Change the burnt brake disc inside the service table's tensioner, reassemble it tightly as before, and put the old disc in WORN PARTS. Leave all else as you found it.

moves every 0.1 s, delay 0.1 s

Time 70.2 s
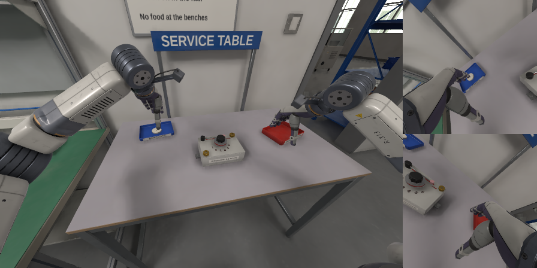C537 R579572349500600500481500598096t515488623i521606624m504606625r487607622l472604602e633567274 L462561357500600500519500402096t515512623i521394624m504394625r487393622l472396602e403549292

hold
B500505506
B500518519
B500534534
B501544543
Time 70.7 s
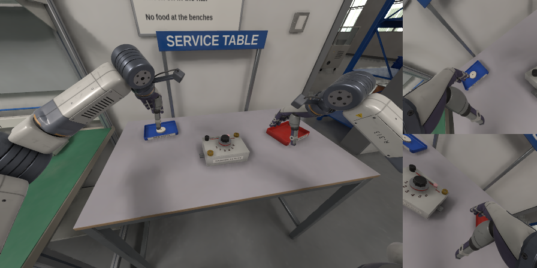C537 R578573350499600500481500598096t515488623i521606624m504606625r487607622l472604602e631567274 L461561357499600500519500402096t515512623i521394624m504394625r487393622l472396602e401549292

B502543542
B503530531
B502513514
hold
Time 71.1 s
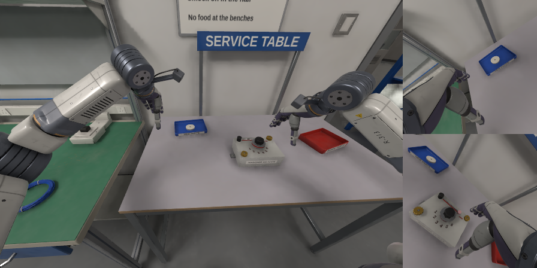C537 R579572349501600500481500598096t515488623i521606624m504606625r487607622l472604602e634567274 L462561357501600500519500402096t515512623i521394624m504394625r487393622l472396602e404549292

hold
hold
hold
hold
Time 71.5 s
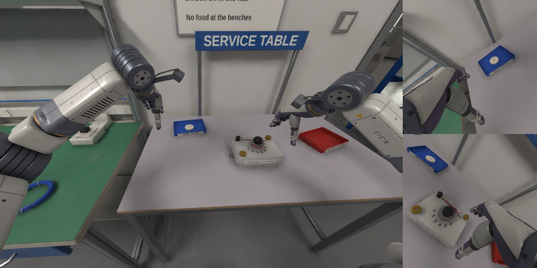C537 R579572349500600500481500598096t515488623i521606624m504606625r487607622l472604602e633567274 L462561357500600500519500402096t515512623i521394624m504394625r487393622l472396602e403549292

hold
hold
hold
hold
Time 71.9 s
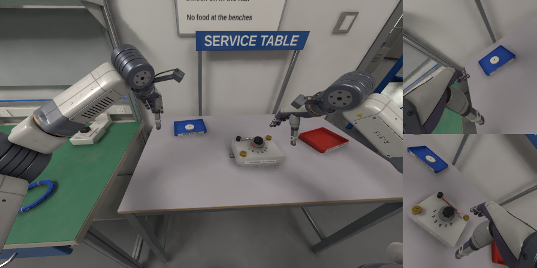C537 R579572349500600500481500598096t515488623i521606624m504606625r487607622l472604602e633567274 L462561357500600500519500402096t515512623i521394624m504394625r487393622l472396602e403549292

hold
Ri499500500m500491500r500498500
Ri497500500m500470494r500475500l501490505
Ri495500500m501448474r501445484l504460505
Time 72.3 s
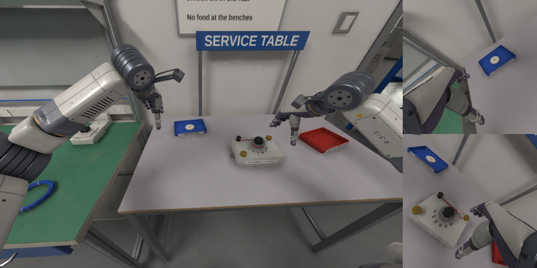C537 R579572349500600500481500598096t515488623i520606624m504593624r487599622l472602604e633567274 L462561357500600500519500402096t515512623i521394624m504394625r487393622l472396602e403549292

Ri495500500m502450454r502442458l507438483
Rm502472458r502464448l506450456
Rr501489463l503478457
Rr501499485l500498475
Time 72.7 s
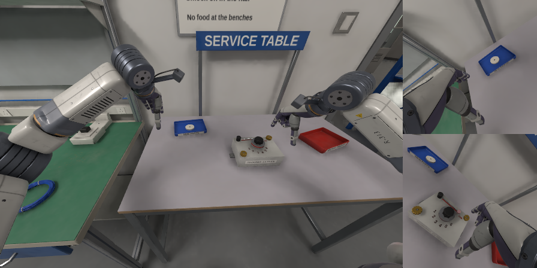C537 R579572349500600500481500598072t515488623i515605624m506544576r490540570l479538569e633567274 L462561357500600500519500402096t515512623i521394624m504394625r487393622l472396602e403549292

Rm500499498r501500496l500500494
Rr500500499l501500498
Rl501500498
hold
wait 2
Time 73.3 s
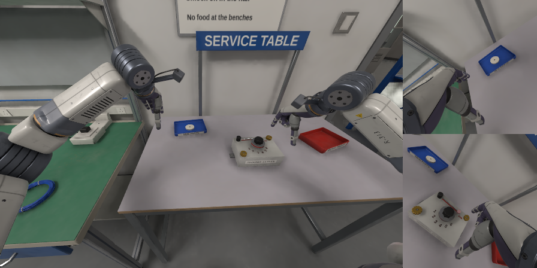C537 R579572349500600500481500598072t515488623i515605624m506543574r490540566l479539560e633567274 L462561357500600500519500402096t515512623i521394624m504394625r487393622l472396602e403549292

hold
Rt500509502i500485502 L496498496
Rt500512502i500483502 L491496492
Rt500513501i500485501 L485493485
Rt500510500i500489500 L480491479e477492484
Rt500509500i500491500 L474488474e471486478
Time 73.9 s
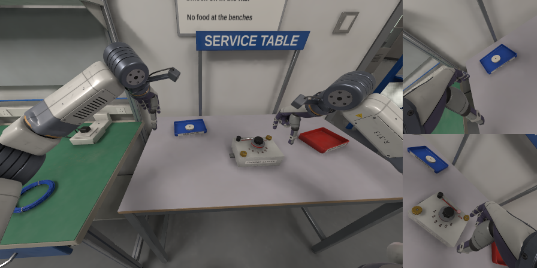C537 R579572349500600500481500598047t515503625i515586626m506543574r490540566l479539560e633567274 L456558352500600500519500402096t515512623i521394624m504394625r487393622l472396602e397547288

Rt500510500i500496500 L471486471e467483472
Rt500502500 L472487472e470485472
Rt500513499i501484498m500500498r500500498l500501498 L477490477e478489477
Rt500501500i500498500m500501500r500500499l500501499 L484492484e486496485
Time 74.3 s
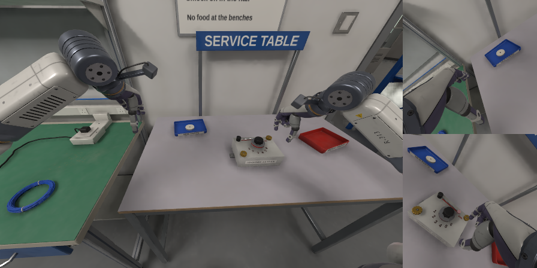C537 R579572350500600500481500598034t515511625i515577625m506543574r490540566l479539560e633567274 L445553341500600501519501402096t515512623i521394624m504394625r487393622l472396602e385542278

Rt500502500m500500501 L489495490
Rt500499500m500500501r500500501l500500501 L495498495
hold
L500500500
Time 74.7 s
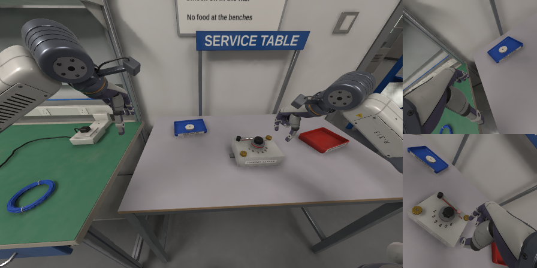C537 R579572349500600500481500598032t515514625i515579626m506544574r490540566l479539560e633567274 L442552338500600500519500402096t515512623i521394624m504394625r487393622l472396602e383541275

hold
hold
R498499500500500501500
R495499500500500503500
R489498501500501505500e499499503
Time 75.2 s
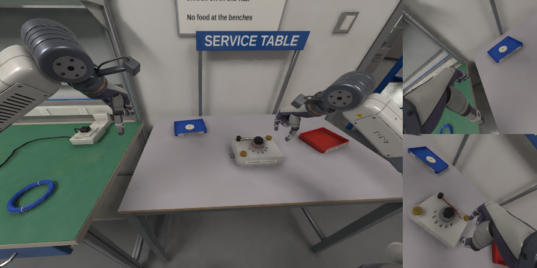C537 R578572350498600500481500598032t515514625i515579626m506544574r490540566l479539560e633567275 L442552338500600500519500402096t515512623i521394624m504394625r487393622l472396602e383541275

R483497502500501509500e499499503
R476495502500502512500e498499505
R471493501500502515500e498500504
R464491500499502518500e498499505
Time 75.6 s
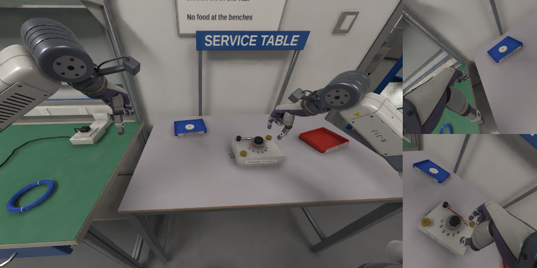C537 R568570350482598500484497599032t515514625i515579626m506544574r490540566l479539560e632567277 L442552338500600500519500402096t515512623i521394624m504394625r487393622l472396602e383541275

R459489498497503521500e498499506
R455485496495503524500e496499509
R453481495494503527500e496498509
R450478492491503529500e495497510
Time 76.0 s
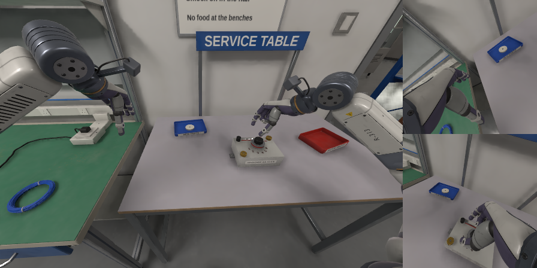C537 R548563349451587496489498599032t515514625i515579626m506544574r490540566l479539560e630566280 L442552338500600500519500402096t515512623i521394624m504394625r487393622l472396602e383542275

R448474488487503531500e495496511
R447470484484503532500e494493512
R448468482481503533500e494494512
R449464479476502534500e494491512
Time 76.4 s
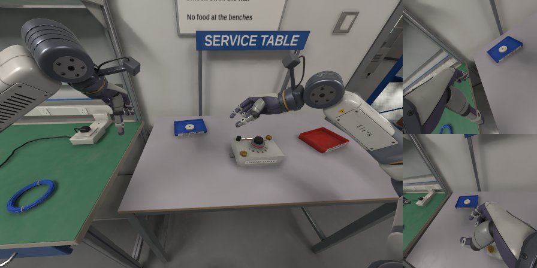C537 R525550342418554483490516598032t515514625i515579626m506544574r490540566l479539560e627563286 L442551338500600500519500402096t515512623i521394624m504394625r487393622l472396602e383541275

R453462478472501533500e493490513
R456460477468500532500e493487513
R461461477465499531500e491486513
R465461477462499529500e492484512
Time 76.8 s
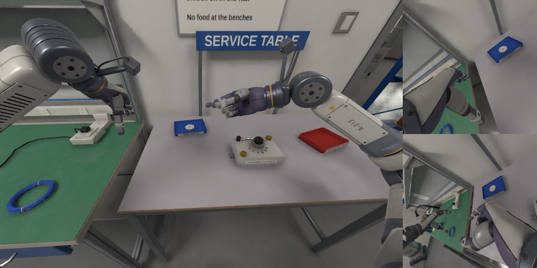C537 R506532332404501471475550583032t515514625i515579626m506544574r490540566l479539560e624559292 L442552338500600500519500402096t515512623i521394624m504394625r487393622l472396602e383542275

R469463479459498527500e492484512
R473466482456497524500e492482512
R476469486454496523500e491480510 Le500499500
R479473489453496520500e491479509
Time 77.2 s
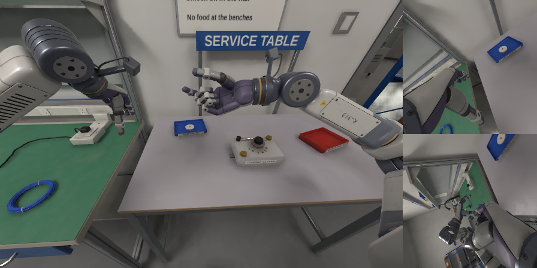C537 R495516324414452483450576541032t515514625i515579626m506544574r490540566l479539560e620551296 L442552338500600500519500402096t515512623i521394624m504394625r487393622l472396602e383542275

R481478492452496518500e493478507
R484482495452496516500e491477506
R486486498453497515500
R488491501454497514500
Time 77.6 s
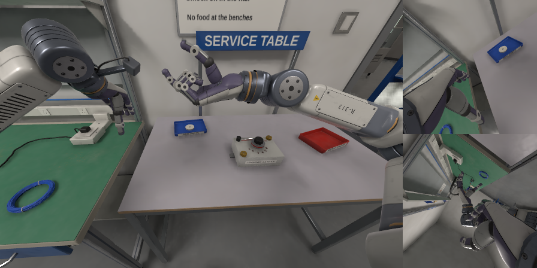C537 R488507324428434521431570484032t515514625i515579626m506544574r490540566l479539560e617541299 L442552338500600500519500402096t515512623i521394624m504394625r487393622l472396602e383541275

R490495504455498513500
R491498506457498512500
R493500506460499511500e494478499
R495503507462500511500e495478497
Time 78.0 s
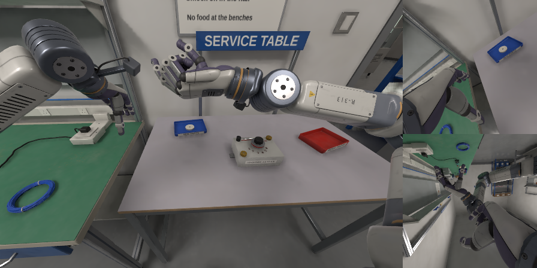C537 R484506327438447558422535449032t515514625i515579626m506544574r490540566l479539560e614532299 L442552338500600500519500402096t515512623i521394624m504394625r487393622l472396602e383541275

R498504508464501511500e496478495
R499505509467502511500e497480495
R501505509471502510500e496482495
R502506508474503510500e497484495
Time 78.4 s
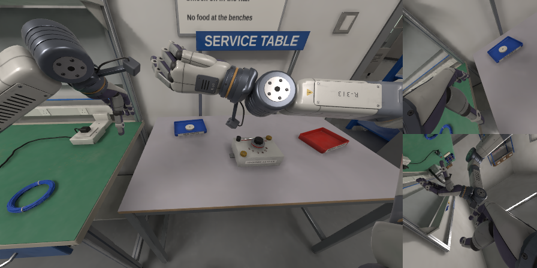C537 R484509332446471579418495443032t515514625i515579626m506544574r490540566l479539560e612523297 L442552338500600500519500402096t515512623i521394624m504394625r487393622l472396602e383541275

R502505508477503509500e497486495
R503505507481503508500e497488495
R503504506484503507500e498489496
R503503505487503506500e497491497
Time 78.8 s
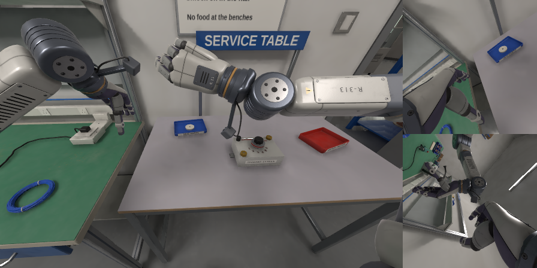C537 R486511335452489587418470451032t515514625i515579626m506544574r490540566l479539560e611518295 L442552338500600500519500402096t515512623i521394624m504394625r487393622l472396602e383541275

R502503504491502504500e498493497
R502502503494501503500e499496497
hold
hold
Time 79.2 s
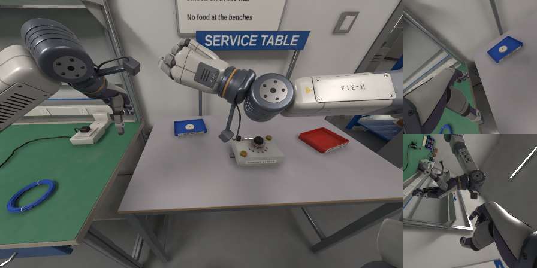C537 R487512337454496589419461457032t515514625i515579626m506544574r490540566l479539560e611516294 L442552338500600500519500402096t515512623i521394624m504394625r487393622l472396602e383541275

hold
R500500500500501500500
R502500504497502502500
R507499512492504506500
R514499523486508511500
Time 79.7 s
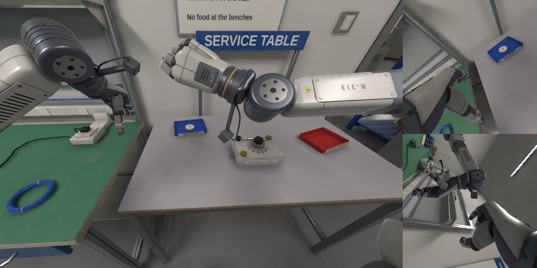C537 R487512338456498590419458459032t515514625i515579626m506544574r490540566l479539560e611516294 L442552338500600500519500402096t515512623i521394624m504394625r487393622l472396602e383541275

R522502532480512515500
R530507541475516519500
R538513547470520523500
R546522549466524526500
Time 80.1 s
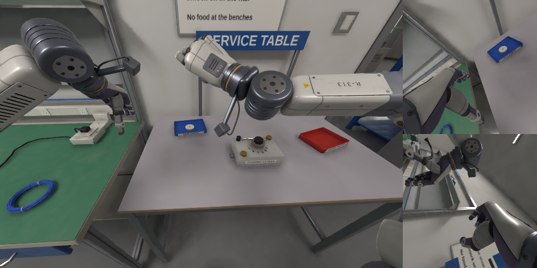C537 R498515352472518594427432491032t515514625i515579626m506544574r490540566l479539560e612520295 L442552338500600500519500402096t515512623i521394624m504394625r487393622l472396602e383541275

R554531548464528528500
R560542542463532529500e505509501
R564552533462535529500
R565558521462537527500
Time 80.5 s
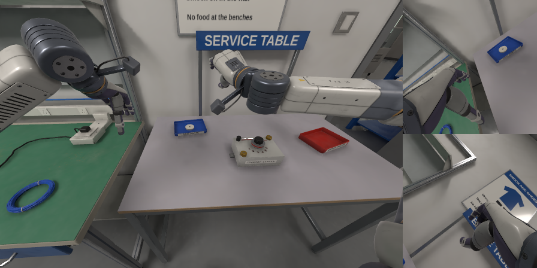C537 R525534372495564577476424561032t515514625i515579626m506544574r490540566l479539560e614525296 L442552338500600500519500402096t515512623i521394624m504394625r487393622l472396602e383541275

R562561508464538523500
R556559495466537519500
R550554484468536515500
R542547476471533511500
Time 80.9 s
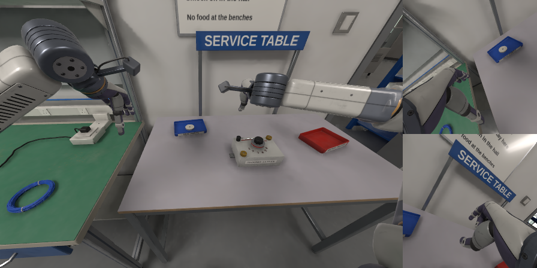C537 R547557371501590543529459586032t515514625i515579626m506544574r490540566l479539560e616530296 L442552338500600500519500402096t515512623i521394624m504394625r487393622l472396602e383541275

R534539473474528508500
R526529474478523505500
R520521477483518503500
R513513483488513502500
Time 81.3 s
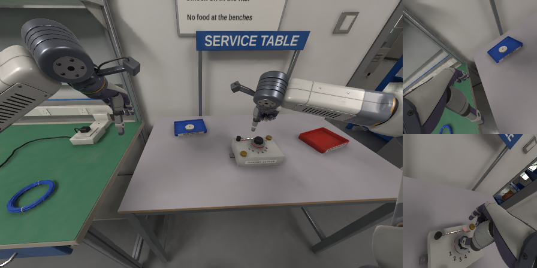C537 R560572359501600509564493577032t515514625i515579626m506544574r490540566l479539560e617533296 L442552338500600500519500402096t515512623i521394624m504394625r487393622l472396602e383541275

R507507490493507501500
hold
hold
R499501500499500499500
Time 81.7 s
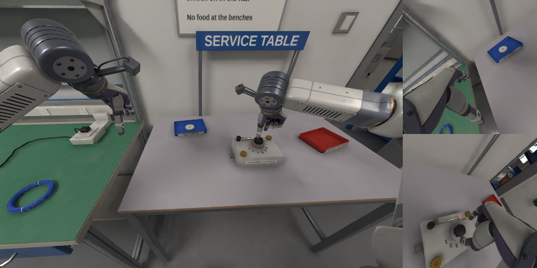C537 R563575355499600500570500571032t515514625i515579626m506544574r490540566l479539560e618534296 L442552338500600500519500402096t515512623i521394624m504394625r487393622l472396602e383541275

R498506501
R497512501500501499500
R498516501
R499518500
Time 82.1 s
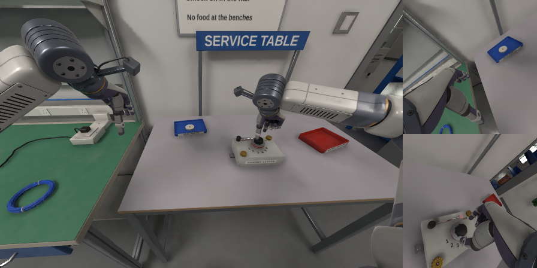C537 R562578355501600500571500571032t515514625i515579626m506544574r490540566l479539560e617535297 L442552338500600500519500402096t515512623i521394624m504394625r487393622l472396602e383541275

R500517500
R500514500e499502501
R500509500
hold
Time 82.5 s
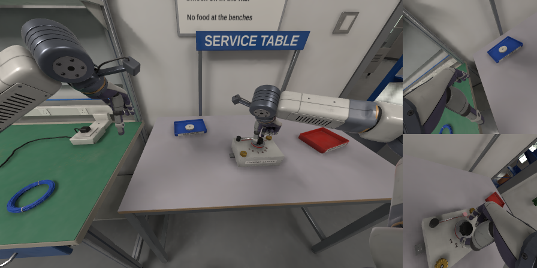C537 R562585355501600500571499571032t515514625i515579626m506544574r490540566l479539560e617536297 L442552338500600500519500402096t515512623i521394624m504394625r487393622l472396602e383541275

hold
Rt500506500i500495500
hold
Rt500506500i500494500
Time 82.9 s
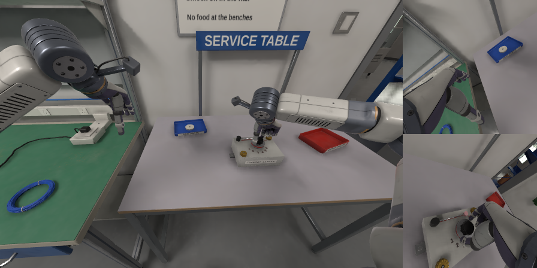C537 R562585355501600500571499571025t515519625i515575626m506543574r490540566l479539560e617536297 L442552338500600500519500402096t515512623i521394624m504394625r487393622l472396602e383541275

Rt500505500i500494500
Rt500505500i500494500
Rt500505500i500494500
Rt500509498i501489498l500500499
Rt502529490i504471489m500500497r500500497l500500498
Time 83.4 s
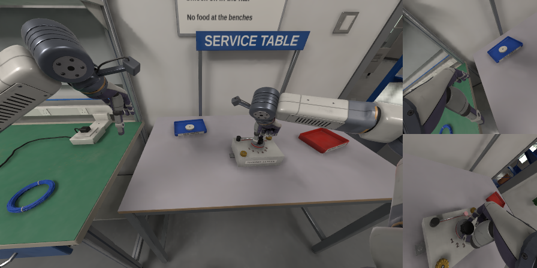C537 R562585355501600500571500571018t516524625i515569626m506543573r490540565l478539559e617536297 L442552338500600500519500402096t515512623i521394624m504394625r487393622l472396602e383541275

Rt505545479i508456477l501500497
Rt506549475i510453473m500500497r500500497
Rt505550474i510452472m500500497r500500497l501501497
Rm500500497r500500497
Rt504547475m500500497r500500497l500500498
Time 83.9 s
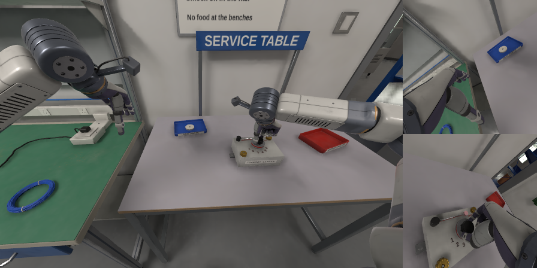C537 R562585355501600500571500570015t517527624i514570625m506544569r490540561l479540555e617536298 L442552338500600500519500402096t515512623i521394624m504394625r487393622l472396602e383541275

Ri511450471m500500497r500501497l500500498
hold
R501499501500497500500t503546475m500500497r500501497l500501498
R501499502500481500500
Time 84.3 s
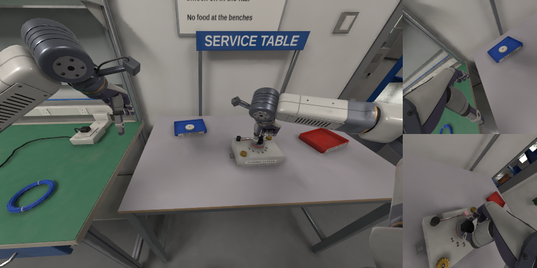C537 R562585355501600499570500571015t517527624i514571625m506544566r490541558l478540553e617536297 L442552338500600500519500402096t515512623i521394624m504394625r487393622l472396602e383541275

R501499502500463500500
R502499501500454500500t503545476m500501498r500501499l500501499
R503499500500452501500
R503499501500451501500t497543477i510451473r500501499l500501499e523511466
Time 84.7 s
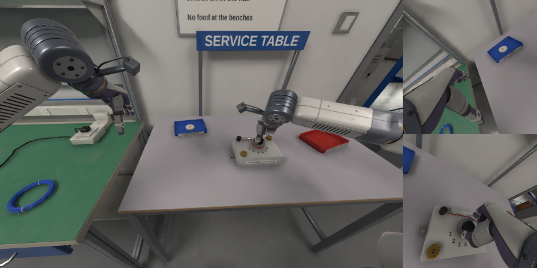C537 R562585355501600499520501598012t525530623i514570624m506544563r490542556l478542552e627542286 L442552338500600500519500402096t515512623i521394624m504394625r487393622l472396602e383541275

R501499502500451501500
R501499502501451501500t492542477i510450472r499501499
R502499502501451501500
R503499503501451501500
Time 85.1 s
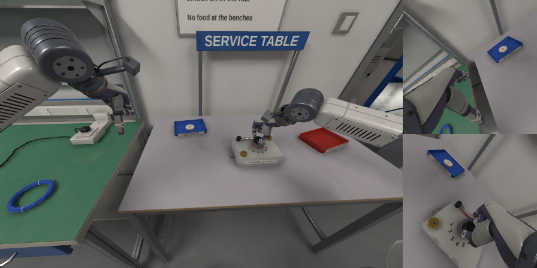C537 R561585355501600499453502588011t522531623i515569624m506545563r490543556l478542551e633545278 L442552338500600500519500402096t515512623i521394624m504394625r487393622l472396602e383541275

R503499504500451501500t495541477
R502499504500452501500
R501499505501455501500e490496518
R500499505501471501500
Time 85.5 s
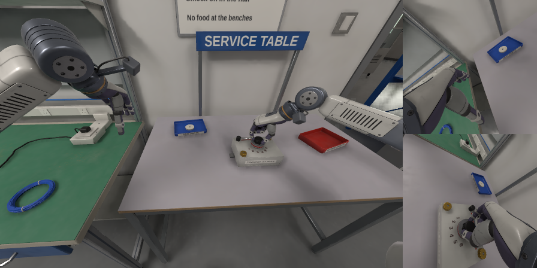C537 R562585354501600499408502539012t521530623i515569624m506545563r489543556l478542551e630546282 L442552338500600500519500402096t515512623i521394624m504394625r487393622l472396602e383541275

R500499505501488501500t495541477i509450471
hold
hold
R500501502500500500500
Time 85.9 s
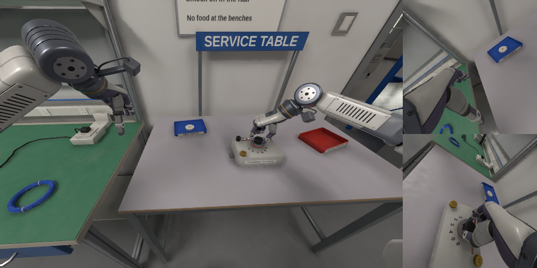C537 R562585354501600499404501529012t518530623i516569624m506545563r489543556l478542551e629545283 L442552338500600500519500402096t515512623i521394624m504394625r487393622l472396602e383542276

hold
hold
hold
Rt501537482i506456478
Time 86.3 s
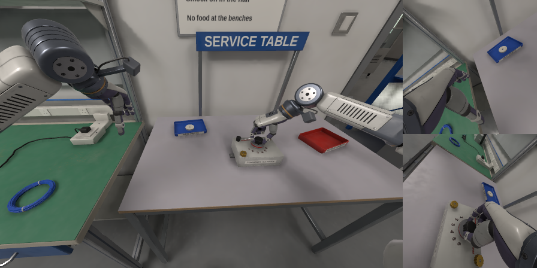C537 R562585354500600499404501529012t513530623i517569624m506545563r489543556l478542551e630545283 L442552338500600500519500402096t515512623i521394624m504394625r487393622l472396602e383542276

Rt500516495i502480495
Rt501499500i500501500
R500501504t501499500i499504500
Rt500498499i499506500
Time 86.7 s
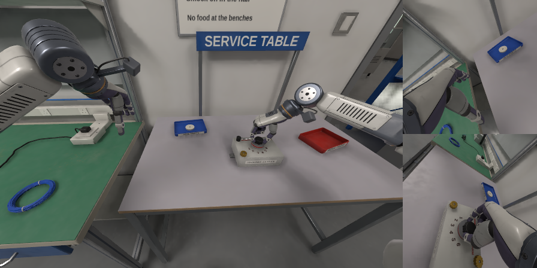C537 R562585354501600499404501529017t515526624i517570624m506545563r489543556l478542551e630545283 L442552338500600500519500402096t515512623i521394624m504394625r487393622l472396602e383541275

Rt500487500i499513501m500499504r500499504l501498502
Rt500485500i499514501m500498507r500499503l500499502
Rt501489500i499507500m500498507r500498507l500499504
Rt500498501i499498500m500500506r500499504l500499503
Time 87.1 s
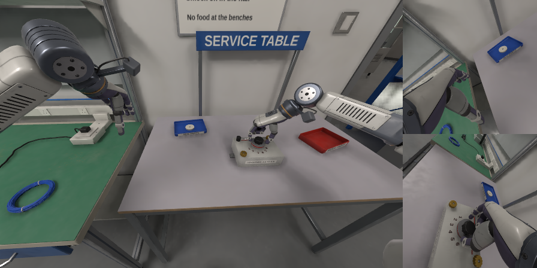C537 R562585354501600499404501529036t515512624i516584625m506543569r490541560l478541553e630545283 L442552338500600500519500402096t515512623i521394624m504394625r487393622l472396602e383541275

R508499499t500502501i499495500m500501504l501498504
R516498498m500501503r500500502l501499503
R516498488i500499500l501499503
R510499477r500500502
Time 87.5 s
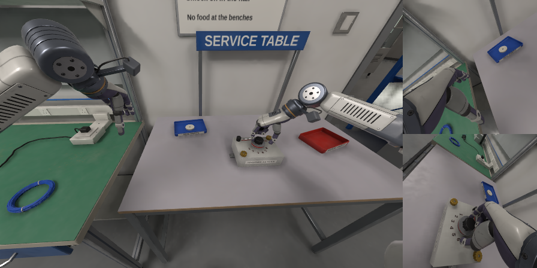C537 R566585352500600499404501529036t515514625i514587625m506543574r490541564l478539558e632546279 L442552338500600500519500402096t515512623i521394624m504394625r487393622l472396602e383541275

R510499477i500491500r500500502l500500502
R514499487i500489500
R516500504500500500500i500493500
R514501519i500499500
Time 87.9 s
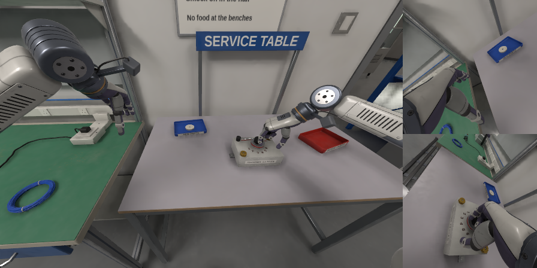C537 R571585347500600500404501529031t515514625i515576625m506543574r490541566l478539560e634548274 L442552338500600500519500402096t515512623i521394624m504394625r487393622l472396602e383542275

R508500529i500503500
R502501534i498508500
R492502527i497513501
R485502514i498514501
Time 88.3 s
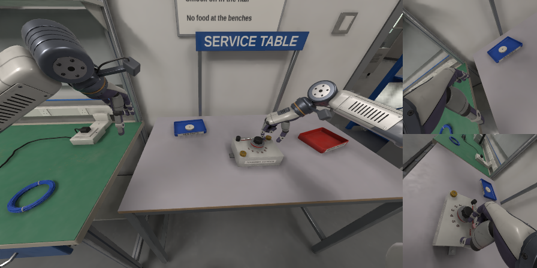C537 R573585358500600499404500529031t515514625i515577625m506543574r490541566l478539560e630546282 L442552338500600500519500402096t515512623i521394624m504394625r487393622l472396602e383541275

R484499496i499506500
R485499481i500499500e505499491
R492500472i501496500e510499481
R498500468
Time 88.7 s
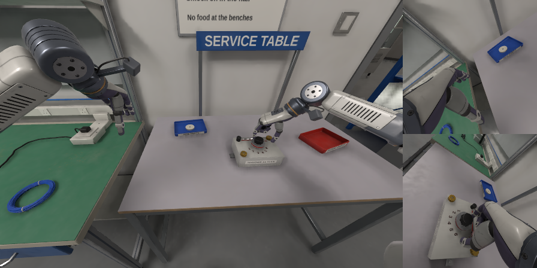C537 R567585353501600500404501529037t515514625i512589625m506543574r490541566l478539560e631546279 L442552338500600500519500402096t515512623i521394624m504394625r487393622l472396602e383541275

R507500474i503489500
R515500486i502487500
R517501504
R514501519i500500501
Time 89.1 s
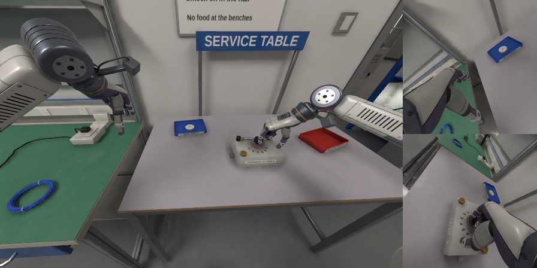C537 R572585348500600499404500529030t515514625i517575625m506543574r490541566l478539560e634547274 L442551338500600500519500402096t515512623i521394624m504394625r487393622l472396602e383541275

R507500529i499503500
R502501533i497509500
R493502527i497514501
R485502514i498515501
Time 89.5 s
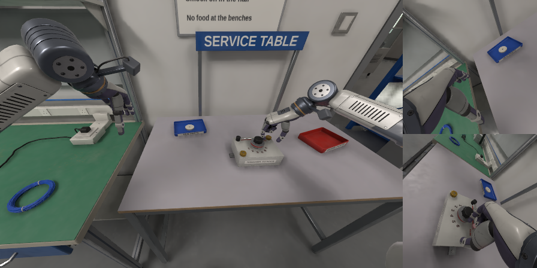C537 R573585358500600499404500529031t515514625i515577625m506543574r490541566l478539560e630546281 L442552338500600500519500402096t515512623i521394624m504394625r487393622l472396602e383541275

R483500496i499507500
R485499481i500499500
R493499472i501496500
R498500469i502493500
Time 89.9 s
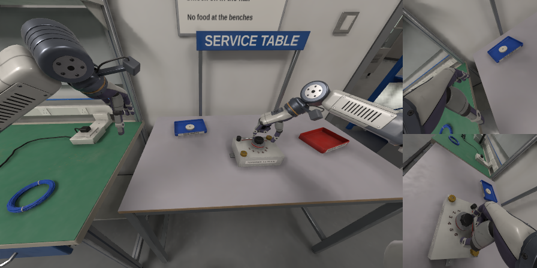C537 R567584353501600500404501529037t515514625i512589625m506543574r490541566l478539560e631546279 L442552338500600500519500402096t515512623i521394624m504394625r487393622l472396602e383541275

R507500474i503488500
R514500486i502487500
R517501504i501492500
R515501519i500501500
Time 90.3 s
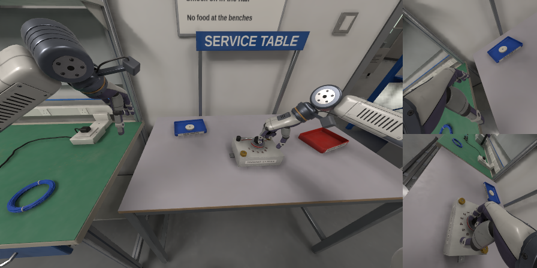C537 R571585348501600500404501529031t515514625i515576625m506543574r490541566l478539560e634548274 L442551338500600500519500402096t515512623i521394624m504394625r487393622l472396602e383541275

R508500528
R502501534i497509500e488492523
R492502528i497513501e488492522
R485502515i497515501e491493515
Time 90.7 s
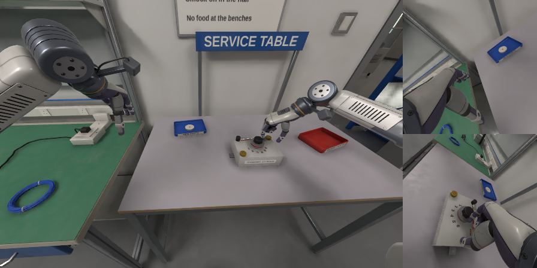C537 R573585358500600499404500529031t515514625i515576625m506543574r490541566l478539560e630546281 L442552338500600500519500402096t515512623i521394624m504394625r487393622l472396602e382542275

R483501496i499509500
R486499482i501500500
R492499482i501496500
Ri502493500
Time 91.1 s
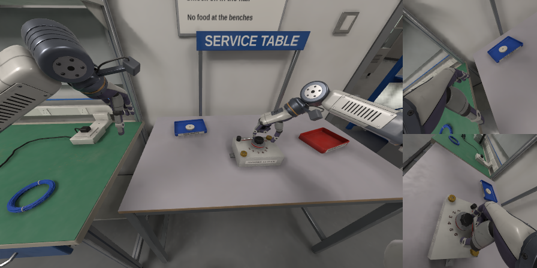C537 R567585355501600500404501529036t515514625i513587625m506543574r490541566l478539560e631545281 L442552338500600500519500402096t515512623i521394624m504394625r487393622l472396602e383541275

R500500497i502490500
Ri502489500
Ri502488500
Ri503486500
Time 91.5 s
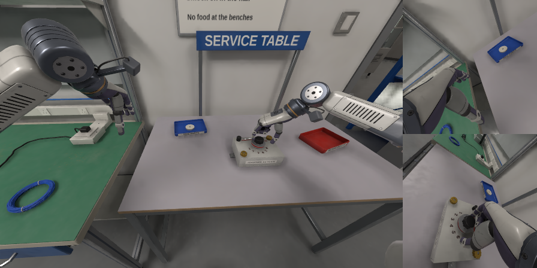C537 R567585354501600500404501529036t515514625i513587625m506543574r490541566l478539560e631545280 L442552338500600500519500402096t515512623i521394624m504394625r487393622l472396602e383541275

Ri503485500
R503500492i503484500
R504500479i502483499
R508500475i502482499
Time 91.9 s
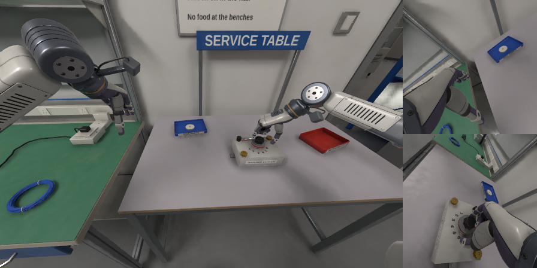C537 R567584350501600500404501529035t515514625i516585626m506543574r490541566l478539560e633546278 L442552338500600500519500402096t515512623i521394624m504394625r487393622l472396602e383541275

R515500483i501482498
R517500499
R515501515i499506501
R510501526i498511502
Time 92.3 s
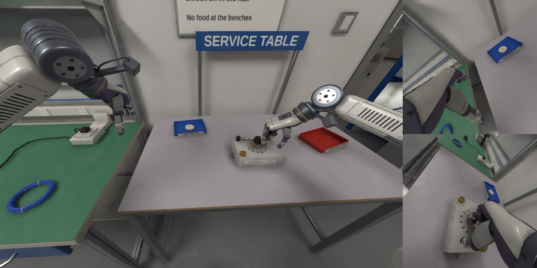C537 R573585350500600499404501529026t515514625i517568624m506543574r490541566l478539560e634547275 L442552338500600500519500402096t515512623i521394624m504394625r487393622l472396602e383541275

R504500531i498511501
R495502528i497514501
R487503519i498516501
R483501502i499512500
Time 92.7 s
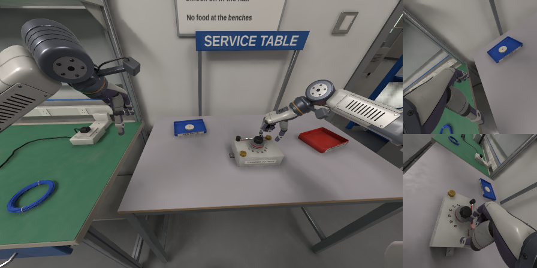C537 R571585359500600499404501529033t515514625i514582626m506543574r490541566l478539560e630546282 L442552338500600500519500402096t515512623i521394624m504394625r487393622l472396602e383541275

R484499485i500502500
R490499473i500497500
R497500469i501494500
R505500472i503489500
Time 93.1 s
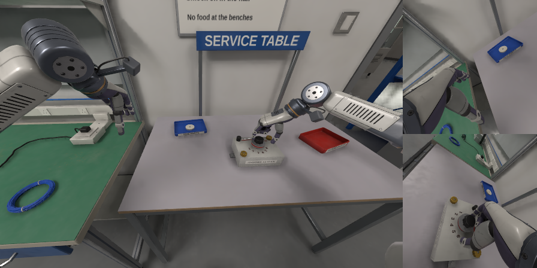C537 R567585351501600500404501529037t515514625i513589625m506543574r490541566l478539560e632547278 L442552338500600500519500402096t515512623i521394624m504394625r487393622l472396602e383541275

R513500482i503487500
R516500499i501489500
R515501515i500498500
R510501526i499502500e492493516
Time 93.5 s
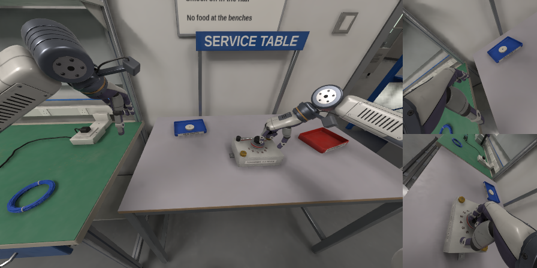C537 R572584349500600499404501529029t515514625i517573625m506543574r490541566l478539560e634548275 L442552338500600500519500402096t515512623i521394624m504394625r487393622l472396602e383541275

R505501533i498507500e489490521
R496502531i497513501
R486503520i497516501
R483501502i498512500
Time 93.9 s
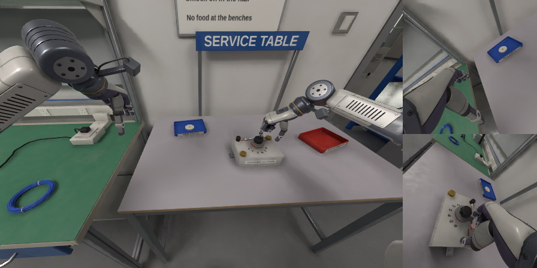C537 R572585359500600499404500529033t515514625i515580625m506543574r490541566l478539560e630545282 L442552338500600500519500402096t515512623i521394624m504394625r487393622l472396602e383541274

R484499484i500502500
R490499474i501497500
R497500470i501494500
R505500473i503489501
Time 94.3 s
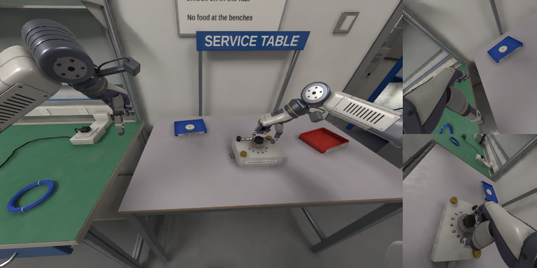C537 R567585351501600500404501529037t515514625i513589625m506543574r490541566l478539560e632546278 L442552338500600500519500402096t515512623i521394624m504394625r487393622l472396602e383541275

R513500482i502487500
R517500498i501488500
R516501515i500498500
R510500526i499502500
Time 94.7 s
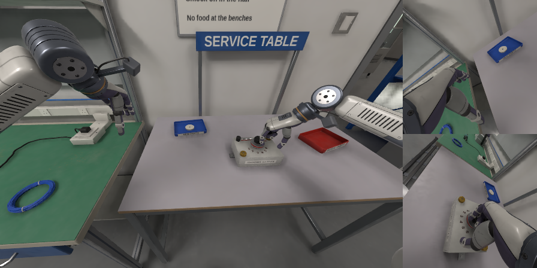C537 R573585350500600499404501529028t515514625i518570625m506543574r490541566l478539560e634548275 L442552338500600500519500402096t515512623i521394624m504394625r487393622l472396602e383542275

R504501533i498507500
R495502530i497513501
R486503519i497516501
R483501502i498512500
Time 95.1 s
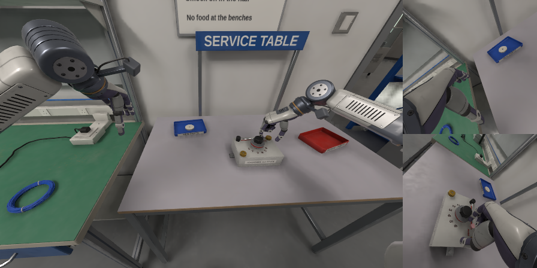C537 R572585359500600499404500529033t515514625i514580626m506543574r490541566l478539560e630546282 L442552338500600500519500402096t515512623i521394624m504394625r487393622l472396602e383541274

R484499485i500502500
R490500474i501497500
R496500469i502494500
R505501472i503489500
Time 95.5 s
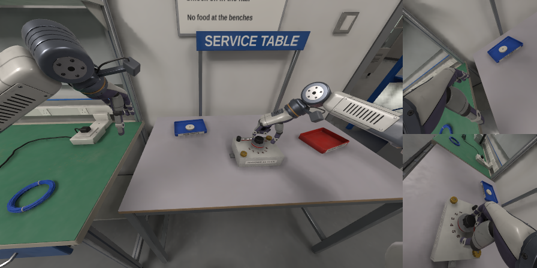C537 R567585351501600500404501529037t515514625i513589625m506543574r490541566l478539560e632547278 L442552338500600500519500402096t515512623i521394624m504394625r487393622l472396602e383541275

R513500482i502487500
R517500499i501489500
R515501515i500499500e497495505
R510501526i499503500
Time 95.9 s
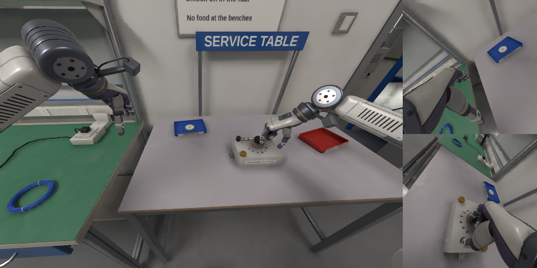C537 R572585349500600499404500529029t515514625i517573625m506543574r490541566l478539560e634548275 L442552338500600500519500402096t515512623i521394624m504394625r487393622l472396602e383542275

R505501534
R496503532i497512501
R486504520i497516501
R483501501i498513500
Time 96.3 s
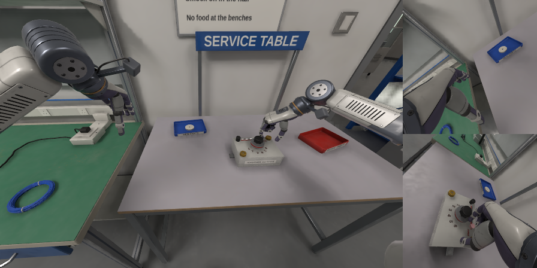C537 R571585359500600499404501529033t515514625i514582625m506543574r490541566l478539560e630545282 L442552338500600500519500402096t515512623i521394624m504394625r487393622l472396602e383541274

R484499484i499502500
R490499481i501497500
R495500489i502494500
Ri503491500
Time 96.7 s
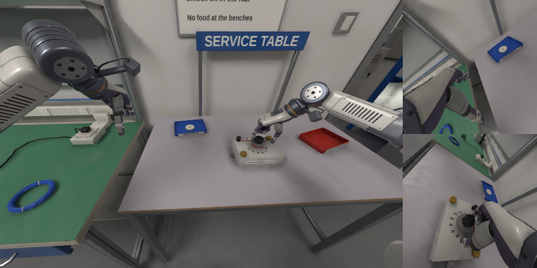C537 R567585354501600500404501529036t515514625i513587625m506543574r490541566l478539560e631546280 L442552338500600500519500402096t515512623i521394624m504394625r487393622l472396602e383542275

Ri503489500
Ri503488500
Ri502487500
Ri502486500
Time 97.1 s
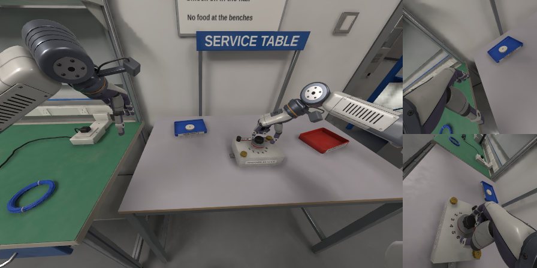C537 R566585354501600500404501529036t515514625i515586625m506543574r490541566l478539560e631546280 L442552338500600500519500402096t515512623i521394624m504394625r487393622l472396602e383542275

R503501494i502485500
R504501482i502484499
R508501475i502483499
R514500481i501482499
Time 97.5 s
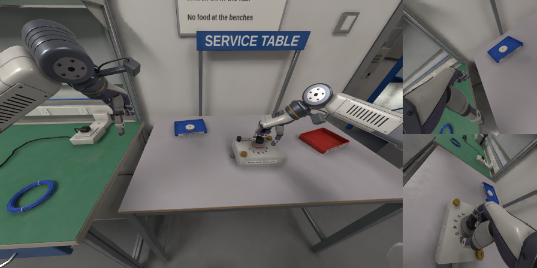C537 R567585348501600500404501529032t515514625i517578625m506543574r490541566l478539560e634547276 L442552338500600500519500402096t515512623i521394624m504394625r487393622l472396602e383542275

R517500496
R515501512i499504500
R511501524i498510501
R505500530i498511501
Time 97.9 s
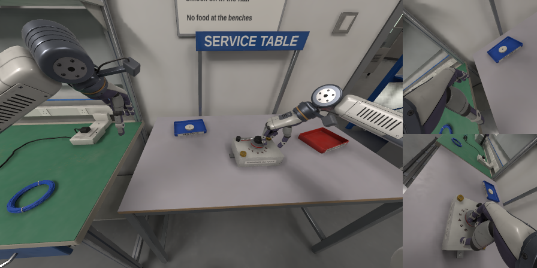C537 R573585351500600499404501529026t515514625i518566624m506543574r490541566l478539560e633548276 L442552338500600500519500402096t515512623i521394624m504394625r487393622l472396602e383542275

R498501532i497516501e487491524
R488504522i497517501
R480502508i499513500
R474499496i500501500
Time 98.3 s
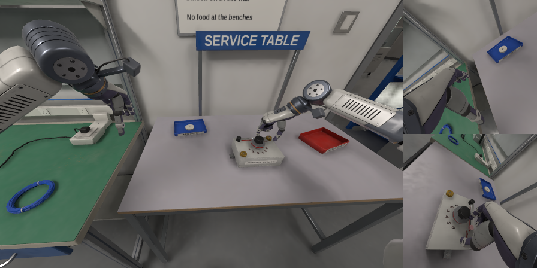C537 R570585359500600499404501529034t515514625i514584626m506543574r490541566l478539560e629545283 L442552338500600500519500402096t515512623i521394624m504394625r487393622l472396602e383542275

R474498492i501496500
R483499490
R493498492
R499498495
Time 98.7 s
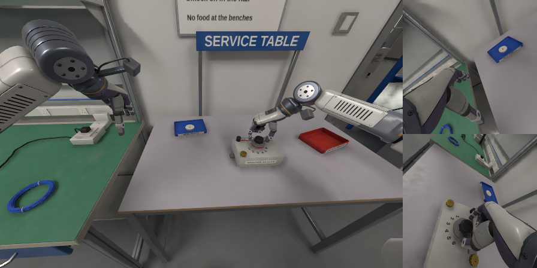C537 R562584356501600499404501529033t515514625i515580626m506543574r490541566l478539560e629545284 L442552338500600500519500402096t515512623i521394624m504394625r487393622l472396602e383542275

Ri500499500
hold
R500500500t500505500i500495500
Ri500495500
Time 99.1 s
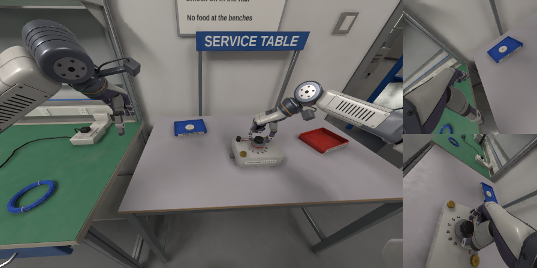C537 R562584355501600499404501529031t515515625i515578626m506543574r490541566l478539560e629545283 L442552338500600500519500402096t515512623i521394624m504394625r487393622l472396602e383542275

Ri500494500
Rt500504500i500494500
Rt500504500i500494500
Rt500504500i500494500
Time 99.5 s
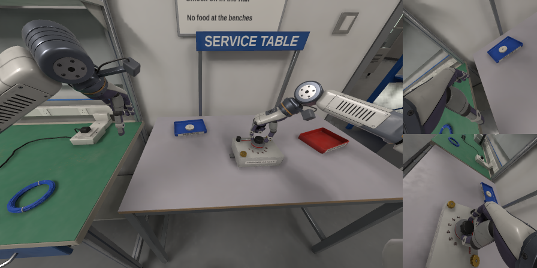C537 R562584355501600499404501529021t515521625i515571626m506543574r490541566l478539560e629545283 L442552338500600500519500402096t515512623i521394624m504394625r487393622l472396602e383542275

Rt500505500i500494500
Rt500502500i500499500
Rt500508499i501491498l501500499
Rt502516496i503482495m500500497r500500497l501500497
Rt502523493i504475492
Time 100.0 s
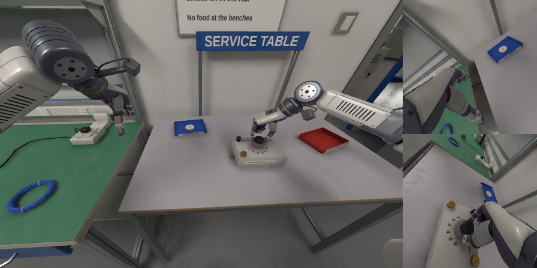C537 R562584355501600499404501529018t515523625i515569626m507543574r490541565l479539559e629545283 L442552338500600500519500402096t515512623i521394624m504394625r487393622l472396602e383542275

Rm500500497r500500497l501500497
Rt502523493i503475491m500500497r500500497l501501497
R500500500m500500497
Rt503523493m500500497r500500497l500500498
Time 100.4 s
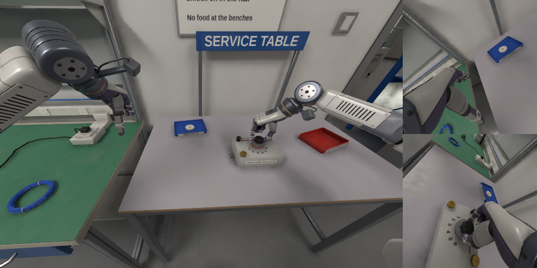C537 R562584355501600499404501529017t514524624i515568626m507544569r490541561l479540555e629545283 L442552338500600500519500402096t515512623i521394624m504394625r487393622l472396602e383542275

Rm500500497r500501497l500500498
hold
R500500500500495500500i504476492m500500497r500501498l500501498
R500499500500485500500
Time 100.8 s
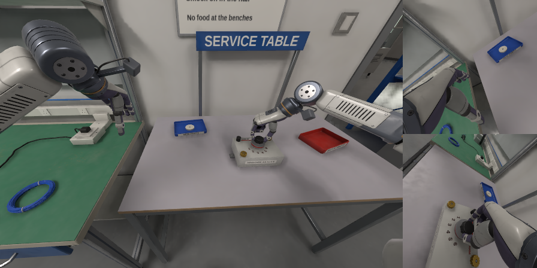C537 R562584355501600500404501529017t515524624i515568625m507544566r490541558l479540553e629545284 L442552338500600500519500402096t515512623i521394624m504394625r487393622l472396602e383542275

R500499500500476500500
R500499500500471500500m500501498r500501498l500501499e487495518
R500499500500475500500
R500496501500486500500
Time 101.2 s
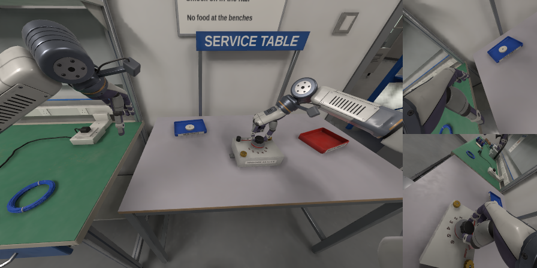C537 R562584355501600500400501495017t515524624i515568625m507544563r490542556l478541551e624543290 L442552338500600500519500402096t515512623i521394624m504394625r487393622l472396602e383541275

R500493500500496500500
R500488500500501500500
R496483500500504500500
R484481499500509500500
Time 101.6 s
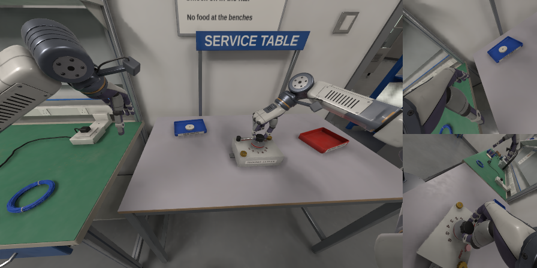C537 R562580355500600500401500489017t515524624i515568625m507545563r490542556l478541551e623542291 L442552338500600500519500402096t515512623i521394624m504394625r487393622l472396602e383541275

R470486498500512500500
R457500498500513500500
R449513498500513500500e490495511
R446521497500513500500e487494514
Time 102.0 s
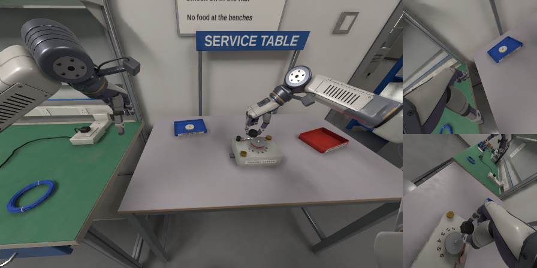C537 R548577355501600500400501505017t515524624i515568625m507545562r490542556l478541551e621540294 L442552338500600500519500402096t515512623i521394624m504394625r487393622l472396602e383541275

R449523497500513500500e486496515
R454528497500513500500e486499515
R462533498501513501500e488503513
R474537499501512501500e492505509
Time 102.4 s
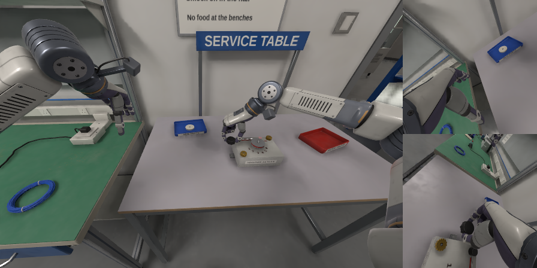C537 R528588354501600499403501524017t515524624i515568625m507545562r490542556l478541551e615539301 L442552338500600500519500402096t515512623i521394624m504394625r487393622l472396602e383542275

R485538499500510501500e495507506
R493534499500508500500e497506504
R498527500e499506502
R500518500501502500500
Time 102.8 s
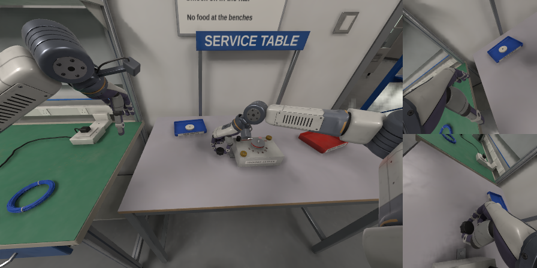C537 R522602353501600499407501536017t515524624i515568625m507545562r490542556l478541551e613542303 L442552338500600500519500402096t515512623i521394624m504394625r487393622l472396602e383542275

R500510500t501514497i502485496
R500502500t500502500i500497500
R500499500t500498500i500502500
Rt500497500i500504500
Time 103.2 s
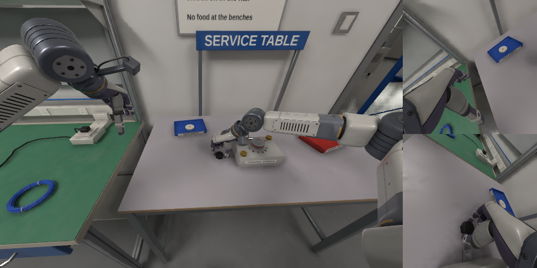C537 R522605353501600500407501537019t514522625i514569626m507545562r490542556l478541551e613542303 L442552338500600500519500402096t515512623i521394624m504394625r487393622l472396602e383541275

Rt500493500i500508500m500500502r500499502l500499501
Rm500499506r500497503l501498503
Rt501497500r500499505l501498505
Ri501501500m500500506r500499504
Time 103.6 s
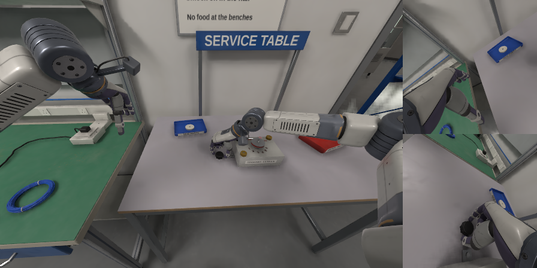C537 R522605353501600500407501537029t514516625i514577626m507544566r490540558l478540553e613542303 L442552338500600500519500402096t515512623i521394624m504394625r487393622l472396602e383541275

R500497500m500500506
R500491500t500501500r500501504l500500502
R500483500
R500473500500501500500m499500501r500501503l500500502
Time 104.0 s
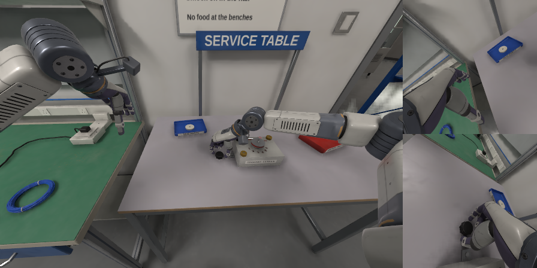C537 R522603353501600500407501537028t515517625i515577626m507544573r490541563l479539557e613541302 L442552338500600500519500402096t515512623i521394624m504394625r487393622l472396602e383541275

R502466500r500500502
R505462500500501500500m500500501l500500502e503486494
R512462501499502500500t500491500i500509500r500499501e506486491
R522465502t500487500i500513500
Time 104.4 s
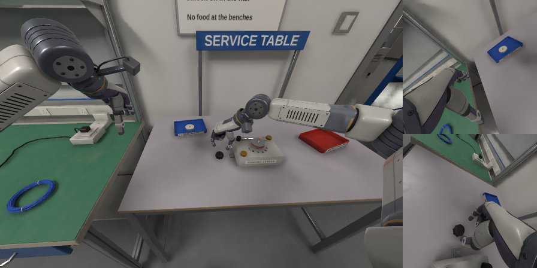C537 R523588353500600500408500539028t515517625i515577626m506543574r490541566l478539559e615536300 L442552338500600500519500402096t515512623i521394624m504394625r487393622l472396602e383541275

R533472502500502500500
R544479502500502500500 L501500500
R551486502500502500500
R553489503500502500500
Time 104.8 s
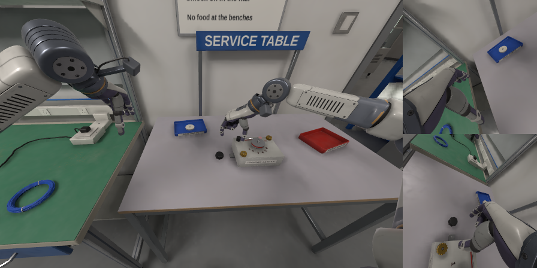C537 R539578354500600500409500541047t515505625i515590626m506544574r490540566l478539559e623538291 L442552338500600500519500402096t515512623i521394624m504394625r487393622l472396602e383541275

R551495503500502500500e518508476
R546505502500502500500e515506478
R535516501500502499500e512508482
R521525501
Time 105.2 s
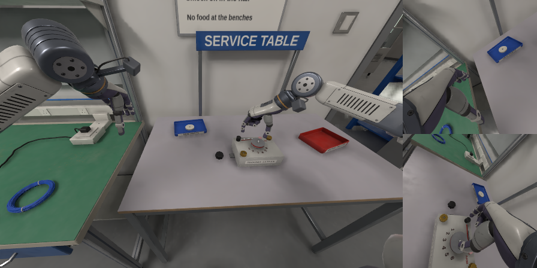C537 R559577355500600500410500544048t515504625i515590626m506544574r490540566l478539559e630541281 L442552338500600500519500402096t515512623i521394624m504394625r487393622l472396602e383541275

R508528501499501500500
R501523501
R500515500
R500507499
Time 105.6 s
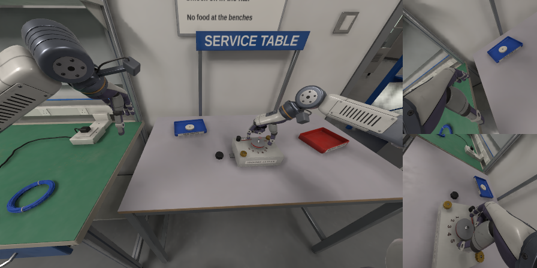C537 R562587355500600499411500545048t515504625i515590626m506544574r490540566l478539559e631544280 L442552338500600500519500402096t515512623i521394624m504394625r487393622l472396602e383541275

hold
R500500500
Rt500504500i500497500
hold
Rt500504500
Rt500504500i500497500
hold
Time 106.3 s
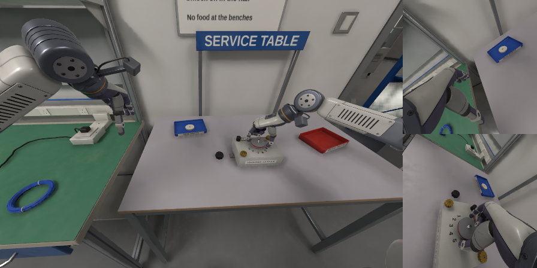C537 R562588355500600500411500545040t515510625i515585626m506544574r490540566l478539559e631545280 L442552338500600500519500402096t515512623i521394624m504394625r487393622l472396602e383541275

Rt500503500i500497500
Rt500503500i500497500
Rt500503500i500496500
Rt500503500
Rt500503500i500496500
Rt500501500i500498500
Rt500507499i500493499m500500498r500500498l501500499
Rt501512498i501488498m500500497r500500497l501500497
Rt501514498i501487498m500500497
Rt501516498i501485498m500500497r500500497l501500497
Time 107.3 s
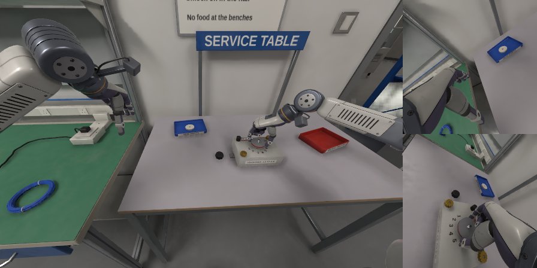C537 R562588355500600500411500545033t515514624i515580625m506544572r490540564l479539557e631545280 L442552338500600500519500402096t515512623i521394624m504394625r487393622l472396602e383541275

Rm500500497r500500497
Rm500500497r500500497l500500498
Rm500500497r500500497l500500498
hold
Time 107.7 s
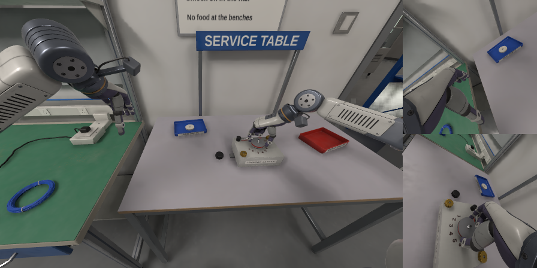C537 R562588355500600500411500545033t515514624i515580625m506544568r491540560l479539554e631545280 L442552338500600500519500402096t515512623i521394624m504394625r487393622l472396602e383541275

R500498500m500500497r500501497l500501498
R500492500
R500484500t500515498m500500497l500501498
R500478500m500501498r499501499
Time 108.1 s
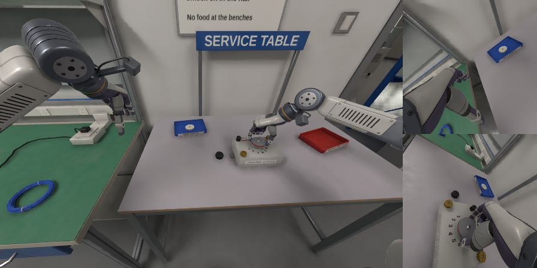C537 R562585355500600500411500545033t515514624i515580625m506544565r491541557l479540552e631544280 L442552338500600500519500402096t515512623i521394624m504394625r487393622l472396602e383541275

R503476496
R510477487500501500500
R518483476500502500500m500501499r500501499l500501499
R525494466500502500500
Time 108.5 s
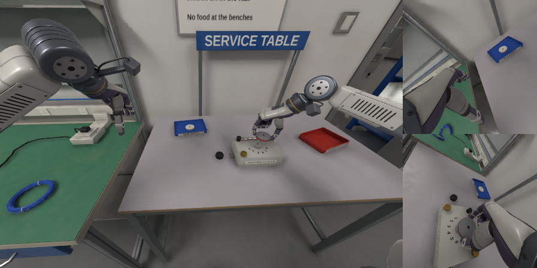C537 R566576350500600500411500546033t515514624i515580625m506545563r490542557l478541551e633544275 L442552338500600500519500402096t515512623i521394624m504394625r487393622l472396602e383541275

R530502461500502500500
R532507459500502500500
R531510460500502500500
R527517464499502500500
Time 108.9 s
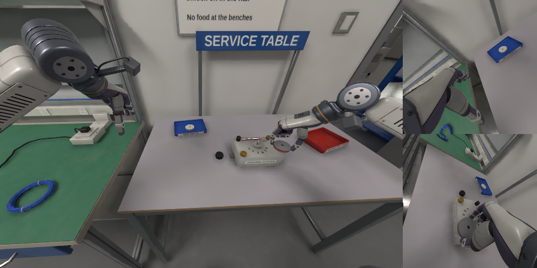C537 R579579334500600501413499549034t515514624i515580625m506546562r490542556l478542551e640553256 L442552338500600500519500402096t515512623i521394624m504394625r487393622l472396602e383541275

R522524471499502499500e504521462
R515531480499502499500e502519469
R509535489500502500500
R504537495
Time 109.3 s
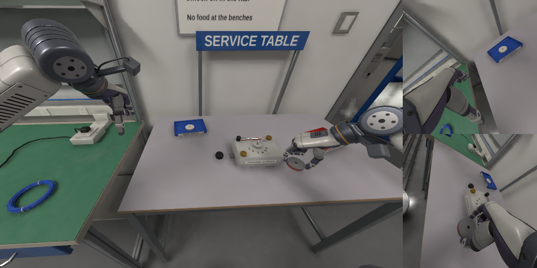C537 R586591325500600500415500552034t515514624i515580625m506546562r490542556l478542551e641561243 L442552338500600500519500402096t515512623i521394624m504394625r487393622l472396602e383541275

R501535498500501500500
R500529500
R500522500
R501514500
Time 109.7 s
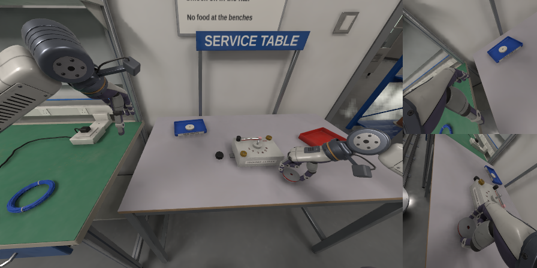C537 R586603324500600500415500553034t515514624i515580625m506546562r490542556l478542551e641561240 L442552338500600500519500402096t515512623i521394624m504394625r487393622l472396602e383541275

R501509500t501509499i501491499r500501500
R500502500t500502500i500498500r500501500
R499498500t500498500i500502500r500499500
Rt500496500i500504500r500499500
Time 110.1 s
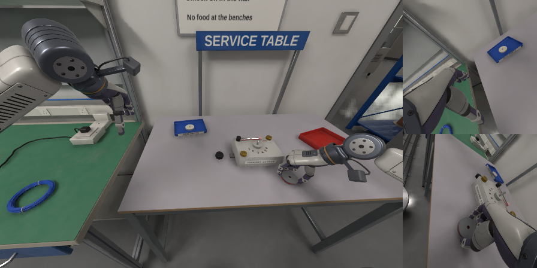C537 R586605324500600500415500553036t515513624i515581625m506546562r490542556l478542551e641561239 L442552338500600500519500402096t515512623i521394624m504394625r487393622l472396602e383541275

Rt500494500i500505500m500499502r500499501l500499501
Rm500498506r500498503l500499503
Rm500498507r500499506l500499503
R500498500t500499500m500499507l501499506
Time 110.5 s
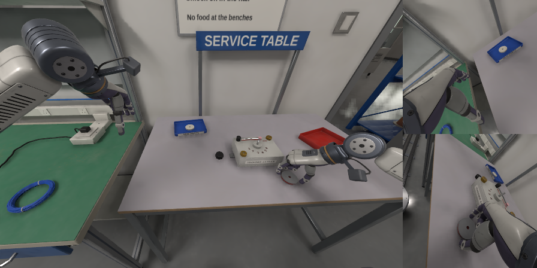C537 R586605324500600500415500553042t515507624i515586625m506543568r490540559l478540553e641561239 L442552338500600500519500402096t515512623i521394624m504394625r487393622l472396602e383541275

R500492500500501500500m500500506r500500503l500500504
R500483500500502500500r500500502l500500502e499504502
R500472500500505500500r500500502l500500502
R499465501500507500500r500500502
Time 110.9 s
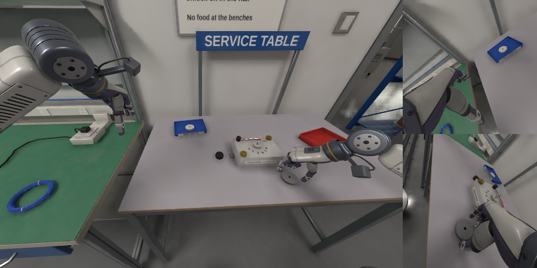C537 R586598324500600500417500556043t515507624i515586625m506543574r490540563l478540557e641562239 L442552338500600500519500402096t515512623i521394624m504394625r487393622l472396602e383542275

R497462503500508500500r500500502
R493462507499509500500t500509500i500490500r500500502l501499502
R486465514499511500500t500512500i500488500l501499501
R478471522500512500500t500511500i500488500
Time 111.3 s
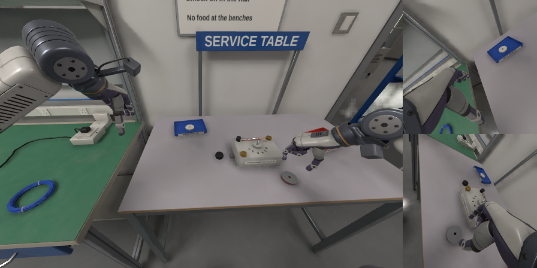C537 R583583327500600500425500566032t515514624i515578625m506543574r490540566l479539560e641559245 L442552338500600500519500402096t515512623i521394624m504394625r487393622l472396602e383542275

R469479531500512500500t500508500i500495500
R464487536500512500500t500501500i500497500
R462492538500511500500t500502500
R462493538501511500500t501502500i501496500
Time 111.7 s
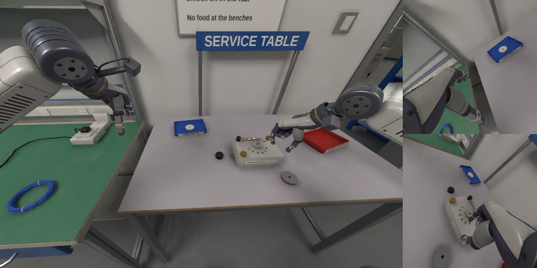C537 R569576341500600499438501578023t515520624i515572625m506543574r490540566l479539560e638549264 L442552338500600500519500402096t515512623i521394624m504394625r487393622l472396602e383542275

R461494538501511500500t501517497i502482496m500500498r500500498l500501498
R461495537501512500500t501506499i501494499m499500500r499500500l500501500e476476546
R462499537500513500500t500497501i499505501m500500501r500500501l500500501e473476544
R466505534501513500500e473481538
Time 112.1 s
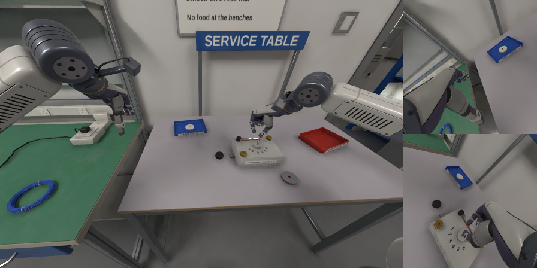C537 R551574359500600499454501589015t515525624i516568625m506543574r490540566l479539560e628539284 L442552338500600500519500402096t515512623i521394624m504394625r487393622l472396602e383542275

R473519527501512500500
R482529519501511500500t500498500
R491533510500510501500
R497531504500507501500
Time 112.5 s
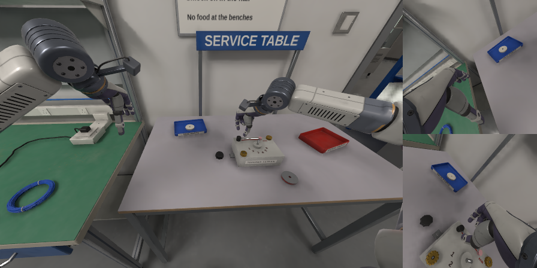C537 R545584365500600500467501594020t515522625i515571626m507543574r490540566l479539560e621538294 L442552338500600500519500402096t515512623i521394624m504394625r487393622l472396602e383541275

R499524500
R500516499
hold
hold
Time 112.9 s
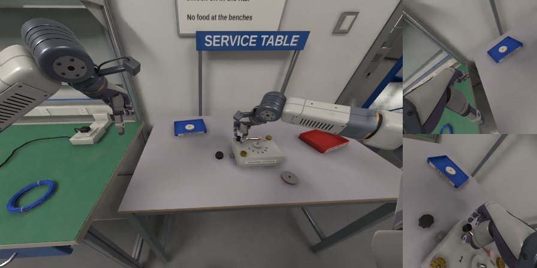C537 R544591366500600500469500595020t515522625i515571626m507543574r490540566l479539560e621541294 L442552338500600500519500402096t515512623i521394624m504394625r487393622l472396602e383541275

R500500500
Rt500506500i500494500
hold
Rt500506500i500494500
Rt500505500i501494500
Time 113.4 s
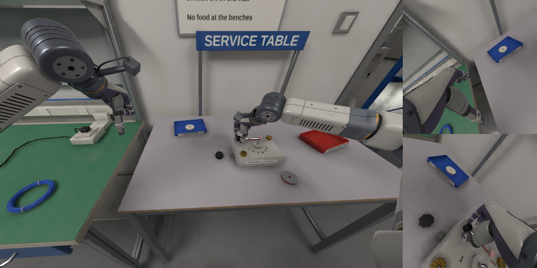C537 R544591366500600500469500595012t515527625i515566626m507543574r490540566l479539560e621541295 L442552338500600500519500402096t515512623i521394624m504394625r487393622l472396602e383541275

Rt500505500i500498500
Rt500505500i500499499
Rt500505498i501490497
Rt502524490i505471489m500500498r500500498l500500498
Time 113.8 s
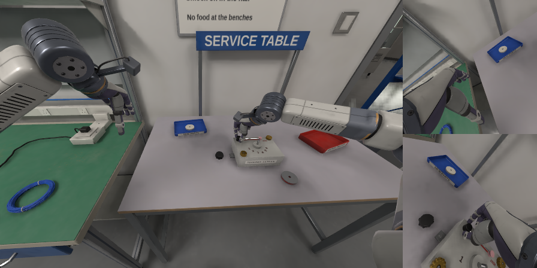C537 R544591366500600500469500595007t515531625i515563625m507543574r490540566l479539560e621541295 L442552338500600500519500402096t515512623i521394624m504394625r487393622l472396602e383541275

Rt503524490m500500497r500500497
Rt503525491i505475490m500500497l501500497
Rt502524491i504477490m500500497r500500497
Rt502522492i504478491m500500497r500500497l501501497
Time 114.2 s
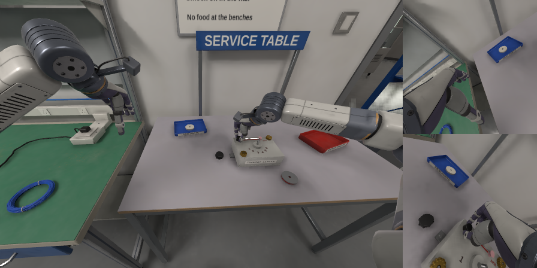C537 R544591366500600500469500595005t515532624i517560625m507544571r490540563l479539557e621541295 L442552338500600500519500402096t515512623i521394624m504394625r487393622l472396602e383541275

Rm500500497
R499498499t502529488i502472487m500500497r500500497l500500498
R500494500t502524491i504477490m500500497l500500498
R500490500m500500497r500500497l500500498
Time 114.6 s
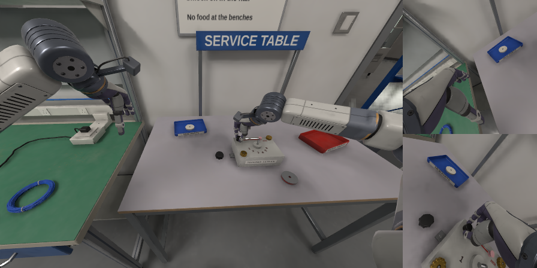C537 R544591365500600499469501595005t515532624i516560625m507544567r491540560l479540554e621540294 L442552338500600500519500402096t515512623i521394624m504394625r487393622l472396602e383541275

R500486500t504528488i506471487m500500497l500501498
R500482500t504532485i506468484r499501498l500501498
R500486499i506469484m500501498
R500489500t503524491i505476490l500501499e498492500
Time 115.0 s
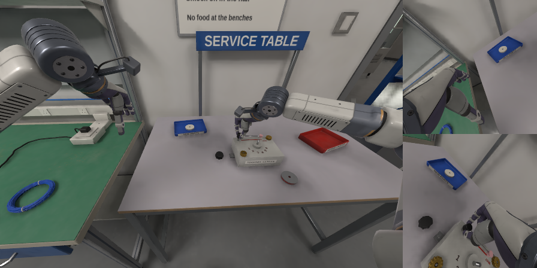C537 R544585366500600500469500595004t515533624i516560625m507544564r490541557l479541552e621539294 L442552338500600500519500402096t515512623i521394624m504394625r487393622l472396602e383541275

R500490501t502521492i503478491r500501499
R500491500l500501499
Rr500502499
hold
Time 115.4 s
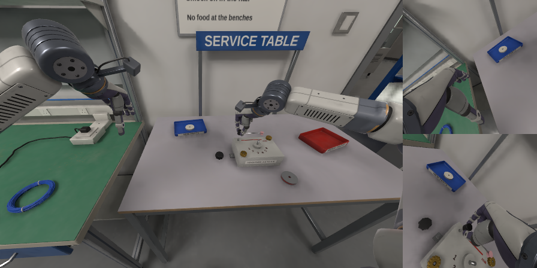C537 R544582366500600500469500595005t515532624i515560625m507545563r490542556l478542551e620537294 L442552338500600500519500402096t515512623i521394624m504394625r487393622l472396602e383541275

R500500500
R500500500
R500497500t502519493i504480492
R499492500t502517494i503481493
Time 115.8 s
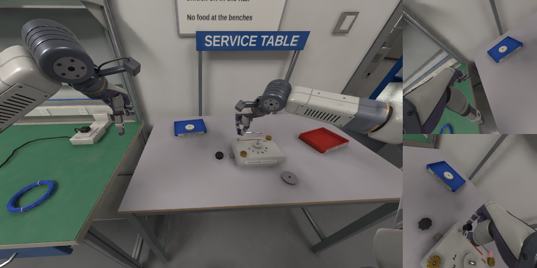C537 R544581366500600500469500595005t515532624i517560625m507545563r490543556l478542551e620537294 L442552338500600500519500402096t515512623i521394624m504394625r487393622l472396602e383541275

R494486501i503482493
R485482503t502516495i502483494
R472484506t502515495i503484494
R460495508
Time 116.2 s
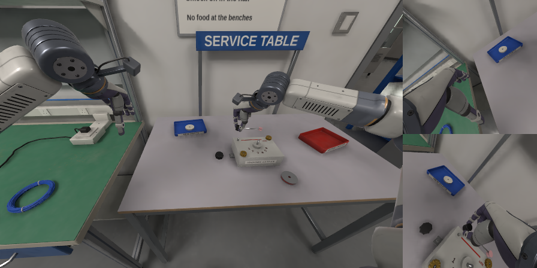C537 R536575367500600500469500595006t515532624i516560625m507545563r490543556l478542551e616534298 L442552338500600500519500402096t515512623i521394624m504394625r487393622l472396602e383541275

R451504509e465489528
R449509510e461490528
R452512510t502514496i502485495
R457519508
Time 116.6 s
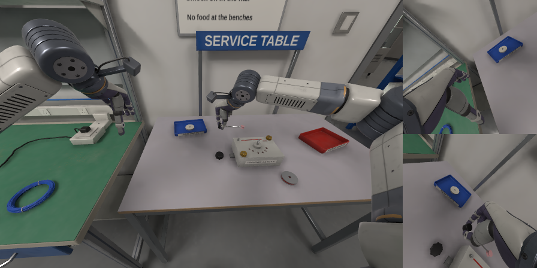C537 R518578371500600499469501595006t516531624i516560625m507545563r490543556l478542551e600530309 L442552338500600500519500402096t515512623i521394624m504394625r487393622l472396602e383541275

R465526506
R476532505
R486536503
R494538501e493512506
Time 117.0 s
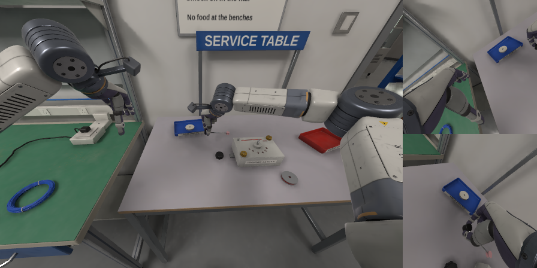C537 R507591373500600499469501595006t516531624i516560625m507545563r490543556l478542551e591535316 L442552338500600500519500402096t515512623i521394624m504394625r487393622l472396602e383541275

R498535500e497512504
R500530500
R500523500
R501515500
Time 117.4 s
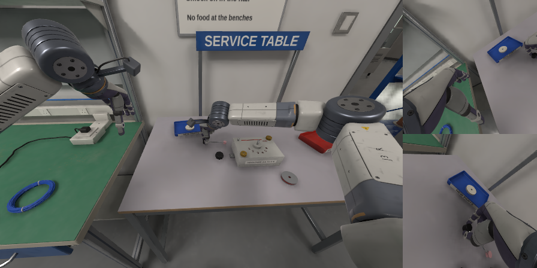C537 R506604373500600500469500595006t516531624i516560625m507545563r490543556l478542551e590540317 L442552338500600500519500402096t515512623i521394624m504394625r487393622l472396602e383541275

R500508500t501509498i501491497
R500502500t500502500i500498500
R500499500t500498500i500502500
Rt500497500i500504500
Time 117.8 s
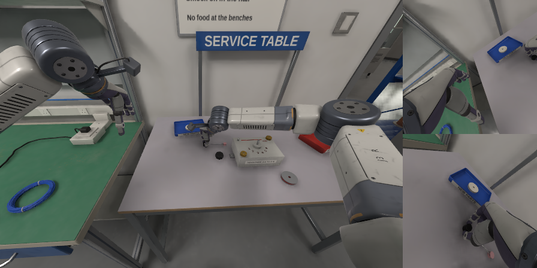C537 R506606373500600500469500595009t516529624i516562626m507545563r490543556l478542551e590541317 L442552338500600500519500402096t515512623i521394624m504394625r487393622l472396602e383542275

R500499500t500493500i500509500m500500502r500499501l500499501
Rt500493500i500509500m500498504r500499502
Rt500496500m500499507r500498506l501498505
Rt500499500i500502500m499500506r500499504l501499504
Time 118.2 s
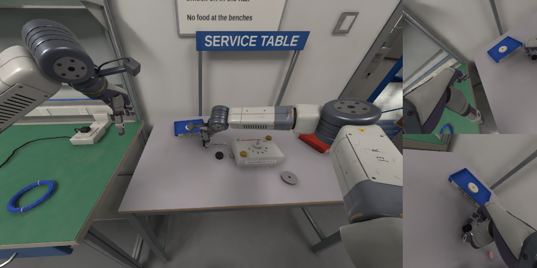C537 R506605373500600500469500595019t515522624i516570625m507543567r490541558l478541553e590541317 L442552338500600500519500402096t515512623i521394624m504394625r487393622l472396602e383541275

R500495500m499500506l501499506
R500487500t500499500i500502500m500500504r500498503l500499504
R504478497500502500500r500498503
R509471493501504499500i499501500r500499503l500500502e508483493
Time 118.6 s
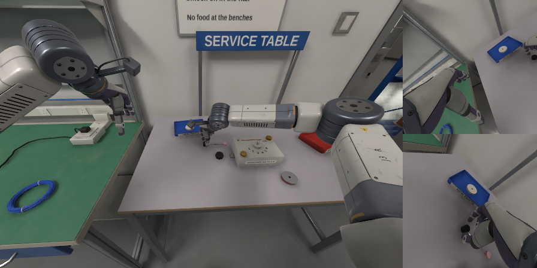C537 R507599372500600500471500596021t515522624i516573626m507543573r490539564l478539559e591539317 L442552338500600500519500402096t515512623i521394624m504394625r487393622l472396602e383541275

R519471484501505500500m500500501
R531476475501506500500r500501501
R540481469500507500500r500501501
R542482467500506500500r500501501
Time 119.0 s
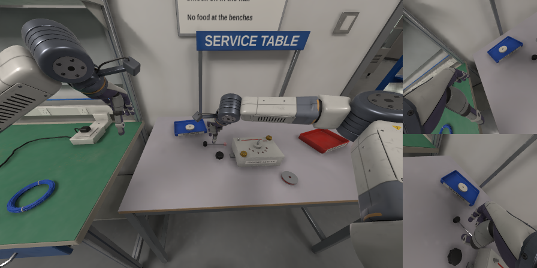C537 R518590363500600501478499598021t515522624i515573626m507543574r490540565l478539560e602534309 L442552338500600500519500402096t515512623i521394624m504394625r487393622l472396602e383541275

R541483466500506500500e538496469
R541483466501507500500r500500501e536498467
R541486467501507500500e535502465
R540489468500507500500
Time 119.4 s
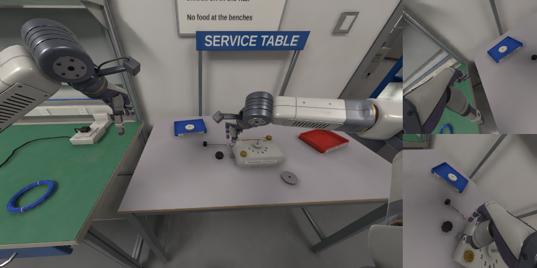C537 R536583350500600503488497599021t515522624i515573626m507543574r490540566l478539560e618534295 L442552338500600500519500402096t515512623i521394624m504394625r487393622l472396602e383541275

R530504476500506500500
R517519486500505499500
R507526494499503499500
R502521499
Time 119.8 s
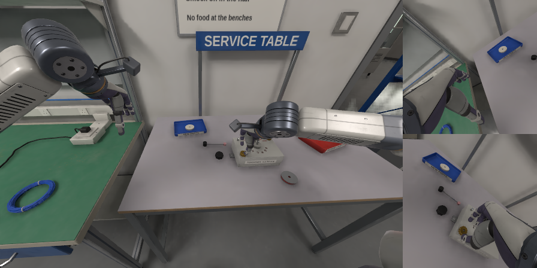C537 R544588342500600504495496600021t515522624i515573626m507543574r490540566l478539560e625538288 L442552338500600500519500402096t515512623i521394624m504394625r487393622l472396602e383541275

R501512500
hold
hold
R499500500t500504500i500495500
Rt500505500i500494500
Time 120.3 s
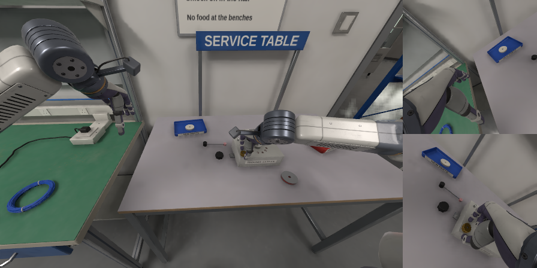C537 R544591342500600503495497600021t515522624i515573626m507543574r490540566l478539560e625540289 L442552338500600500519500402096t515512623i521394624m504394625r487393622l472396602e383541275

Rt500505500i500494500
Rt499504500i500494500
Rt500504500i501494500
Rt500504500i501493500
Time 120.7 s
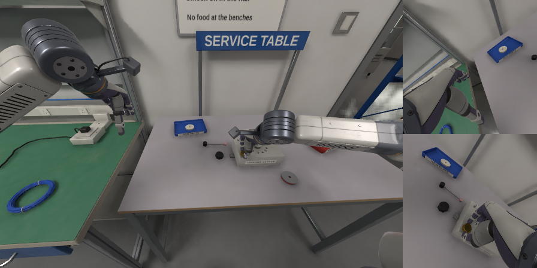C537 R544591342500600503495497600012t515527625i515566626m507543574r490540566l478539560e625540289 L442552338500600500519500402096t515512623i521394624m504394625r487393622l472396602e383541275

Rt500508498i501490497m500500499r500500499l500500499
Rt502519493i503480492m500500497r500500497l500500497
Rt503529488i505471486l501500497
Rm500500497r500500497
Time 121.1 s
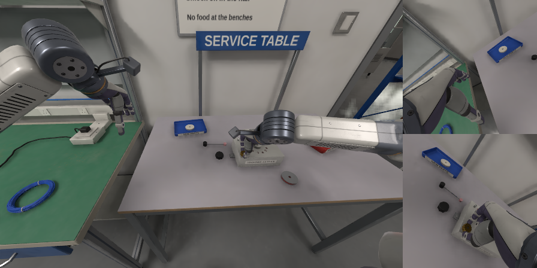C537 R544591342500600503495497600009t515529624i516563625m507543572r490540564l479539557e625540289 L442552338500600500519500402096t515512623i521394624m504394625r487393622l472396602e383541275

Rt502523492i503478491m500500497r500500497l501501498
Rt501514496i500487495m500500497r500500497l501501498
Ri501486495m500500497r500500497l500500498
Rt502519494i503482494m500500497r500500497l500500498
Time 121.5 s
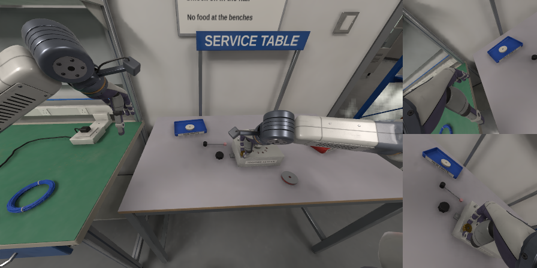C537 R544591342500600503495497600009t515529624i515563625m507543568r490540560l479540555e625540289 L442552338500600500519500402096t515512623i521394624m504394625r487393622l472396602e383541275

R501499500501491500500t502517495i503483494m500500497l500500498
R501499500500480500500t502519494i503480493m500500497r500501498l500501498
R502499500500473500500t502522492i504478491m500500497l500501498
R501499500500471501500t500519494i503480493m500501498r499501498
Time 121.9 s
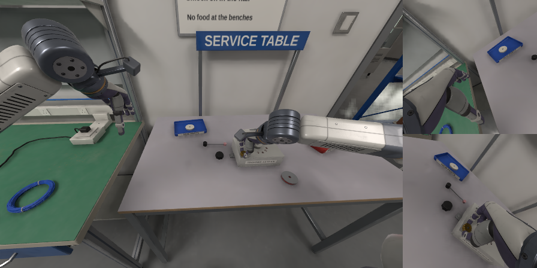C537 R544591342500600503472497596009t518530624i515563625m507544564r491541558l479541552e628542284 L442552338500600500519500402096t515512623i521394624m504394625r487393622l472396602e383541275

R500500500500471501500t499522492i504478491r499501499l500501499
R500500500500472500500t499524491i504475490m500501499e506501489
R500499500500471500500t500526490i505474489r500502499
R500499500500471500500i505473489
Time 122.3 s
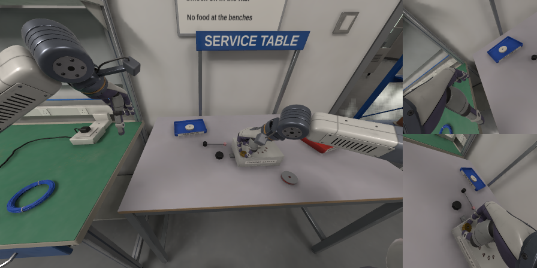C537 R544591342499600502436497576009t518530624i515563625m507545563r490542556l478542551e631544279 L442552338500600500519500402096t515512623i521394624m504394625r487393622l472396602e383541275

R500499500500471501500t499527490i505473488
R500499500500471501500
R500499500501471500500
R500500500501472500500
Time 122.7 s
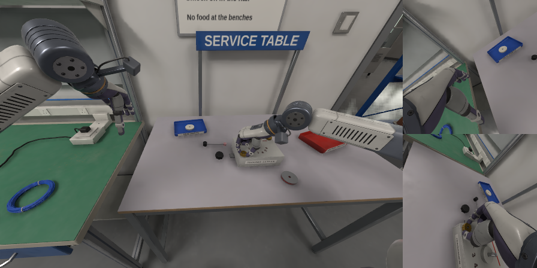C537 R544591342497600501410497544009t516530624i517563625m507545562r490543556l478542551e631545280 L442552338500600500519500402096t515512623i521394624m504394625r487393622l472396602e383541275

R500499500500480500500
hold
hold
hold
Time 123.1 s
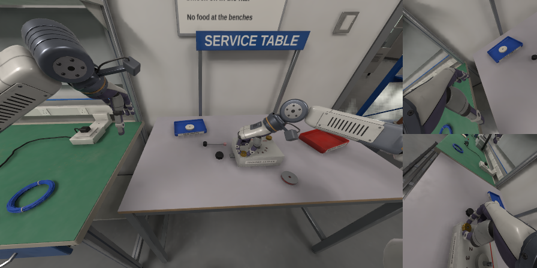C537 R544591342497600501404497528009t516530624i517563625m507545562r490543556l478542551e630545282 L442552338500600500519500402096t515512623i521394624m504394625r487393622l472396602e383541275

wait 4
Rt501516495i502483494
Rt500503499i500497499
Rt500498500i500502500
Rt500497500i500504500
Rt499492500i500507500m500500502r500499501l500499501
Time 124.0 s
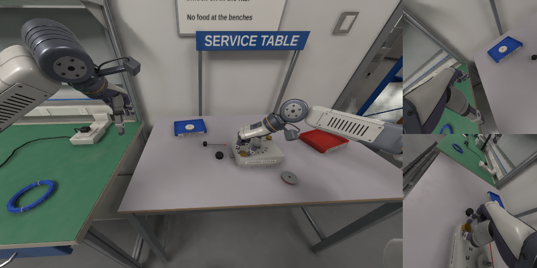C537 R544591342497600501404497528012t516528624i517565625m507545562r490543556l478542551e630545282 L442552338500600500519500402096t515512623i521394624m504394625r487393622l472396602e383541275

Rt499492500i499507500m500499506r500497503l500500503
Rt499495500m500498507r500498506l500498505
Rm500499507r500499504l500499503
R503500499500500499500i499500500m499500506r500500503l501498504
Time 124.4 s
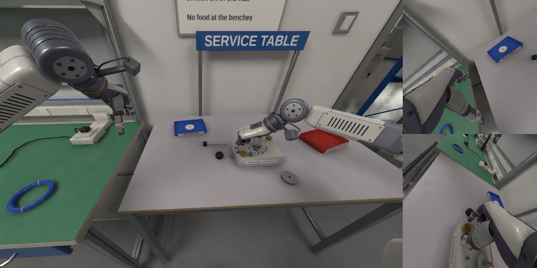C537 R544591342497600501404497528022t515521624i516572625m507543569r490540561l478540555e630545283 L442552338500600500519500402096t515512623i521394624m504394625r487393622l472396602e383541275

R510500497499501497500r500500502
R513499492499502497500r500500502l501499503
R509499484r500500502
R506500480r500500502
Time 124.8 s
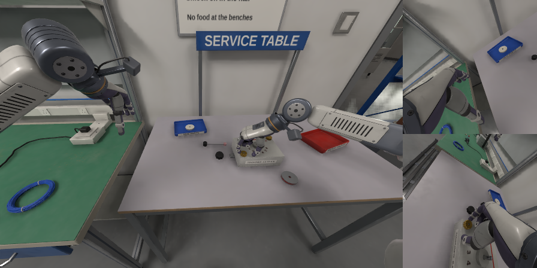C537 R548591339500600500404500530026t515521624i514580626m506543574r490540564l479539559e632545279 L442552338500600500519500402096t515512623i521394624m504394625r487393622l472396602e383541275

R509500485i501491499r500500502l500500501
R512500496i501491499
R512500509i500498500
R509500519i500501500
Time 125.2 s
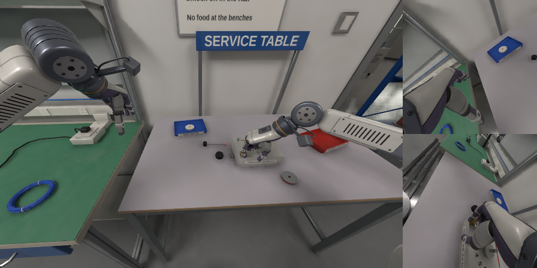C537 R551591336500600500404500530021t515521624i516571625m506543574r490540566l479539560e633547275 L442552338500600500519500402096t515512623i521394624m504394625r487393622l472396602e383541275

R504500525e493492513
R498501525i498506501e491492517
R492501517i497509501
R488501504i498507501
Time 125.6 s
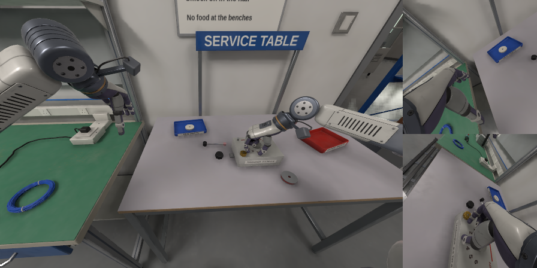C537 R552591345500600500404500529022t515521624i515572625m506543574r490540566l479539560e631545280 L442552338500600500519500402096t515512623i521394624m504394625r487393622l472396602e383541275

R488499490i500501500
R491499481i500498500
R495500475i501497500
R501500475
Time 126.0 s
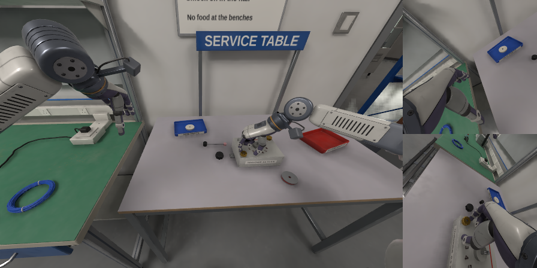C537 R548591341500600500405500530026t515521624i513580626m506543574r490540566l479539560e632545279 L442552338500600500519500402096t515512623i521394624m504394625r487393622l472396602e383541275

R508500483i502489499
R513500496i501491499
R513501510i500498500
R509501520i500501500
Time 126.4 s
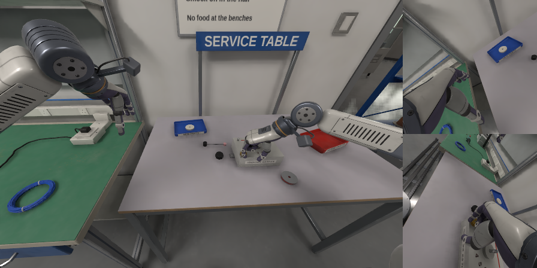C537 R552591337500600500404500529021t515521624i516569625m506543574r490540566l479539560e633547275 L442552338500600500519500402096t515512623i521394624m504394625r487393622l472396602e383542275

R504500525i499504500
R498500524i498507501
R492501517i498510501
R488501504i498508501
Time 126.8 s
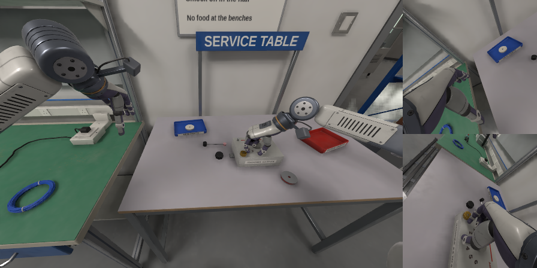C537 R553591345500600500404500529021t515521624i515571625m506543574r490540566l479539560e630546281 L442552338500600500519500402096t515512623i521394624m504394625r487393622l472396602e383542275

R488500490i500501500e499494500
R491499481i500498500e503498494
R495499476e507503488
R501500475i502492499e508506485
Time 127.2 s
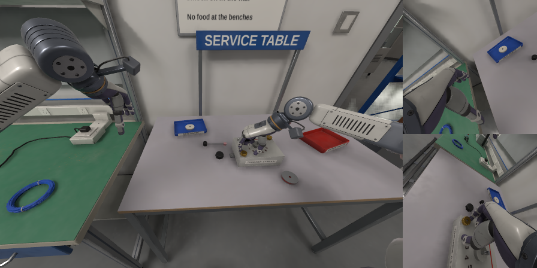C537 R548591341500600500405500530026t515521624i513580626m506543574r490540566l479539560e632545279 L442552338500600500519500402096t515512623i521394624m504394625r487393622l472396602e383541275

R508501482i502489499e508504484
R513500496i501491499e505504490
R513500510i500499500e501501498
R509501520
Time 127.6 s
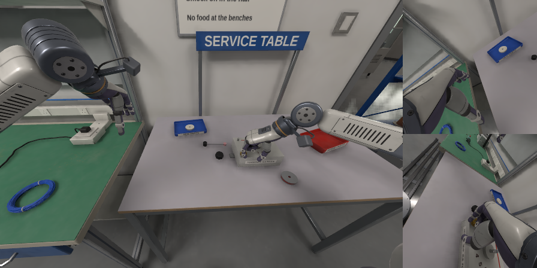C537 R551591336500600500404500530021t515521624i516570625m506543574r490540566l479539560e633546275 L442552338500600500519500402096t515512623i521394624m504394625r487393622l472396602e383542275

R504500525i499503501
R498500525i498507501
R492501517i497510501
R488501504i498509501
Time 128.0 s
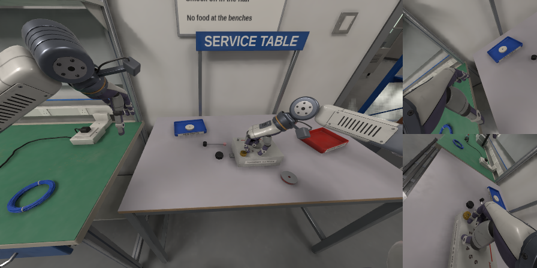C537 R553591345500600500404500529021t515521624i515570625m506543574r490540566l479539560e630545281 L442552338500600500519500402096t515512623i521394624m504394625r487393622l472396602e383541275

R488500490i500501500
R490499484
R495500489i501497500
Ri502493500
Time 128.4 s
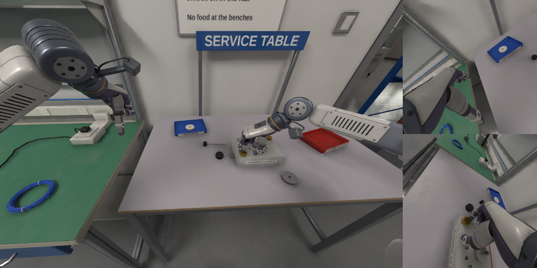C537 R548591342500600500405500530025t515521624i514579626m506543574r490540566l479539560e631545280 L442552338500600500519500402096t515512623i521394624m504394625r487393622l472396602e383541275

Ri502492500
Ri501491499
Ri501489499
hold
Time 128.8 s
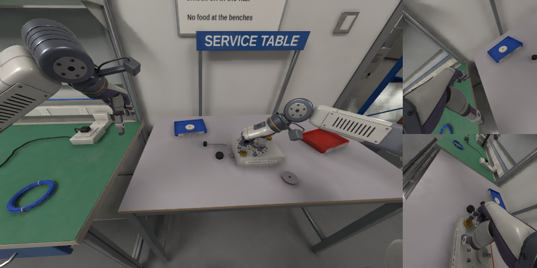C537 R548591341500600500405500530025t515521624i514578626m506543574r490540566l479539560e631545280 L442552338500600500519500402096t515512623i521394624m504394625r487393622l472396602e383541275

R502500495i502488498
R503500485i502487498
R505501480i502486498
R510501484i502484498
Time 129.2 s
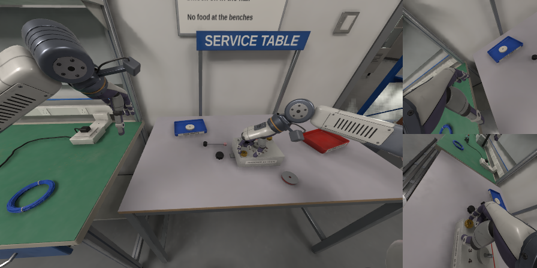C537 R548591338500600500404500529024t515521624i515576626m506543574r490540566l479539560e633546277 L442552338500600500519500402096t515512623i521394624m504394625r487393622l472396602e383541275

R513500496
R512500510i499503501
R509500520i499508501
R504500524i499508501
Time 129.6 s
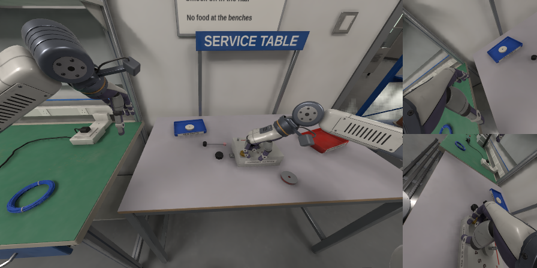C537 R553591339500600500404500529018t515521624i517564624m506543574r490540566l479539560e633547276 L442552338500600500519500402096t515512623i521394624m504394625r487393622l472396602e383541275

R499500523i498509501
R492501516i498511501e491491515
R488501505i498509501e494494510
R488499491i500501500e499498501
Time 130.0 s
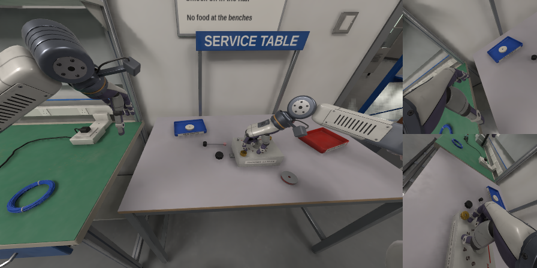C537 R551591345500600500404500529023t515521624i515574625m506543574r490540566l479539560e630544281 L442552338500600500519500402096t515512623i521394624m504394625r487393622l472396602e383541275

R491500480i500498500
R496500475
R501500475i502493500
R508500483i502489500
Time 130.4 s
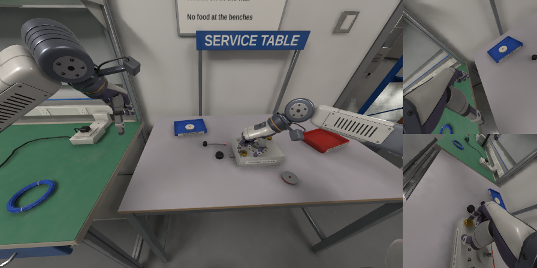C537 R548591338500600500404500530026t515521624i514580626m506543574r490540566l479539560e633545277 L442552338500600500519500402096t515512623i521394624m504394625r487393622l472396602e383541275

R513500496i501491499
R513501510i500498500
R509501520i499501500
R504500525i499503500
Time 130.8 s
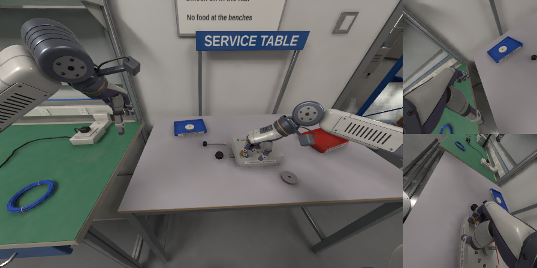C537 R553591338500600500404500529020t515521624i517567625m506543574r490540566l479539560e633546276 L442552338500600500519500402096t515512623i521394624m504394625r487393622l472396602e383541275

R498500525i498508501
R492502517i498510501
R488501504i498510501
R488499490i500501500
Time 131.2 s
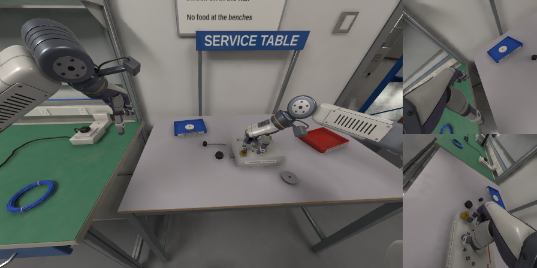C537 R552591345500600500404500529023t515521624i515573625m506543574r490540566l479539560e630545281 L442552338500600500519500402096t515512623i521394624m504394625r487393622l472396602e383541275

R490499480i500498500
R496500476
R502500476i502492500
R508500483i502489499
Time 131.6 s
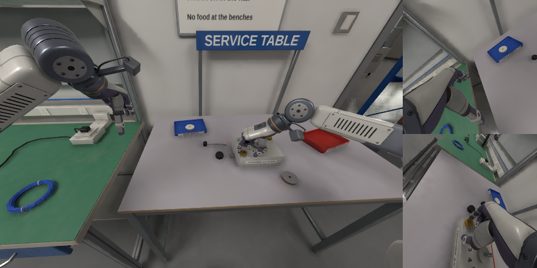C537 R548591338500600500404500530026t515521624i514580626m506543574r490540566l479539560e633546277 L442552338500600500519500402096t515512623i521394624m504394625r487393622l472396602e383541275

R512500496i501490499
R512501510i500498500e500497499
R509501520i499502500
R505500525
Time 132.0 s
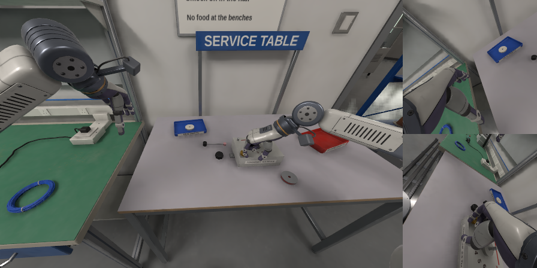C537 R552591338500600500404500529020t515521624i517567625m506543574r490540566l479539560e633546276 L442552338500600500519500402096t515512623i521394624m504394625r487393622l472396602e383542275

R499501525i498508501
R492502518i498511501
R488501505i498510501
R488499490i500502500
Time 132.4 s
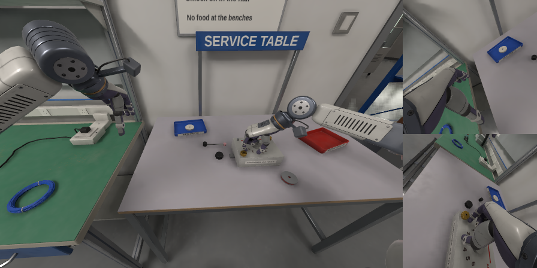C537 R551591345500600500404500529023t515521624i515574625m506543574r490540566l479539560e630544281 L442552338500600500519500402096t515512623i521394624m504394625r487393622l472396602e383542275

R491499480i500498500
R496500476
R501501475i502492500
R508500483i502489500
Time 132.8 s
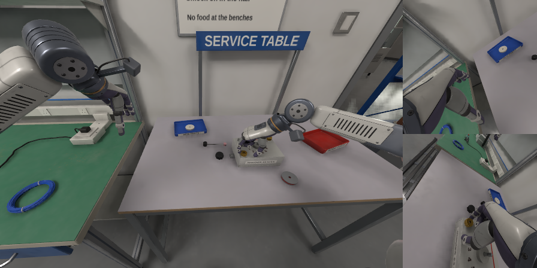C537 R548591338500600500404500530026t515521624i514581626m506543574r490540566l479539560e633546277 L442552338500600500519500402096t515512623i521394624m504394625r487393622l472396602e383542275

R512500496i501490499
R512501510i500498500
R509501519i500501500
R505500525i499504500
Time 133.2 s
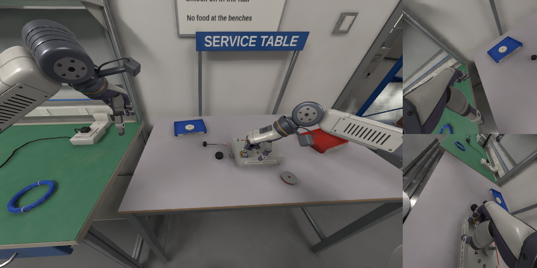C537 R552591338500600500404500529020t515521624i517567625m506543574r490540566l479539560e633547276 L442552338500600500519500402096t515512623i521394624m504394625r487393622l472396602e383542275

R499501526i498508501e491491516
R492502518i497511501e492492514
R488501505i497511501
R488500490i499502500
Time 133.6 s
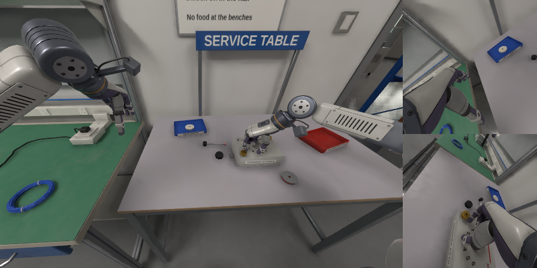C537 R551591345500600500404500529023t515521624i515573625m506543574r490540566l479539560e630544281 L442552338500600500519500402096t515512623i521394624m504394625r487393622l472396602e383541275

R491499484i500498500
R495500489i501496500
R498500495i502493500
Ri502491499
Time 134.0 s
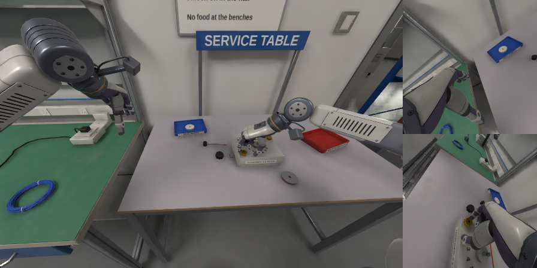C537 R548591341500600500405500530025t515521624i514579626m506543574r490540566l479539560e631544280 L442552338500600500519500402096t515512623i521394624m504394625r487393622l472396602e383541275

Ri502490499
Ri502489499
Ri502488499
Ri502487499
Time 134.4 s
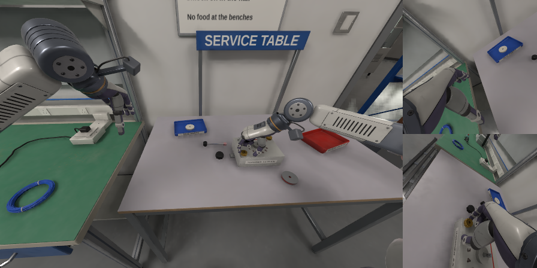C537 R548590341500600500405500530025t515521624i514578626m506543574r490540566l479539560e631544280 L442552338500600500519500402096t515512623i521394624m504394625r487393622l472396602e383541275

R502500491i502487498
R503500481i502486498
R507500480i502485498
R512500488i502485498
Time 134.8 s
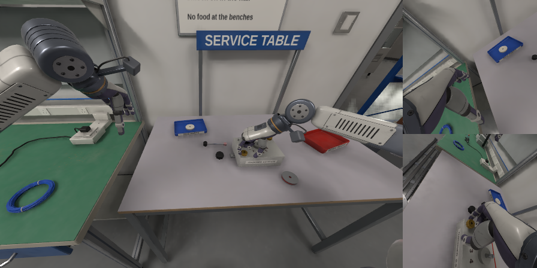C537 R548590337500600500404500529022t515521624i516572625m506543574r490540566l479539560e633545276 L442552338500600500519500402096t515512623i521394624m504394625r487393622l472396602e383541275

R513501502i500499500
R511501514i499507501
R507500522i498509501
R502500525
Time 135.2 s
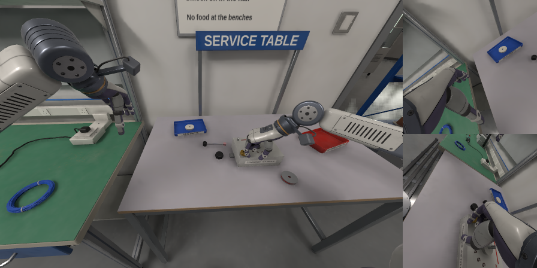C537 R553591339500600500404500529018t515521624i517564624m506543574r490540566l479539560e633546276 L442552338500600500519500402096t515512623i521394624m504394625r487393622l472396602e383541275

R496501522i497511501
R489502513i498511502
R487500499i499505501
R488499486i500499500
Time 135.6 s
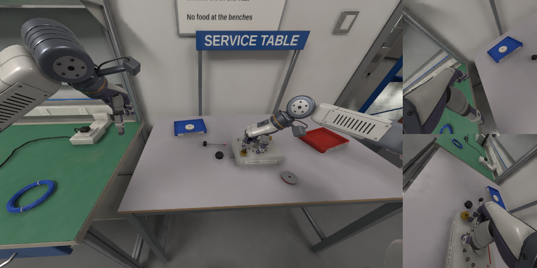C537 R551591345500600500404500529023t515521624i515575626m506543574r490540566l479539560e630544281 L442552338500600500519500402096t515512623i521394624m504394625r487393622l472396602e383541275

R493499478
R498500474e508502485
R505500479i502492499e508502484
R511500488i501491499
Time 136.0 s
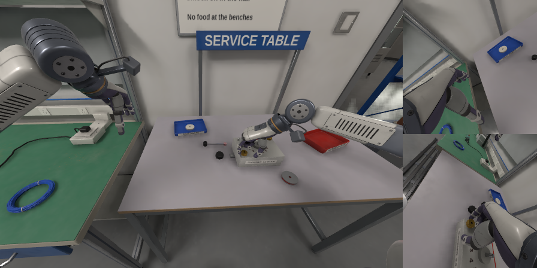C537 R548591337500600500404500529024t515521624i515577626m506543574r490540566l479539560e633545276 L442552338500600500519500402096t515512623i521394624m504394625r487393622l472396602e383541275

R512501502
R511500514i500499500
R507500522i499501500
R503500527i498505501
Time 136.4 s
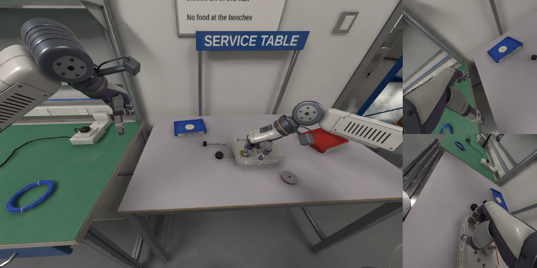C537 R553590339500600500404500529019t515521624i517566624m506543574r490540566l479539560e633546277 L442552338500600500519500402096t515512623i521394624m504394625r487393622l472396602e383541275

R496502523i498510502
R489502512i498510502
R483500502i500502500
R479499495
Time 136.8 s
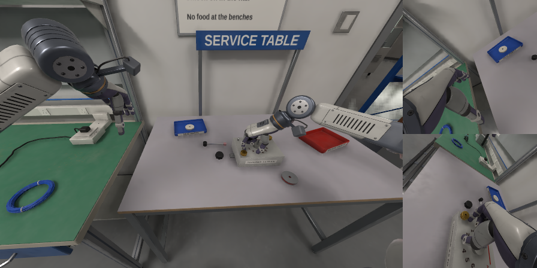C537 R551591346500600500404500529023t515521624i515575626m506543574r490540566l479539560e630544282 L442552338500600500519500402096t515512623i521394624m504394625r487393622l472396602e383541275

R482499492i500498499
R490499492i500499500
R496499494
R499499497
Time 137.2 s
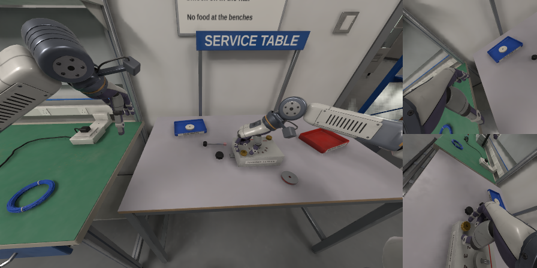C537 R545590343500600500404500529023t515521624i515573625m506543574r490540566l479539560e629543283 L442552338500600500519500402096t515512623i521394624m504394625r487393622l472396602e383541275

hold
Rt500501500i500498500
Rt500504500i500495500
Ri500495500
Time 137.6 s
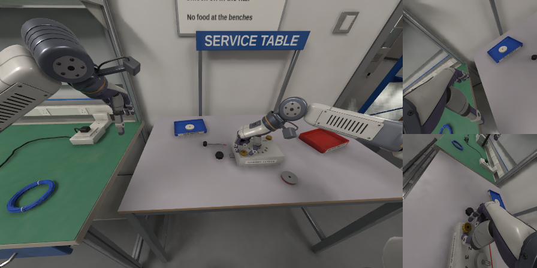C537 R544590342500600500404500529020t515522624i515571626m506543574r490540566l479539560e629543283 L442552338500600500519500402096t515512623i521394624m504394625r487393622l472396602e383541275

Rt500504500i500495500
Rt500503500i500495500
Rt500503500i500495500
Rt500503500i500494500
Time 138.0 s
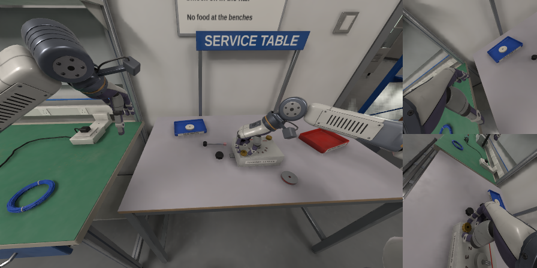C537 R544590342500600500404500529013t515526624i515566626m506543574r490540566l479539560e629543283 L442552338500600500519500402096t515512623i521394624m504394625r487393622l472396602e383541275

Rt500503500i500499499
Rt500503500i500500499
Rt500501500i500495499
Rt500505499i501489498m500500499r500500499l500500499
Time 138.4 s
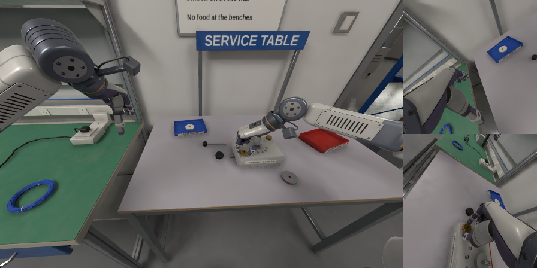C537 R544590342500600500404500529011t515528624i515565625m506543574r490540566l479539560e629543283 L442552338500600500519500402096t515512623i521394624m504394625r487393622l472396602e383541275

Rt501510497i502484496m500500497r500500497l501500497
Rt501513496i503483495
Rt501513496m500500497r500500497l501501497
Rm500500497r500500497l501500497
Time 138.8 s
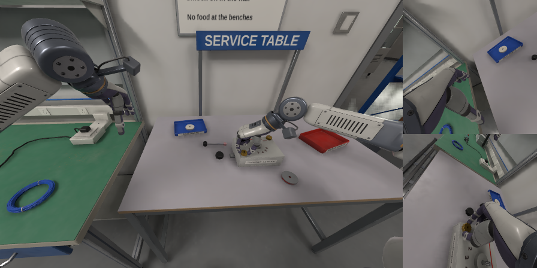C537 R544590343500600500404500529009t515529624i516563626m506544571r490540562l479539557e629543283 L442552338500600500519500402096t515512623i521394624m504394625r487393622l472396602e383541275

Rm500500497l500500498
Rm500500497r500500497l500500498
hold
R500500499500491500500m500500497r500501497l500501498e497496504
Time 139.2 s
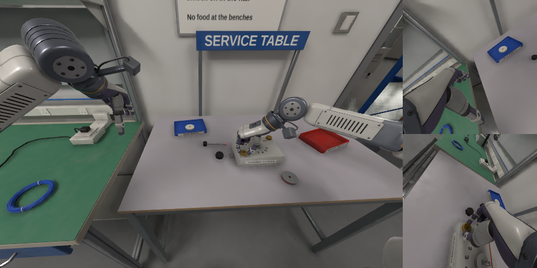C537 R544590343500600500404500529009t516530624i516563626m506544567r490540559l479539554e629543283 L442552338500600500519500402096t515512623i521394624m504394625r487393622l472396602e383541275

R500499499500480500500
R500499500500473500500t501512497m500500497l500501498
R501499500500471500500
R501498500500479500500m500501498r499501499l500501499
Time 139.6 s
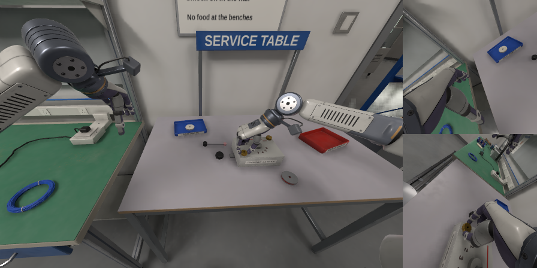C537 R544590342500600500400500496009t515530624i516563626m506544564r490541557l478541552e625542289 L442552338500600500519500402096t515512623i521394624m504394625r487393622l472396602e383541275

R501496500
R501491500
R500487499500502499500r500502499
R500485497500506500500
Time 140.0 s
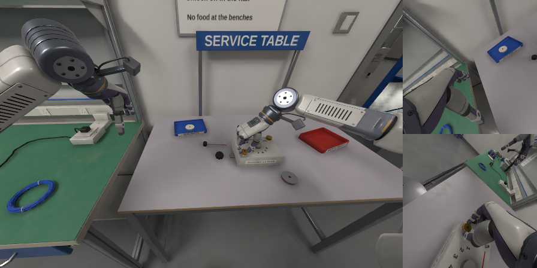C537 R544587342500600500401500489010t515529624i516563626m506545563r490542556l478541551e624542290 L442552338500600500519500402096t515512623i521394624m504394625r487393622l472396602e383541275

R500485493500511500500
R500489484500515500500
R499497473500517500500e516502475
R499508468500518500500e518507471
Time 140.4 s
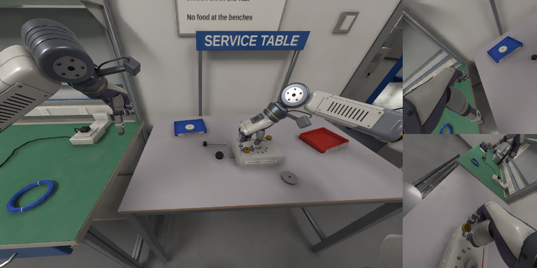C537 R544583336500600500400500508010t515529624i516563626m506545563r490543556l478541551e629542283 L442552338500600500519500402096t515512623i521394624m504394625r487393622l472396602e383541275

R499515469500519500500e516510472
R499521475500519500500e514512475
R499525479500519500500e511511478
R500528484500518500500
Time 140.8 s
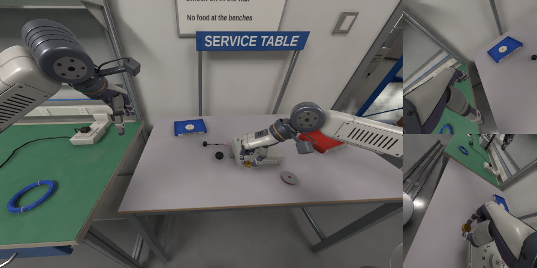C537 R544591325501600500406501535010t515529624i516563626m506545563r490543556l478541551e635546273 L442552338500600500519500402096t515512623i521394624m504394625r487393622l472396602e383542275

R500528490500517501500t502513496
R500526495499513501500
R500523498500508500500
R500518499500504500500
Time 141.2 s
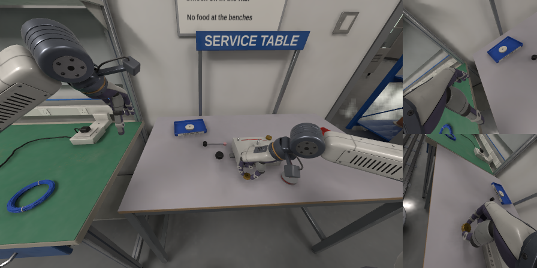C537 R544602322500600500414500552010t516529624i516562626m506545563r490543556l478541551e636549269 L442552338500600500519500402096t515512623i521394624m504394625r487393622l472396602e383541275

R500512500500502500500t501512497i501487496
Rt500505499i500494499
R500500500t500499500i500501500
Rt500497500i501502500
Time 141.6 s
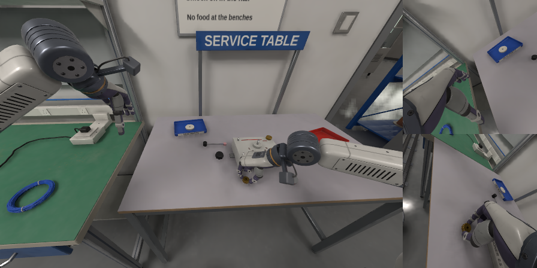C537 R544605322500600500415500553011t516528624i515564626m506545563r490543556l478541551e636550269 L442552338500600500519500402096t515512623i521394624m504394625r487393622l472396602e383541275

Rt500496500i501504500
Rt499492500i500509500m500500502r500499502l500499502
Rt499495500m500499506r500498506l501498505
Ri499504499m500500507r500499505l500499504
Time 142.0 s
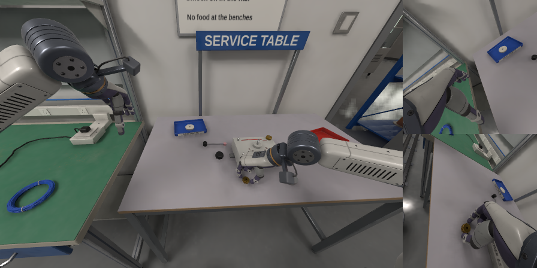C537 R544605322500600500415500553022t516521624i516572626m506544565r490542558l478540553e636550269 L442552338500600500519500402096t515512623i521394624m504394625r487393622l472396602e383541275

Rm500500506r500499503
R500495500m500500506r500498503l500500502
R500489500500501500500m500499504r500498504
R500479500500504500500m500500502r500499503
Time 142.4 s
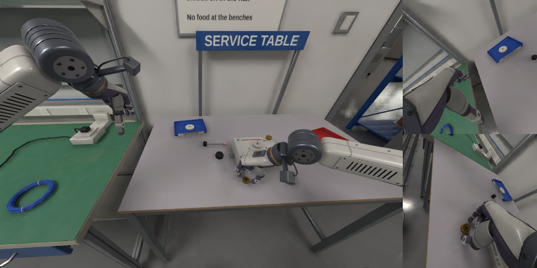C537 R544602322500600500416500554022t515521624i515572625m506543573r490539564l478540557e636550269 L442552338500600500519500402096t515512623i521394624m504394625r487393622l472396602e383541275

R500470500500508500500m500500501r500500502l501500502
R501464501500510500500r500501501
R503462504500512500500r500501501
R508463510501514500500l500500501
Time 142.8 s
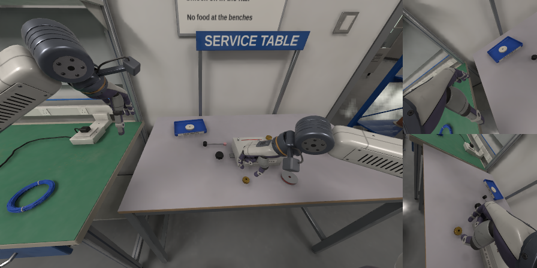C537 R545589323500600500424500565022t515521624i515572625m506543574r490540566l479540559e636548269 L442552338500600500519500402096t515512623i521394624m504394625r487393622l472396602e383541275

R513467517501516500500
R521475527500516500500
R527484535500516500500
R532491541501517500500
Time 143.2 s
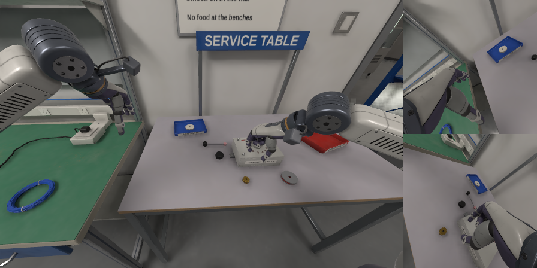C537 R554577335500600501443499582022t515521624i515572625m506543574r490540566l479540559e636546269 L442552338500600500519500402096t515512623i521394624m504394625r487393622l472396602e383541275

R533495542501516500500
R533496542501515500500e498493503
R533496542501515500500e497492506
R533496542501516500500
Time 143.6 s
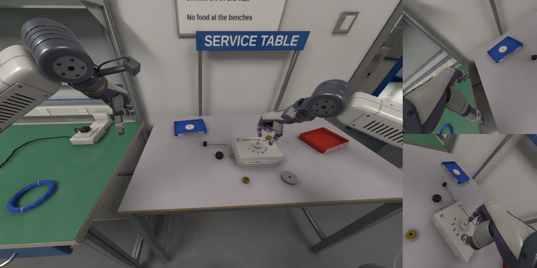C537 R566576351499600502460498592022t515521624i515572625m506543574r490540566l479540559e635544271 L442552338500600500519500402096t515512623i521394624m504394625r487393622l472396602e383541275

R532500541501517500500
R528508536501517500500
R523519528501517500500
R515527518501515500500
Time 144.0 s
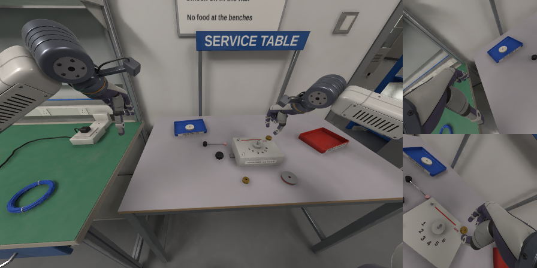C537 R578579366499600503484497599022t515521624i515572625m506543574r490540566l479540559e633543275 L442552338500600500519500402096t515512623i521394624m504394625r487393622l472396602e383541275

R507531509501511500500
R502528503501507499500
R500521500
R500511500
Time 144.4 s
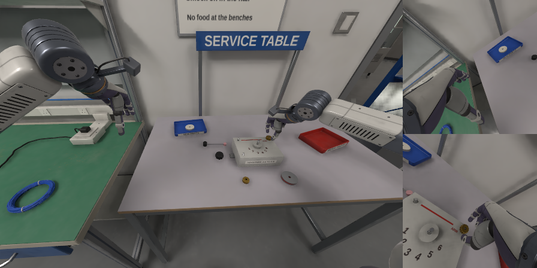C537 R580591368500600503495497600022t515521624i515572625m506543574r490540566l479540559e633545276 L442552338500600500519500402096t515512623i521394624m504394625r487393622l472396602e383541275

R500504500
hold
Rt500502500i500499500
Rt500504500i500496500
Rt500504500
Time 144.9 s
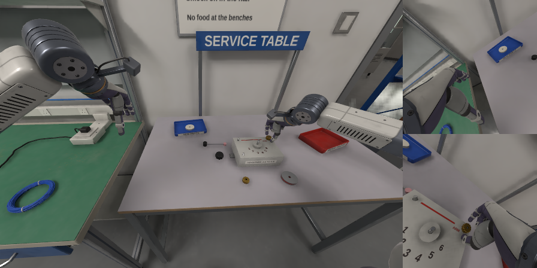C537 R580591368500600504495496600020t516522624i515571625m506543574r490540566l479540559e633545276 L442552338500600500519500402096t515512623i521394624m504394625r487393622l472396602e383541275

Rt499504500i499496500
Rt499503500i499496500
Rt500503500i500496500
Rt500503500i500496500
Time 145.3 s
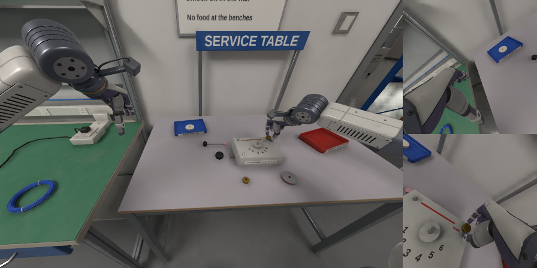C537 R580591368500600504495496600013t515527624i515566625m506543574r490540566l479540559e633545276 L442552338500600500519500402096t515512623i521394624m504394625r487393622l472396602e383541275

Rt500504500i500496500
Rt500499500i500498500
Rt501507498i502492498
Rt502519494i503482493m500500497r500500497l500500498
Rt503529489i505473488
Rm500500497r500500497l501500497
Ri505474489m500500497r500500497
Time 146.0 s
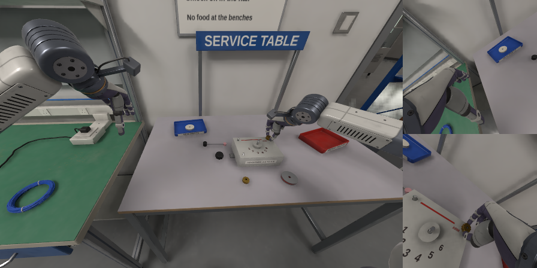C537 R580591368501600504495496600009t515530624i515563624m506544571r490540563l478540557e633546276 L442552338500600500519500402096t515512623i521394624m504394625r487393622l472396602e383541275

Rt503524491i504477491m500500497r500500497l501501498
Rt504526490i505475489m500500497r500500497l500500498
Rt504527490i505474489m500500497r500500497l500500498
R499500500500499501500m500500497l500500498
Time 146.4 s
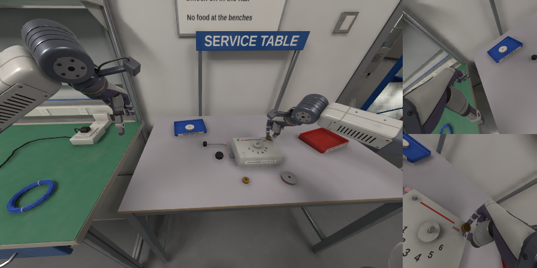C537 R580591368501600504495496600008t515530623i515563625m506544568r490540560l479540555e633546276 L442552338500600500519500402096t515512623i521394624m504394625r487393622l472396602e383541275

R499499500500491501500m500500497r500501498l500501498
R499499500500481500500
R499500500500474500500m500501498r500501498l500501498
R498500500500471500500t503522493i504478492m500501498
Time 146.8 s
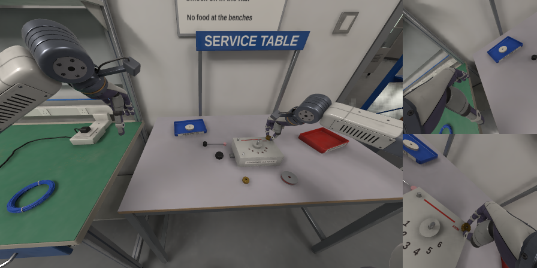C537 R580591368500600503478497597008t515530624i515563625m507544564r490541558l478541552e634547275 L442552338500600500519500402096t515512623i521394624m504394625r487393622l472396602e383541275

R499500500500471500500t503519494i503481493r499501499l500501499
R499500500500471500500t503517495i503482494
R499500499500471500500t503519494i503481493r499502499e496495507
R499500499500471500500t502512496i502488496
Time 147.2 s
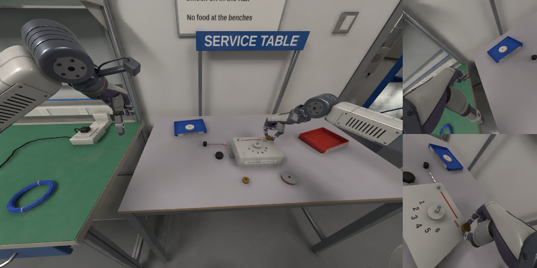C537 R580591368498600503436497577009t515530624i515563625m507545563r490542556l478542551e633546276 L442552338500600500519500402096t515512623i521394624m504394625r487393622l472396602e383541275

R499500499500471500500t503515495i503485495
R499500499500471500500t503516495i503483495
R500500499500471500500t502515496i503484495
R500500500500472500500
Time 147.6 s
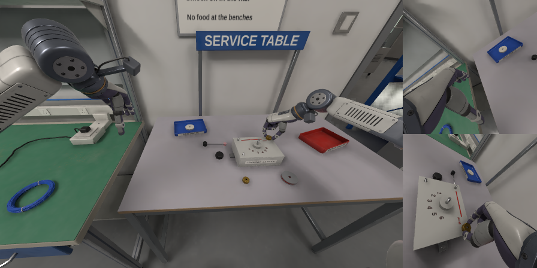C537 R580591368497600502413497549009t516530624i516563625m507545563r490543556l478542551e630545282 L442552338500600500519500402096t515512623i521394624m504394625r487393622l472396602e383541275

R500500500500479500500t500511497i501488496
hold
hold
hold
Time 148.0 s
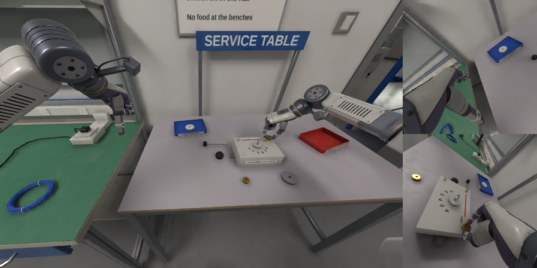C537 R580591368497600501404496527009t516530624i515564625m507545563r490543556l478542551e627545286 L442552338500600500519500402096t515512623i521394624m504394625r487393622l472396602e383541275

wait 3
R501501499
hold
Rt499511497i502487496
Rt500514496i503484495
Rt500510497i502489497
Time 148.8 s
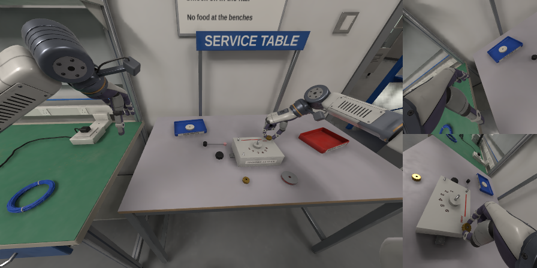C537 R580591368497600501404496528009t516530624i515564625m507545563r490543556l478542551e628545286 L442552338500600500519500402096t515512623i521394624m504394625r487393622l472396602e383541275

Rt500502499i500497499
Rt501498500i500502500
Rt500496500i500503500
R500500500t500493500i500506500m500500501r500499501l500500501
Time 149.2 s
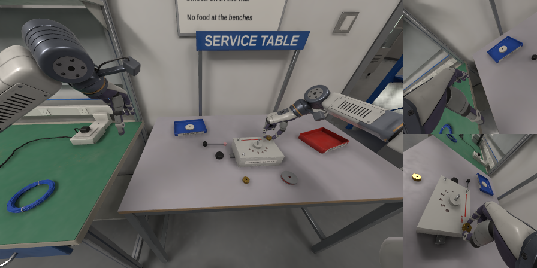C537 R580591368497600501404497528012t516528624i515567625m507545563r490543556l478542551e628545286 L442552338500600500519500402096t515512623i521394624m504394625r487393622l472396602e383541275

Rt499493501i500506500m500499505r500498504l501498503
Rm500498507l501497504
Rm500499507r500499506l500499504
R502500500499500499500m500500506r500499505l500500503
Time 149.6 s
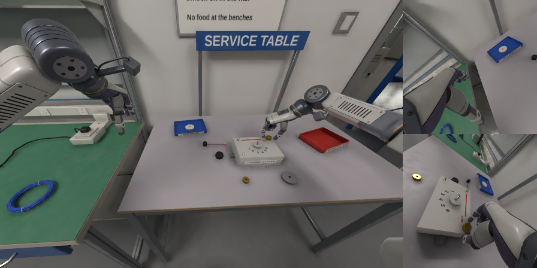C537 R580591368497600501404497528021t515521625i515572625m507543569r490541560l478540555e627545286 L442552338500600500519500402096t515512623i521394624m504394625r487393622l472396602e383541275

R508500498499501498500m500501504r500500504l500500503
R512499493499502497500
R510499484m500500502r500500502
R507500480i500496500l501500501
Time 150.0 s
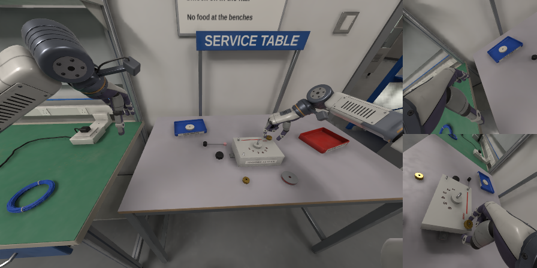C537 R584591364500600500404500529025t515521625i514579626m507543574r490540565l478540558e630546283 L442552338500600500519500402096t515512623i521394624m504394625r487393622l472396602e383541275

R509500484i501492500l501500501
R512500495i501491500r500500501
R512500508i500498500l500499501
R509501518
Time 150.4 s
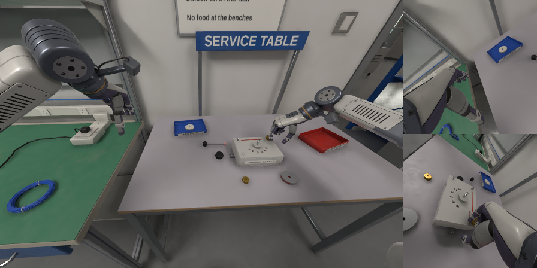C537 R588591363500600500404500529020t515521625i516569625m507543574r490540566l478539559e631547280 L442552338500600500519500402096t515512623i521394624m504394625r487393622l472396602e383541275

R504500524i499502500e487492522
R498500525i499506500
R492501518i498509501
R488501506
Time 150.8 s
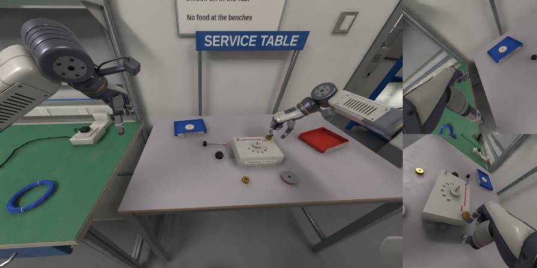C537 R588591371500600500404500529022t515521625i515572625m507543575r490540566l478539560e626544287 L442552338500600500519500402096t515512623i521394624m504394625r487393622l472396602e383541275

R489500492i500501500
R491499481
R495500475i501498500
R500500474i502493500
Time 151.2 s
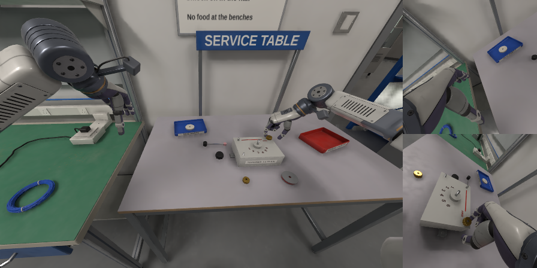C537 R584591365500600500404500530026t515521625i514580626m507543575r490540566l478539560e629545283 L442552338500600500519500402096t515512623i521394624m504394625r487393622l472396602e383541275

R508500482i502490500
R513500495i501491499
R512501509i500499500
R509500519
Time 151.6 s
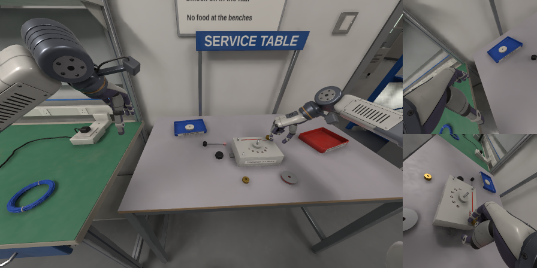C537 R588591362500600500404500529020t515521625i516569625m507543575r490540566l478539560e631546280 L442552338500600500519500402096t515512623i521394624m504394625r487393622l472396602e383541275

R504500524i499503500
R499500525i498507501
R492502518i498509501
R488501506i498509501
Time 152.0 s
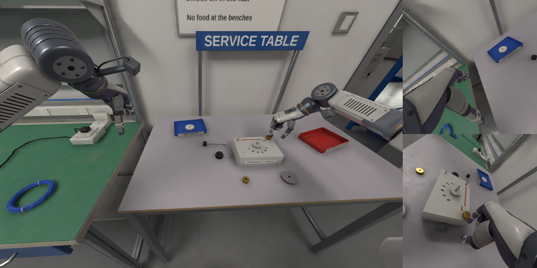C537 R588591371500600500404500529021t515521625i515572626m507543575r490540566l478539560e626545288 L442552338500600500519500402096t515512623i521394624m504394625r487393622l472396602e383541275

R488499491i500501500
R491499481e509497486
R495500476i501497500e512500481
R500500475i502493499
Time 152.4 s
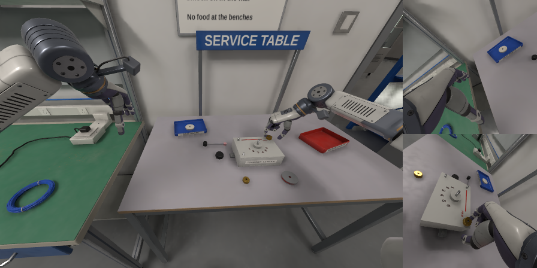C537 R584591365500600500404500530026t515521625i514580626m507543575r490540566l478539560e629545283 L442552338500600500519500402096t515512623i521394624m504394625r487393622l472396602e383541275

R508500482i502490499
R513500494i501491499
R512501509i500499500
R509501519
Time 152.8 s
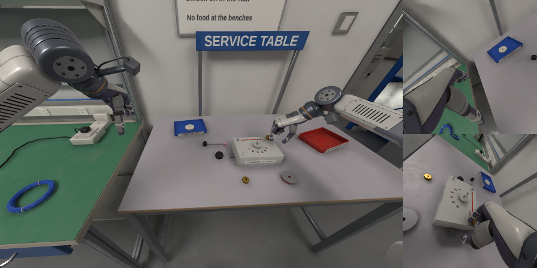C537 R588591362500600500404500529020t515521625i516569625m507543575r490540566l478539560e631546280 L442552338500600500519500402096t515512623i521394624m504394625r487393622l472396602e383541275

R504500525
R499500525i498507501
R492502518i498509502
R488502506i498509501
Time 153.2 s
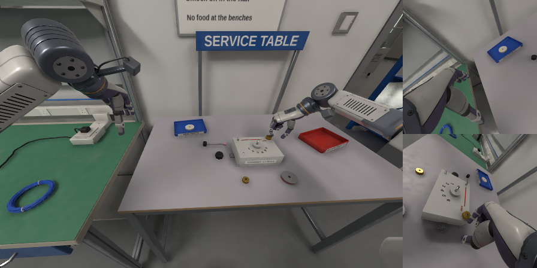C537 R588591371500600500404500529021t515521625i515572626m507543575r490540566l478539560e626545288 L442552338500600500519500402096t515512623i521394624m504394625r487393622l472396602e383541275

R488499491i500501500
R491499484
R495500488i501498500
R498500494i502494500
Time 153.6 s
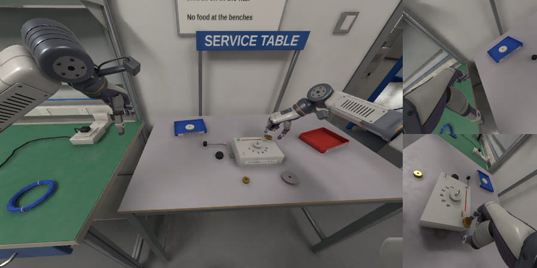C537 R584591367500600500405500530025t515521625i514579626m507543575r490540566l478539560e628545285 L442552338500600500519500402096t515512623i521394624m504394625r487393622l472396602e383541275

Ri502492499
Ri502491499
Ri502490499
Ri502489499
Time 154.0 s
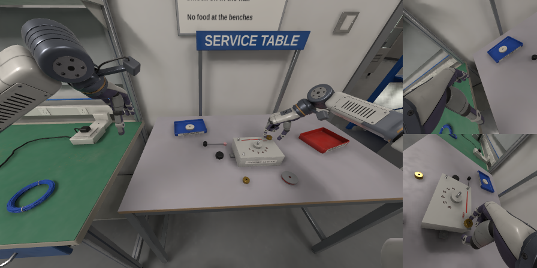C537 R584591367500600500404500530025t515521625i515578626m507543575r490540566l478539560e628545285 L442552338500600500519500402096t515512623i521394624m504394625r487393622l472396602e383541275

R502500496i502488499
R503500487i502487498
R505500480i501486498
R510500483
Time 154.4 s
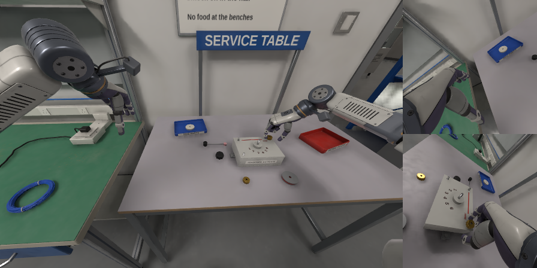C537 R584591363500600500404500529022t515521625i516573625m507543575r490540566l478539560e631546281 L442552338500600500519500402096t515512623i521394624m504394625r487393622l472396602e383541275

R513500493i500489498e504497492
R512500508i500503501e497494505
R509500518i499508501e492497515
R504501524i499508501e488498520
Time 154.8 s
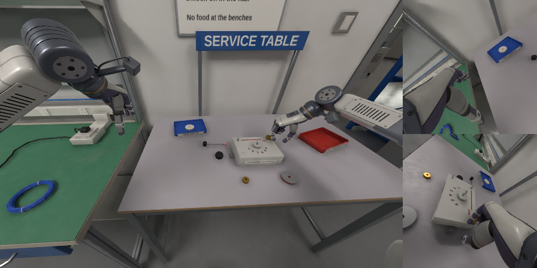C537 R589591366500600500404500529018t515521625i517564624m507543575r490540566l478539560e630545282 L442552338500600500519500402096t515512623i521394624m504394625r487393622l472396602e383541275

R500501524i498508501e487496520
R493501518i498510502
R489502507i498510502
R488500493i500502500
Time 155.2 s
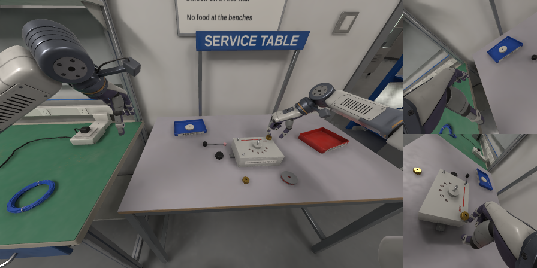C537 R587591371500600500404500529022t515521625i515574626m507543575r490540566l478539560e626544288 L442552338500600500519500402096t515512623i521394624m504394625r487393622l472396602e383541275

R490499482i500499500
R495499476
R500500474i502494499
R507500481i503490499
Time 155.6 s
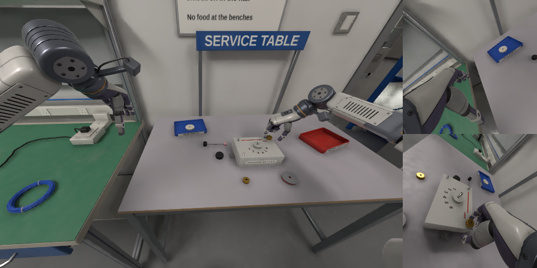C537 R584591363500600500404500529025t515521625i514579626m507543575r490540566l478539560e631546281 L442552338500600500519500402096t515512623i521394624m504394625r487393622l472396602e383541275

R512500493i502490499
R512500508i500498500
R510501518i499501500
R505500524
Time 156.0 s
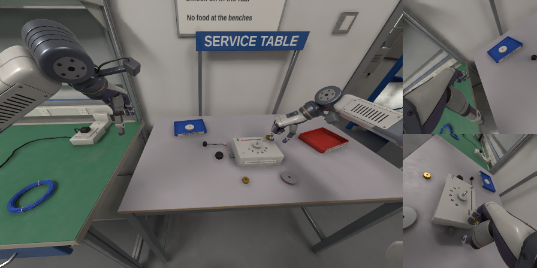C537 R589591364500600500404500529019t515521625i517566625m507543575r490540566l478539560e630546282 L442552338500600500519500402096t515512623i521394624m504394625r487393622l472396602e383542275

R500501525i498507501
R493502519i498510502
R488501508i498510501e494496509
R487499493i500502500e502496497
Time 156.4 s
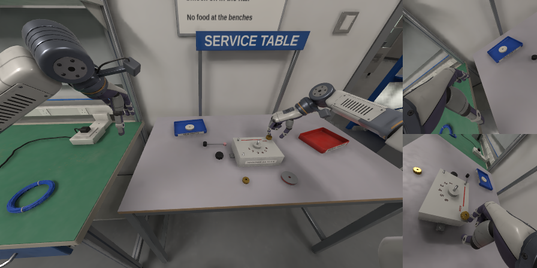C537 R587591371500600500404500529023t515521625i515574626m507543575r490540566l478539560e626545288 L442552338500600500519500402096t515512623i521394624m504394625r487393622l472396602e383541275

R490499482i500498500
R495500476
R500501474
R508501481i502491499
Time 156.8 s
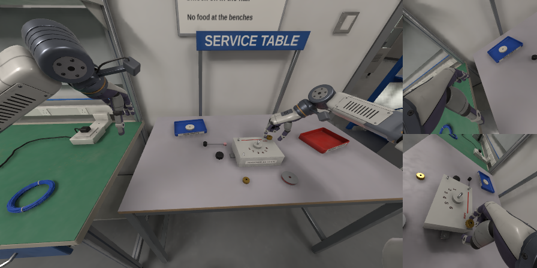C537 R584591363500600500404500529025t515521625i514579626m507543575r490540566l478539560e631545281 L442552338500600500519500402096t515512623i521394624m504394625r487393622l472396602e383541275

R513500492i502490499
R512500508i501498500
R510501518i500501500
R505500524i499502500
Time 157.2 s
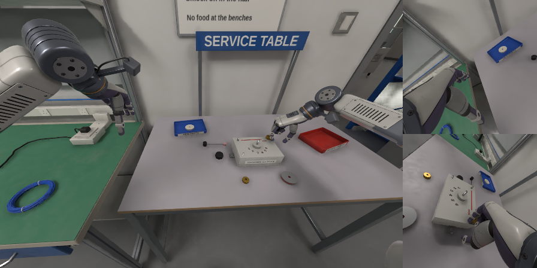C537 R589591364500600500404500529019t515521625i517566625m507543575r490540566l478539560e630546282 L442552338500600500519500402096t515512623i521394624m504394625r487393622l472396602e383541275

R500501526i498507501
R492502519i498509501
R488502508500500499500i498510501
R488499493i499502500
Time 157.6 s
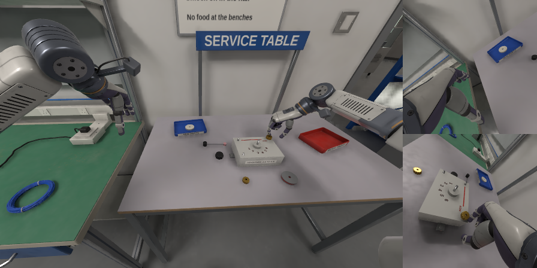C537 R587591371500600500404500529022t515521625i515574626m507543575r490540566l478539560e626545288 L442552338500600500519500402096t515512623i521394624m504394625r487393622l472396602e383541275

R490499482i500499500
R495500476e512500481
R500500475i502493500
R507500481i503490499
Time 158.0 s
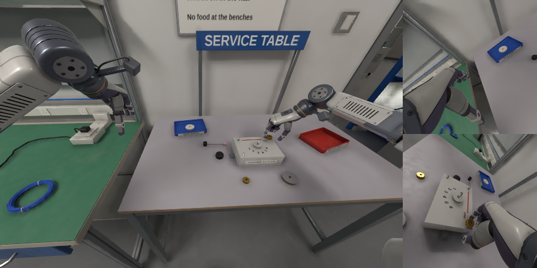C537 R584591363501600500404500529025t515521625i514580626m507543575r490540566l478539560e630545281 L442552338500600500519500402096t515512623i521394624m504394625r487393622l472396602e383541275

R512500492i502489499
R512501507i500498500
R510501518i499501500
R505500524i499502500
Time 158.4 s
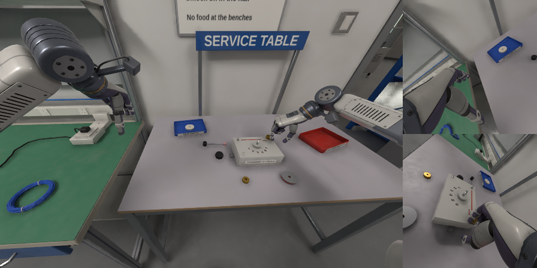C537 R589591364500600500404500529018t515521625i517566625m507543575r490540566l478539560e630545282 L442551338500600500519500402096t515512623i521394624m504394625r487393622l472396602e383541275

R500500526i498507501
R493502520i498510502
R488502508i498511501
R488500493i499503500
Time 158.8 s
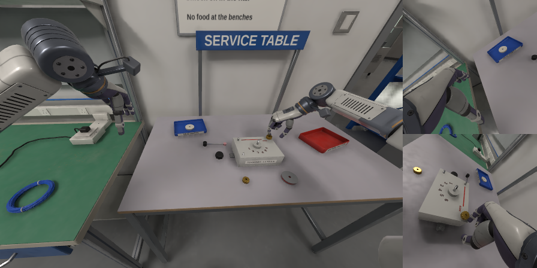C537 R587591371500600500404500529022t515521625i515574626m507543575r490540566l478539560e626544288 L442552338500600500519500402096t515512623i521394624m504394625r487393622l472396602e383541275

R490499484i500499500
R494499487i501497500
Ri502494500
Ri502492499
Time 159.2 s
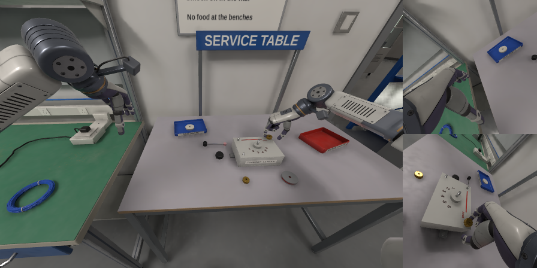C537 R584591367500600500404500530025t515521625i514579626m507543575r490540566l478539560e628545285 L442552338500600500519500402096t515512623i521394624m504394625r487393622l472396602e383541275

Ri502491499
Ri502490499
Ri502489499
Ri502488498
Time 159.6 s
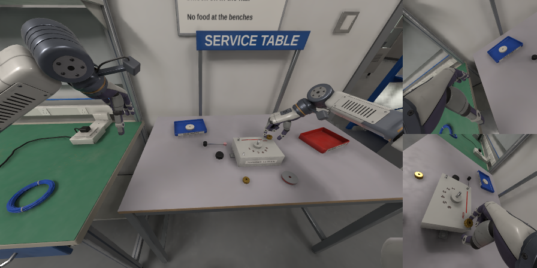C537 R584591367500600500404500529024t515521625i515578626m507543575r490540566l478539560e628545285 L442552338500600500519500402096t515512623i521394624m504394625r487393622l472396602e383541275

R503501492i502487498
R503501482i502487498
R507500480i502486498
R512500486i501486498
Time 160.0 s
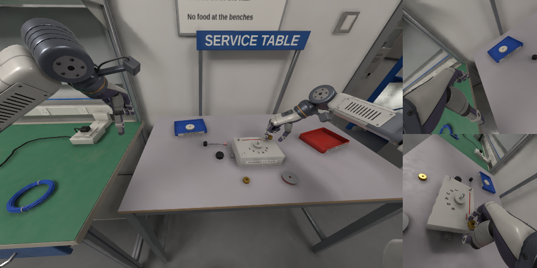C537 R584591362500600500404500529019t515521625i517568625m507543575r490540566l478539560e631546281 L442552338500600500519500402096t515512623i521394624m504394625r487393622l472396602e383541275

R513500500i499498500e501497498
R511500514i499507501
R507500522i499508501
R503501525i499507501
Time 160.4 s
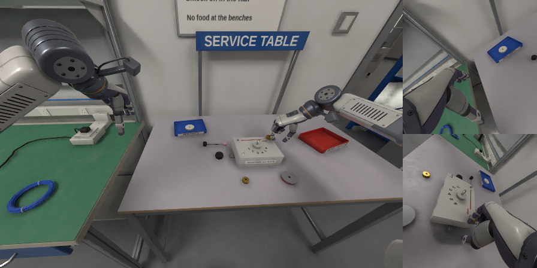C537 R589591366500600500404500529017t515521625i517564624m507543575r490540566l478539560e630545283 L442552338500600500519500402096t515512623i521394624m504394625r487393622l472396602e383542275

R497501522i498510502
R490502514i498511502
R487501500
R488499486i500501500
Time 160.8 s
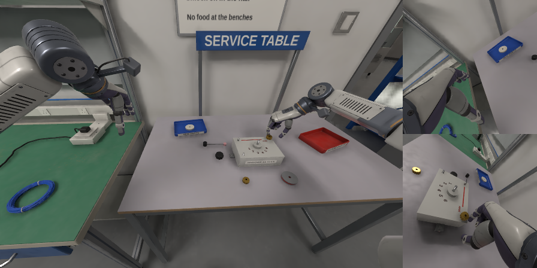C537 R586591371500600500404500529023t515521625i515575626m507543575r490540566l478539560e626544288 L442552338500600500519500402096t515512623i521394624m504394625r487393622l472396602e383541275

R493499478i500498500
R497500474
R504501479i501491499
R510501487i501490499
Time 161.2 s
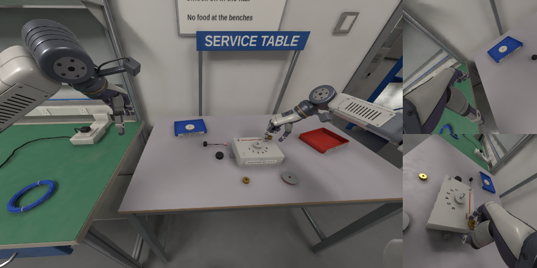C537 R585591362501600500404500529023t515521625i515574626m507543575r490540566l478539560e631546281 L442552338500600500519500402096t515512623i521394624m504394625r487393622l472396602e383542275

R513500501i501496499
R512500513i500501500
R507500521e490494516
R502501526e486492522
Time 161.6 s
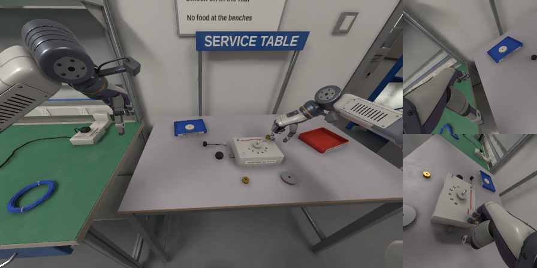C537 R589590367500600500404500529018t515521625i516565624m507543575r490540566l478539560e629545283 L442552338500600500519500402096t515512623i521394624m504394625r487393622l472396602e383541276

R496502523i498509501
R489502514i498510501
R484500503i499504501
R479499495i500499500
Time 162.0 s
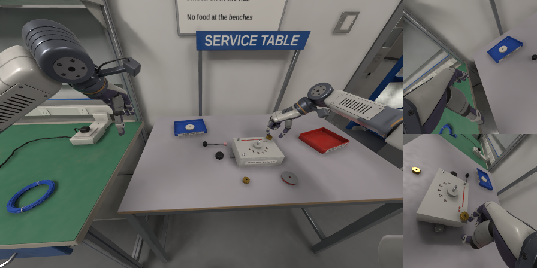C537 R586591371500600500404500529023t515521625i514575626m507543575r490540566l478539560e626544288 L442552338500600500519500402096t515512623i521394624m504394625r487393622l472396602e383541275

R481499492
R488499492
R496499494
hold
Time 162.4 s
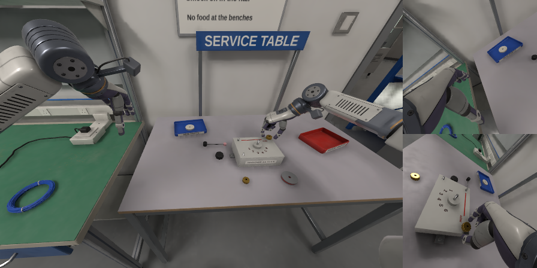C537 R580591368501600500404500529022t515521625i515573625m507543575r490540566l478539560e627544287 L442552338500600500519500402096t515512623i521394624m504394625r487393622l472396602e383541275

hold
R500500500t500502500i500499500
Rt500506500i500495500
hold
Rt500505500i500495500
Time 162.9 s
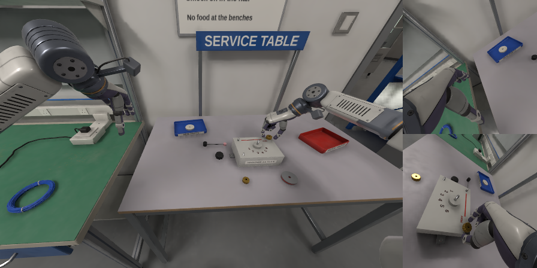C537 R580591368500600500404500529017t515525625i515570625m507543575r490540566l478539560e627544287 L442552338500600500519500402096t515512623i521394624m504394625r487393622l472396602e383541275

Rt500505500i500495500
Rt500505500i500495500
Rt499505500i500495500
Rt500504499i501495499m500500499r500500499
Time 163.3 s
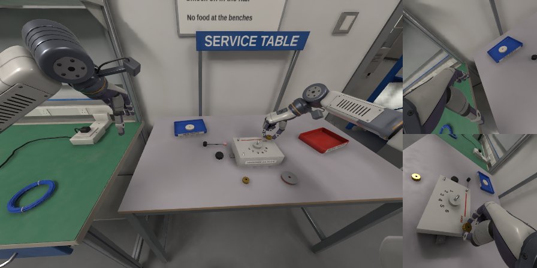C537 R580591368500600500404500529011t515529625i515566626m507543575r490540566l478539560e627544287 L442552338500600500519500402096t515512623i521394624m504394625r487393622l472396602e383542275

Rt501509497i502490497m500500497r500500497l501501498
Rt502514495i502486495
Rm500500497r500500497l501501497
Rt502515496i502486496m500500497r500500497
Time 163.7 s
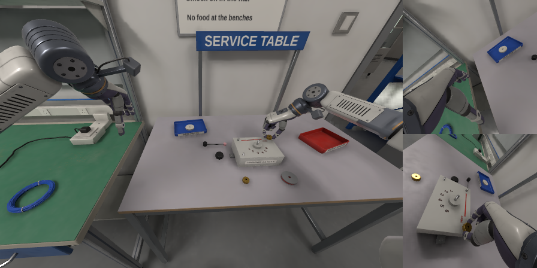C537 R580591368500600500404500529009t515530624i515564625m507543572r490540564l479540558e627544287 L442552338500600500519500402096t515512623i521394624m504394625r487393622l472396602e383541275

Rm500500497r500500497l501500498
Rm500500497r500500497l500500498
hold
Rm500500497r500501497l500500498
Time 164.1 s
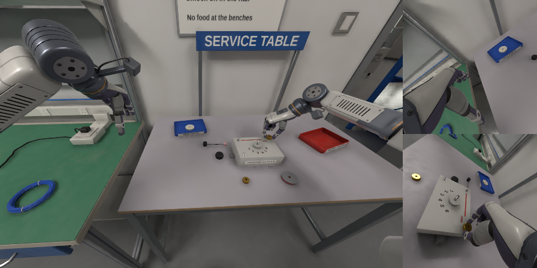C537 R580591368500600500404500529008t515531624i516564625m507544568r490540560l479540554e627544287 L442552338500600500519500402096t515512623i521394624m504394625r487393622l472396602e383542275

R500499500500493500500
R500499500500481500500m500500497r500501498l500501498
R500500500500473500500
R500500500500471500500m500501498r500501498l500501498e482496522
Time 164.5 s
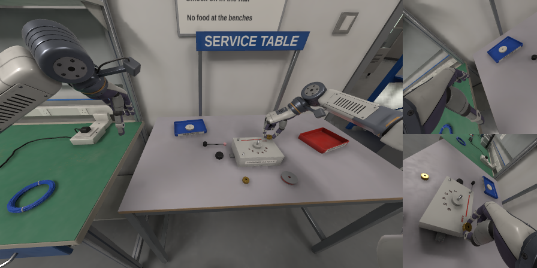C537 R580590368500600500400500507008t515531624i515564625m507544565r490541558l478541552e623544291 L442552338500600500519500402096t515512623i521394624m504394625r487393622l472396602e383541275

R500498500500479500500
R500495500500490500500
R500492500t503514496m500501499r499501499l500501500
R501488500499501500500
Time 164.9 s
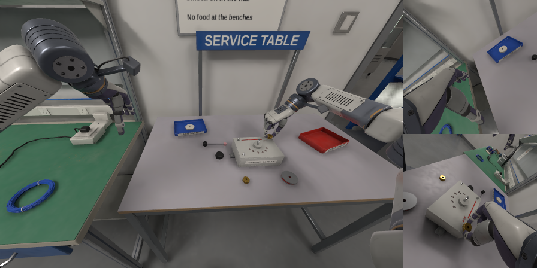C537 R580589368500600500401500488009t515531624i515564625m507545563r490542556l478541551e620542296 L442552338500600500519500402096t515512623i521394624m504394625r487393622l472396602e383541275

R503485500500506500500
R506484500500510500500
R516489501500514500500
R526498502500517500500
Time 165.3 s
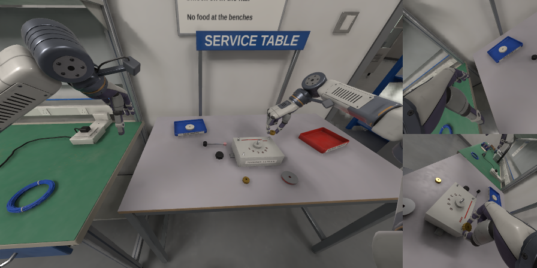C537 R583583368500600500400500501009t516531624i515564625m507545563r489543556l478542551e622541293 L442552338500600500519500402096t515512623i521394624m504394625r487393622l472396602e383541275

R533508502500519500500
R533515502500519500500
R528520502500518500500e512505483
R522524502500519500500
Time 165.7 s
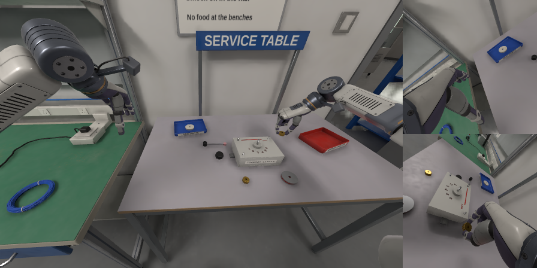C537 R596588369500600500404500527009t516531624i515564625m507545563r489543556l478542551e627544286 L442552338500600500519500402096t515512623i521394624m504394625r487393622l472396602e383541275

R516527501500518500500
R511530500500517500500
R506528500500513500500
R503524500500509500500
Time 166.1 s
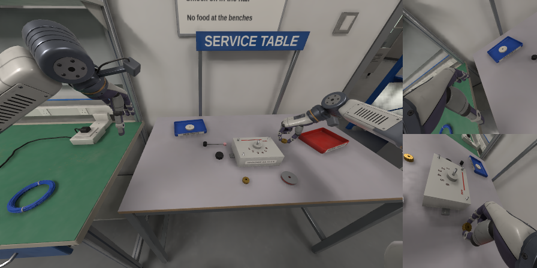C537 R601600370500600499413500549009t516531624i515564625m507545563r489543556l478542551e631548280 L442552338500600500519500402096t515512623i521394624m504394625r487393622l472396602e383542275

R501517500
R500512500501502499500i502487496
Rt501507498i501494498
R500501500500500500500t500499500i500501500
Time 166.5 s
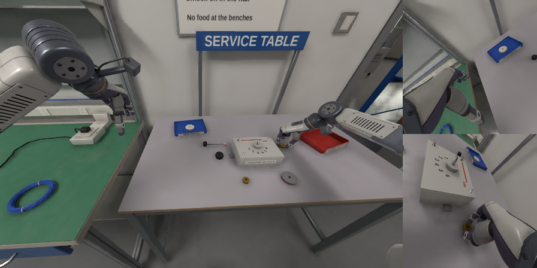C537 R602606370500600500415500553010t516530624i516565625m507545563r489543556l478542551e632549279 L442552338500600500519500402096t515512623i521394624m504394625r487393622l472396602e383542275

Rt500498500i500502500
R499499500t500496500i500504500
Rt500491500i500507500m500499503r500499502l501499502
R500499500t500493500i500505500m500498507r500499503l500499503
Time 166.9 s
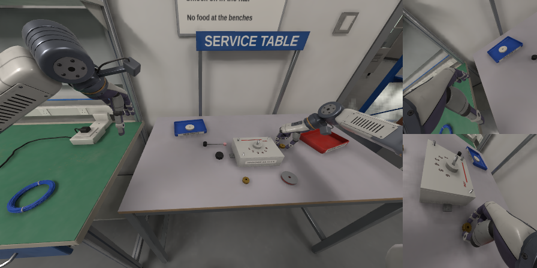C537 R602605370500600500415500553017t516525624i516570625m507545563r489542556l478542551e632549279 L442552338500600500519500402096t515512623i521394624m504394625r487393622l472396602e383542275

Rm500498507r500498507l501498505
R500499500m499499507l500499504
R500495500m499500505r500500503l501499505
R500490500r500500502l501499503
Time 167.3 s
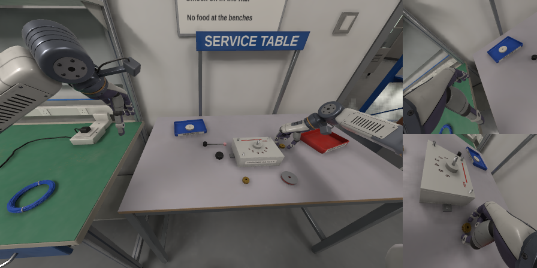C537 R602605370500600500415500553022t515521624i516572625m506543572r490540563l478540557e632549279 L442552338500600500519500402096t515512623i521394624m504394625r487393622l472396602e383542275

R500484500r500500502l501499502
R500481500
R500483500r500500502
R500488500
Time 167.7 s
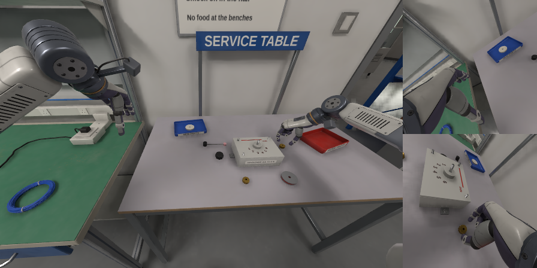C537 R602598370500600500415500553022t515521624i516573625m506543574r490540565l479539559e632548279 L442552338500600500519500402096t515512623i521394624m504394625r487393622l472396602e383542275

R500495500
Ri499500500
hold
R500500500
hold
Rt499496501i501506501m500500506
Rt499485502i502516502m499506525
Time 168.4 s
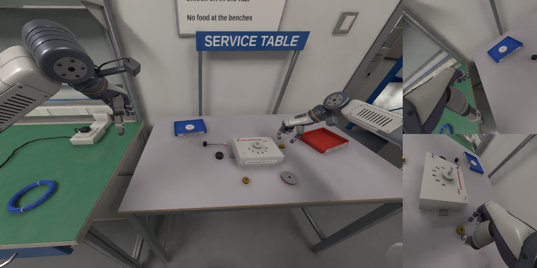C537 R602596370500600500415500553022t515521624i515573625m506543574r490540566l479539559e632547279 L442552338500600500519500402096t515512623i521394624m504394625r487393622l472396602e383542275

Rt500475500i505524500m499530544
Rt500473498i504524498m500554542
Rt500481497i506516497m501551524
Rm501534506
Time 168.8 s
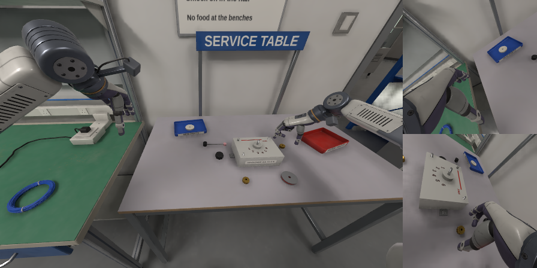C537 R602596370500600500415500553084t515493625i520602625m505583624r490540566l479539559e632547279 L442552338500600500519500402096t515512623i521394624m504394625r487393622l472396602e383542275

Rm501515500
hold
R500499500
R500493500500499500500
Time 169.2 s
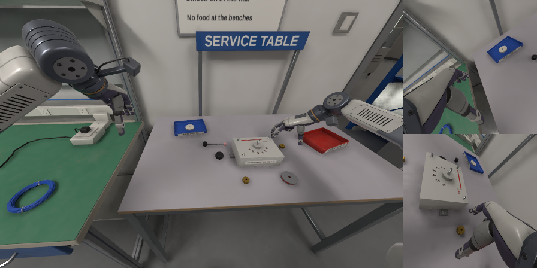C537 R602596370500600500415500553096t515488623i523602626m506606625r490540566l479539559e632547279 L442552338500600500519500402096t515512623i521394624m504394625r487393622l472396602e383542275

R498486499500498500500t500512502i501495500m500493500
R492478497500496500500t500517502i501491500m500488500e499493500
R484473495500494500500m500488500e498490501
R472473490500493500500t500510500i500496498m500488500
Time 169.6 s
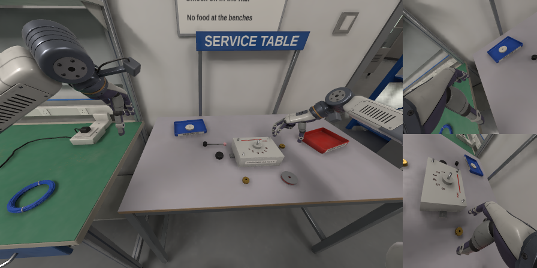C537 R598588369500600500412500548076t515503625i524592627m506595625r490540566l479539559e631545280 L442552338500600500519500402096t515512623i521394624m504394625r487393622l472396602e383542275

R462476486500492500500t500509499i500493499m500488500
R457478484500492500500t500509500i500490500m500488500
R456479484500492500500t500503500i500490500m500495500
R455480484499492500500t500503500i500496500m500496500
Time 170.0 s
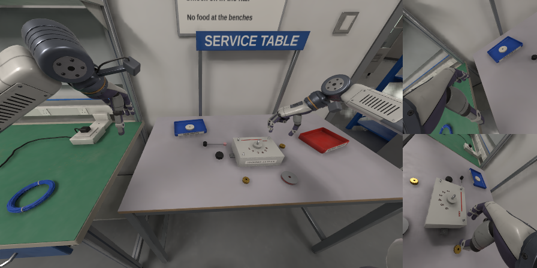C537 R582578362500600501408500538055t515512625i524582626m506582625r490540566l479539559e631543280 L442552338500600500519500402096t515512623i521394624m504394625r487393622l472396602e383541275

R456484484499492500500t500499500i500501500m500499500e495490506
R459495485500491501500t501508499i499497499m500495499r500500499
R466508488500491501500t500500499i500499500m500499500r501500500
R479522493500492501500t501511499i500493500m500494499r500500499l500500499
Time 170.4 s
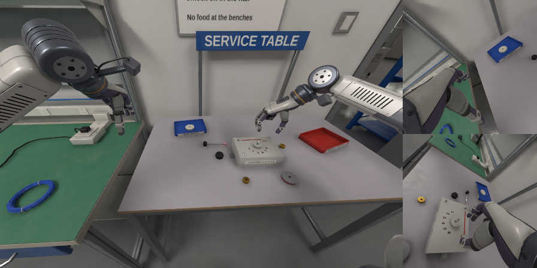C537 R565576356500600500403500526048t515516624i523580625m506578625r490540565l479539559e629540283 L442552338500600500519500402096t515512623i521394624m504394625r487393622l472396602e383541275

R491529497500494500500t500498500i500499500m500501500r500500501l500500501
R498530499m500502500l500500501
R500526500
R500520500i500501500
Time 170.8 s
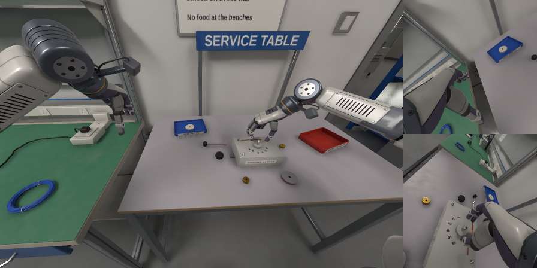C537 R562586355501600500402500521048t515516624i523578625m506579625r490540566l478539560e628543284 L442552338500600500519500402096t515512623i521394624m504394625r487393622l472396602e383541275

R500515500
R500507500
hold
R500500500t500501500i500499500m500499500
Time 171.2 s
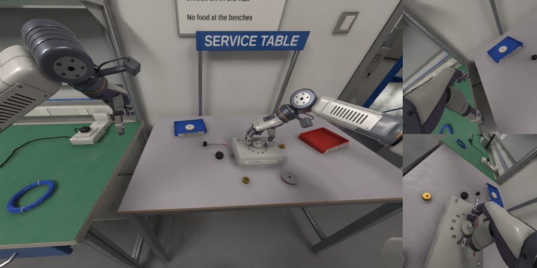C537 R562591355500600500402500521049t515515624i523579625m506579625r490540566l478539560e629544284 L442552338500600500519500402096t515512623i521394624m504394625r487393622l472396602e383541275

Rt500505500i500495500m500495500
hold
Rt500504500i500495500m500496500
Rt500504500i500495500m500496500
Ri500495500m500496500
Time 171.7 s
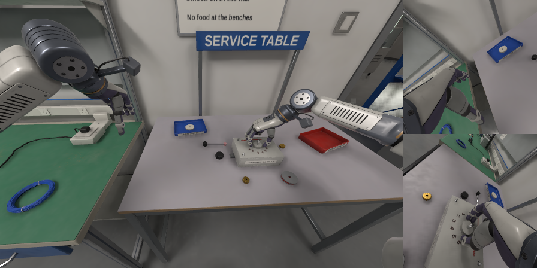C537 R562591355500600500402500521039t515519624i523573625m506574625r490540566l478539560e629544284 L442552338500600500519500402096t515512623i521394624m504394625r487393622l472396602e383541275

Rt500503500i500495500m500496500
Rt500503500i500495500m500496500
Rt500503500i500501500m500496500
Rt500499500m500496500
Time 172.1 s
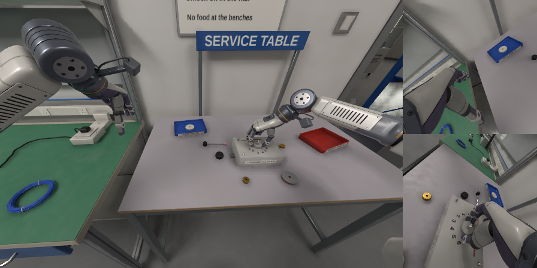C537 R562591355500600500402500521032t515523624i524570626m506569625r490540566l478539560e629544284 L442552338500600500519500402096t515512623i521394624m504394625r487393622l472396602e383541275

Rt500505499i500496499m500498499
Rt501515497i499490498m500494498r500500497l501501498
Rt501516496i499490498
Rt501518496i499490498m500492497r500500497l501500497
Rt501518495r500500497l501500497
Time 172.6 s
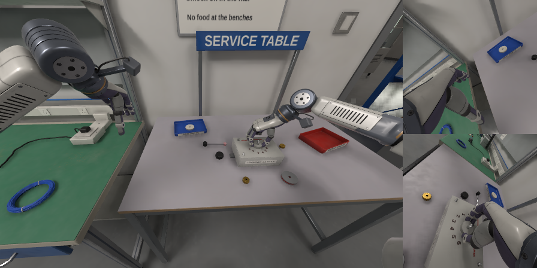C537 R562591355500600500402500521028t515524624i524568625m506568625r490540564l479540558e629544284 L442552338500600500519500402096t515512623i521394624m504394625r487393622l472396602e383541275

Rt501519495i498489497m500491497r500500497
Ri498489497r500500497l500500498
Rr500500497l500500498
hold
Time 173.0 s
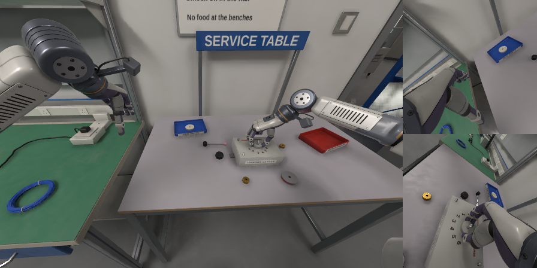C537 R562591355500600500402500521028t515525624i524568625m506567625r490540560l479540555e629544284 L442552338500600500519500402096t515512623i521394624m504394625r487393622l472396602e383541275

R500498500t502519495r500501497l500501498
R500493500
R500486500
R500478500t502522494i498488497m499490497r500501499l500501498e499492500
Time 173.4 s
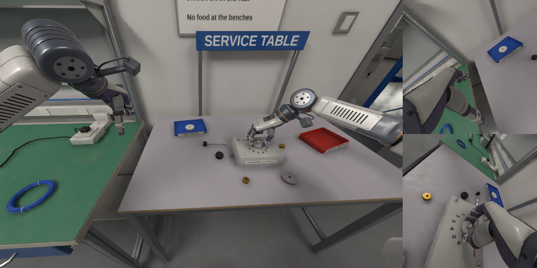C537 R562590355500600500402500521028t515525624i524568625m507568625r490541557l479540553e629544284 L442552338500600500519500402096t515512623i521394624m504394625r487393622l472396602e383541275

R500473500t502525492i498486496m499488495e498490501
R500471501t503527491i498485496m499487495r499501499l500501499e497489502
R500471505r499501499
R499476519r500502499
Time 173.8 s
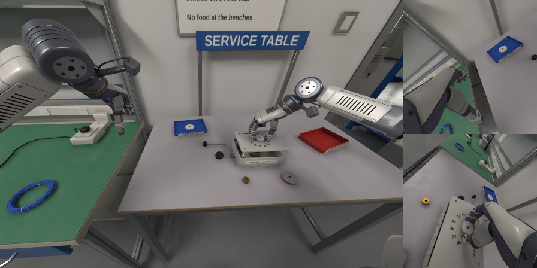C537 R562579356500600500402500521027t516525624i524568626m505567625r490542556l478542551e627540285 L442552338500600500519500402096t515512623i521394624m504394625r487393622l472396602e383541275

R498484534t502527491
R497494546
R497500551
R497504553e461495539
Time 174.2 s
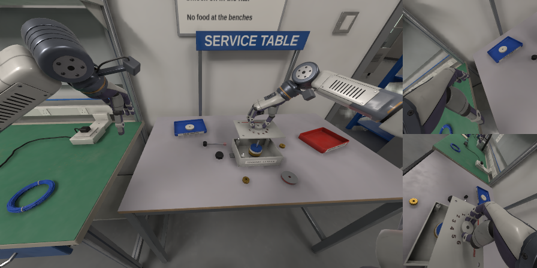C537 R562574370500600500402500521027t516525624i524568626m505567625r490543556l478542551e617537298 L442552338500600500519500402096t515512623i521394624m504394625r487393622l472396602e383541275

R497507551500500500500e458498536
R497515543e461505531
R497524534e466511526
R499532523e477516517
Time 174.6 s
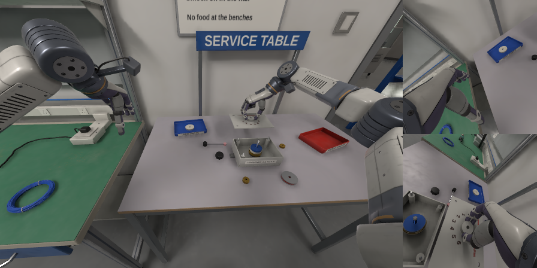C537 R560579390500600499402500521027t516525624i524568626m505567625r490543556l478542551e600538311 L442552338500600500519500402096t515512623i521394624m504394625r487393622l472396602e383541275

R500536513e488517510
R501538505501500500500e498517504
R500536501e502516501
R500530499e503514500
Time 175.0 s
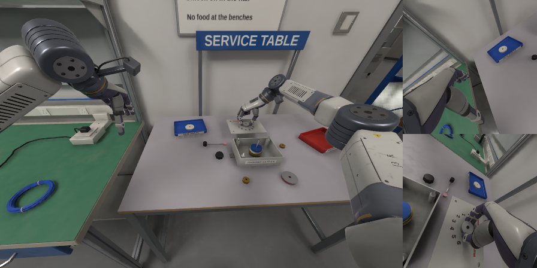C537 R560594395500600500402500521027t516525624i524568626m505567625r490543556l478542551e597546314 L442552338500600500519500402096t515512623i521394624m504394625r487393622l472396602e383541275

R500523500e501511500
R500515500e500506501
R500510499t501519495i499489497m500491497
Rt500506499i500497499m500497499
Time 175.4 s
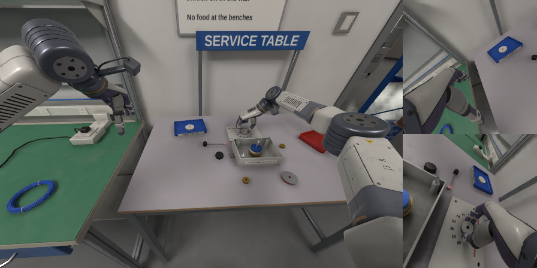C537 R560604395500600500402500521027t515525624i524568626m505567625r490543556l478542551e598549314 L442552338500600500519500402096t515512623i521394624m504394625r487393622l472396602e383541275

R500498500t500499500i500501500m500501500
Rt500497500i499504500m500503500
Rt500495500i499506500m500505500
Rt500493500i499509500m500509500r500499502l500499501
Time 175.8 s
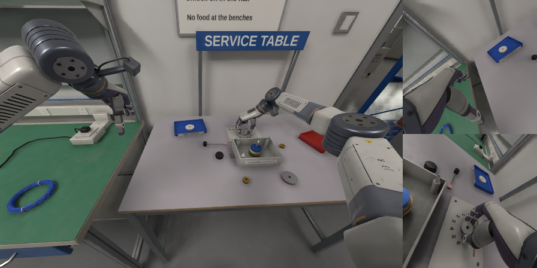C537 R560604395500600500402500521033t515522624i524571626m505569625r490543556l478542551e598549314 L442552338500600500519500402096t515512623i521394624m504394625r487393622l472396602e383541275

Rt500495500i500505500m501506500r500498506l501498505
Rr500498504l500499504
R500500500r500498506l500500504
R500494500r500499505l500499504
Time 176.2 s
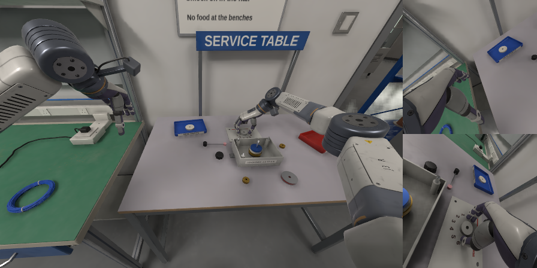C537 R560604395500600500402500521045t515517624i523577626m506576625r490541560l478540555e598549314 L442552338500600500519500402096t515512623i521394624m504394625r487393622l472396602e383541275

R500487499r500499505
R500477498500498500500t500501500r500500502l501499503
R501470495500496500500t500495500i500506500m500506500
R501467489500495500500t500491500i500509500m500509500
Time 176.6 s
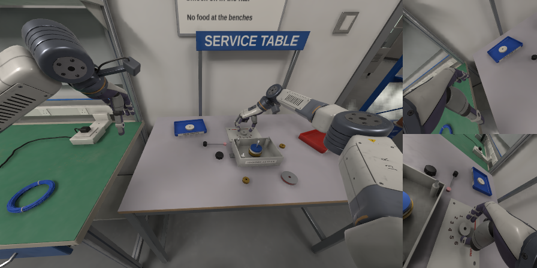C537 R560597395500600500402500519045t515517624i524577626m506577625r490540566l479539559e598546314 L442552338500600500519500402096t515512623i521394624m504394625r487393622l472396602e383541275

R501468481500495500500t500492500m500508500
R502472469500495500500e527484481
R502476460500494500500e533486474
R503480454499494500500e534491471
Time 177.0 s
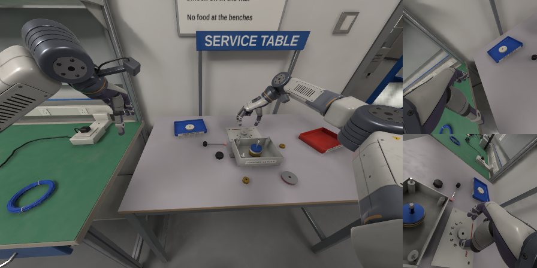C537 R561584385500600501401500512062t515508624i524586626m506585625r490540566l479539560e608539306 L442552338500600500519500402096t515512623i521394624m504394625r487393622l472396602e383541275

R503484452499494500500e532497471
R503487451499494500500e531499468
R502490452500493501500e527502471
R502502462499493500500e520506477
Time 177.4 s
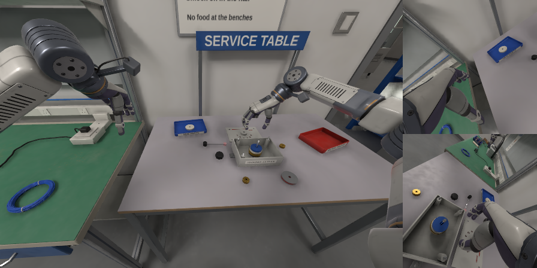C537 R562578365500600501400500503063t515508624i524586626m506586625r490540566l479539560e621539293 L442552338500600500519500402096t515512623i521394624m504394625r487393622l472396602e383541275

R501515474499494500500e513508485
R500520486499496500500e507507492
R500516495e503505497
R500509499499499500500
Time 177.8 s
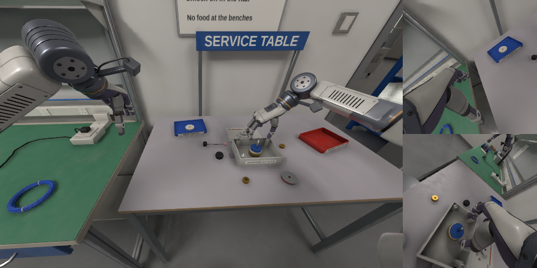C537 R562583355500600500400500495063t515508624i524586626m506586625r490540566l479539560e625541289 L442552338500600500519500402096t515512623i521394624m504394625r487393622l472396602e383541275

hold
hold
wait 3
R500499501
hold
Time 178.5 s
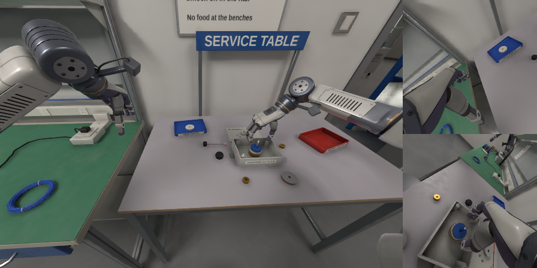C537 R562584355500600500400500495063t515508624i524586626m506586625r490540566l479539560e625542290 L442552338500600500519500402096t515512623i521394624m504394625r487393622l472396602e383541275

hold
hold
R500507500t500501500i500499500m500499500
R500515500
R500522500
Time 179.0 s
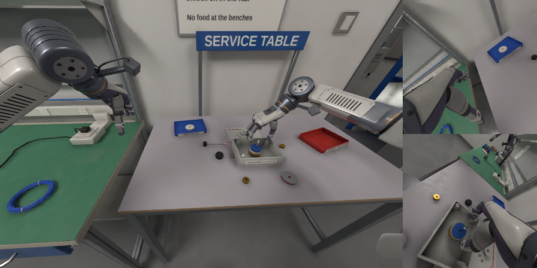C537 R562586356500600500400500495062t515509624i524585626m506585625r490540566l479539560e625543290 L442552338500600500519500402096t515512623i521394624m504394625r487393622l472396602e383541275

R500524500
R500521500
R500514500
R499507500
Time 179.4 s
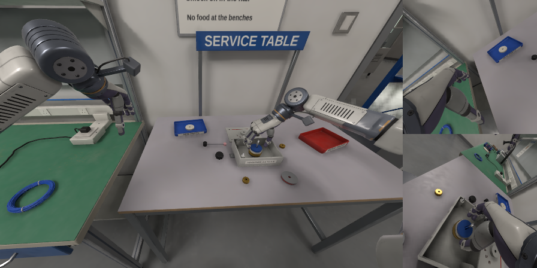C537 R562595356500600499400500495061t515509624i524585626m506585625r490540566l479539560e625545290 L442552338500600500519500402096t515512623i521394624m504394625r487393622l472396602e383541275

hold
hold
Rt500505500i500496500m500495500
hold
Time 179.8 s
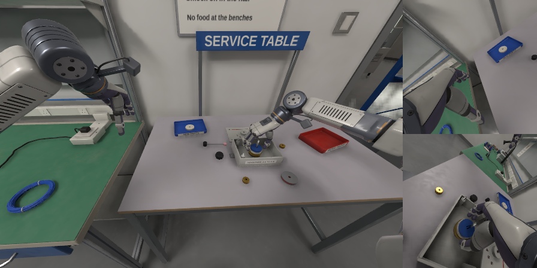C537 R562596355500600500400500495059t515510624i524584626m506584625r490540566l479539560e625545290 L442552338500600500519500402096t515512623i521394624m504394625r487393622l472396602e383541275

Rt500505500i500496500m500495500
Rt500504500i500495500m500495500
Rt500504500i500495500m500495500
Rt500504500i500495500m500495500
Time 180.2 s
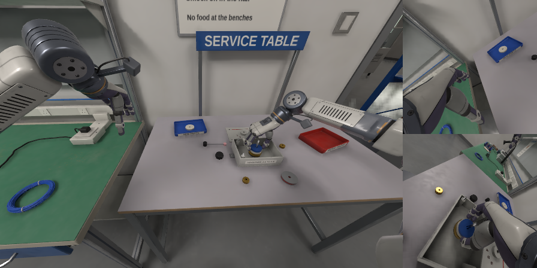C537 R562596355500600500400500495047t515516624i523578626m506577625r490540566l479539560e625545290 L442552338500600500519500402096t515512623i521394624m504394625r487393622l472396602e383541275

Rt500504500i500494500m500495500
Rt500499500i500494500m500495500
Rt500502500i500499500m500499500
Rt500508499i500498499m500499499r500500499l500500499
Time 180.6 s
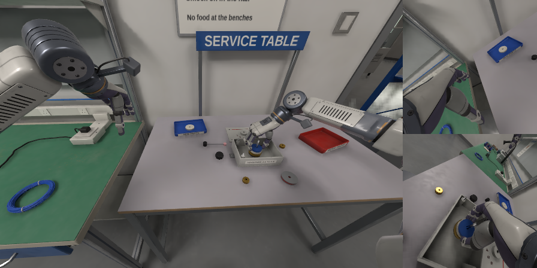C537 R562596356500600500400500495044t515515625i524574626m506573626r490540566l479539560e625545290 L442552338500600500519500402096t515512623i521394624m504394625r487393622l472396602e383541275

Rt501513498i500497499m500497499r500500497l500500497
Rl501500497
Ri499494499m500494499r500500497
Rr500500497l501501497
hold
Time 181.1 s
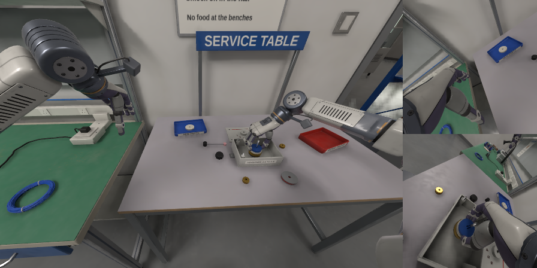C537 R562596356500600500400500495041t516518624i524574625m506574626r491540562l479539556e625545290 L442552338500600500519500402096t515512623i521394624m504394625r487393622l472396602e383541275

Rr499500497l500500498
Rr499500497l500500498
R500499500
R500494500
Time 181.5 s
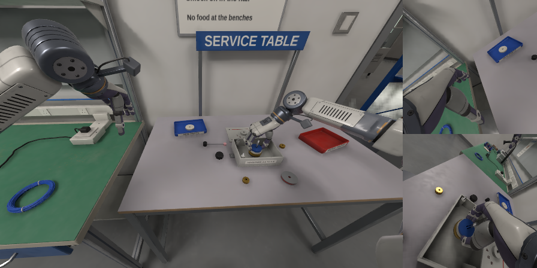C537 R562596355500600500400500495041t516517624i524574625m506573626r490540558l479540553e625545290 L442552338500600500519500402096t515512623i521394624m504394625r487393622l472396602e383541275

R500487500r500501498l500501498
R500479500e500491498
R500475500
R500473500m500495498r500502499l500501499
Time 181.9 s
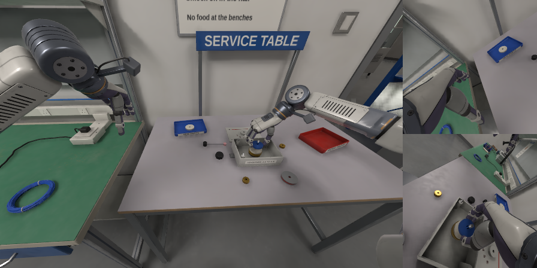C537 R562588356500600500400500495041t516517624i524574625m506573626r490541556l478541551e625543290 L442552338500600500519500402096t515512623i521394624m504394625r487393622l472396602e383541275

R500473498
R501473492500501500500
R501475484500502500500
R501490469500502500500
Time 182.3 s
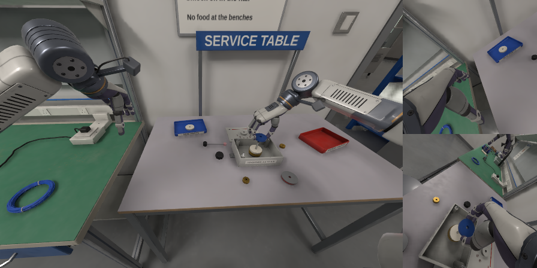C537 R562577352500600500400500496041t516517624i524574625m506573625r490542556l478542551e626541287 L442552338500600500519500402096t515512623i521394624m504394625r487393622l472396602e383541275

R501508458500502500500
R502520453500502501500
R502524454500503501500
R501529460
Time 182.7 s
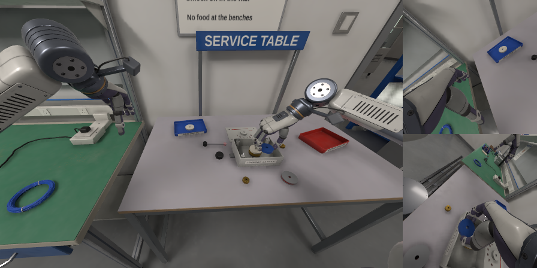C537 R563583334500600500400500500041t516517624i524574625m506573625r490542556l478542551e634547273 L442552338500600500519500402096t515512623i521394624m504394625r487393622l472396602e383541275

R500533468500502500500
R500536478499502500500
R501536486499502500500
R501531494500501500500
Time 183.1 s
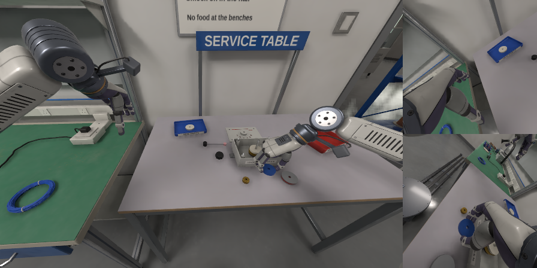C537 R563598324500600500400500503041t516517624i524574625m506573625r490542556l478542551e638552264 L442552338500600500519500402096t515512623i521394624m504394625r487393622l472396602e383541275

R500525498
R500517500
R500511500t500508499i500496499m500496499
R500504500t500503500i500499500m500499500
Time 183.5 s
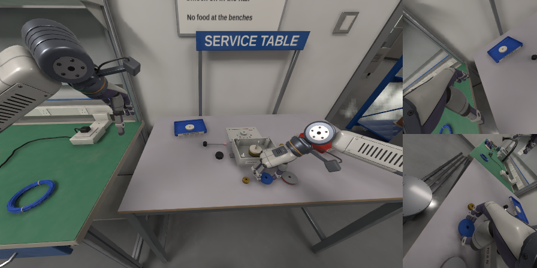C537 R563606323500600500400500503041t516517624i524574625m506573625r490542556l478542551e638552263 L442552338500600500519500402096t515512623i521394624m504394625r487393622l472396602e383541275

R500500500t500499500i500501500m500501500
R500499500t500497500i500503500m500503500
Rt500495500i500505500m500505500
Rt500494500i500507500m500508500r500500503l500499504
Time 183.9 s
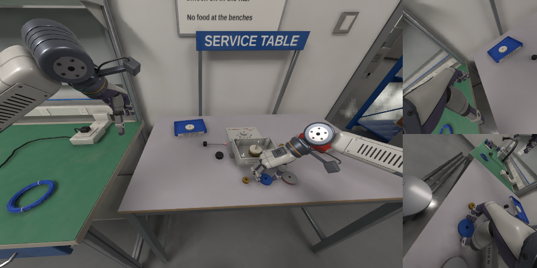C537 R563606323500600500400500503048t515514624i524577625m506577625r490542556l478542551e638552263 L442552338500600500519500402096t515512623i521394624m504394625r487393622l472396602e383541275

Rt500497500r500499503l500499503
Rr500498507l501498505
R500496500m500501500r500500504l500500503
R500489500r500499503l500500503
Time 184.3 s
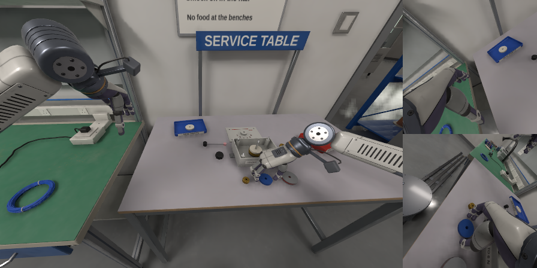C537 R563605323500600500400500503057t515511624i524583625m506583625r490541562l478540556e638552263 L442552338500600500519500402096t515512623i521394624m504394625r487393622l472396602e383541275

R500479501r500500502l500500502
R500468502500499500500
R499462506t500496500i500504500m500504500r500500502l500500501
R499461513500498500500r500500502l501500501
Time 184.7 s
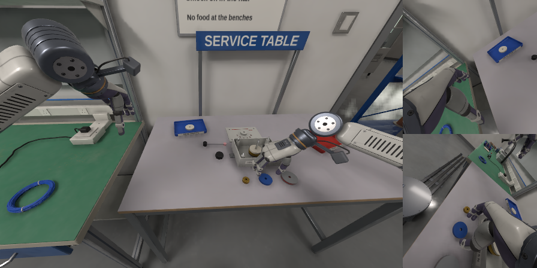C537 R563593324500600501400500502058t515510624i524584625m506584625r490541564l478540558e638551264 L442552338500600500519500402096t515512623i521394624m504394625r487393622l472396602e383541275

R499464524e491485524 Le500501500
R499469537500498500500e486479533
R499475547500497500500l500499501
R499481552
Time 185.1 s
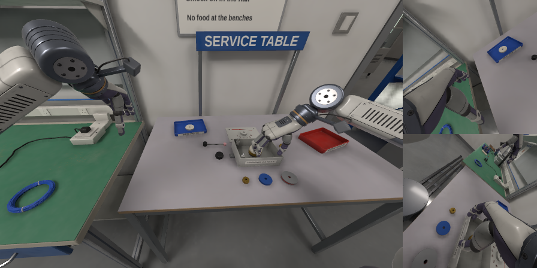C537 R563580338500600500400500499064t515507624i524586625m506586625r490541565l479540559e633544276 L442552338500600500519500402096t515512623i521394624m504394625r487393622l472396602e383542275

R499493549500498500500
R499511539500497500500
R499524525
R500529512
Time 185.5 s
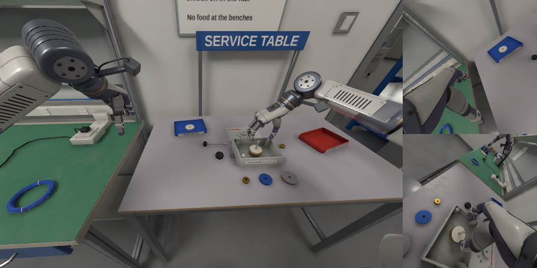C537 R562584355499600499400499495064t515507624i524586625m506587625r490541566l479539559e625542289 L442552338500600500519500402096t515512623i521394624m504394625r487393622l472396602e383542275

R500529503
R501529499e502505498
R500526499
R500521500
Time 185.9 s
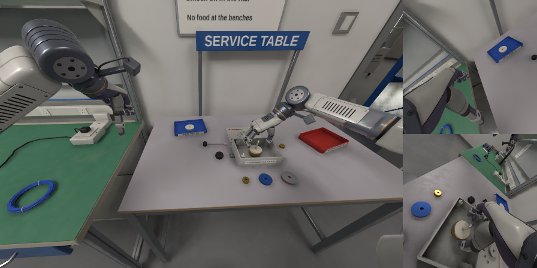C537 R562594356499600500400499495064t515507624i524586625m506587625r490541566l479539559e625544289 L442552338500600500519500402096t515512623i521394624m504394625r487393622l472396602e383542275

R500515500
hold
hold
hold
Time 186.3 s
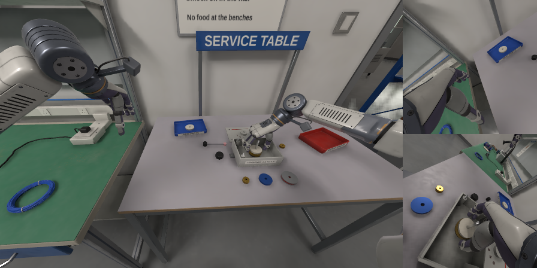C537 R562598355499600500400499495064t515507624i524586625m506587625r490541566l479539559e625545289 L442552338500600500519500402096t515512623i521394624m504394625r487393622l472396602e383542275

Rt500505500i500495500m500495500
hold
Rt500505500i500495500m500495500
Rt500504500i500495500m500495500
Rt500504500i500495500m500495500
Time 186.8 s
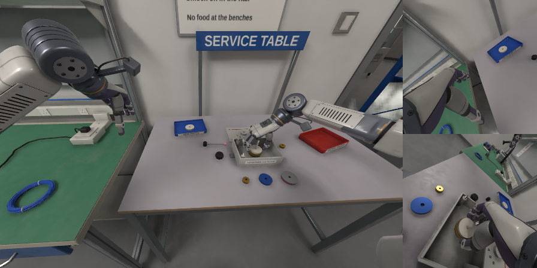C537 R562598355499600500400499495054t516512624i524581625m506581625r490541566l479539559e625545289 L442552338500600500519500402096t515512623i521394624m504394625r487393622l472396602e383542275

Rt499504500i500495500m500495500
Rt499504500i500495500m500495500
Rt500499500i499500500m500498500
Rt501504500i500499500
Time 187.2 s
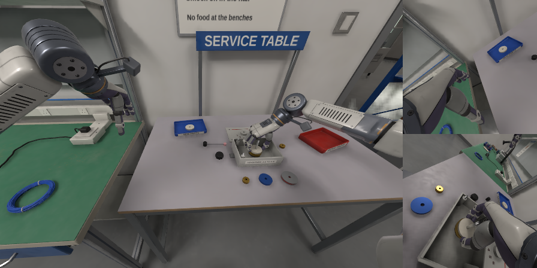C537 R562598356499600500400499495047t515514624i524576626m506576626r490541566l479539559e625545289 L442552338500600500519500402096t515512623i521394624m504394625r487393622l472396602e383542275

Rt501509499i500497499m500497499r500500498l500501498
Rt501512499i500495499m500496499r500500497l501500497
Ri499494499m500495498l501501497
Rm500494499r500500497l501501498
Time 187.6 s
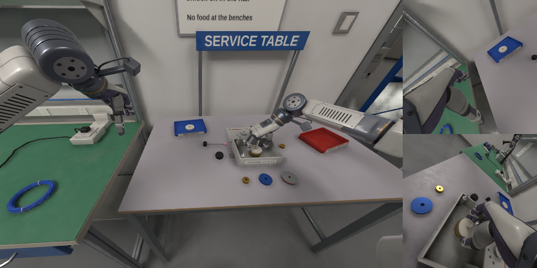C537 R562598356499600500400499495046t515516624i524576625m506576625r490541563l479539557e625545289 L442552338500600500519500402096t515512623i521394624m504394625r487393622l472396602e383542275

Rr500500497l500500498
Rm500495499l500500498
Rr500500497l500500498
hold
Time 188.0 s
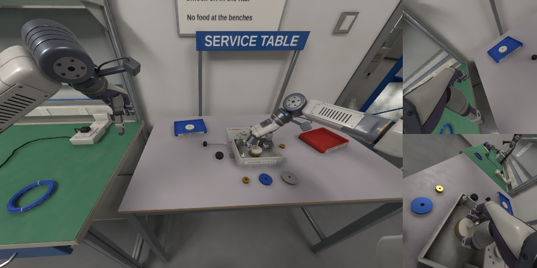C537 R562598356499600500400499495046t516515625i524576625m506576625r490540560l479540554e625545289 L442552338500600500519500402096t515512623i521394624m504394625r487393622l472396602e383542275

R500497500r500501497l500501498
R500490500
R500482500
R500476500t500511499r499501499l500501499
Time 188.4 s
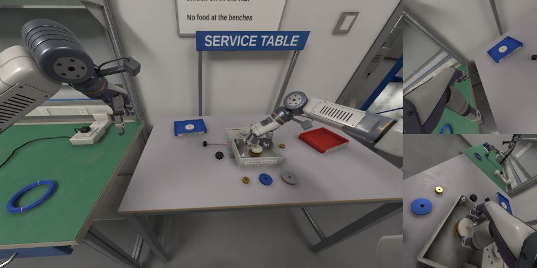C537 R562594355499600500400499495046t516515625i524576625m506576625r491541557l479541552e625545289 L442552338500600500519500402096t515512623i521394624m504394625r487393622l472396602e383542275

R500474500
R500473500
R500472497
R500472492e502490495
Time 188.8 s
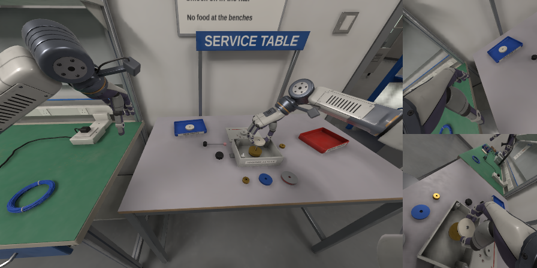C537 R562583355499600500400499495046t515515625i524576625m506576625r490542557l478542551e625542289 L442552338500600500519500402096t515512623i521394624m504394625r487393622l472396602e383542275

R500478480500501500500
R501493463500502499500
R502507452500503499500
R502513448500503500500
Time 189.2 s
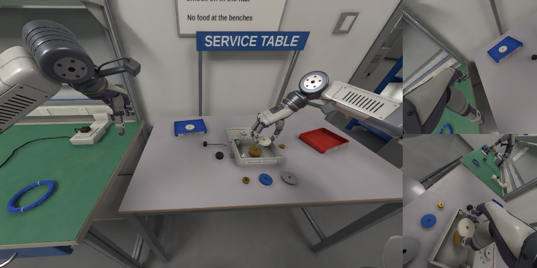C537 R563579342501600501400501498046t515515625i524576625m506576625r490542557l478542551e631543279 L442552338500600500519500402096t515512623i521394624m504394625r487393622l472396602e383542275

R501519453499503501500
R500526461
R500533473499502500500
R500537484500502500500
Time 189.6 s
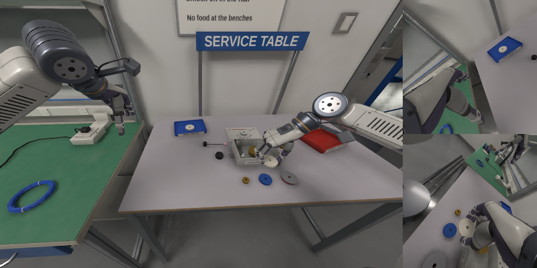C537 R563589325500600500400500501046t515515625i524576625m506576625r490542557l478542551e637550266 L442552338500600500519500402096t515512623i521394624m504394625r487393622l472396602e383542275

R501536492500502500500
R501531497
R500522499
R499515500
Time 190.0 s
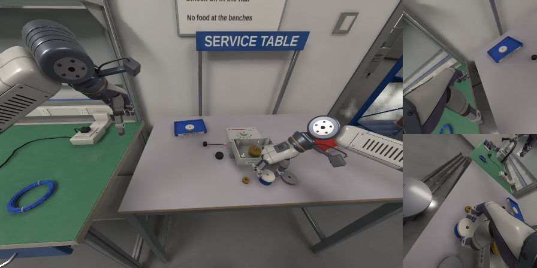C537 R563602323500600500400500503046t515515625i524576625m506576625r490542557l478542551e638552263 L442552338500600500519500402096t515512623i521394624m504394625r487393622l472396602e383542275

R500508500t500505500i500497500m500498500
R500501500t500501500i500499500m500499500
Rt500498500i500502500m500502500
Rt500496500i500505500m500504500
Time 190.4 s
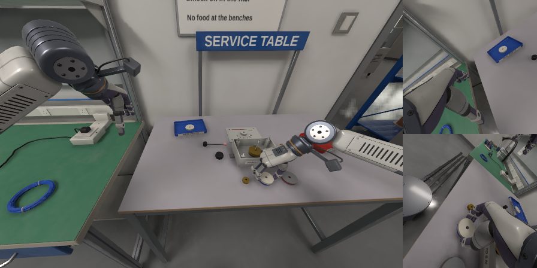C537 R563604323500600500400500503049t515513625i524578625m506577626r490542557l478542551e638552263 L442552338500600500519500402096t515512623i521394624m504394625r487393622l472396602e383542275

Rt500493500i500508500m500509500r500500502l500499501
Rt500495500r500500504
Rt500498500i500503500m500504500r500499503l501497504
R500496500r500498506l501498506
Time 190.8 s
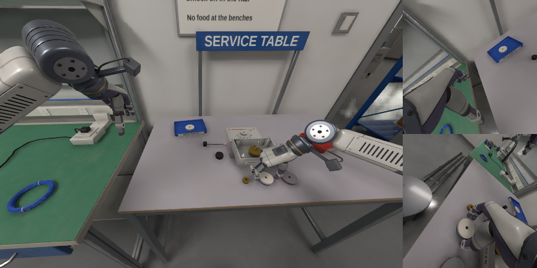C537 R563604323500600500400500503061t515508625i524584625m506585626r490542560l478540553e638552263 L442552338500600500519500402096t515512623i521394624m504394625r487393622l472396602e383542275

R500490500r500499505
R500482501r500500505l500500503
R500472503r500500502l500500502
R500466508500499500500t500496500i500504500m500504500
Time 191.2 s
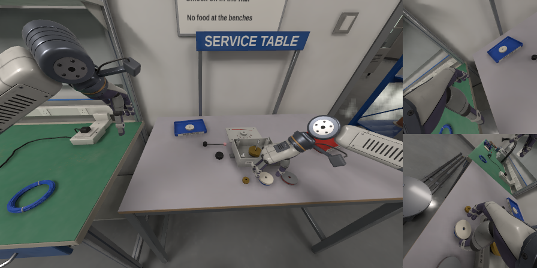C537 R563594324500600500400500503061t515508625i524585625m506585626r490540566l478539559e638552263 L442552338500600500519500402096t515512623i521394624m504394625r487393622l472396602e383542275

R500465514500498500500
R499468524500497500500
R499471535e487482531
R499476544500498500500e483480536
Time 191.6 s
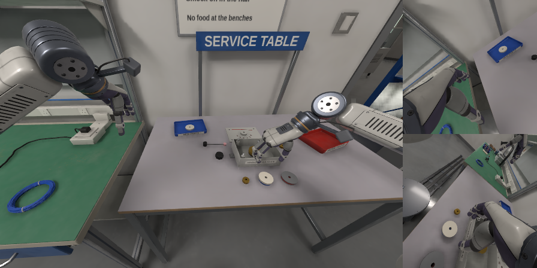C537 R563583333500600500400500500068t515505625i524588625m506588626r490540566l478539559e635547272 L442552338500600500519500402096t515512623i521394624m504394625r487393622l472396602e383542275

R499481548500498500500e479479538
R499492546500497500500
R499505540
R499518528500498500500
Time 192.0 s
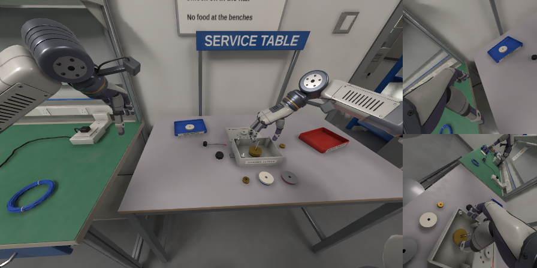C537 R562578352499600500400499496069t515505625i524588625m506588626r490540566l478539559e627541287 L442552338500600500519500402096t515512623i521394624m504394625r487393622l472396602e383542275

R500526514
R500528505
R501527500
R500527500
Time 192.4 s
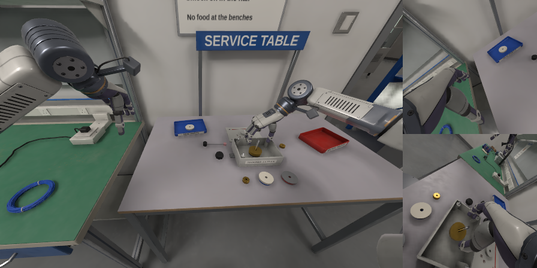C537 R562589356500600500400500495069t515505625i524588625m506588626r490540566l478539559e625543289 L442552338500600500519500402096t515512623i521394624m504394625r487393622l472396602e383542275

R500527500
R500524500
R500518499e501502499
R500512499
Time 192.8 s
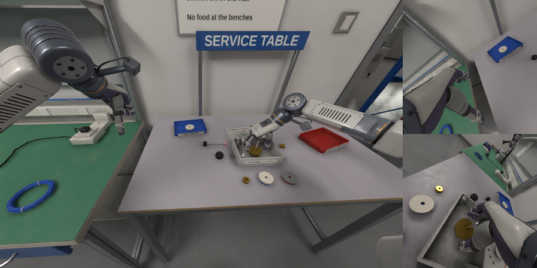C537 R562600355500600500400500495069t515505625i524588625m506588626r490540566l478539559e625546289 L442552338500600500519500402096t515512623i521394624m504394625r487393622l472396602e383542275

R500505500
hold
hold
Rt500503500i500495500m500495500
hold
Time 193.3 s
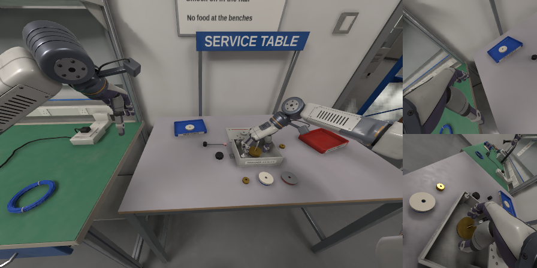C537 R562601355500600500400500495069t515505625i524588625m506588626r490540566l478539559e625547290 L442552338500600500519500402096t515512623i521394624m504394625r487393622l472396602e383542275

Ri500495500m500495500
Rt500503500i500495500m500495500
Ri500495500m500495500
Rt500503500i500495500m500495500
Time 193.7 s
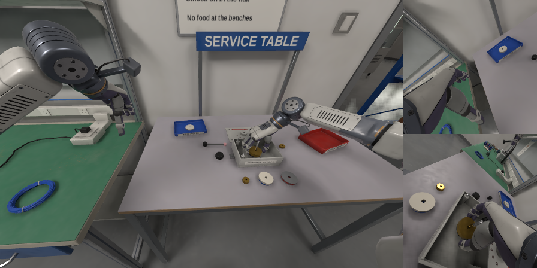C537 R562601355500600500400500495058t515508625i524581625m506581626r490540566l478539559e625546290 L442552338500600500519500402096t515512623i521394624m504394625r487393622l472396602e383542275

Rt500503500i500495500m500494500
Rt500503500i499500500m500494500
Rt500503500i500501500m500500499
Rt500502500i500498500m500498499
Rt500508499i500494499m500494498r500500498l501501499
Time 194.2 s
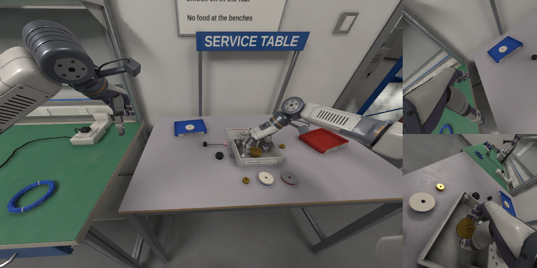C537 R562601355500600500400500495051t515512625i524578625m506577625r490540565l479539559e625546290 L442552338500600500519500402096t515512623i521394624m504394625r487393622l472396602e383542275

Rt501514498i499491499m500491498r500500497l501500497
Rt501514498m500490498r500500497l501500497
Rt501516498i499490499m500489498r500500497l501500497
Rr500500497
Rr500500497l500500498
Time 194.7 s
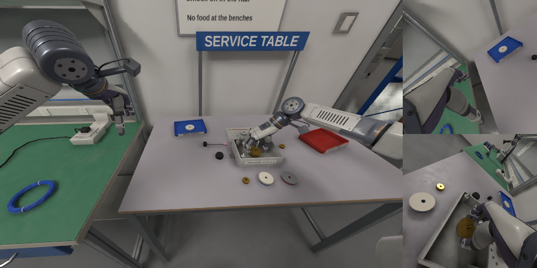C537 R562601355499600500400499495049t515513624i524577625m506576626r490540561l479539555e625547290 L442552338500600500519500402096t515512623i521394624m504394625r487393622l472396602e383542275

Rr500500497l500500498
R501496500
R501490500r500501498l500501498
R500481500
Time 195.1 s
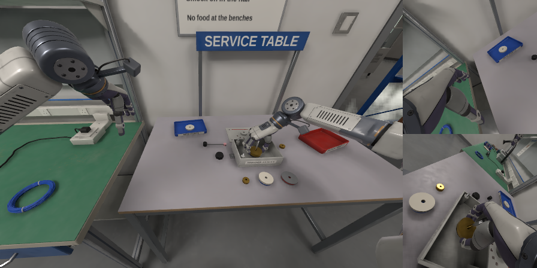C537 R562601355500600500400500495049t515513624i524577626m506576626r490540559l479539553e625546289 L442552338500600500519500402096t515512623i521394624m504394625r487393622l472396602e383542275

R500474500
R501470500r500501498l500501499
R501470500
R501470499
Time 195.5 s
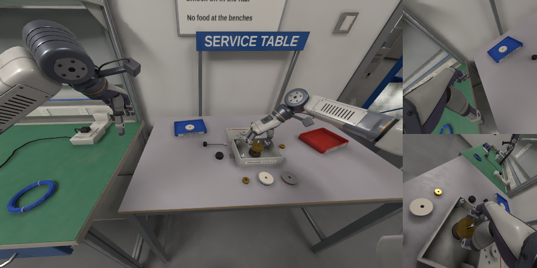C537 R562590356500600500400500495049t515513624i524577626m506576626r490541557l478541552e625544289 L442552338500600500519500402096t515512623i521394624m504394625r487393622l472396602e383542275

R501470499r499502499l500501499e498488500
R501473490
R500481474500502499500
R500492459500503500500
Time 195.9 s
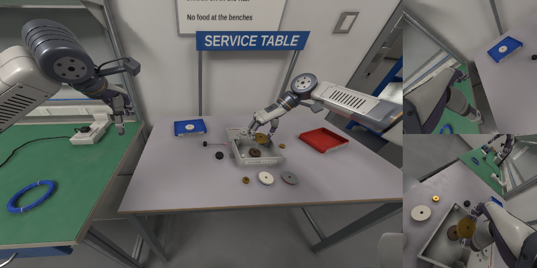C537 R562579353500600500400500496049t515512624i524576626m506575626r490543556l478542551e627541286 L442552338500600500519500402096t515512623i521394624m504394625r487393622l472396602e383542275

R501504450500503500500
R501514449500502500500
R500522453500502500500
R500529464499503500500
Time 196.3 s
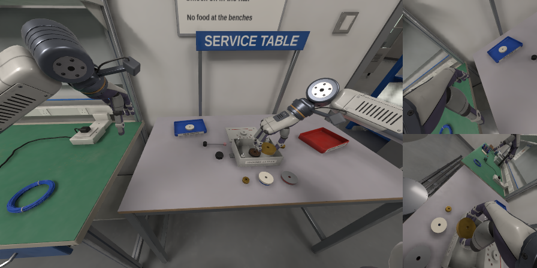C537 R562582333500600501400500500048t515512624i524576626m506575626r490543556l478542551e635547271 L442552338500600500519500402096t515512623i521394624m504394625r487393622l472396602e383542275

R500535475499503500500
R500535486
R500530493500501501500
R500522498
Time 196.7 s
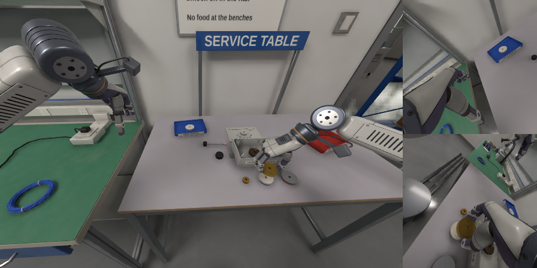C537 R562596323500600500400500503048t516512624i524576626m506575626r490543556l478542551e638552263 L442552338500600500519500402096t515512623i521394624m504394625r487393622l472396602e383542275

R500514500500500500500
R500508500t500508500i500496500m500495499
R499502500t499500500i500499500m500499500
R500498500t500498500i500502500m500502500
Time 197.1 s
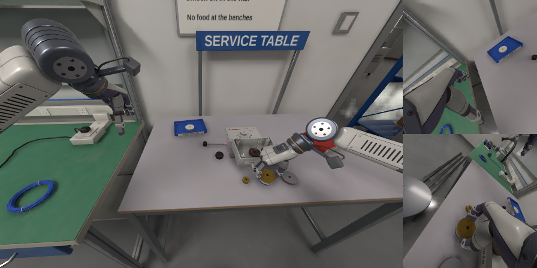C537 R562602323500600500400500503050t515511625i524576626m507575626r490543556l478542551e638552263 L442552338500600500519500402096t515512623i521394624m504394625r487393622l472396602e383542275

Rt500497500i500505500m500505500
R500499500t500493500i500511500m500512500r500499502l500499501
Rr501496503l501497503
Rt500499499i500505499m500506499r500499505l500499504
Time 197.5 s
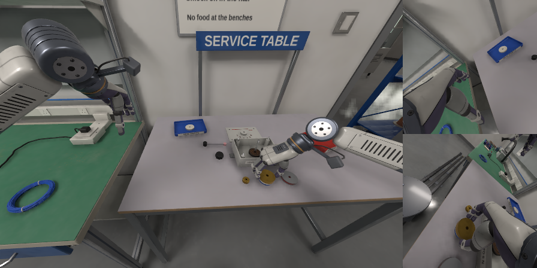C537 R562601323500600500400500503064t515506625i524584626m507584626r490542557l478541551e638552263 L442552338500600500519500402096t515512623i521394624m504394625r487393622l472396602e383542275

R500497500m500501499r500499504l501499503
R500490500t500503500r500501505l501499506
R500481502
R500472505500499500500r500501503
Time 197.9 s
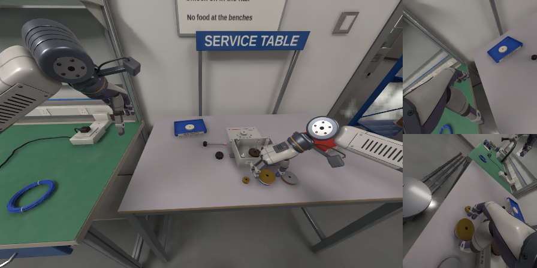C537 R562599323500600500400500503065t515507624i524587625m507587625r490541563l479539557e638552263 L442552338500600500519500402096t515512623i521394624m504394625r487393622l472396602e383542275

R500466513500498500500r500500502
R499465523500498500500
R499468534500498500500r500499501e487481530
R500473542500498500500r500499501
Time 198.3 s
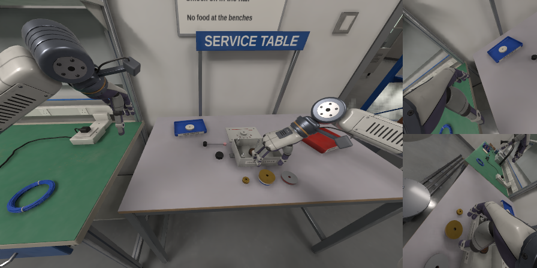C537 R562585330500600500400500501065t515507624i524587625m507587625r490541565l479539559e635547272 L442552338500600500519500402096t515512623i521394624m504394625r487393622l472396602e383542275

R500478547500498499500
R499484548500497499500
R499497542500497500500
R500516529500497500500
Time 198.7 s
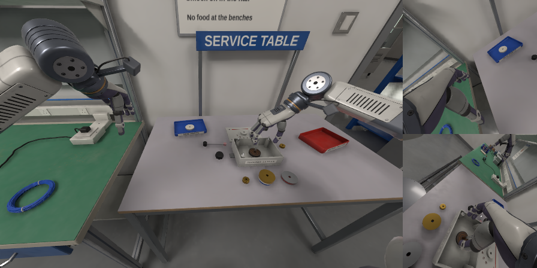C537 R562576349500600500400500497065t515507624i524587625m507587625r490540566l479539559e626540287 L442552338500600500519500402096t515512623i521394624m504394625r487393622l472396602e383542275

R501528516
R501530507
R500528501501500500500e501505500
R500527499
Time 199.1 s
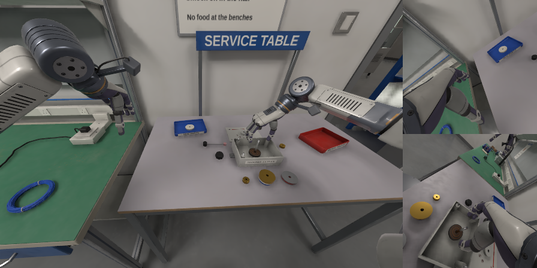C537 R562587356500600499400500495065t515507624i524587625m507587625r490540566l479539559e625543290 L442552338500600500519500402096t515512623i521394624m504394625r487393622l472396602e383542275

R500526500
R500527500
R500524500
R500520500
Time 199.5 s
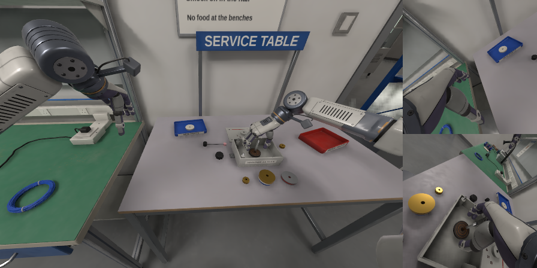C537 R562599355500600500400500495065t515507624i524587625m507587625r490540566l479539559e625546290 L442552338500600500519500402096t515512623i521394624m504394625r487393622l472396602e383542275

R500512500
R500505500
R500501500
hold
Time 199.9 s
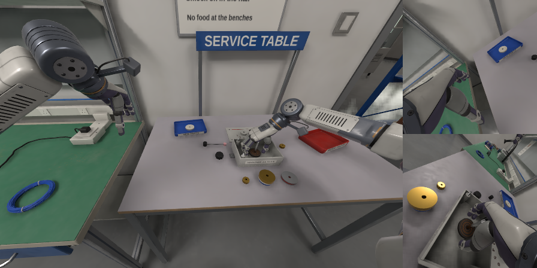C537 R562603356500600500400500495065t515507624i524587625m507587625r490540566l479539559e625547290 L442552338500600500519500402096t515512623i521394624m504394625r487393622l472396602e383542275

Rt500505500i500494500m500495500
hold
Ri500494500m500495500
Rt500504500i500495500m500495500
Rt500504500i500495500m500495500
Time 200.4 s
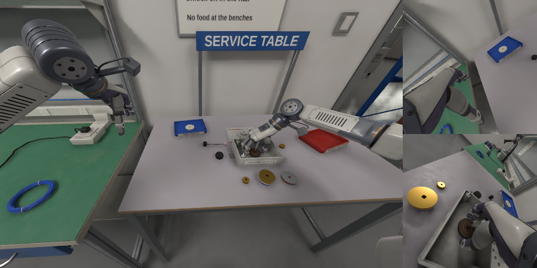C537 R562603355500600500400500495054t515512624i524580625m507582625r490540566l479539559e625547290 L442552338500600500519500402096t515512623i521394624m504394625r487393622l472396602e383542275

Rt500504500i500495500m500495500
Rt500504500i500495500m500495500
Rt500499500i500501500m500495500
Rt500502500i499500500m500499500
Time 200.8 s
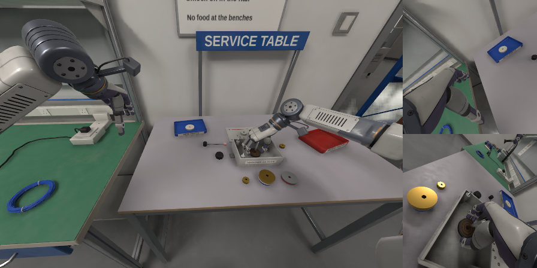C537 R562603356500600500400500495047t515514625i524576625m506576625r490540566l479539559e625547290 L442552338500600500519500402096t515512623i521394624m504394625r487393622l472396602e383542275

Rt500507499i499498500m500499499r500500499l500500499
Rt501512499i499495500m500497499r500500497l501500497
Rm500496499
Ri500494499m500494499r500500497l501501497
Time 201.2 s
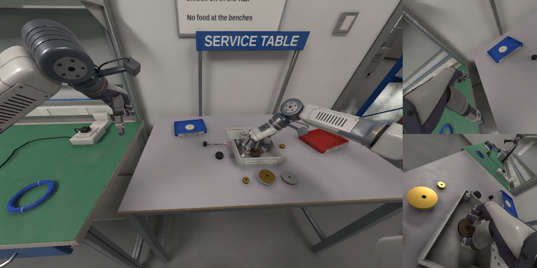C537 R562603356500600500400500495046t515516624i524577626m507576625r490540564l479539557e625547290 L442552338500600500519500402096t515512623i521394624m504394625r487393622l472396602e383542275

Rt500510499i500493499r500500497l501500497
Rr500500497l500500498
Rr500500497l500500498
hold
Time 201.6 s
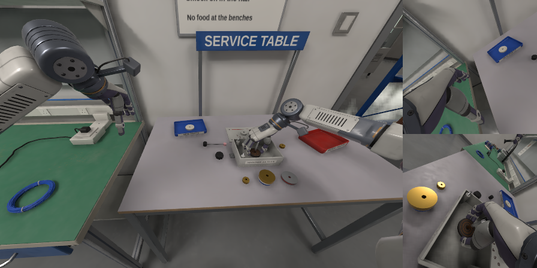C537 R562603356500600500400500495045t515515625i524576625m507575625r490540560l479539554e625547290 L442552338500600500519500402096t515512623i521394624m504394625r487393622l472396602e383542275

R500496500r500501497l500501498
R500490500
R500482500
R500477499r499501499l500501499e500492499
R500473500e499490500
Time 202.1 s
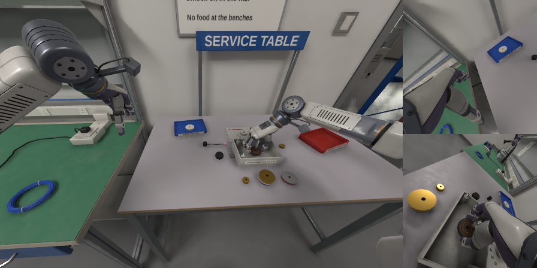C537 R562598355500600500400500495045t515515625i524576625m507575625r490541557l479540552e625545289 L442552338500600500519500402096t515512623i521394624m504394625r487393622l472396602e383542275

R500472500e499491500
R500472500t501511499r500501499l500501499e499493500
R500472500e498492501
R503473503500501500500e498490500
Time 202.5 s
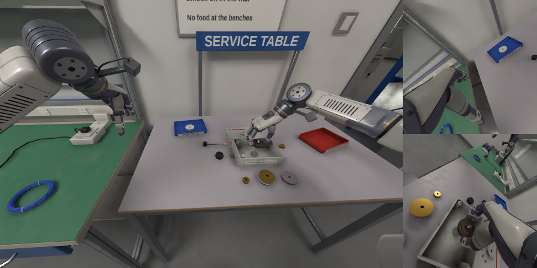C537 R562585355500600500400500495045t515515625i524576625m507575625r490542556l478542551e625542289 L442552338500600500519500402096t515512623i521394624m504394625r487393622l472396602e383542275

R510474509500504500500e498492501
R521483518500507500500e497496504
R532498527499508500500e495500507
R539510533499508500500e493502509
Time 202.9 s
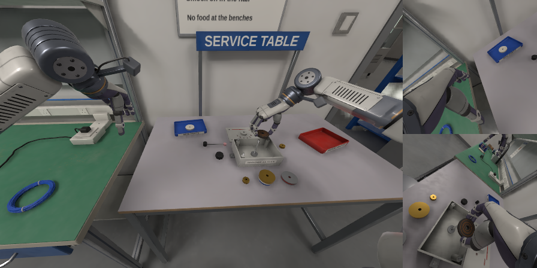C537 R568577361500600500400500502045t515515625i524576625m507575625r490542556l478542551e624540291 L442552338500600500519500402096t515512623i521394624m504394625r487393622l472396602e383542275

R541514535500507500500e491503511
R541514535501507499500e488504515
R541513535500508499500e483503519
R539517533500508499500e480505522
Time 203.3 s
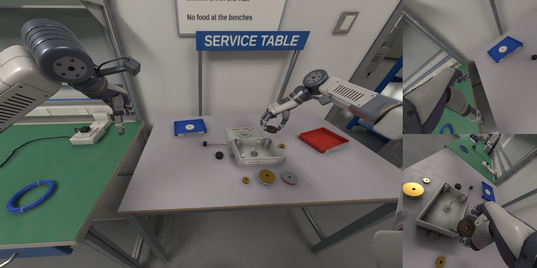C537 R585583375500600500401500513045t515515625i524576625m507575625r490542556l478542551e618541297 L442552338500600500519500402096t515512623i521394624m504394625r487393622l472396602e383542275

R534524529500508500500e479508522
R527531523501508500500e484514517
R519535516501508499500
R511535509500506499500
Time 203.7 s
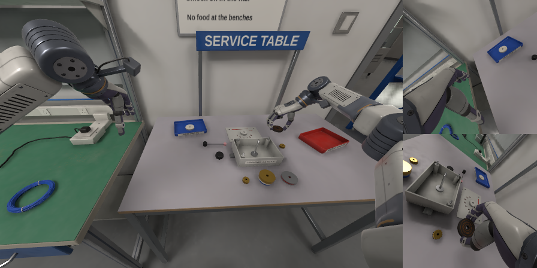C537 R598593386499600500403499524045t515515625i524576625m507575625r490542556l478542551e611546305 L442552338500600500519500402096t515512623i521394624m504394625r487393622l472396602e383542275

R505530504500504499500
R501523502
R500515500501501500500
R499507500t501506500i499497500m500498500
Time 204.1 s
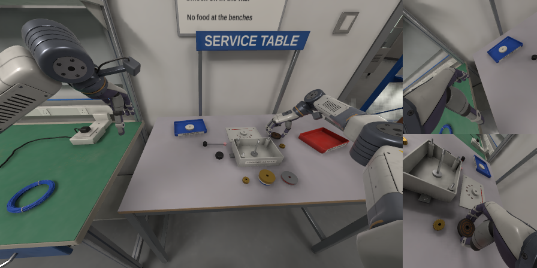C537 R600605388500600499404500529045t515515625i524576625m507575625r490542556l478542551e611551305 L442552338500600500519500402096t515512623i521394624m504394625r487393622l472396602e383542275

R500501500t500499500i500499500m500499500
R500499500t500498500i500502500m500502500
Rt500496500i500504500m500504500
Rt500493500i500509500m500509500r500499502l500499501
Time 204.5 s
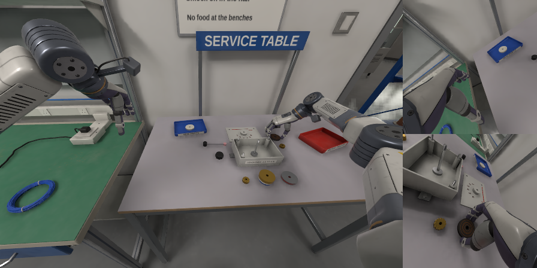C537 R600606388500600500404500529049t515513625i524577625m507577626r490542556l478542551e611551305 L442552338500600500519500402096t515512623i521394624m504394625r487393622l472396602e383542275

Rt500495500i500507500r500497503l501497503
Rt500498500r500499506l500499504
R500496500r500499504l500499503
R500490500r500500503l501500505
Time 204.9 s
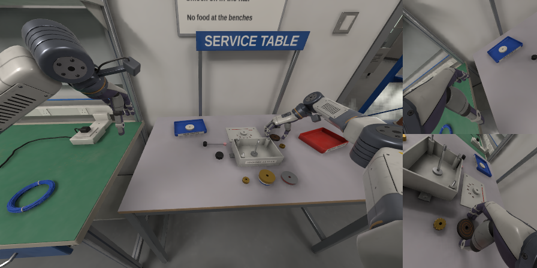C537 R600605388500600500404500529062t515508625i524585625m507585626r490540561l478540554e611551305 L442552338500600500519500402096t515512623i521394624m504394625r487393622l472396602e383542275

R494483501500503500500t500498500i500503500m500503500r500500502
R484478503500507500500r500500502l501500504
R471480506500509500500r500500502l500500502e506486493
R457489509500510500500r500500502e502488496
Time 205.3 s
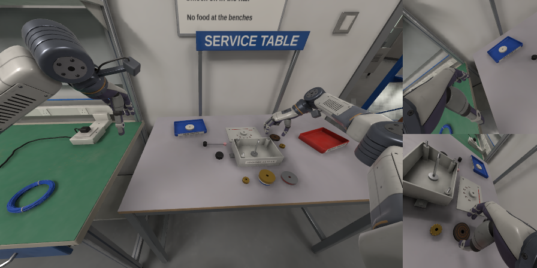C537 R596598389500600500406500535066t515507625i524587625m507587626r490540564l479539559e613547303 L442552338500600500519500402096t515512623i521394624m504394625r487393622l472396602e383542275

R448497510500511500500r500500502e498490502
R446500510500511500500
R446499511500511500500
R445499511500511500500
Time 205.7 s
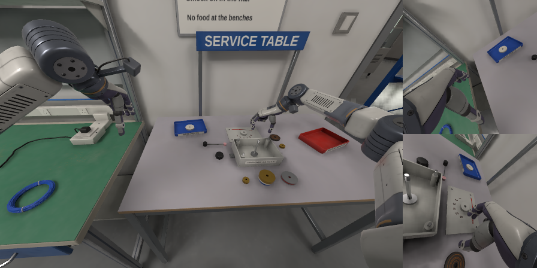C537 R575596393500600500413500549066t515506625i524588625m507588626r490540566l479539560e611543305 L442552338500600500519500402096t515512623i521394624m504394625r487393622l472396602e383542275

R445499510501511500500e483490513
R446499510501510500500e480488513
R447498510500510501500e475488516
R445499511500511501500
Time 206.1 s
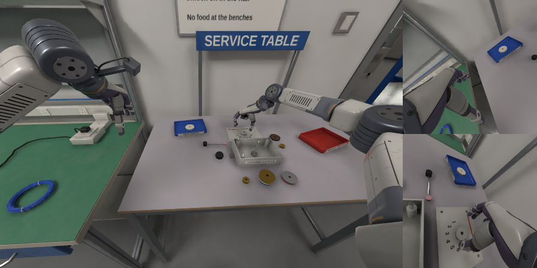C537 R552596397501600500421501562066t515506625i524588625m507588626r490540566l479539560e602539310 L442552338500600500519500402096t515512623i521394624m504394625r487393622l472396602e383542275

R446499511500511500500
R445500510500511500500
R447499511501511500500e461488515
R447499511501511500500e457487513
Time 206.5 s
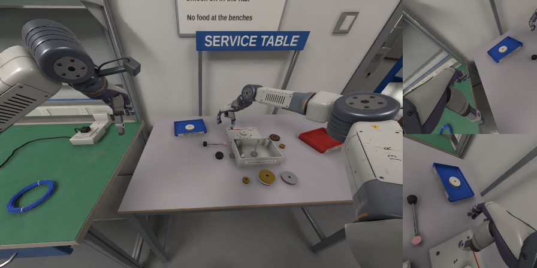C537 R529596401500600499432501574066t515506625i524588625m507588626r490540566l479539560e587535317 L442552338500600500519500402096t515512623i521394624m504394625r487393622l472396602e383542275

R446498510501511500500e453490513
R447499510500511500500e450493511
R446499511500511500500
R446499511500510500500
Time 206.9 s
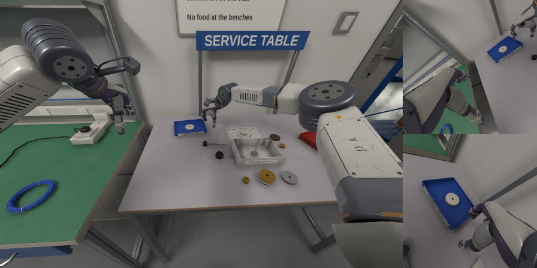C537 R507595406500600500445500583066t515506625i524588625m507588626r490540566l479539560e566532322 L442552338500600500519500402096t515512623i521394624m504394625r487393622l472396602e383542275

R450502509500510500500
R457505508501510500500e455519504
R470509506501508500500e467519502
R485513503500506500500e481515501
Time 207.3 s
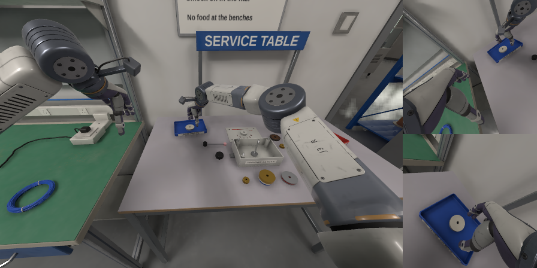C537 R487596409500600500457500590066t515506625i524588625m507588626r490540566l479539560e547538324 L442552338500600500519500402096t515512623i521394624m504394625r487393622l472396602e383542275

R495511502
hold
hold
hold
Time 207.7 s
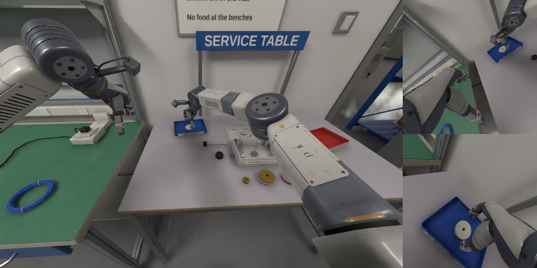C537 R484600410500600500461500592066t515506625i524588625m507588626r490540566l479539560e545541324 L442552338500600500519500402096t515512623i521394624m504394625r487393622l472396602e383542275

hold
R501504500501501500500
R501508499
R500511499
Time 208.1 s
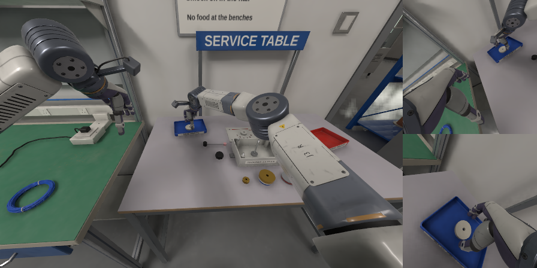C537 R485601410500600501461500592066t515506625i524588625m507588626r490540566l479539560e546541324 L442552338500600500519500402096t515512623i521394624m504394625r487393622l472396602e383542275

R500511500
R500510500
R500507500
R500504500
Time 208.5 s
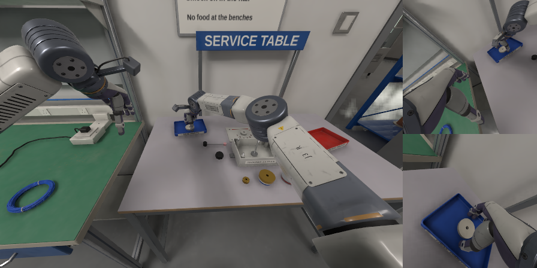C537 R485605410500600501461499592066t515506625i524588625m507587625r490540566l479539560e546542324 L442552338500600500519500402096t515512623i521394624m504394625r487393622l472396602e383542275

hold
Rt500500499
Rt500503500i500495500m500495500
Rt500504500
Rt500505500i500495500
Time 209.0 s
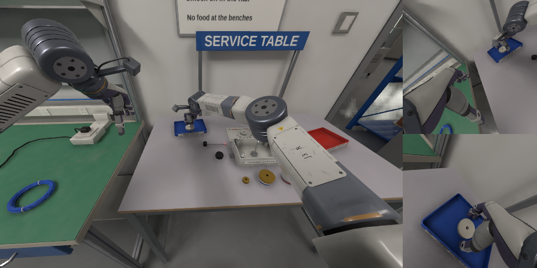C537 R485605410500600501461499592063t515506624i524584625m507585625r490540566l479539560e546543324 L442552338500600500519500402096t515512623i521394624m504394625r487393622l472396602e383542275

Ri500495500m500495500
Rt500505500i500495500m500495500
Rt500505500i500495500m500495500
Rt500505500i499495500m500495500
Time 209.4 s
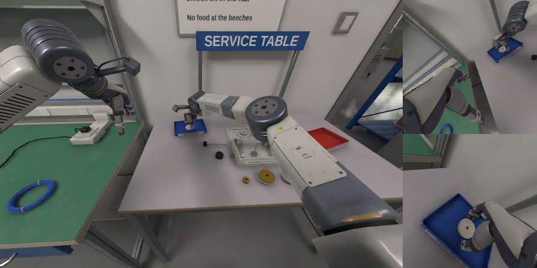C537 R485605410500600501461499592055t515509624i524579626m507580625r490540566l479539560e546543324 L442552338500600500519500402096t515512623i521394624m504394625r487393622l472396602e383542275

Rt500505500i499495500m500495500
Rt500505500i500495500m500495500
Rt500505500i500495500m500495500
Rt500505500i500494500m500495500
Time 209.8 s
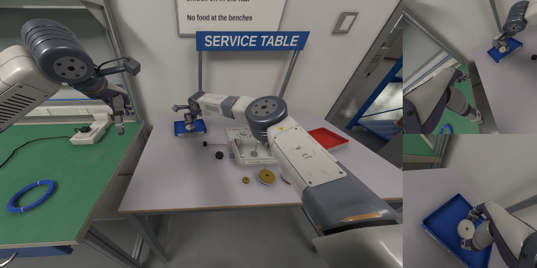C537 R485605410500600501461499592048t515512624i524575626m507574625r490540566l479539560e546543324 L442552338500600500519500402096t515512623i521394624m504394625r487393622l472396602e383542275

Rt500501500i500494500m499500500
Rt501505500i500498500m500499500
Rt501510499i499497499m500497499r500500497l500500498
Rt501511499i499496499m500496499l501500497
Rt501511499i499494499m500495499r500500497
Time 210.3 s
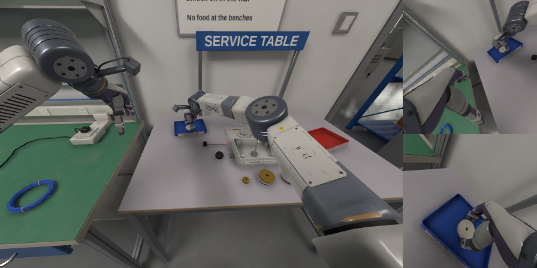C537 R485605410500600501462499592046t515513624i524574626m506574625r490540564l479539558e546543324 L442552338500600500519500402096t515512623i521394624m504394625r487393622l472396602e383542276

Rr500500497l501501497
Rr500500497
hold
R500503500r500500497l500500498
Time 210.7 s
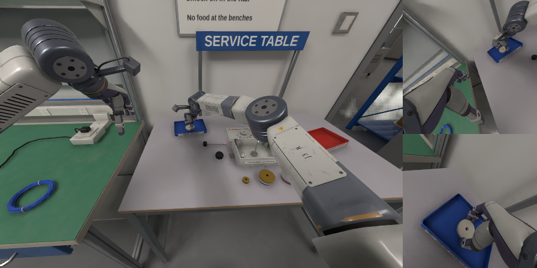C537 R485605410500600501461499592046t515513624i524574626m506573625r490540560l479540555e546543324 L442552338500600500519500402096t515512623i521394624m504394625r487393622l472396602e383542275

R500501500
R500499500
R500497500r500501498l500501498
R501494500
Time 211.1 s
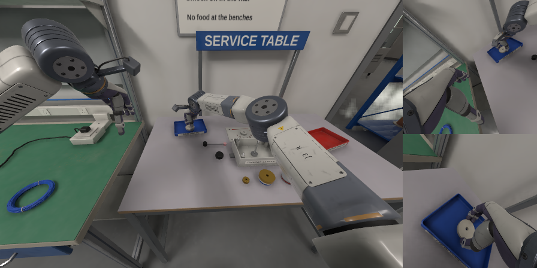C537 R485604410500600500461500592045t515513624i524574626m506573625r490540558l479541553e546542324 L442552338500600500519500402096t515512623i521394624m504394625r487393622l472396602e383542275

R501489500500499500500
R501485500500498500500t500510499r499501499l500501499
R505480496500494500500
R511477492500489500500e525484498
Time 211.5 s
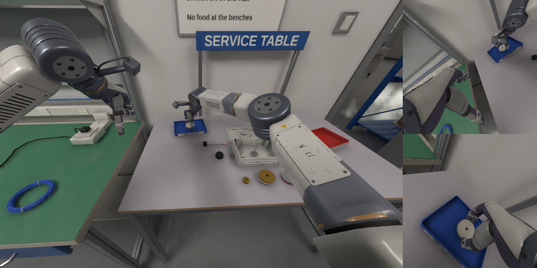C537 R486599409500600501458500591045t515513624i524573626m506573625r490541556l478542551e548540324 L442552338500600500519500402096t515512623i521394624m504394625r487393622l472396602e383542275

R524478483500486501500r500502499e544480498
R535484475500484501500e558482495
R541488471500483500500e563488491
R543489470499482500500e560494488
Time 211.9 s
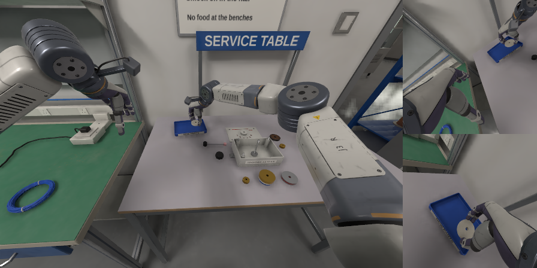C537 R498591401500600501439499579045t514513624i524573626m506573626r490543556l478542551e569532322 L442552338500600500519500402096t515512623i521394624m504394625r487393622l472396602e383542275

R543489470499482500500
R543489469499482500500
R543489469499482500500
R543489469499482500500
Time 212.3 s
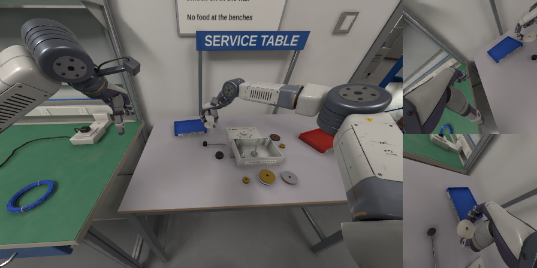C537 R516586388500600501421499561045t514513624i524573626m506573626r490543556l478542551e592533315 L442552338500600500519500402096t515512623i521394624m504394625r487393622l472396602e383542275

R543490470499482500500e542505477
R543490470499482500500
R542490470499483499500
R543490469499483499500
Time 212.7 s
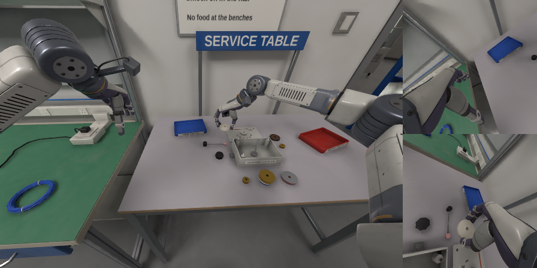C537 R533582376500600501408499540045t514513624i524573626m506573626r490543556l478542551e608536305 L442552338500600500519500402096t515512623i521394624m504394625r487393622l472396602e383542275

R543490470499482500500
R543490470499482500500
R542490470499483500500e524505475
R540491471499483499500e520503477
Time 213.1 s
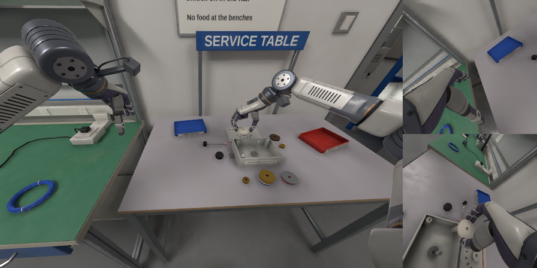C537 R553577361499600501401499513045t514513624i524573626m506573626r490543556l478542551e620539295 L442552338500600500519500402096t515512623i521394624m504394625r487393622l472396602e383542275

R533498476499484499500
R524507484499486499500
R513512492499491500500
R505513498499495500500t502510499i500495499
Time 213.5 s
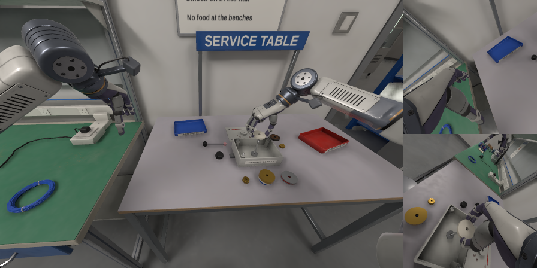C537 R561579356500600501400500497045t514513624i524573626m506573626r490543556l478542551e624541290 L442552338500600500519500402096t515512623i521394624m504394625r487393622l472396602e383542275

R501508499
hold
R500500500
hold
hold
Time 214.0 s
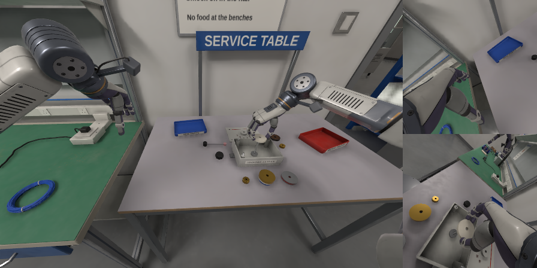C537 R562581355500600500400500495045t515513624i524574626m507573625r490543556l478542551e624542290 L442552338500600500519500402096t515512623i521394624m504394625r487393622l472396602e383542275

R499500500
R499501500
R499503500
R500505500
R500506500
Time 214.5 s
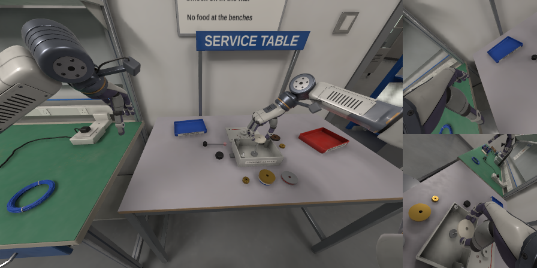C537 R561582355500600500400500495045t515513624i524574626m507573625r490543556l478542551e624542290 L442552338500600500519500402096t515512623i521394624m504394625r487393622l472396602e383542275

R500506500
R500506500
R500505500
hold
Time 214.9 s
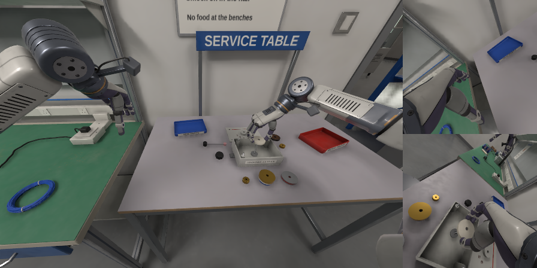C537 R561585355500600500400500495045t515513624i524574626m507573625r490543556l478542551e625543290 L442552338500600500519500402096t515512623i521394624m504394625r487393622l472396602e383542275

hold
hold
R500505500
R500512500
R501518500
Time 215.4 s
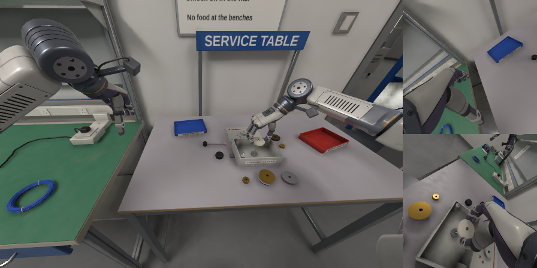C537 R561588355500600500400500495045t515513624i524574626m507573625r490543556l478542551e625544290 L442552338500600500519500402096t515512623i521394624m504394625r487393622l472396602e383542275

R501521500t500510499
R500521500e501503499
R500521500e500501500
R500520500e499503502
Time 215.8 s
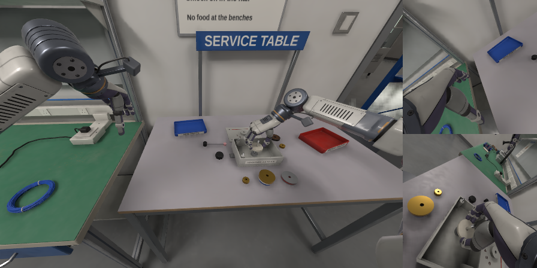C537 R561596355500600500400500495045t515513624i524574626m507573626r490543556l478542551e625546290 L442552338500600500519500402096t515512623i521394624m504394625r487393622l472396602e383542275

R500519500
R500515500
R500509500t500508500i499496500m500496499
R500505500t500503500i500499500m500499500
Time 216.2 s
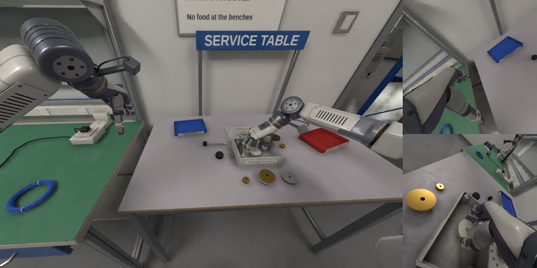C537 R561602355500600500400500495046t515513624i524574626m507573626r490543556l478542551e625547290 L442551338500600500519500402096t515512623i521394624m504394625r487393622l472396602e383542275

Rt500499500i500501500m500501500
R500500500t500497500i500503500m500503500
Rt500495500i500505500m500505500
Rt500491500i500512500m500512500r500498504l501498503
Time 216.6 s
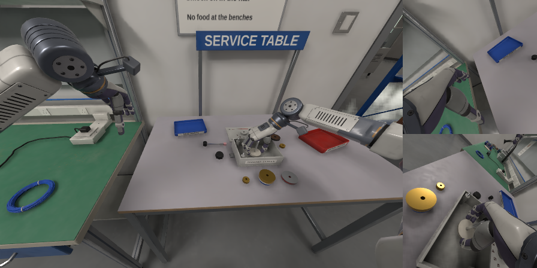C537 R561602355500600500400500495052t515510624i524577626m507576626r490543556l478542551e625547290 L442552338500600500519500402096t515512623i521394624m504394625r487393622l472396602e383542275

Rt500496500i500510500r500499503l500499503
Rt501500500r500498506l501498505
Rt500503500l500499503
Rt500502500i499500500
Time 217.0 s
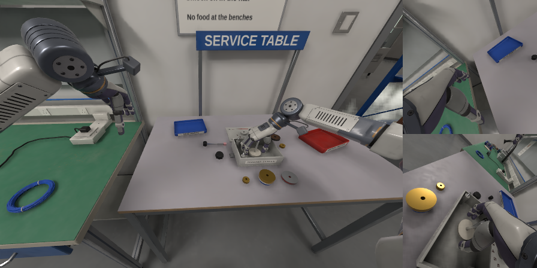C537 R561602355500600500400500495065t515506624i524586626m507587626r490540562l479540556e625547290 L442552338500600500519500402096t515512623i521394624m504394625r487393622l472396602e383542275

Rr500500502l500500502
Rr500500502
Rr500500502
R500499500r500500502l500500502
R500494500r500500502
R500486500
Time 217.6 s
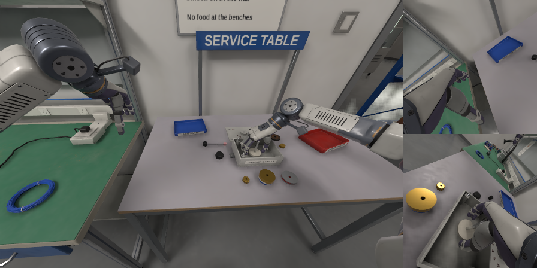C537 R561601355500600500400500495064t515507624i523586626m507587626r490540565l478540559e625547290 L442552338500600500519500402096t515512623i521394624m504394625r487393622l472396602e383542275

R500479500
R500475500l501499500
R500473500
R500472500
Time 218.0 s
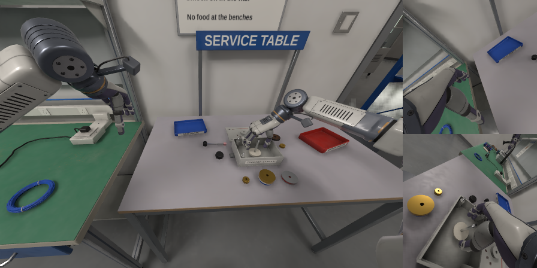C537 R561591355500600500400500495064t515507624i523586626m507587626r490540566l479539560e625545290 L442552338500600500519500402096t515512623i521394624m504394625r487393622l472396602e383542275

R500471499
R500471496t500497500i500503500m500503500e500489498
R500474485500502500500
R501480471500503500500t500497500
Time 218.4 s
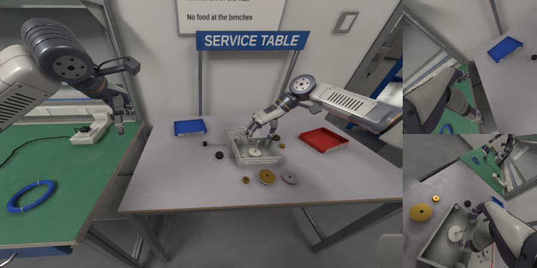C537 R561579351500600500400500497069t515505624i523589626m507589626r490540566l479539559e626542288 L442552338500600500519500402096t515512623i521394624m504394625r487393622l472396602e383542275

R503496458500503500500
R504510452500502500500
R504519450499502500500
R503523454499502500500
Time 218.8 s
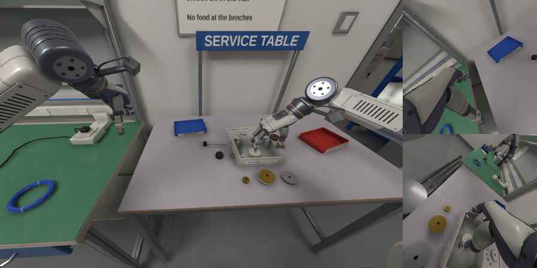C537 R563583332500600500400500500070t515504624i523589626m507589626r490540566l479539559e634547273 L442552338500600500519500402096t515512623i521394624m504394625r487393622l472396602e383542275

R502528465500503500500
R501530477
R501526489499501500500
R500519496
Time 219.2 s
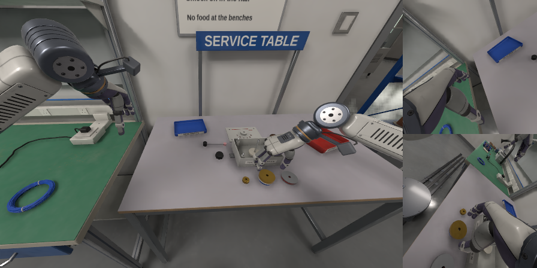C537 R563593323500600500400500503070t515504624i523589626m507589626r490540566l479539559e638551263 L442552338500600500519500402096t515512623i521394624m504394625r487393622l472396602e383542275

R500510499
hold
hold
hold
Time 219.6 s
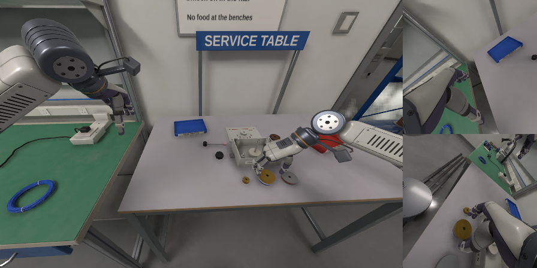C537 R563596323500600500400500503070t515504624i523589626m507589626r490540566l479539559e638552263 L442552338500600500519500402096t515512623i521394624m504394625r487393622l472396602e383542275

R500503501500501501500
R500508500
R500512500
R500513500
R500512500
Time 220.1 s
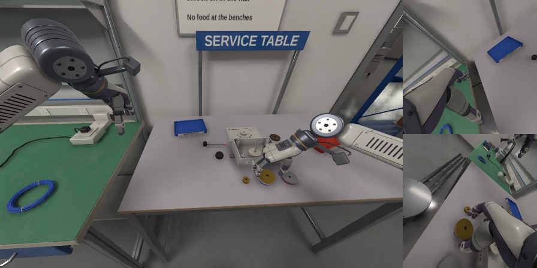C537 R563600323499600500400499504070t515504624i523589626m507589626r490540566l479539559e638552262 L442552338500600500519500402096t515512623i521394624m504394625r487393622l472396602e383542275

R500510500
hold
hold
hold
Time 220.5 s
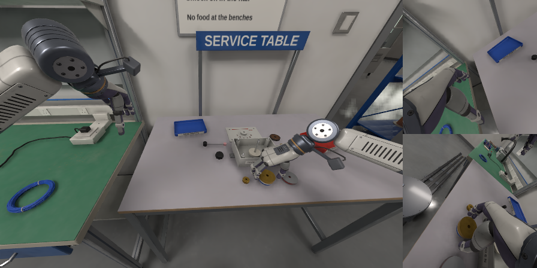C537 R563602323500600500400500504070t515504624i523589626m507589626r490540566l479539559e638552262 L442552338500600500519500402096t515512623i521394624m504394625r487393622l472396602e383542275

Rt500505500i500497500m500495500
hold
Rm500495500
Rt500504500i500497500m500495500
Rt500504500m500495500
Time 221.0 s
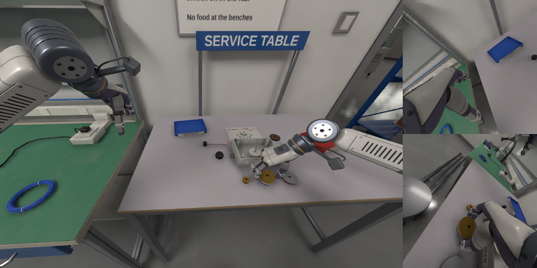C537 R563602323499600500400500504062t515509624i523586626m507584626r490540566l479539559e638552262 L442552338500600500519500402096t515512623i521394624m504394625r487393622l472396602e383542275

Rt500504500i500497500m500495500
Rt500504500i500496500m500494500
Rt500504500m500499500
Rt500499500i500496500
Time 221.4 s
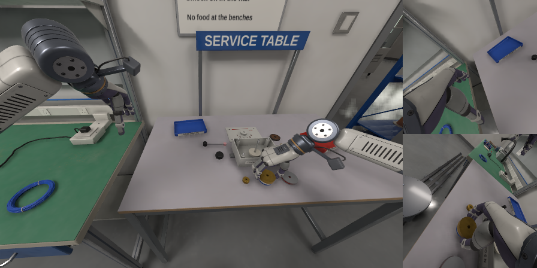C537 R563602323499600500400499504053t515513625i523582626m507579626r490540566l479539559e638552262 L442552338500600500519500402096t515512623i521394624m504394625r487393622l472396602e383542275

Ri500495500
Ri500495500
Rt500503499i500499499m500498499
Rt501510499i500497499m500495499r500500498l500501499
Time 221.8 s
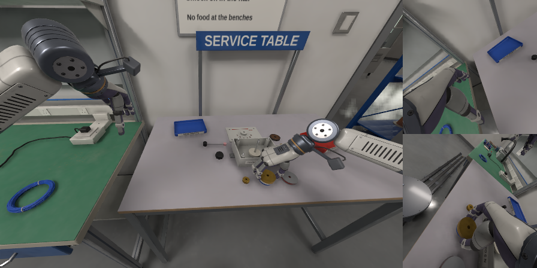C537 R563602323499600500400499504053t515511624i523578626m507579626r490540566l479539559e639552262 L442552338500600500519500402096t515512623i521394624m504394625r487393622l472396602e383542275

Rt501515498i500495499m500493498r500500497l501500497
Rt501515499i500493500r500500497l501500497
Rt501515498i499492499m499492498r500500497l501500497
Rr500500497
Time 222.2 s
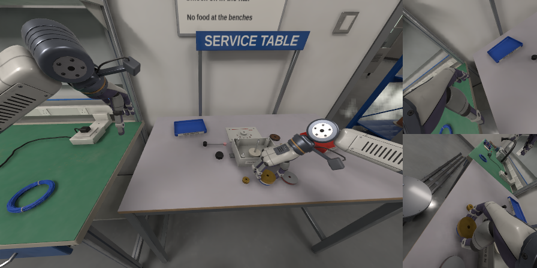C537 R563602323499600500400499504049t515514624i524578626m507578625r490540563l479539557e638552262 L442552338500600500519500402096t515512623i521394624m504394625r487393622l472396602e383542275

Ri499492499r500500497l500500498
Rt500515498r500500497l500500498
R500497500
R500491500r500501497l500501498
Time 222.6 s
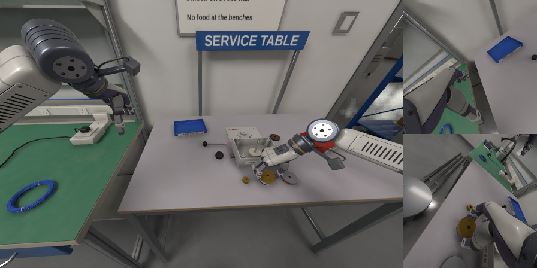C537 R563602323500600500400500504049t515514624i523578625m506577625r490540559l479539554e638552262 L442552338500600500519500402096t515512623i521394624m504394625r487393622l472396602e383542275

R499481502501499500500
R499471504
R499465510500498500500r499501499l500501499
R499463518
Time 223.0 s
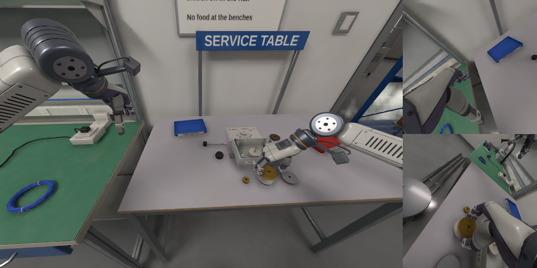C537 R563594324500600501400500503049t515514624i523578625m506577625r490541557l479540552e638551264 L442552338500600500519500402096t515512623i521394624m504394625r487393622l472396602e383542275

R499467529500498500500e489485527
R499472538500497500500r500502499l500501499e485482535
R499475545500497500500e481481539
R498479548500498499500e479483538
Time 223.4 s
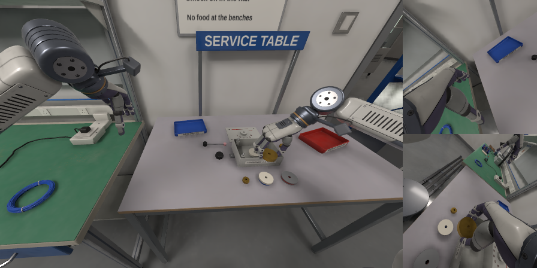C537 R563581337499600500400499499049t515514624i523578625m506577625r490542556l478542551e632545277 L442552338500600500519500402096t515512623i521394624m504394625r487393622l472396602e383542275

R498488545500498499500e478485535
R498502536500497500500
R499511523
R500514510
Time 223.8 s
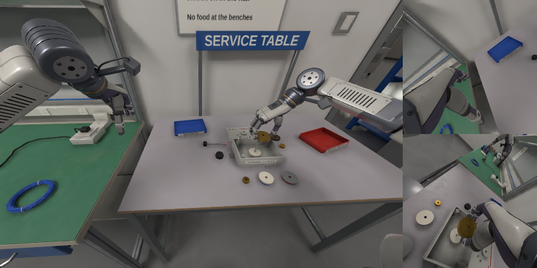C537 R562578354499600499400499495049t515514624i523578625m506577625r490543556l478542551e625541289 L442552338500600500519500402096t515512623i521394624m504394625r487393622l472396602e383542275

R501511502501500499500
hold
hold
hold
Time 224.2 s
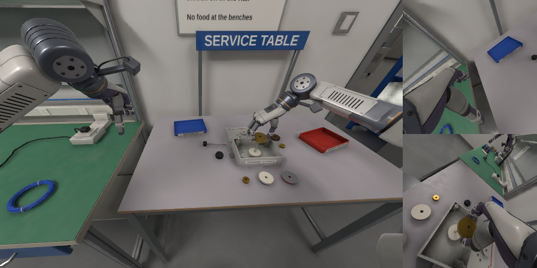C537 R562582355500600500400500495049t515514624i523578625m506577625r490543556l478542551e625542290 L442552338500600500519500402096t515512623i521394624m504394625r487393622l472396602e383542275

hold
R499500500
hold
R499502500
R500504500
R500505500
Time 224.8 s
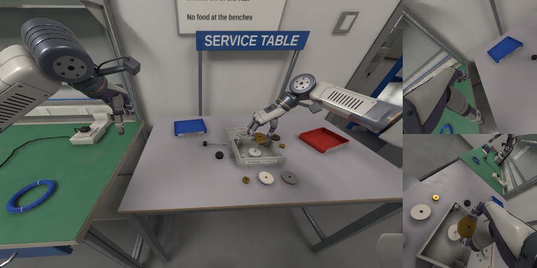C537 R562582356500600500400500495049t515514624i523578625m506577625r490543556l478542551e625542290 L442552338500600500519500402096t515512623i521394624m504394625r487393622l472396602e383542275

R500505500
R500505500
R500504500
hold
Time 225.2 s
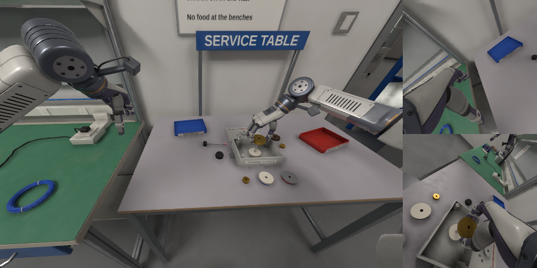C537 R562585356500600500400500495049t515514624i524578625m506577625r490543556l478542551e625543290 L442552338500600500519500402096t515512623i521394624m504394625r487393622l472396602e383542275

hold
hold
R500505499
R500510499
R500515500
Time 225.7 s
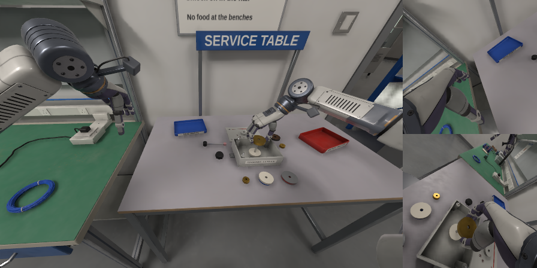C537 R562587355500600500400500495049t515514624i524578625m506577625r490543556l478542551e625544289 L442552338500600500519500402096t515512623i521394624m504394625r487393622l472396602e383542275

R500517501
R500519500
R500519500
R499517500t500515498i499492499m501492498
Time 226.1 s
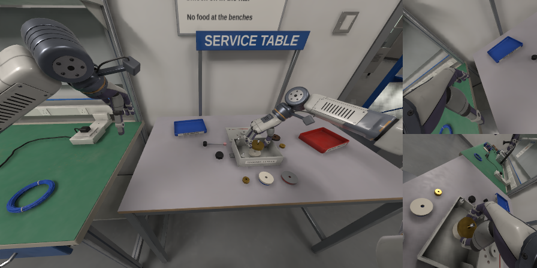C537 R562594356500600500400500495049t515514624i524578625m506577625r490543556l478542551e625546290 L442552338500600500519500402096t515512623i521394624m504394625r487393622l472396602e383542275

R499515500
R500511500
R500508500t500511499i499494499m500494499e500500500
R500504500t500504500i500498500m500498500e500498500
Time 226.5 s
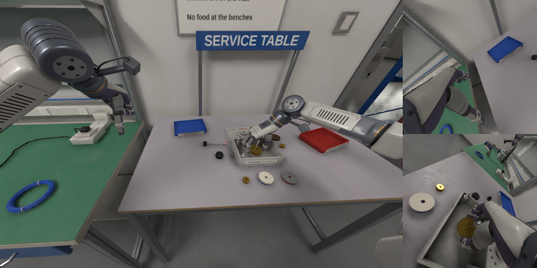C537 R562601356500600500400500495049t515514624i524578625m507577625r490543556l478542551e625547290 L442552338500600500519500402096t515512623i521394624m504394625r487393622l472396602e383542275

Rt500499500i500501500m500501500e500499500
Rt500497500i500504500m500503500
Rt500496500i500505500m500505500
Rt501492500i500509500m500510500r500498504l500498504
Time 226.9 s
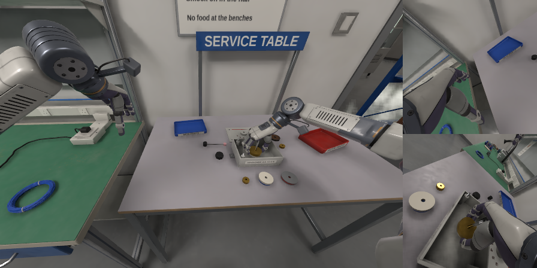C537 R562601356500600500400500495054t514511624i524581625m507580625r490543556l478542551e625548290 L442552338500600500519500402096t515512623i521394624m504394625r487393622l472396602e383542275

Rt501494500m500508500r500499504l500499503
Rt500497500i500504500r500498507l501498505
Rr500500504l501500503
Rr500500503l500500503
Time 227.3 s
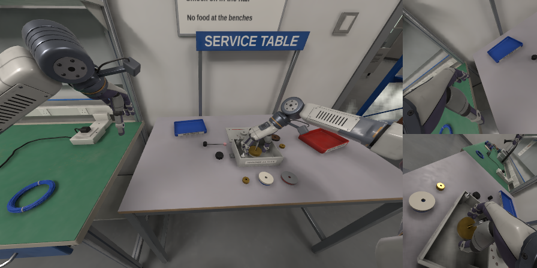C537 R562601356500600500400500495068t515505624i524588625m507588625r490541562l478540555e625548290 L442552338500600500519500402096t515512623i521394624m504394625r487393622l472396602e383542275

Rr500500502l500500502
Rr500500502
Rl500500501
R500499500r500499501l500500501
R500493500r500499501
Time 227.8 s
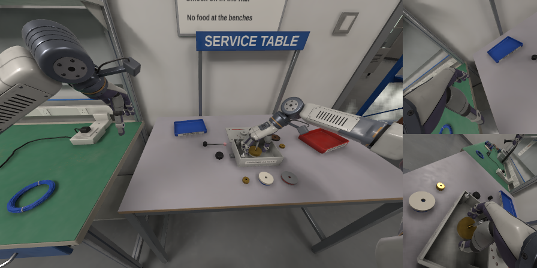C537 R562601356500600500400500495068t515505624i524588625m507588625r490541565l478540558e625547290 L442552338500600500519500402096t515512623i521394624m504394625r487393622l472396602e383542275

R500486500
R500479500
R500475500l501499501
R500472500
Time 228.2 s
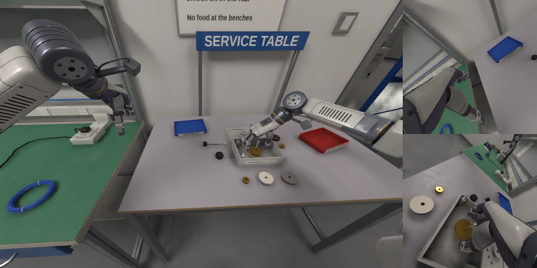C537 R562594356500600500400500495068t515505624i524588625m507588625r490540566l478540559e625546290 L442552338500600500519500402096t515512623i521394624m504394625r487393622l472396602e383542275

R500471499e499491500
R500469496e500490498
R500469490500501500500t500501500m500499500e503491494
R501478476500502500500e511497483
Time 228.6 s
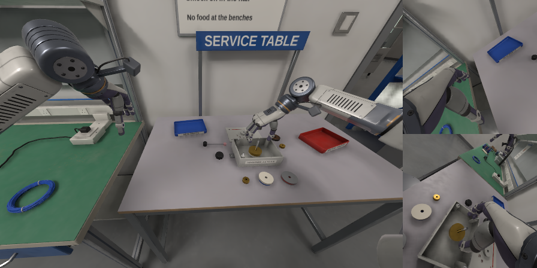C537 R562579353500600501400500496068t515505624i524588625m507588625r490540566l479539560e626542288 L442552338500600500519500402096t515512623i521394624m504394625r487393622l472396602e383542275

R502490462500503500500e518504472
R502503452500503500500e522510463
R502513450499502501500
R501522454499502501500
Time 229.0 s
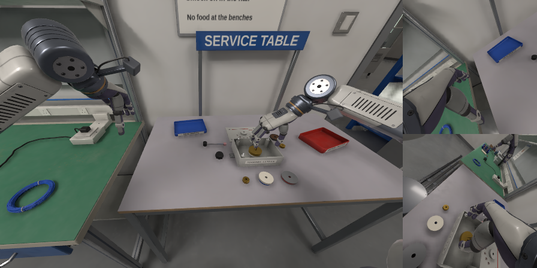C537 R563580336500600501400500499067t515506624i524588625m507588625r490540566l479539560e634545275 L442552338500600500519500402096t515512623i521394624m504394625r487393622l472396602e383542275

R501529463499502500500
R501533474500502500500
R501533484500502500500
R500527493
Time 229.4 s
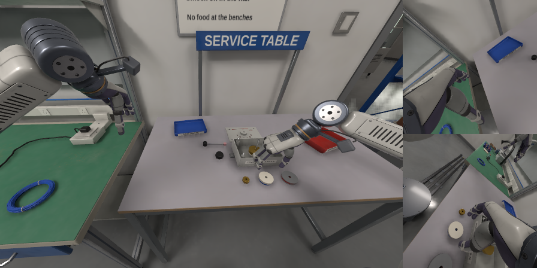C537 R563595323500600500400500503067t515506624i524588625m507588625r490540566l479539560e638551263 L442552338500600500519500402096t515512623i521394624m504394625r487393622l472396602e383542275

R500519498499501500500
R500510500
hold
R500500500
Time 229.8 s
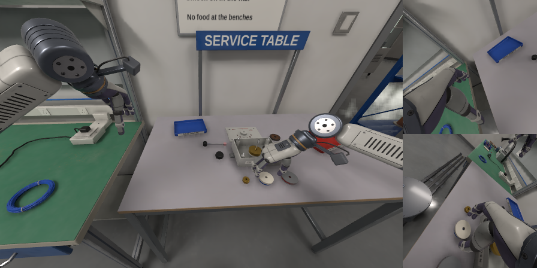C537 R563598323500600500400500503067t515506624i524588625m507588625r490540566l479539560e638552263 L442552338500600500519500402096t515512623i521394624m504394625r487393622l472396602e383542275

hold
R500501500
R500506500501500501500
R500511499
R500514499
R500513500
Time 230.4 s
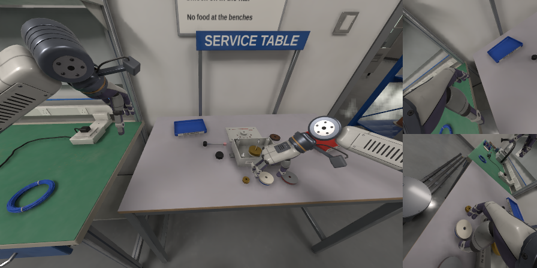C537 R563601323499600500400499503067t515506624i524588625m507588625r490540566l479539560e639552262 L442552338500600500519500402096t515512623i521394624m504394625r487393622l472396602e383542275

R500508501
hold
hold
Rt500505500i500495500m500495500
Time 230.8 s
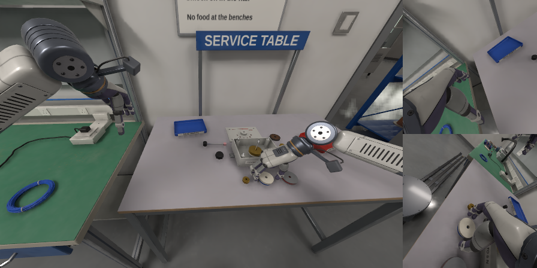C537 R563604323499600500400499503067t515506624i524588625m507588625r490540566l479539560e638552262 L442552338500600500519500402096t515512623i521394624m504394625r487393622l472396602e383542275

hold
Rt500505500i500495500m500495500
Rt500504500i500495500m500495500
Rt500504500i500495500m500495500
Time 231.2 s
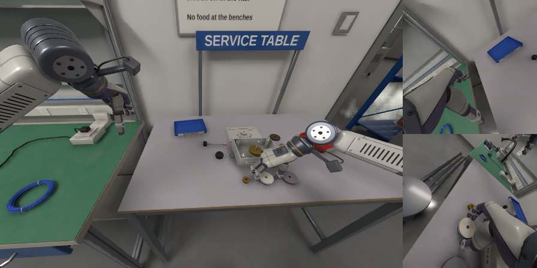C537 R563604323499600500400499503055t515511624i524582625m507581625r490540566l479539560e638552262 L442552338500600500519500402096t515512623i521394624m504394625r487393622l472396602e383542275

Rt500504500i500495500m500495500
Rt500504500i500495500m500495500
Rt500504500i500495500m500495500
Rt500501500i500499500m499500500
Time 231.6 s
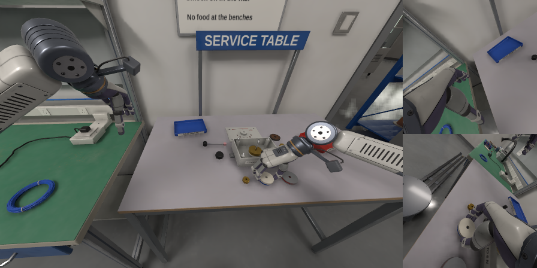C537 R563604323499600501400499503048t515514625i524577626m506576625r490540566l479539560e638552262 L442552338500600500519500402096t515512623i521394624m504394625r487393622l472396602e383542275

Rt500505500i500499500m500499500r500500499l500500499
Rt501510499i500497499m500497499r500500497l500500497
Rl501500497
Rt501509499i499494499m500495499r500500497
Rt500509499r500500497l501501497
Rm500495499
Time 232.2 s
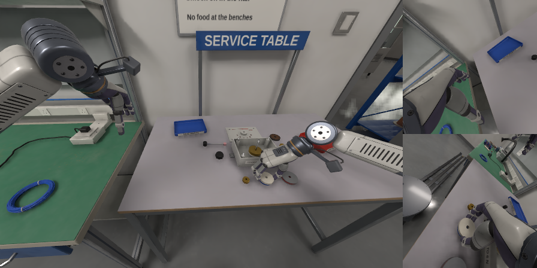C537 R563604323499600501400499503045t515516624i524576625m506576625r490540562l479539556e638552262 L442552338500600500519500402096t515512623i521394624m504394625r487393622l472396602e383542275

Rr500500497l500500498
Rr500500497l500500498
R500499500
R500493500
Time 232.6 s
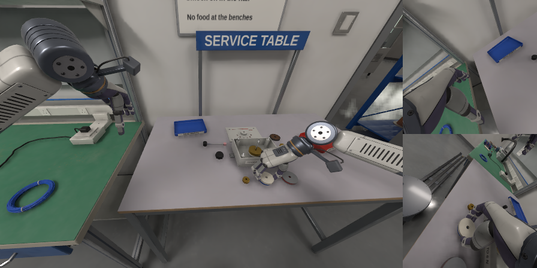C537 R563604323499600500400499503045t515516625i524576625m506576625r490540558l479540553e638552262 L442552338500600500519500402096t515512623i521394624m504394625r487393622l472396602e383542275

R500486500r500501498l500501499
R500475501500499500500
R500467503
R499463509500498500500r499502499l500501499
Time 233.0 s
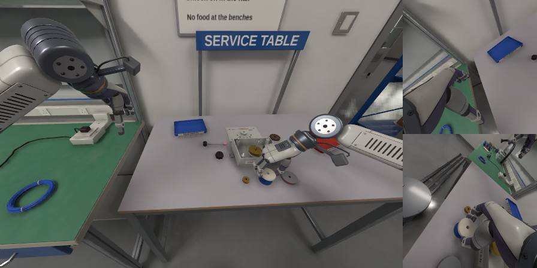C537 R563593324499600501400499502045t515516625i524576625m506576625r491541557l479541552e638552263 L442552338500600500519500402096t515512623i521394624m504394625r487393622l472396602e383542275

R499464516499498500500
R499468529499497500500
R499473540500497499500e485481535
R499481548500497499500
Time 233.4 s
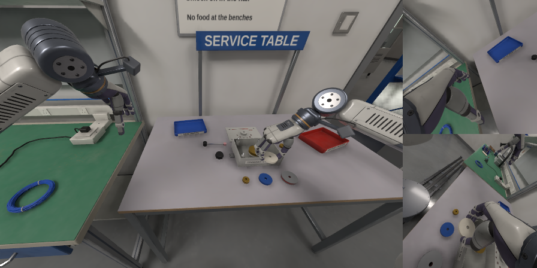C537 R563581334499600500400499499045t515516625i524576625m506576625r490542556l478542551e634546274 L442552338500600500519500402096t515512623i521394624m504394625r487393622l472396602e383542275

R498486551500498500500
R498496545500498500500
R499503537
R500509523501498500500
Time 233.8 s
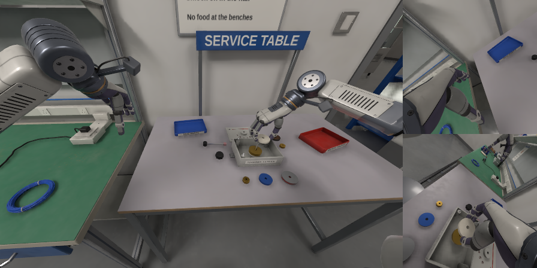C537 R562578353499600500400499496045t515516625i524576625m506576625r490542556l478542551e626542288 L442552338500600500519500402096t515512623i521394624m504394625r487393622l472396602e383542275

R500512509
R501509501
hold
hold
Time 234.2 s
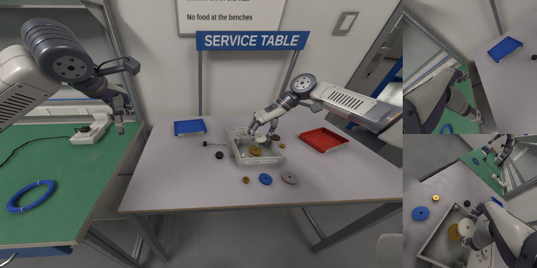C537 R562582356499600500400499494045t515516625i524576625m506576625r490542556l478542551e624542290 L442552338500600500519500402096t515512623i521394624m504394625r487393622l472396602e383542275

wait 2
R499500500
R499501500
R499503500
R500505500
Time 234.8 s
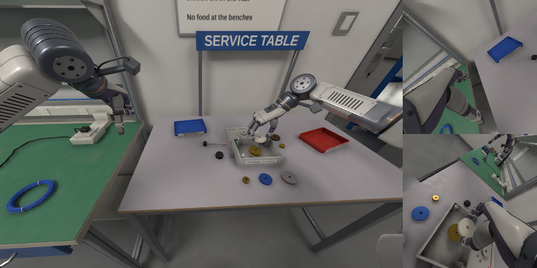C537 R562582356499600500400499494045t515516625i524576625m506576625r490542556l478542551e625543290 L442552338500600500519500402096t515512623i521394624m504394625r487393622l472396602e383542275

R500506500
R500506500
R500506500
R500505500
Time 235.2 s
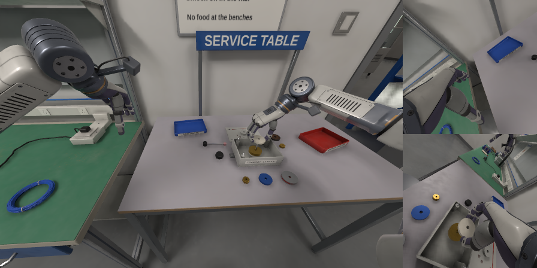C537 R562585356499600500400499494045t515516625i524576625m506576625r490542556l478542551e625543290 L442552338500600500519500402096t515512623i521394624m504394625r487393622l472396602e383542275

hold
hold
hold
R500505500e500498500
R500512500e500499500
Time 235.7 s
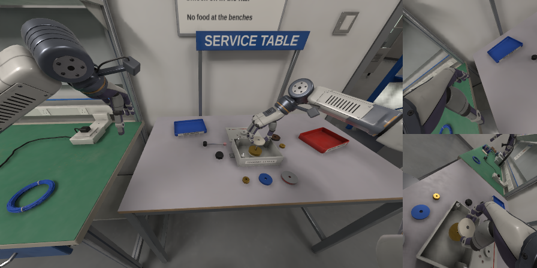C537 R562586356499600500400499494045t515516625i524576625m506576625r490542556l478542551e625544290 L442552338500600500519500402096t515512623i521394624m504394625r487393622l472396602e383542275

R500517500
R500520500
R500520500
R500518500
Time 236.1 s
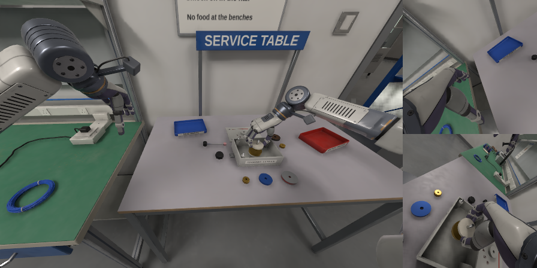C537 R562594356499600500400499494045t515516625i524576625m506576625r490542556l478542551e625545290 L442552338500600500519500402096t515512623i521394624m504394625r487393622l472396602e383542275

R500514500
R500509500t500507499i500496500m500496499
R500504500t500502500i500499500m500499500
Rt500499500i500501500m500501500
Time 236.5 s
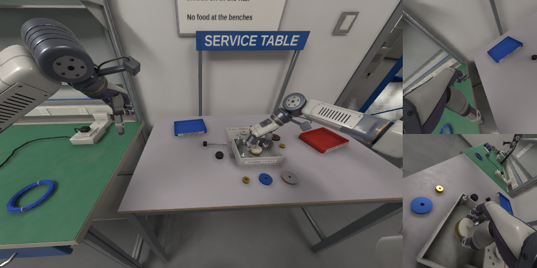C537 R562598356499600500400499494046t515515624i524576625m506576625r490542556l478542551e625546290 L442552338500600500519500402096t515512623i521394624m504394625r487393622l472396602e383542275

Rt500497500i500503500m500503500
Rt500495500i500505500m500505500
Rt500492500i500509500m500510500r500500503l500499501
Rt500495500i500507500m500508500r500499504l501498505
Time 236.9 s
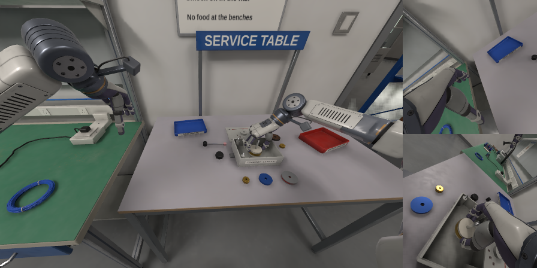C537 R562598356499600500400499494057t515510625i524582625m506582625r490542557l478541551e625546290 L442552338500600500519500402096t515512623i521394624m504394625r487393622l472396602e383542275

Rr500500505l500499504
Rm500501500r500500504l500499503
Rr500500503l500500502
hold
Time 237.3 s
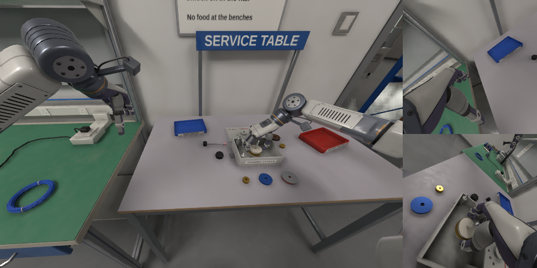C537 R562598356499600500400499494064t515507625i524586625m506586625r490542564l478540558e625546290 L442552338500600500519500402096t515512623i521394624m504394625r487393622l472396602e383542275

Rr500500502l501500502
Rr500500502
R500499500l500500502
R500494500r500499501
R500487500r500499501l500500501
R500480500
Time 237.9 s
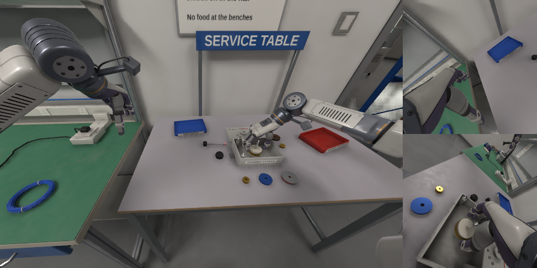C537 R562594356499600500400499494064t515507625i524586625m506586625r490541565l478539559e625546290 L442552338500600500519500402096t515512623i521394624m504394625r487393622l472396602e383542275

R500475500
R500472499
R500472498500501499500e499490500
R500472490t501505500i500497500m500497500r500500499e503490494
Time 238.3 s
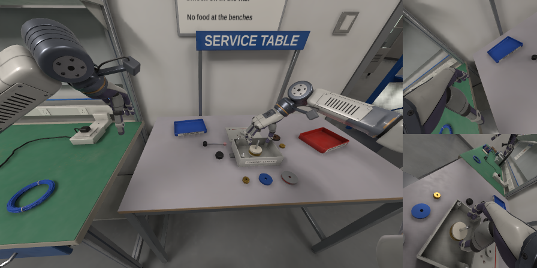C537 R562585355500600500400500495064t515507625i524586625m506586625r490541566l478539559e625543289 L442552338500600500519500402096t515512623i521394624m504394625r487393622l472396602e383542275

R500473479500502500500t501500500i500499500m500499500r500500501e509492485
R502485465499503500500t501500500
R503500454499503500500t500499500i500501500m500501500
R503513451500502500500
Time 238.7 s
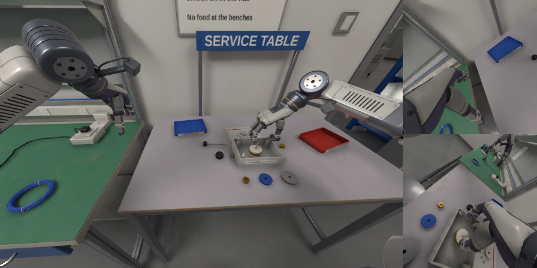C537 R563578342500600500400500498062t516508625i524585625m506585625r490541566l478539559e631543280 L442552338500600500519500402096t515512623i521394624m504394625r487393622l472396602e383542275

R502519452500502500500
R501526461499502500500
R500530472499502500500
R500534483499502500500
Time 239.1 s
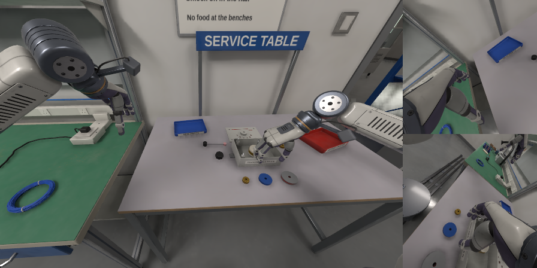C537 R563588326501600500400500502062t515508625i524585625m506585625r490541566l478539559e637550266 L442552338500600500519500402096t515512623i521394624m504394625r487393622l472396602e383542275

R501534490
R501527496500501501500
R500519498
R500509500
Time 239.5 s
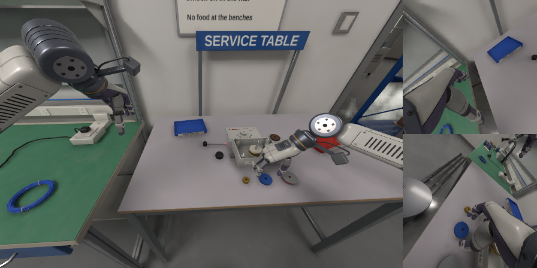C537 R563600323500600500400500503062t515508625i524585625m506585625r490541566l478539559e638552262 L442552338500600500519500402096t515512623i521394624m504394625r487393622l472396602e383542275

R500503500
hold
hold
R500504500
R500508501
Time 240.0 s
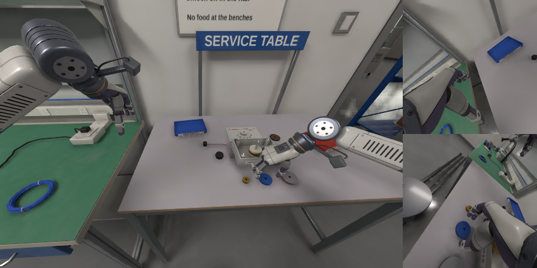C537 R563601323500600500400500503062t515508625i524585625m506585625r490541566l478539559e638552262 L442552338500600500519500402096t515512623i521394624m504394625r487393622l472396602e383542275

R500511501
R500511500
R500509499
R500507500
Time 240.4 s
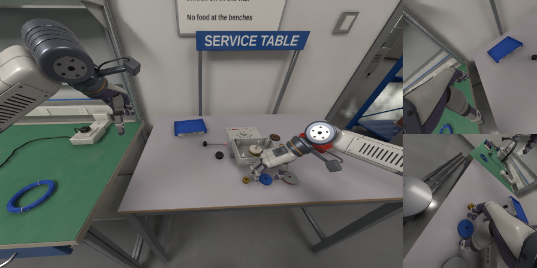C537 R563605323500600500400500503062t515508625i524585625m506585625r490541566l478539559e638553262 L442552338500600500519500402096t515512623i521394624m504394625r487393622l472396602e383542275

hold
hold
Rt499505500i500495500m500495500
hold
Ri500495500
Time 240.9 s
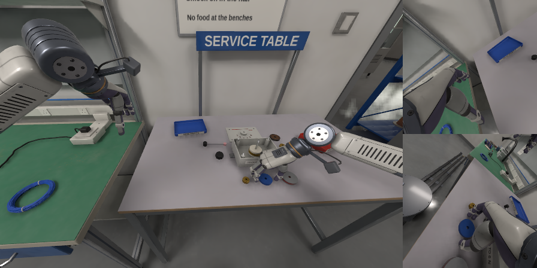C537 R563606323500600500400500503059t515509625i524583625m507583625r490541566l478539559e638553263 L442552338500600500519500402096t515512623i521394624m504394625r487393622l472396602e383542275

Rt500505500i500495500m500495500
Ri500495500m500495500
Rt500505500i500495500m500495500
Ri500495500m500495500
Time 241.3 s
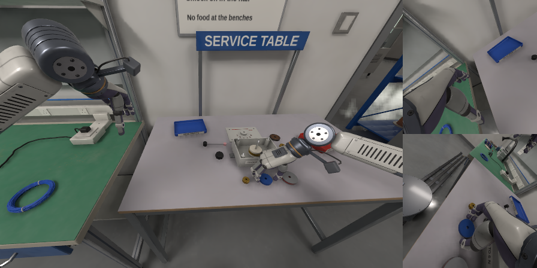C537 R563606323500600500400500503051t515512625i524578625m507577625r490541566l478539559e638553263 L442552338500600500519500402096t515512623i521394624m504394625r487393622l472396602e383542275

Rt500505500i500495500m500495500
Rt500505500i500495500m500495500
Rt500505500i500494500m500495500
Rt500501500i500494500m499500500
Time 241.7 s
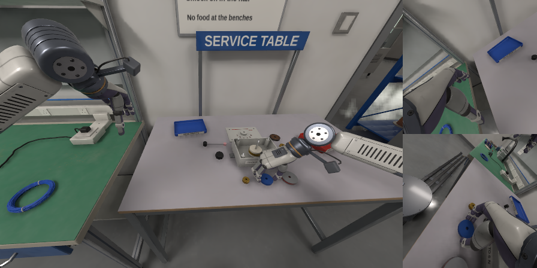C537 R563606323500600500400500503043t515513625i524571626m506572625r490541566l478539559e638553263 L442552338500600500519500402096t515512623i521394624m504394625r487393622l472396602e383542275

Rt500502500i500499500m500499500
Rt500507499i499498499m500498499r500500499
Rt501511499i499496499m500495499r500500497l501500497
Rm500496499
Rt501511499i499494499m500495499r500500497
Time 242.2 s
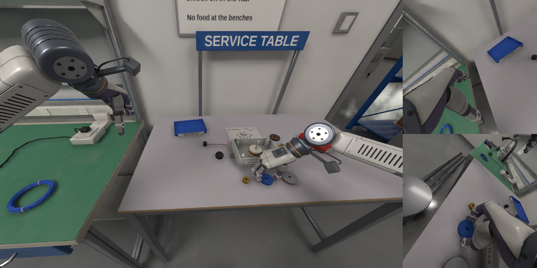C537 R563606323500600500400500503042t515514625i524572625m506571625r490541564l479540557e638553263 L442552338500600500519500402096t515512623i521394624m504394625r487393622l472396602e383542275

Rr500500497l501501498
hold
Rr500500497l500500498
Rl500500498
R500500500r500501497l500500498
R500498500
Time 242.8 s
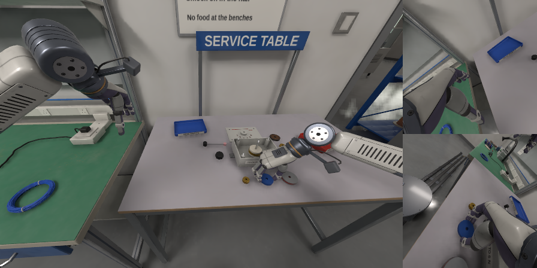C537 R563606323500600500400500503041t515515625i524571625m506570625r490541559l479540553e638552263 L442552338500600500519500402096t515512623i521394624m504394625r487393622l472396602e383542275

R500495500i500495499r500501497l500501498
R500493500
R500489500
R500484500r499501499l500501499
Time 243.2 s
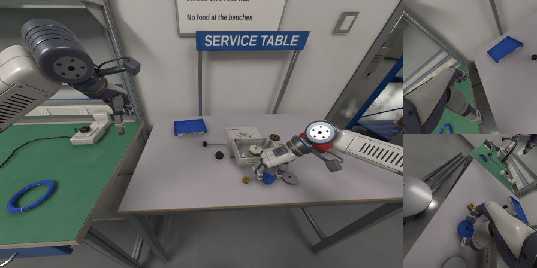C537 R563603323500600500400500503041t515515625i524571625m506570625r490541557l478541551e638552262 L442552338500600500519500402096t515512623i521394624m504394625r487393622l472396602e383542275

R500475501
R500467503500499500500
R499463509500498500500
R498463516500498500500
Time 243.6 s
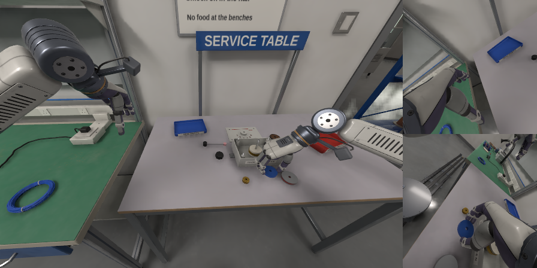C537 R563590325500600500400500502041t515515625i524571625m506570625r490542556l478542551e638551265 L442552338500600500519500402096t515512623i521394624m504394625r487393622l472396602e383542275

R498468529500498500500e489484527
R498474540500497500500
R498479548500497499500
R497487550500498499500
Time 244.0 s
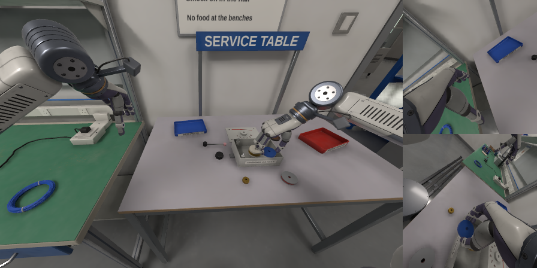C537 R562578342500600500400500498041t515515625i524571625m506570625r489542556l478542551e632544278 L442552338500600500519500402096t515512623i521394624m504394625r487393622l472396602e383542275

R497494547500498500500
R497502537500498500500
R499509522
R500512508501499500500
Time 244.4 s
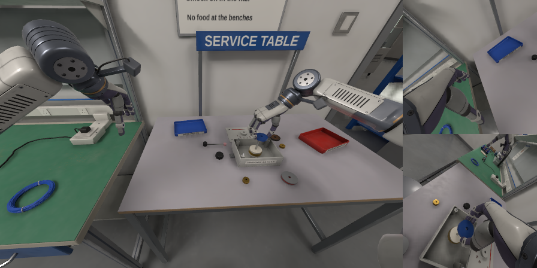C537 R561580355500600499400500495041t515515625i524571625m506570625r489542556l478542551e624542290 L442552338500600500519500402096t515512623i521394624m504394625r487393622l472396602e383542275

R501509501
hold
hold
hold
hold
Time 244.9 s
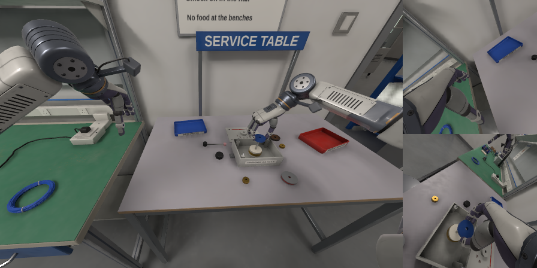C537 R561581356500600500400500495041t515515625i524571625m506570625r489542556l478542551e624543290 L442552338500600500519500402096t515512623i521394624m504394625r487393622l472396602e383542275

hold
R499501500e499497501
R499504500e499497501
R500506500
R500506500
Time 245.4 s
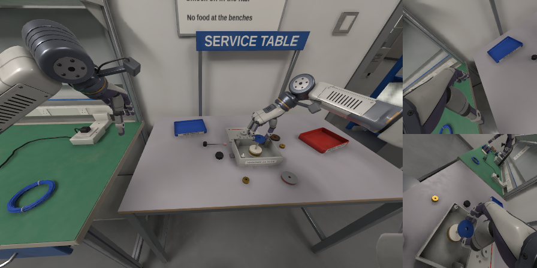C537 R561582356500600500400500495041t515515625i524571625m506570625r489542556l478542551e624542290 L442552338500600500519500402096t515512623i521394624m504394625r487393622l472396602e383542275

R500506500
R500505500
R500503500
hold
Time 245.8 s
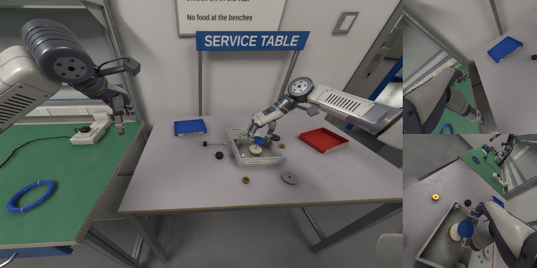C537 R561585356500600500400500495041t515515625i524571625m506570625r489542556l478542551e624543290 L442552338500600500519500402096t515512623i521394624m504394625r487393622l472396602e383542275

hold
R500505499
R500510499
R500515500
R500517501
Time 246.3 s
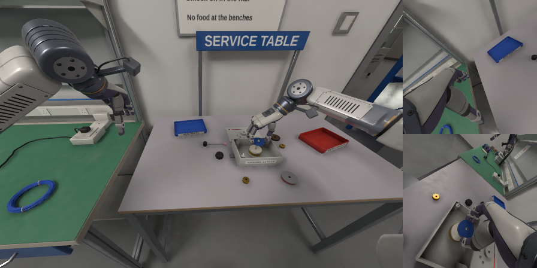C537 R561587355500600500400500495041t515515625i524571625m506570625r489542556l478542551e625544290 L442552338500600500519500402096t515512623i521394624m504394625r487393622l472396602e383542275

R500517500
R500515500
R500511500
R500508500t501508499i499496499m500497499r500501500
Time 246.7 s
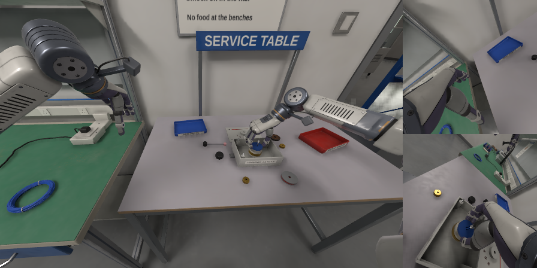C537 R561594356500600500400500495041t515515625i524571625m506570625r489542556l478542551e625546290 L442552338500600500519500402096t515512623i521394624m504394625r487393622l472396602e383542275

Rt500503500i500499500m500499500r500501500
Rt500499500i500501500m500501500r500499500
Rt500497500i500503500m500503500r500499500
Rt500495500i500505500m500505500
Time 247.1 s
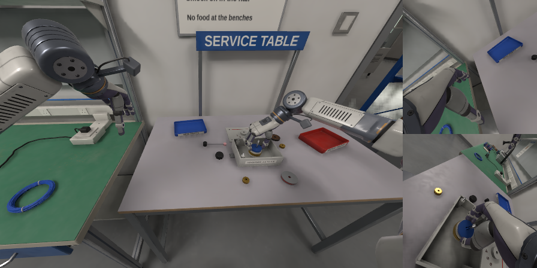C537 R561595356500600500400500495044t515513625i524572626m506572625r490542556l478542551e625546290 L442552338500600500519500402096t515512623i521394624m504394625r487393622l472396602e383542275

Rt500491500i500512500m500513500r500499504l500498503
Rt500496500m500511500l500499503
Rt500501500r500499507l501498506
Rl501500503
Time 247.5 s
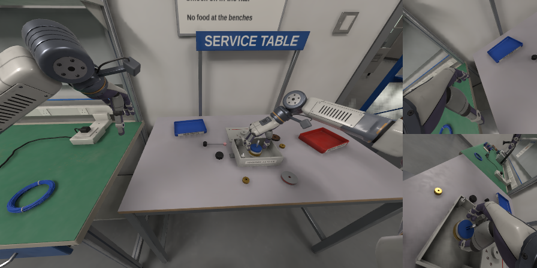C537 R561595356500600500400500495062t515507625i524584626m506584626r490541560l478541554e625546290 L442552338500600500519500402096t515512623i521394624m504394625r487393622l472396602e383542275

Rr500500504l500500503
Ri499500500r500500502l500500502
Rr500500502
hold
R500499500l501500501
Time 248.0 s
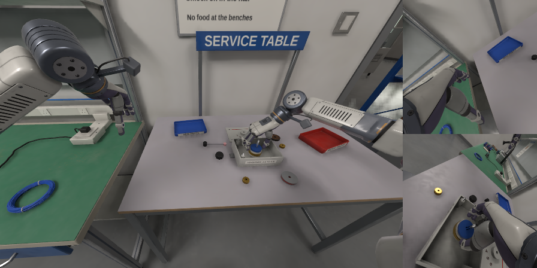C537 R561595356500600500400500495060t515509625i523585625m506585625r490540566l478540558e625546290 L442552338500600500519500402096t515512623i521394624m504394625r487393622l472396602e383542275

R500494500
R500487500l500499501
R500481500l500499501
R500477500e498489501
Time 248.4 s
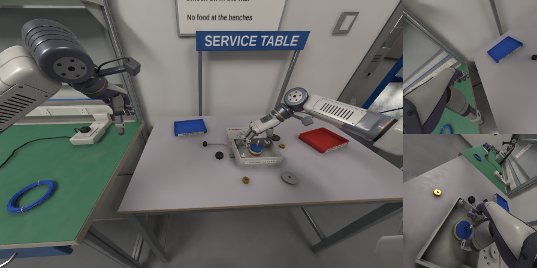C537 R561591356500600500400500495060t515509625i523584625m506585625r490540566l478539559e625545290 L442552338500600500519500402096t515512623i521394624m504394625r487393622l472396602e383542275

R500473501500501500500e498489501
R500471504500503499500t500504500i500495500m500495500e497490502
R500475515500505500500
R499482528500506500500t500504500
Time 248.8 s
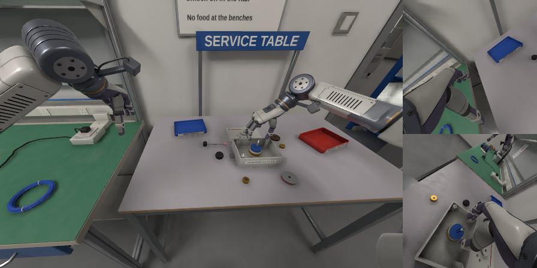C537 R561579358500600501400500499054t515512625i523581625m506581626r490540566l478539560e623541291 L442552338500600500519500402096t515512623i521394624m504394625r487393622l472396602e383542275

R499497539499507500500t500504500l500500499
R499510546499507500500t500499500l501500500
R499518548500506500500t500500499e471501529
R499519548501506499500e467503531
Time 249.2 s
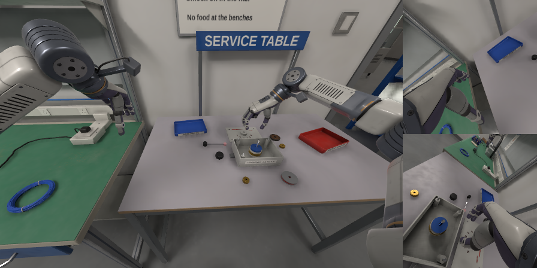C537 R561581376499600499400500508051t515514624i523580625m506580625r490540566l479539559e613540302 L442552338500600500519500402096t515512623i521394624m504394625r487393622l472396602e383542275

R499521546501506499500t500501500e465506529
R499524542501506500500e465511527
R499528532501506500500e473512519
R500530520501505499500
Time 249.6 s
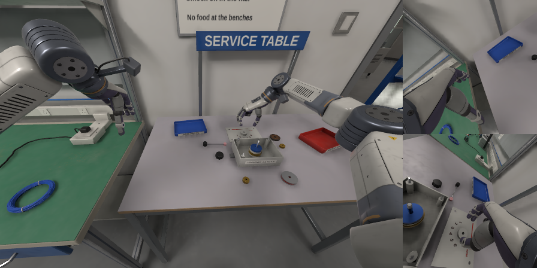C537 R560591393500600499401500517050t515514624i523580625m506580625r490540566l479539559e599544313 L442552338500600500519500402096t515512623i521394624m504394625r487393622l472396602e383542275

R501525509501504499500
R501516503
R500508501500501500500
hold
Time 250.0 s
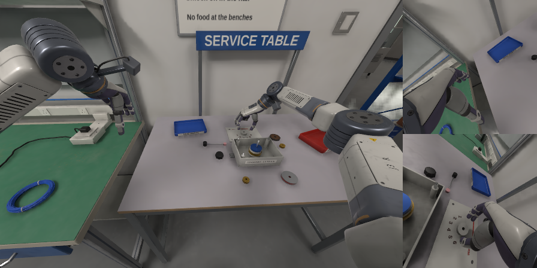C537 R560598395500600500402500521050t515514624i523580625m506580625r490540566l479539559e597547314 L442552338500600500519500402096t515512623i521394624m504394625r487393622l472396602e383542275

hold
hold
R500506499
R500512500
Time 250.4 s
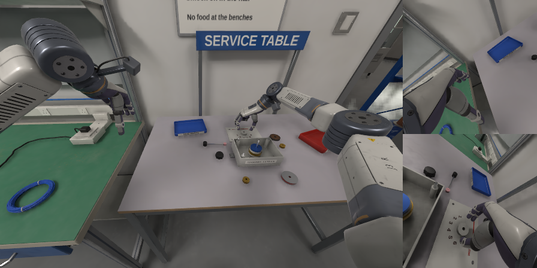C537 R560599395500600500402500521050t515514624i523580625m506580625r490540566l479539559e597547314 L442552338500600500519500402096t515512623i521394624m504394625r487393622l472396602e383542275

R500515500
R500513500
R500508500
hold
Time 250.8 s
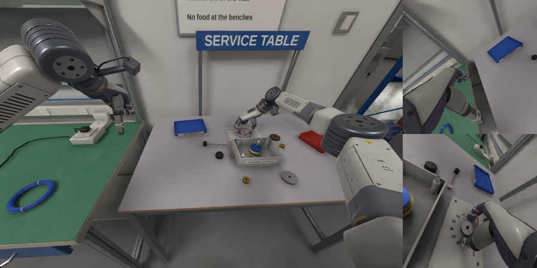C537 R560604395500600499402501521050t515514624i523580625m506580625r490540566l479539559e597550314 L442552338500600500519500402096t515512623i521394624m504394625r487393622l472396602e383542275

R500500500
Rt500505500i500495500m500495500
hold
Ri500495500m500495500
Rt500504500i500495500m500495500
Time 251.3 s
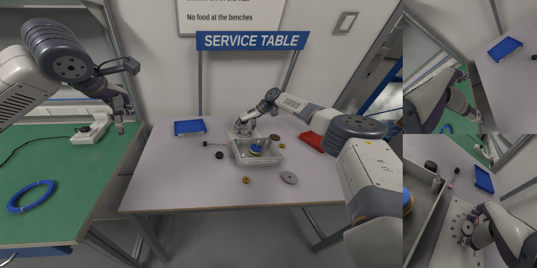C537 R560604395500600500402500521042t515518624i523575626m506575625r490540566l479539559e598550314 L442552338500600500519500402096t515512623i521394624m504394625r487393622l472396602e383542275

Rt500504500i500495500m500495500
Rt500504500i500495500m500495500
Rt500504500i500495500m500495500
Rt499504500i500499500m500495500
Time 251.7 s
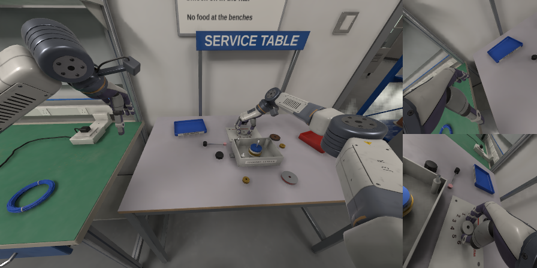C537 R560604395500600500402500521032t516523625i523570626m506570626r490540566l479539559e598550314 L442552338500600500519500402096t515512623i521394624m504394625r487393622l472396602e383542275

Rt500504499i500497499m500498499
Rt501515496i499492498m500494497r500500498l500501498
Rt502525492i499487496m499489495r500500497l500500497
Rt502528491i499486496m499487495r500500497
Rt502528491i498485496m499486495r500500497l501500498
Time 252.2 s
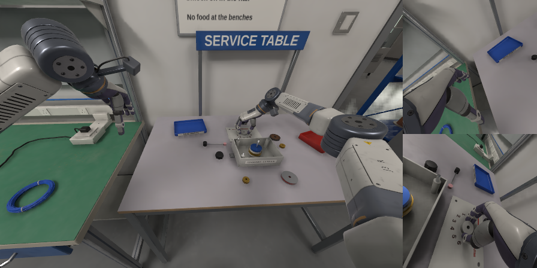C537 R560604395500600500402501521028t515525624i524568625m506568625r490540564l479539557e597550314 L442552338500600500519500402096t515512623i521394624m504394625r487393622l472396602e383542275

Rr500500497l501501498
Rt503527491m500487495l501501498
Ri498486496r500500497l500500498
hold
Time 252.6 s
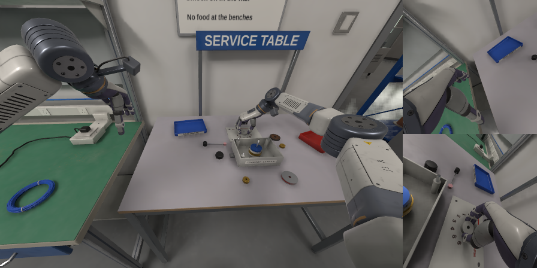C537 R560604395500600500402500521027t515525624i524567625m506567625r490540560l479540554e598550314 L442552338500600500519500402096t515512623i521394624m504394625r487393622l472396602e383542275

R500498500r500501497l500500498
R500493500
R500484500
R500472500r500501498l500501499
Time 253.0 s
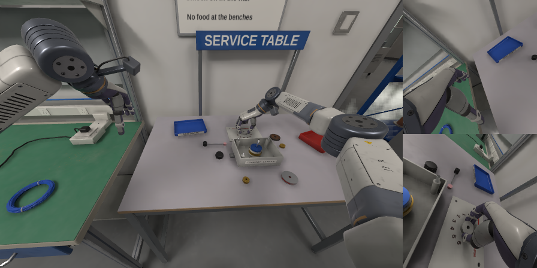C537 R560602395500600499402501521027t515525624i524567625m506567625r490541558l479540552e597549314 L442552338500600500519500402096t515512623i521394624m504394625r487393622l472396602e383542275

R500462499e499481499
R499458496e502478496
R499458491r499501499l500501499e507480494
R501462481e518483487
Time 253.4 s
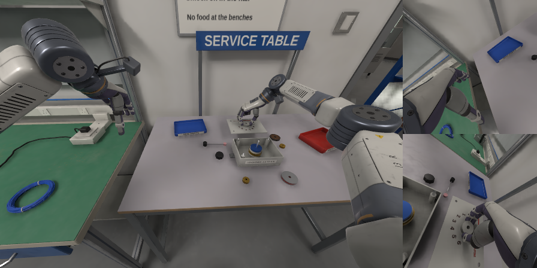C537 R560584393501600500402501521027t515525624i524567625m506567625r490542556l478541551e599542313 L442552338500600500519500402096t515512623i521394624m504394625r487393622l472396602e383542275

R502467471e529484477
R503477458e539489468
R503485449e543496462
R503491444500499501500e542502460
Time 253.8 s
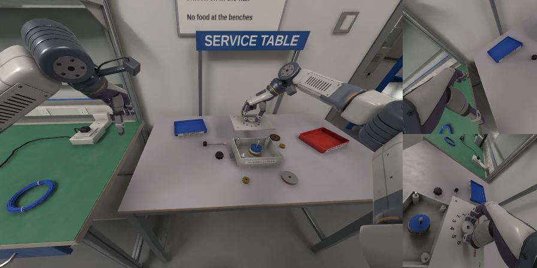C537 R561576378501600500402501521027t515525624i524567625m506567625r489542556l478542551e614537301 L442552338500600500519500402096t515512623i521394624m504394625r487393622l472396602e383542275

R502494444e537505460
R502499451e529508466
R502505461e522510472
R501511477e512507484
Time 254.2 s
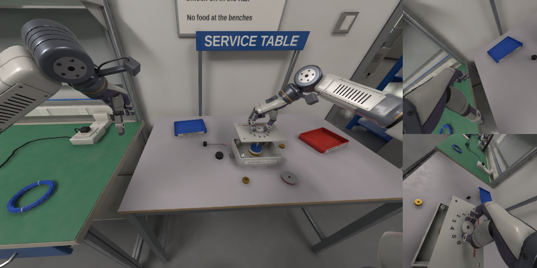C537 R562576358500600501402500520027t516525624i524567625m506567625r489542556l478542551e627540286 L442552338500600500519500402096t515512623i521394624m504394625r487393622l472396602e383542275

R500513491
R499509499
hold
hold
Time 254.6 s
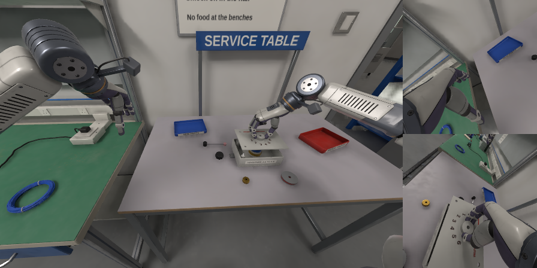C537 R562580355500600500402500520027t516525624i524567625m506567625r489542556l478542551e628541284 L442552338500600500519500402096t515512623i521394624m504394625r487393622l472396602e383542275

hold
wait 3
R500499500
R500502500
R500504500
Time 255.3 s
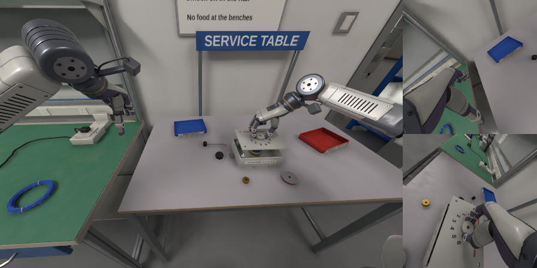C537 R562580355500600500402500520027t516525624i524567625m506567625r489542556l478542551e628542285 L442552338500600500519500402096t515512623i521394624m504394625r487393622l472396602e383542275

R500505500
R500505500
R500505500
R500505499
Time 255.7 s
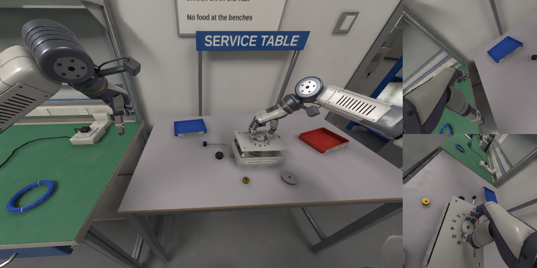C537 R562583355500600500402500520027t516525624i524567625m506567625r489542556l478542551e628542284 L442552338500600500519500402096t515512623i521394624m504394625r487393622l472396602e383542275

R500504499
R500504500
R500505500
R499505500
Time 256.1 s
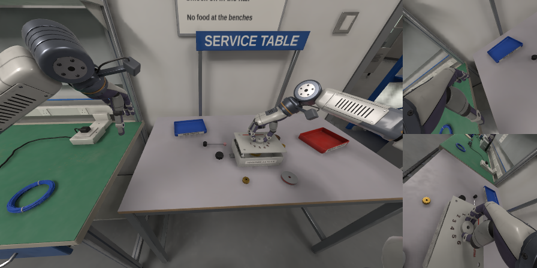C537 R562585355500600500402500520027t516525624i524567625m506567625r489542556l478542551e628543284 L442552338500600500519500402096t515512623i521394624m504394625r487393622l472396602e383542275

R499505500
R500505500
R500505500
R500504500t502528491m500488496r500501500
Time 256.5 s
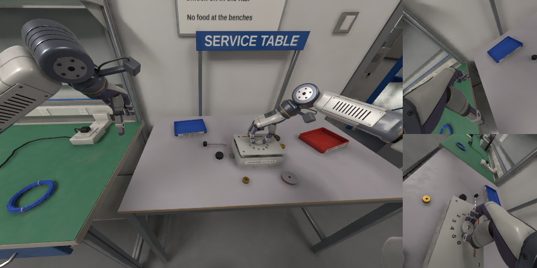C537 R562588355500600500402500520027t516525624i524567625m506567625r489542556l478542551e628544284 L442552338500600500519500402096t515512623i521394624m504394625r487393622l472396602e383542275

R500504500
R500505500
R500505499
R500505499
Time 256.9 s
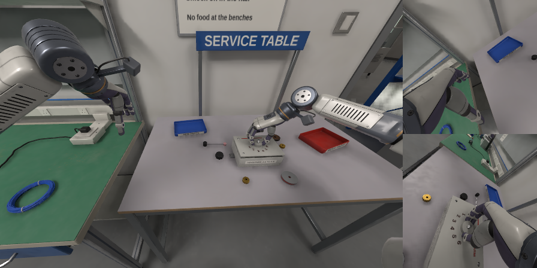C537 R562590355500600500402500520027t515525624i524568625m506568625r490543556l478542551e628544284 L442552338500600500519500402096t515512623i521394624m504394625r487393622l472396602e383542275

R500504500
R500502500
hold
hold
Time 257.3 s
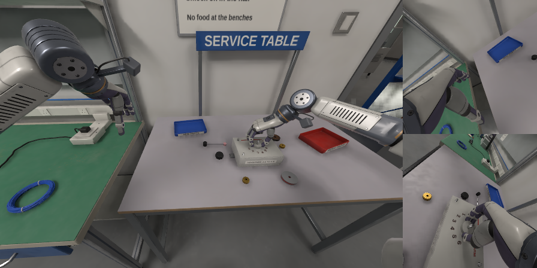C537 R562592355500600500402500520028t515525624i523568625m506568625r490543556l478542551e629545284 L442552338500600500519500402096t515512623i521394624m504394625r487393622l472396602e383542275

R500501500t501520494i498489497m500491497
Rt500506499i499497499m500497499
Rt500499500i500501500m500501500
Rt500497500i500503500m500503500
Rt500495500i500505500m500505500
Rt500491500i500510500m500510500r500499502l500499501
Rt500490500i500507500m500508500r500498506l501498505
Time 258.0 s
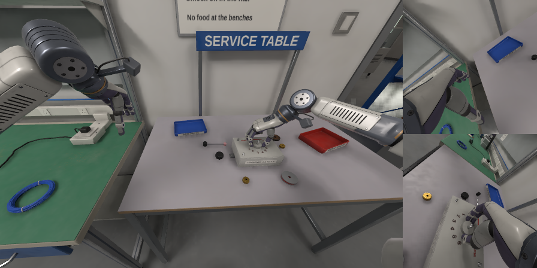C537 R562592355500600500402500520039t515520624i524574625m506574625r490543556l478542551e629545284 L442552338500600500519500402096t515512623i521394624m504394625r487393622l472396602e383542275

Rt500492500i500503500r500499504l501499504
Rt500497500m501502500r500499506l500500504
Rt500502500r500499505l500499504
R500499500r500498503
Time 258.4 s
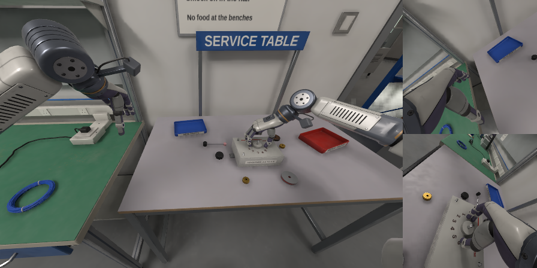C537 R562592355500600500402500520050t515513624i524578625m506579625r490541564l478540557e629545284 L442552338500600500519500402096t515512623i521394624m504394625r487393622l472396602e383542275

R500495500t500503500i500499500r500499502l501499503
R500488500t501511499i500495499m500495499r500501500l501500500
R500481500t500501500i500501500m500499500r500500501l501500501
R500477500i500502500r500500501
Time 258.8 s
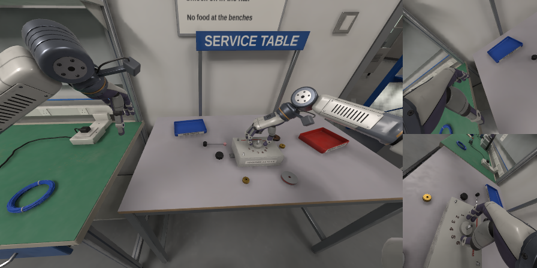C537 R562587355500600500402500520040t516521624i524575625m507576625r490540565l479539559e628544284 L442552338500600500519500402096t515512623i521394624m504394625r487393622l472396602e383542275

R500480500l500500501
R499486500e499493500
R500493500
hold
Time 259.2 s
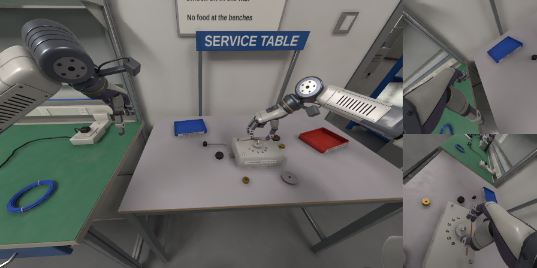C537 R562581355500600500402500520047t515516624i524578625m507578625r490540566l479539560e628542284 L442552338500600500519500402096t515512623i521394624m504394625r487393622l472396602e383542275

R500500500
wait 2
Rt500496501i499505501m499494498
Rt500487501i497514501m498482487
Rt500480500i495521500m499470469
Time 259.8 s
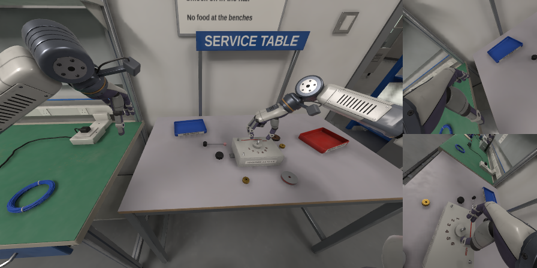C537 R562581355500600500402500520053t515508626i522588627m505564616r490540566l479539560e628542285 L442552338500600500519500402096t515512623i521394624m504394625r487393622l472396602e383542275

Rt501479498i495519498m500475460
Rt500484497i494513497m501487469
Rt500491498m501496484
Ri498503499m501498493
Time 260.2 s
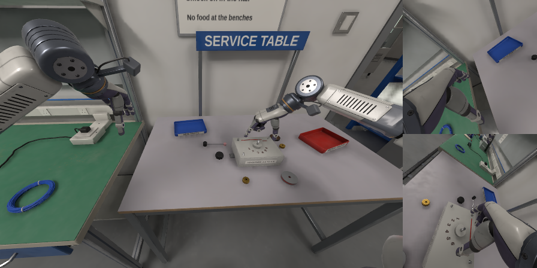C537 R562581355500600500402500520070t515489623i515605624m506544580r490540566l479539560e628542285 L442552338500600500519500402096t515512623i521394624m504394625r487393622l472396602e383542275

Rm500499495
hold
hold
R500494499500501500500
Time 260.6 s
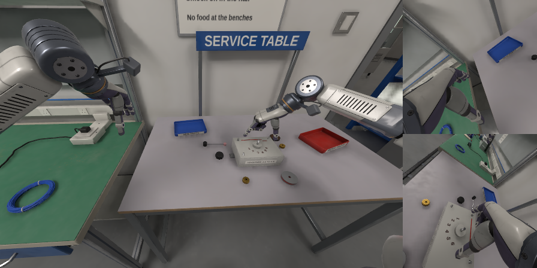C537 R562581355500600500402500520072t515488623i515606624m506543575r490540566l479539560e628542285 L442552338500600500519500402096t515512623i521394624m504394625r487393622l472396602e383542275

R498488496500503500500t500508502i500492502
R492488486500505500500t500517502i500482502
R486492474500507500500t500516501
R480500463500509500500t500511500i500489500
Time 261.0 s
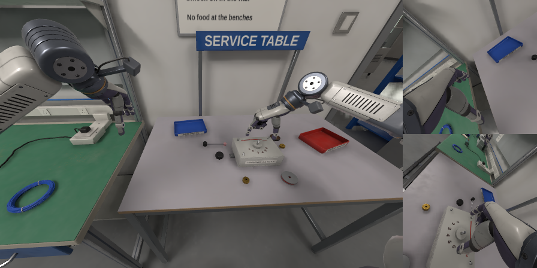C537 R559577350500600500404500526049t515502625i515590626m506543575r490540566l479539560e630542281 L442552338500600500519500402096t515512623i521394624m504394625r487393622l472396602e383542275

R476506456500509500500t500510500i500490500
R475512454500509500500t500513500i500489500
R476516455500509500500t500511500i500489500
R480523462500509500500t500509500i500495500
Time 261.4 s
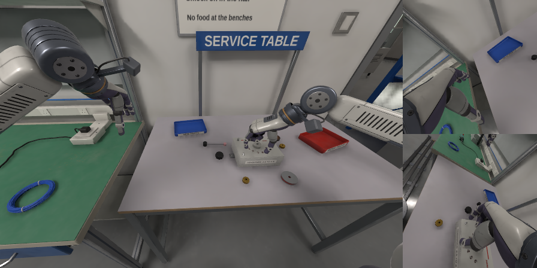C537 R548582329500600501409500541028t515517625i515576626m506543575r490540566l479539560e635545273 L442552338500600500519500402096t515512623i521394624m504394625r487393622l472396602e383542275

R484529470499509500500t500502500i500495500
R489534480499509500500t500502500
R494535489500508501500t500502499i500495499
R498528496500505501500t501512497i501487497m500500498r500500498l500500498
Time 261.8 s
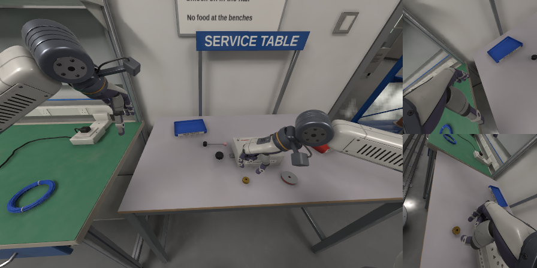C537 R544595322500600500414500550023t515520625i515572626m506543575r490540566l479539560e636549269 L442552338500600500519500402096t515512623i521394624m504394625r487393622l472396602e383542275

R500520499500503500500t500501500i499500500m500501500r500501500l501500500
R500510500r500500501
R500504500500501500500i499506501r500500501l500500501
R500500500
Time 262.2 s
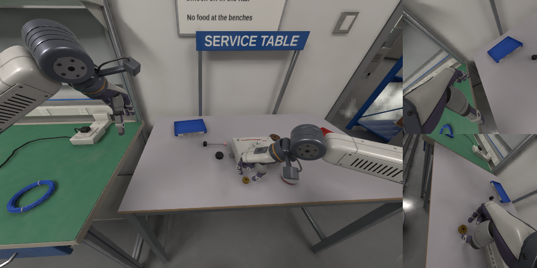C537 R544600322500600500415500553021t515522624i515572625m506544574r490540566l479539560e636550269 L442552338500600500519500402096t515512623i521394624m504394625r487393622l472396602e383542275

hold
R500500500
R500505500
R500511500
R500514500
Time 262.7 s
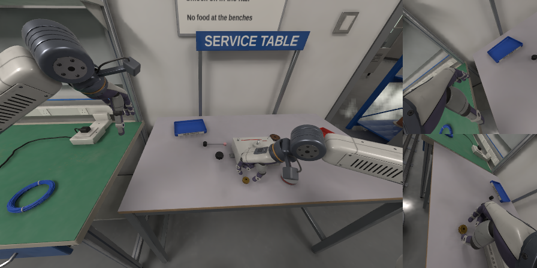C537 R544601322500600500415500553022t515521625i515572625m506544574r490540566l478539560e636550269 L442552338500600500519500402096t515512623i521394624m504394625r487393622l472396602e383542275

R500513500
R500509500
hold
hold
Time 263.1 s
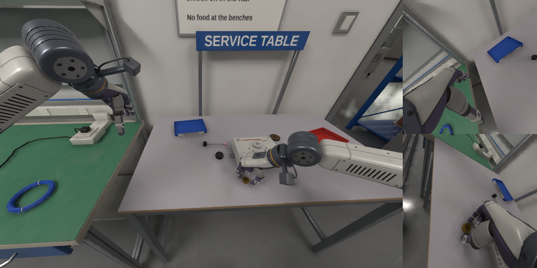C537 R544606322500600500415500553022t515521625i515572625m506544574r490540566l478539560e636551269 L442552338500600500519500402096t515512623i521394624m504394625r487393622l472396602e383542275

Rt500506500i500496500
hold
Rt500506500i500495500
Rt500505500i500495500
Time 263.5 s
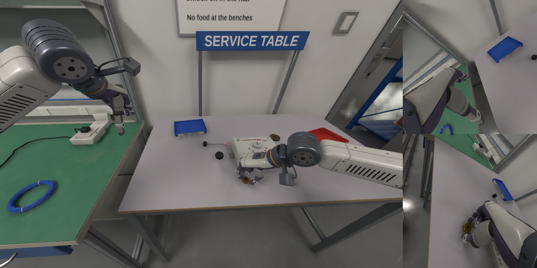C537 R544606322500600500415500553015t515526625i515569625m506544574r490540566l478539560e636551269 L442552338500600500519500402096t515512623i521394624m504394625r487393622l472396602e383542275

Rt500505500i500495500
Rt500505500i500495500
Rt500505500i500495500
Rt501504499i501495499m500500499
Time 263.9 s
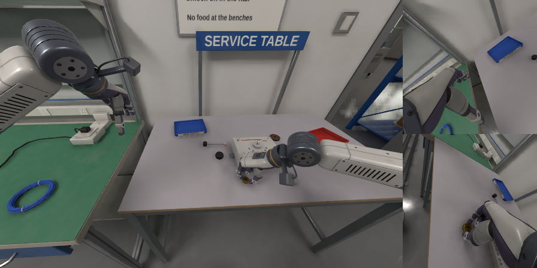C537 R544606322500600500415500553010t515530625i515565626m506544574r490540566l478539560e636551269 L442552338500600500519500402096t515512623i521394624m504394625r487393622l472396602e383542275

Rt501510497i502490497m500500497r500500497l501500498
Rt501514495i502485495
Ri502487495m500500497r500500497l501500497
Rt501516495i502485495m500500497r500500497
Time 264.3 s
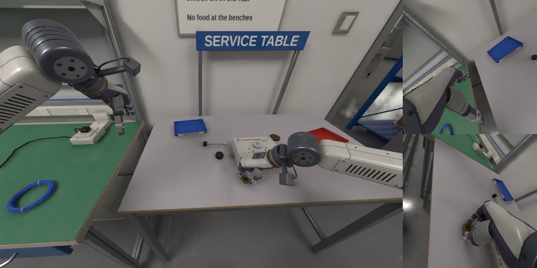C537 R544606322500600500415500553008t515530624i516564625m506544571r490540563l479539558e636551269 L442552338500600500519500402096t515512623i521394624m504394625r487393622l472396602e383542275

Rm500500497r500500497l501500497
Rm500500497r500500497
hold
R500499500m500500497r500501497l500500498
R500494500500499500500
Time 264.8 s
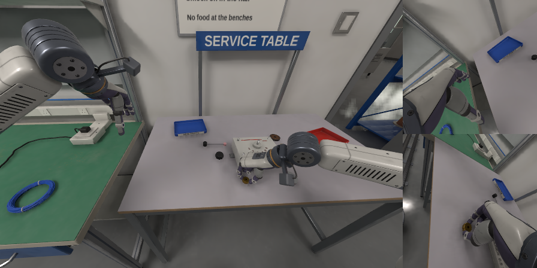C537 R544606322500600500415500553008t515531624i516564625m506544567r490540560l479539554e636551269 L442552338500600500519500402096t515512623i521394624m504394625r487393622l472396602e383542275

R500488500500498500500m500500497r500501498l500501498
R500483501500494500500
R500479502500489500500m500501498r500501498l500501499
R500476504500484500500e497491506
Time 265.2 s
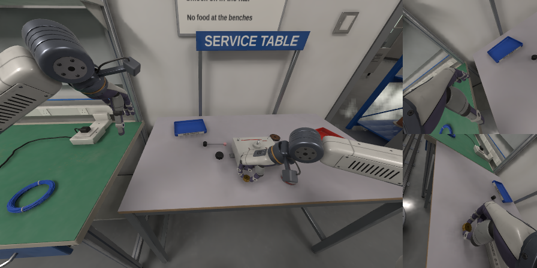C537 R544600322500600500412500548008t515531624i516564625m506544564r490541558l479540552e636550269 L442552338500600500519500402096t515512623i521394624m504394625r487393622l472396602e383542275

R500476506500481500500e495489510
R500477509500480500500m500500499r499501499l500501499
R500479512500480500500
R500481515499481500500
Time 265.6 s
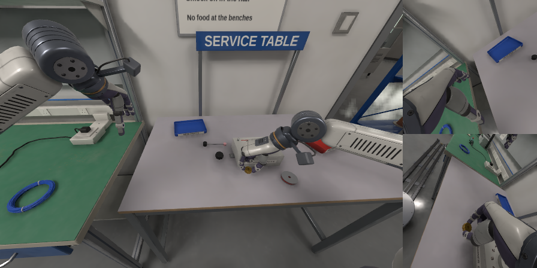C537 R544590325500600500403500523009t515531624i516564625m506545563r490542556l478541551e634545275 L442552338500600500519500402096t515512623i521394624m504394625r487393622l472396602e383542275

R500484518499481500500
R500487522500480500500
R500490525500480500500
R500493526500481500500
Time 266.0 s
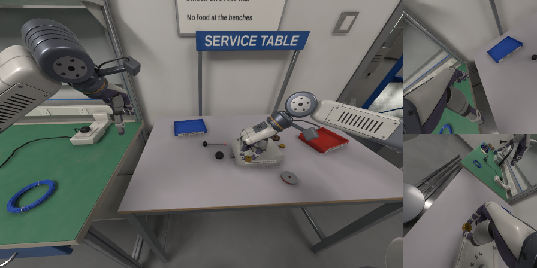C537 R544584333500600500400500495009t515531624i516564625m506545563r490542556l478541551e628542285 L442552338500600500519500402096t515512623i521394624m504394625r487393622l472396602e383542275

R500497525500481500500e480490526
R501503519501482500500
R501508511501485499500
R501511505500489499500
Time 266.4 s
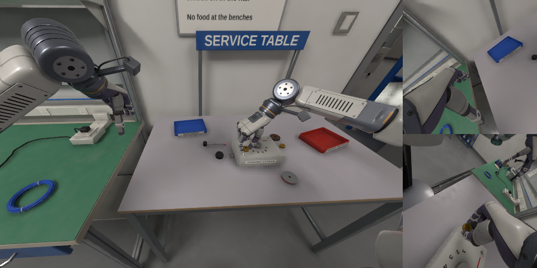C537 R544584342500600500405500469009t515531624i516564625m506545563r490542556l478541551e621539294 L442552338500600500519500402096t515512623i521394624m504394625r487393622l472396602e383542275

R500511502500493500500
R500507501
hold
hold
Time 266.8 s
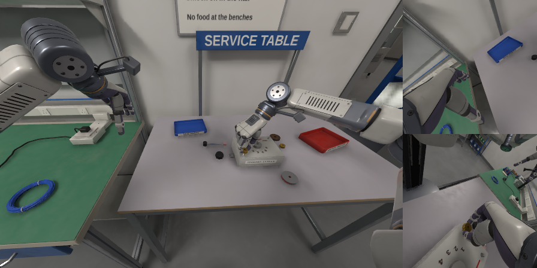C537 R544587343500600500408500461009t515531624i516564625m506545563r490542556l478541551e619540296 L442552338500600500519500402096t515512623i521394624m504394625r487393622l472396602e383542275

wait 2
R499500499
R499502499
R500505499
R501506500
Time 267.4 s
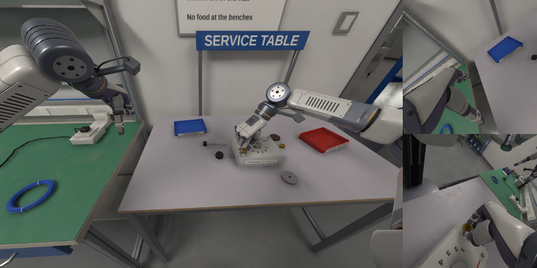C537 R544588342500600500408500461009t515531624i516564625m506545563r490542556l478541551e620541296 L442552338500600500519500402096t515512623i521394624m504394625r487393622l472396602e383542275

R500506500
R500506500
R500505500
hold
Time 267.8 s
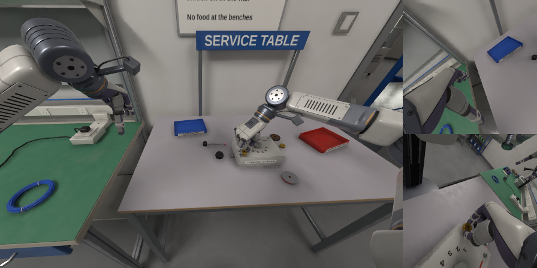C537 R544590342500600500408500461009t515531624i516563625m506545563r490542556l478541551e620541296 L442552338500600500519500402096t515512623i521394624m504394625r487393622l472396602e383542275

R500500500
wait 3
Rt503515496i502486496r500501500
hold
R500500500500504500500
R500500499500523500500
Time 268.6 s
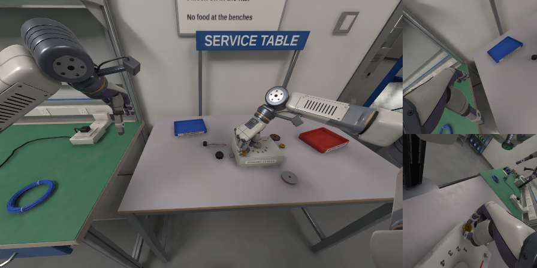C537 R544590342500600500407500463009t515531624i515564625m506545562r490543556l478541551e620541295 L442552338500600500519500402096t515512623i521394624m504394625r487393622l472396602e383542275

R500501499500543500500
R501501499500551500500
R500501500500550500500e518498472
R500501500500547500500
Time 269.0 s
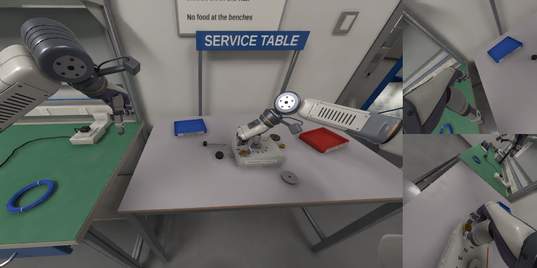C537 R544590343501600500402501518008t515531624i515564625m506545562r490543556l478541551e628542284 L442551338500600500519500402096t515512623i521394624m504394625r487393622l472396602e383542275

R500501500501545500500
R499501500501541501500t501512497i501488497
R499500500500528501500t500505499i500495499
Rt500499500i500501500
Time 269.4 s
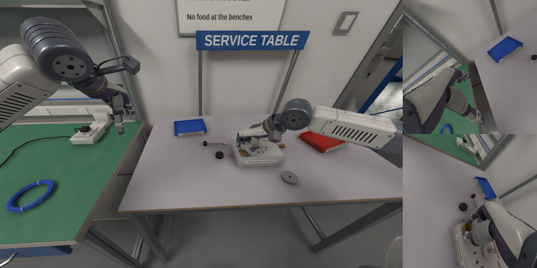C537 R544590342500600501429500571009t515530625i515564625m506545562r490543556l478541551e631542280 L442551338500600500519500402096t515512623i521394624m504394625r487393622l472396602e383541275

Rt501497500i500503500
Rt501496500i500505500
Rt501491500i500509500m500500502r500499502l501498502
Rt500493500i500506500m500498507r500498506l501498505
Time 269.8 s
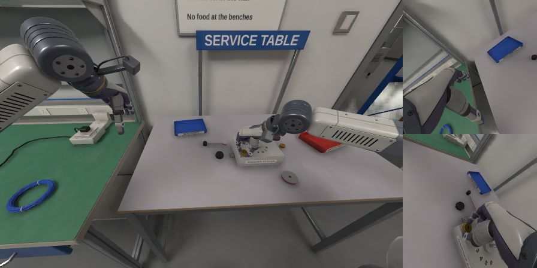C537 R544590342500600500433500574015t515526625i515568626m506545562r490543556l478541551e631541280 L442551338500600500519500402096t515512623i521394624m504394625r487393622l472396602e383541275

Rt500496500i500503500m500499508r500499504l500498505
Rm500499507r500497504
Rm500500505r500498504l500500502
Rm500500502l501500502
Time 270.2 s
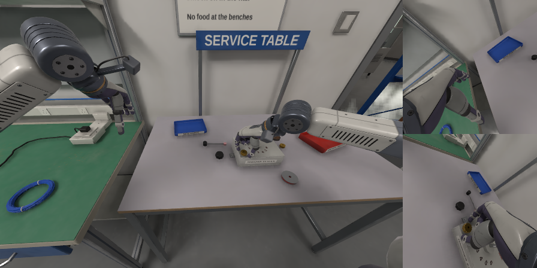C537 R544590342500600500433500574022t515521625i515573626m506543571r490540562l478539556e631541280 L442551338500600500519500402096t515512623i521394624m504394625r487393622l472396602e383541275

Rm500500502
Rr500501501l501500502
Rr500501501
Rr500501501
R501500499l500500501
R505501495500498500500r500500501
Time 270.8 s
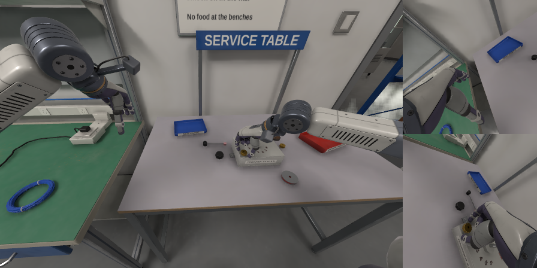C537 R544590342500600500433500574022t515521625i515573626m506543574r490540566l479539559e631542280 L442551338500600500519500402096t515512623i521394624m504394625r487393622l472396602e383541275

R511501491500496500500
R517501496500494500500
R521500505500494500500
R520501504500494499500i500493499
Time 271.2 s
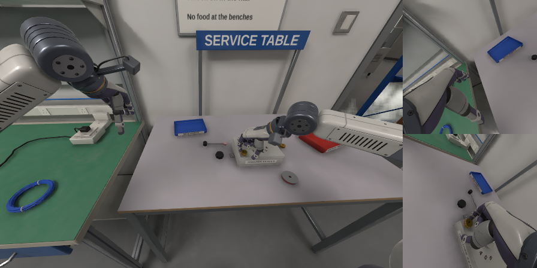C537 R549590341500600500428500570025t515521625i515579626m506543574r490540566l479539560e634544275 L442551338500600500519500402096t515512623i521394624m504394625r487393622l472396602e383541275

R514501497500494500500i501492499
R503500489500494500500i500498500
R494500484500494500500
R485500483499494500500
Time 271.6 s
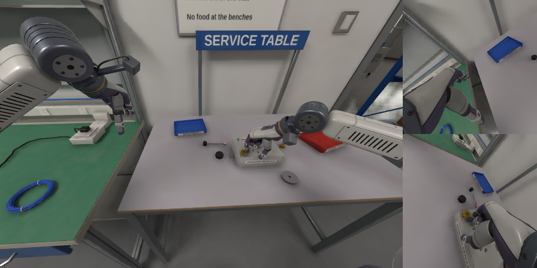C537 R553590339500600501423500564022t515521625i514571625m506543574r490540566l479539560e635547271 L442551338500600500519500402096t515512623i521394624m504394625r487393622l472396602e383541275

R478501482499493500500
R478501492500493499500i500509501
R485502504500493499500i500509501
R497501514499493500500i500502500e494491512
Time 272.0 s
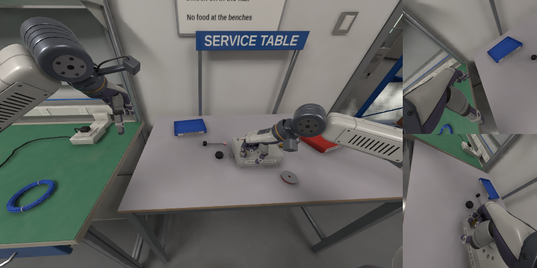C537 R547590335500600501417500557022t515521625i515572625m506543574r490540566l479539560e634545275 L442551338500600500519500402096t515512623i521394624m504394625r487393622l472396602e383541276

R507500519500494500500
R514499521500494500500
R519500520500495500500i499496500
R519501512500495500500i499491499
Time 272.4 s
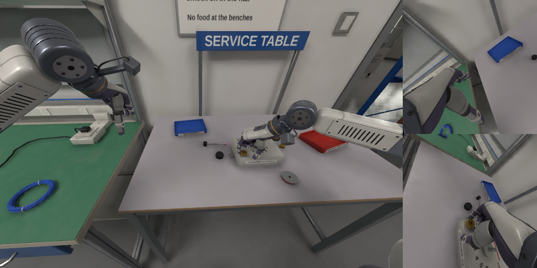C537 R549591342501600500412501548026t515521625i515580626m506543574r490540566l479539560e633544278 L442552338500600500519500402096t515512623i521394624m504394625r487393622l472396602e383542276

R516500501500494500500i500491499
R506499490500494500500i500498500
R497500482500494500500i500501500
R490501480500494500500
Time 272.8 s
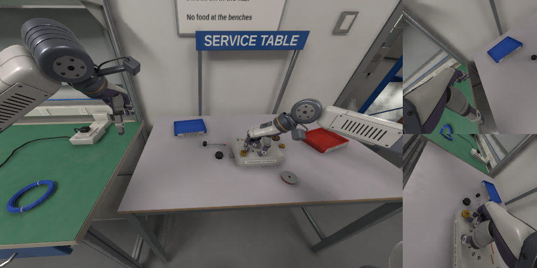C537 R554591341500600501409500541020t515521625i515568625m506543574r490540566l479539560e634545275 L442552338500600500519500402096t515512623i521394624m504394625r487393622l472396602e383542275

R484501479499493500500
R482501487500493500500i500510502
R485501500500494500500i500510502
R494501512500494500500i500502500
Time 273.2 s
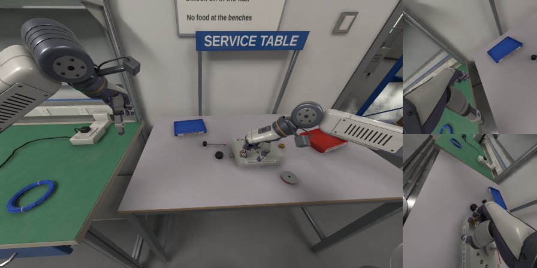C537 R549591336500600501406500533022t515521625i515573626m506543574r490540566l479539560e633545277 L442552338500600500519500402096t515512623i521394624m504394625r487393622l472396602e383542276

R502500521500494500500i500499500
R508500523500494500500
R513500525500495500500i498495500e493494511
R515501517500495500500i499491499
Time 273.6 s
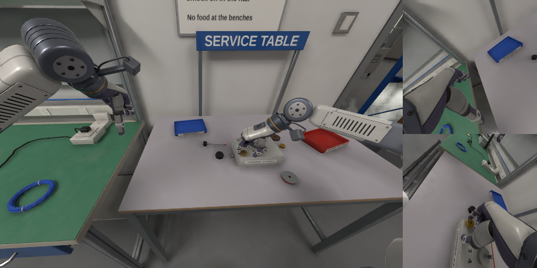C537 R549591343500600500403500524026t515521625i516580626m506543574r490540566l479539560e630543282 L442552338500600500519500402096t515512623i521394624m504394625r487393622l472396602e383542276

R514500505500494500500i500491499
R509500491500494500500i500498499
R503500482500494499500i500501500
R496500478500496499500
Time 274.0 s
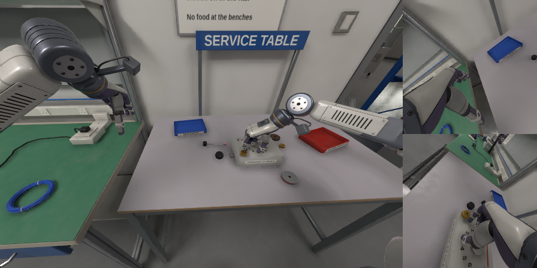C537 R554591344500600500401500516021t515521625i514570625m506543574r490540566l479539560e631543280 L442551338500600500519500402096t515512623i521394624m504394625r487393622l472396602e383542275

R489501475499496500500
R485501482i500509502
R485501495i500510501
R490501510i500503500
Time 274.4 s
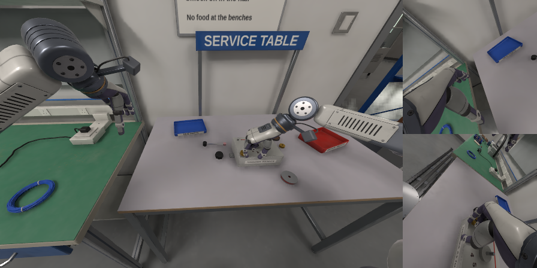C537 R550591337500600500401500512022t515521625i515572626m506543574r490540566l479539560e631544280 L442551338500600500519500402096t515512623i521394624m504394625r487393622l472396602e383542276

R497500520i500499500
R504499523
R509500525
R509501517i499491499
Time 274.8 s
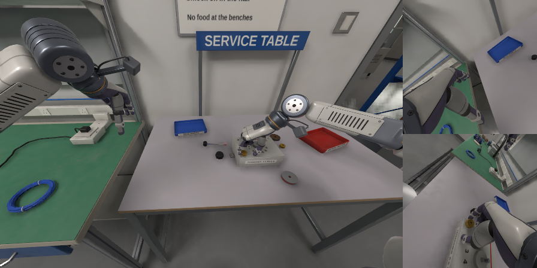C537 R549590344500600500401500512026t515521625i516580626m506543574r490540566l479539560e628543285 L442551338500600500519500402096t515512623i521394624m504394625r487393622l472396602e383542276

R506501507i500491499
Ri500498500
Ri500501500
hold
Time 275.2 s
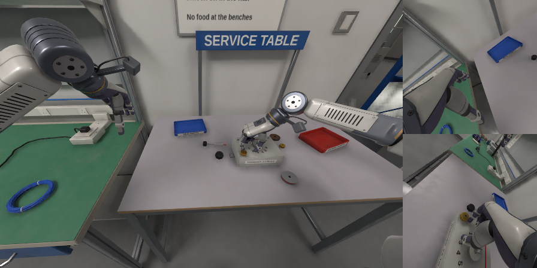C537 R551591347500600500401500512022t515521625i515571626m506543574r490540566l479539560e628543285 L442551338500600500519500402096t515512623i521394624m504394625r487393622l472396602e383542275

hold
R505500499
R510500497
R508500489
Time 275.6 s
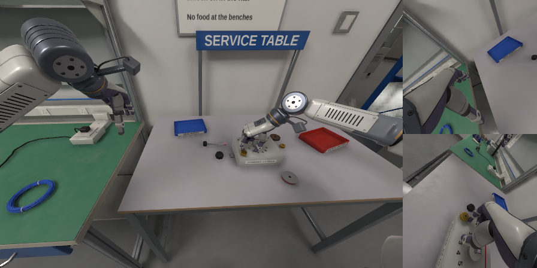C537 R552591346500600500401500512022t515521625i515572625m506543574r490540566l479539560e629543284 L442552338500600500519500402096t515512623i521394624m504394625r487393622l472396602e383542275

R503500481e508501486
R496500476
R488500473
R485501482i500508502
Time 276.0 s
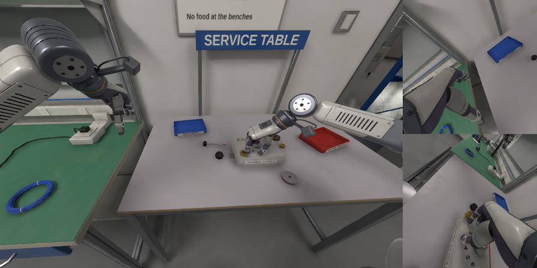C537 R553591339500600500401500513018t515521625i515565624m506543574r490540566l479539560e631544278 L442552338500600500519500402096t515512623i521394624m504394625r487393622l472396602e382542275

R486501497i500508501
R491501512i500502500
R497500520
R504499523i499499500
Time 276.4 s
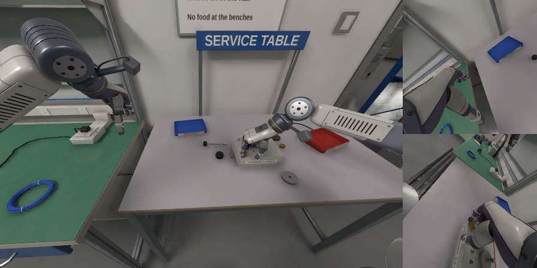C537 R548591340500600499401500512024t515521625i517576626m506543574r490540566l479539560e629543283 L442552338500600500519500402096t515512623i521394624m504394625r487393622l472396602e383542275

R511500525i498495499
R515501516i499491499
R514501503i500493499
R509499489i500499500
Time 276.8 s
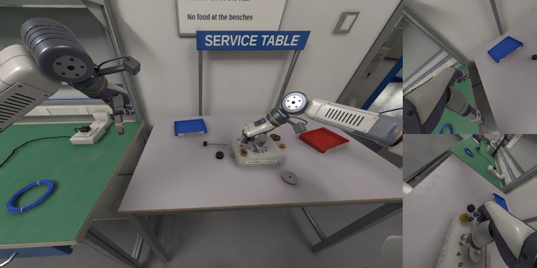C537 R552591346500600499401500512022t515521625i515572625m506543574r490540566l479539560e629543283 L442552338500600500519500402096t515512623i521394624m504394625r487393622l472396602e383541275

R502499480
R496500476
R489500475i501504501
R485501483i500509502e500497499
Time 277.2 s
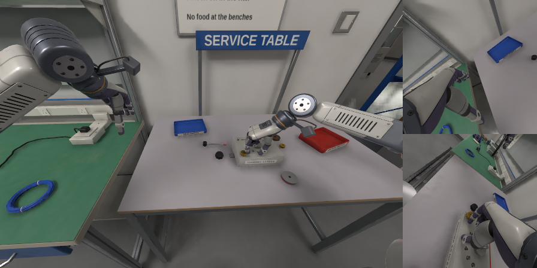C537 R553591339500600500401500513019t515521625i515566624m506543574r490540566l479539560e631545278 L442552338500600500519500402096t515512623i521394624m504394625r487393622l472396602e383542275

R485501497i500509501e496492506
R491501511i500502500e493494512
R498500520500500500500i500499500e492497514
R504500523e492497513
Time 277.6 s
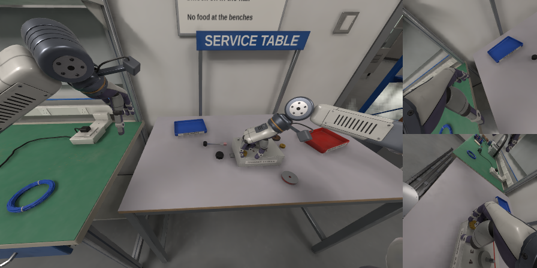C537 R548591340500600499401500512024t515521625i516577626m506543574r490540566l479539560e629543283 L442552338500600500519500402096t515512623i521394624m504394625r487393622l472396602e383542275

R510500525i498495499e494497509
R514501516i499491499
R514500503i500492499
R510499489i500498500
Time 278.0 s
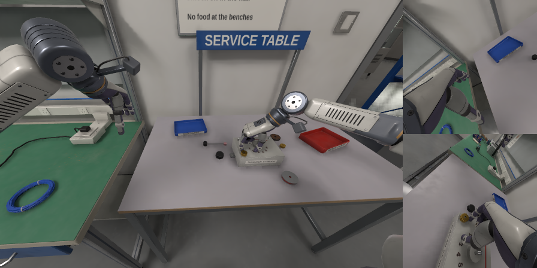C537 R552591346500600500401500512022t515521625i515572625m506543574r490540566l479539560e629542283 L442552338500600500519500402096t515512623i521394624m504394625r487393622l472396602e383541275

R503500480i500501500
R496500476
R489500475
R485500484i500508501
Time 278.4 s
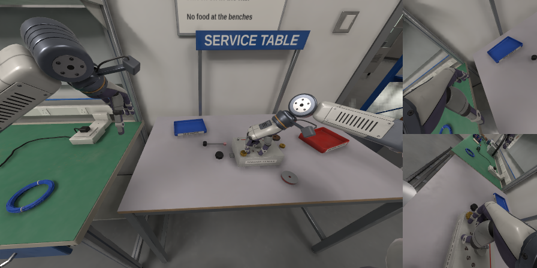C537 R552590338500600500401500513019t515521625i515567624m506543574r490540566l479539560e631544278 L442551338500600500519500402096t515512623i521394624m504394625r487393622l472396602e383541275

R485501497i500508501
R491501511i500502500
R498501520i500499500
R504500523
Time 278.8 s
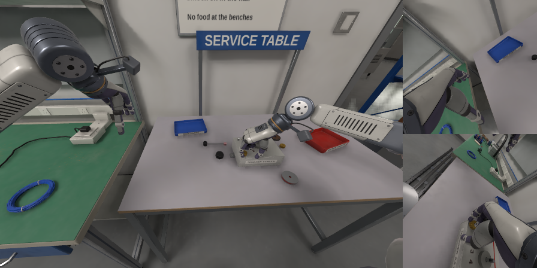C537 R548591339500600500401500512023t515521625i516575625m506543574r490540566l479539560e629543283 L442551338500600500519500402096t515512623i521394624m504394625r487393622l472396602e383541275

R510500525i498495500
R515501516i499491499e499497501
R515501503i500492499
R509499489i500499500
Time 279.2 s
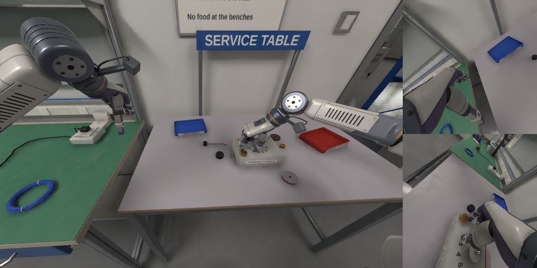C537 R552591346500600500401500512022t515521625i515572625m506543574r490540566l479539560e629542283 L442552338500600500519500402096t515512623i521394624m504394625r487393622l472396602e383541275

R502499480
R495500477
R489500475i501504501
R485500483i500509501
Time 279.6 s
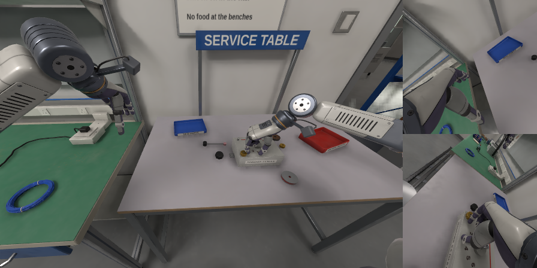C537 R553590339500600500401500513018t515521625i515565624m506543574r490540566l479539560e631544278 L442551338500600500519500402096t515512623i521394624m504394625r487393622l472396602e383541275

R486501496i500509501
R491501511i500502500
R497500521i500499500
R504500524
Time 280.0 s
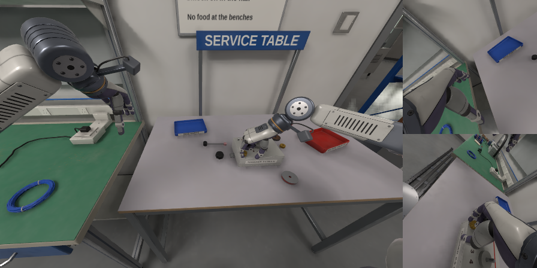C537 R548591340500600500401500512024t515521625i517577626m506543574r490540566l479539560e629543283 L442551338500600500519500402096t515512623i521394624m504394625r487393622l472396602e383542275

R510500524i498495499
R510501516i499491499
Ri500492499
Ri500499500
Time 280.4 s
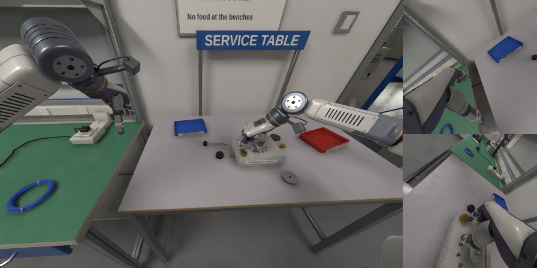C537 R551591347500600500401500512022t515521625i515572625m506543574r490540566l479539560e628543285 L442551338500600500519500402096t515512623i521394624m504394625r487393622l472396602e383541275

hold
hold
Ri500501500
R503500500
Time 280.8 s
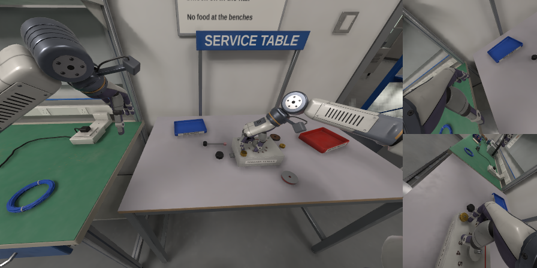C537 R551591347500600500401500512022t515521625i515572625m506543574r490540566l479539560e628543285 L442551338500600500519500402096t515512623i521394624m504394625r487393622l472396602e383541275

R507500499
R509500494
R506500485e509501485
R499500478e508501486
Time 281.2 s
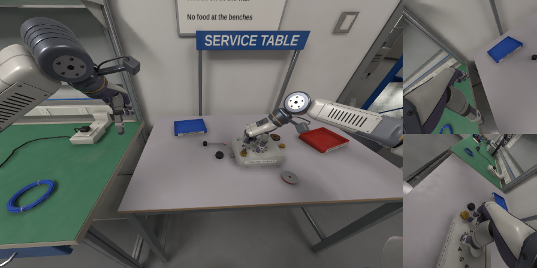C537 R553591345500600500401500512022t515521625i515573625m506543574r490540566l479539560e630543282 L442551338500600500519500402096t515512623i521394624m504394625r487393622l472396602e383542275

R492500474e507503488
R486500477e503502495
R485501489i500508502e499499502
R488501504i500504501e495496509
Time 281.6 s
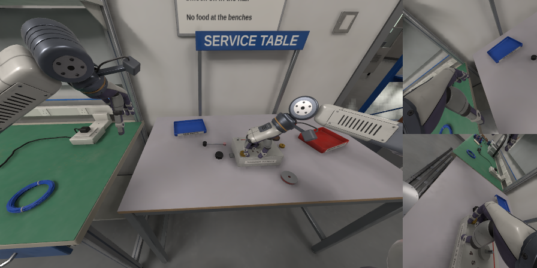C537 R550591337500600500401500512021t515521625i515571625m506543574r490540566l479539560e631544280 L442551338500600500519500402096t515512623i521394624m504394625r487393622l472396602e383542276

R494501516i500501500e492493513
R501500522i500499500e491494514
R508499526
R504500520i498493499
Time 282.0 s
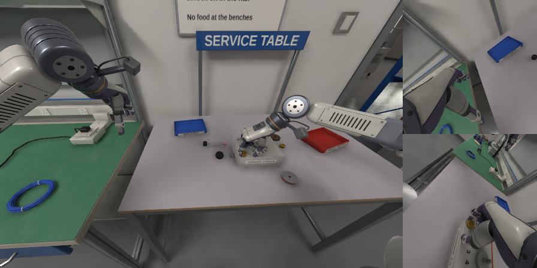C537 R549590343500600500401500512026t515521625i516580626m506543574r490540566l479539560e628542285 L442551338500600500519500402096t515512623i521394624m504394625r487393622l472396602e383541276

R489501505i499491499
R482500492501500501500
R487500488501500503500i500499500
R496501492i500501500
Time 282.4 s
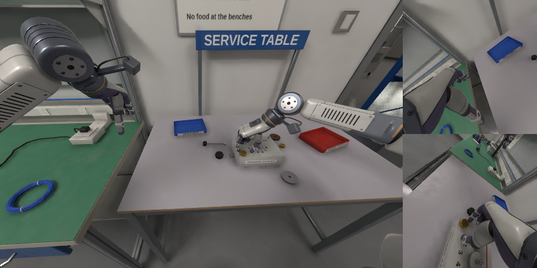C537 R544590343498600501401498512022t515521625i515571625m506543574r490540566l479539560e627542286 L442551338500600500519500402096t515512623i521394624m504394625r487393622l472396602e383541275

R501501497500500502500
hold
hold
Rt500506500i500495500
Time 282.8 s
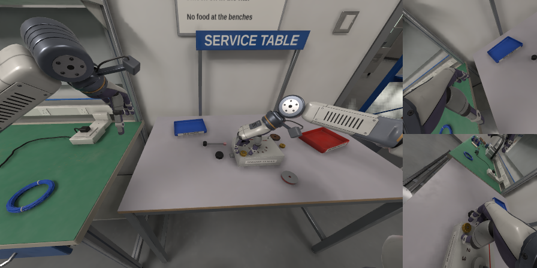C537 R544591342497600501401497512022t515521625i515573625m506543574r490540566l479539560e628542285 L442551338500600500519500402096t515512623i521394624m504394625r487393622l472396602e383541275

hold
Rt500506500i500495500
Rt500506500i500494500
Rt500505500
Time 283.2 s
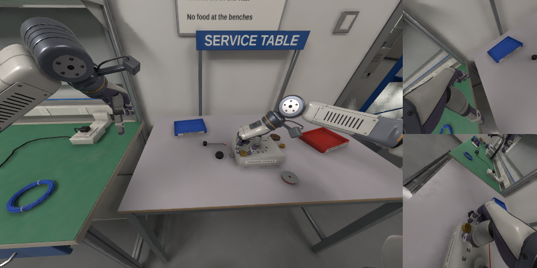C537 R544591342497600501401497512013t515527625i515568626m506543574r490540566l479539560e628542285 L442551338500600500519500402096t515512623i521394624m504394625r487393622l472396602e383541275

Rt500501500i501494500
Rt500507498i501493498r500500499
Rt502518494i503483494m500500498r500500497l500501498
Rt503529489i505474489m500500497l501500497
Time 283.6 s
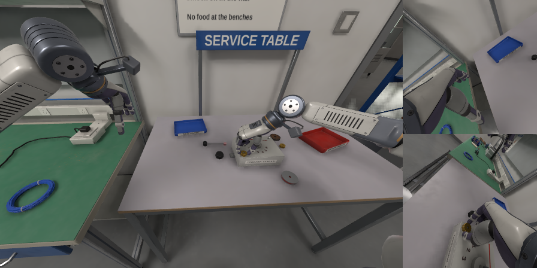C537 R544591342497600501401497512009t515529625i515564625m506543573r490540565l479539559e628542285 L442551338500600500519500402096t515512623i521394624m504394625r487393622l472396602e383541275

Rt503530488i505472488m500500497r500500497l501500497
Ri500472487m500500497r500500497l501501497
Rt510527489m500500497r500500497l501500497
Rt512528488i502474488m500500497r500500497l500500498
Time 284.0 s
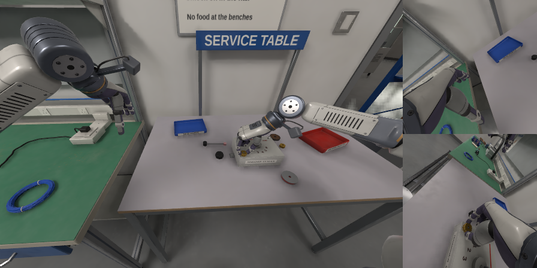C537 R544591342497600500401497512007t510531624i517562625m506543569r490540561l479540555e628542285 L442551338500600500519500402096t515512623i521394624m504394625r487393622l472396602e383541276

Rt512529488i503474489m500500497r500500497l500500498
hold
R500499500500506500500m500500497r500501498l500501498
R499500499500517500500
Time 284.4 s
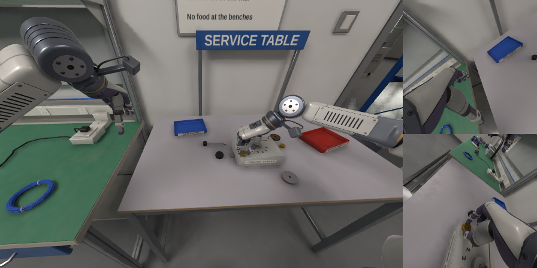C537 R544591343497600501402497518007t515531624i519563625m506543565r490540558l479540553e628542284 L442551338500600500519500402096t515512623i521394624m504394625r487393622l472396602e383541275

R499500498500525500500
R499499498500528500500t507528488i501473487m500501498r499501499l500501499
R499500499500529501500
R499499499500529501500t510528489i502473488m500501499r500501499l500501499e504496491
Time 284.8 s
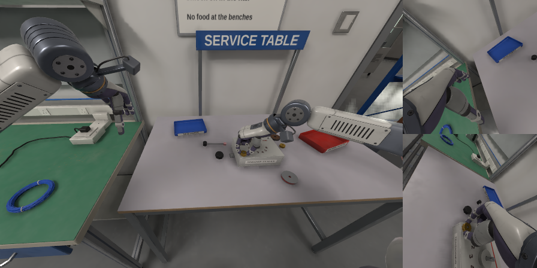C537 R544591342497600502414497551008t513531624i517562625m506544563r490541557l478541552e631543280 L442551338500600500519500402096t515512623i521394624m504394625r487393622l472396602e383541275

R500499499500528500500
R500500500500529499500t511529488i504475490r500501499
R500500500500525500500
R500499500500517500500
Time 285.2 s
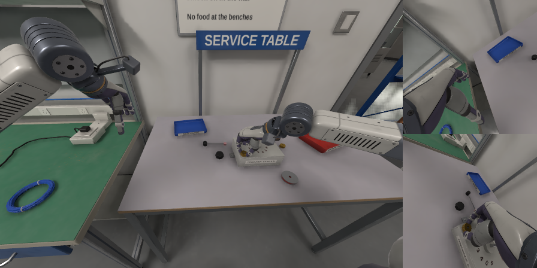C537 R545591343498600503442496581007t514531624i524562625m506545563r490542556l478542551e631541279 L442551338500600500519500402096t515512623i521394624m504394625r487393622l472396602e383541275

R498500498500512500500t510529488i498473487r500501500
R497500498500510500500t510529488i496472486
R498500499500509500500
R500499500500509500500t515529488i502474489
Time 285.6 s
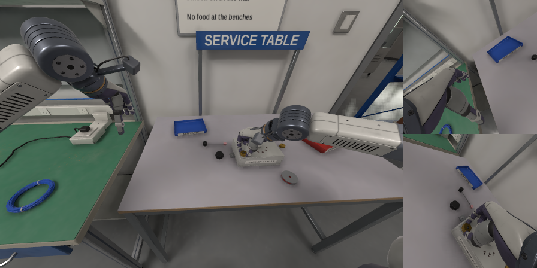C537 R544591343499600503452496588007t512531624i518562625m506545563r490543556l478542551e631541280 L442551338500600500519500402096t515512623i521394624m504394625r487393622l472396602e383541275

R500500500500498500500
hold
Ri505476490
hold
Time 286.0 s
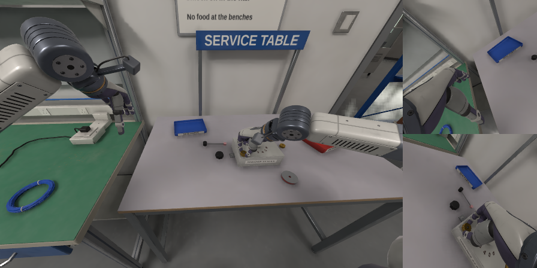C537 R545591343499600504450496587008t517530624i519562625m506545563r490543556l478542551e630541280 L442551338500600500519500402096t515512623i521394624m504394625r487393622l472396602e383541275

Ri501473488
R499499500t509530487i492472485
R501499503
Rt494518492i500477489
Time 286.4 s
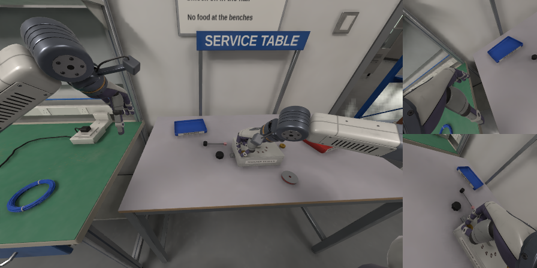C537 R544591342498600503450496586000t527552616i518555623m506545563r490543556l478542551e632541280 L442552338501600500519500402096t515512623i521394624m504394625r487393622l472396602e384541275

Rt491504499i502482491
hold
Rt492504498
hold
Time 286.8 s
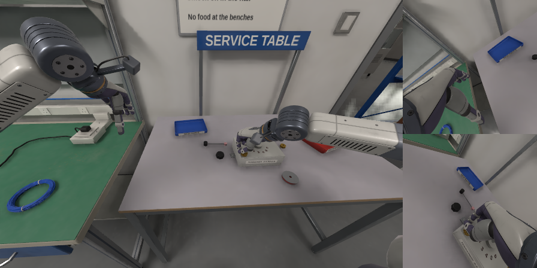C537 R543591342498600503450496586000t526553617i518555623m506545563r490543556l478542551e631541280 L442551338501600500519500402096t515512623i521394624m504394625r487393622l472396602e384541275

Rt492503498
Rt493501499i501484492
Rt491489503i499496498m500499504r500499502l500500502
Rt490474506i498512502m500498508r500498507l501497505
Rt491469507i497518503m500500507r500498508l501498507
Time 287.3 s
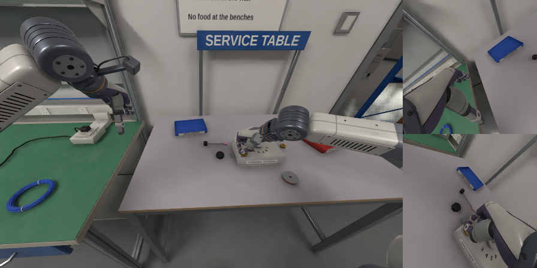C537 R544590343498600504450496586000t525549616i517559624m506543567r490542559l478541553e631541280 L442551338501600500519500402096t515512623i521394624m504394625r487393622l472396602e384541275

R509502501500501499500t489466507i497517502m500500504
Rt490469506i498509501m500500502r500499503l500500504
Rt490471504m500500502r500500502l500500502
Rt496488502i500499500m500500502
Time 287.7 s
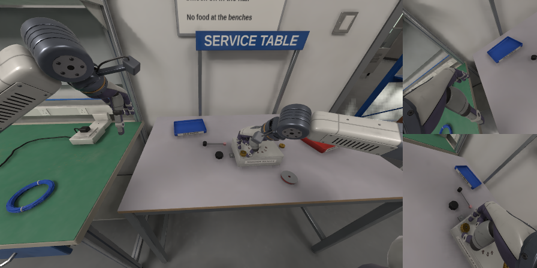C537 R545591343499600504451496587030t513514624i514575626m507543572r490540565l479539559e631541280 L442551338500600500519500402096t515512623i521394624m504394625r487393622l472396602e383541275

Rt501505500m500500502
Rt503510500
R499497500
R499491500
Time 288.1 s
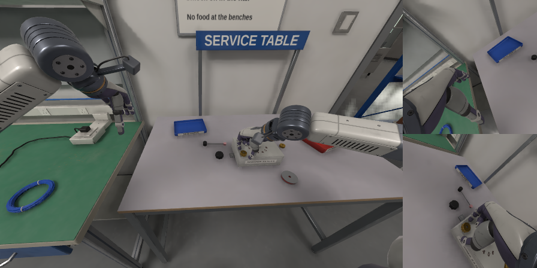C537 R545590343499600504451496587025t514519624i514574626m507543574r490541566l479539560e631541280 L442551338500600500519500402096t515512623i521394624m504394625r487393622l472396602e383541275

R500482500500499501500t501502500
R503472501499496500500
R512469505499493500500
R524473512499491500500
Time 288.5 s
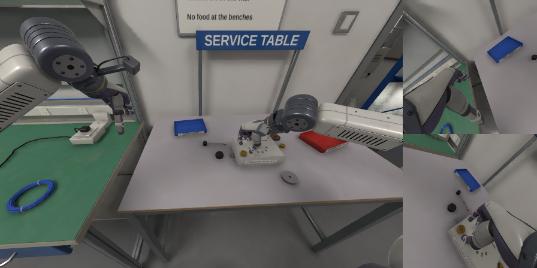C537 R547580344499600503446497584023t515521624i514574626m507543574r490541566l479539560e631540278 L442551338500600500519500402096t515512623i521394624m504394625r487393622l472396602e383541275

R535483517499491500500
R544494521500491499500
R547503522500492499500
R548507523499492500500
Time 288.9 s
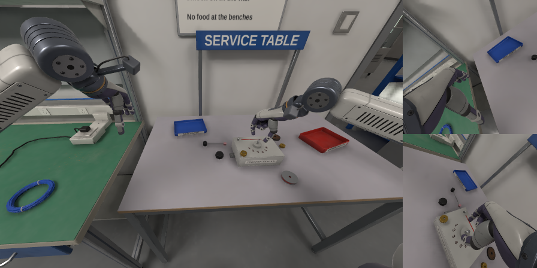C537 R563577351499600502436498577023t515521624i514574626m507543574r490541566l479539560e634544273 L442551338500600500519500402096t515512623i521394624m504394625r487393622l472396602e383541275

R549507524499491500500
R550508524500491499500e500500499
R549509523500492499500
R547509522500492499500
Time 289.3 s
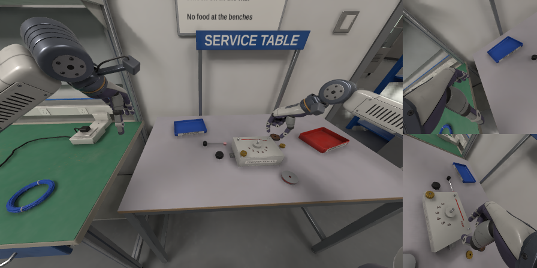C537 R584580361498600501427498568023t515521624i514574626m507543574r490541566l479539560e635545272 L442551338500600500519500402096t515512623i521394624m504394625r487393622l472396602e383541275

R543515520500491499500
R535523517500491499500
R526531513500491499500
R515534508500493499500
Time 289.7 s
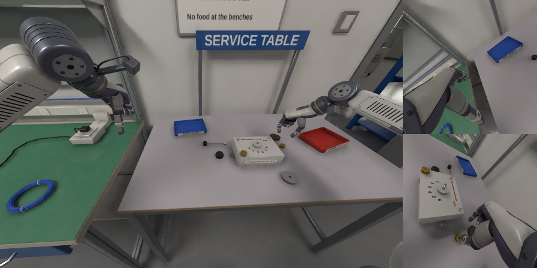C537 R599589368499600500419499559023t515521624i514574626m507543574r490541566l479539560e633545277 L442551338500600500519500402096t515512623i521394624m504394625r487393622l472396602e383541275

R507532504500494499500
R502524501500496499500
R501515500500498500500
hold
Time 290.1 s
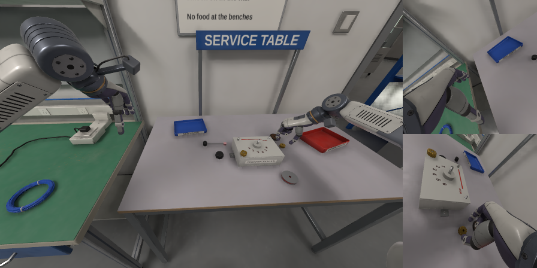C537 R601599369500600500415500553023t515521624i514574626m507543574r490541566l479539560e632547279 L442551338500600500519500402096t515512623i521394624m504394625r487393622l472396602e383541275

hold
hold
hold
R500506500
R501512500
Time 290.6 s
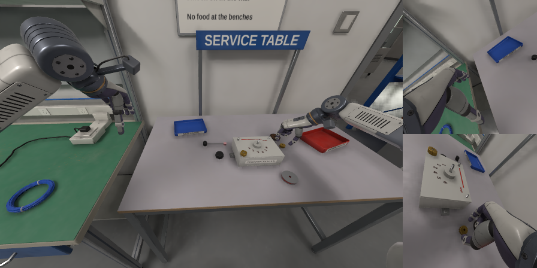C537 R601600370499600500416500553023t515521624i514574626m507543574r490541566l479539560e632547279 L442551338500600500519500402096t515512623i521394624m504394625r487393622l472396602e383541275

R501515500e499498501
R501513500e499497502
R500507500e500500500
hold
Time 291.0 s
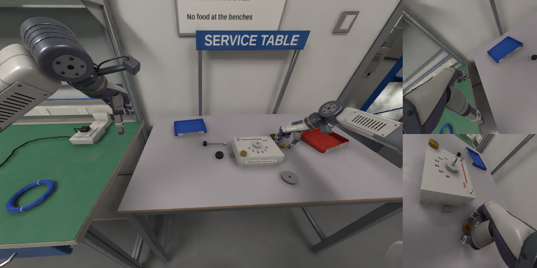C537 R601605370499600500416500553023t515521624i514574626m507543574r490541566l479539560e632547279 L442551338500600500519500402096t515512623i521394624m504394625r487393622l472396602e383541275

R500501500500499499500
Rt500504500i500492500
hold
Ri501491499
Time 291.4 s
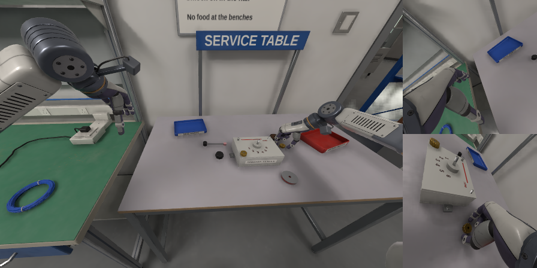C537 R601605370500600500415500553018t515523624i514570626m507543574r490541566l479539560e632547280 L442551338500600500519500402096t515512623i521394624m504394625r487393622l472396602e383542275

Rt500503500i501491499
Rt500503500i501493500
Rt499503500i500494500
Rt500504500
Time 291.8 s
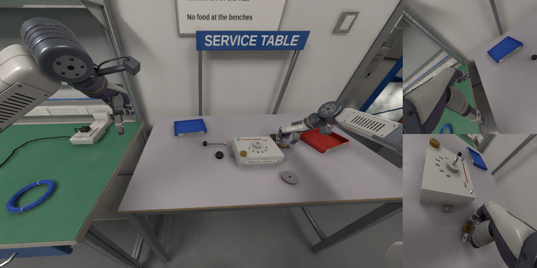C537 R601605370500600500415500553012t515526624i515562626m507543574r490541566l479539560e632547280 L442551338500600500519500402096t515512623i521394624m504394625r487393622l472396602e383542275

Rt500503499i501494498
Rt501508498i502489497m500500498r500500498l500500498
Rt502513496i503484494m500500497r500500497
Rt502515496m500500497l501500497
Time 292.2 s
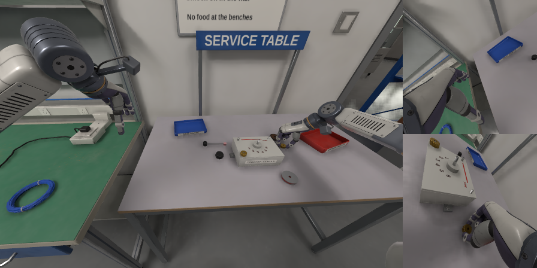C537 R601605370500600500415500553010t515527624i516560626m507543572r490541564l479539558e632547280 L442551338500600500519500402096t515512623i521394624m504394625r487393622l472396602e383541275

Ri502485495m500500497r500500497
Rt502515496m500500497r500500497l501501498
Rm500500497l500500498
Rm500500497r500500497l500500498
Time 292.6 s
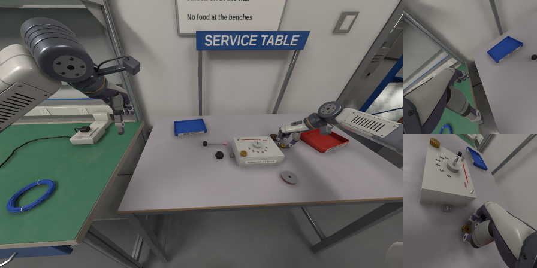C537 R601605370500600500415500553010t515527624i516560626m507543568r490541561l479540555e632547280 L442551338500600500519500402096t515512623i521394624m504394625r487393622l472396602e383541275

R500500500
R500494500m500500497r500501497l500501498
R500487500500499500500
R499481500500494500500
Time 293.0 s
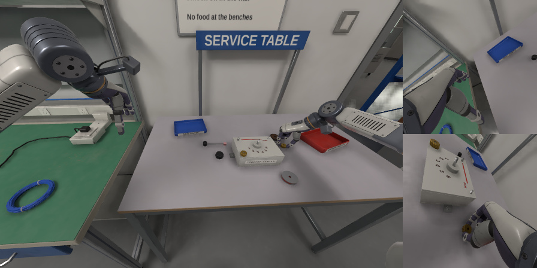C537 R601603369500600500415500552010t515527624i516560626m507544565r491541558l479541553e631547279 L442551338500600500519500402096t515512623i521394624m504394625r487393622l472396602e383541275

R497477500500488500500m500501498r499501498l500501498
R494475500500483500500
R491475500500481500500
R488476500500481500500
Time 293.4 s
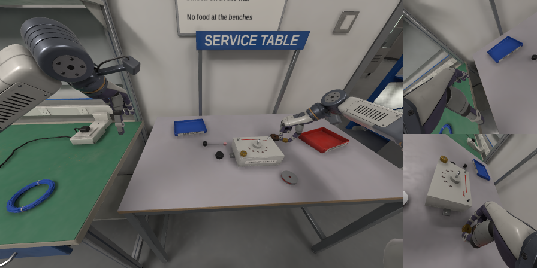C537 R599593369500600500406500533010t515527624i516560626m507545563r490542556l478542551e629545284 L442551338500600500519500402096t515512623i521394624m504394625r487393622l472396602e383541275

R485478499500480500500
R481480498500480500500
R477482498499481500500e485489518
R474484498499481500500e484489518
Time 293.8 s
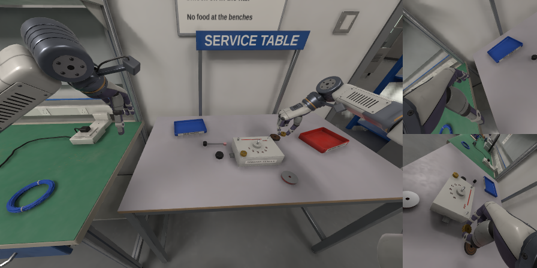C537 R591584369500600500400500505010t515527624i516560626m507545563r490542556l478542551e623541291 L442551338500600500519500402096t515512623i521394624m504394625r487393622l472396602e383541275

R473487498500480500500e484491518
R475494498500480500500e484495517
R480501498500481500500e485497516
R487508499499483500500
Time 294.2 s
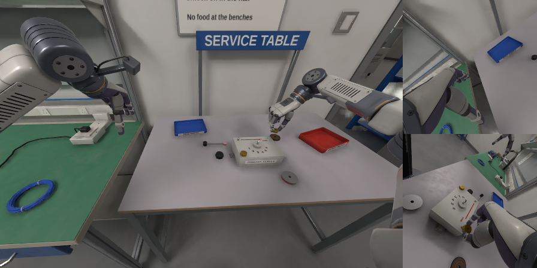C537 R581581368500600500403500477010t515527624i516560626m507545563r490542556l478542551e617538298 L442551338500600500519500402096t515512623i521394624m504394625r487393622l472396602e383541275

R492512500500486500500
R496513500500490500500
R499511499500494500500
hold
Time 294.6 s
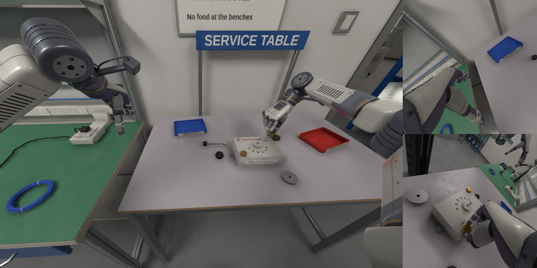C537 R579587367500600500408500461010t515527624i516560626m507545563r490542556l478542551e614540302 L442551338500600500519500402096t515512623i521394624m504394625r487393622l472396602e383541275

R500502500
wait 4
R500501500
R500503500
R501505500
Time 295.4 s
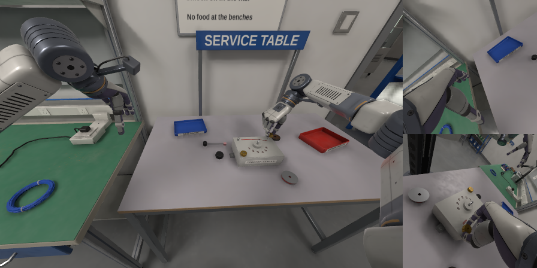C537 R579587368500600500408500461010t515527624i516560626m507545563r490542556l478542551e614540302 L442551338500600500519500402096t515512623i521394624m504394625r487393622l472396602e383542275

R501506500
R500506500
R500506500
R500504500t503515496r500501500
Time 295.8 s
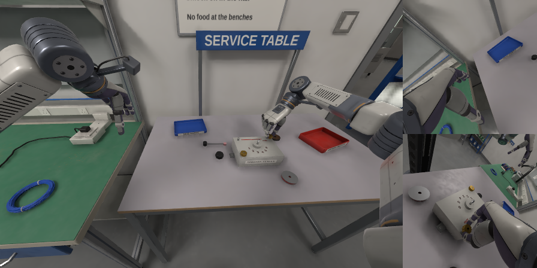C537 R579590368500600500408500461010t515527624i516560626m507545563r490542556l478542551e614542302 L442551338500600500519500402096t515512623i521394624m504394625r487393622l472396602e383542275

hold
R500500500
hold
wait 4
R500500500500523500500
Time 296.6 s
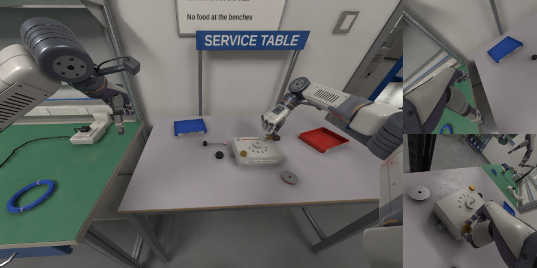C537 R579590368500600500408500461010t516527624i516560626m507545563r490543556l478542551e614542302 L442551338500600500519500402096t515512623i521394624m504394625r487393622l472396602e383541275

R500501501500546500500
R501500500500556501500e537502456
R501500500500557501500
R500501500500553500500
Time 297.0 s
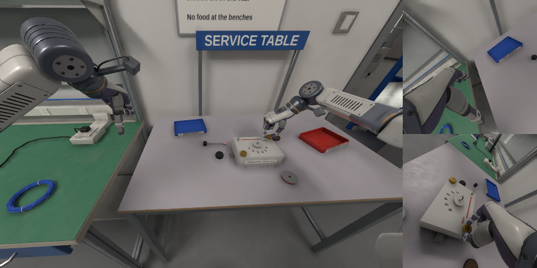C537 R579590368500600499405500531010t515527624i515560626m507545563r490543556l478542551e627542287 L442551338500600500519500402096t515512623i521394624m504394625r487393622l472396602e383541275

R500501500501549500500
R500500500501537501500t502507499i501492498
R500500499501519501500t501500500i500499500
Rt501498500i500502500
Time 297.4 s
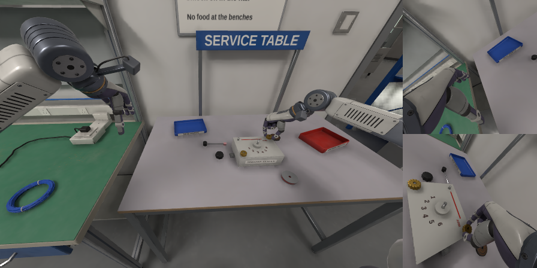C537 R579590368499600500433499574011t515527624i515561626m507545563r490543556l478542551e632544278 L442551338500600500519500402096t515512623i521394624m504394625r487393622l472396602e383541275

Rt501496500i500504500
Rt500491500i500512499m500500502r500499502l500499501
Rt500493500i500512499m500499505r500497503l500499504
Rt500499500i500507499m500500506r500498506l500499503
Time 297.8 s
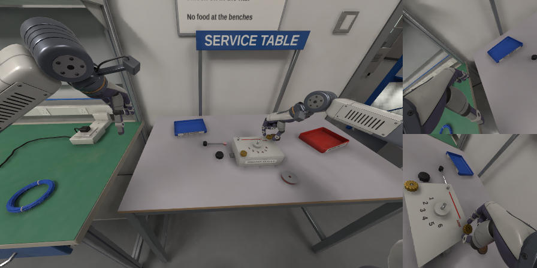C537 R579590368499600500433499575024t515519624i515572626m507544565r490541558l478541553e632544278 L442551338500600500519500402096t515512623i521394624m504394625r487393622l472396602e383541275

Ri500501500m499500506r500499504l501499505
Rm499500506l500500503
Rr500500502l500500503
Rm500500502r500500502
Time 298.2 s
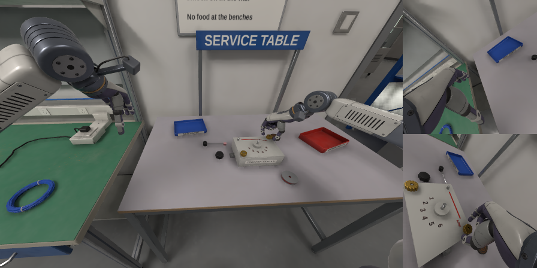C537 R579590368499600500433499574022t515521624i515573626m506544573r490540563l478540558e632544278 L442551338500600500519500402096t515512623i521394624m504394625r487393622l472396602e383541275

Rm500500501r500500502
Rr500500502l501500501
R504501497499499500500m500500501r500500502
R510502492499496500500r500500502
R517502494500494500500l500499501
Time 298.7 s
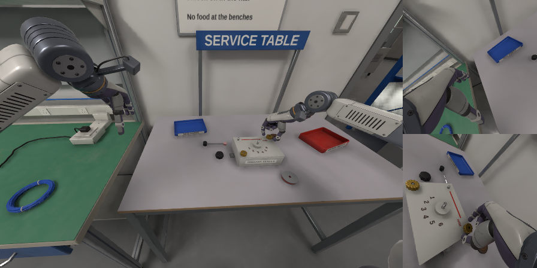C537 R581590367500600500432500573022t515521624i515573626m506543574r490540566l479540559e633545276 L442551338500600500519500402096t515512623i521394624m504394625r487393622l472396602e383541275

R521500503500494500500
R522500506500494499500i500495499
R517501500500494499500i500492499
R508501492500494500500
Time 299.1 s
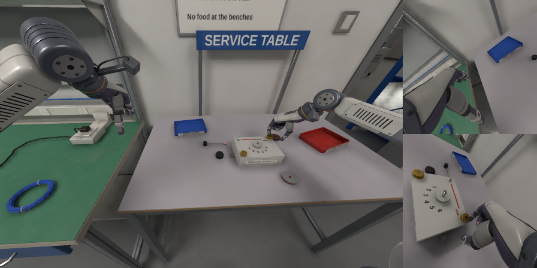C537 R589591367500600500425500566022t515521624i515573625m506544574r490540566l478539560e633546276 L442551338500600500519500402096t515512623i521394624m504394625r487393622l472396602e383541275

R497500485500494500500i500499500
R488499483500494500500i500501500
R480500483499493500500e502498494
R477501489499493500500
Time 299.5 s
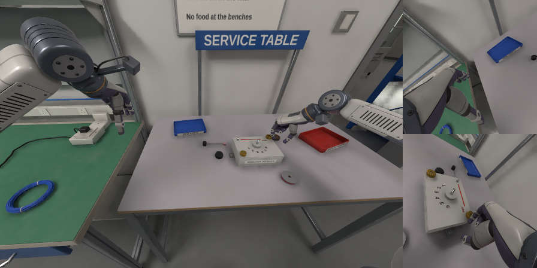C537 R586590361499600500420500560018t515521624i515565624m506543574r490540566l478539560e634547273 L442551338500600500519500402096t515512623i521394624m504394625r487393622l472396602e382542275

R481501500500493499500i500509502
R492501510500494500500
R503500518500494500500i500501500
R511500521500494500500i500499500
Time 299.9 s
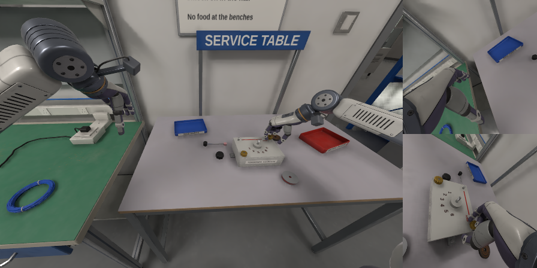C537 R582591364500600500415500553023t515522624i516575626m506544574r490540566l478539560e632545277 L442552338500600500519500402096t515512623i521394624m504394625r487393622l472396602e383542275

R517500521500494500500
R520501515500495500500i499494499
R518501505500495500500i499492499
R509500494500494500500
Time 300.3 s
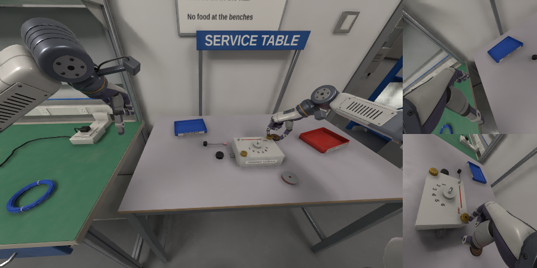C537 R589591369500600500411500545022t515521624i515573625m506544574r490540566l478539560e629544282 L442552338500600500519500402096t515512623i521394624m504394625r487393622l472396602e383542275

R501499485500494500500i500499500
R493500480500494500500i500501500
R486500479500493500500
R482500483500493500500i500507501
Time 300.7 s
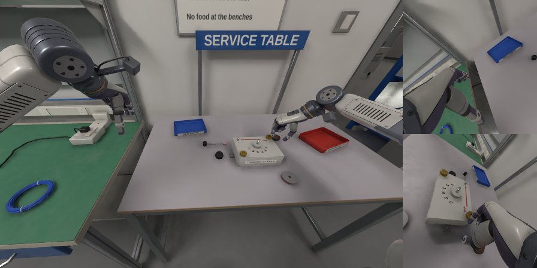C537 R587591363499600500407499538018t515521624i515565624m506543574r490540566l478539560e631545279 L442551338500600500519500402096t515512623i521394624m504394625r487393622l472396602e382542275

R483501495499493499500i500510502
R490501508499494499500i500505501e492492513
R498501518500494500500i500501500
R505499523500494501500i500498499
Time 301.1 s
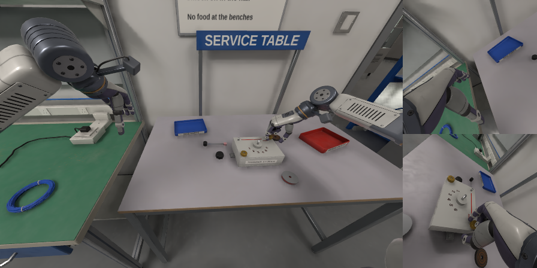C537 R583590364500600500404500529023t515522624i516575626m506544574r490540566l478539560e629543283 L442551338500600500519500402096t515512623i521394624m504394625r487393622l472396602e383541275

R511500524500494500500
R515501520500495500500i499493499
R516501510500495500500i499491499
R511500496500494500500i500496500
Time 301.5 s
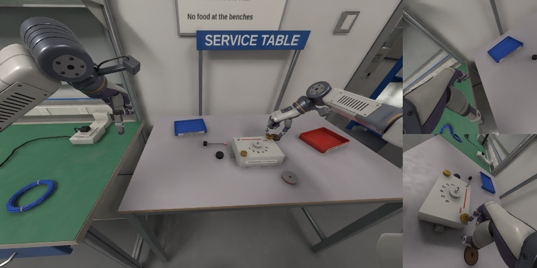C537 R588591372500600499402500521022t515521624i515572625m506544574r490540566l478539560e624542290 L442551338500600500519500402096t515512623i521394624m504394625r487393622l472396602e383541275

R504499485500494500500i500500501
R498500479500495500500
R492501475500495500500
R486501478i500508501
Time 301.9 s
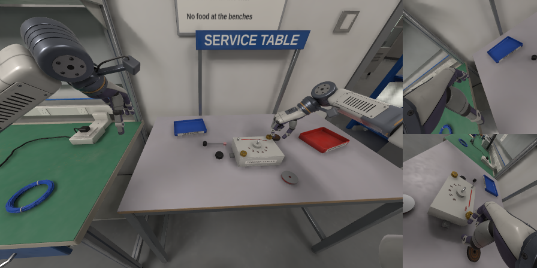C537 R588590365499600500401499514018t515521624i515565625m506543574r490540566l478539560e627544286 L442551338500600500519500402096t515512623i521394624m504394625r487393622l472396602e383541275

R484500490i500510501
R488501505i500504500
R494501517i499500500e489493516
R501500522i500499500
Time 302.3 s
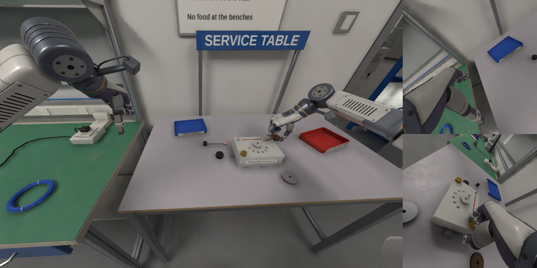C537 R584591365500600500401500512023t515522624i516575626m506544574r490540566l478539560e627543287 L442551338500600500519500402096t515512623i521394624m504394625r487393622l472396602e383541275

R508499525i499498500
R510501521i499493499
R507502510i500491499
R502500502i500497499
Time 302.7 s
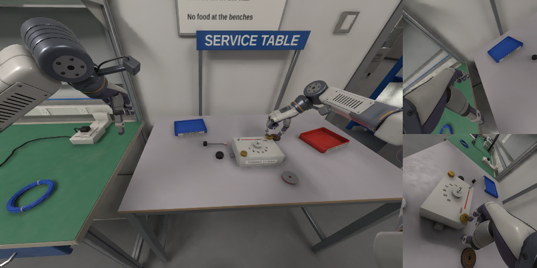C537 R586591372499600500401500512021t515521624i515572625m506544574r490540566l478539560e622542293 L442552338500600500519500402096t515512623i521394624m504394625r487393622l472396602e383541275

Ri500501500
Ri500501500
hold
R502500500
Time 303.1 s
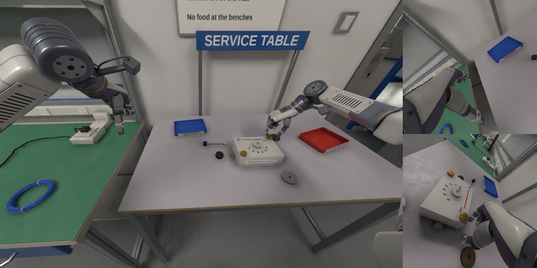C537 R586591373500600500401500512021t515521624i515572625m506544574r490540566l478539560e622542293 L442551338500600500519500402096t515512623i521394624m504394625r487393622l472396602e383541275

R506500499
R509500497
R508500489
R503500481
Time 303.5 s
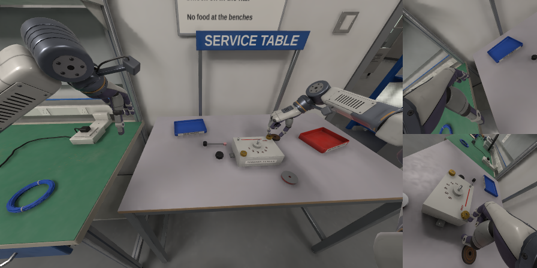C537 R589591371500600500401500513022t515521624i515572625m506544574r490540566l478539560e624543291 L442551338500600500519500402096t515512623i521394624m504394625r487393622l472396602e383541275

R496500476
R488500474i501503501
R485500483499499499500i500509502
R485501497i500509501
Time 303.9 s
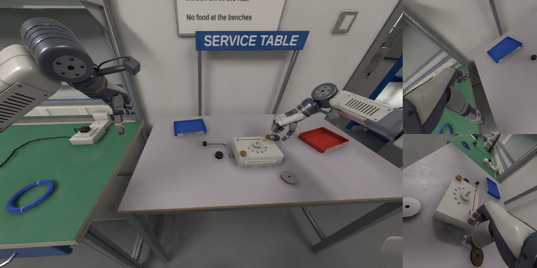C537 R586590363500600500401500513021t515522624i516572625m506544574r490540566l478539560e628544285 L442551338500600500519500402096t515512623i521394624m504394625r487393622l472396602e383542276

R491501511i500502500
R497501520i500499500e487493518
R504500523i499498500
R511500524i498495499
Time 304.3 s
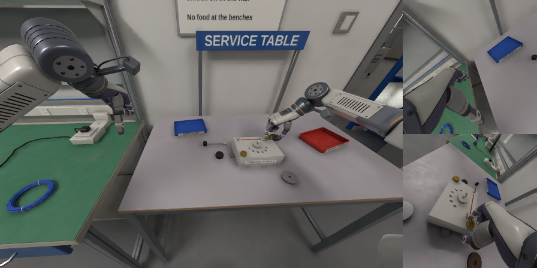C537 R584590369500600500401500512025t515522624i516579626m506544574r490540566l478539560e624542291 L442551338500600500519500402096t515512623i521394624m504394625r487393622l472396602e383542276

R515502516500500500500i499492499
R514502503i500493499
R509499489i500499500
R503499479
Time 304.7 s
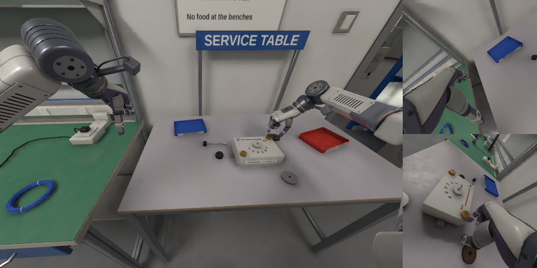C537 R589591371500600500401500512021t515521624i515571625m506543574r490540566l478539560e623543292 L442552338500600500519500402096t515512623i521394624m504394625r487393622l472396602e383542275

R496499476
R488500475i501504501
R485500484i500508502
R485501497i500508501
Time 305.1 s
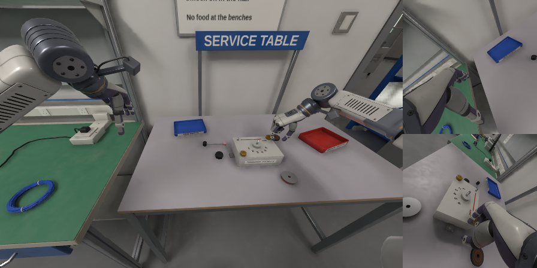C537 R586591363500600500401500512021t515522624i515572625m506544574r490540566l478539560e628544285 L442551338500600500519500402096t515512623i521394624m504394625r487393622l472396602e383542276

R491501512i500502500
R497501520i500499500e487494518
R504500523e485494520
R511500524i498495499e486496517
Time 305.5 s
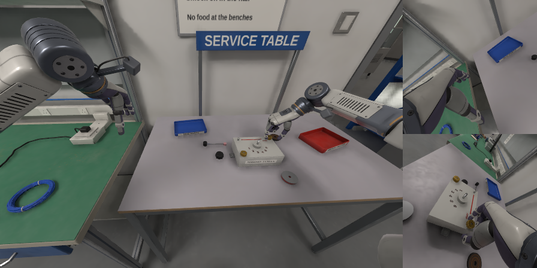C537 R584590369500600500401500512025t515522624i516579626m506544574r490540566l478539560e624542291 L442551338500600500519500402096t515512623i521394624m504394625r487393622l472396602e383542276

R515502516i499492499
R515502503i500493499
R509499489i500499500
R502498480
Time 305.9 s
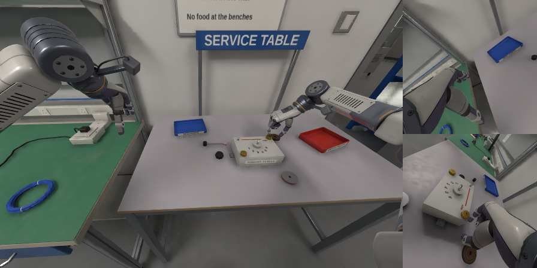C537 R589591371500600500401500512021t515521624i515571625m506544574r490540566l478539560e623542292 L442551338500600500519500402096t515512623i521394624m504394625r487393622l472396602e383541275

R495499476i500501500
R489500475
R485500484i500509501
R485500497i500509501
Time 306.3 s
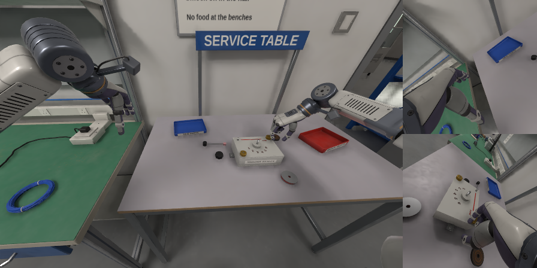C537 R586590363500600500401500512021t515521624i515571625m506544574r490540566l478539560e628544285 L442551338500600500519500402096t515512623i521394624m504394625r487393622l472396602e383542276

R491501512i500502500
R498501520i500499500
R504500523e485494520
R510501524i499495500
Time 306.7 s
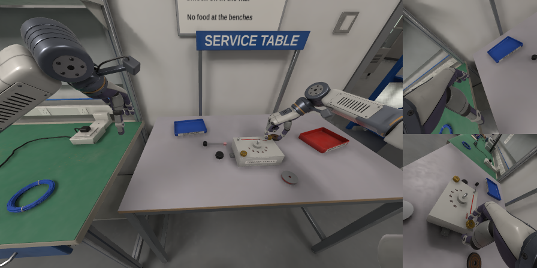C537 R584590369500600499401500512025t515522624i516579626m506544574r490540566l478539560e624542291 L442551338500600500519500402096t515512623i521394624m504394625r487393622l472396602e383541276

R515501516i499492499
R515501503i500492499
R509499489i500498500
R503499479i500501500
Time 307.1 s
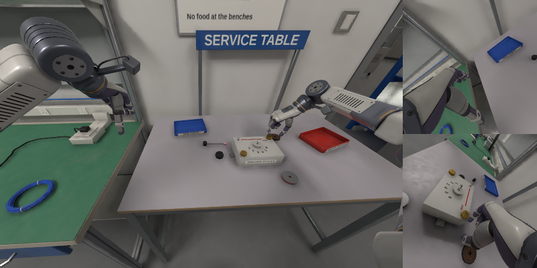C537 R589591371500600500401500512021t515521624i515571625m506544574r490540566l478539560e623542292 L442551338500600500519500402096t515512623i521394624m504394625r487393622l472396602e383541275

R496500476
R489500476
R485500485i500508502
R485500497i500508502
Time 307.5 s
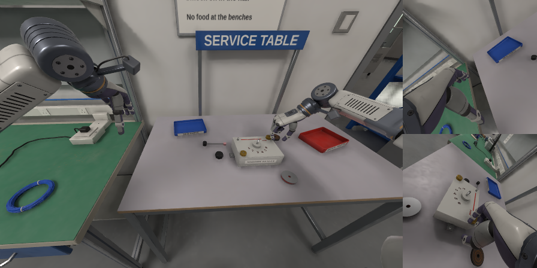C537 R586590363500600500401500512021t515521624i515572625m506544574r490540566l478539560e628544285 L442551338500600500519500402096t515512623i521394624m504394625r487393622l472396602e383541276

R491501511i500501500
R497501520e487494518
R504500523e485494521
R510500524i498496499e486496518
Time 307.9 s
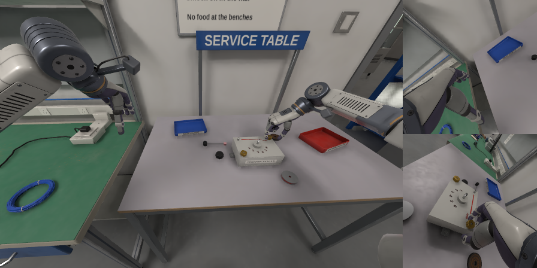C537 R585590370500600500401500512025t515522624i515579626m506544574r490540566l478539560e624542291 L442551338500600500519500402096t515512623i521394624m504394625r487393622l472396602e383542276

R509501516i499492499
Ri500493500
R501499500i500498500
Ri500500501
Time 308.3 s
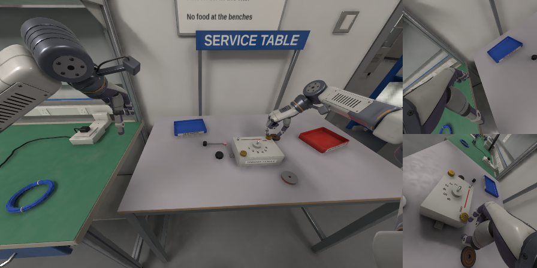C537 R586591373500600499401500512021t515521624i515571625m506544574r490540566l478539560e621542294 L442551338500600500519500402096t515512623i521394624m504394625r487393622l472396602e383542275

Ri500501500
R505500500
R510500498
R509500489
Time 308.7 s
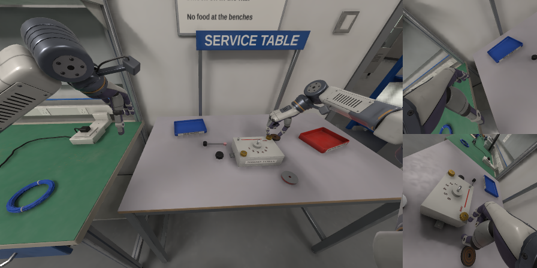C537 R588591372500600500401500512022t515521624i515572625m506544574r490540566l478539560e622542293 L442551338500600500519500402096t515512623i521394624m504394625r487393622l472396602e383541275

R503500480
R496500476
R488500474
R485500484i500508501
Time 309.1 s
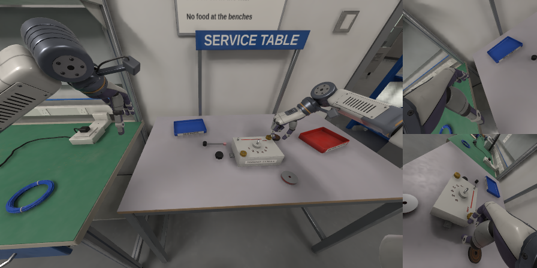C537 R588591364500600500401500513019t515521624i515567624m506543574r490540566l478539560e627543285 L442551338500600500519500402096t515512623i521394624m504394625r487393622l472396602e383542275

R485500497i500508501
R491501511i500502500
R497501520i500499500
R504500524e485495519
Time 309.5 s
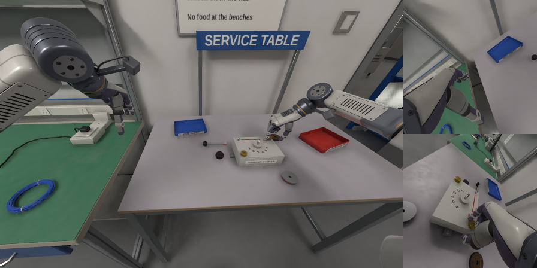C537 R584591366500600499401500512023t515522624i516576626m506544574r490540566l478539560e626543289 L442551338500600500519500402096t515512623i521394624m504394625r487393622l472396602e383542275

R508500524i498495500e485494519
R498501512i499491499
R484501497i500493499
R483499489501500502500i500499500
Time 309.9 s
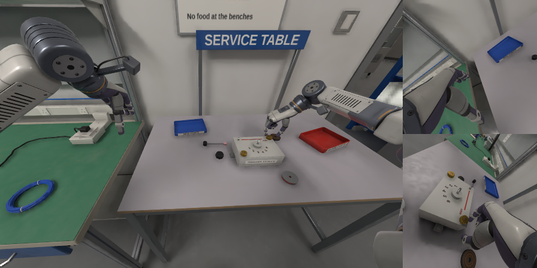C537 R582591371500600499401500512021t515521624i515571625m506544574r490540566l478539560e622541293 L442551338500600500519500402096t515512623i521394624m504394625r487393622l472396602e383541275

R492499490501500504500
R499501494
hold
hold
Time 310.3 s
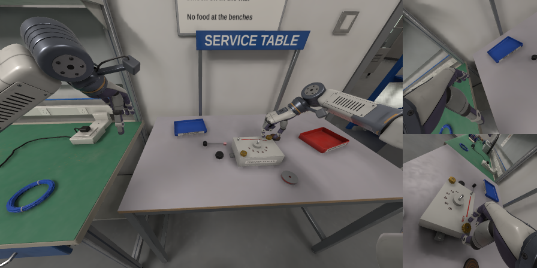C537 R580591368497600500401497512022t515521624i515572625m506544574r490540566l478539560e624542290 L442551338500600500519500402096t515512623i521394624m504394625r487393622l472396602e383541275

Rt500504500i500495500
hold
Rt500504500i500495500
Rt500503500i500494500
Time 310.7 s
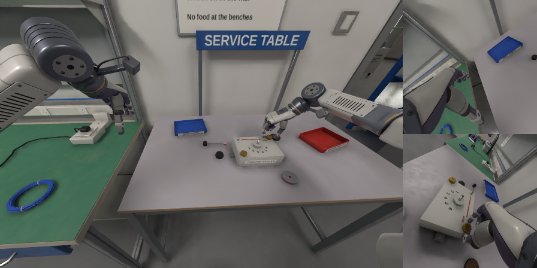C537 R580591368497600500401497512016t515525624i515568626m506544574r490540566l478539560e624542290 L442551338500600500519500402096t515512623i521394624m504394625r487393622l472396602e383541275

Rt499503500
Rt499503500i500494500
Rt500504500i500499499
Rt501504499i501493498
Rt502515496i503482494m500500498r500501498l501500498
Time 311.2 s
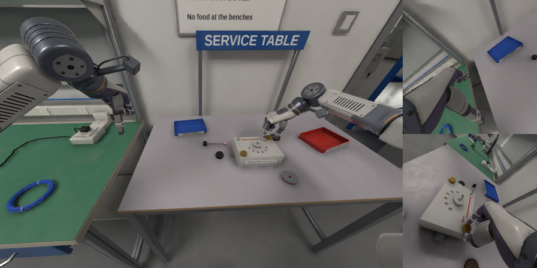C537 R580591368497600500401497512011t515528624i515565626m506544574r490540566l478539560e624542290 L442551338500600500519500402096t515512623i521394624m504394625r487393622l472396602e383541275

Rt503525491i505473489m500500497r500500497
Rt503527489i505470487m500500497r500500497l501500497
Rt503528489m500500497r500500497
Rm500500497r500500497l501500497
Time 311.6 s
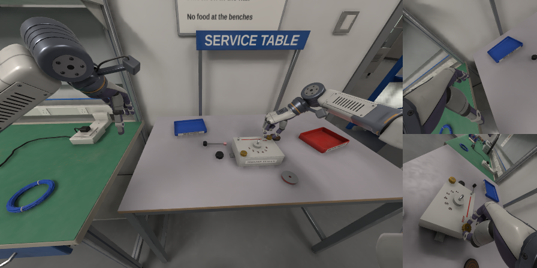C537 R580591368497600500401497512008t515530624i517563625m506544571r490540563l479539557e624542290 L442551338500600500519500402096t515512623i521394624m504394625r487393622l472396602e383541275

Rm500500497r500500497
Rt503526490i504471487m500500497r500500497l500500498
R500500499500502500500m500500497r500500497l500500498
R500500500500512500500
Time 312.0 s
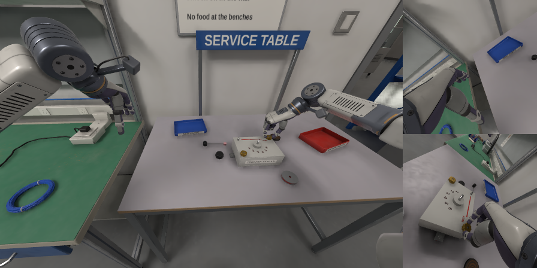C537 R580591368497600500401497513008t515530624i515562625m506544567r490540559l479539554e624542290 L442551338500600500519500402096t515512623i521394624m504394625r487393622l472396602e383541275

R501500500500522500500m500500497r500501498l500501498
R501500500500527500500
R500500500500528500500
R500500500501528500500m500501498r499501499l500501499e512498478
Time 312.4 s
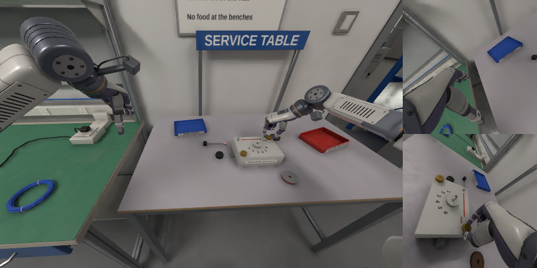C537 R580591368497600501411497546008t515530624i515562625m506544564r490541557l479540552e630544283 L442551338500600500519500402096t515512623i521394624m504394625r487393622l472396602e383541275

R500500500501528500500
R500500500500529500500
R500500500500529500500t503527489r500502499l500501500
R500500500500528500500
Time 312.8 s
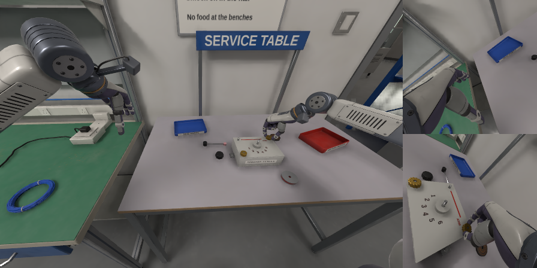C537 R580591368498600503437497578009t514530624i515562625m506545563r490542556l478541551e633544276 L442551338500600500519500402096t515512623i521394624m504394625r487393622l472396602e383542275

R501500500500528500500
R501500500500529500500
R500500500500494500500t508528490
hold
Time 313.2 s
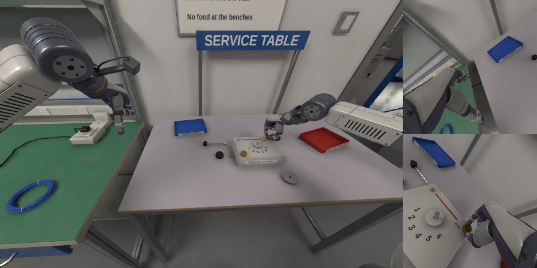C537 R580591368499600503457497590009t511530623i515562625m506545563r490543556l478542551e634544275 L442552338500600500519500402096t515512623i521394624m504394625r487393622l472396602e383541275

hold
hold
hold
Rt505520494i504480493
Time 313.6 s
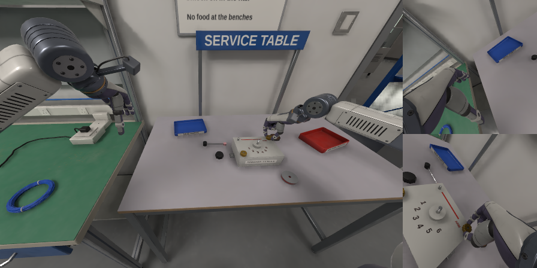C537 R580591368499600503448497586010t514529624i517562625m506545563r490543556l478542551e633544275 L442551338500600500519500402096t515512623i521394624m504394625r487393622l472396602e383542275

Rt502506499i501494499
Rt500499500i499501500
Rt500497500i499503500
Rt500495499i499505499m500500501
Rt501492500i500509500m500500502r500500503l500500503
Rt502494500i500507500m500499507r500499504l501498505
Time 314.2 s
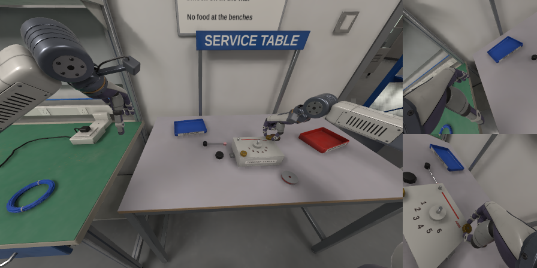C537 R580591368499600503448497586016t513525624i515567625m506545563r490543556l478542551e633544275 L442551338500600500519500402096t515512623i521394624m504394625r487393622l472396602e383542275

Rt501497501m500498508r500498507l501497504
R500499500t501500501m500499508r500499504l501498504
R500493500r500500503l500499504
R498486501500501500500t501503500i500499500m500500503r500499504
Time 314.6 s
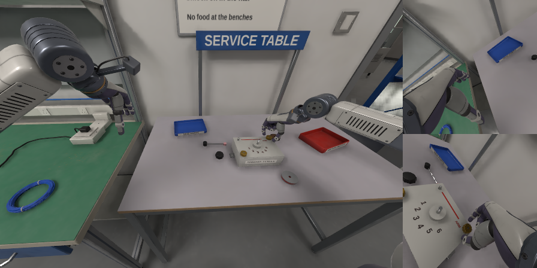C537 R580591368499600503449497586023t515520625i515573625m506543572r490541563l479539557e633544275 L442551338500600500519500402096t515512623i521394624m504394625r487393622l472396602e383542275

R491479501500502500500t500502500
R480477501500503500500r500499501
R464485502499503500500r500500501
R452496504499503500500e483481525
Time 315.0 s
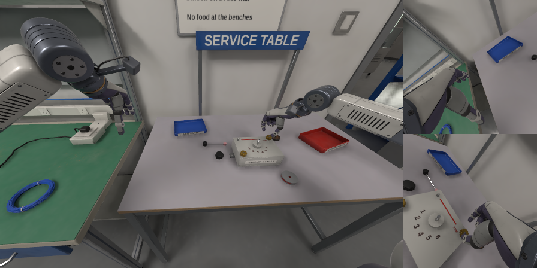C537 R574582369498600503451497587020t515522625i515572625m506543574r490540566l478539559e631540279 L442551338500600500519500402096t515512623i521394624m504394625r487393622l472396602e383542275

R447502504499504499500e480479527
R447502504500504499500e477479528
R446503503500504500500
R447503503500504500500
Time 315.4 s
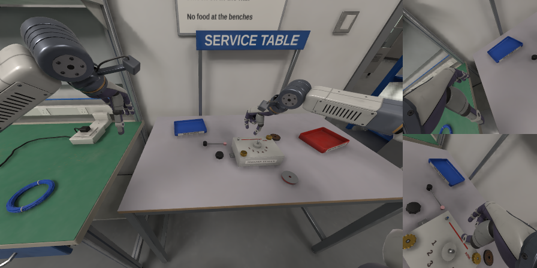C537 R550583370500600502457498590020t515522625i515572625m506543574r490540567l478539559e621532291 L442551338500600500519500402096t515512623i521394624m504394625r487393622l472396602e383541275

R446502503500504500500
R446502503499504500500e464484529
R446502503499504501500e461485528
R448503504500504500500e460488526
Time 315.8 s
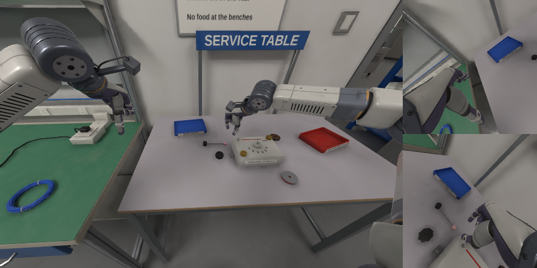C537 R530584371500600501461499592020t515522625i515572625m506543574r490540567l478539559e606526303 L442551338500600500519500402096t515512623i521394624m504394625r487393622l472396602e383541275

R450508503500504500500e458492525
R455514503500504500500e461497522
R467522502500503500500e471504517
R480527501500503500500e479508513
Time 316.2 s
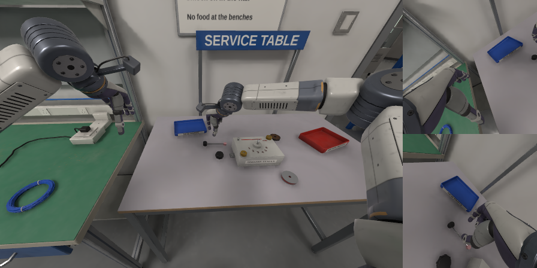C537 R510588372500600500467500594020t515522625i515572625m506543574r490540567l478539559e590524313 L442551338500600500519500402096t515512623i521394624m504394625r487393622l472396602e383541275

R492524501e489508508
R497517501500501501500
R500509500
hold
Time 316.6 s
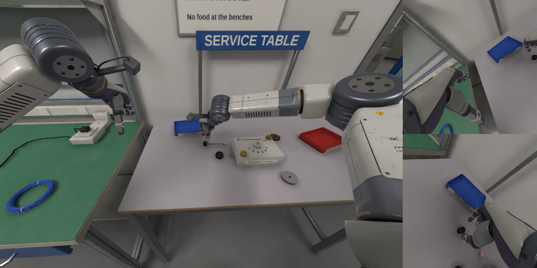C537 R506597373500600500469500595020t515522625i515572625m506543574r490540567l478539559e587527315 L442552338500600500519500402096t515512623i521394624m504394625r487393622l472396602e383542275

hold
R500500500
R500504500
R500508500
R500512500
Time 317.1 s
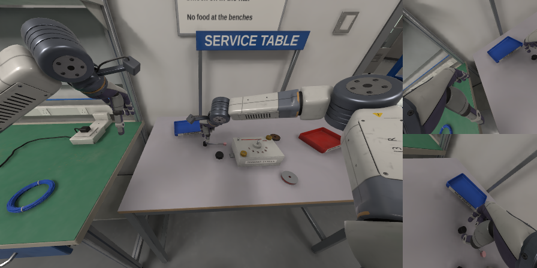C537 R506598373499600500469500595020t515522625i515572625m506543574r490540567l478539559e587528315 L442552338500600500519500402096t515512623i521394624m504394625r487393622l472396602e383542275

R500514500500501499500
R500513500
R500510500500500500500
R500506500
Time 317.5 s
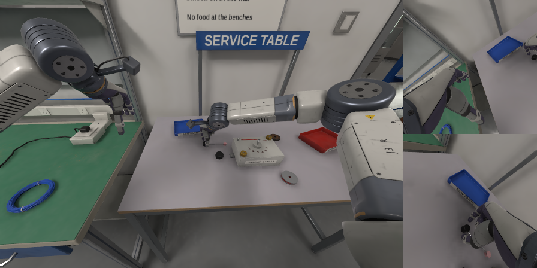C537 R506604373500600500470500595020t515522625i515572625m506543574r490540567l478539559e587531316 L442552338500600500519500402096t515512623i521394624m504394625r487393622l472396602e383542275

hold
hold
Rt500506500i500495500
hold
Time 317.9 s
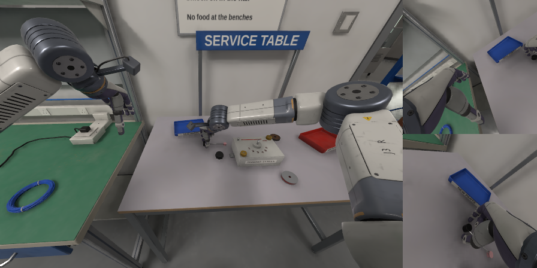C537 R506605373500600500469500595018t515524625i515571625m506543574r490540567l478539559e587531317 L442552338500600500519500402096t515512623i521394624m504394625r487393622l472396602e383542275

Rt500506500i500495500
Rt500505500i500495500
Rt500505500i500495500
Rt500505500i500495500
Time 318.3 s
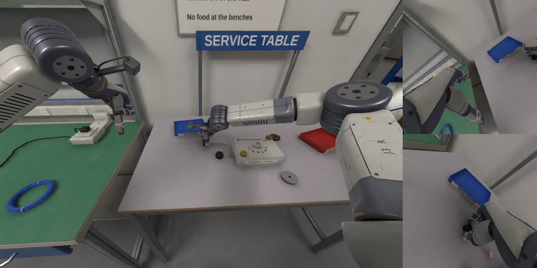C537 R506605373500600500469500595008t515531625i516564626m506543574r490540567l478539559e587531317 L442552338500600500519500402096t515512623i521394624m504394625r487393622l472396602e383542275

Rt500506500i500494500
Rt501507498i501493498r500500499
Rt502519493i503481493m500500498r500500497l501501498
Rt503530486i505471486m500500497
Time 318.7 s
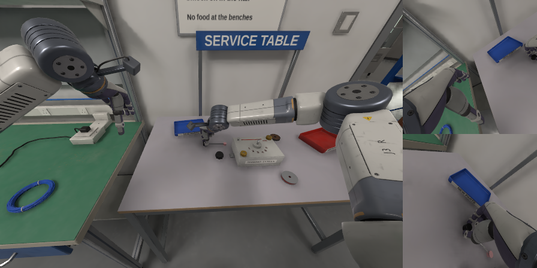C537 R506605373500600500469500595005t515533625i516562626m506543574r490540565l479539559e587531317 L442552338500600500519500402096t515512623i521394624m504394625r487393622l472396602e383542275

Rt504533484i506469484m500500497r500500497l501500497
Rt504533484i506468484m500500497r500500497l500500498
Rm500500497r500500497l500500498
Rm500500497r500500497l500501498
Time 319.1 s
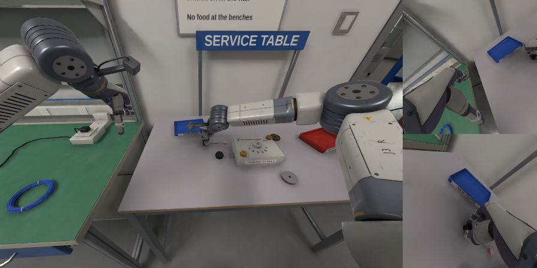C537 R506605373500600500469500595003t514534624i515562625m507543570r490540562l479540556e587531317 L442552338500600500519500402096t515512623i521394624m504394625r487393622l472396602e383542275

Rm500500497r500500497l501501498
R500499500
R500493500m500500497r500501497l500501498
R500485500
R500475500m500500497l500500498e501486495
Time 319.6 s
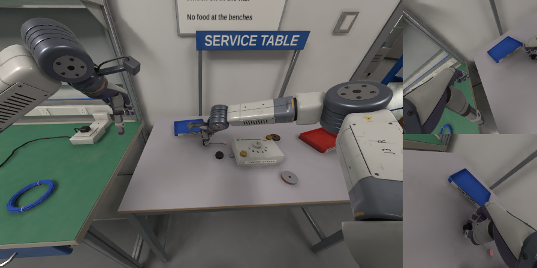C537 R506603373500600500469500595003t514534624i515562625m507543566r490541558l479541553e587530316 L442552338500600500519500402096t515512623i521394624m504394625r487393622l472396602e383542275

R500467500m500501498r499501499l500501498e502482493
R503461499e505481491
R507461498
R518465496m500501499r500501499
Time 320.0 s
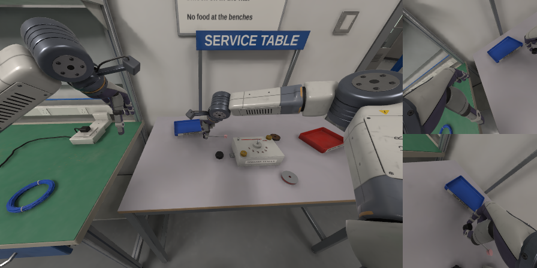C537 R507589372500600500469500595004t514534624i515562625m507544563r490542557l478542551e589523313 L442551338500600500519500402096t515512623i521394624m504394625r487393622l472396602e383541275

R529472494
R541483492500501500500
R549493490e541504475
R554500489e542508472
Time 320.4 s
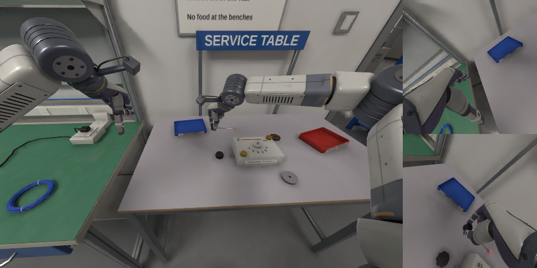C537 R520579370500600500470500595004t514534624i515562625m507545563r490543556l478542551e603522304 L442551338500600500519500402096t515512623i521394624m504394625r487393622l472396602e383542275

R553503489
R545508491
R535513493
R519515496
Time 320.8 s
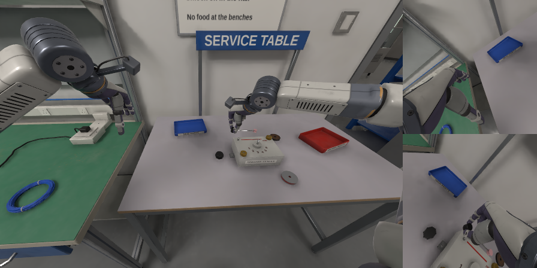C537 R540581366500600500470499595004t514534624i515562625m507545563r490543556l478542551e618528294 L442551338500600500519500402096t515512623i521394624m504394625r487393622l472396602e383542275

R507514499499501499500
R500509500
R500504500
hold
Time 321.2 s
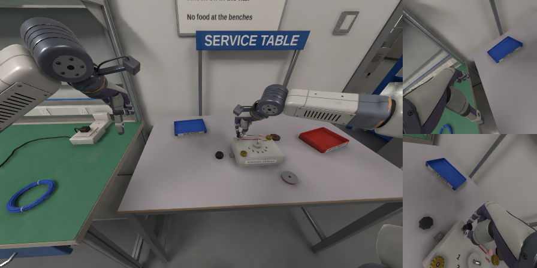C537 R544586365500600499471501596004t514534624i515562625m507545563r490543556l478542551e619530293 L442551338500600500519500402096t515512623i521394624m504394625r487393622l472396602e383541275

R500500500
hold
hold
hold
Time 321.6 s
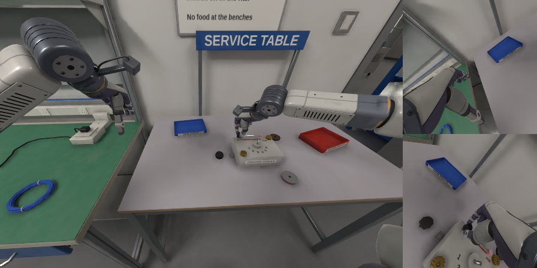C537 R544586365500600499471501596004t514534624i515562625m507545563r490543556l478542551e619530293 L442551338500600500519500402096t515512623i521394624m504394625r487393622l472396602e383541275

R499500500
hold
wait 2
Rt506533485r500501500
R501500500
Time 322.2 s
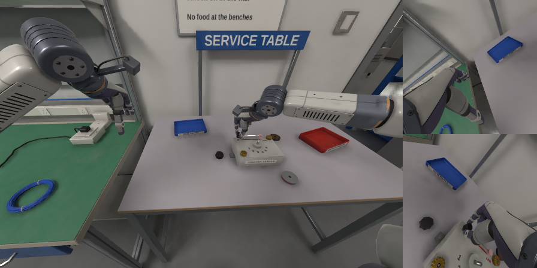C537 R544586365500600499471501596004t515534624i515562625m507545563r490543556l478542551e619530294 L442551338500600500519500402096t515512623i521394624m504394625r487393622l472396602e383541275

R501501500
R501503500
R500506500
R500507500
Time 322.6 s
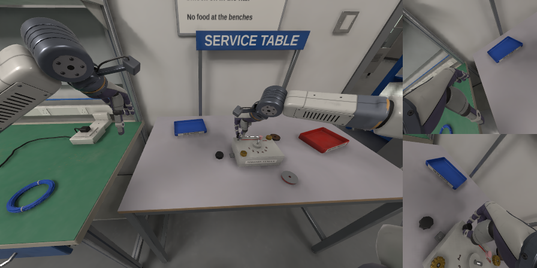C537 R544587365500600499471501596004t516534624i515561625m507545563r490543556l478542551e619531294 L442551338500600500519500402096t515512623i521394624m504394625r487393622l472396602e383541275

R500506500
R501506500
R501500500500500500500
hold
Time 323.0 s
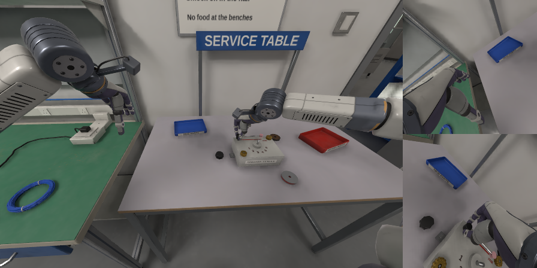C537 R544587365500600500471500596004t516534624i515561625m507545563r490543556l478542551e619531294 L442551338500600500519500402096t515512623i521394624m504394625r487393622l472396602e383542275

hold
hold
hold
hold
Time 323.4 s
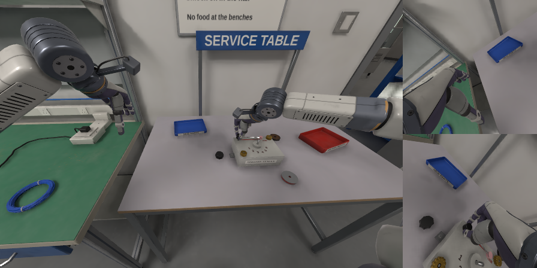C537 R544588365500600500471500596004t516534624i515561625m507545563r490543556l478542551e619531294 L442551338500600500519500402096t515512623i521394624m504394625r487393622l472396602e383542275

R501497500
R501494500t503533484
hold
hold
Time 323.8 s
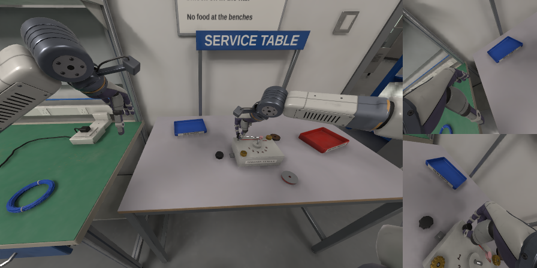C537 R544586365500600500471500596004t516534624i515561625m507545563r490543556l478542551e619531293 L442551338500600500519500402096t515512623i521394624m504394625r487393622l472396602e383542275

hold
hold
R500499501
R501500501
R501502501
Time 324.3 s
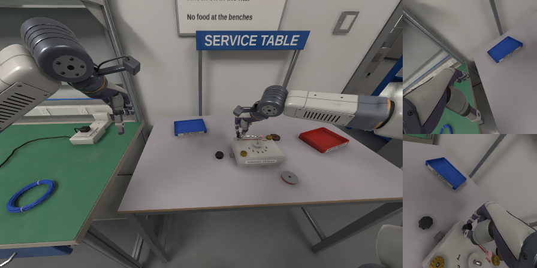C537 R544586365500600500471500596004t516534624i515562625m507545563r490543556l478542551e619531293 L442551338500600500519500402096t515512623i521394624m504394625r487393622l472396602e383541275

R500505501
R500506500
R500506500
R500506500
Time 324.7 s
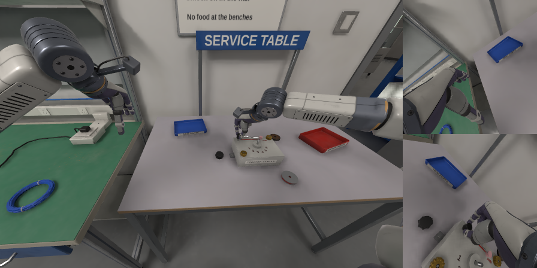C537 R544588365500600500471500596004t516534624i515561625m507545563r490543556l478542551e619532293 L442551338500600500519500402096t515512623i521394624m504394625r487393622l472396602e383541275

R500506500
R500505500
R500503500
hold
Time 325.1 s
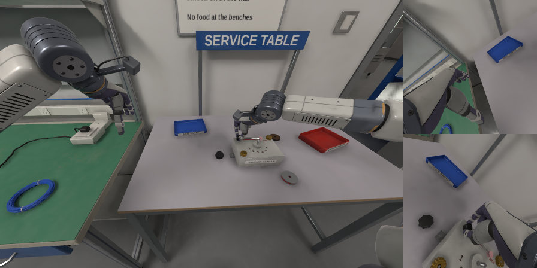C537 R544590365500600500471500596004t516534624i515561625m507545563r490543556l478542551e619532294 L442551338500600500519500402096t515512623i521394624m504394625r487393622l472396602e383541275

Rt503533485
hold
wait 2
R501501500
hold
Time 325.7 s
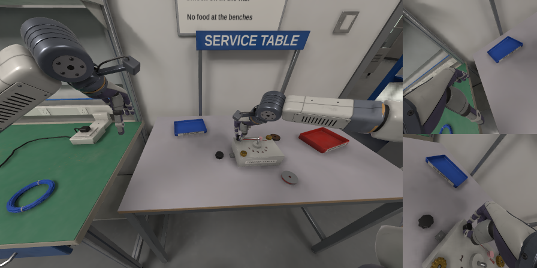C537 R544590365500600500471500596004t516534624i515561625m507545563r490543556l478542551e619532294 L442551338500600500519500402096t515512623i521394624m504394625r487393622l472396602e383541275

hold
Rt502530487i506471486
Rt501514495i503486495
Rt500499500i500501500
Rt500498500i500502500
Rt500496500i499504500
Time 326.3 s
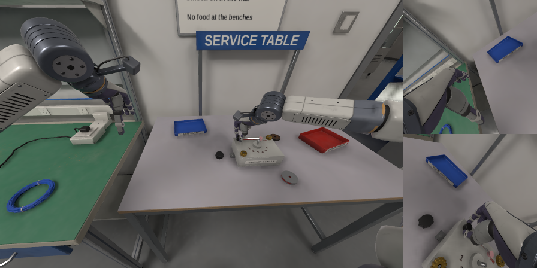C537 R544590365500600500471500596008t516532625i516564625m507545563r490543556l478542551e619533294 L442551338500600500519500402096t515512623i521394624m504394625r487393622l472396602e383541275

Rt500492500i500507500m500500502r500499502l500499501
Rm500499507r500498506l501498505
Rt500496500i500502500m500498508r500499504l500498504
Rt499499500m499499508r500497504l500498505
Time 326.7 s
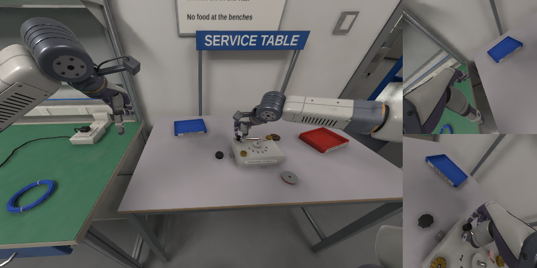C537 R545590365500600500471500596017t516525625i515570625m507544569r490542561l479540554e619533294 L442551338500600500519500402096t515512623i521394624m504394625r487393622l472396602e383542275

R500496500r500498504l500499504
R500490500l501499504
R500486498t500501500m500500502l501500502
R501485495r500500502
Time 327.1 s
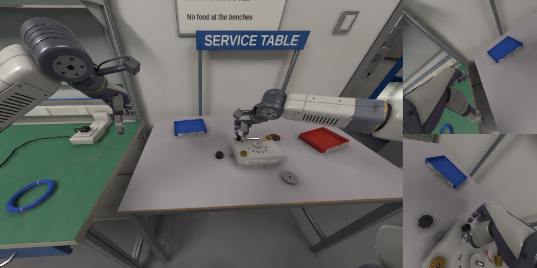C537 R545587365500600500471500596017t515525625i515569625m506543573r490540564l479539559e619532293 L442551338500600500519500402096t515512623i521394624m504394625r487393622l472396602e383541275

R502491491r500501501l500500501
R503498488r500501501
R503505490
R502509495e503501497
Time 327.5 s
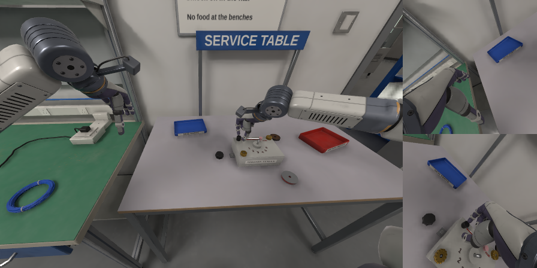C537 R546585361500600500471500596016t515525625i515569625m506543574r490540566l479539560e622532291 L442551338500600500519500402096t515512623i521394624m504394625r487393622l472396602e383542275

R500511498e501500499
R500514499
R500517499
R501521499
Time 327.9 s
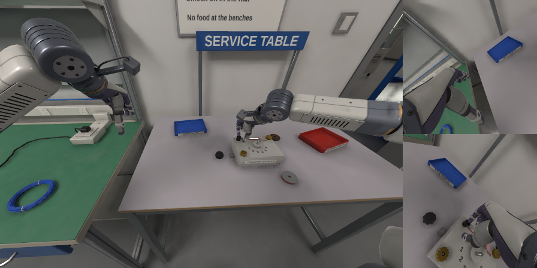C537 R545586362500600503471497596015t515525625i515568625m506543574r490540566l479539560e622533291 L442551338500600500519500402096t515512623i521394624m504394625r487393622l472396602e383542276

R501521499i500500501
hold
Ri500501502
hold
Ri500502502
R502516498
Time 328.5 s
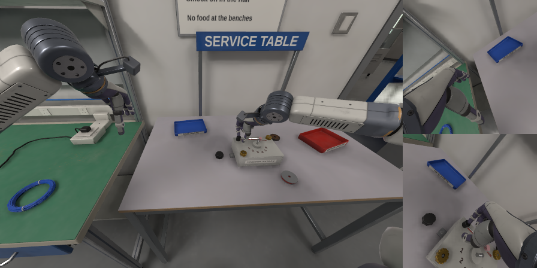C537 R545587362499600504471495596015t515525625i515567625m506543574r490540566l479539560e622533291 L442551338500600500519500402096t515512623i521394624m504394625r487393622l472396602e383542276

R502509498i500503502
R501500499
R501489500496499499500i501502501
R503476498498495499500
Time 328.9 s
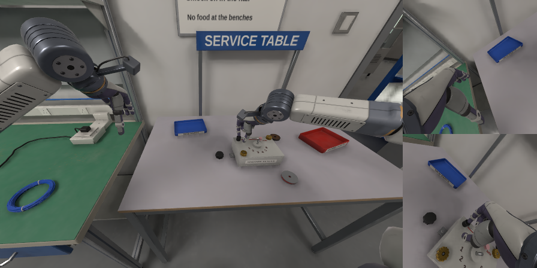C537 R546585361500600501471499596016t515525625i515569627m506543574r490540566l479539560e622532290 L442551338500600500519500402096t515512623i521394624m504394625r487393622l472396602e383541275

R507466494499491500500i500499499e506493489
R516471485500487500500t500488500i499510499
R527484476500484500500t500479500i499520499
R535498469500484500500
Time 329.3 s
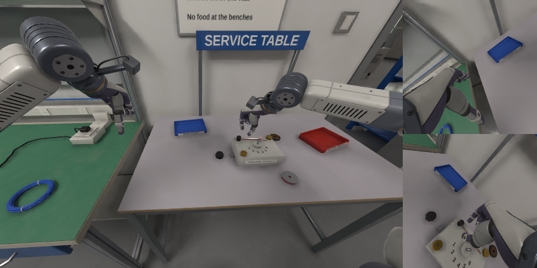C537 R551574356500600500457500590025t515519625i515575626m506543574r490540566l479539560e629534282 L442551338500600500519500402096t515512623i521394624m504394625r487393622l472396602e383541275

R538508467499486500500
R539513465499487500500
R539514465499487500500
R539515465500486500500
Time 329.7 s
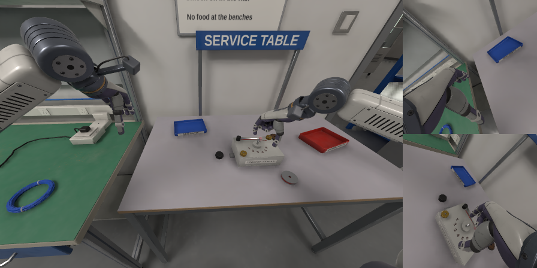C537 R566577342500600500440500580047t515504625i515589626m506543574r490540566l479539560e638549263 L442551338500600500519500402096t515512623i521394624m504394625r487393622l472396602e383541275

R539516466500486500500
R534521469500486500500e504535461
R529527474499486499500e501531467
R521532482499487499500
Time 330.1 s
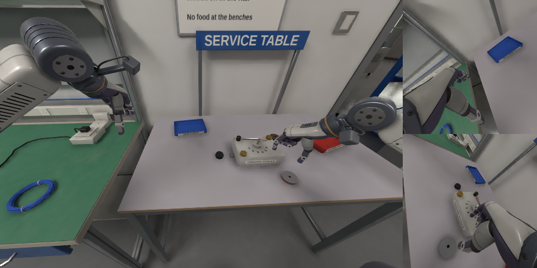C537 R581585329499600501425499566047t515504625i515589625m506543574r490540566l479539560e640564246 L442551338500600500519500402096t515512623i521394624m504394625r487393622l472396602e383541275

R513533489499489500500
R507530494500491500500
R503521498500494500500
R501512500
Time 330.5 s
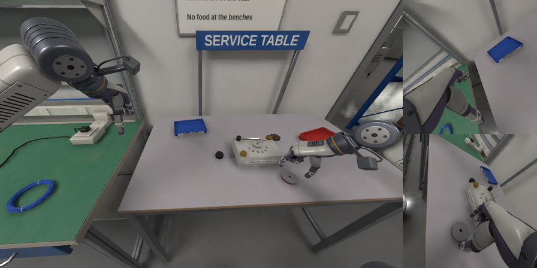C537 R586597324499600500416499554047t515504625i515589625m506543574r490540566l479539560e640567241 L442551338500600500519500402096t515512623i521394624m504394625r487393622l472396602e383541275

hold
hold
hold
hold
R500506500
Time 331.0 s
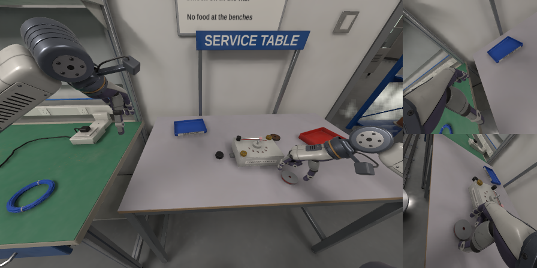C537 R586599324500600500415500553047t515504625i515589625m506543574r490540566l479539560e640567241 L442551338500600500519500402096t515512623i521394624m504394625r487393622l472396602e383541275

R499512500500499499500
R500515500e499504500
R500513500500500500500e499504499
R500508500
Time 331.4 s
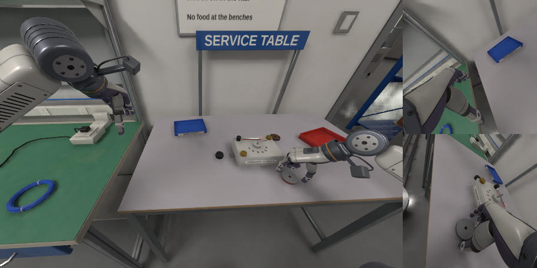C537 R586605324500600500415500553047t515504625i515589625m506543574r490540566l479539560e640568240 L442551338500600500519500402096t515512623i521394624m504394625r487393622l472396602e383541275

hold
hold
R500500500t500504500i500496500
hold
Rt500504500i500496500
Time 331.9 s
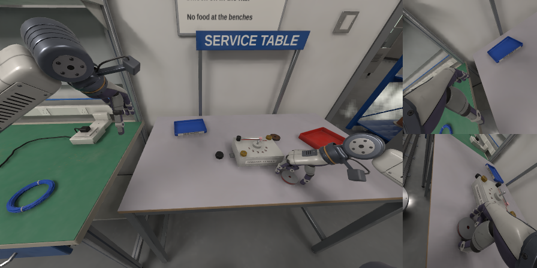C537 R586605324500600500415500553045t515506625i515588625m506543574r490540566l479539560e640568240 L442551338500600500519500402096t515512623i521394624m504394625r487393622l472396602e383541275

Rt500504500i500495500
hold
Rt500503500i500495500
Rt500503500i501495500
Rt500503500i501495500
Rt500503500i500499500
Ri500496500
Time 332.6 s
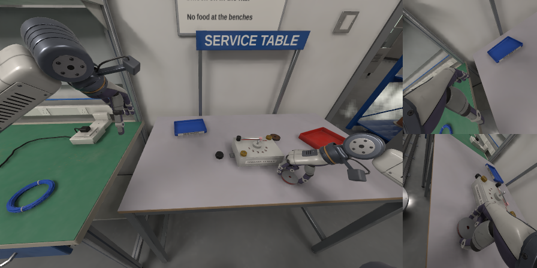C537 R586605324500600500415500553035t515512625i515580626m506543574r490540566l479539560e640568240 L442551338500600500519500402096t515512623i521394624m504394625r487393622l472396602e383541275

Rt501508499i501491499m500500497r500500498l500501498
Rt501513498i501485498r500500497l501500497
Rt501513498m500500497r500500497l501501497
Rt500515498i501484498m500500497r500500497l501501497
Rm500500497r500500497
Rm500500497r500500497l500500498
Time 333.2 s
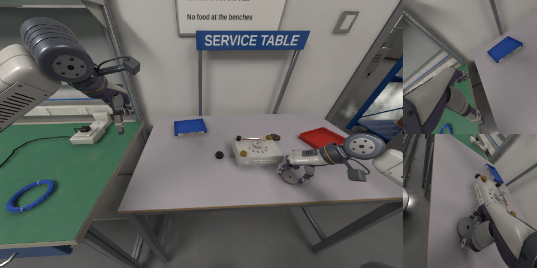C537 R586605324500600500415500553033t515513624i515579625m506543570r490540562l479540556e640568240 L442551338500600500519500402096t515512623i521394624m504394625r487393622l472396602e383541275

Rm500500497r500500497l500500498
R500499500
R500494500t501515499m500500497r500501497l500501498
R500487501
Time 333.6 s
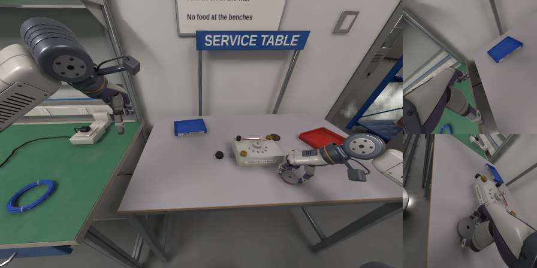C537 R586605324500600500415500553033t515513624i515579625m506543567r490540559l479540553e640568240 L442551338500600500519500402096t515512623i521394624m504394625r487393622l472396602e383541275

R500476501500499500500t501515498m500500497l500501498
R499468502m500501498r499501499
R496464505500498500500
R491464510
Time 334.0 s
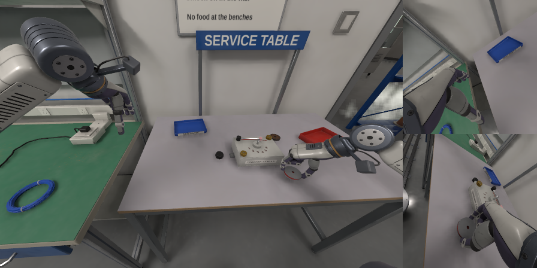C537 R586595325500600500415500552033t515513624i514579625m506544563r490542556l478542551e640565244 L442551338500600500519500402096t515512623i521394624m504394625r487393622l472396602e383541275

R485467519500498500500r500502499
R479472527500498500500
R473478534500497500500
R470484539
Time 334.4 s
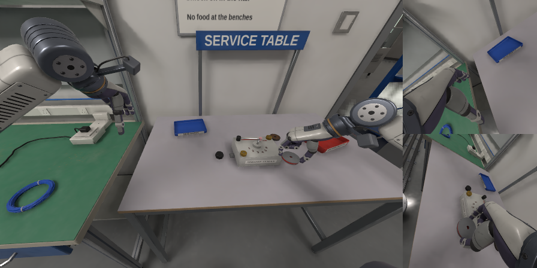C537 R579581334500600500413500549033t515513624i514579625m506544563r490543556l478542551e639553258 L442551338500600500519500402096t515512623i521394624m504394625r487393622l472396602e383541275

R469488541500498500500
R470490539500498500500e482466542
R473496534500498500500e482471535
R479503527501498500500e485479525
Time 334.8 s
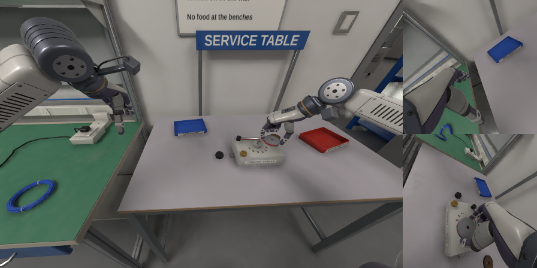C537 R565577351500600499411501546033t515513624i514579625m506544563r490543556l478542551e632539276 L442552338500600500519500402096t515512623i521394624m504394625r487393622l472396602e383541275

R488510515e492492513
R496512506e498501504
R501509501
hold
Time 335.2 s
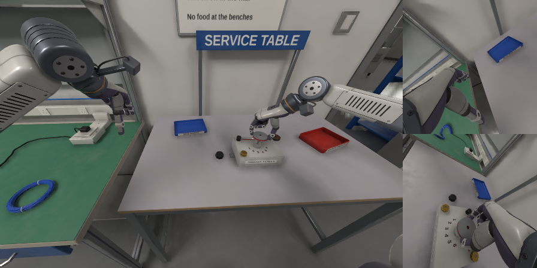C537 R562581356500600500411500545033t515513624i514579625m506544563r490543556l478542551e630538280 L442551338500600500519500402096t515512623i521394624m504394625r487393622l472396602e383541275

hold
hold
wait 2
R500500499
hold
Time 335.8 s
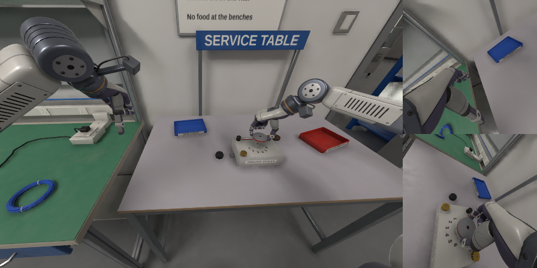C537 R562581356500600500411500545033t515513624i514579625m506544563r490543556l478542551e630538280 L442551338500600500519500402096t515512623i521394624m504394625r487393622l472396602e383541275

R500502499
R500505500
R500507500
R500506500
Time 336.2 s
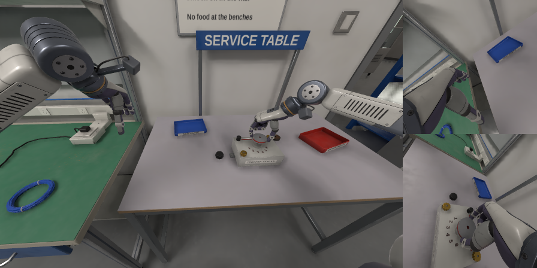C537 R562583355500600500411500545033t515513624i514579625m506544563r490543556l478542551e630538279 L442551338500600500519500402096t515512623i521394624m504394625r487393622l472396602e383541275

R500506500
R499506500
R499506500
R500505500
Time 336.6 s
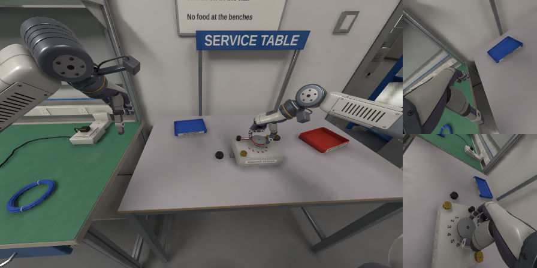C537 R562585355500600500411500545033t515513624i514579625m506544563r490543556l478542551e630539280 L442551338500600500519500402096t515512623i521394624m504394625r487393622l472396602e383541275

R500505500
R500506500
R500506500
R500505500
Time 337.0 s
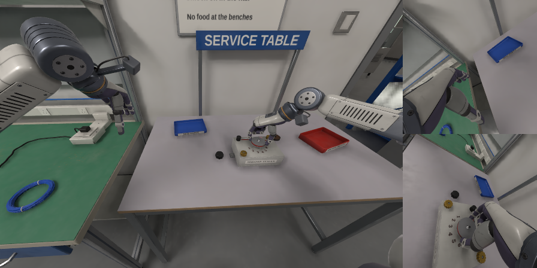C537 R562588355500600500411500545033t515513624i514579625m506544563r490543556l478542551e630540280 L442551338500600500519500402096t515512623i521394624m504394625r487393622l472396602e383541275

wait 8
Rt500509499i501491499
Rt500502500i500498500
Rt500498500i500502500
Rt500496500i500504500
Rt500494500i500507500m500500502r500499501l500499501
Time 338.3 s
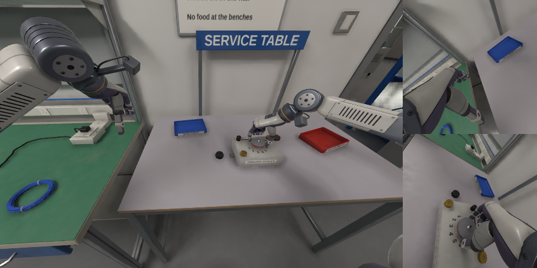C537 R562588355500600500411500545036t515511624i514580625m506544563r490543556l478542551e631540280 L442551338500600500519500402096t515512623i521394624m504394625r487393622l472396602e383541275

Rm500499506r500499502l500499504
Rt500498500m500498507r500498506l500499503
Ri501500500m500499507r500499504l501499505
R500498500m500500505r500498506l501499504
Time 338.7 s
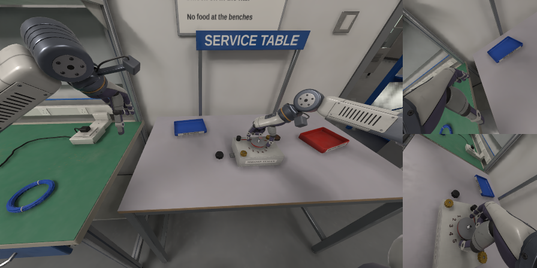C537 R562588355500600500411500545043t515507624i514587625m506543570r490541560l478540554e631540280 L442551338500600500519500402096t515512623i521394624m504394625r487393622l472396602e383541275

R500492500r500499505l501499504
R500484500m500501502r500499503
R499477500r500500502
R492475499500499500500t501505500i500495500l500500501
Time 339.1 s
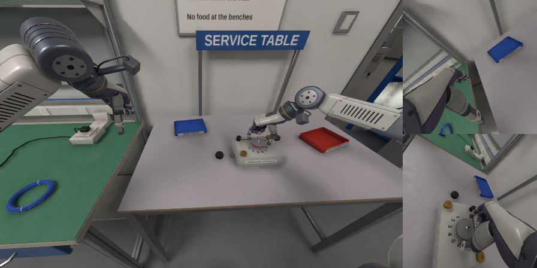C537 R562584355500600500411500545043t515507624i515586625m506543574r490540565l479539559e630539280 L442551338500600500519500402096t515512623i521394624m504394625r487393622l472396602e383541275

R479479499500498500500
R466490498500498500500t500505500i500495500
R456502498500498500500t499500500i500499500e484485520
R451511498500498500500t500505500i500495500m500500499r500500499l500500499e481484522
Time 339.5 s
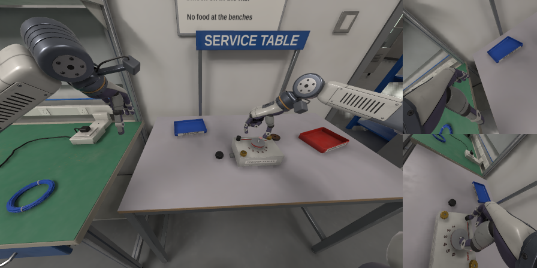C537 R552577355500600500410500543036t515512624i515581625m506544574r490540566l479539560e626534286 L442551338500600500519500402096t515512623i521394624m504394625r487393622l472396602e383541275

R449514498500498500500t500499500i500499500m500499500r500500501l501500500
R452517497500498500500t500506500i500493500m500500499r500500499l500500499
R456521497500497501500t500501500i500501500m500500501r500500501l500500501
R465527498
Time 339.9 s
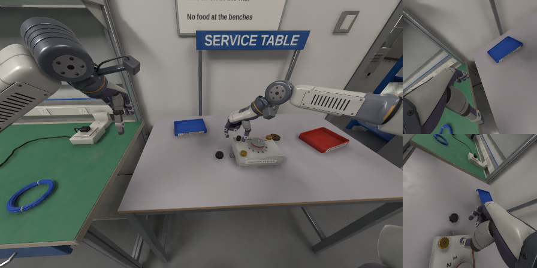C537 R531583354501600500408501540030t515515624i515576625m506543573r490540566l479539559e616530296 L442551338500600500519500402096t515512623i521394624m504394625r487393622l472396602e383541275

R477530499500498501500e486502515
R487529499t500499500
R495522500500499500500
R499515500
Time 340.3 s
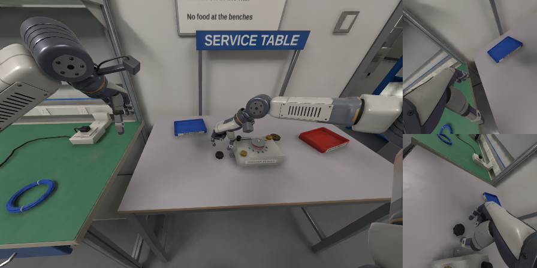C537 R523595353500600500407500538032t515514624i515579625m506544575r490540566l478539560e612531301 L442551338500600500519500402096t515512623i521394624m504394625r487393622l472396602e383541275

R500507500
hold
hold
hold
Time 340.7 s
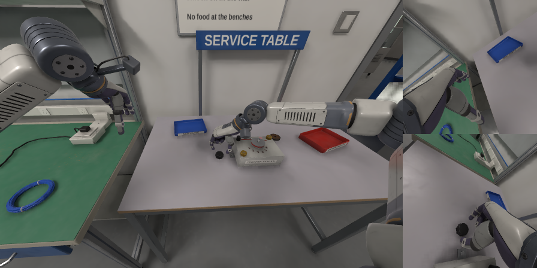C537 R522598353500600500407500537032t515514624i515579625m506544575r490540566l478539560e612532301 L442551338500600500519500402096t515512623i521394624m504394625r487393622l472396602e383541275

R500503500
R500508500
R500513500
R500514500
R500513500
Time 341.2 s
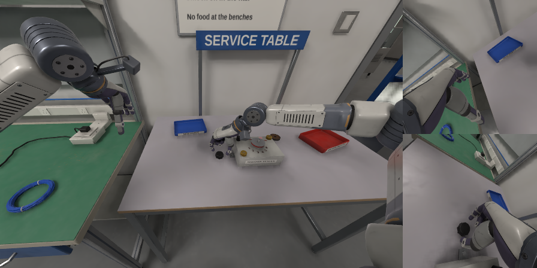C537 R522601353500600500407500537032t515514624i515579625m506544575r490540566l478539560e611534302 L442551338500600500519500402096t515512623i521394624m504394625r487393622l472396602e383541275

R500510500
R500505500
R500502500
hold
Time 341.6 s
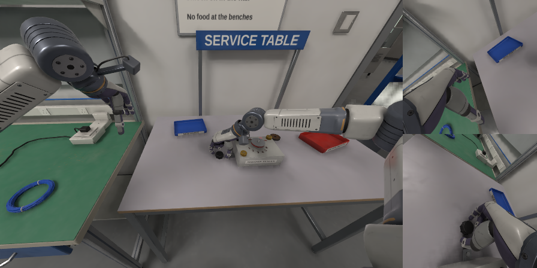C537 R522605353500600500407500537032t515514624i515579625m506544575r490540566l478539560e611535303 L442551338500600500519500402096t515512623i521394624m504394625r487393622l472396602e383541275

Rt500505500i500495500
hold
Rt500505500i500495500
Rt500504500i500495500
Rt500504500i500495500
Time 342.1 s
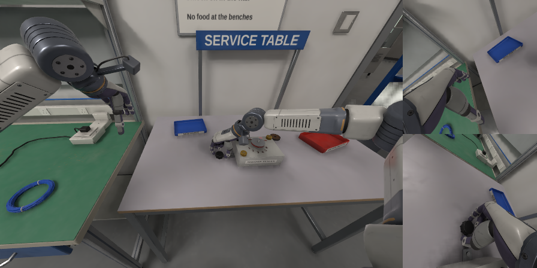C537 R522605353500600500407500537025t515519624i515574625m506544575r490540566l478539560e611535303 L442551338500600500519500402096t515512623i521394624m504394625r487393622l472396602e383541275

Rt500504500i500495500
Rt500504500i500495500
Rt500500499i500499500
Rt501508498i501491498m500500499r500500499l500500499
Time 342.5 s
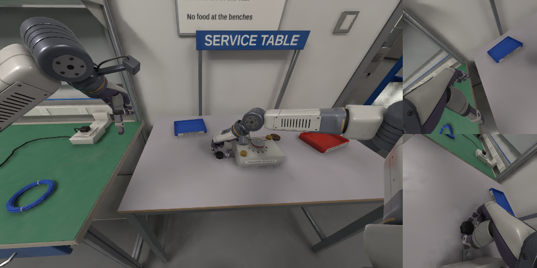C537 R522605353500600500407500537020t515522624i515570626m506544575r490540566l478539560e611535303 L442551338500600500519500402096t515512623i521394624m504394625r487393622l472396602e383541275

Rt501517496i502483495m500500497r500500497l501500497
Rt502523494i503478493
Rm500500497r500500497l501501497
Rt503523494i503478493m500500497r500500497l501500497
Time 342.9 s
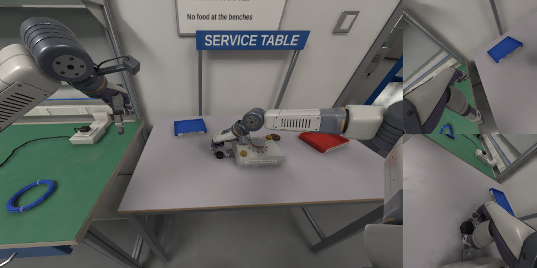C537 R522605353500600500407500537017t515524624i516568625m506544572r490540564l479539557e611535303 L442551338500600500519500402096t515512623i521394624m504394625r487393622l472396602e383541275

Rm500500497r500500497l500500498
Rm500500497r500500497l500500498
R500499500
R500493500m500500497r500501497l500501498
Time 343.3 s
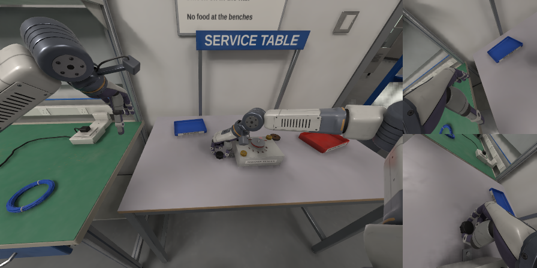C537 R522605353500600500407500537017t515524624i516568625m506544568r490540560l479540554e611535303 L442551338500600500519500402096t515512623i521394624m504394625r487393622l472396602e383541275

R500485500500498500500e500493498
R501475500500494500500t503522494m500500497l500501498e501493497
R504468500500489500500m500500497r499501498l500501498e503496496
R511465501500485500500e505499495
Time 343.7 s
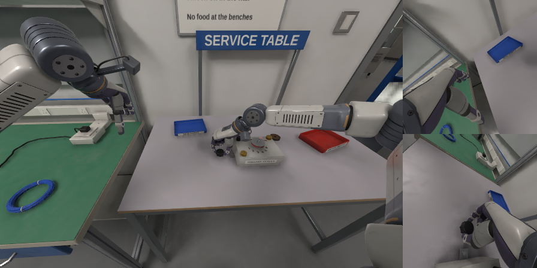C537 R523597353500600500405500532017t515524624i516568625m506544565r490541558l478541552e612533301 L442551338500600500519500402096t515512623i521394624m504394625r487393622l472396602e383541275

R519465501500482500500m500501499r500501499l500501499
R528470502500481500500
R537475502500481500500r500502499
R544481502500481500500
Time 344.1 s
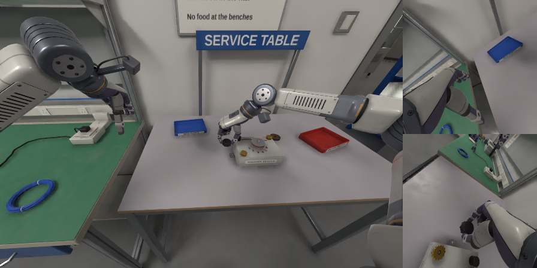C537 R532584354500600500400500507017t515524624i516568625m506545563r490542556l478542551e616534298 L442551338500600500519500402096t515512623i521394624m504394625r487393622l472396602e383541275

R549484502500481500500e509503492
R551486503499481500500e506501494
R549487503499481499500e502500498
R539496502500483499500e500502501
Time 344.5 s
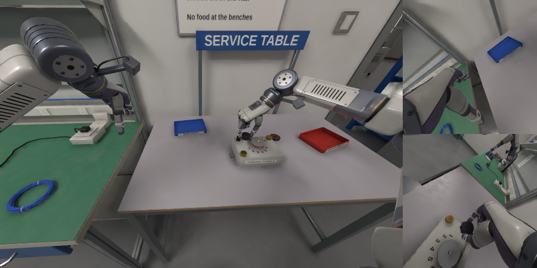C537 R552577355499600500402499480017t515524624i516568625m506545563r490543556l478542551e619536295 L442551338500600500519500402096t515512623i521394624m504394625r487393622l472396602e383542275

R527504502500486499500e499501501
R514511501500490499500e498503503
R505512501500494499500
R501509500
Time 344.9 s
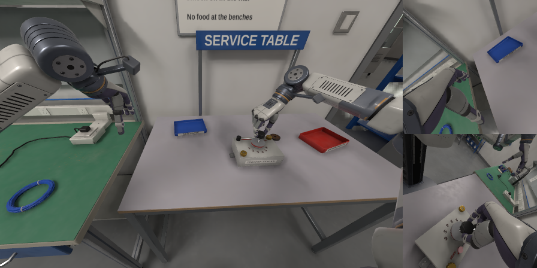C537 R562579355499600501407500462017t515524624i516568625m506545563r490543556l478542551e618537296 L442551338500600500519500402096t515512623i521394624m504394625r487393622l472396602e383541275

hold
hold
hold
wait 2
R500502500
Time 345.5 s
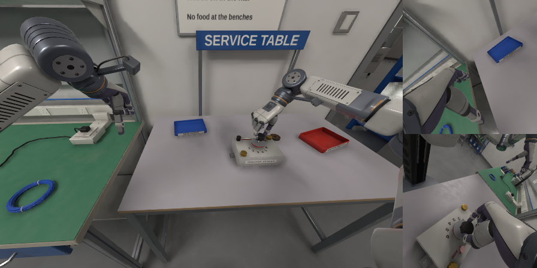C537 R562580355500600500408500461017t515524624i516568625m506545563r490543556l478542551e618537296 L442551338500600500519500402096t515512623i521394624m504394625r487393622l472396602e383541275

R500504500
R500506500t504522494i502478493
R500506500
R500506500
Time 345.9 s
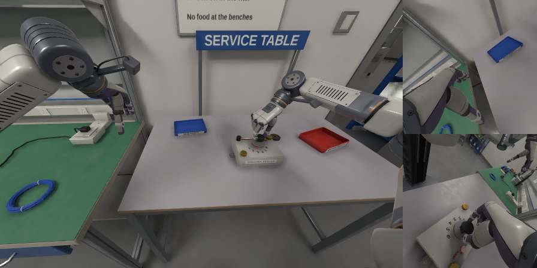C537 R562582355500600500408500461017t516524624i515568625m506545563r490543556l478542551e619538296 L442551338500600500519500402096t515512623i521394624m504394625r487393622l472396602e383541275

R500505500
R500503500
hold
R500500500
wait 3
Rt501522494
hold
R500500500500510500500
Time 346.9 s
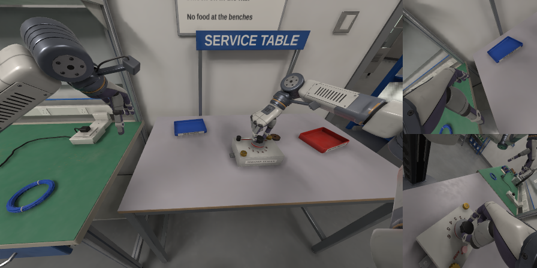C537 R562583355500600500408500461017t516524624i515568625m506545563r490543556l478542551e619539296 L442551338500600500519500402096t515512623i521394624m504394625r487393622l472396602e383541275

R500500500500531500500
R501500500500549500500
R501501500500555500500e527505462
R500501500500554500500
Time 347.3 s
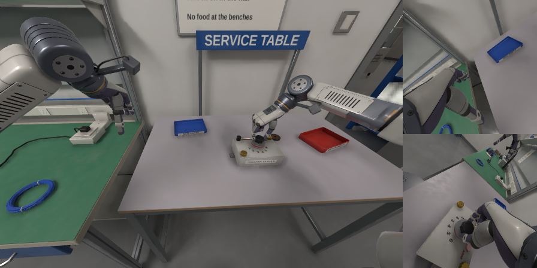C537 R562583355501600500400501509017t515524624i515568625m506545563r490543556l478542551e628541285 L442551338500600500519500402096t515512623i521394624m504394625r487393622l472396602e383541275

R500501500500550501500
R500501501501546501500t502519495i503481494
R500500501501531500500t501508498i501492498
R500500501500514500500t501499500i500501500
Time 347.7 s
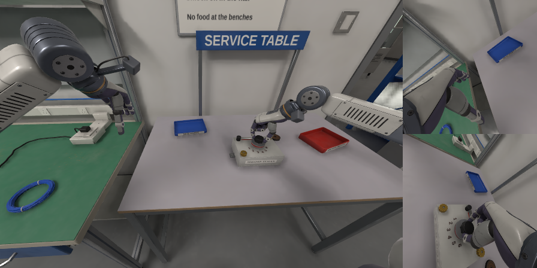C537 R562584356500600500428500570017t514524624i516568625m506545563r490543556l478542551e632542277 L442551338500600500519500402096t515512623i521394624m504394625r487393622l472396602e383542275

Rt501497500i500503500
Rt501496500i500505500
Rt501491500i500511500m500499504r500498504l501498502
Rt500492500i500509500m500499507l500499503
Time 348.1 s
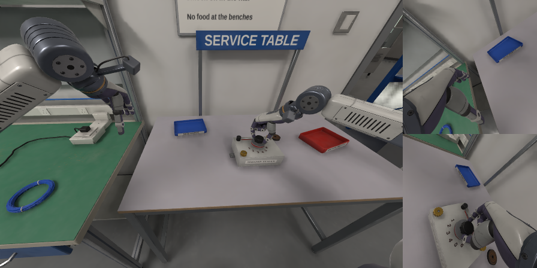C537 R562583356500600500433500574024t515520624i515572625m506545563r490543556l478542551e632542277 L442551338500600500519500402096t515512623i521394624m504394625r487393622l472396602e383541275

Rt500495500i500505500m500499507r500498507l500498506
Rt500499500m500500506l500499504
Rm500500504r500500504
Rm500500503r500500502l501500502
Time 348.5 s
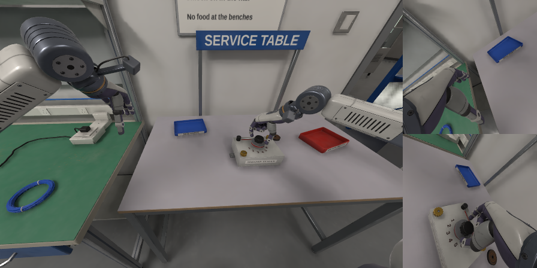C537 R562584356500600500433500574033t515513624i515580625m506543572r490541563l478539557e632542277 L442551338500600500519500402096t515512623i521394624m504394625r487393622l472396602e383541275

Rr500500502
hold
Rr500500501l500500502
hold
R500500499
R506501494500498500500
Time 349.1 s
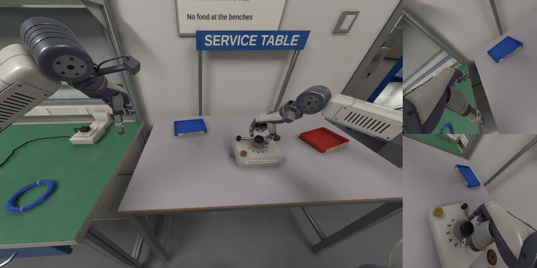C537 R562584355500600500433500574033t515514624i515580625m506543574r490541566l478539560e632542277 L442551338500600500519500402096t515512623i521394624m504394625r487393622l472396602e383541275

R513503488500496500500
R521502493500495500500
R526501504500494500500
R526501505499494500500i500492500
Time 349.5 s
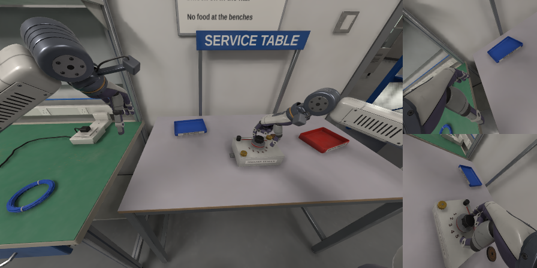C537 R569584354500600501428500569037t515514624i515587625m506543574r490541566l478539560e635545272 L442551338500600500519500402096t515512623i521394624m504394625r487393622l472396602e383541275

R519501497499494500500i500490500
R506500486500494500500
R493500480500494500500i500499500
R482500479500493500500i501501500
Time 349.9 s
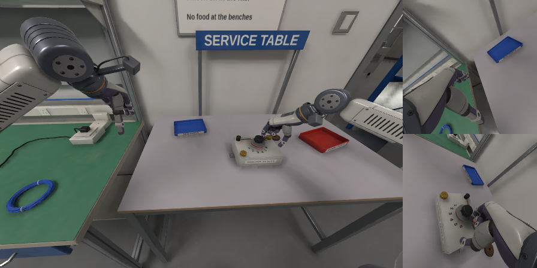C537 R573584350500600501423499564030t515514624i514574625m506543574r490541566l478539560e636548268 L442551338500600500519500402096t515512623i521394624m504394625r487393622l472396602e383541275

R473501479499492500500i502506501
R473502490499492499500i501512501
R481502505499493499500i500513501e494489514
R494501517499494500500i500504500e493487516
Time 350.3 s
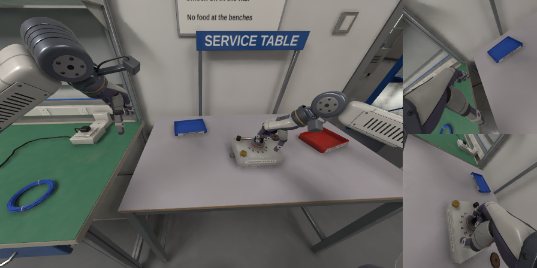C537 R565584346500600500417500555033t515514624i516581625m506543574r490541566l478539560e636546270 L442551338500600500519500402096t515512623i521394624m504394625r487393622l472396602e383541275

R506500523500494500500i500499500
R516500525500494500500
R523501526500495500500i498495500
R525501516500495500500i498489500
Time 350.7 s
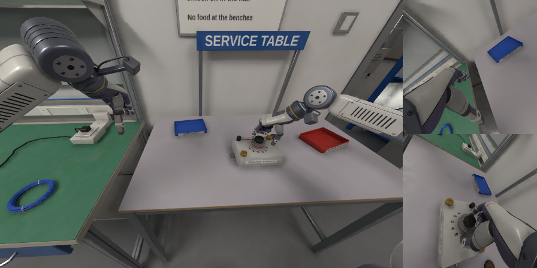C537 R570584356500600500412500548037t515514624i516588625m506543574r490541566l478539560e633543277 L442552338500600500519500402096t515512623i521394624m504394625r487393622l472396602e384541275

R520501502500494500500i499488500
R510499488501494500500i500496500
R498499479501494500500i500501500
R489500475500494500500
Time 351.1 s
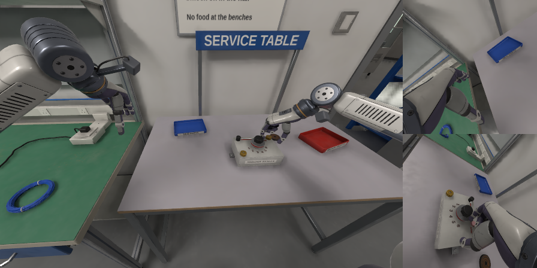C537 R574584353500600501409499541030t515514624i514574625m506543574r490541566l478539560e634545274 L442551338500600500519500402096t515512623i521394624m504394625r487393622l472396602e383541275

R480500473499493500500i502506500
R476502483499493499500i501512501
R480502499500493499500i500512500
R490501515499494500500i500504500
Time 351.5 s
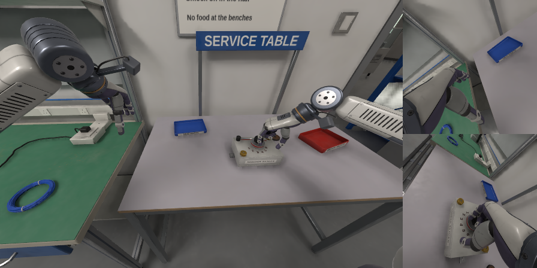C537 R567584347500600500405500531034t515514624i515582625m506543574r490541566l478539560e634545274 L442552338500600500519500402096t515512623i521394624m504394625r487393622l472396602e383541275

R501500525499494500500i500499500e488488522
R509500529500494500500e487488522
R516500530501494500500i498494500
R520501521500495500500i498489500
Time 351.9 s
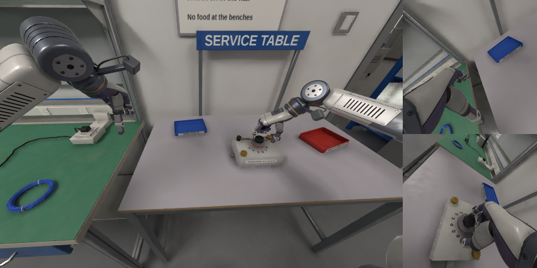C537 R569584358500600500403500523037t515514624i515587625m506543574r490541566l478539560e629540283 L442551338500600500519500402096t515512623i521394624m504394625r487393622l472396602e384541275

R519501507500495500500i499488500
R512500490501494500500i500496500
R504499478500494499500i500501500
R495500473500495499500i501503500
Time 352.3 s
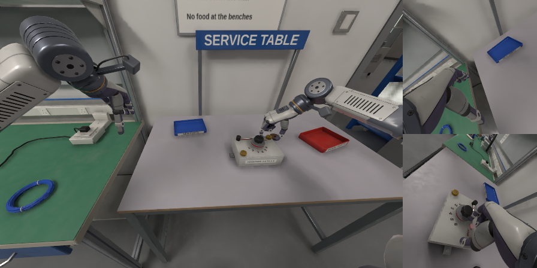C537 R575584356500600500401500516029t515514624i514573625m506543574r490541566l478539560e630542281 L442551338500600500519500402096t515512623i521394624m504394625r487393622l472396602e383541275

R486500469499496500500i502507500
R481502477i501513501
R481501494i500513501
R487501511500499499500i500504500
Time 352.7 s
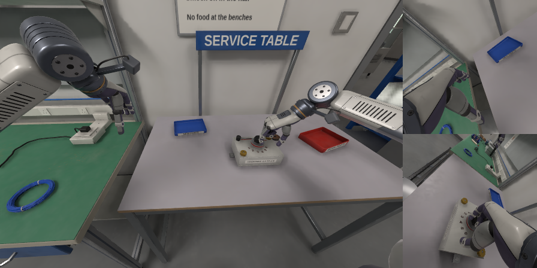C537 R569584348500600500401500513034t515514624i516582625m506543574r490541566l478539560e632543278 L442551338500600500519500402096t515512623i521394624m504394625r487393622l472396602e383541276

R495501523i500499500
R504500529i499496500e487489520
R511500531
R512501523500501500500i498488500
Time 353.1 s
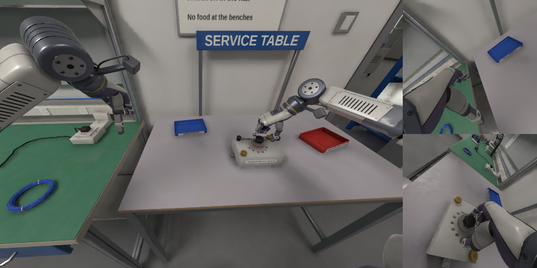C537 R569584359500600500401500512037t515514624i515587625m506543574r490541566l478539560e627540286 L442551338500600500519500402096t515512623i521394624m504394625r487393622l472396602e383541275

Ri500488500
Ri500497500
R500498499i500501500
Ri500503500
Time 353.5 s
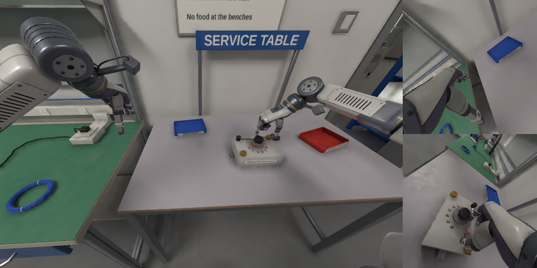C537 R570584361500600500401500512032t515514624i515577625m506543574r490541566l478539560e626540287 L442551338500600500519500402096t515512623i521394624m504394625r487393622l472396602e383541276

R506500500
R512500498
R511499488
R506499477
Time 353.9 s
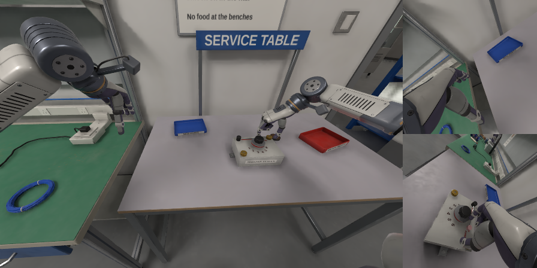C537 R574584358500600501401500513032t515514624i513579625m506543574r490541566l478539560e628541284 L442551338500600500519500402096t515512623i521394624m504394625r487393622l472396602e383541275

R496500470
R486501466
R480501477i501511501
R480501494i501511501
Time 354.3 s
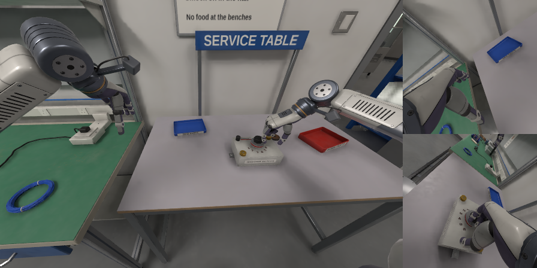C537 R570584349500600500401500512032t515514624i515578625m506543574r490541566l478539560e632543278 L442551338500600500519500402096t515512623i521394624m504394625r487393622l472396602e383542276

R487501511i500503500
R495501522i500499500
R504500529i499498500e487491520
R512500531i498495500e488493518
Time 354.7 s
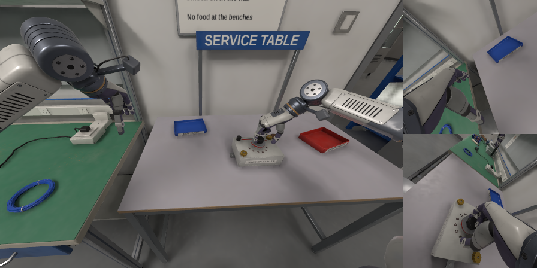C537 R567584355500600499401500511037t515514624i517588626m506543574r490541566l478539560e628541285 L442551338500600500519500402096t515512623i521394624m504394625r487393622l472396602e383541276

R518501522i498489500e494495508
R519501507i499488499
R514499490i500495499
R506499477i500501500
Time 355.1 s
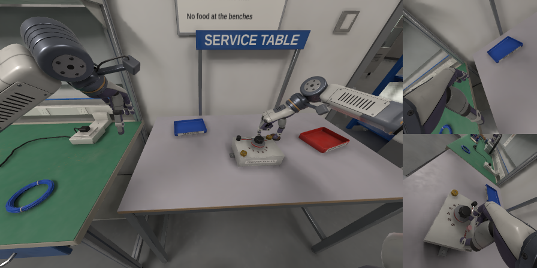C537 R574584358500600500401500513031t515514624i514575624m506543574r490541566l478539560e628540285 L442551338500600500519500402096t515512623i521394624m504394625r487393622l472396602e383541275

R496500471
R487501468i501507501
R481501478i501512501
R480501494i501512501
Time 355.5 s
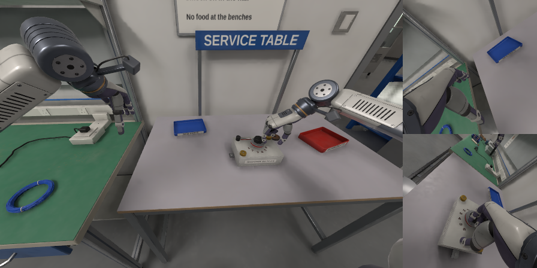C537 R571584349500600500401500512032t515514624i515578625m506543574r490541566l478539560e632543278 L442551338500600500519500402096t515512623i521394624m504394625r487393622l472396602e383541276

R487501511i500505500
R495501523i500499500
R504500528i499497500
R511500530i498493500
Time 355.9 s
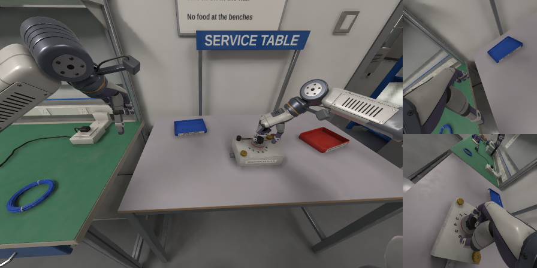C537 R567584355500600500401500511037t515514624i517589625m506543574r490541566l478539560e628541284 L442551338500600500519500402096t515512623i521394624m504394625r487393622l472396602e383541276

R518501522i498489500e494495508
R519501507i500488500
R514499490i500495500
R506499477i500501500
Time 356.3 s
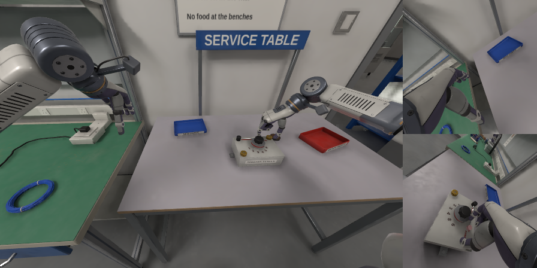C537 R574584359500600500401500512031t515514624i515576625m506543574r490541566l478539560e628541285 L442551338500600500519500402096t515512623i521394624m504394625r487393622l472396602e383541275

R496500471
R487501468i502507500
R481501477i501512501
R480500493i500512501
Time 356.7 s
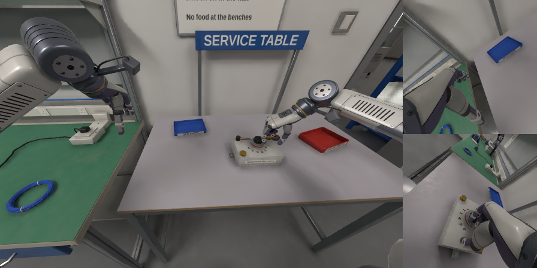C537 R570584349500600500401500512032t515514624i516578625m506543574r490541566l478539560e632543278 L442551338500600500519500402096t515512623i521394624m504394625r487393622l472396602e383542276

R487501511i500504500
R495501523i500499500
R504500529e487491520
R512500531i498494500e488491517
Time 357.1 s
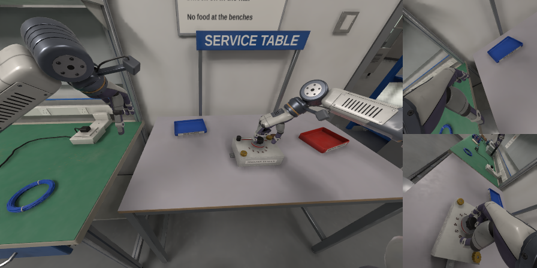C537 R567584355500600499401500511037t515514624i517589625m506543574r490541566l478539560e628541284 L442551338500600500519500402096t515512623i521394624m504394625r487393622l472396602e383541276

R518500522i498488500
R519501507i499488500
R513500489i500496500
R506499477i500501500
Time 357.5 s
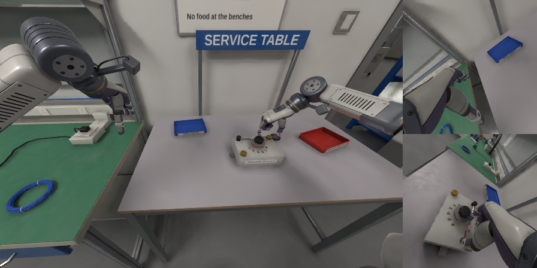C537 R573584359500600500401500512031t515514624i515577625m506543574r490541566l478539560e628541284 L442551338500600500519500402096t515512623i521394624m504394625r487393622l472396602e383541275

R496499471
R487501468i502506500
R481501477i501512501
R480501493i500512501
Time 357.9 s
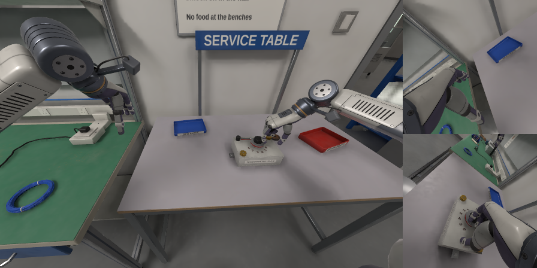C537 R570584349500600500401500512032t515514624i516578625m506543574r490541566l478539560e632543278 L442551338500600500519500402096t515512623i521394624m504394625r487393622l472396602e383541276

R487501511i500504500
R495500523i500499500
R504499529e487491520
R511500530i498494500e488493518
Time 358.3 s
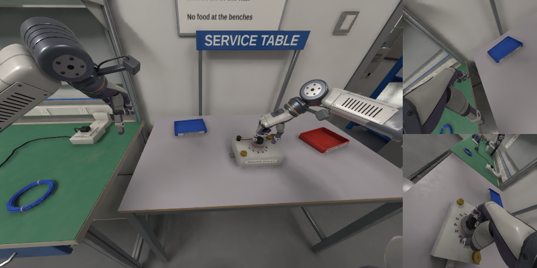C537 R567584355500600499401500511037t515514624i517589625m506543574r490541566l478539560e628541284 L442551338500600500519500402096t515512623i521394624m504394625r487393622l472396602e383541276

R512501522i498489500e493494509
R508501509i499488500e497498504
Ri500496500
Ri500501500
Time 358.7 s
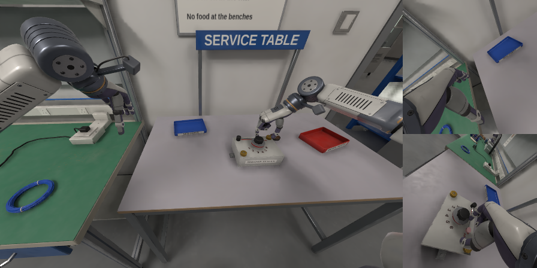C537 R570584361500600500401500512032t515514624i515577625m506543574r490541566l478539560e626539287 L442551338500600500519500402096t515512623i521394624m504394625r487393622l472396602e383541275

hold
Ri500502500
R495501498
R480500493
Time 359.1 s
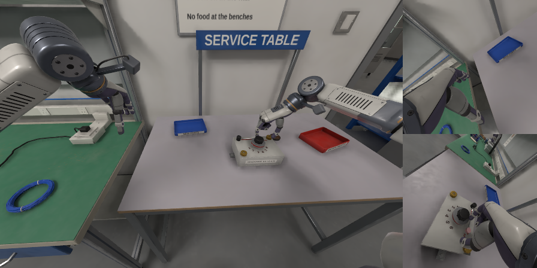C537 R570584360500600500401500512032t515514624i515579625m506543574r490541566l478539560e626539287 L442551338500600500519500402096t515512623i521394624m504394625r487393622l472396602e383541275

R473501488
R481501487
R493501489
hold
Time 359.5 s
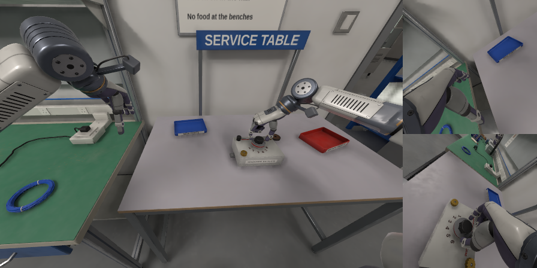C537 R562584356500600500401500512033t515514624i515579625m506543574r490541566l478539560e627540286 L442551338500600500519500402096t515512623i521394624m504394625r487393622l472396602e383541275

hold
Rt500504500i500496500
Rt500505500i500495500
Rt500505500i500495500
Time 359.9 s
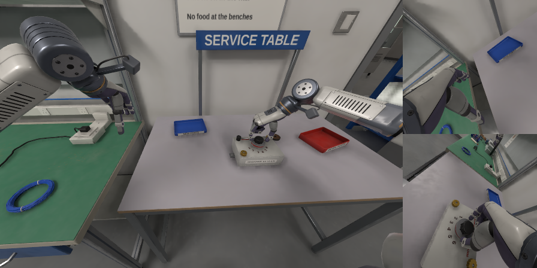C537 R562584355500600500401500512028t515517624i515576626m506543574r490541566l478539560e627540286 L442551338500600500519500402096t515512623i521394624m504394625r487393622l472396602e383541275

Rt500504500i500494500
Rt500504500i500495500
Rt500504500i500494500
Rt500504500i500494500
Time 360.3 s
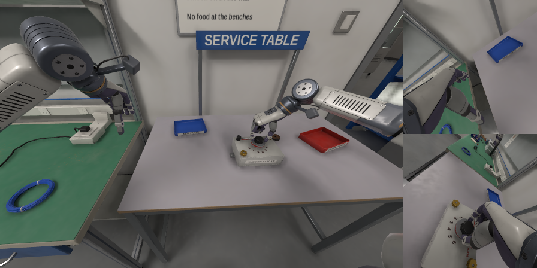C537 R562584355500600500401500512020t515522624i515570626m506543574r490541566l478539560e627540286 L442551338500600500519500402096t515512623i521394624m504394625r487393622l472396602e383541275

Rt500504500i500499500
Rt501514497i502484496m500500499l500500499
Rt503533488i506466486m500500497r500500497l500500497
Rt506547476i509453473l501500497
Rt506547475i510453472m500500497r500500497
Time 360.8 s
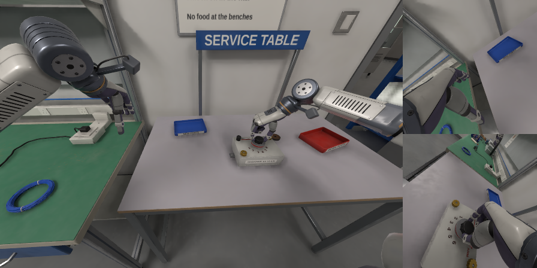C537 R562584355500600500401500512016t516525624i515568625m506543571r490541563l479539557e627540286 L442551338500600500519500402096t515512623i521394624m504394625r487393622l472396602e383541275

Rt506548475i511452472m500500497r500500497l501501498
Rt505546476i510451472m500500497l501500498
Ri510449471m500500497r500500497l500500498
R498499500500501500500i511449471m500500497r500500497l500500498
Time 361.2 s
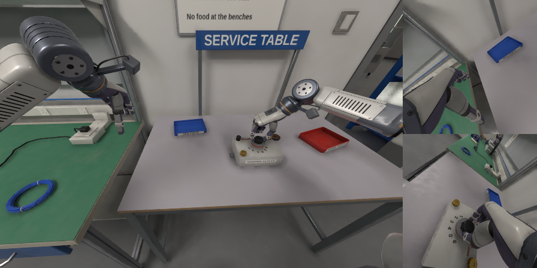C537 R562585355500600500401500512015t516527624i514570625m506543568r490541561l479540555e627540286 L442551338500600500519500402096t515512623i521394624m504394625r487393622l472396602e383541275

R498499500500509500500
R498499500501520500500m500500497r500501498l500501498
R498499500501527500500
R498499500500528501500e509500484
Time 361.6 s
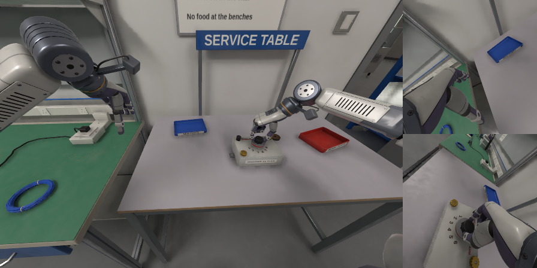C537 R562585355500600500405500530015t516527624i514570625m506543565r490541558l479541553e630541281 L442551338500600500519500402096t515512623i521394624m504394625r487393622l472396602e383541275

R498499501500528501500m500501499r499501498l500501498
R498499501500529500500
R498499501500529500500
R498499501501529500500
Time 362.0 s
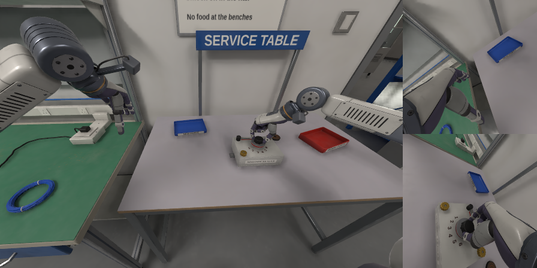C537 R562585355500600500424501565015t516527624i514570625m506544563r490542556l478542551e632541277 L442551338500600500519500402096t515512623i521394624m504394625r487393622l472396602e383541275

R499499501501529500500
R499499501501529500500
R499499502500529500500
R499499502500529500500e496490506
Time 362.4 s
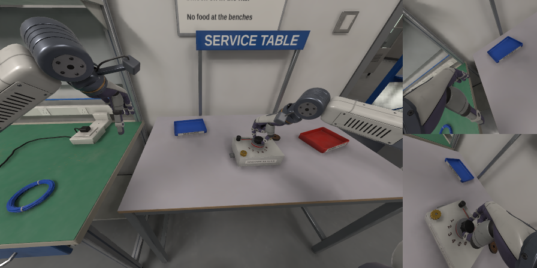C537 R562585355500600500456500590015t516527624i514570625m506544563r490542556l478542551e633541276 L442551338500600500519500402096t515512623i521394624m504394625r487393622l472396602e383541275

R499499502501529500500
R499499502501529500500
R500499502500529500500
R501499502500529500500
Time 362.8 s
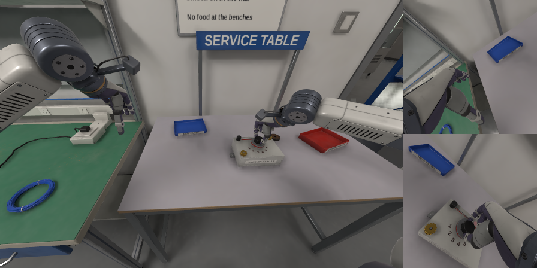C537 R562585355500600500495500600015t510527623i516570625m506544563r490542556l478542551e630537280 L442551338500600500519500402096t515512623i521394624m504394625r487393622l472396602e383541275

R501499502500523500500
R502499502500516500500t514545477m500501499r500501500e491489510
R502499502500512500500
R503499502500511499500t517545476
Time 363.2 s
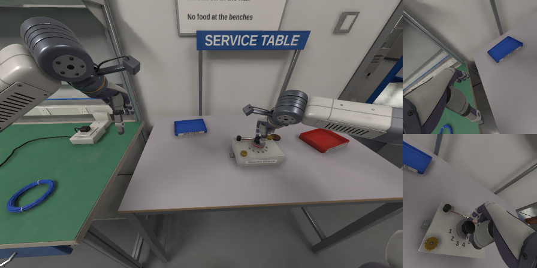C537 R562585355499600500522500597015t507528623i517570625m506545563r490542556l478542551e626533285 L442551338500600500519500402096t515512623i521394624m504394625r487393622l472396602e383541275

R502499501500511499500
R502499501500511500500
R501500500500499500500t517545476
R501500500
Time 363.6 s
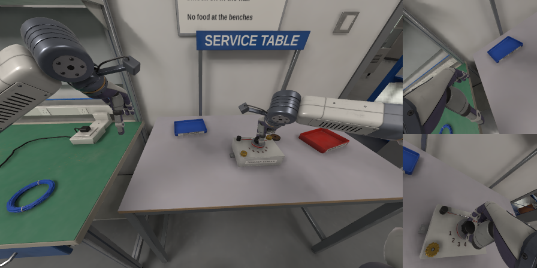C537 R562585355500600500534500594015t506528623i517570625m506545562r490543556l478542551e625532286 L442551338500600500519500402096t515512623i521394624m504394625r487393622l472396602e383541275

Rt519545476
hold
hold
Rt517540480i507455477
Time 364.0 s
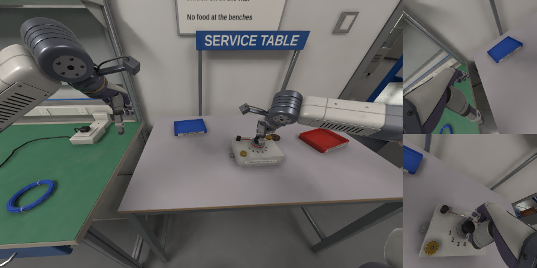C537 R562585355500600500528500596015t509527623i517570625m506545562r490543556l478542551e625533286 L442551338500600500519500402096t515512623i521394624m504394625r487393622l472396602e383542275

Rt508518495i501479494
Rt500499500i500501500
Rt500498500i500503500
Rt500497499i500505500
Rt504490500i499509500m500499504r500500503l500499503
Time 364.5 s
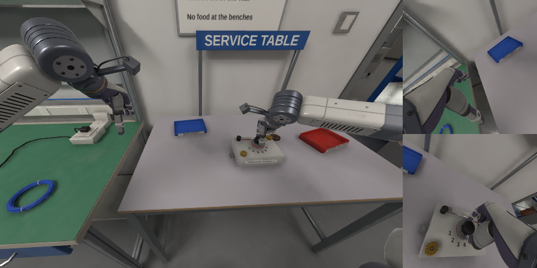C537 R562585355500600500529500596020t508524623i517573625m506545562r490543556l478542551e625533286 L442551338500600500519500402096t515512623i521394624m504394625r487393622l472396602e383542275

Rt506490501i499509500m500498507r500499504
Rt505495501i498503500m500499508r500498507l501498506
Rt503500501i499497500m500500507l500499504
R500495500r500501503l500500503
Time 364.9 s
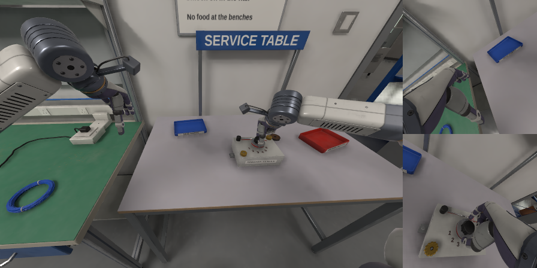C537 R562585355500600500530500596031t513515624i515580625m506544570r490541562l478540556e625533286 L442551338500600500519500402096t515512623i521394624m504394625r487393622l472396602e383541275

R500488500t501501500m500500503r500500502l500500502
R501479501t501501500r500500502
R503473503t501496500i500504500r500499502
R512475510t501489500i500511500l501500501
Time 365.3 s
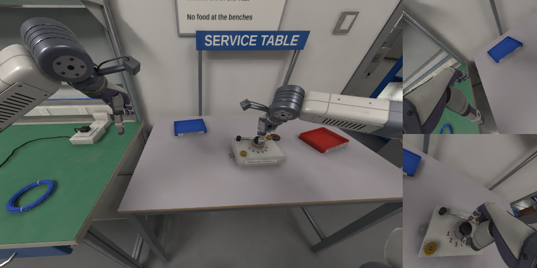C537 R562579355500600500530500596029t514517624i515577625m506544574r490541565l478540558e625531285 L442551338500600500519500402096t515512623i521394624m504394625r487393622l472396602e383541275

R523483518e503498494
R532498526r500500501
R537510530
R539518531500501500500
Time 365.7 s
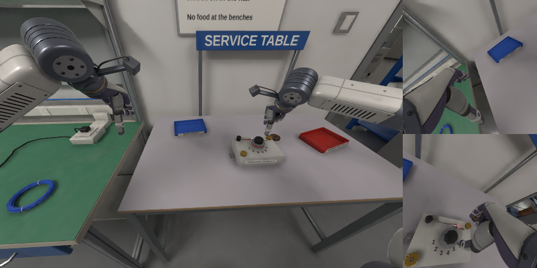C537 R572574364500600500530500596044t515506624i515588625m506544574r490541566l479540559e627533283 L442551338500600500519500402096t515512623i521394624m504394625r487393622l472396602e383542275

R539519532
R539519532l500499501e501506501
R538519531
R535522528
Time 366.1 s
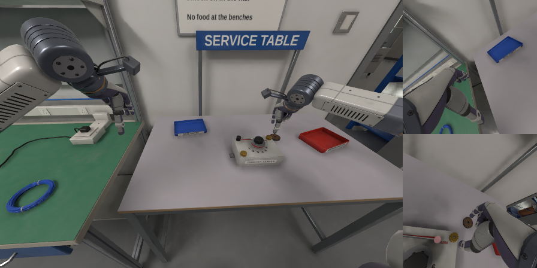C537 R588582377500600499530501595045t515506624i515588625m506544574r490541566l479539560e627536284 L442551338500600500519500402096t515512623i521394624m504394625r487393622l472396602e383542275

R531527525
R522530518
R513531511
R506527505
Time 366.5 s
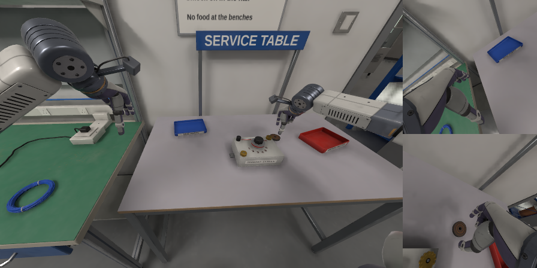C537 R600593386500600500530501595045t515506624i515588625m506544574r490541566l479539560e626539287 L442552338500600500519500402096t515512623i521394624m504394625r487393622l472396602e383542275

R502520502
R500510501
R500504500
hold
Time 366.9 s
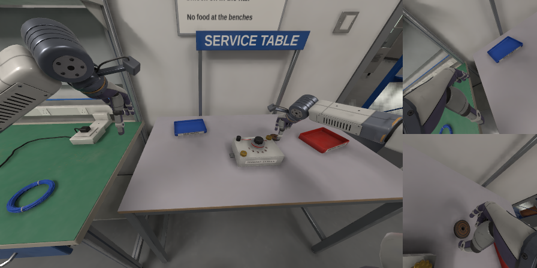C537 R601600387500600500530500595045t515506624i515588625m506544574r490541566l479539560e626541287 L442552338500600500519500402096t515512623i521394624m504394625r487393622l472396602e383542275

hold
R499503500e499498501
R498507501e498498502
R498510501e498500503
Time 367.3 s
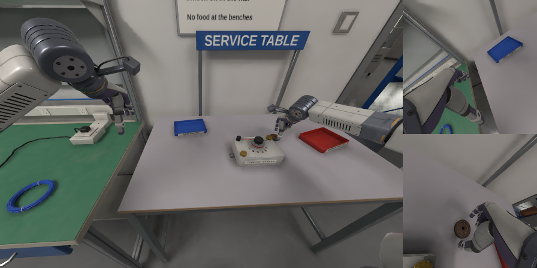C537 R601601387500600500530500595045t515506624i515588625m506544574r490541566l479539560e626541288 L442551338500600500519500402096t515512623i521394624m504394625r487393622l472396602e383542275

R499511501
R500510500
R500507500
R500504500
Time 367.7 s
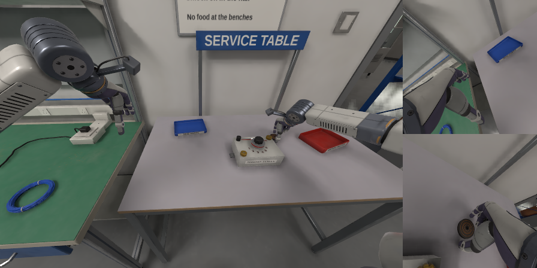C537 R600606387500600500530500595045t515506624i515588625m506544574r490541566l479539560e625541288 L442551338500600500519500402096t515512623i521394624m504394625r487393622l472396602e383542275

hold
R500503500500500500500
Rt500505500i500494500
hold
Ri500494500
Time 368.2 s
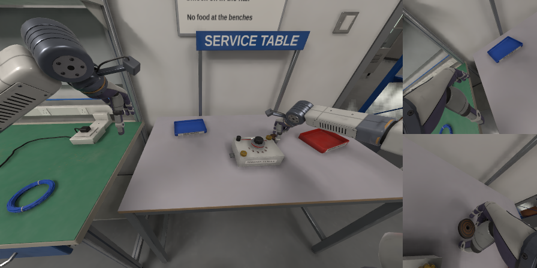C537 R600606388500600501530499595042t515507624i515584625m506544574r490541566l479539560e626541289 L442551338500600500519500402096t515512623i521394624m504394625r487393622l472396602e383542275

Rt500505500i500494500
Rt500505500i500494500
Rt500505500
Rt500505500i500495500
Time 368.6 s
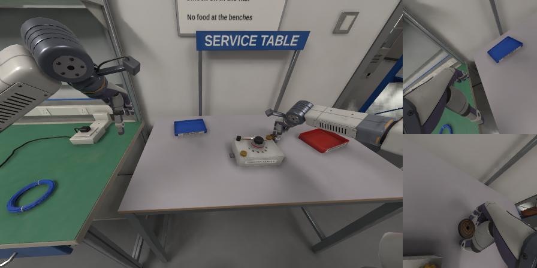C537 R600606388500600501530499595037t515510624i515580625m506544574r490541566l479539560e626541289 L442551338500600500519500402096t515512623i521394624m504394625r487393622l472396602e383542275

Ri500495500
Rt500505500i500495500
Rt501500500i500495500
Rt500501500i501500500
Rt501505500i501496500r500500499l500501499
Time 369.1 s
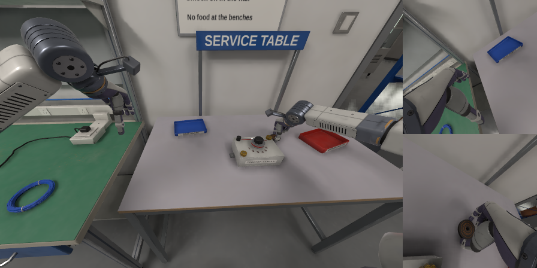C537 R600605388500600501530499595033t515512624i515576625m506544574r490541566l479539559e626541289 L442551338500600500519500402096t515512623i521394624m504394625r487393622l472396602e383542275

R501503499t501510500i501492499m500500497r500500497l501500497
Rt501511500i501490499l501500497
Rt500512499i501489498m500500497r500500497l501500497
Rm500500497r500500497l501500497
Rm500500497r500500497
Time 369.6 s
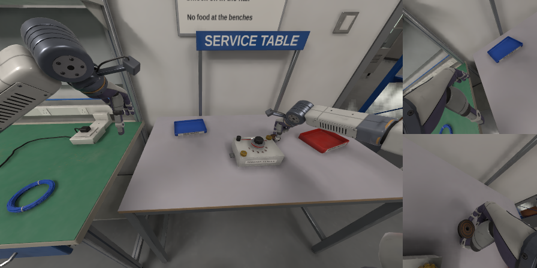C537 R600605387500600501530500595031t515513624i515575625m506544570r490540562l479539556e626541288 L442551338500600500519500402096t515512623i521394624m504394625r487393622l472396602e383542275

Ri501490499m500500497r500500497l500500498
hold
Rm500500497r500501497l500501498
R501501500
R501499500m500500497r500501498l500501498
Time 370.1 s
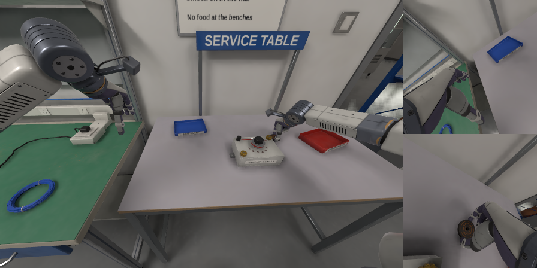C537 R600605388500600501530499595031t515513624i515575625m506544566r490541558l479540553e626541288 L442551338500600500519500402096t515512623i521394624m504394625r487393622l472396602e383542276

R501497500
R500494500m500501498r499501498l500501499
R500489500
R502485500
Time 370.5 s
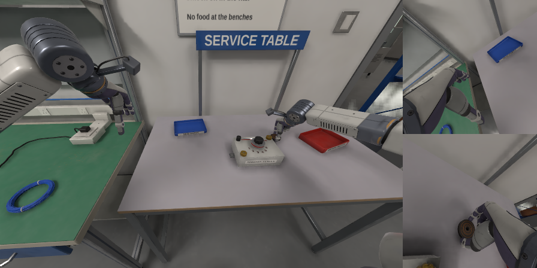C537 R600604387500600500530500595031t515513624i515575625m507544563r490542557l478541551e626541288 L442551338500600500519500402096t515512623i521394624m504394625r487393622l472396602e383541275

R512482498
R524480497
R538482495
R547488494
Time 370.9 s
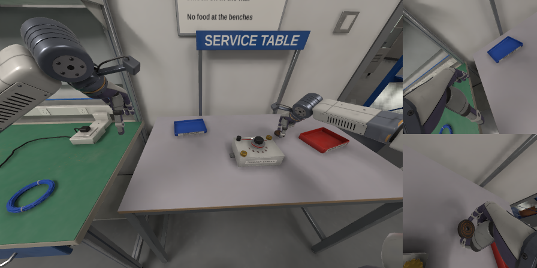C537 R607596387500600501530499595032t515513624i515575625m506545563r490542556l478541551e629541283 L442551338500600500519500402096t515512623i521394624m504394625r487393622l472396602e383541275

R551492493
R552492494
R553491493
R552491493500500499500
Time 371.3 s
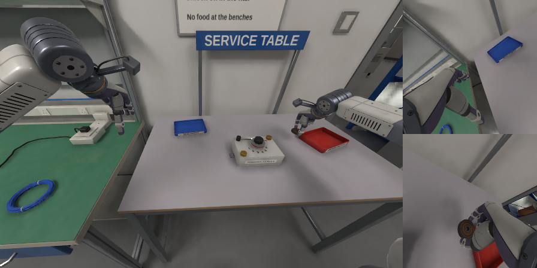C537 R628592384500600500530500595032t515513624i515575625m506545563r490542556l478541551e632544277 L442551338500600500519500402096t515512623i521394624m504394625r487393622l472396602e383542275

R551491493
R550493494e501499499
R544499494e500497499
R534505496e499498501
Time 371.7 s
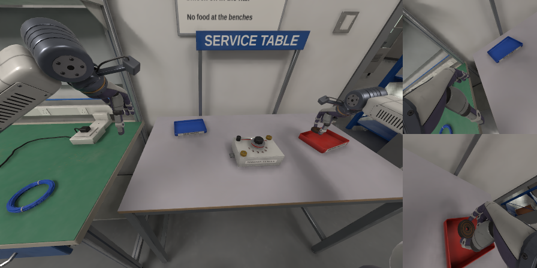C537 R650589381500600500530500595032t515513624i515575625m506545563r490542556l478541551e633544276 L442551338500600500519500402096t515512623i521394624m504394625r487393622l472396602e383542275

R520510498e500503502
R508512499
R501509500
hold
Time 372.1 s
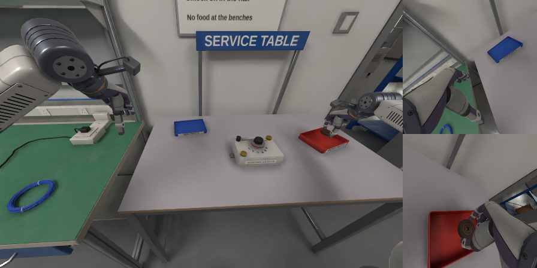C537 R657594380500600500530500595032t515513624i515575625m506545563r490542556l478541551e633546276 L442552338500600500519500402096t515512623i521394624m504394625r487393622l472396602e383542275

hold
hold
R500507500
R500515500t502511499r500501500l500501500
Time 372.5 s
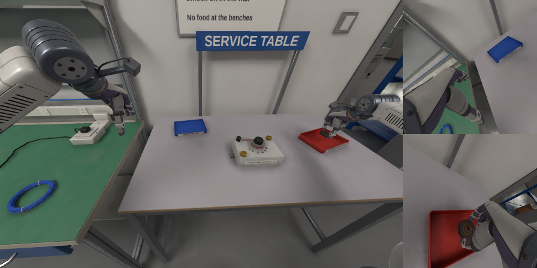C537 R657594380501600500530499595032t515513624i515575625m506545563r490542556l478541551e633546276 L442552338500600500519500402096t515512623i521394624m504394625r487393622l472396602e383542275

R501522500
R500524500500499501500
R500519500
R500512501500500500500t500509499i500492499
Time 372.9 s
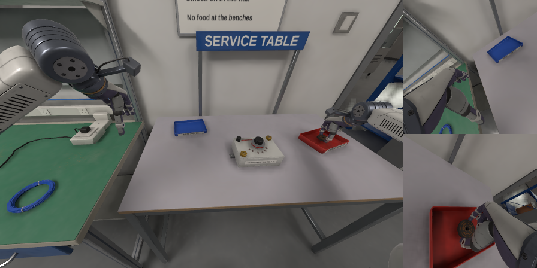C537 R657604380500600500529500596032t516513624i515575625m506545563r490543556l478542551e633548277 L442552338500600500519500402096t515512623i521394624m504394625r487393622l472396602e383542275

R500504500t500503500i500497500
R500499500t500499500i500501500
Rt500497500i501503500
Rt500495500i500505500
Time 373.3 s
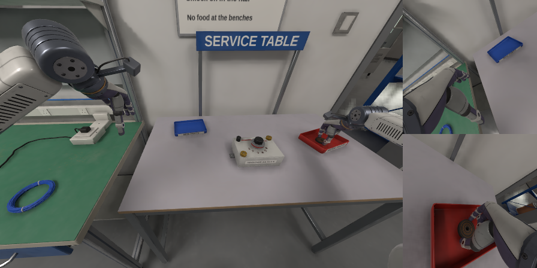C537 R657604380500600500530500595034t516512624i515577626m506545563r490543556l478542551e633548277 L442552338500600500519500402096t515512623i521394624m504394625r487393622l472396602e383542275

Rt500493500i500510500m500499505r500499502l501498503
Rt500497500i500507500m500498507r500498506l500499503
Rt499500500m500498507r500500505l501498505
R500497500t499500500i500502500m500500506r500500502l500499503
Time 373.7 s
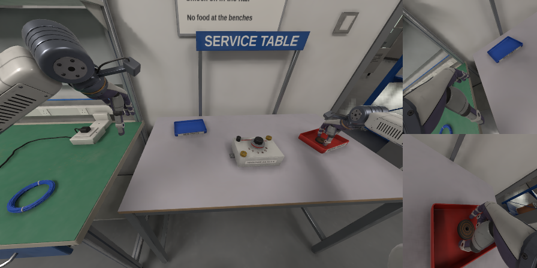C537 R657604380500600500530500595043t516507624i515585626m506543569r490541560l478541554e633548277 L442552338500600500519500402096t515512623i521394624m504394625r487393622l472396602e383542275

R500491500r500500502
R500484500t500499500m500501503r500500502l500500502
R500476500r500500502
R498469498t500487500i500513500r500500502
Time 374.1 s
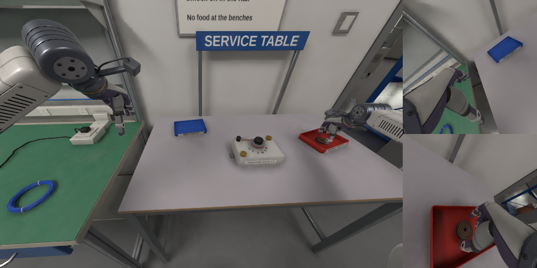C537 R657600380500600500530500595044t515506624i515587626m506543574r490541563l478540557e633547276 L442552338500600500519500402096t515512623i521394624m504394625r487393622l472396602e383542275

R495461495l501500502
R490459489
R485460484r500499501
R483465481
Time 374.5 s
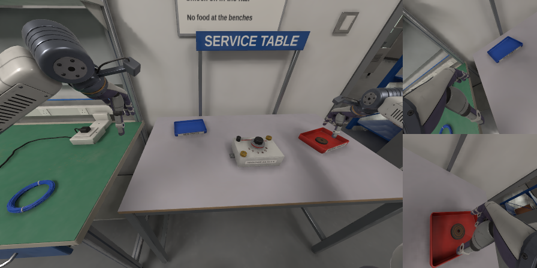C537 R654584377500600500530500595063t515494624i515600626m506544574r490541565l479539559e635546272 L442552338500600500519500402096t515512623i521394624m504394625r487393622l472396602e383542275

R484471482r500499501
R487478485
R490485490
R494492494
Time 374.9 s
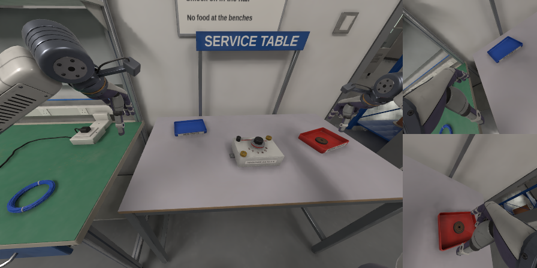C537 R648573370500600500530499595063t515493624i515600626m506544574r490540566l479540559e637547267 L442552338500600500519500402096t515512623i521394624m504394625r487393622l472396602e383542275

hold
hold
hold
hold
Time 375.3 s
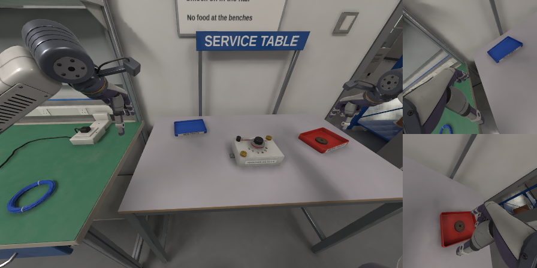C537 R647571369500600500530500595063t515493624i515600626m506544574r490540566l479540559e637547267 L442552338500600500519500402096t515512623i521394624m504394625r487393622l472396602e383542275

hold
hold
hold
hold
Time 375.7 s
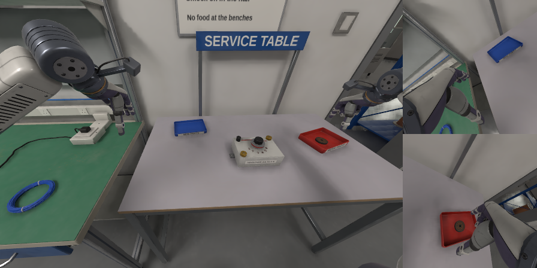C537 R647571369500600500530500595063t515493624i515600626m506544574r490540566l479540559e637547267 L442552338500600500519500402096t515512623i521394624m504394625r487393622l472396602e383542275

hold
hold
hold
hold
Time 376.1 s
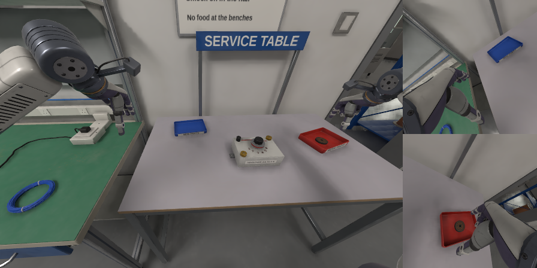C537 R647571369500600500530500595063t515493624i515600626m506544574r490540566l479540559e637547267 L442552338500600500519500402096t515512623i521394624m504394625r487393622l472396602e383542275

done
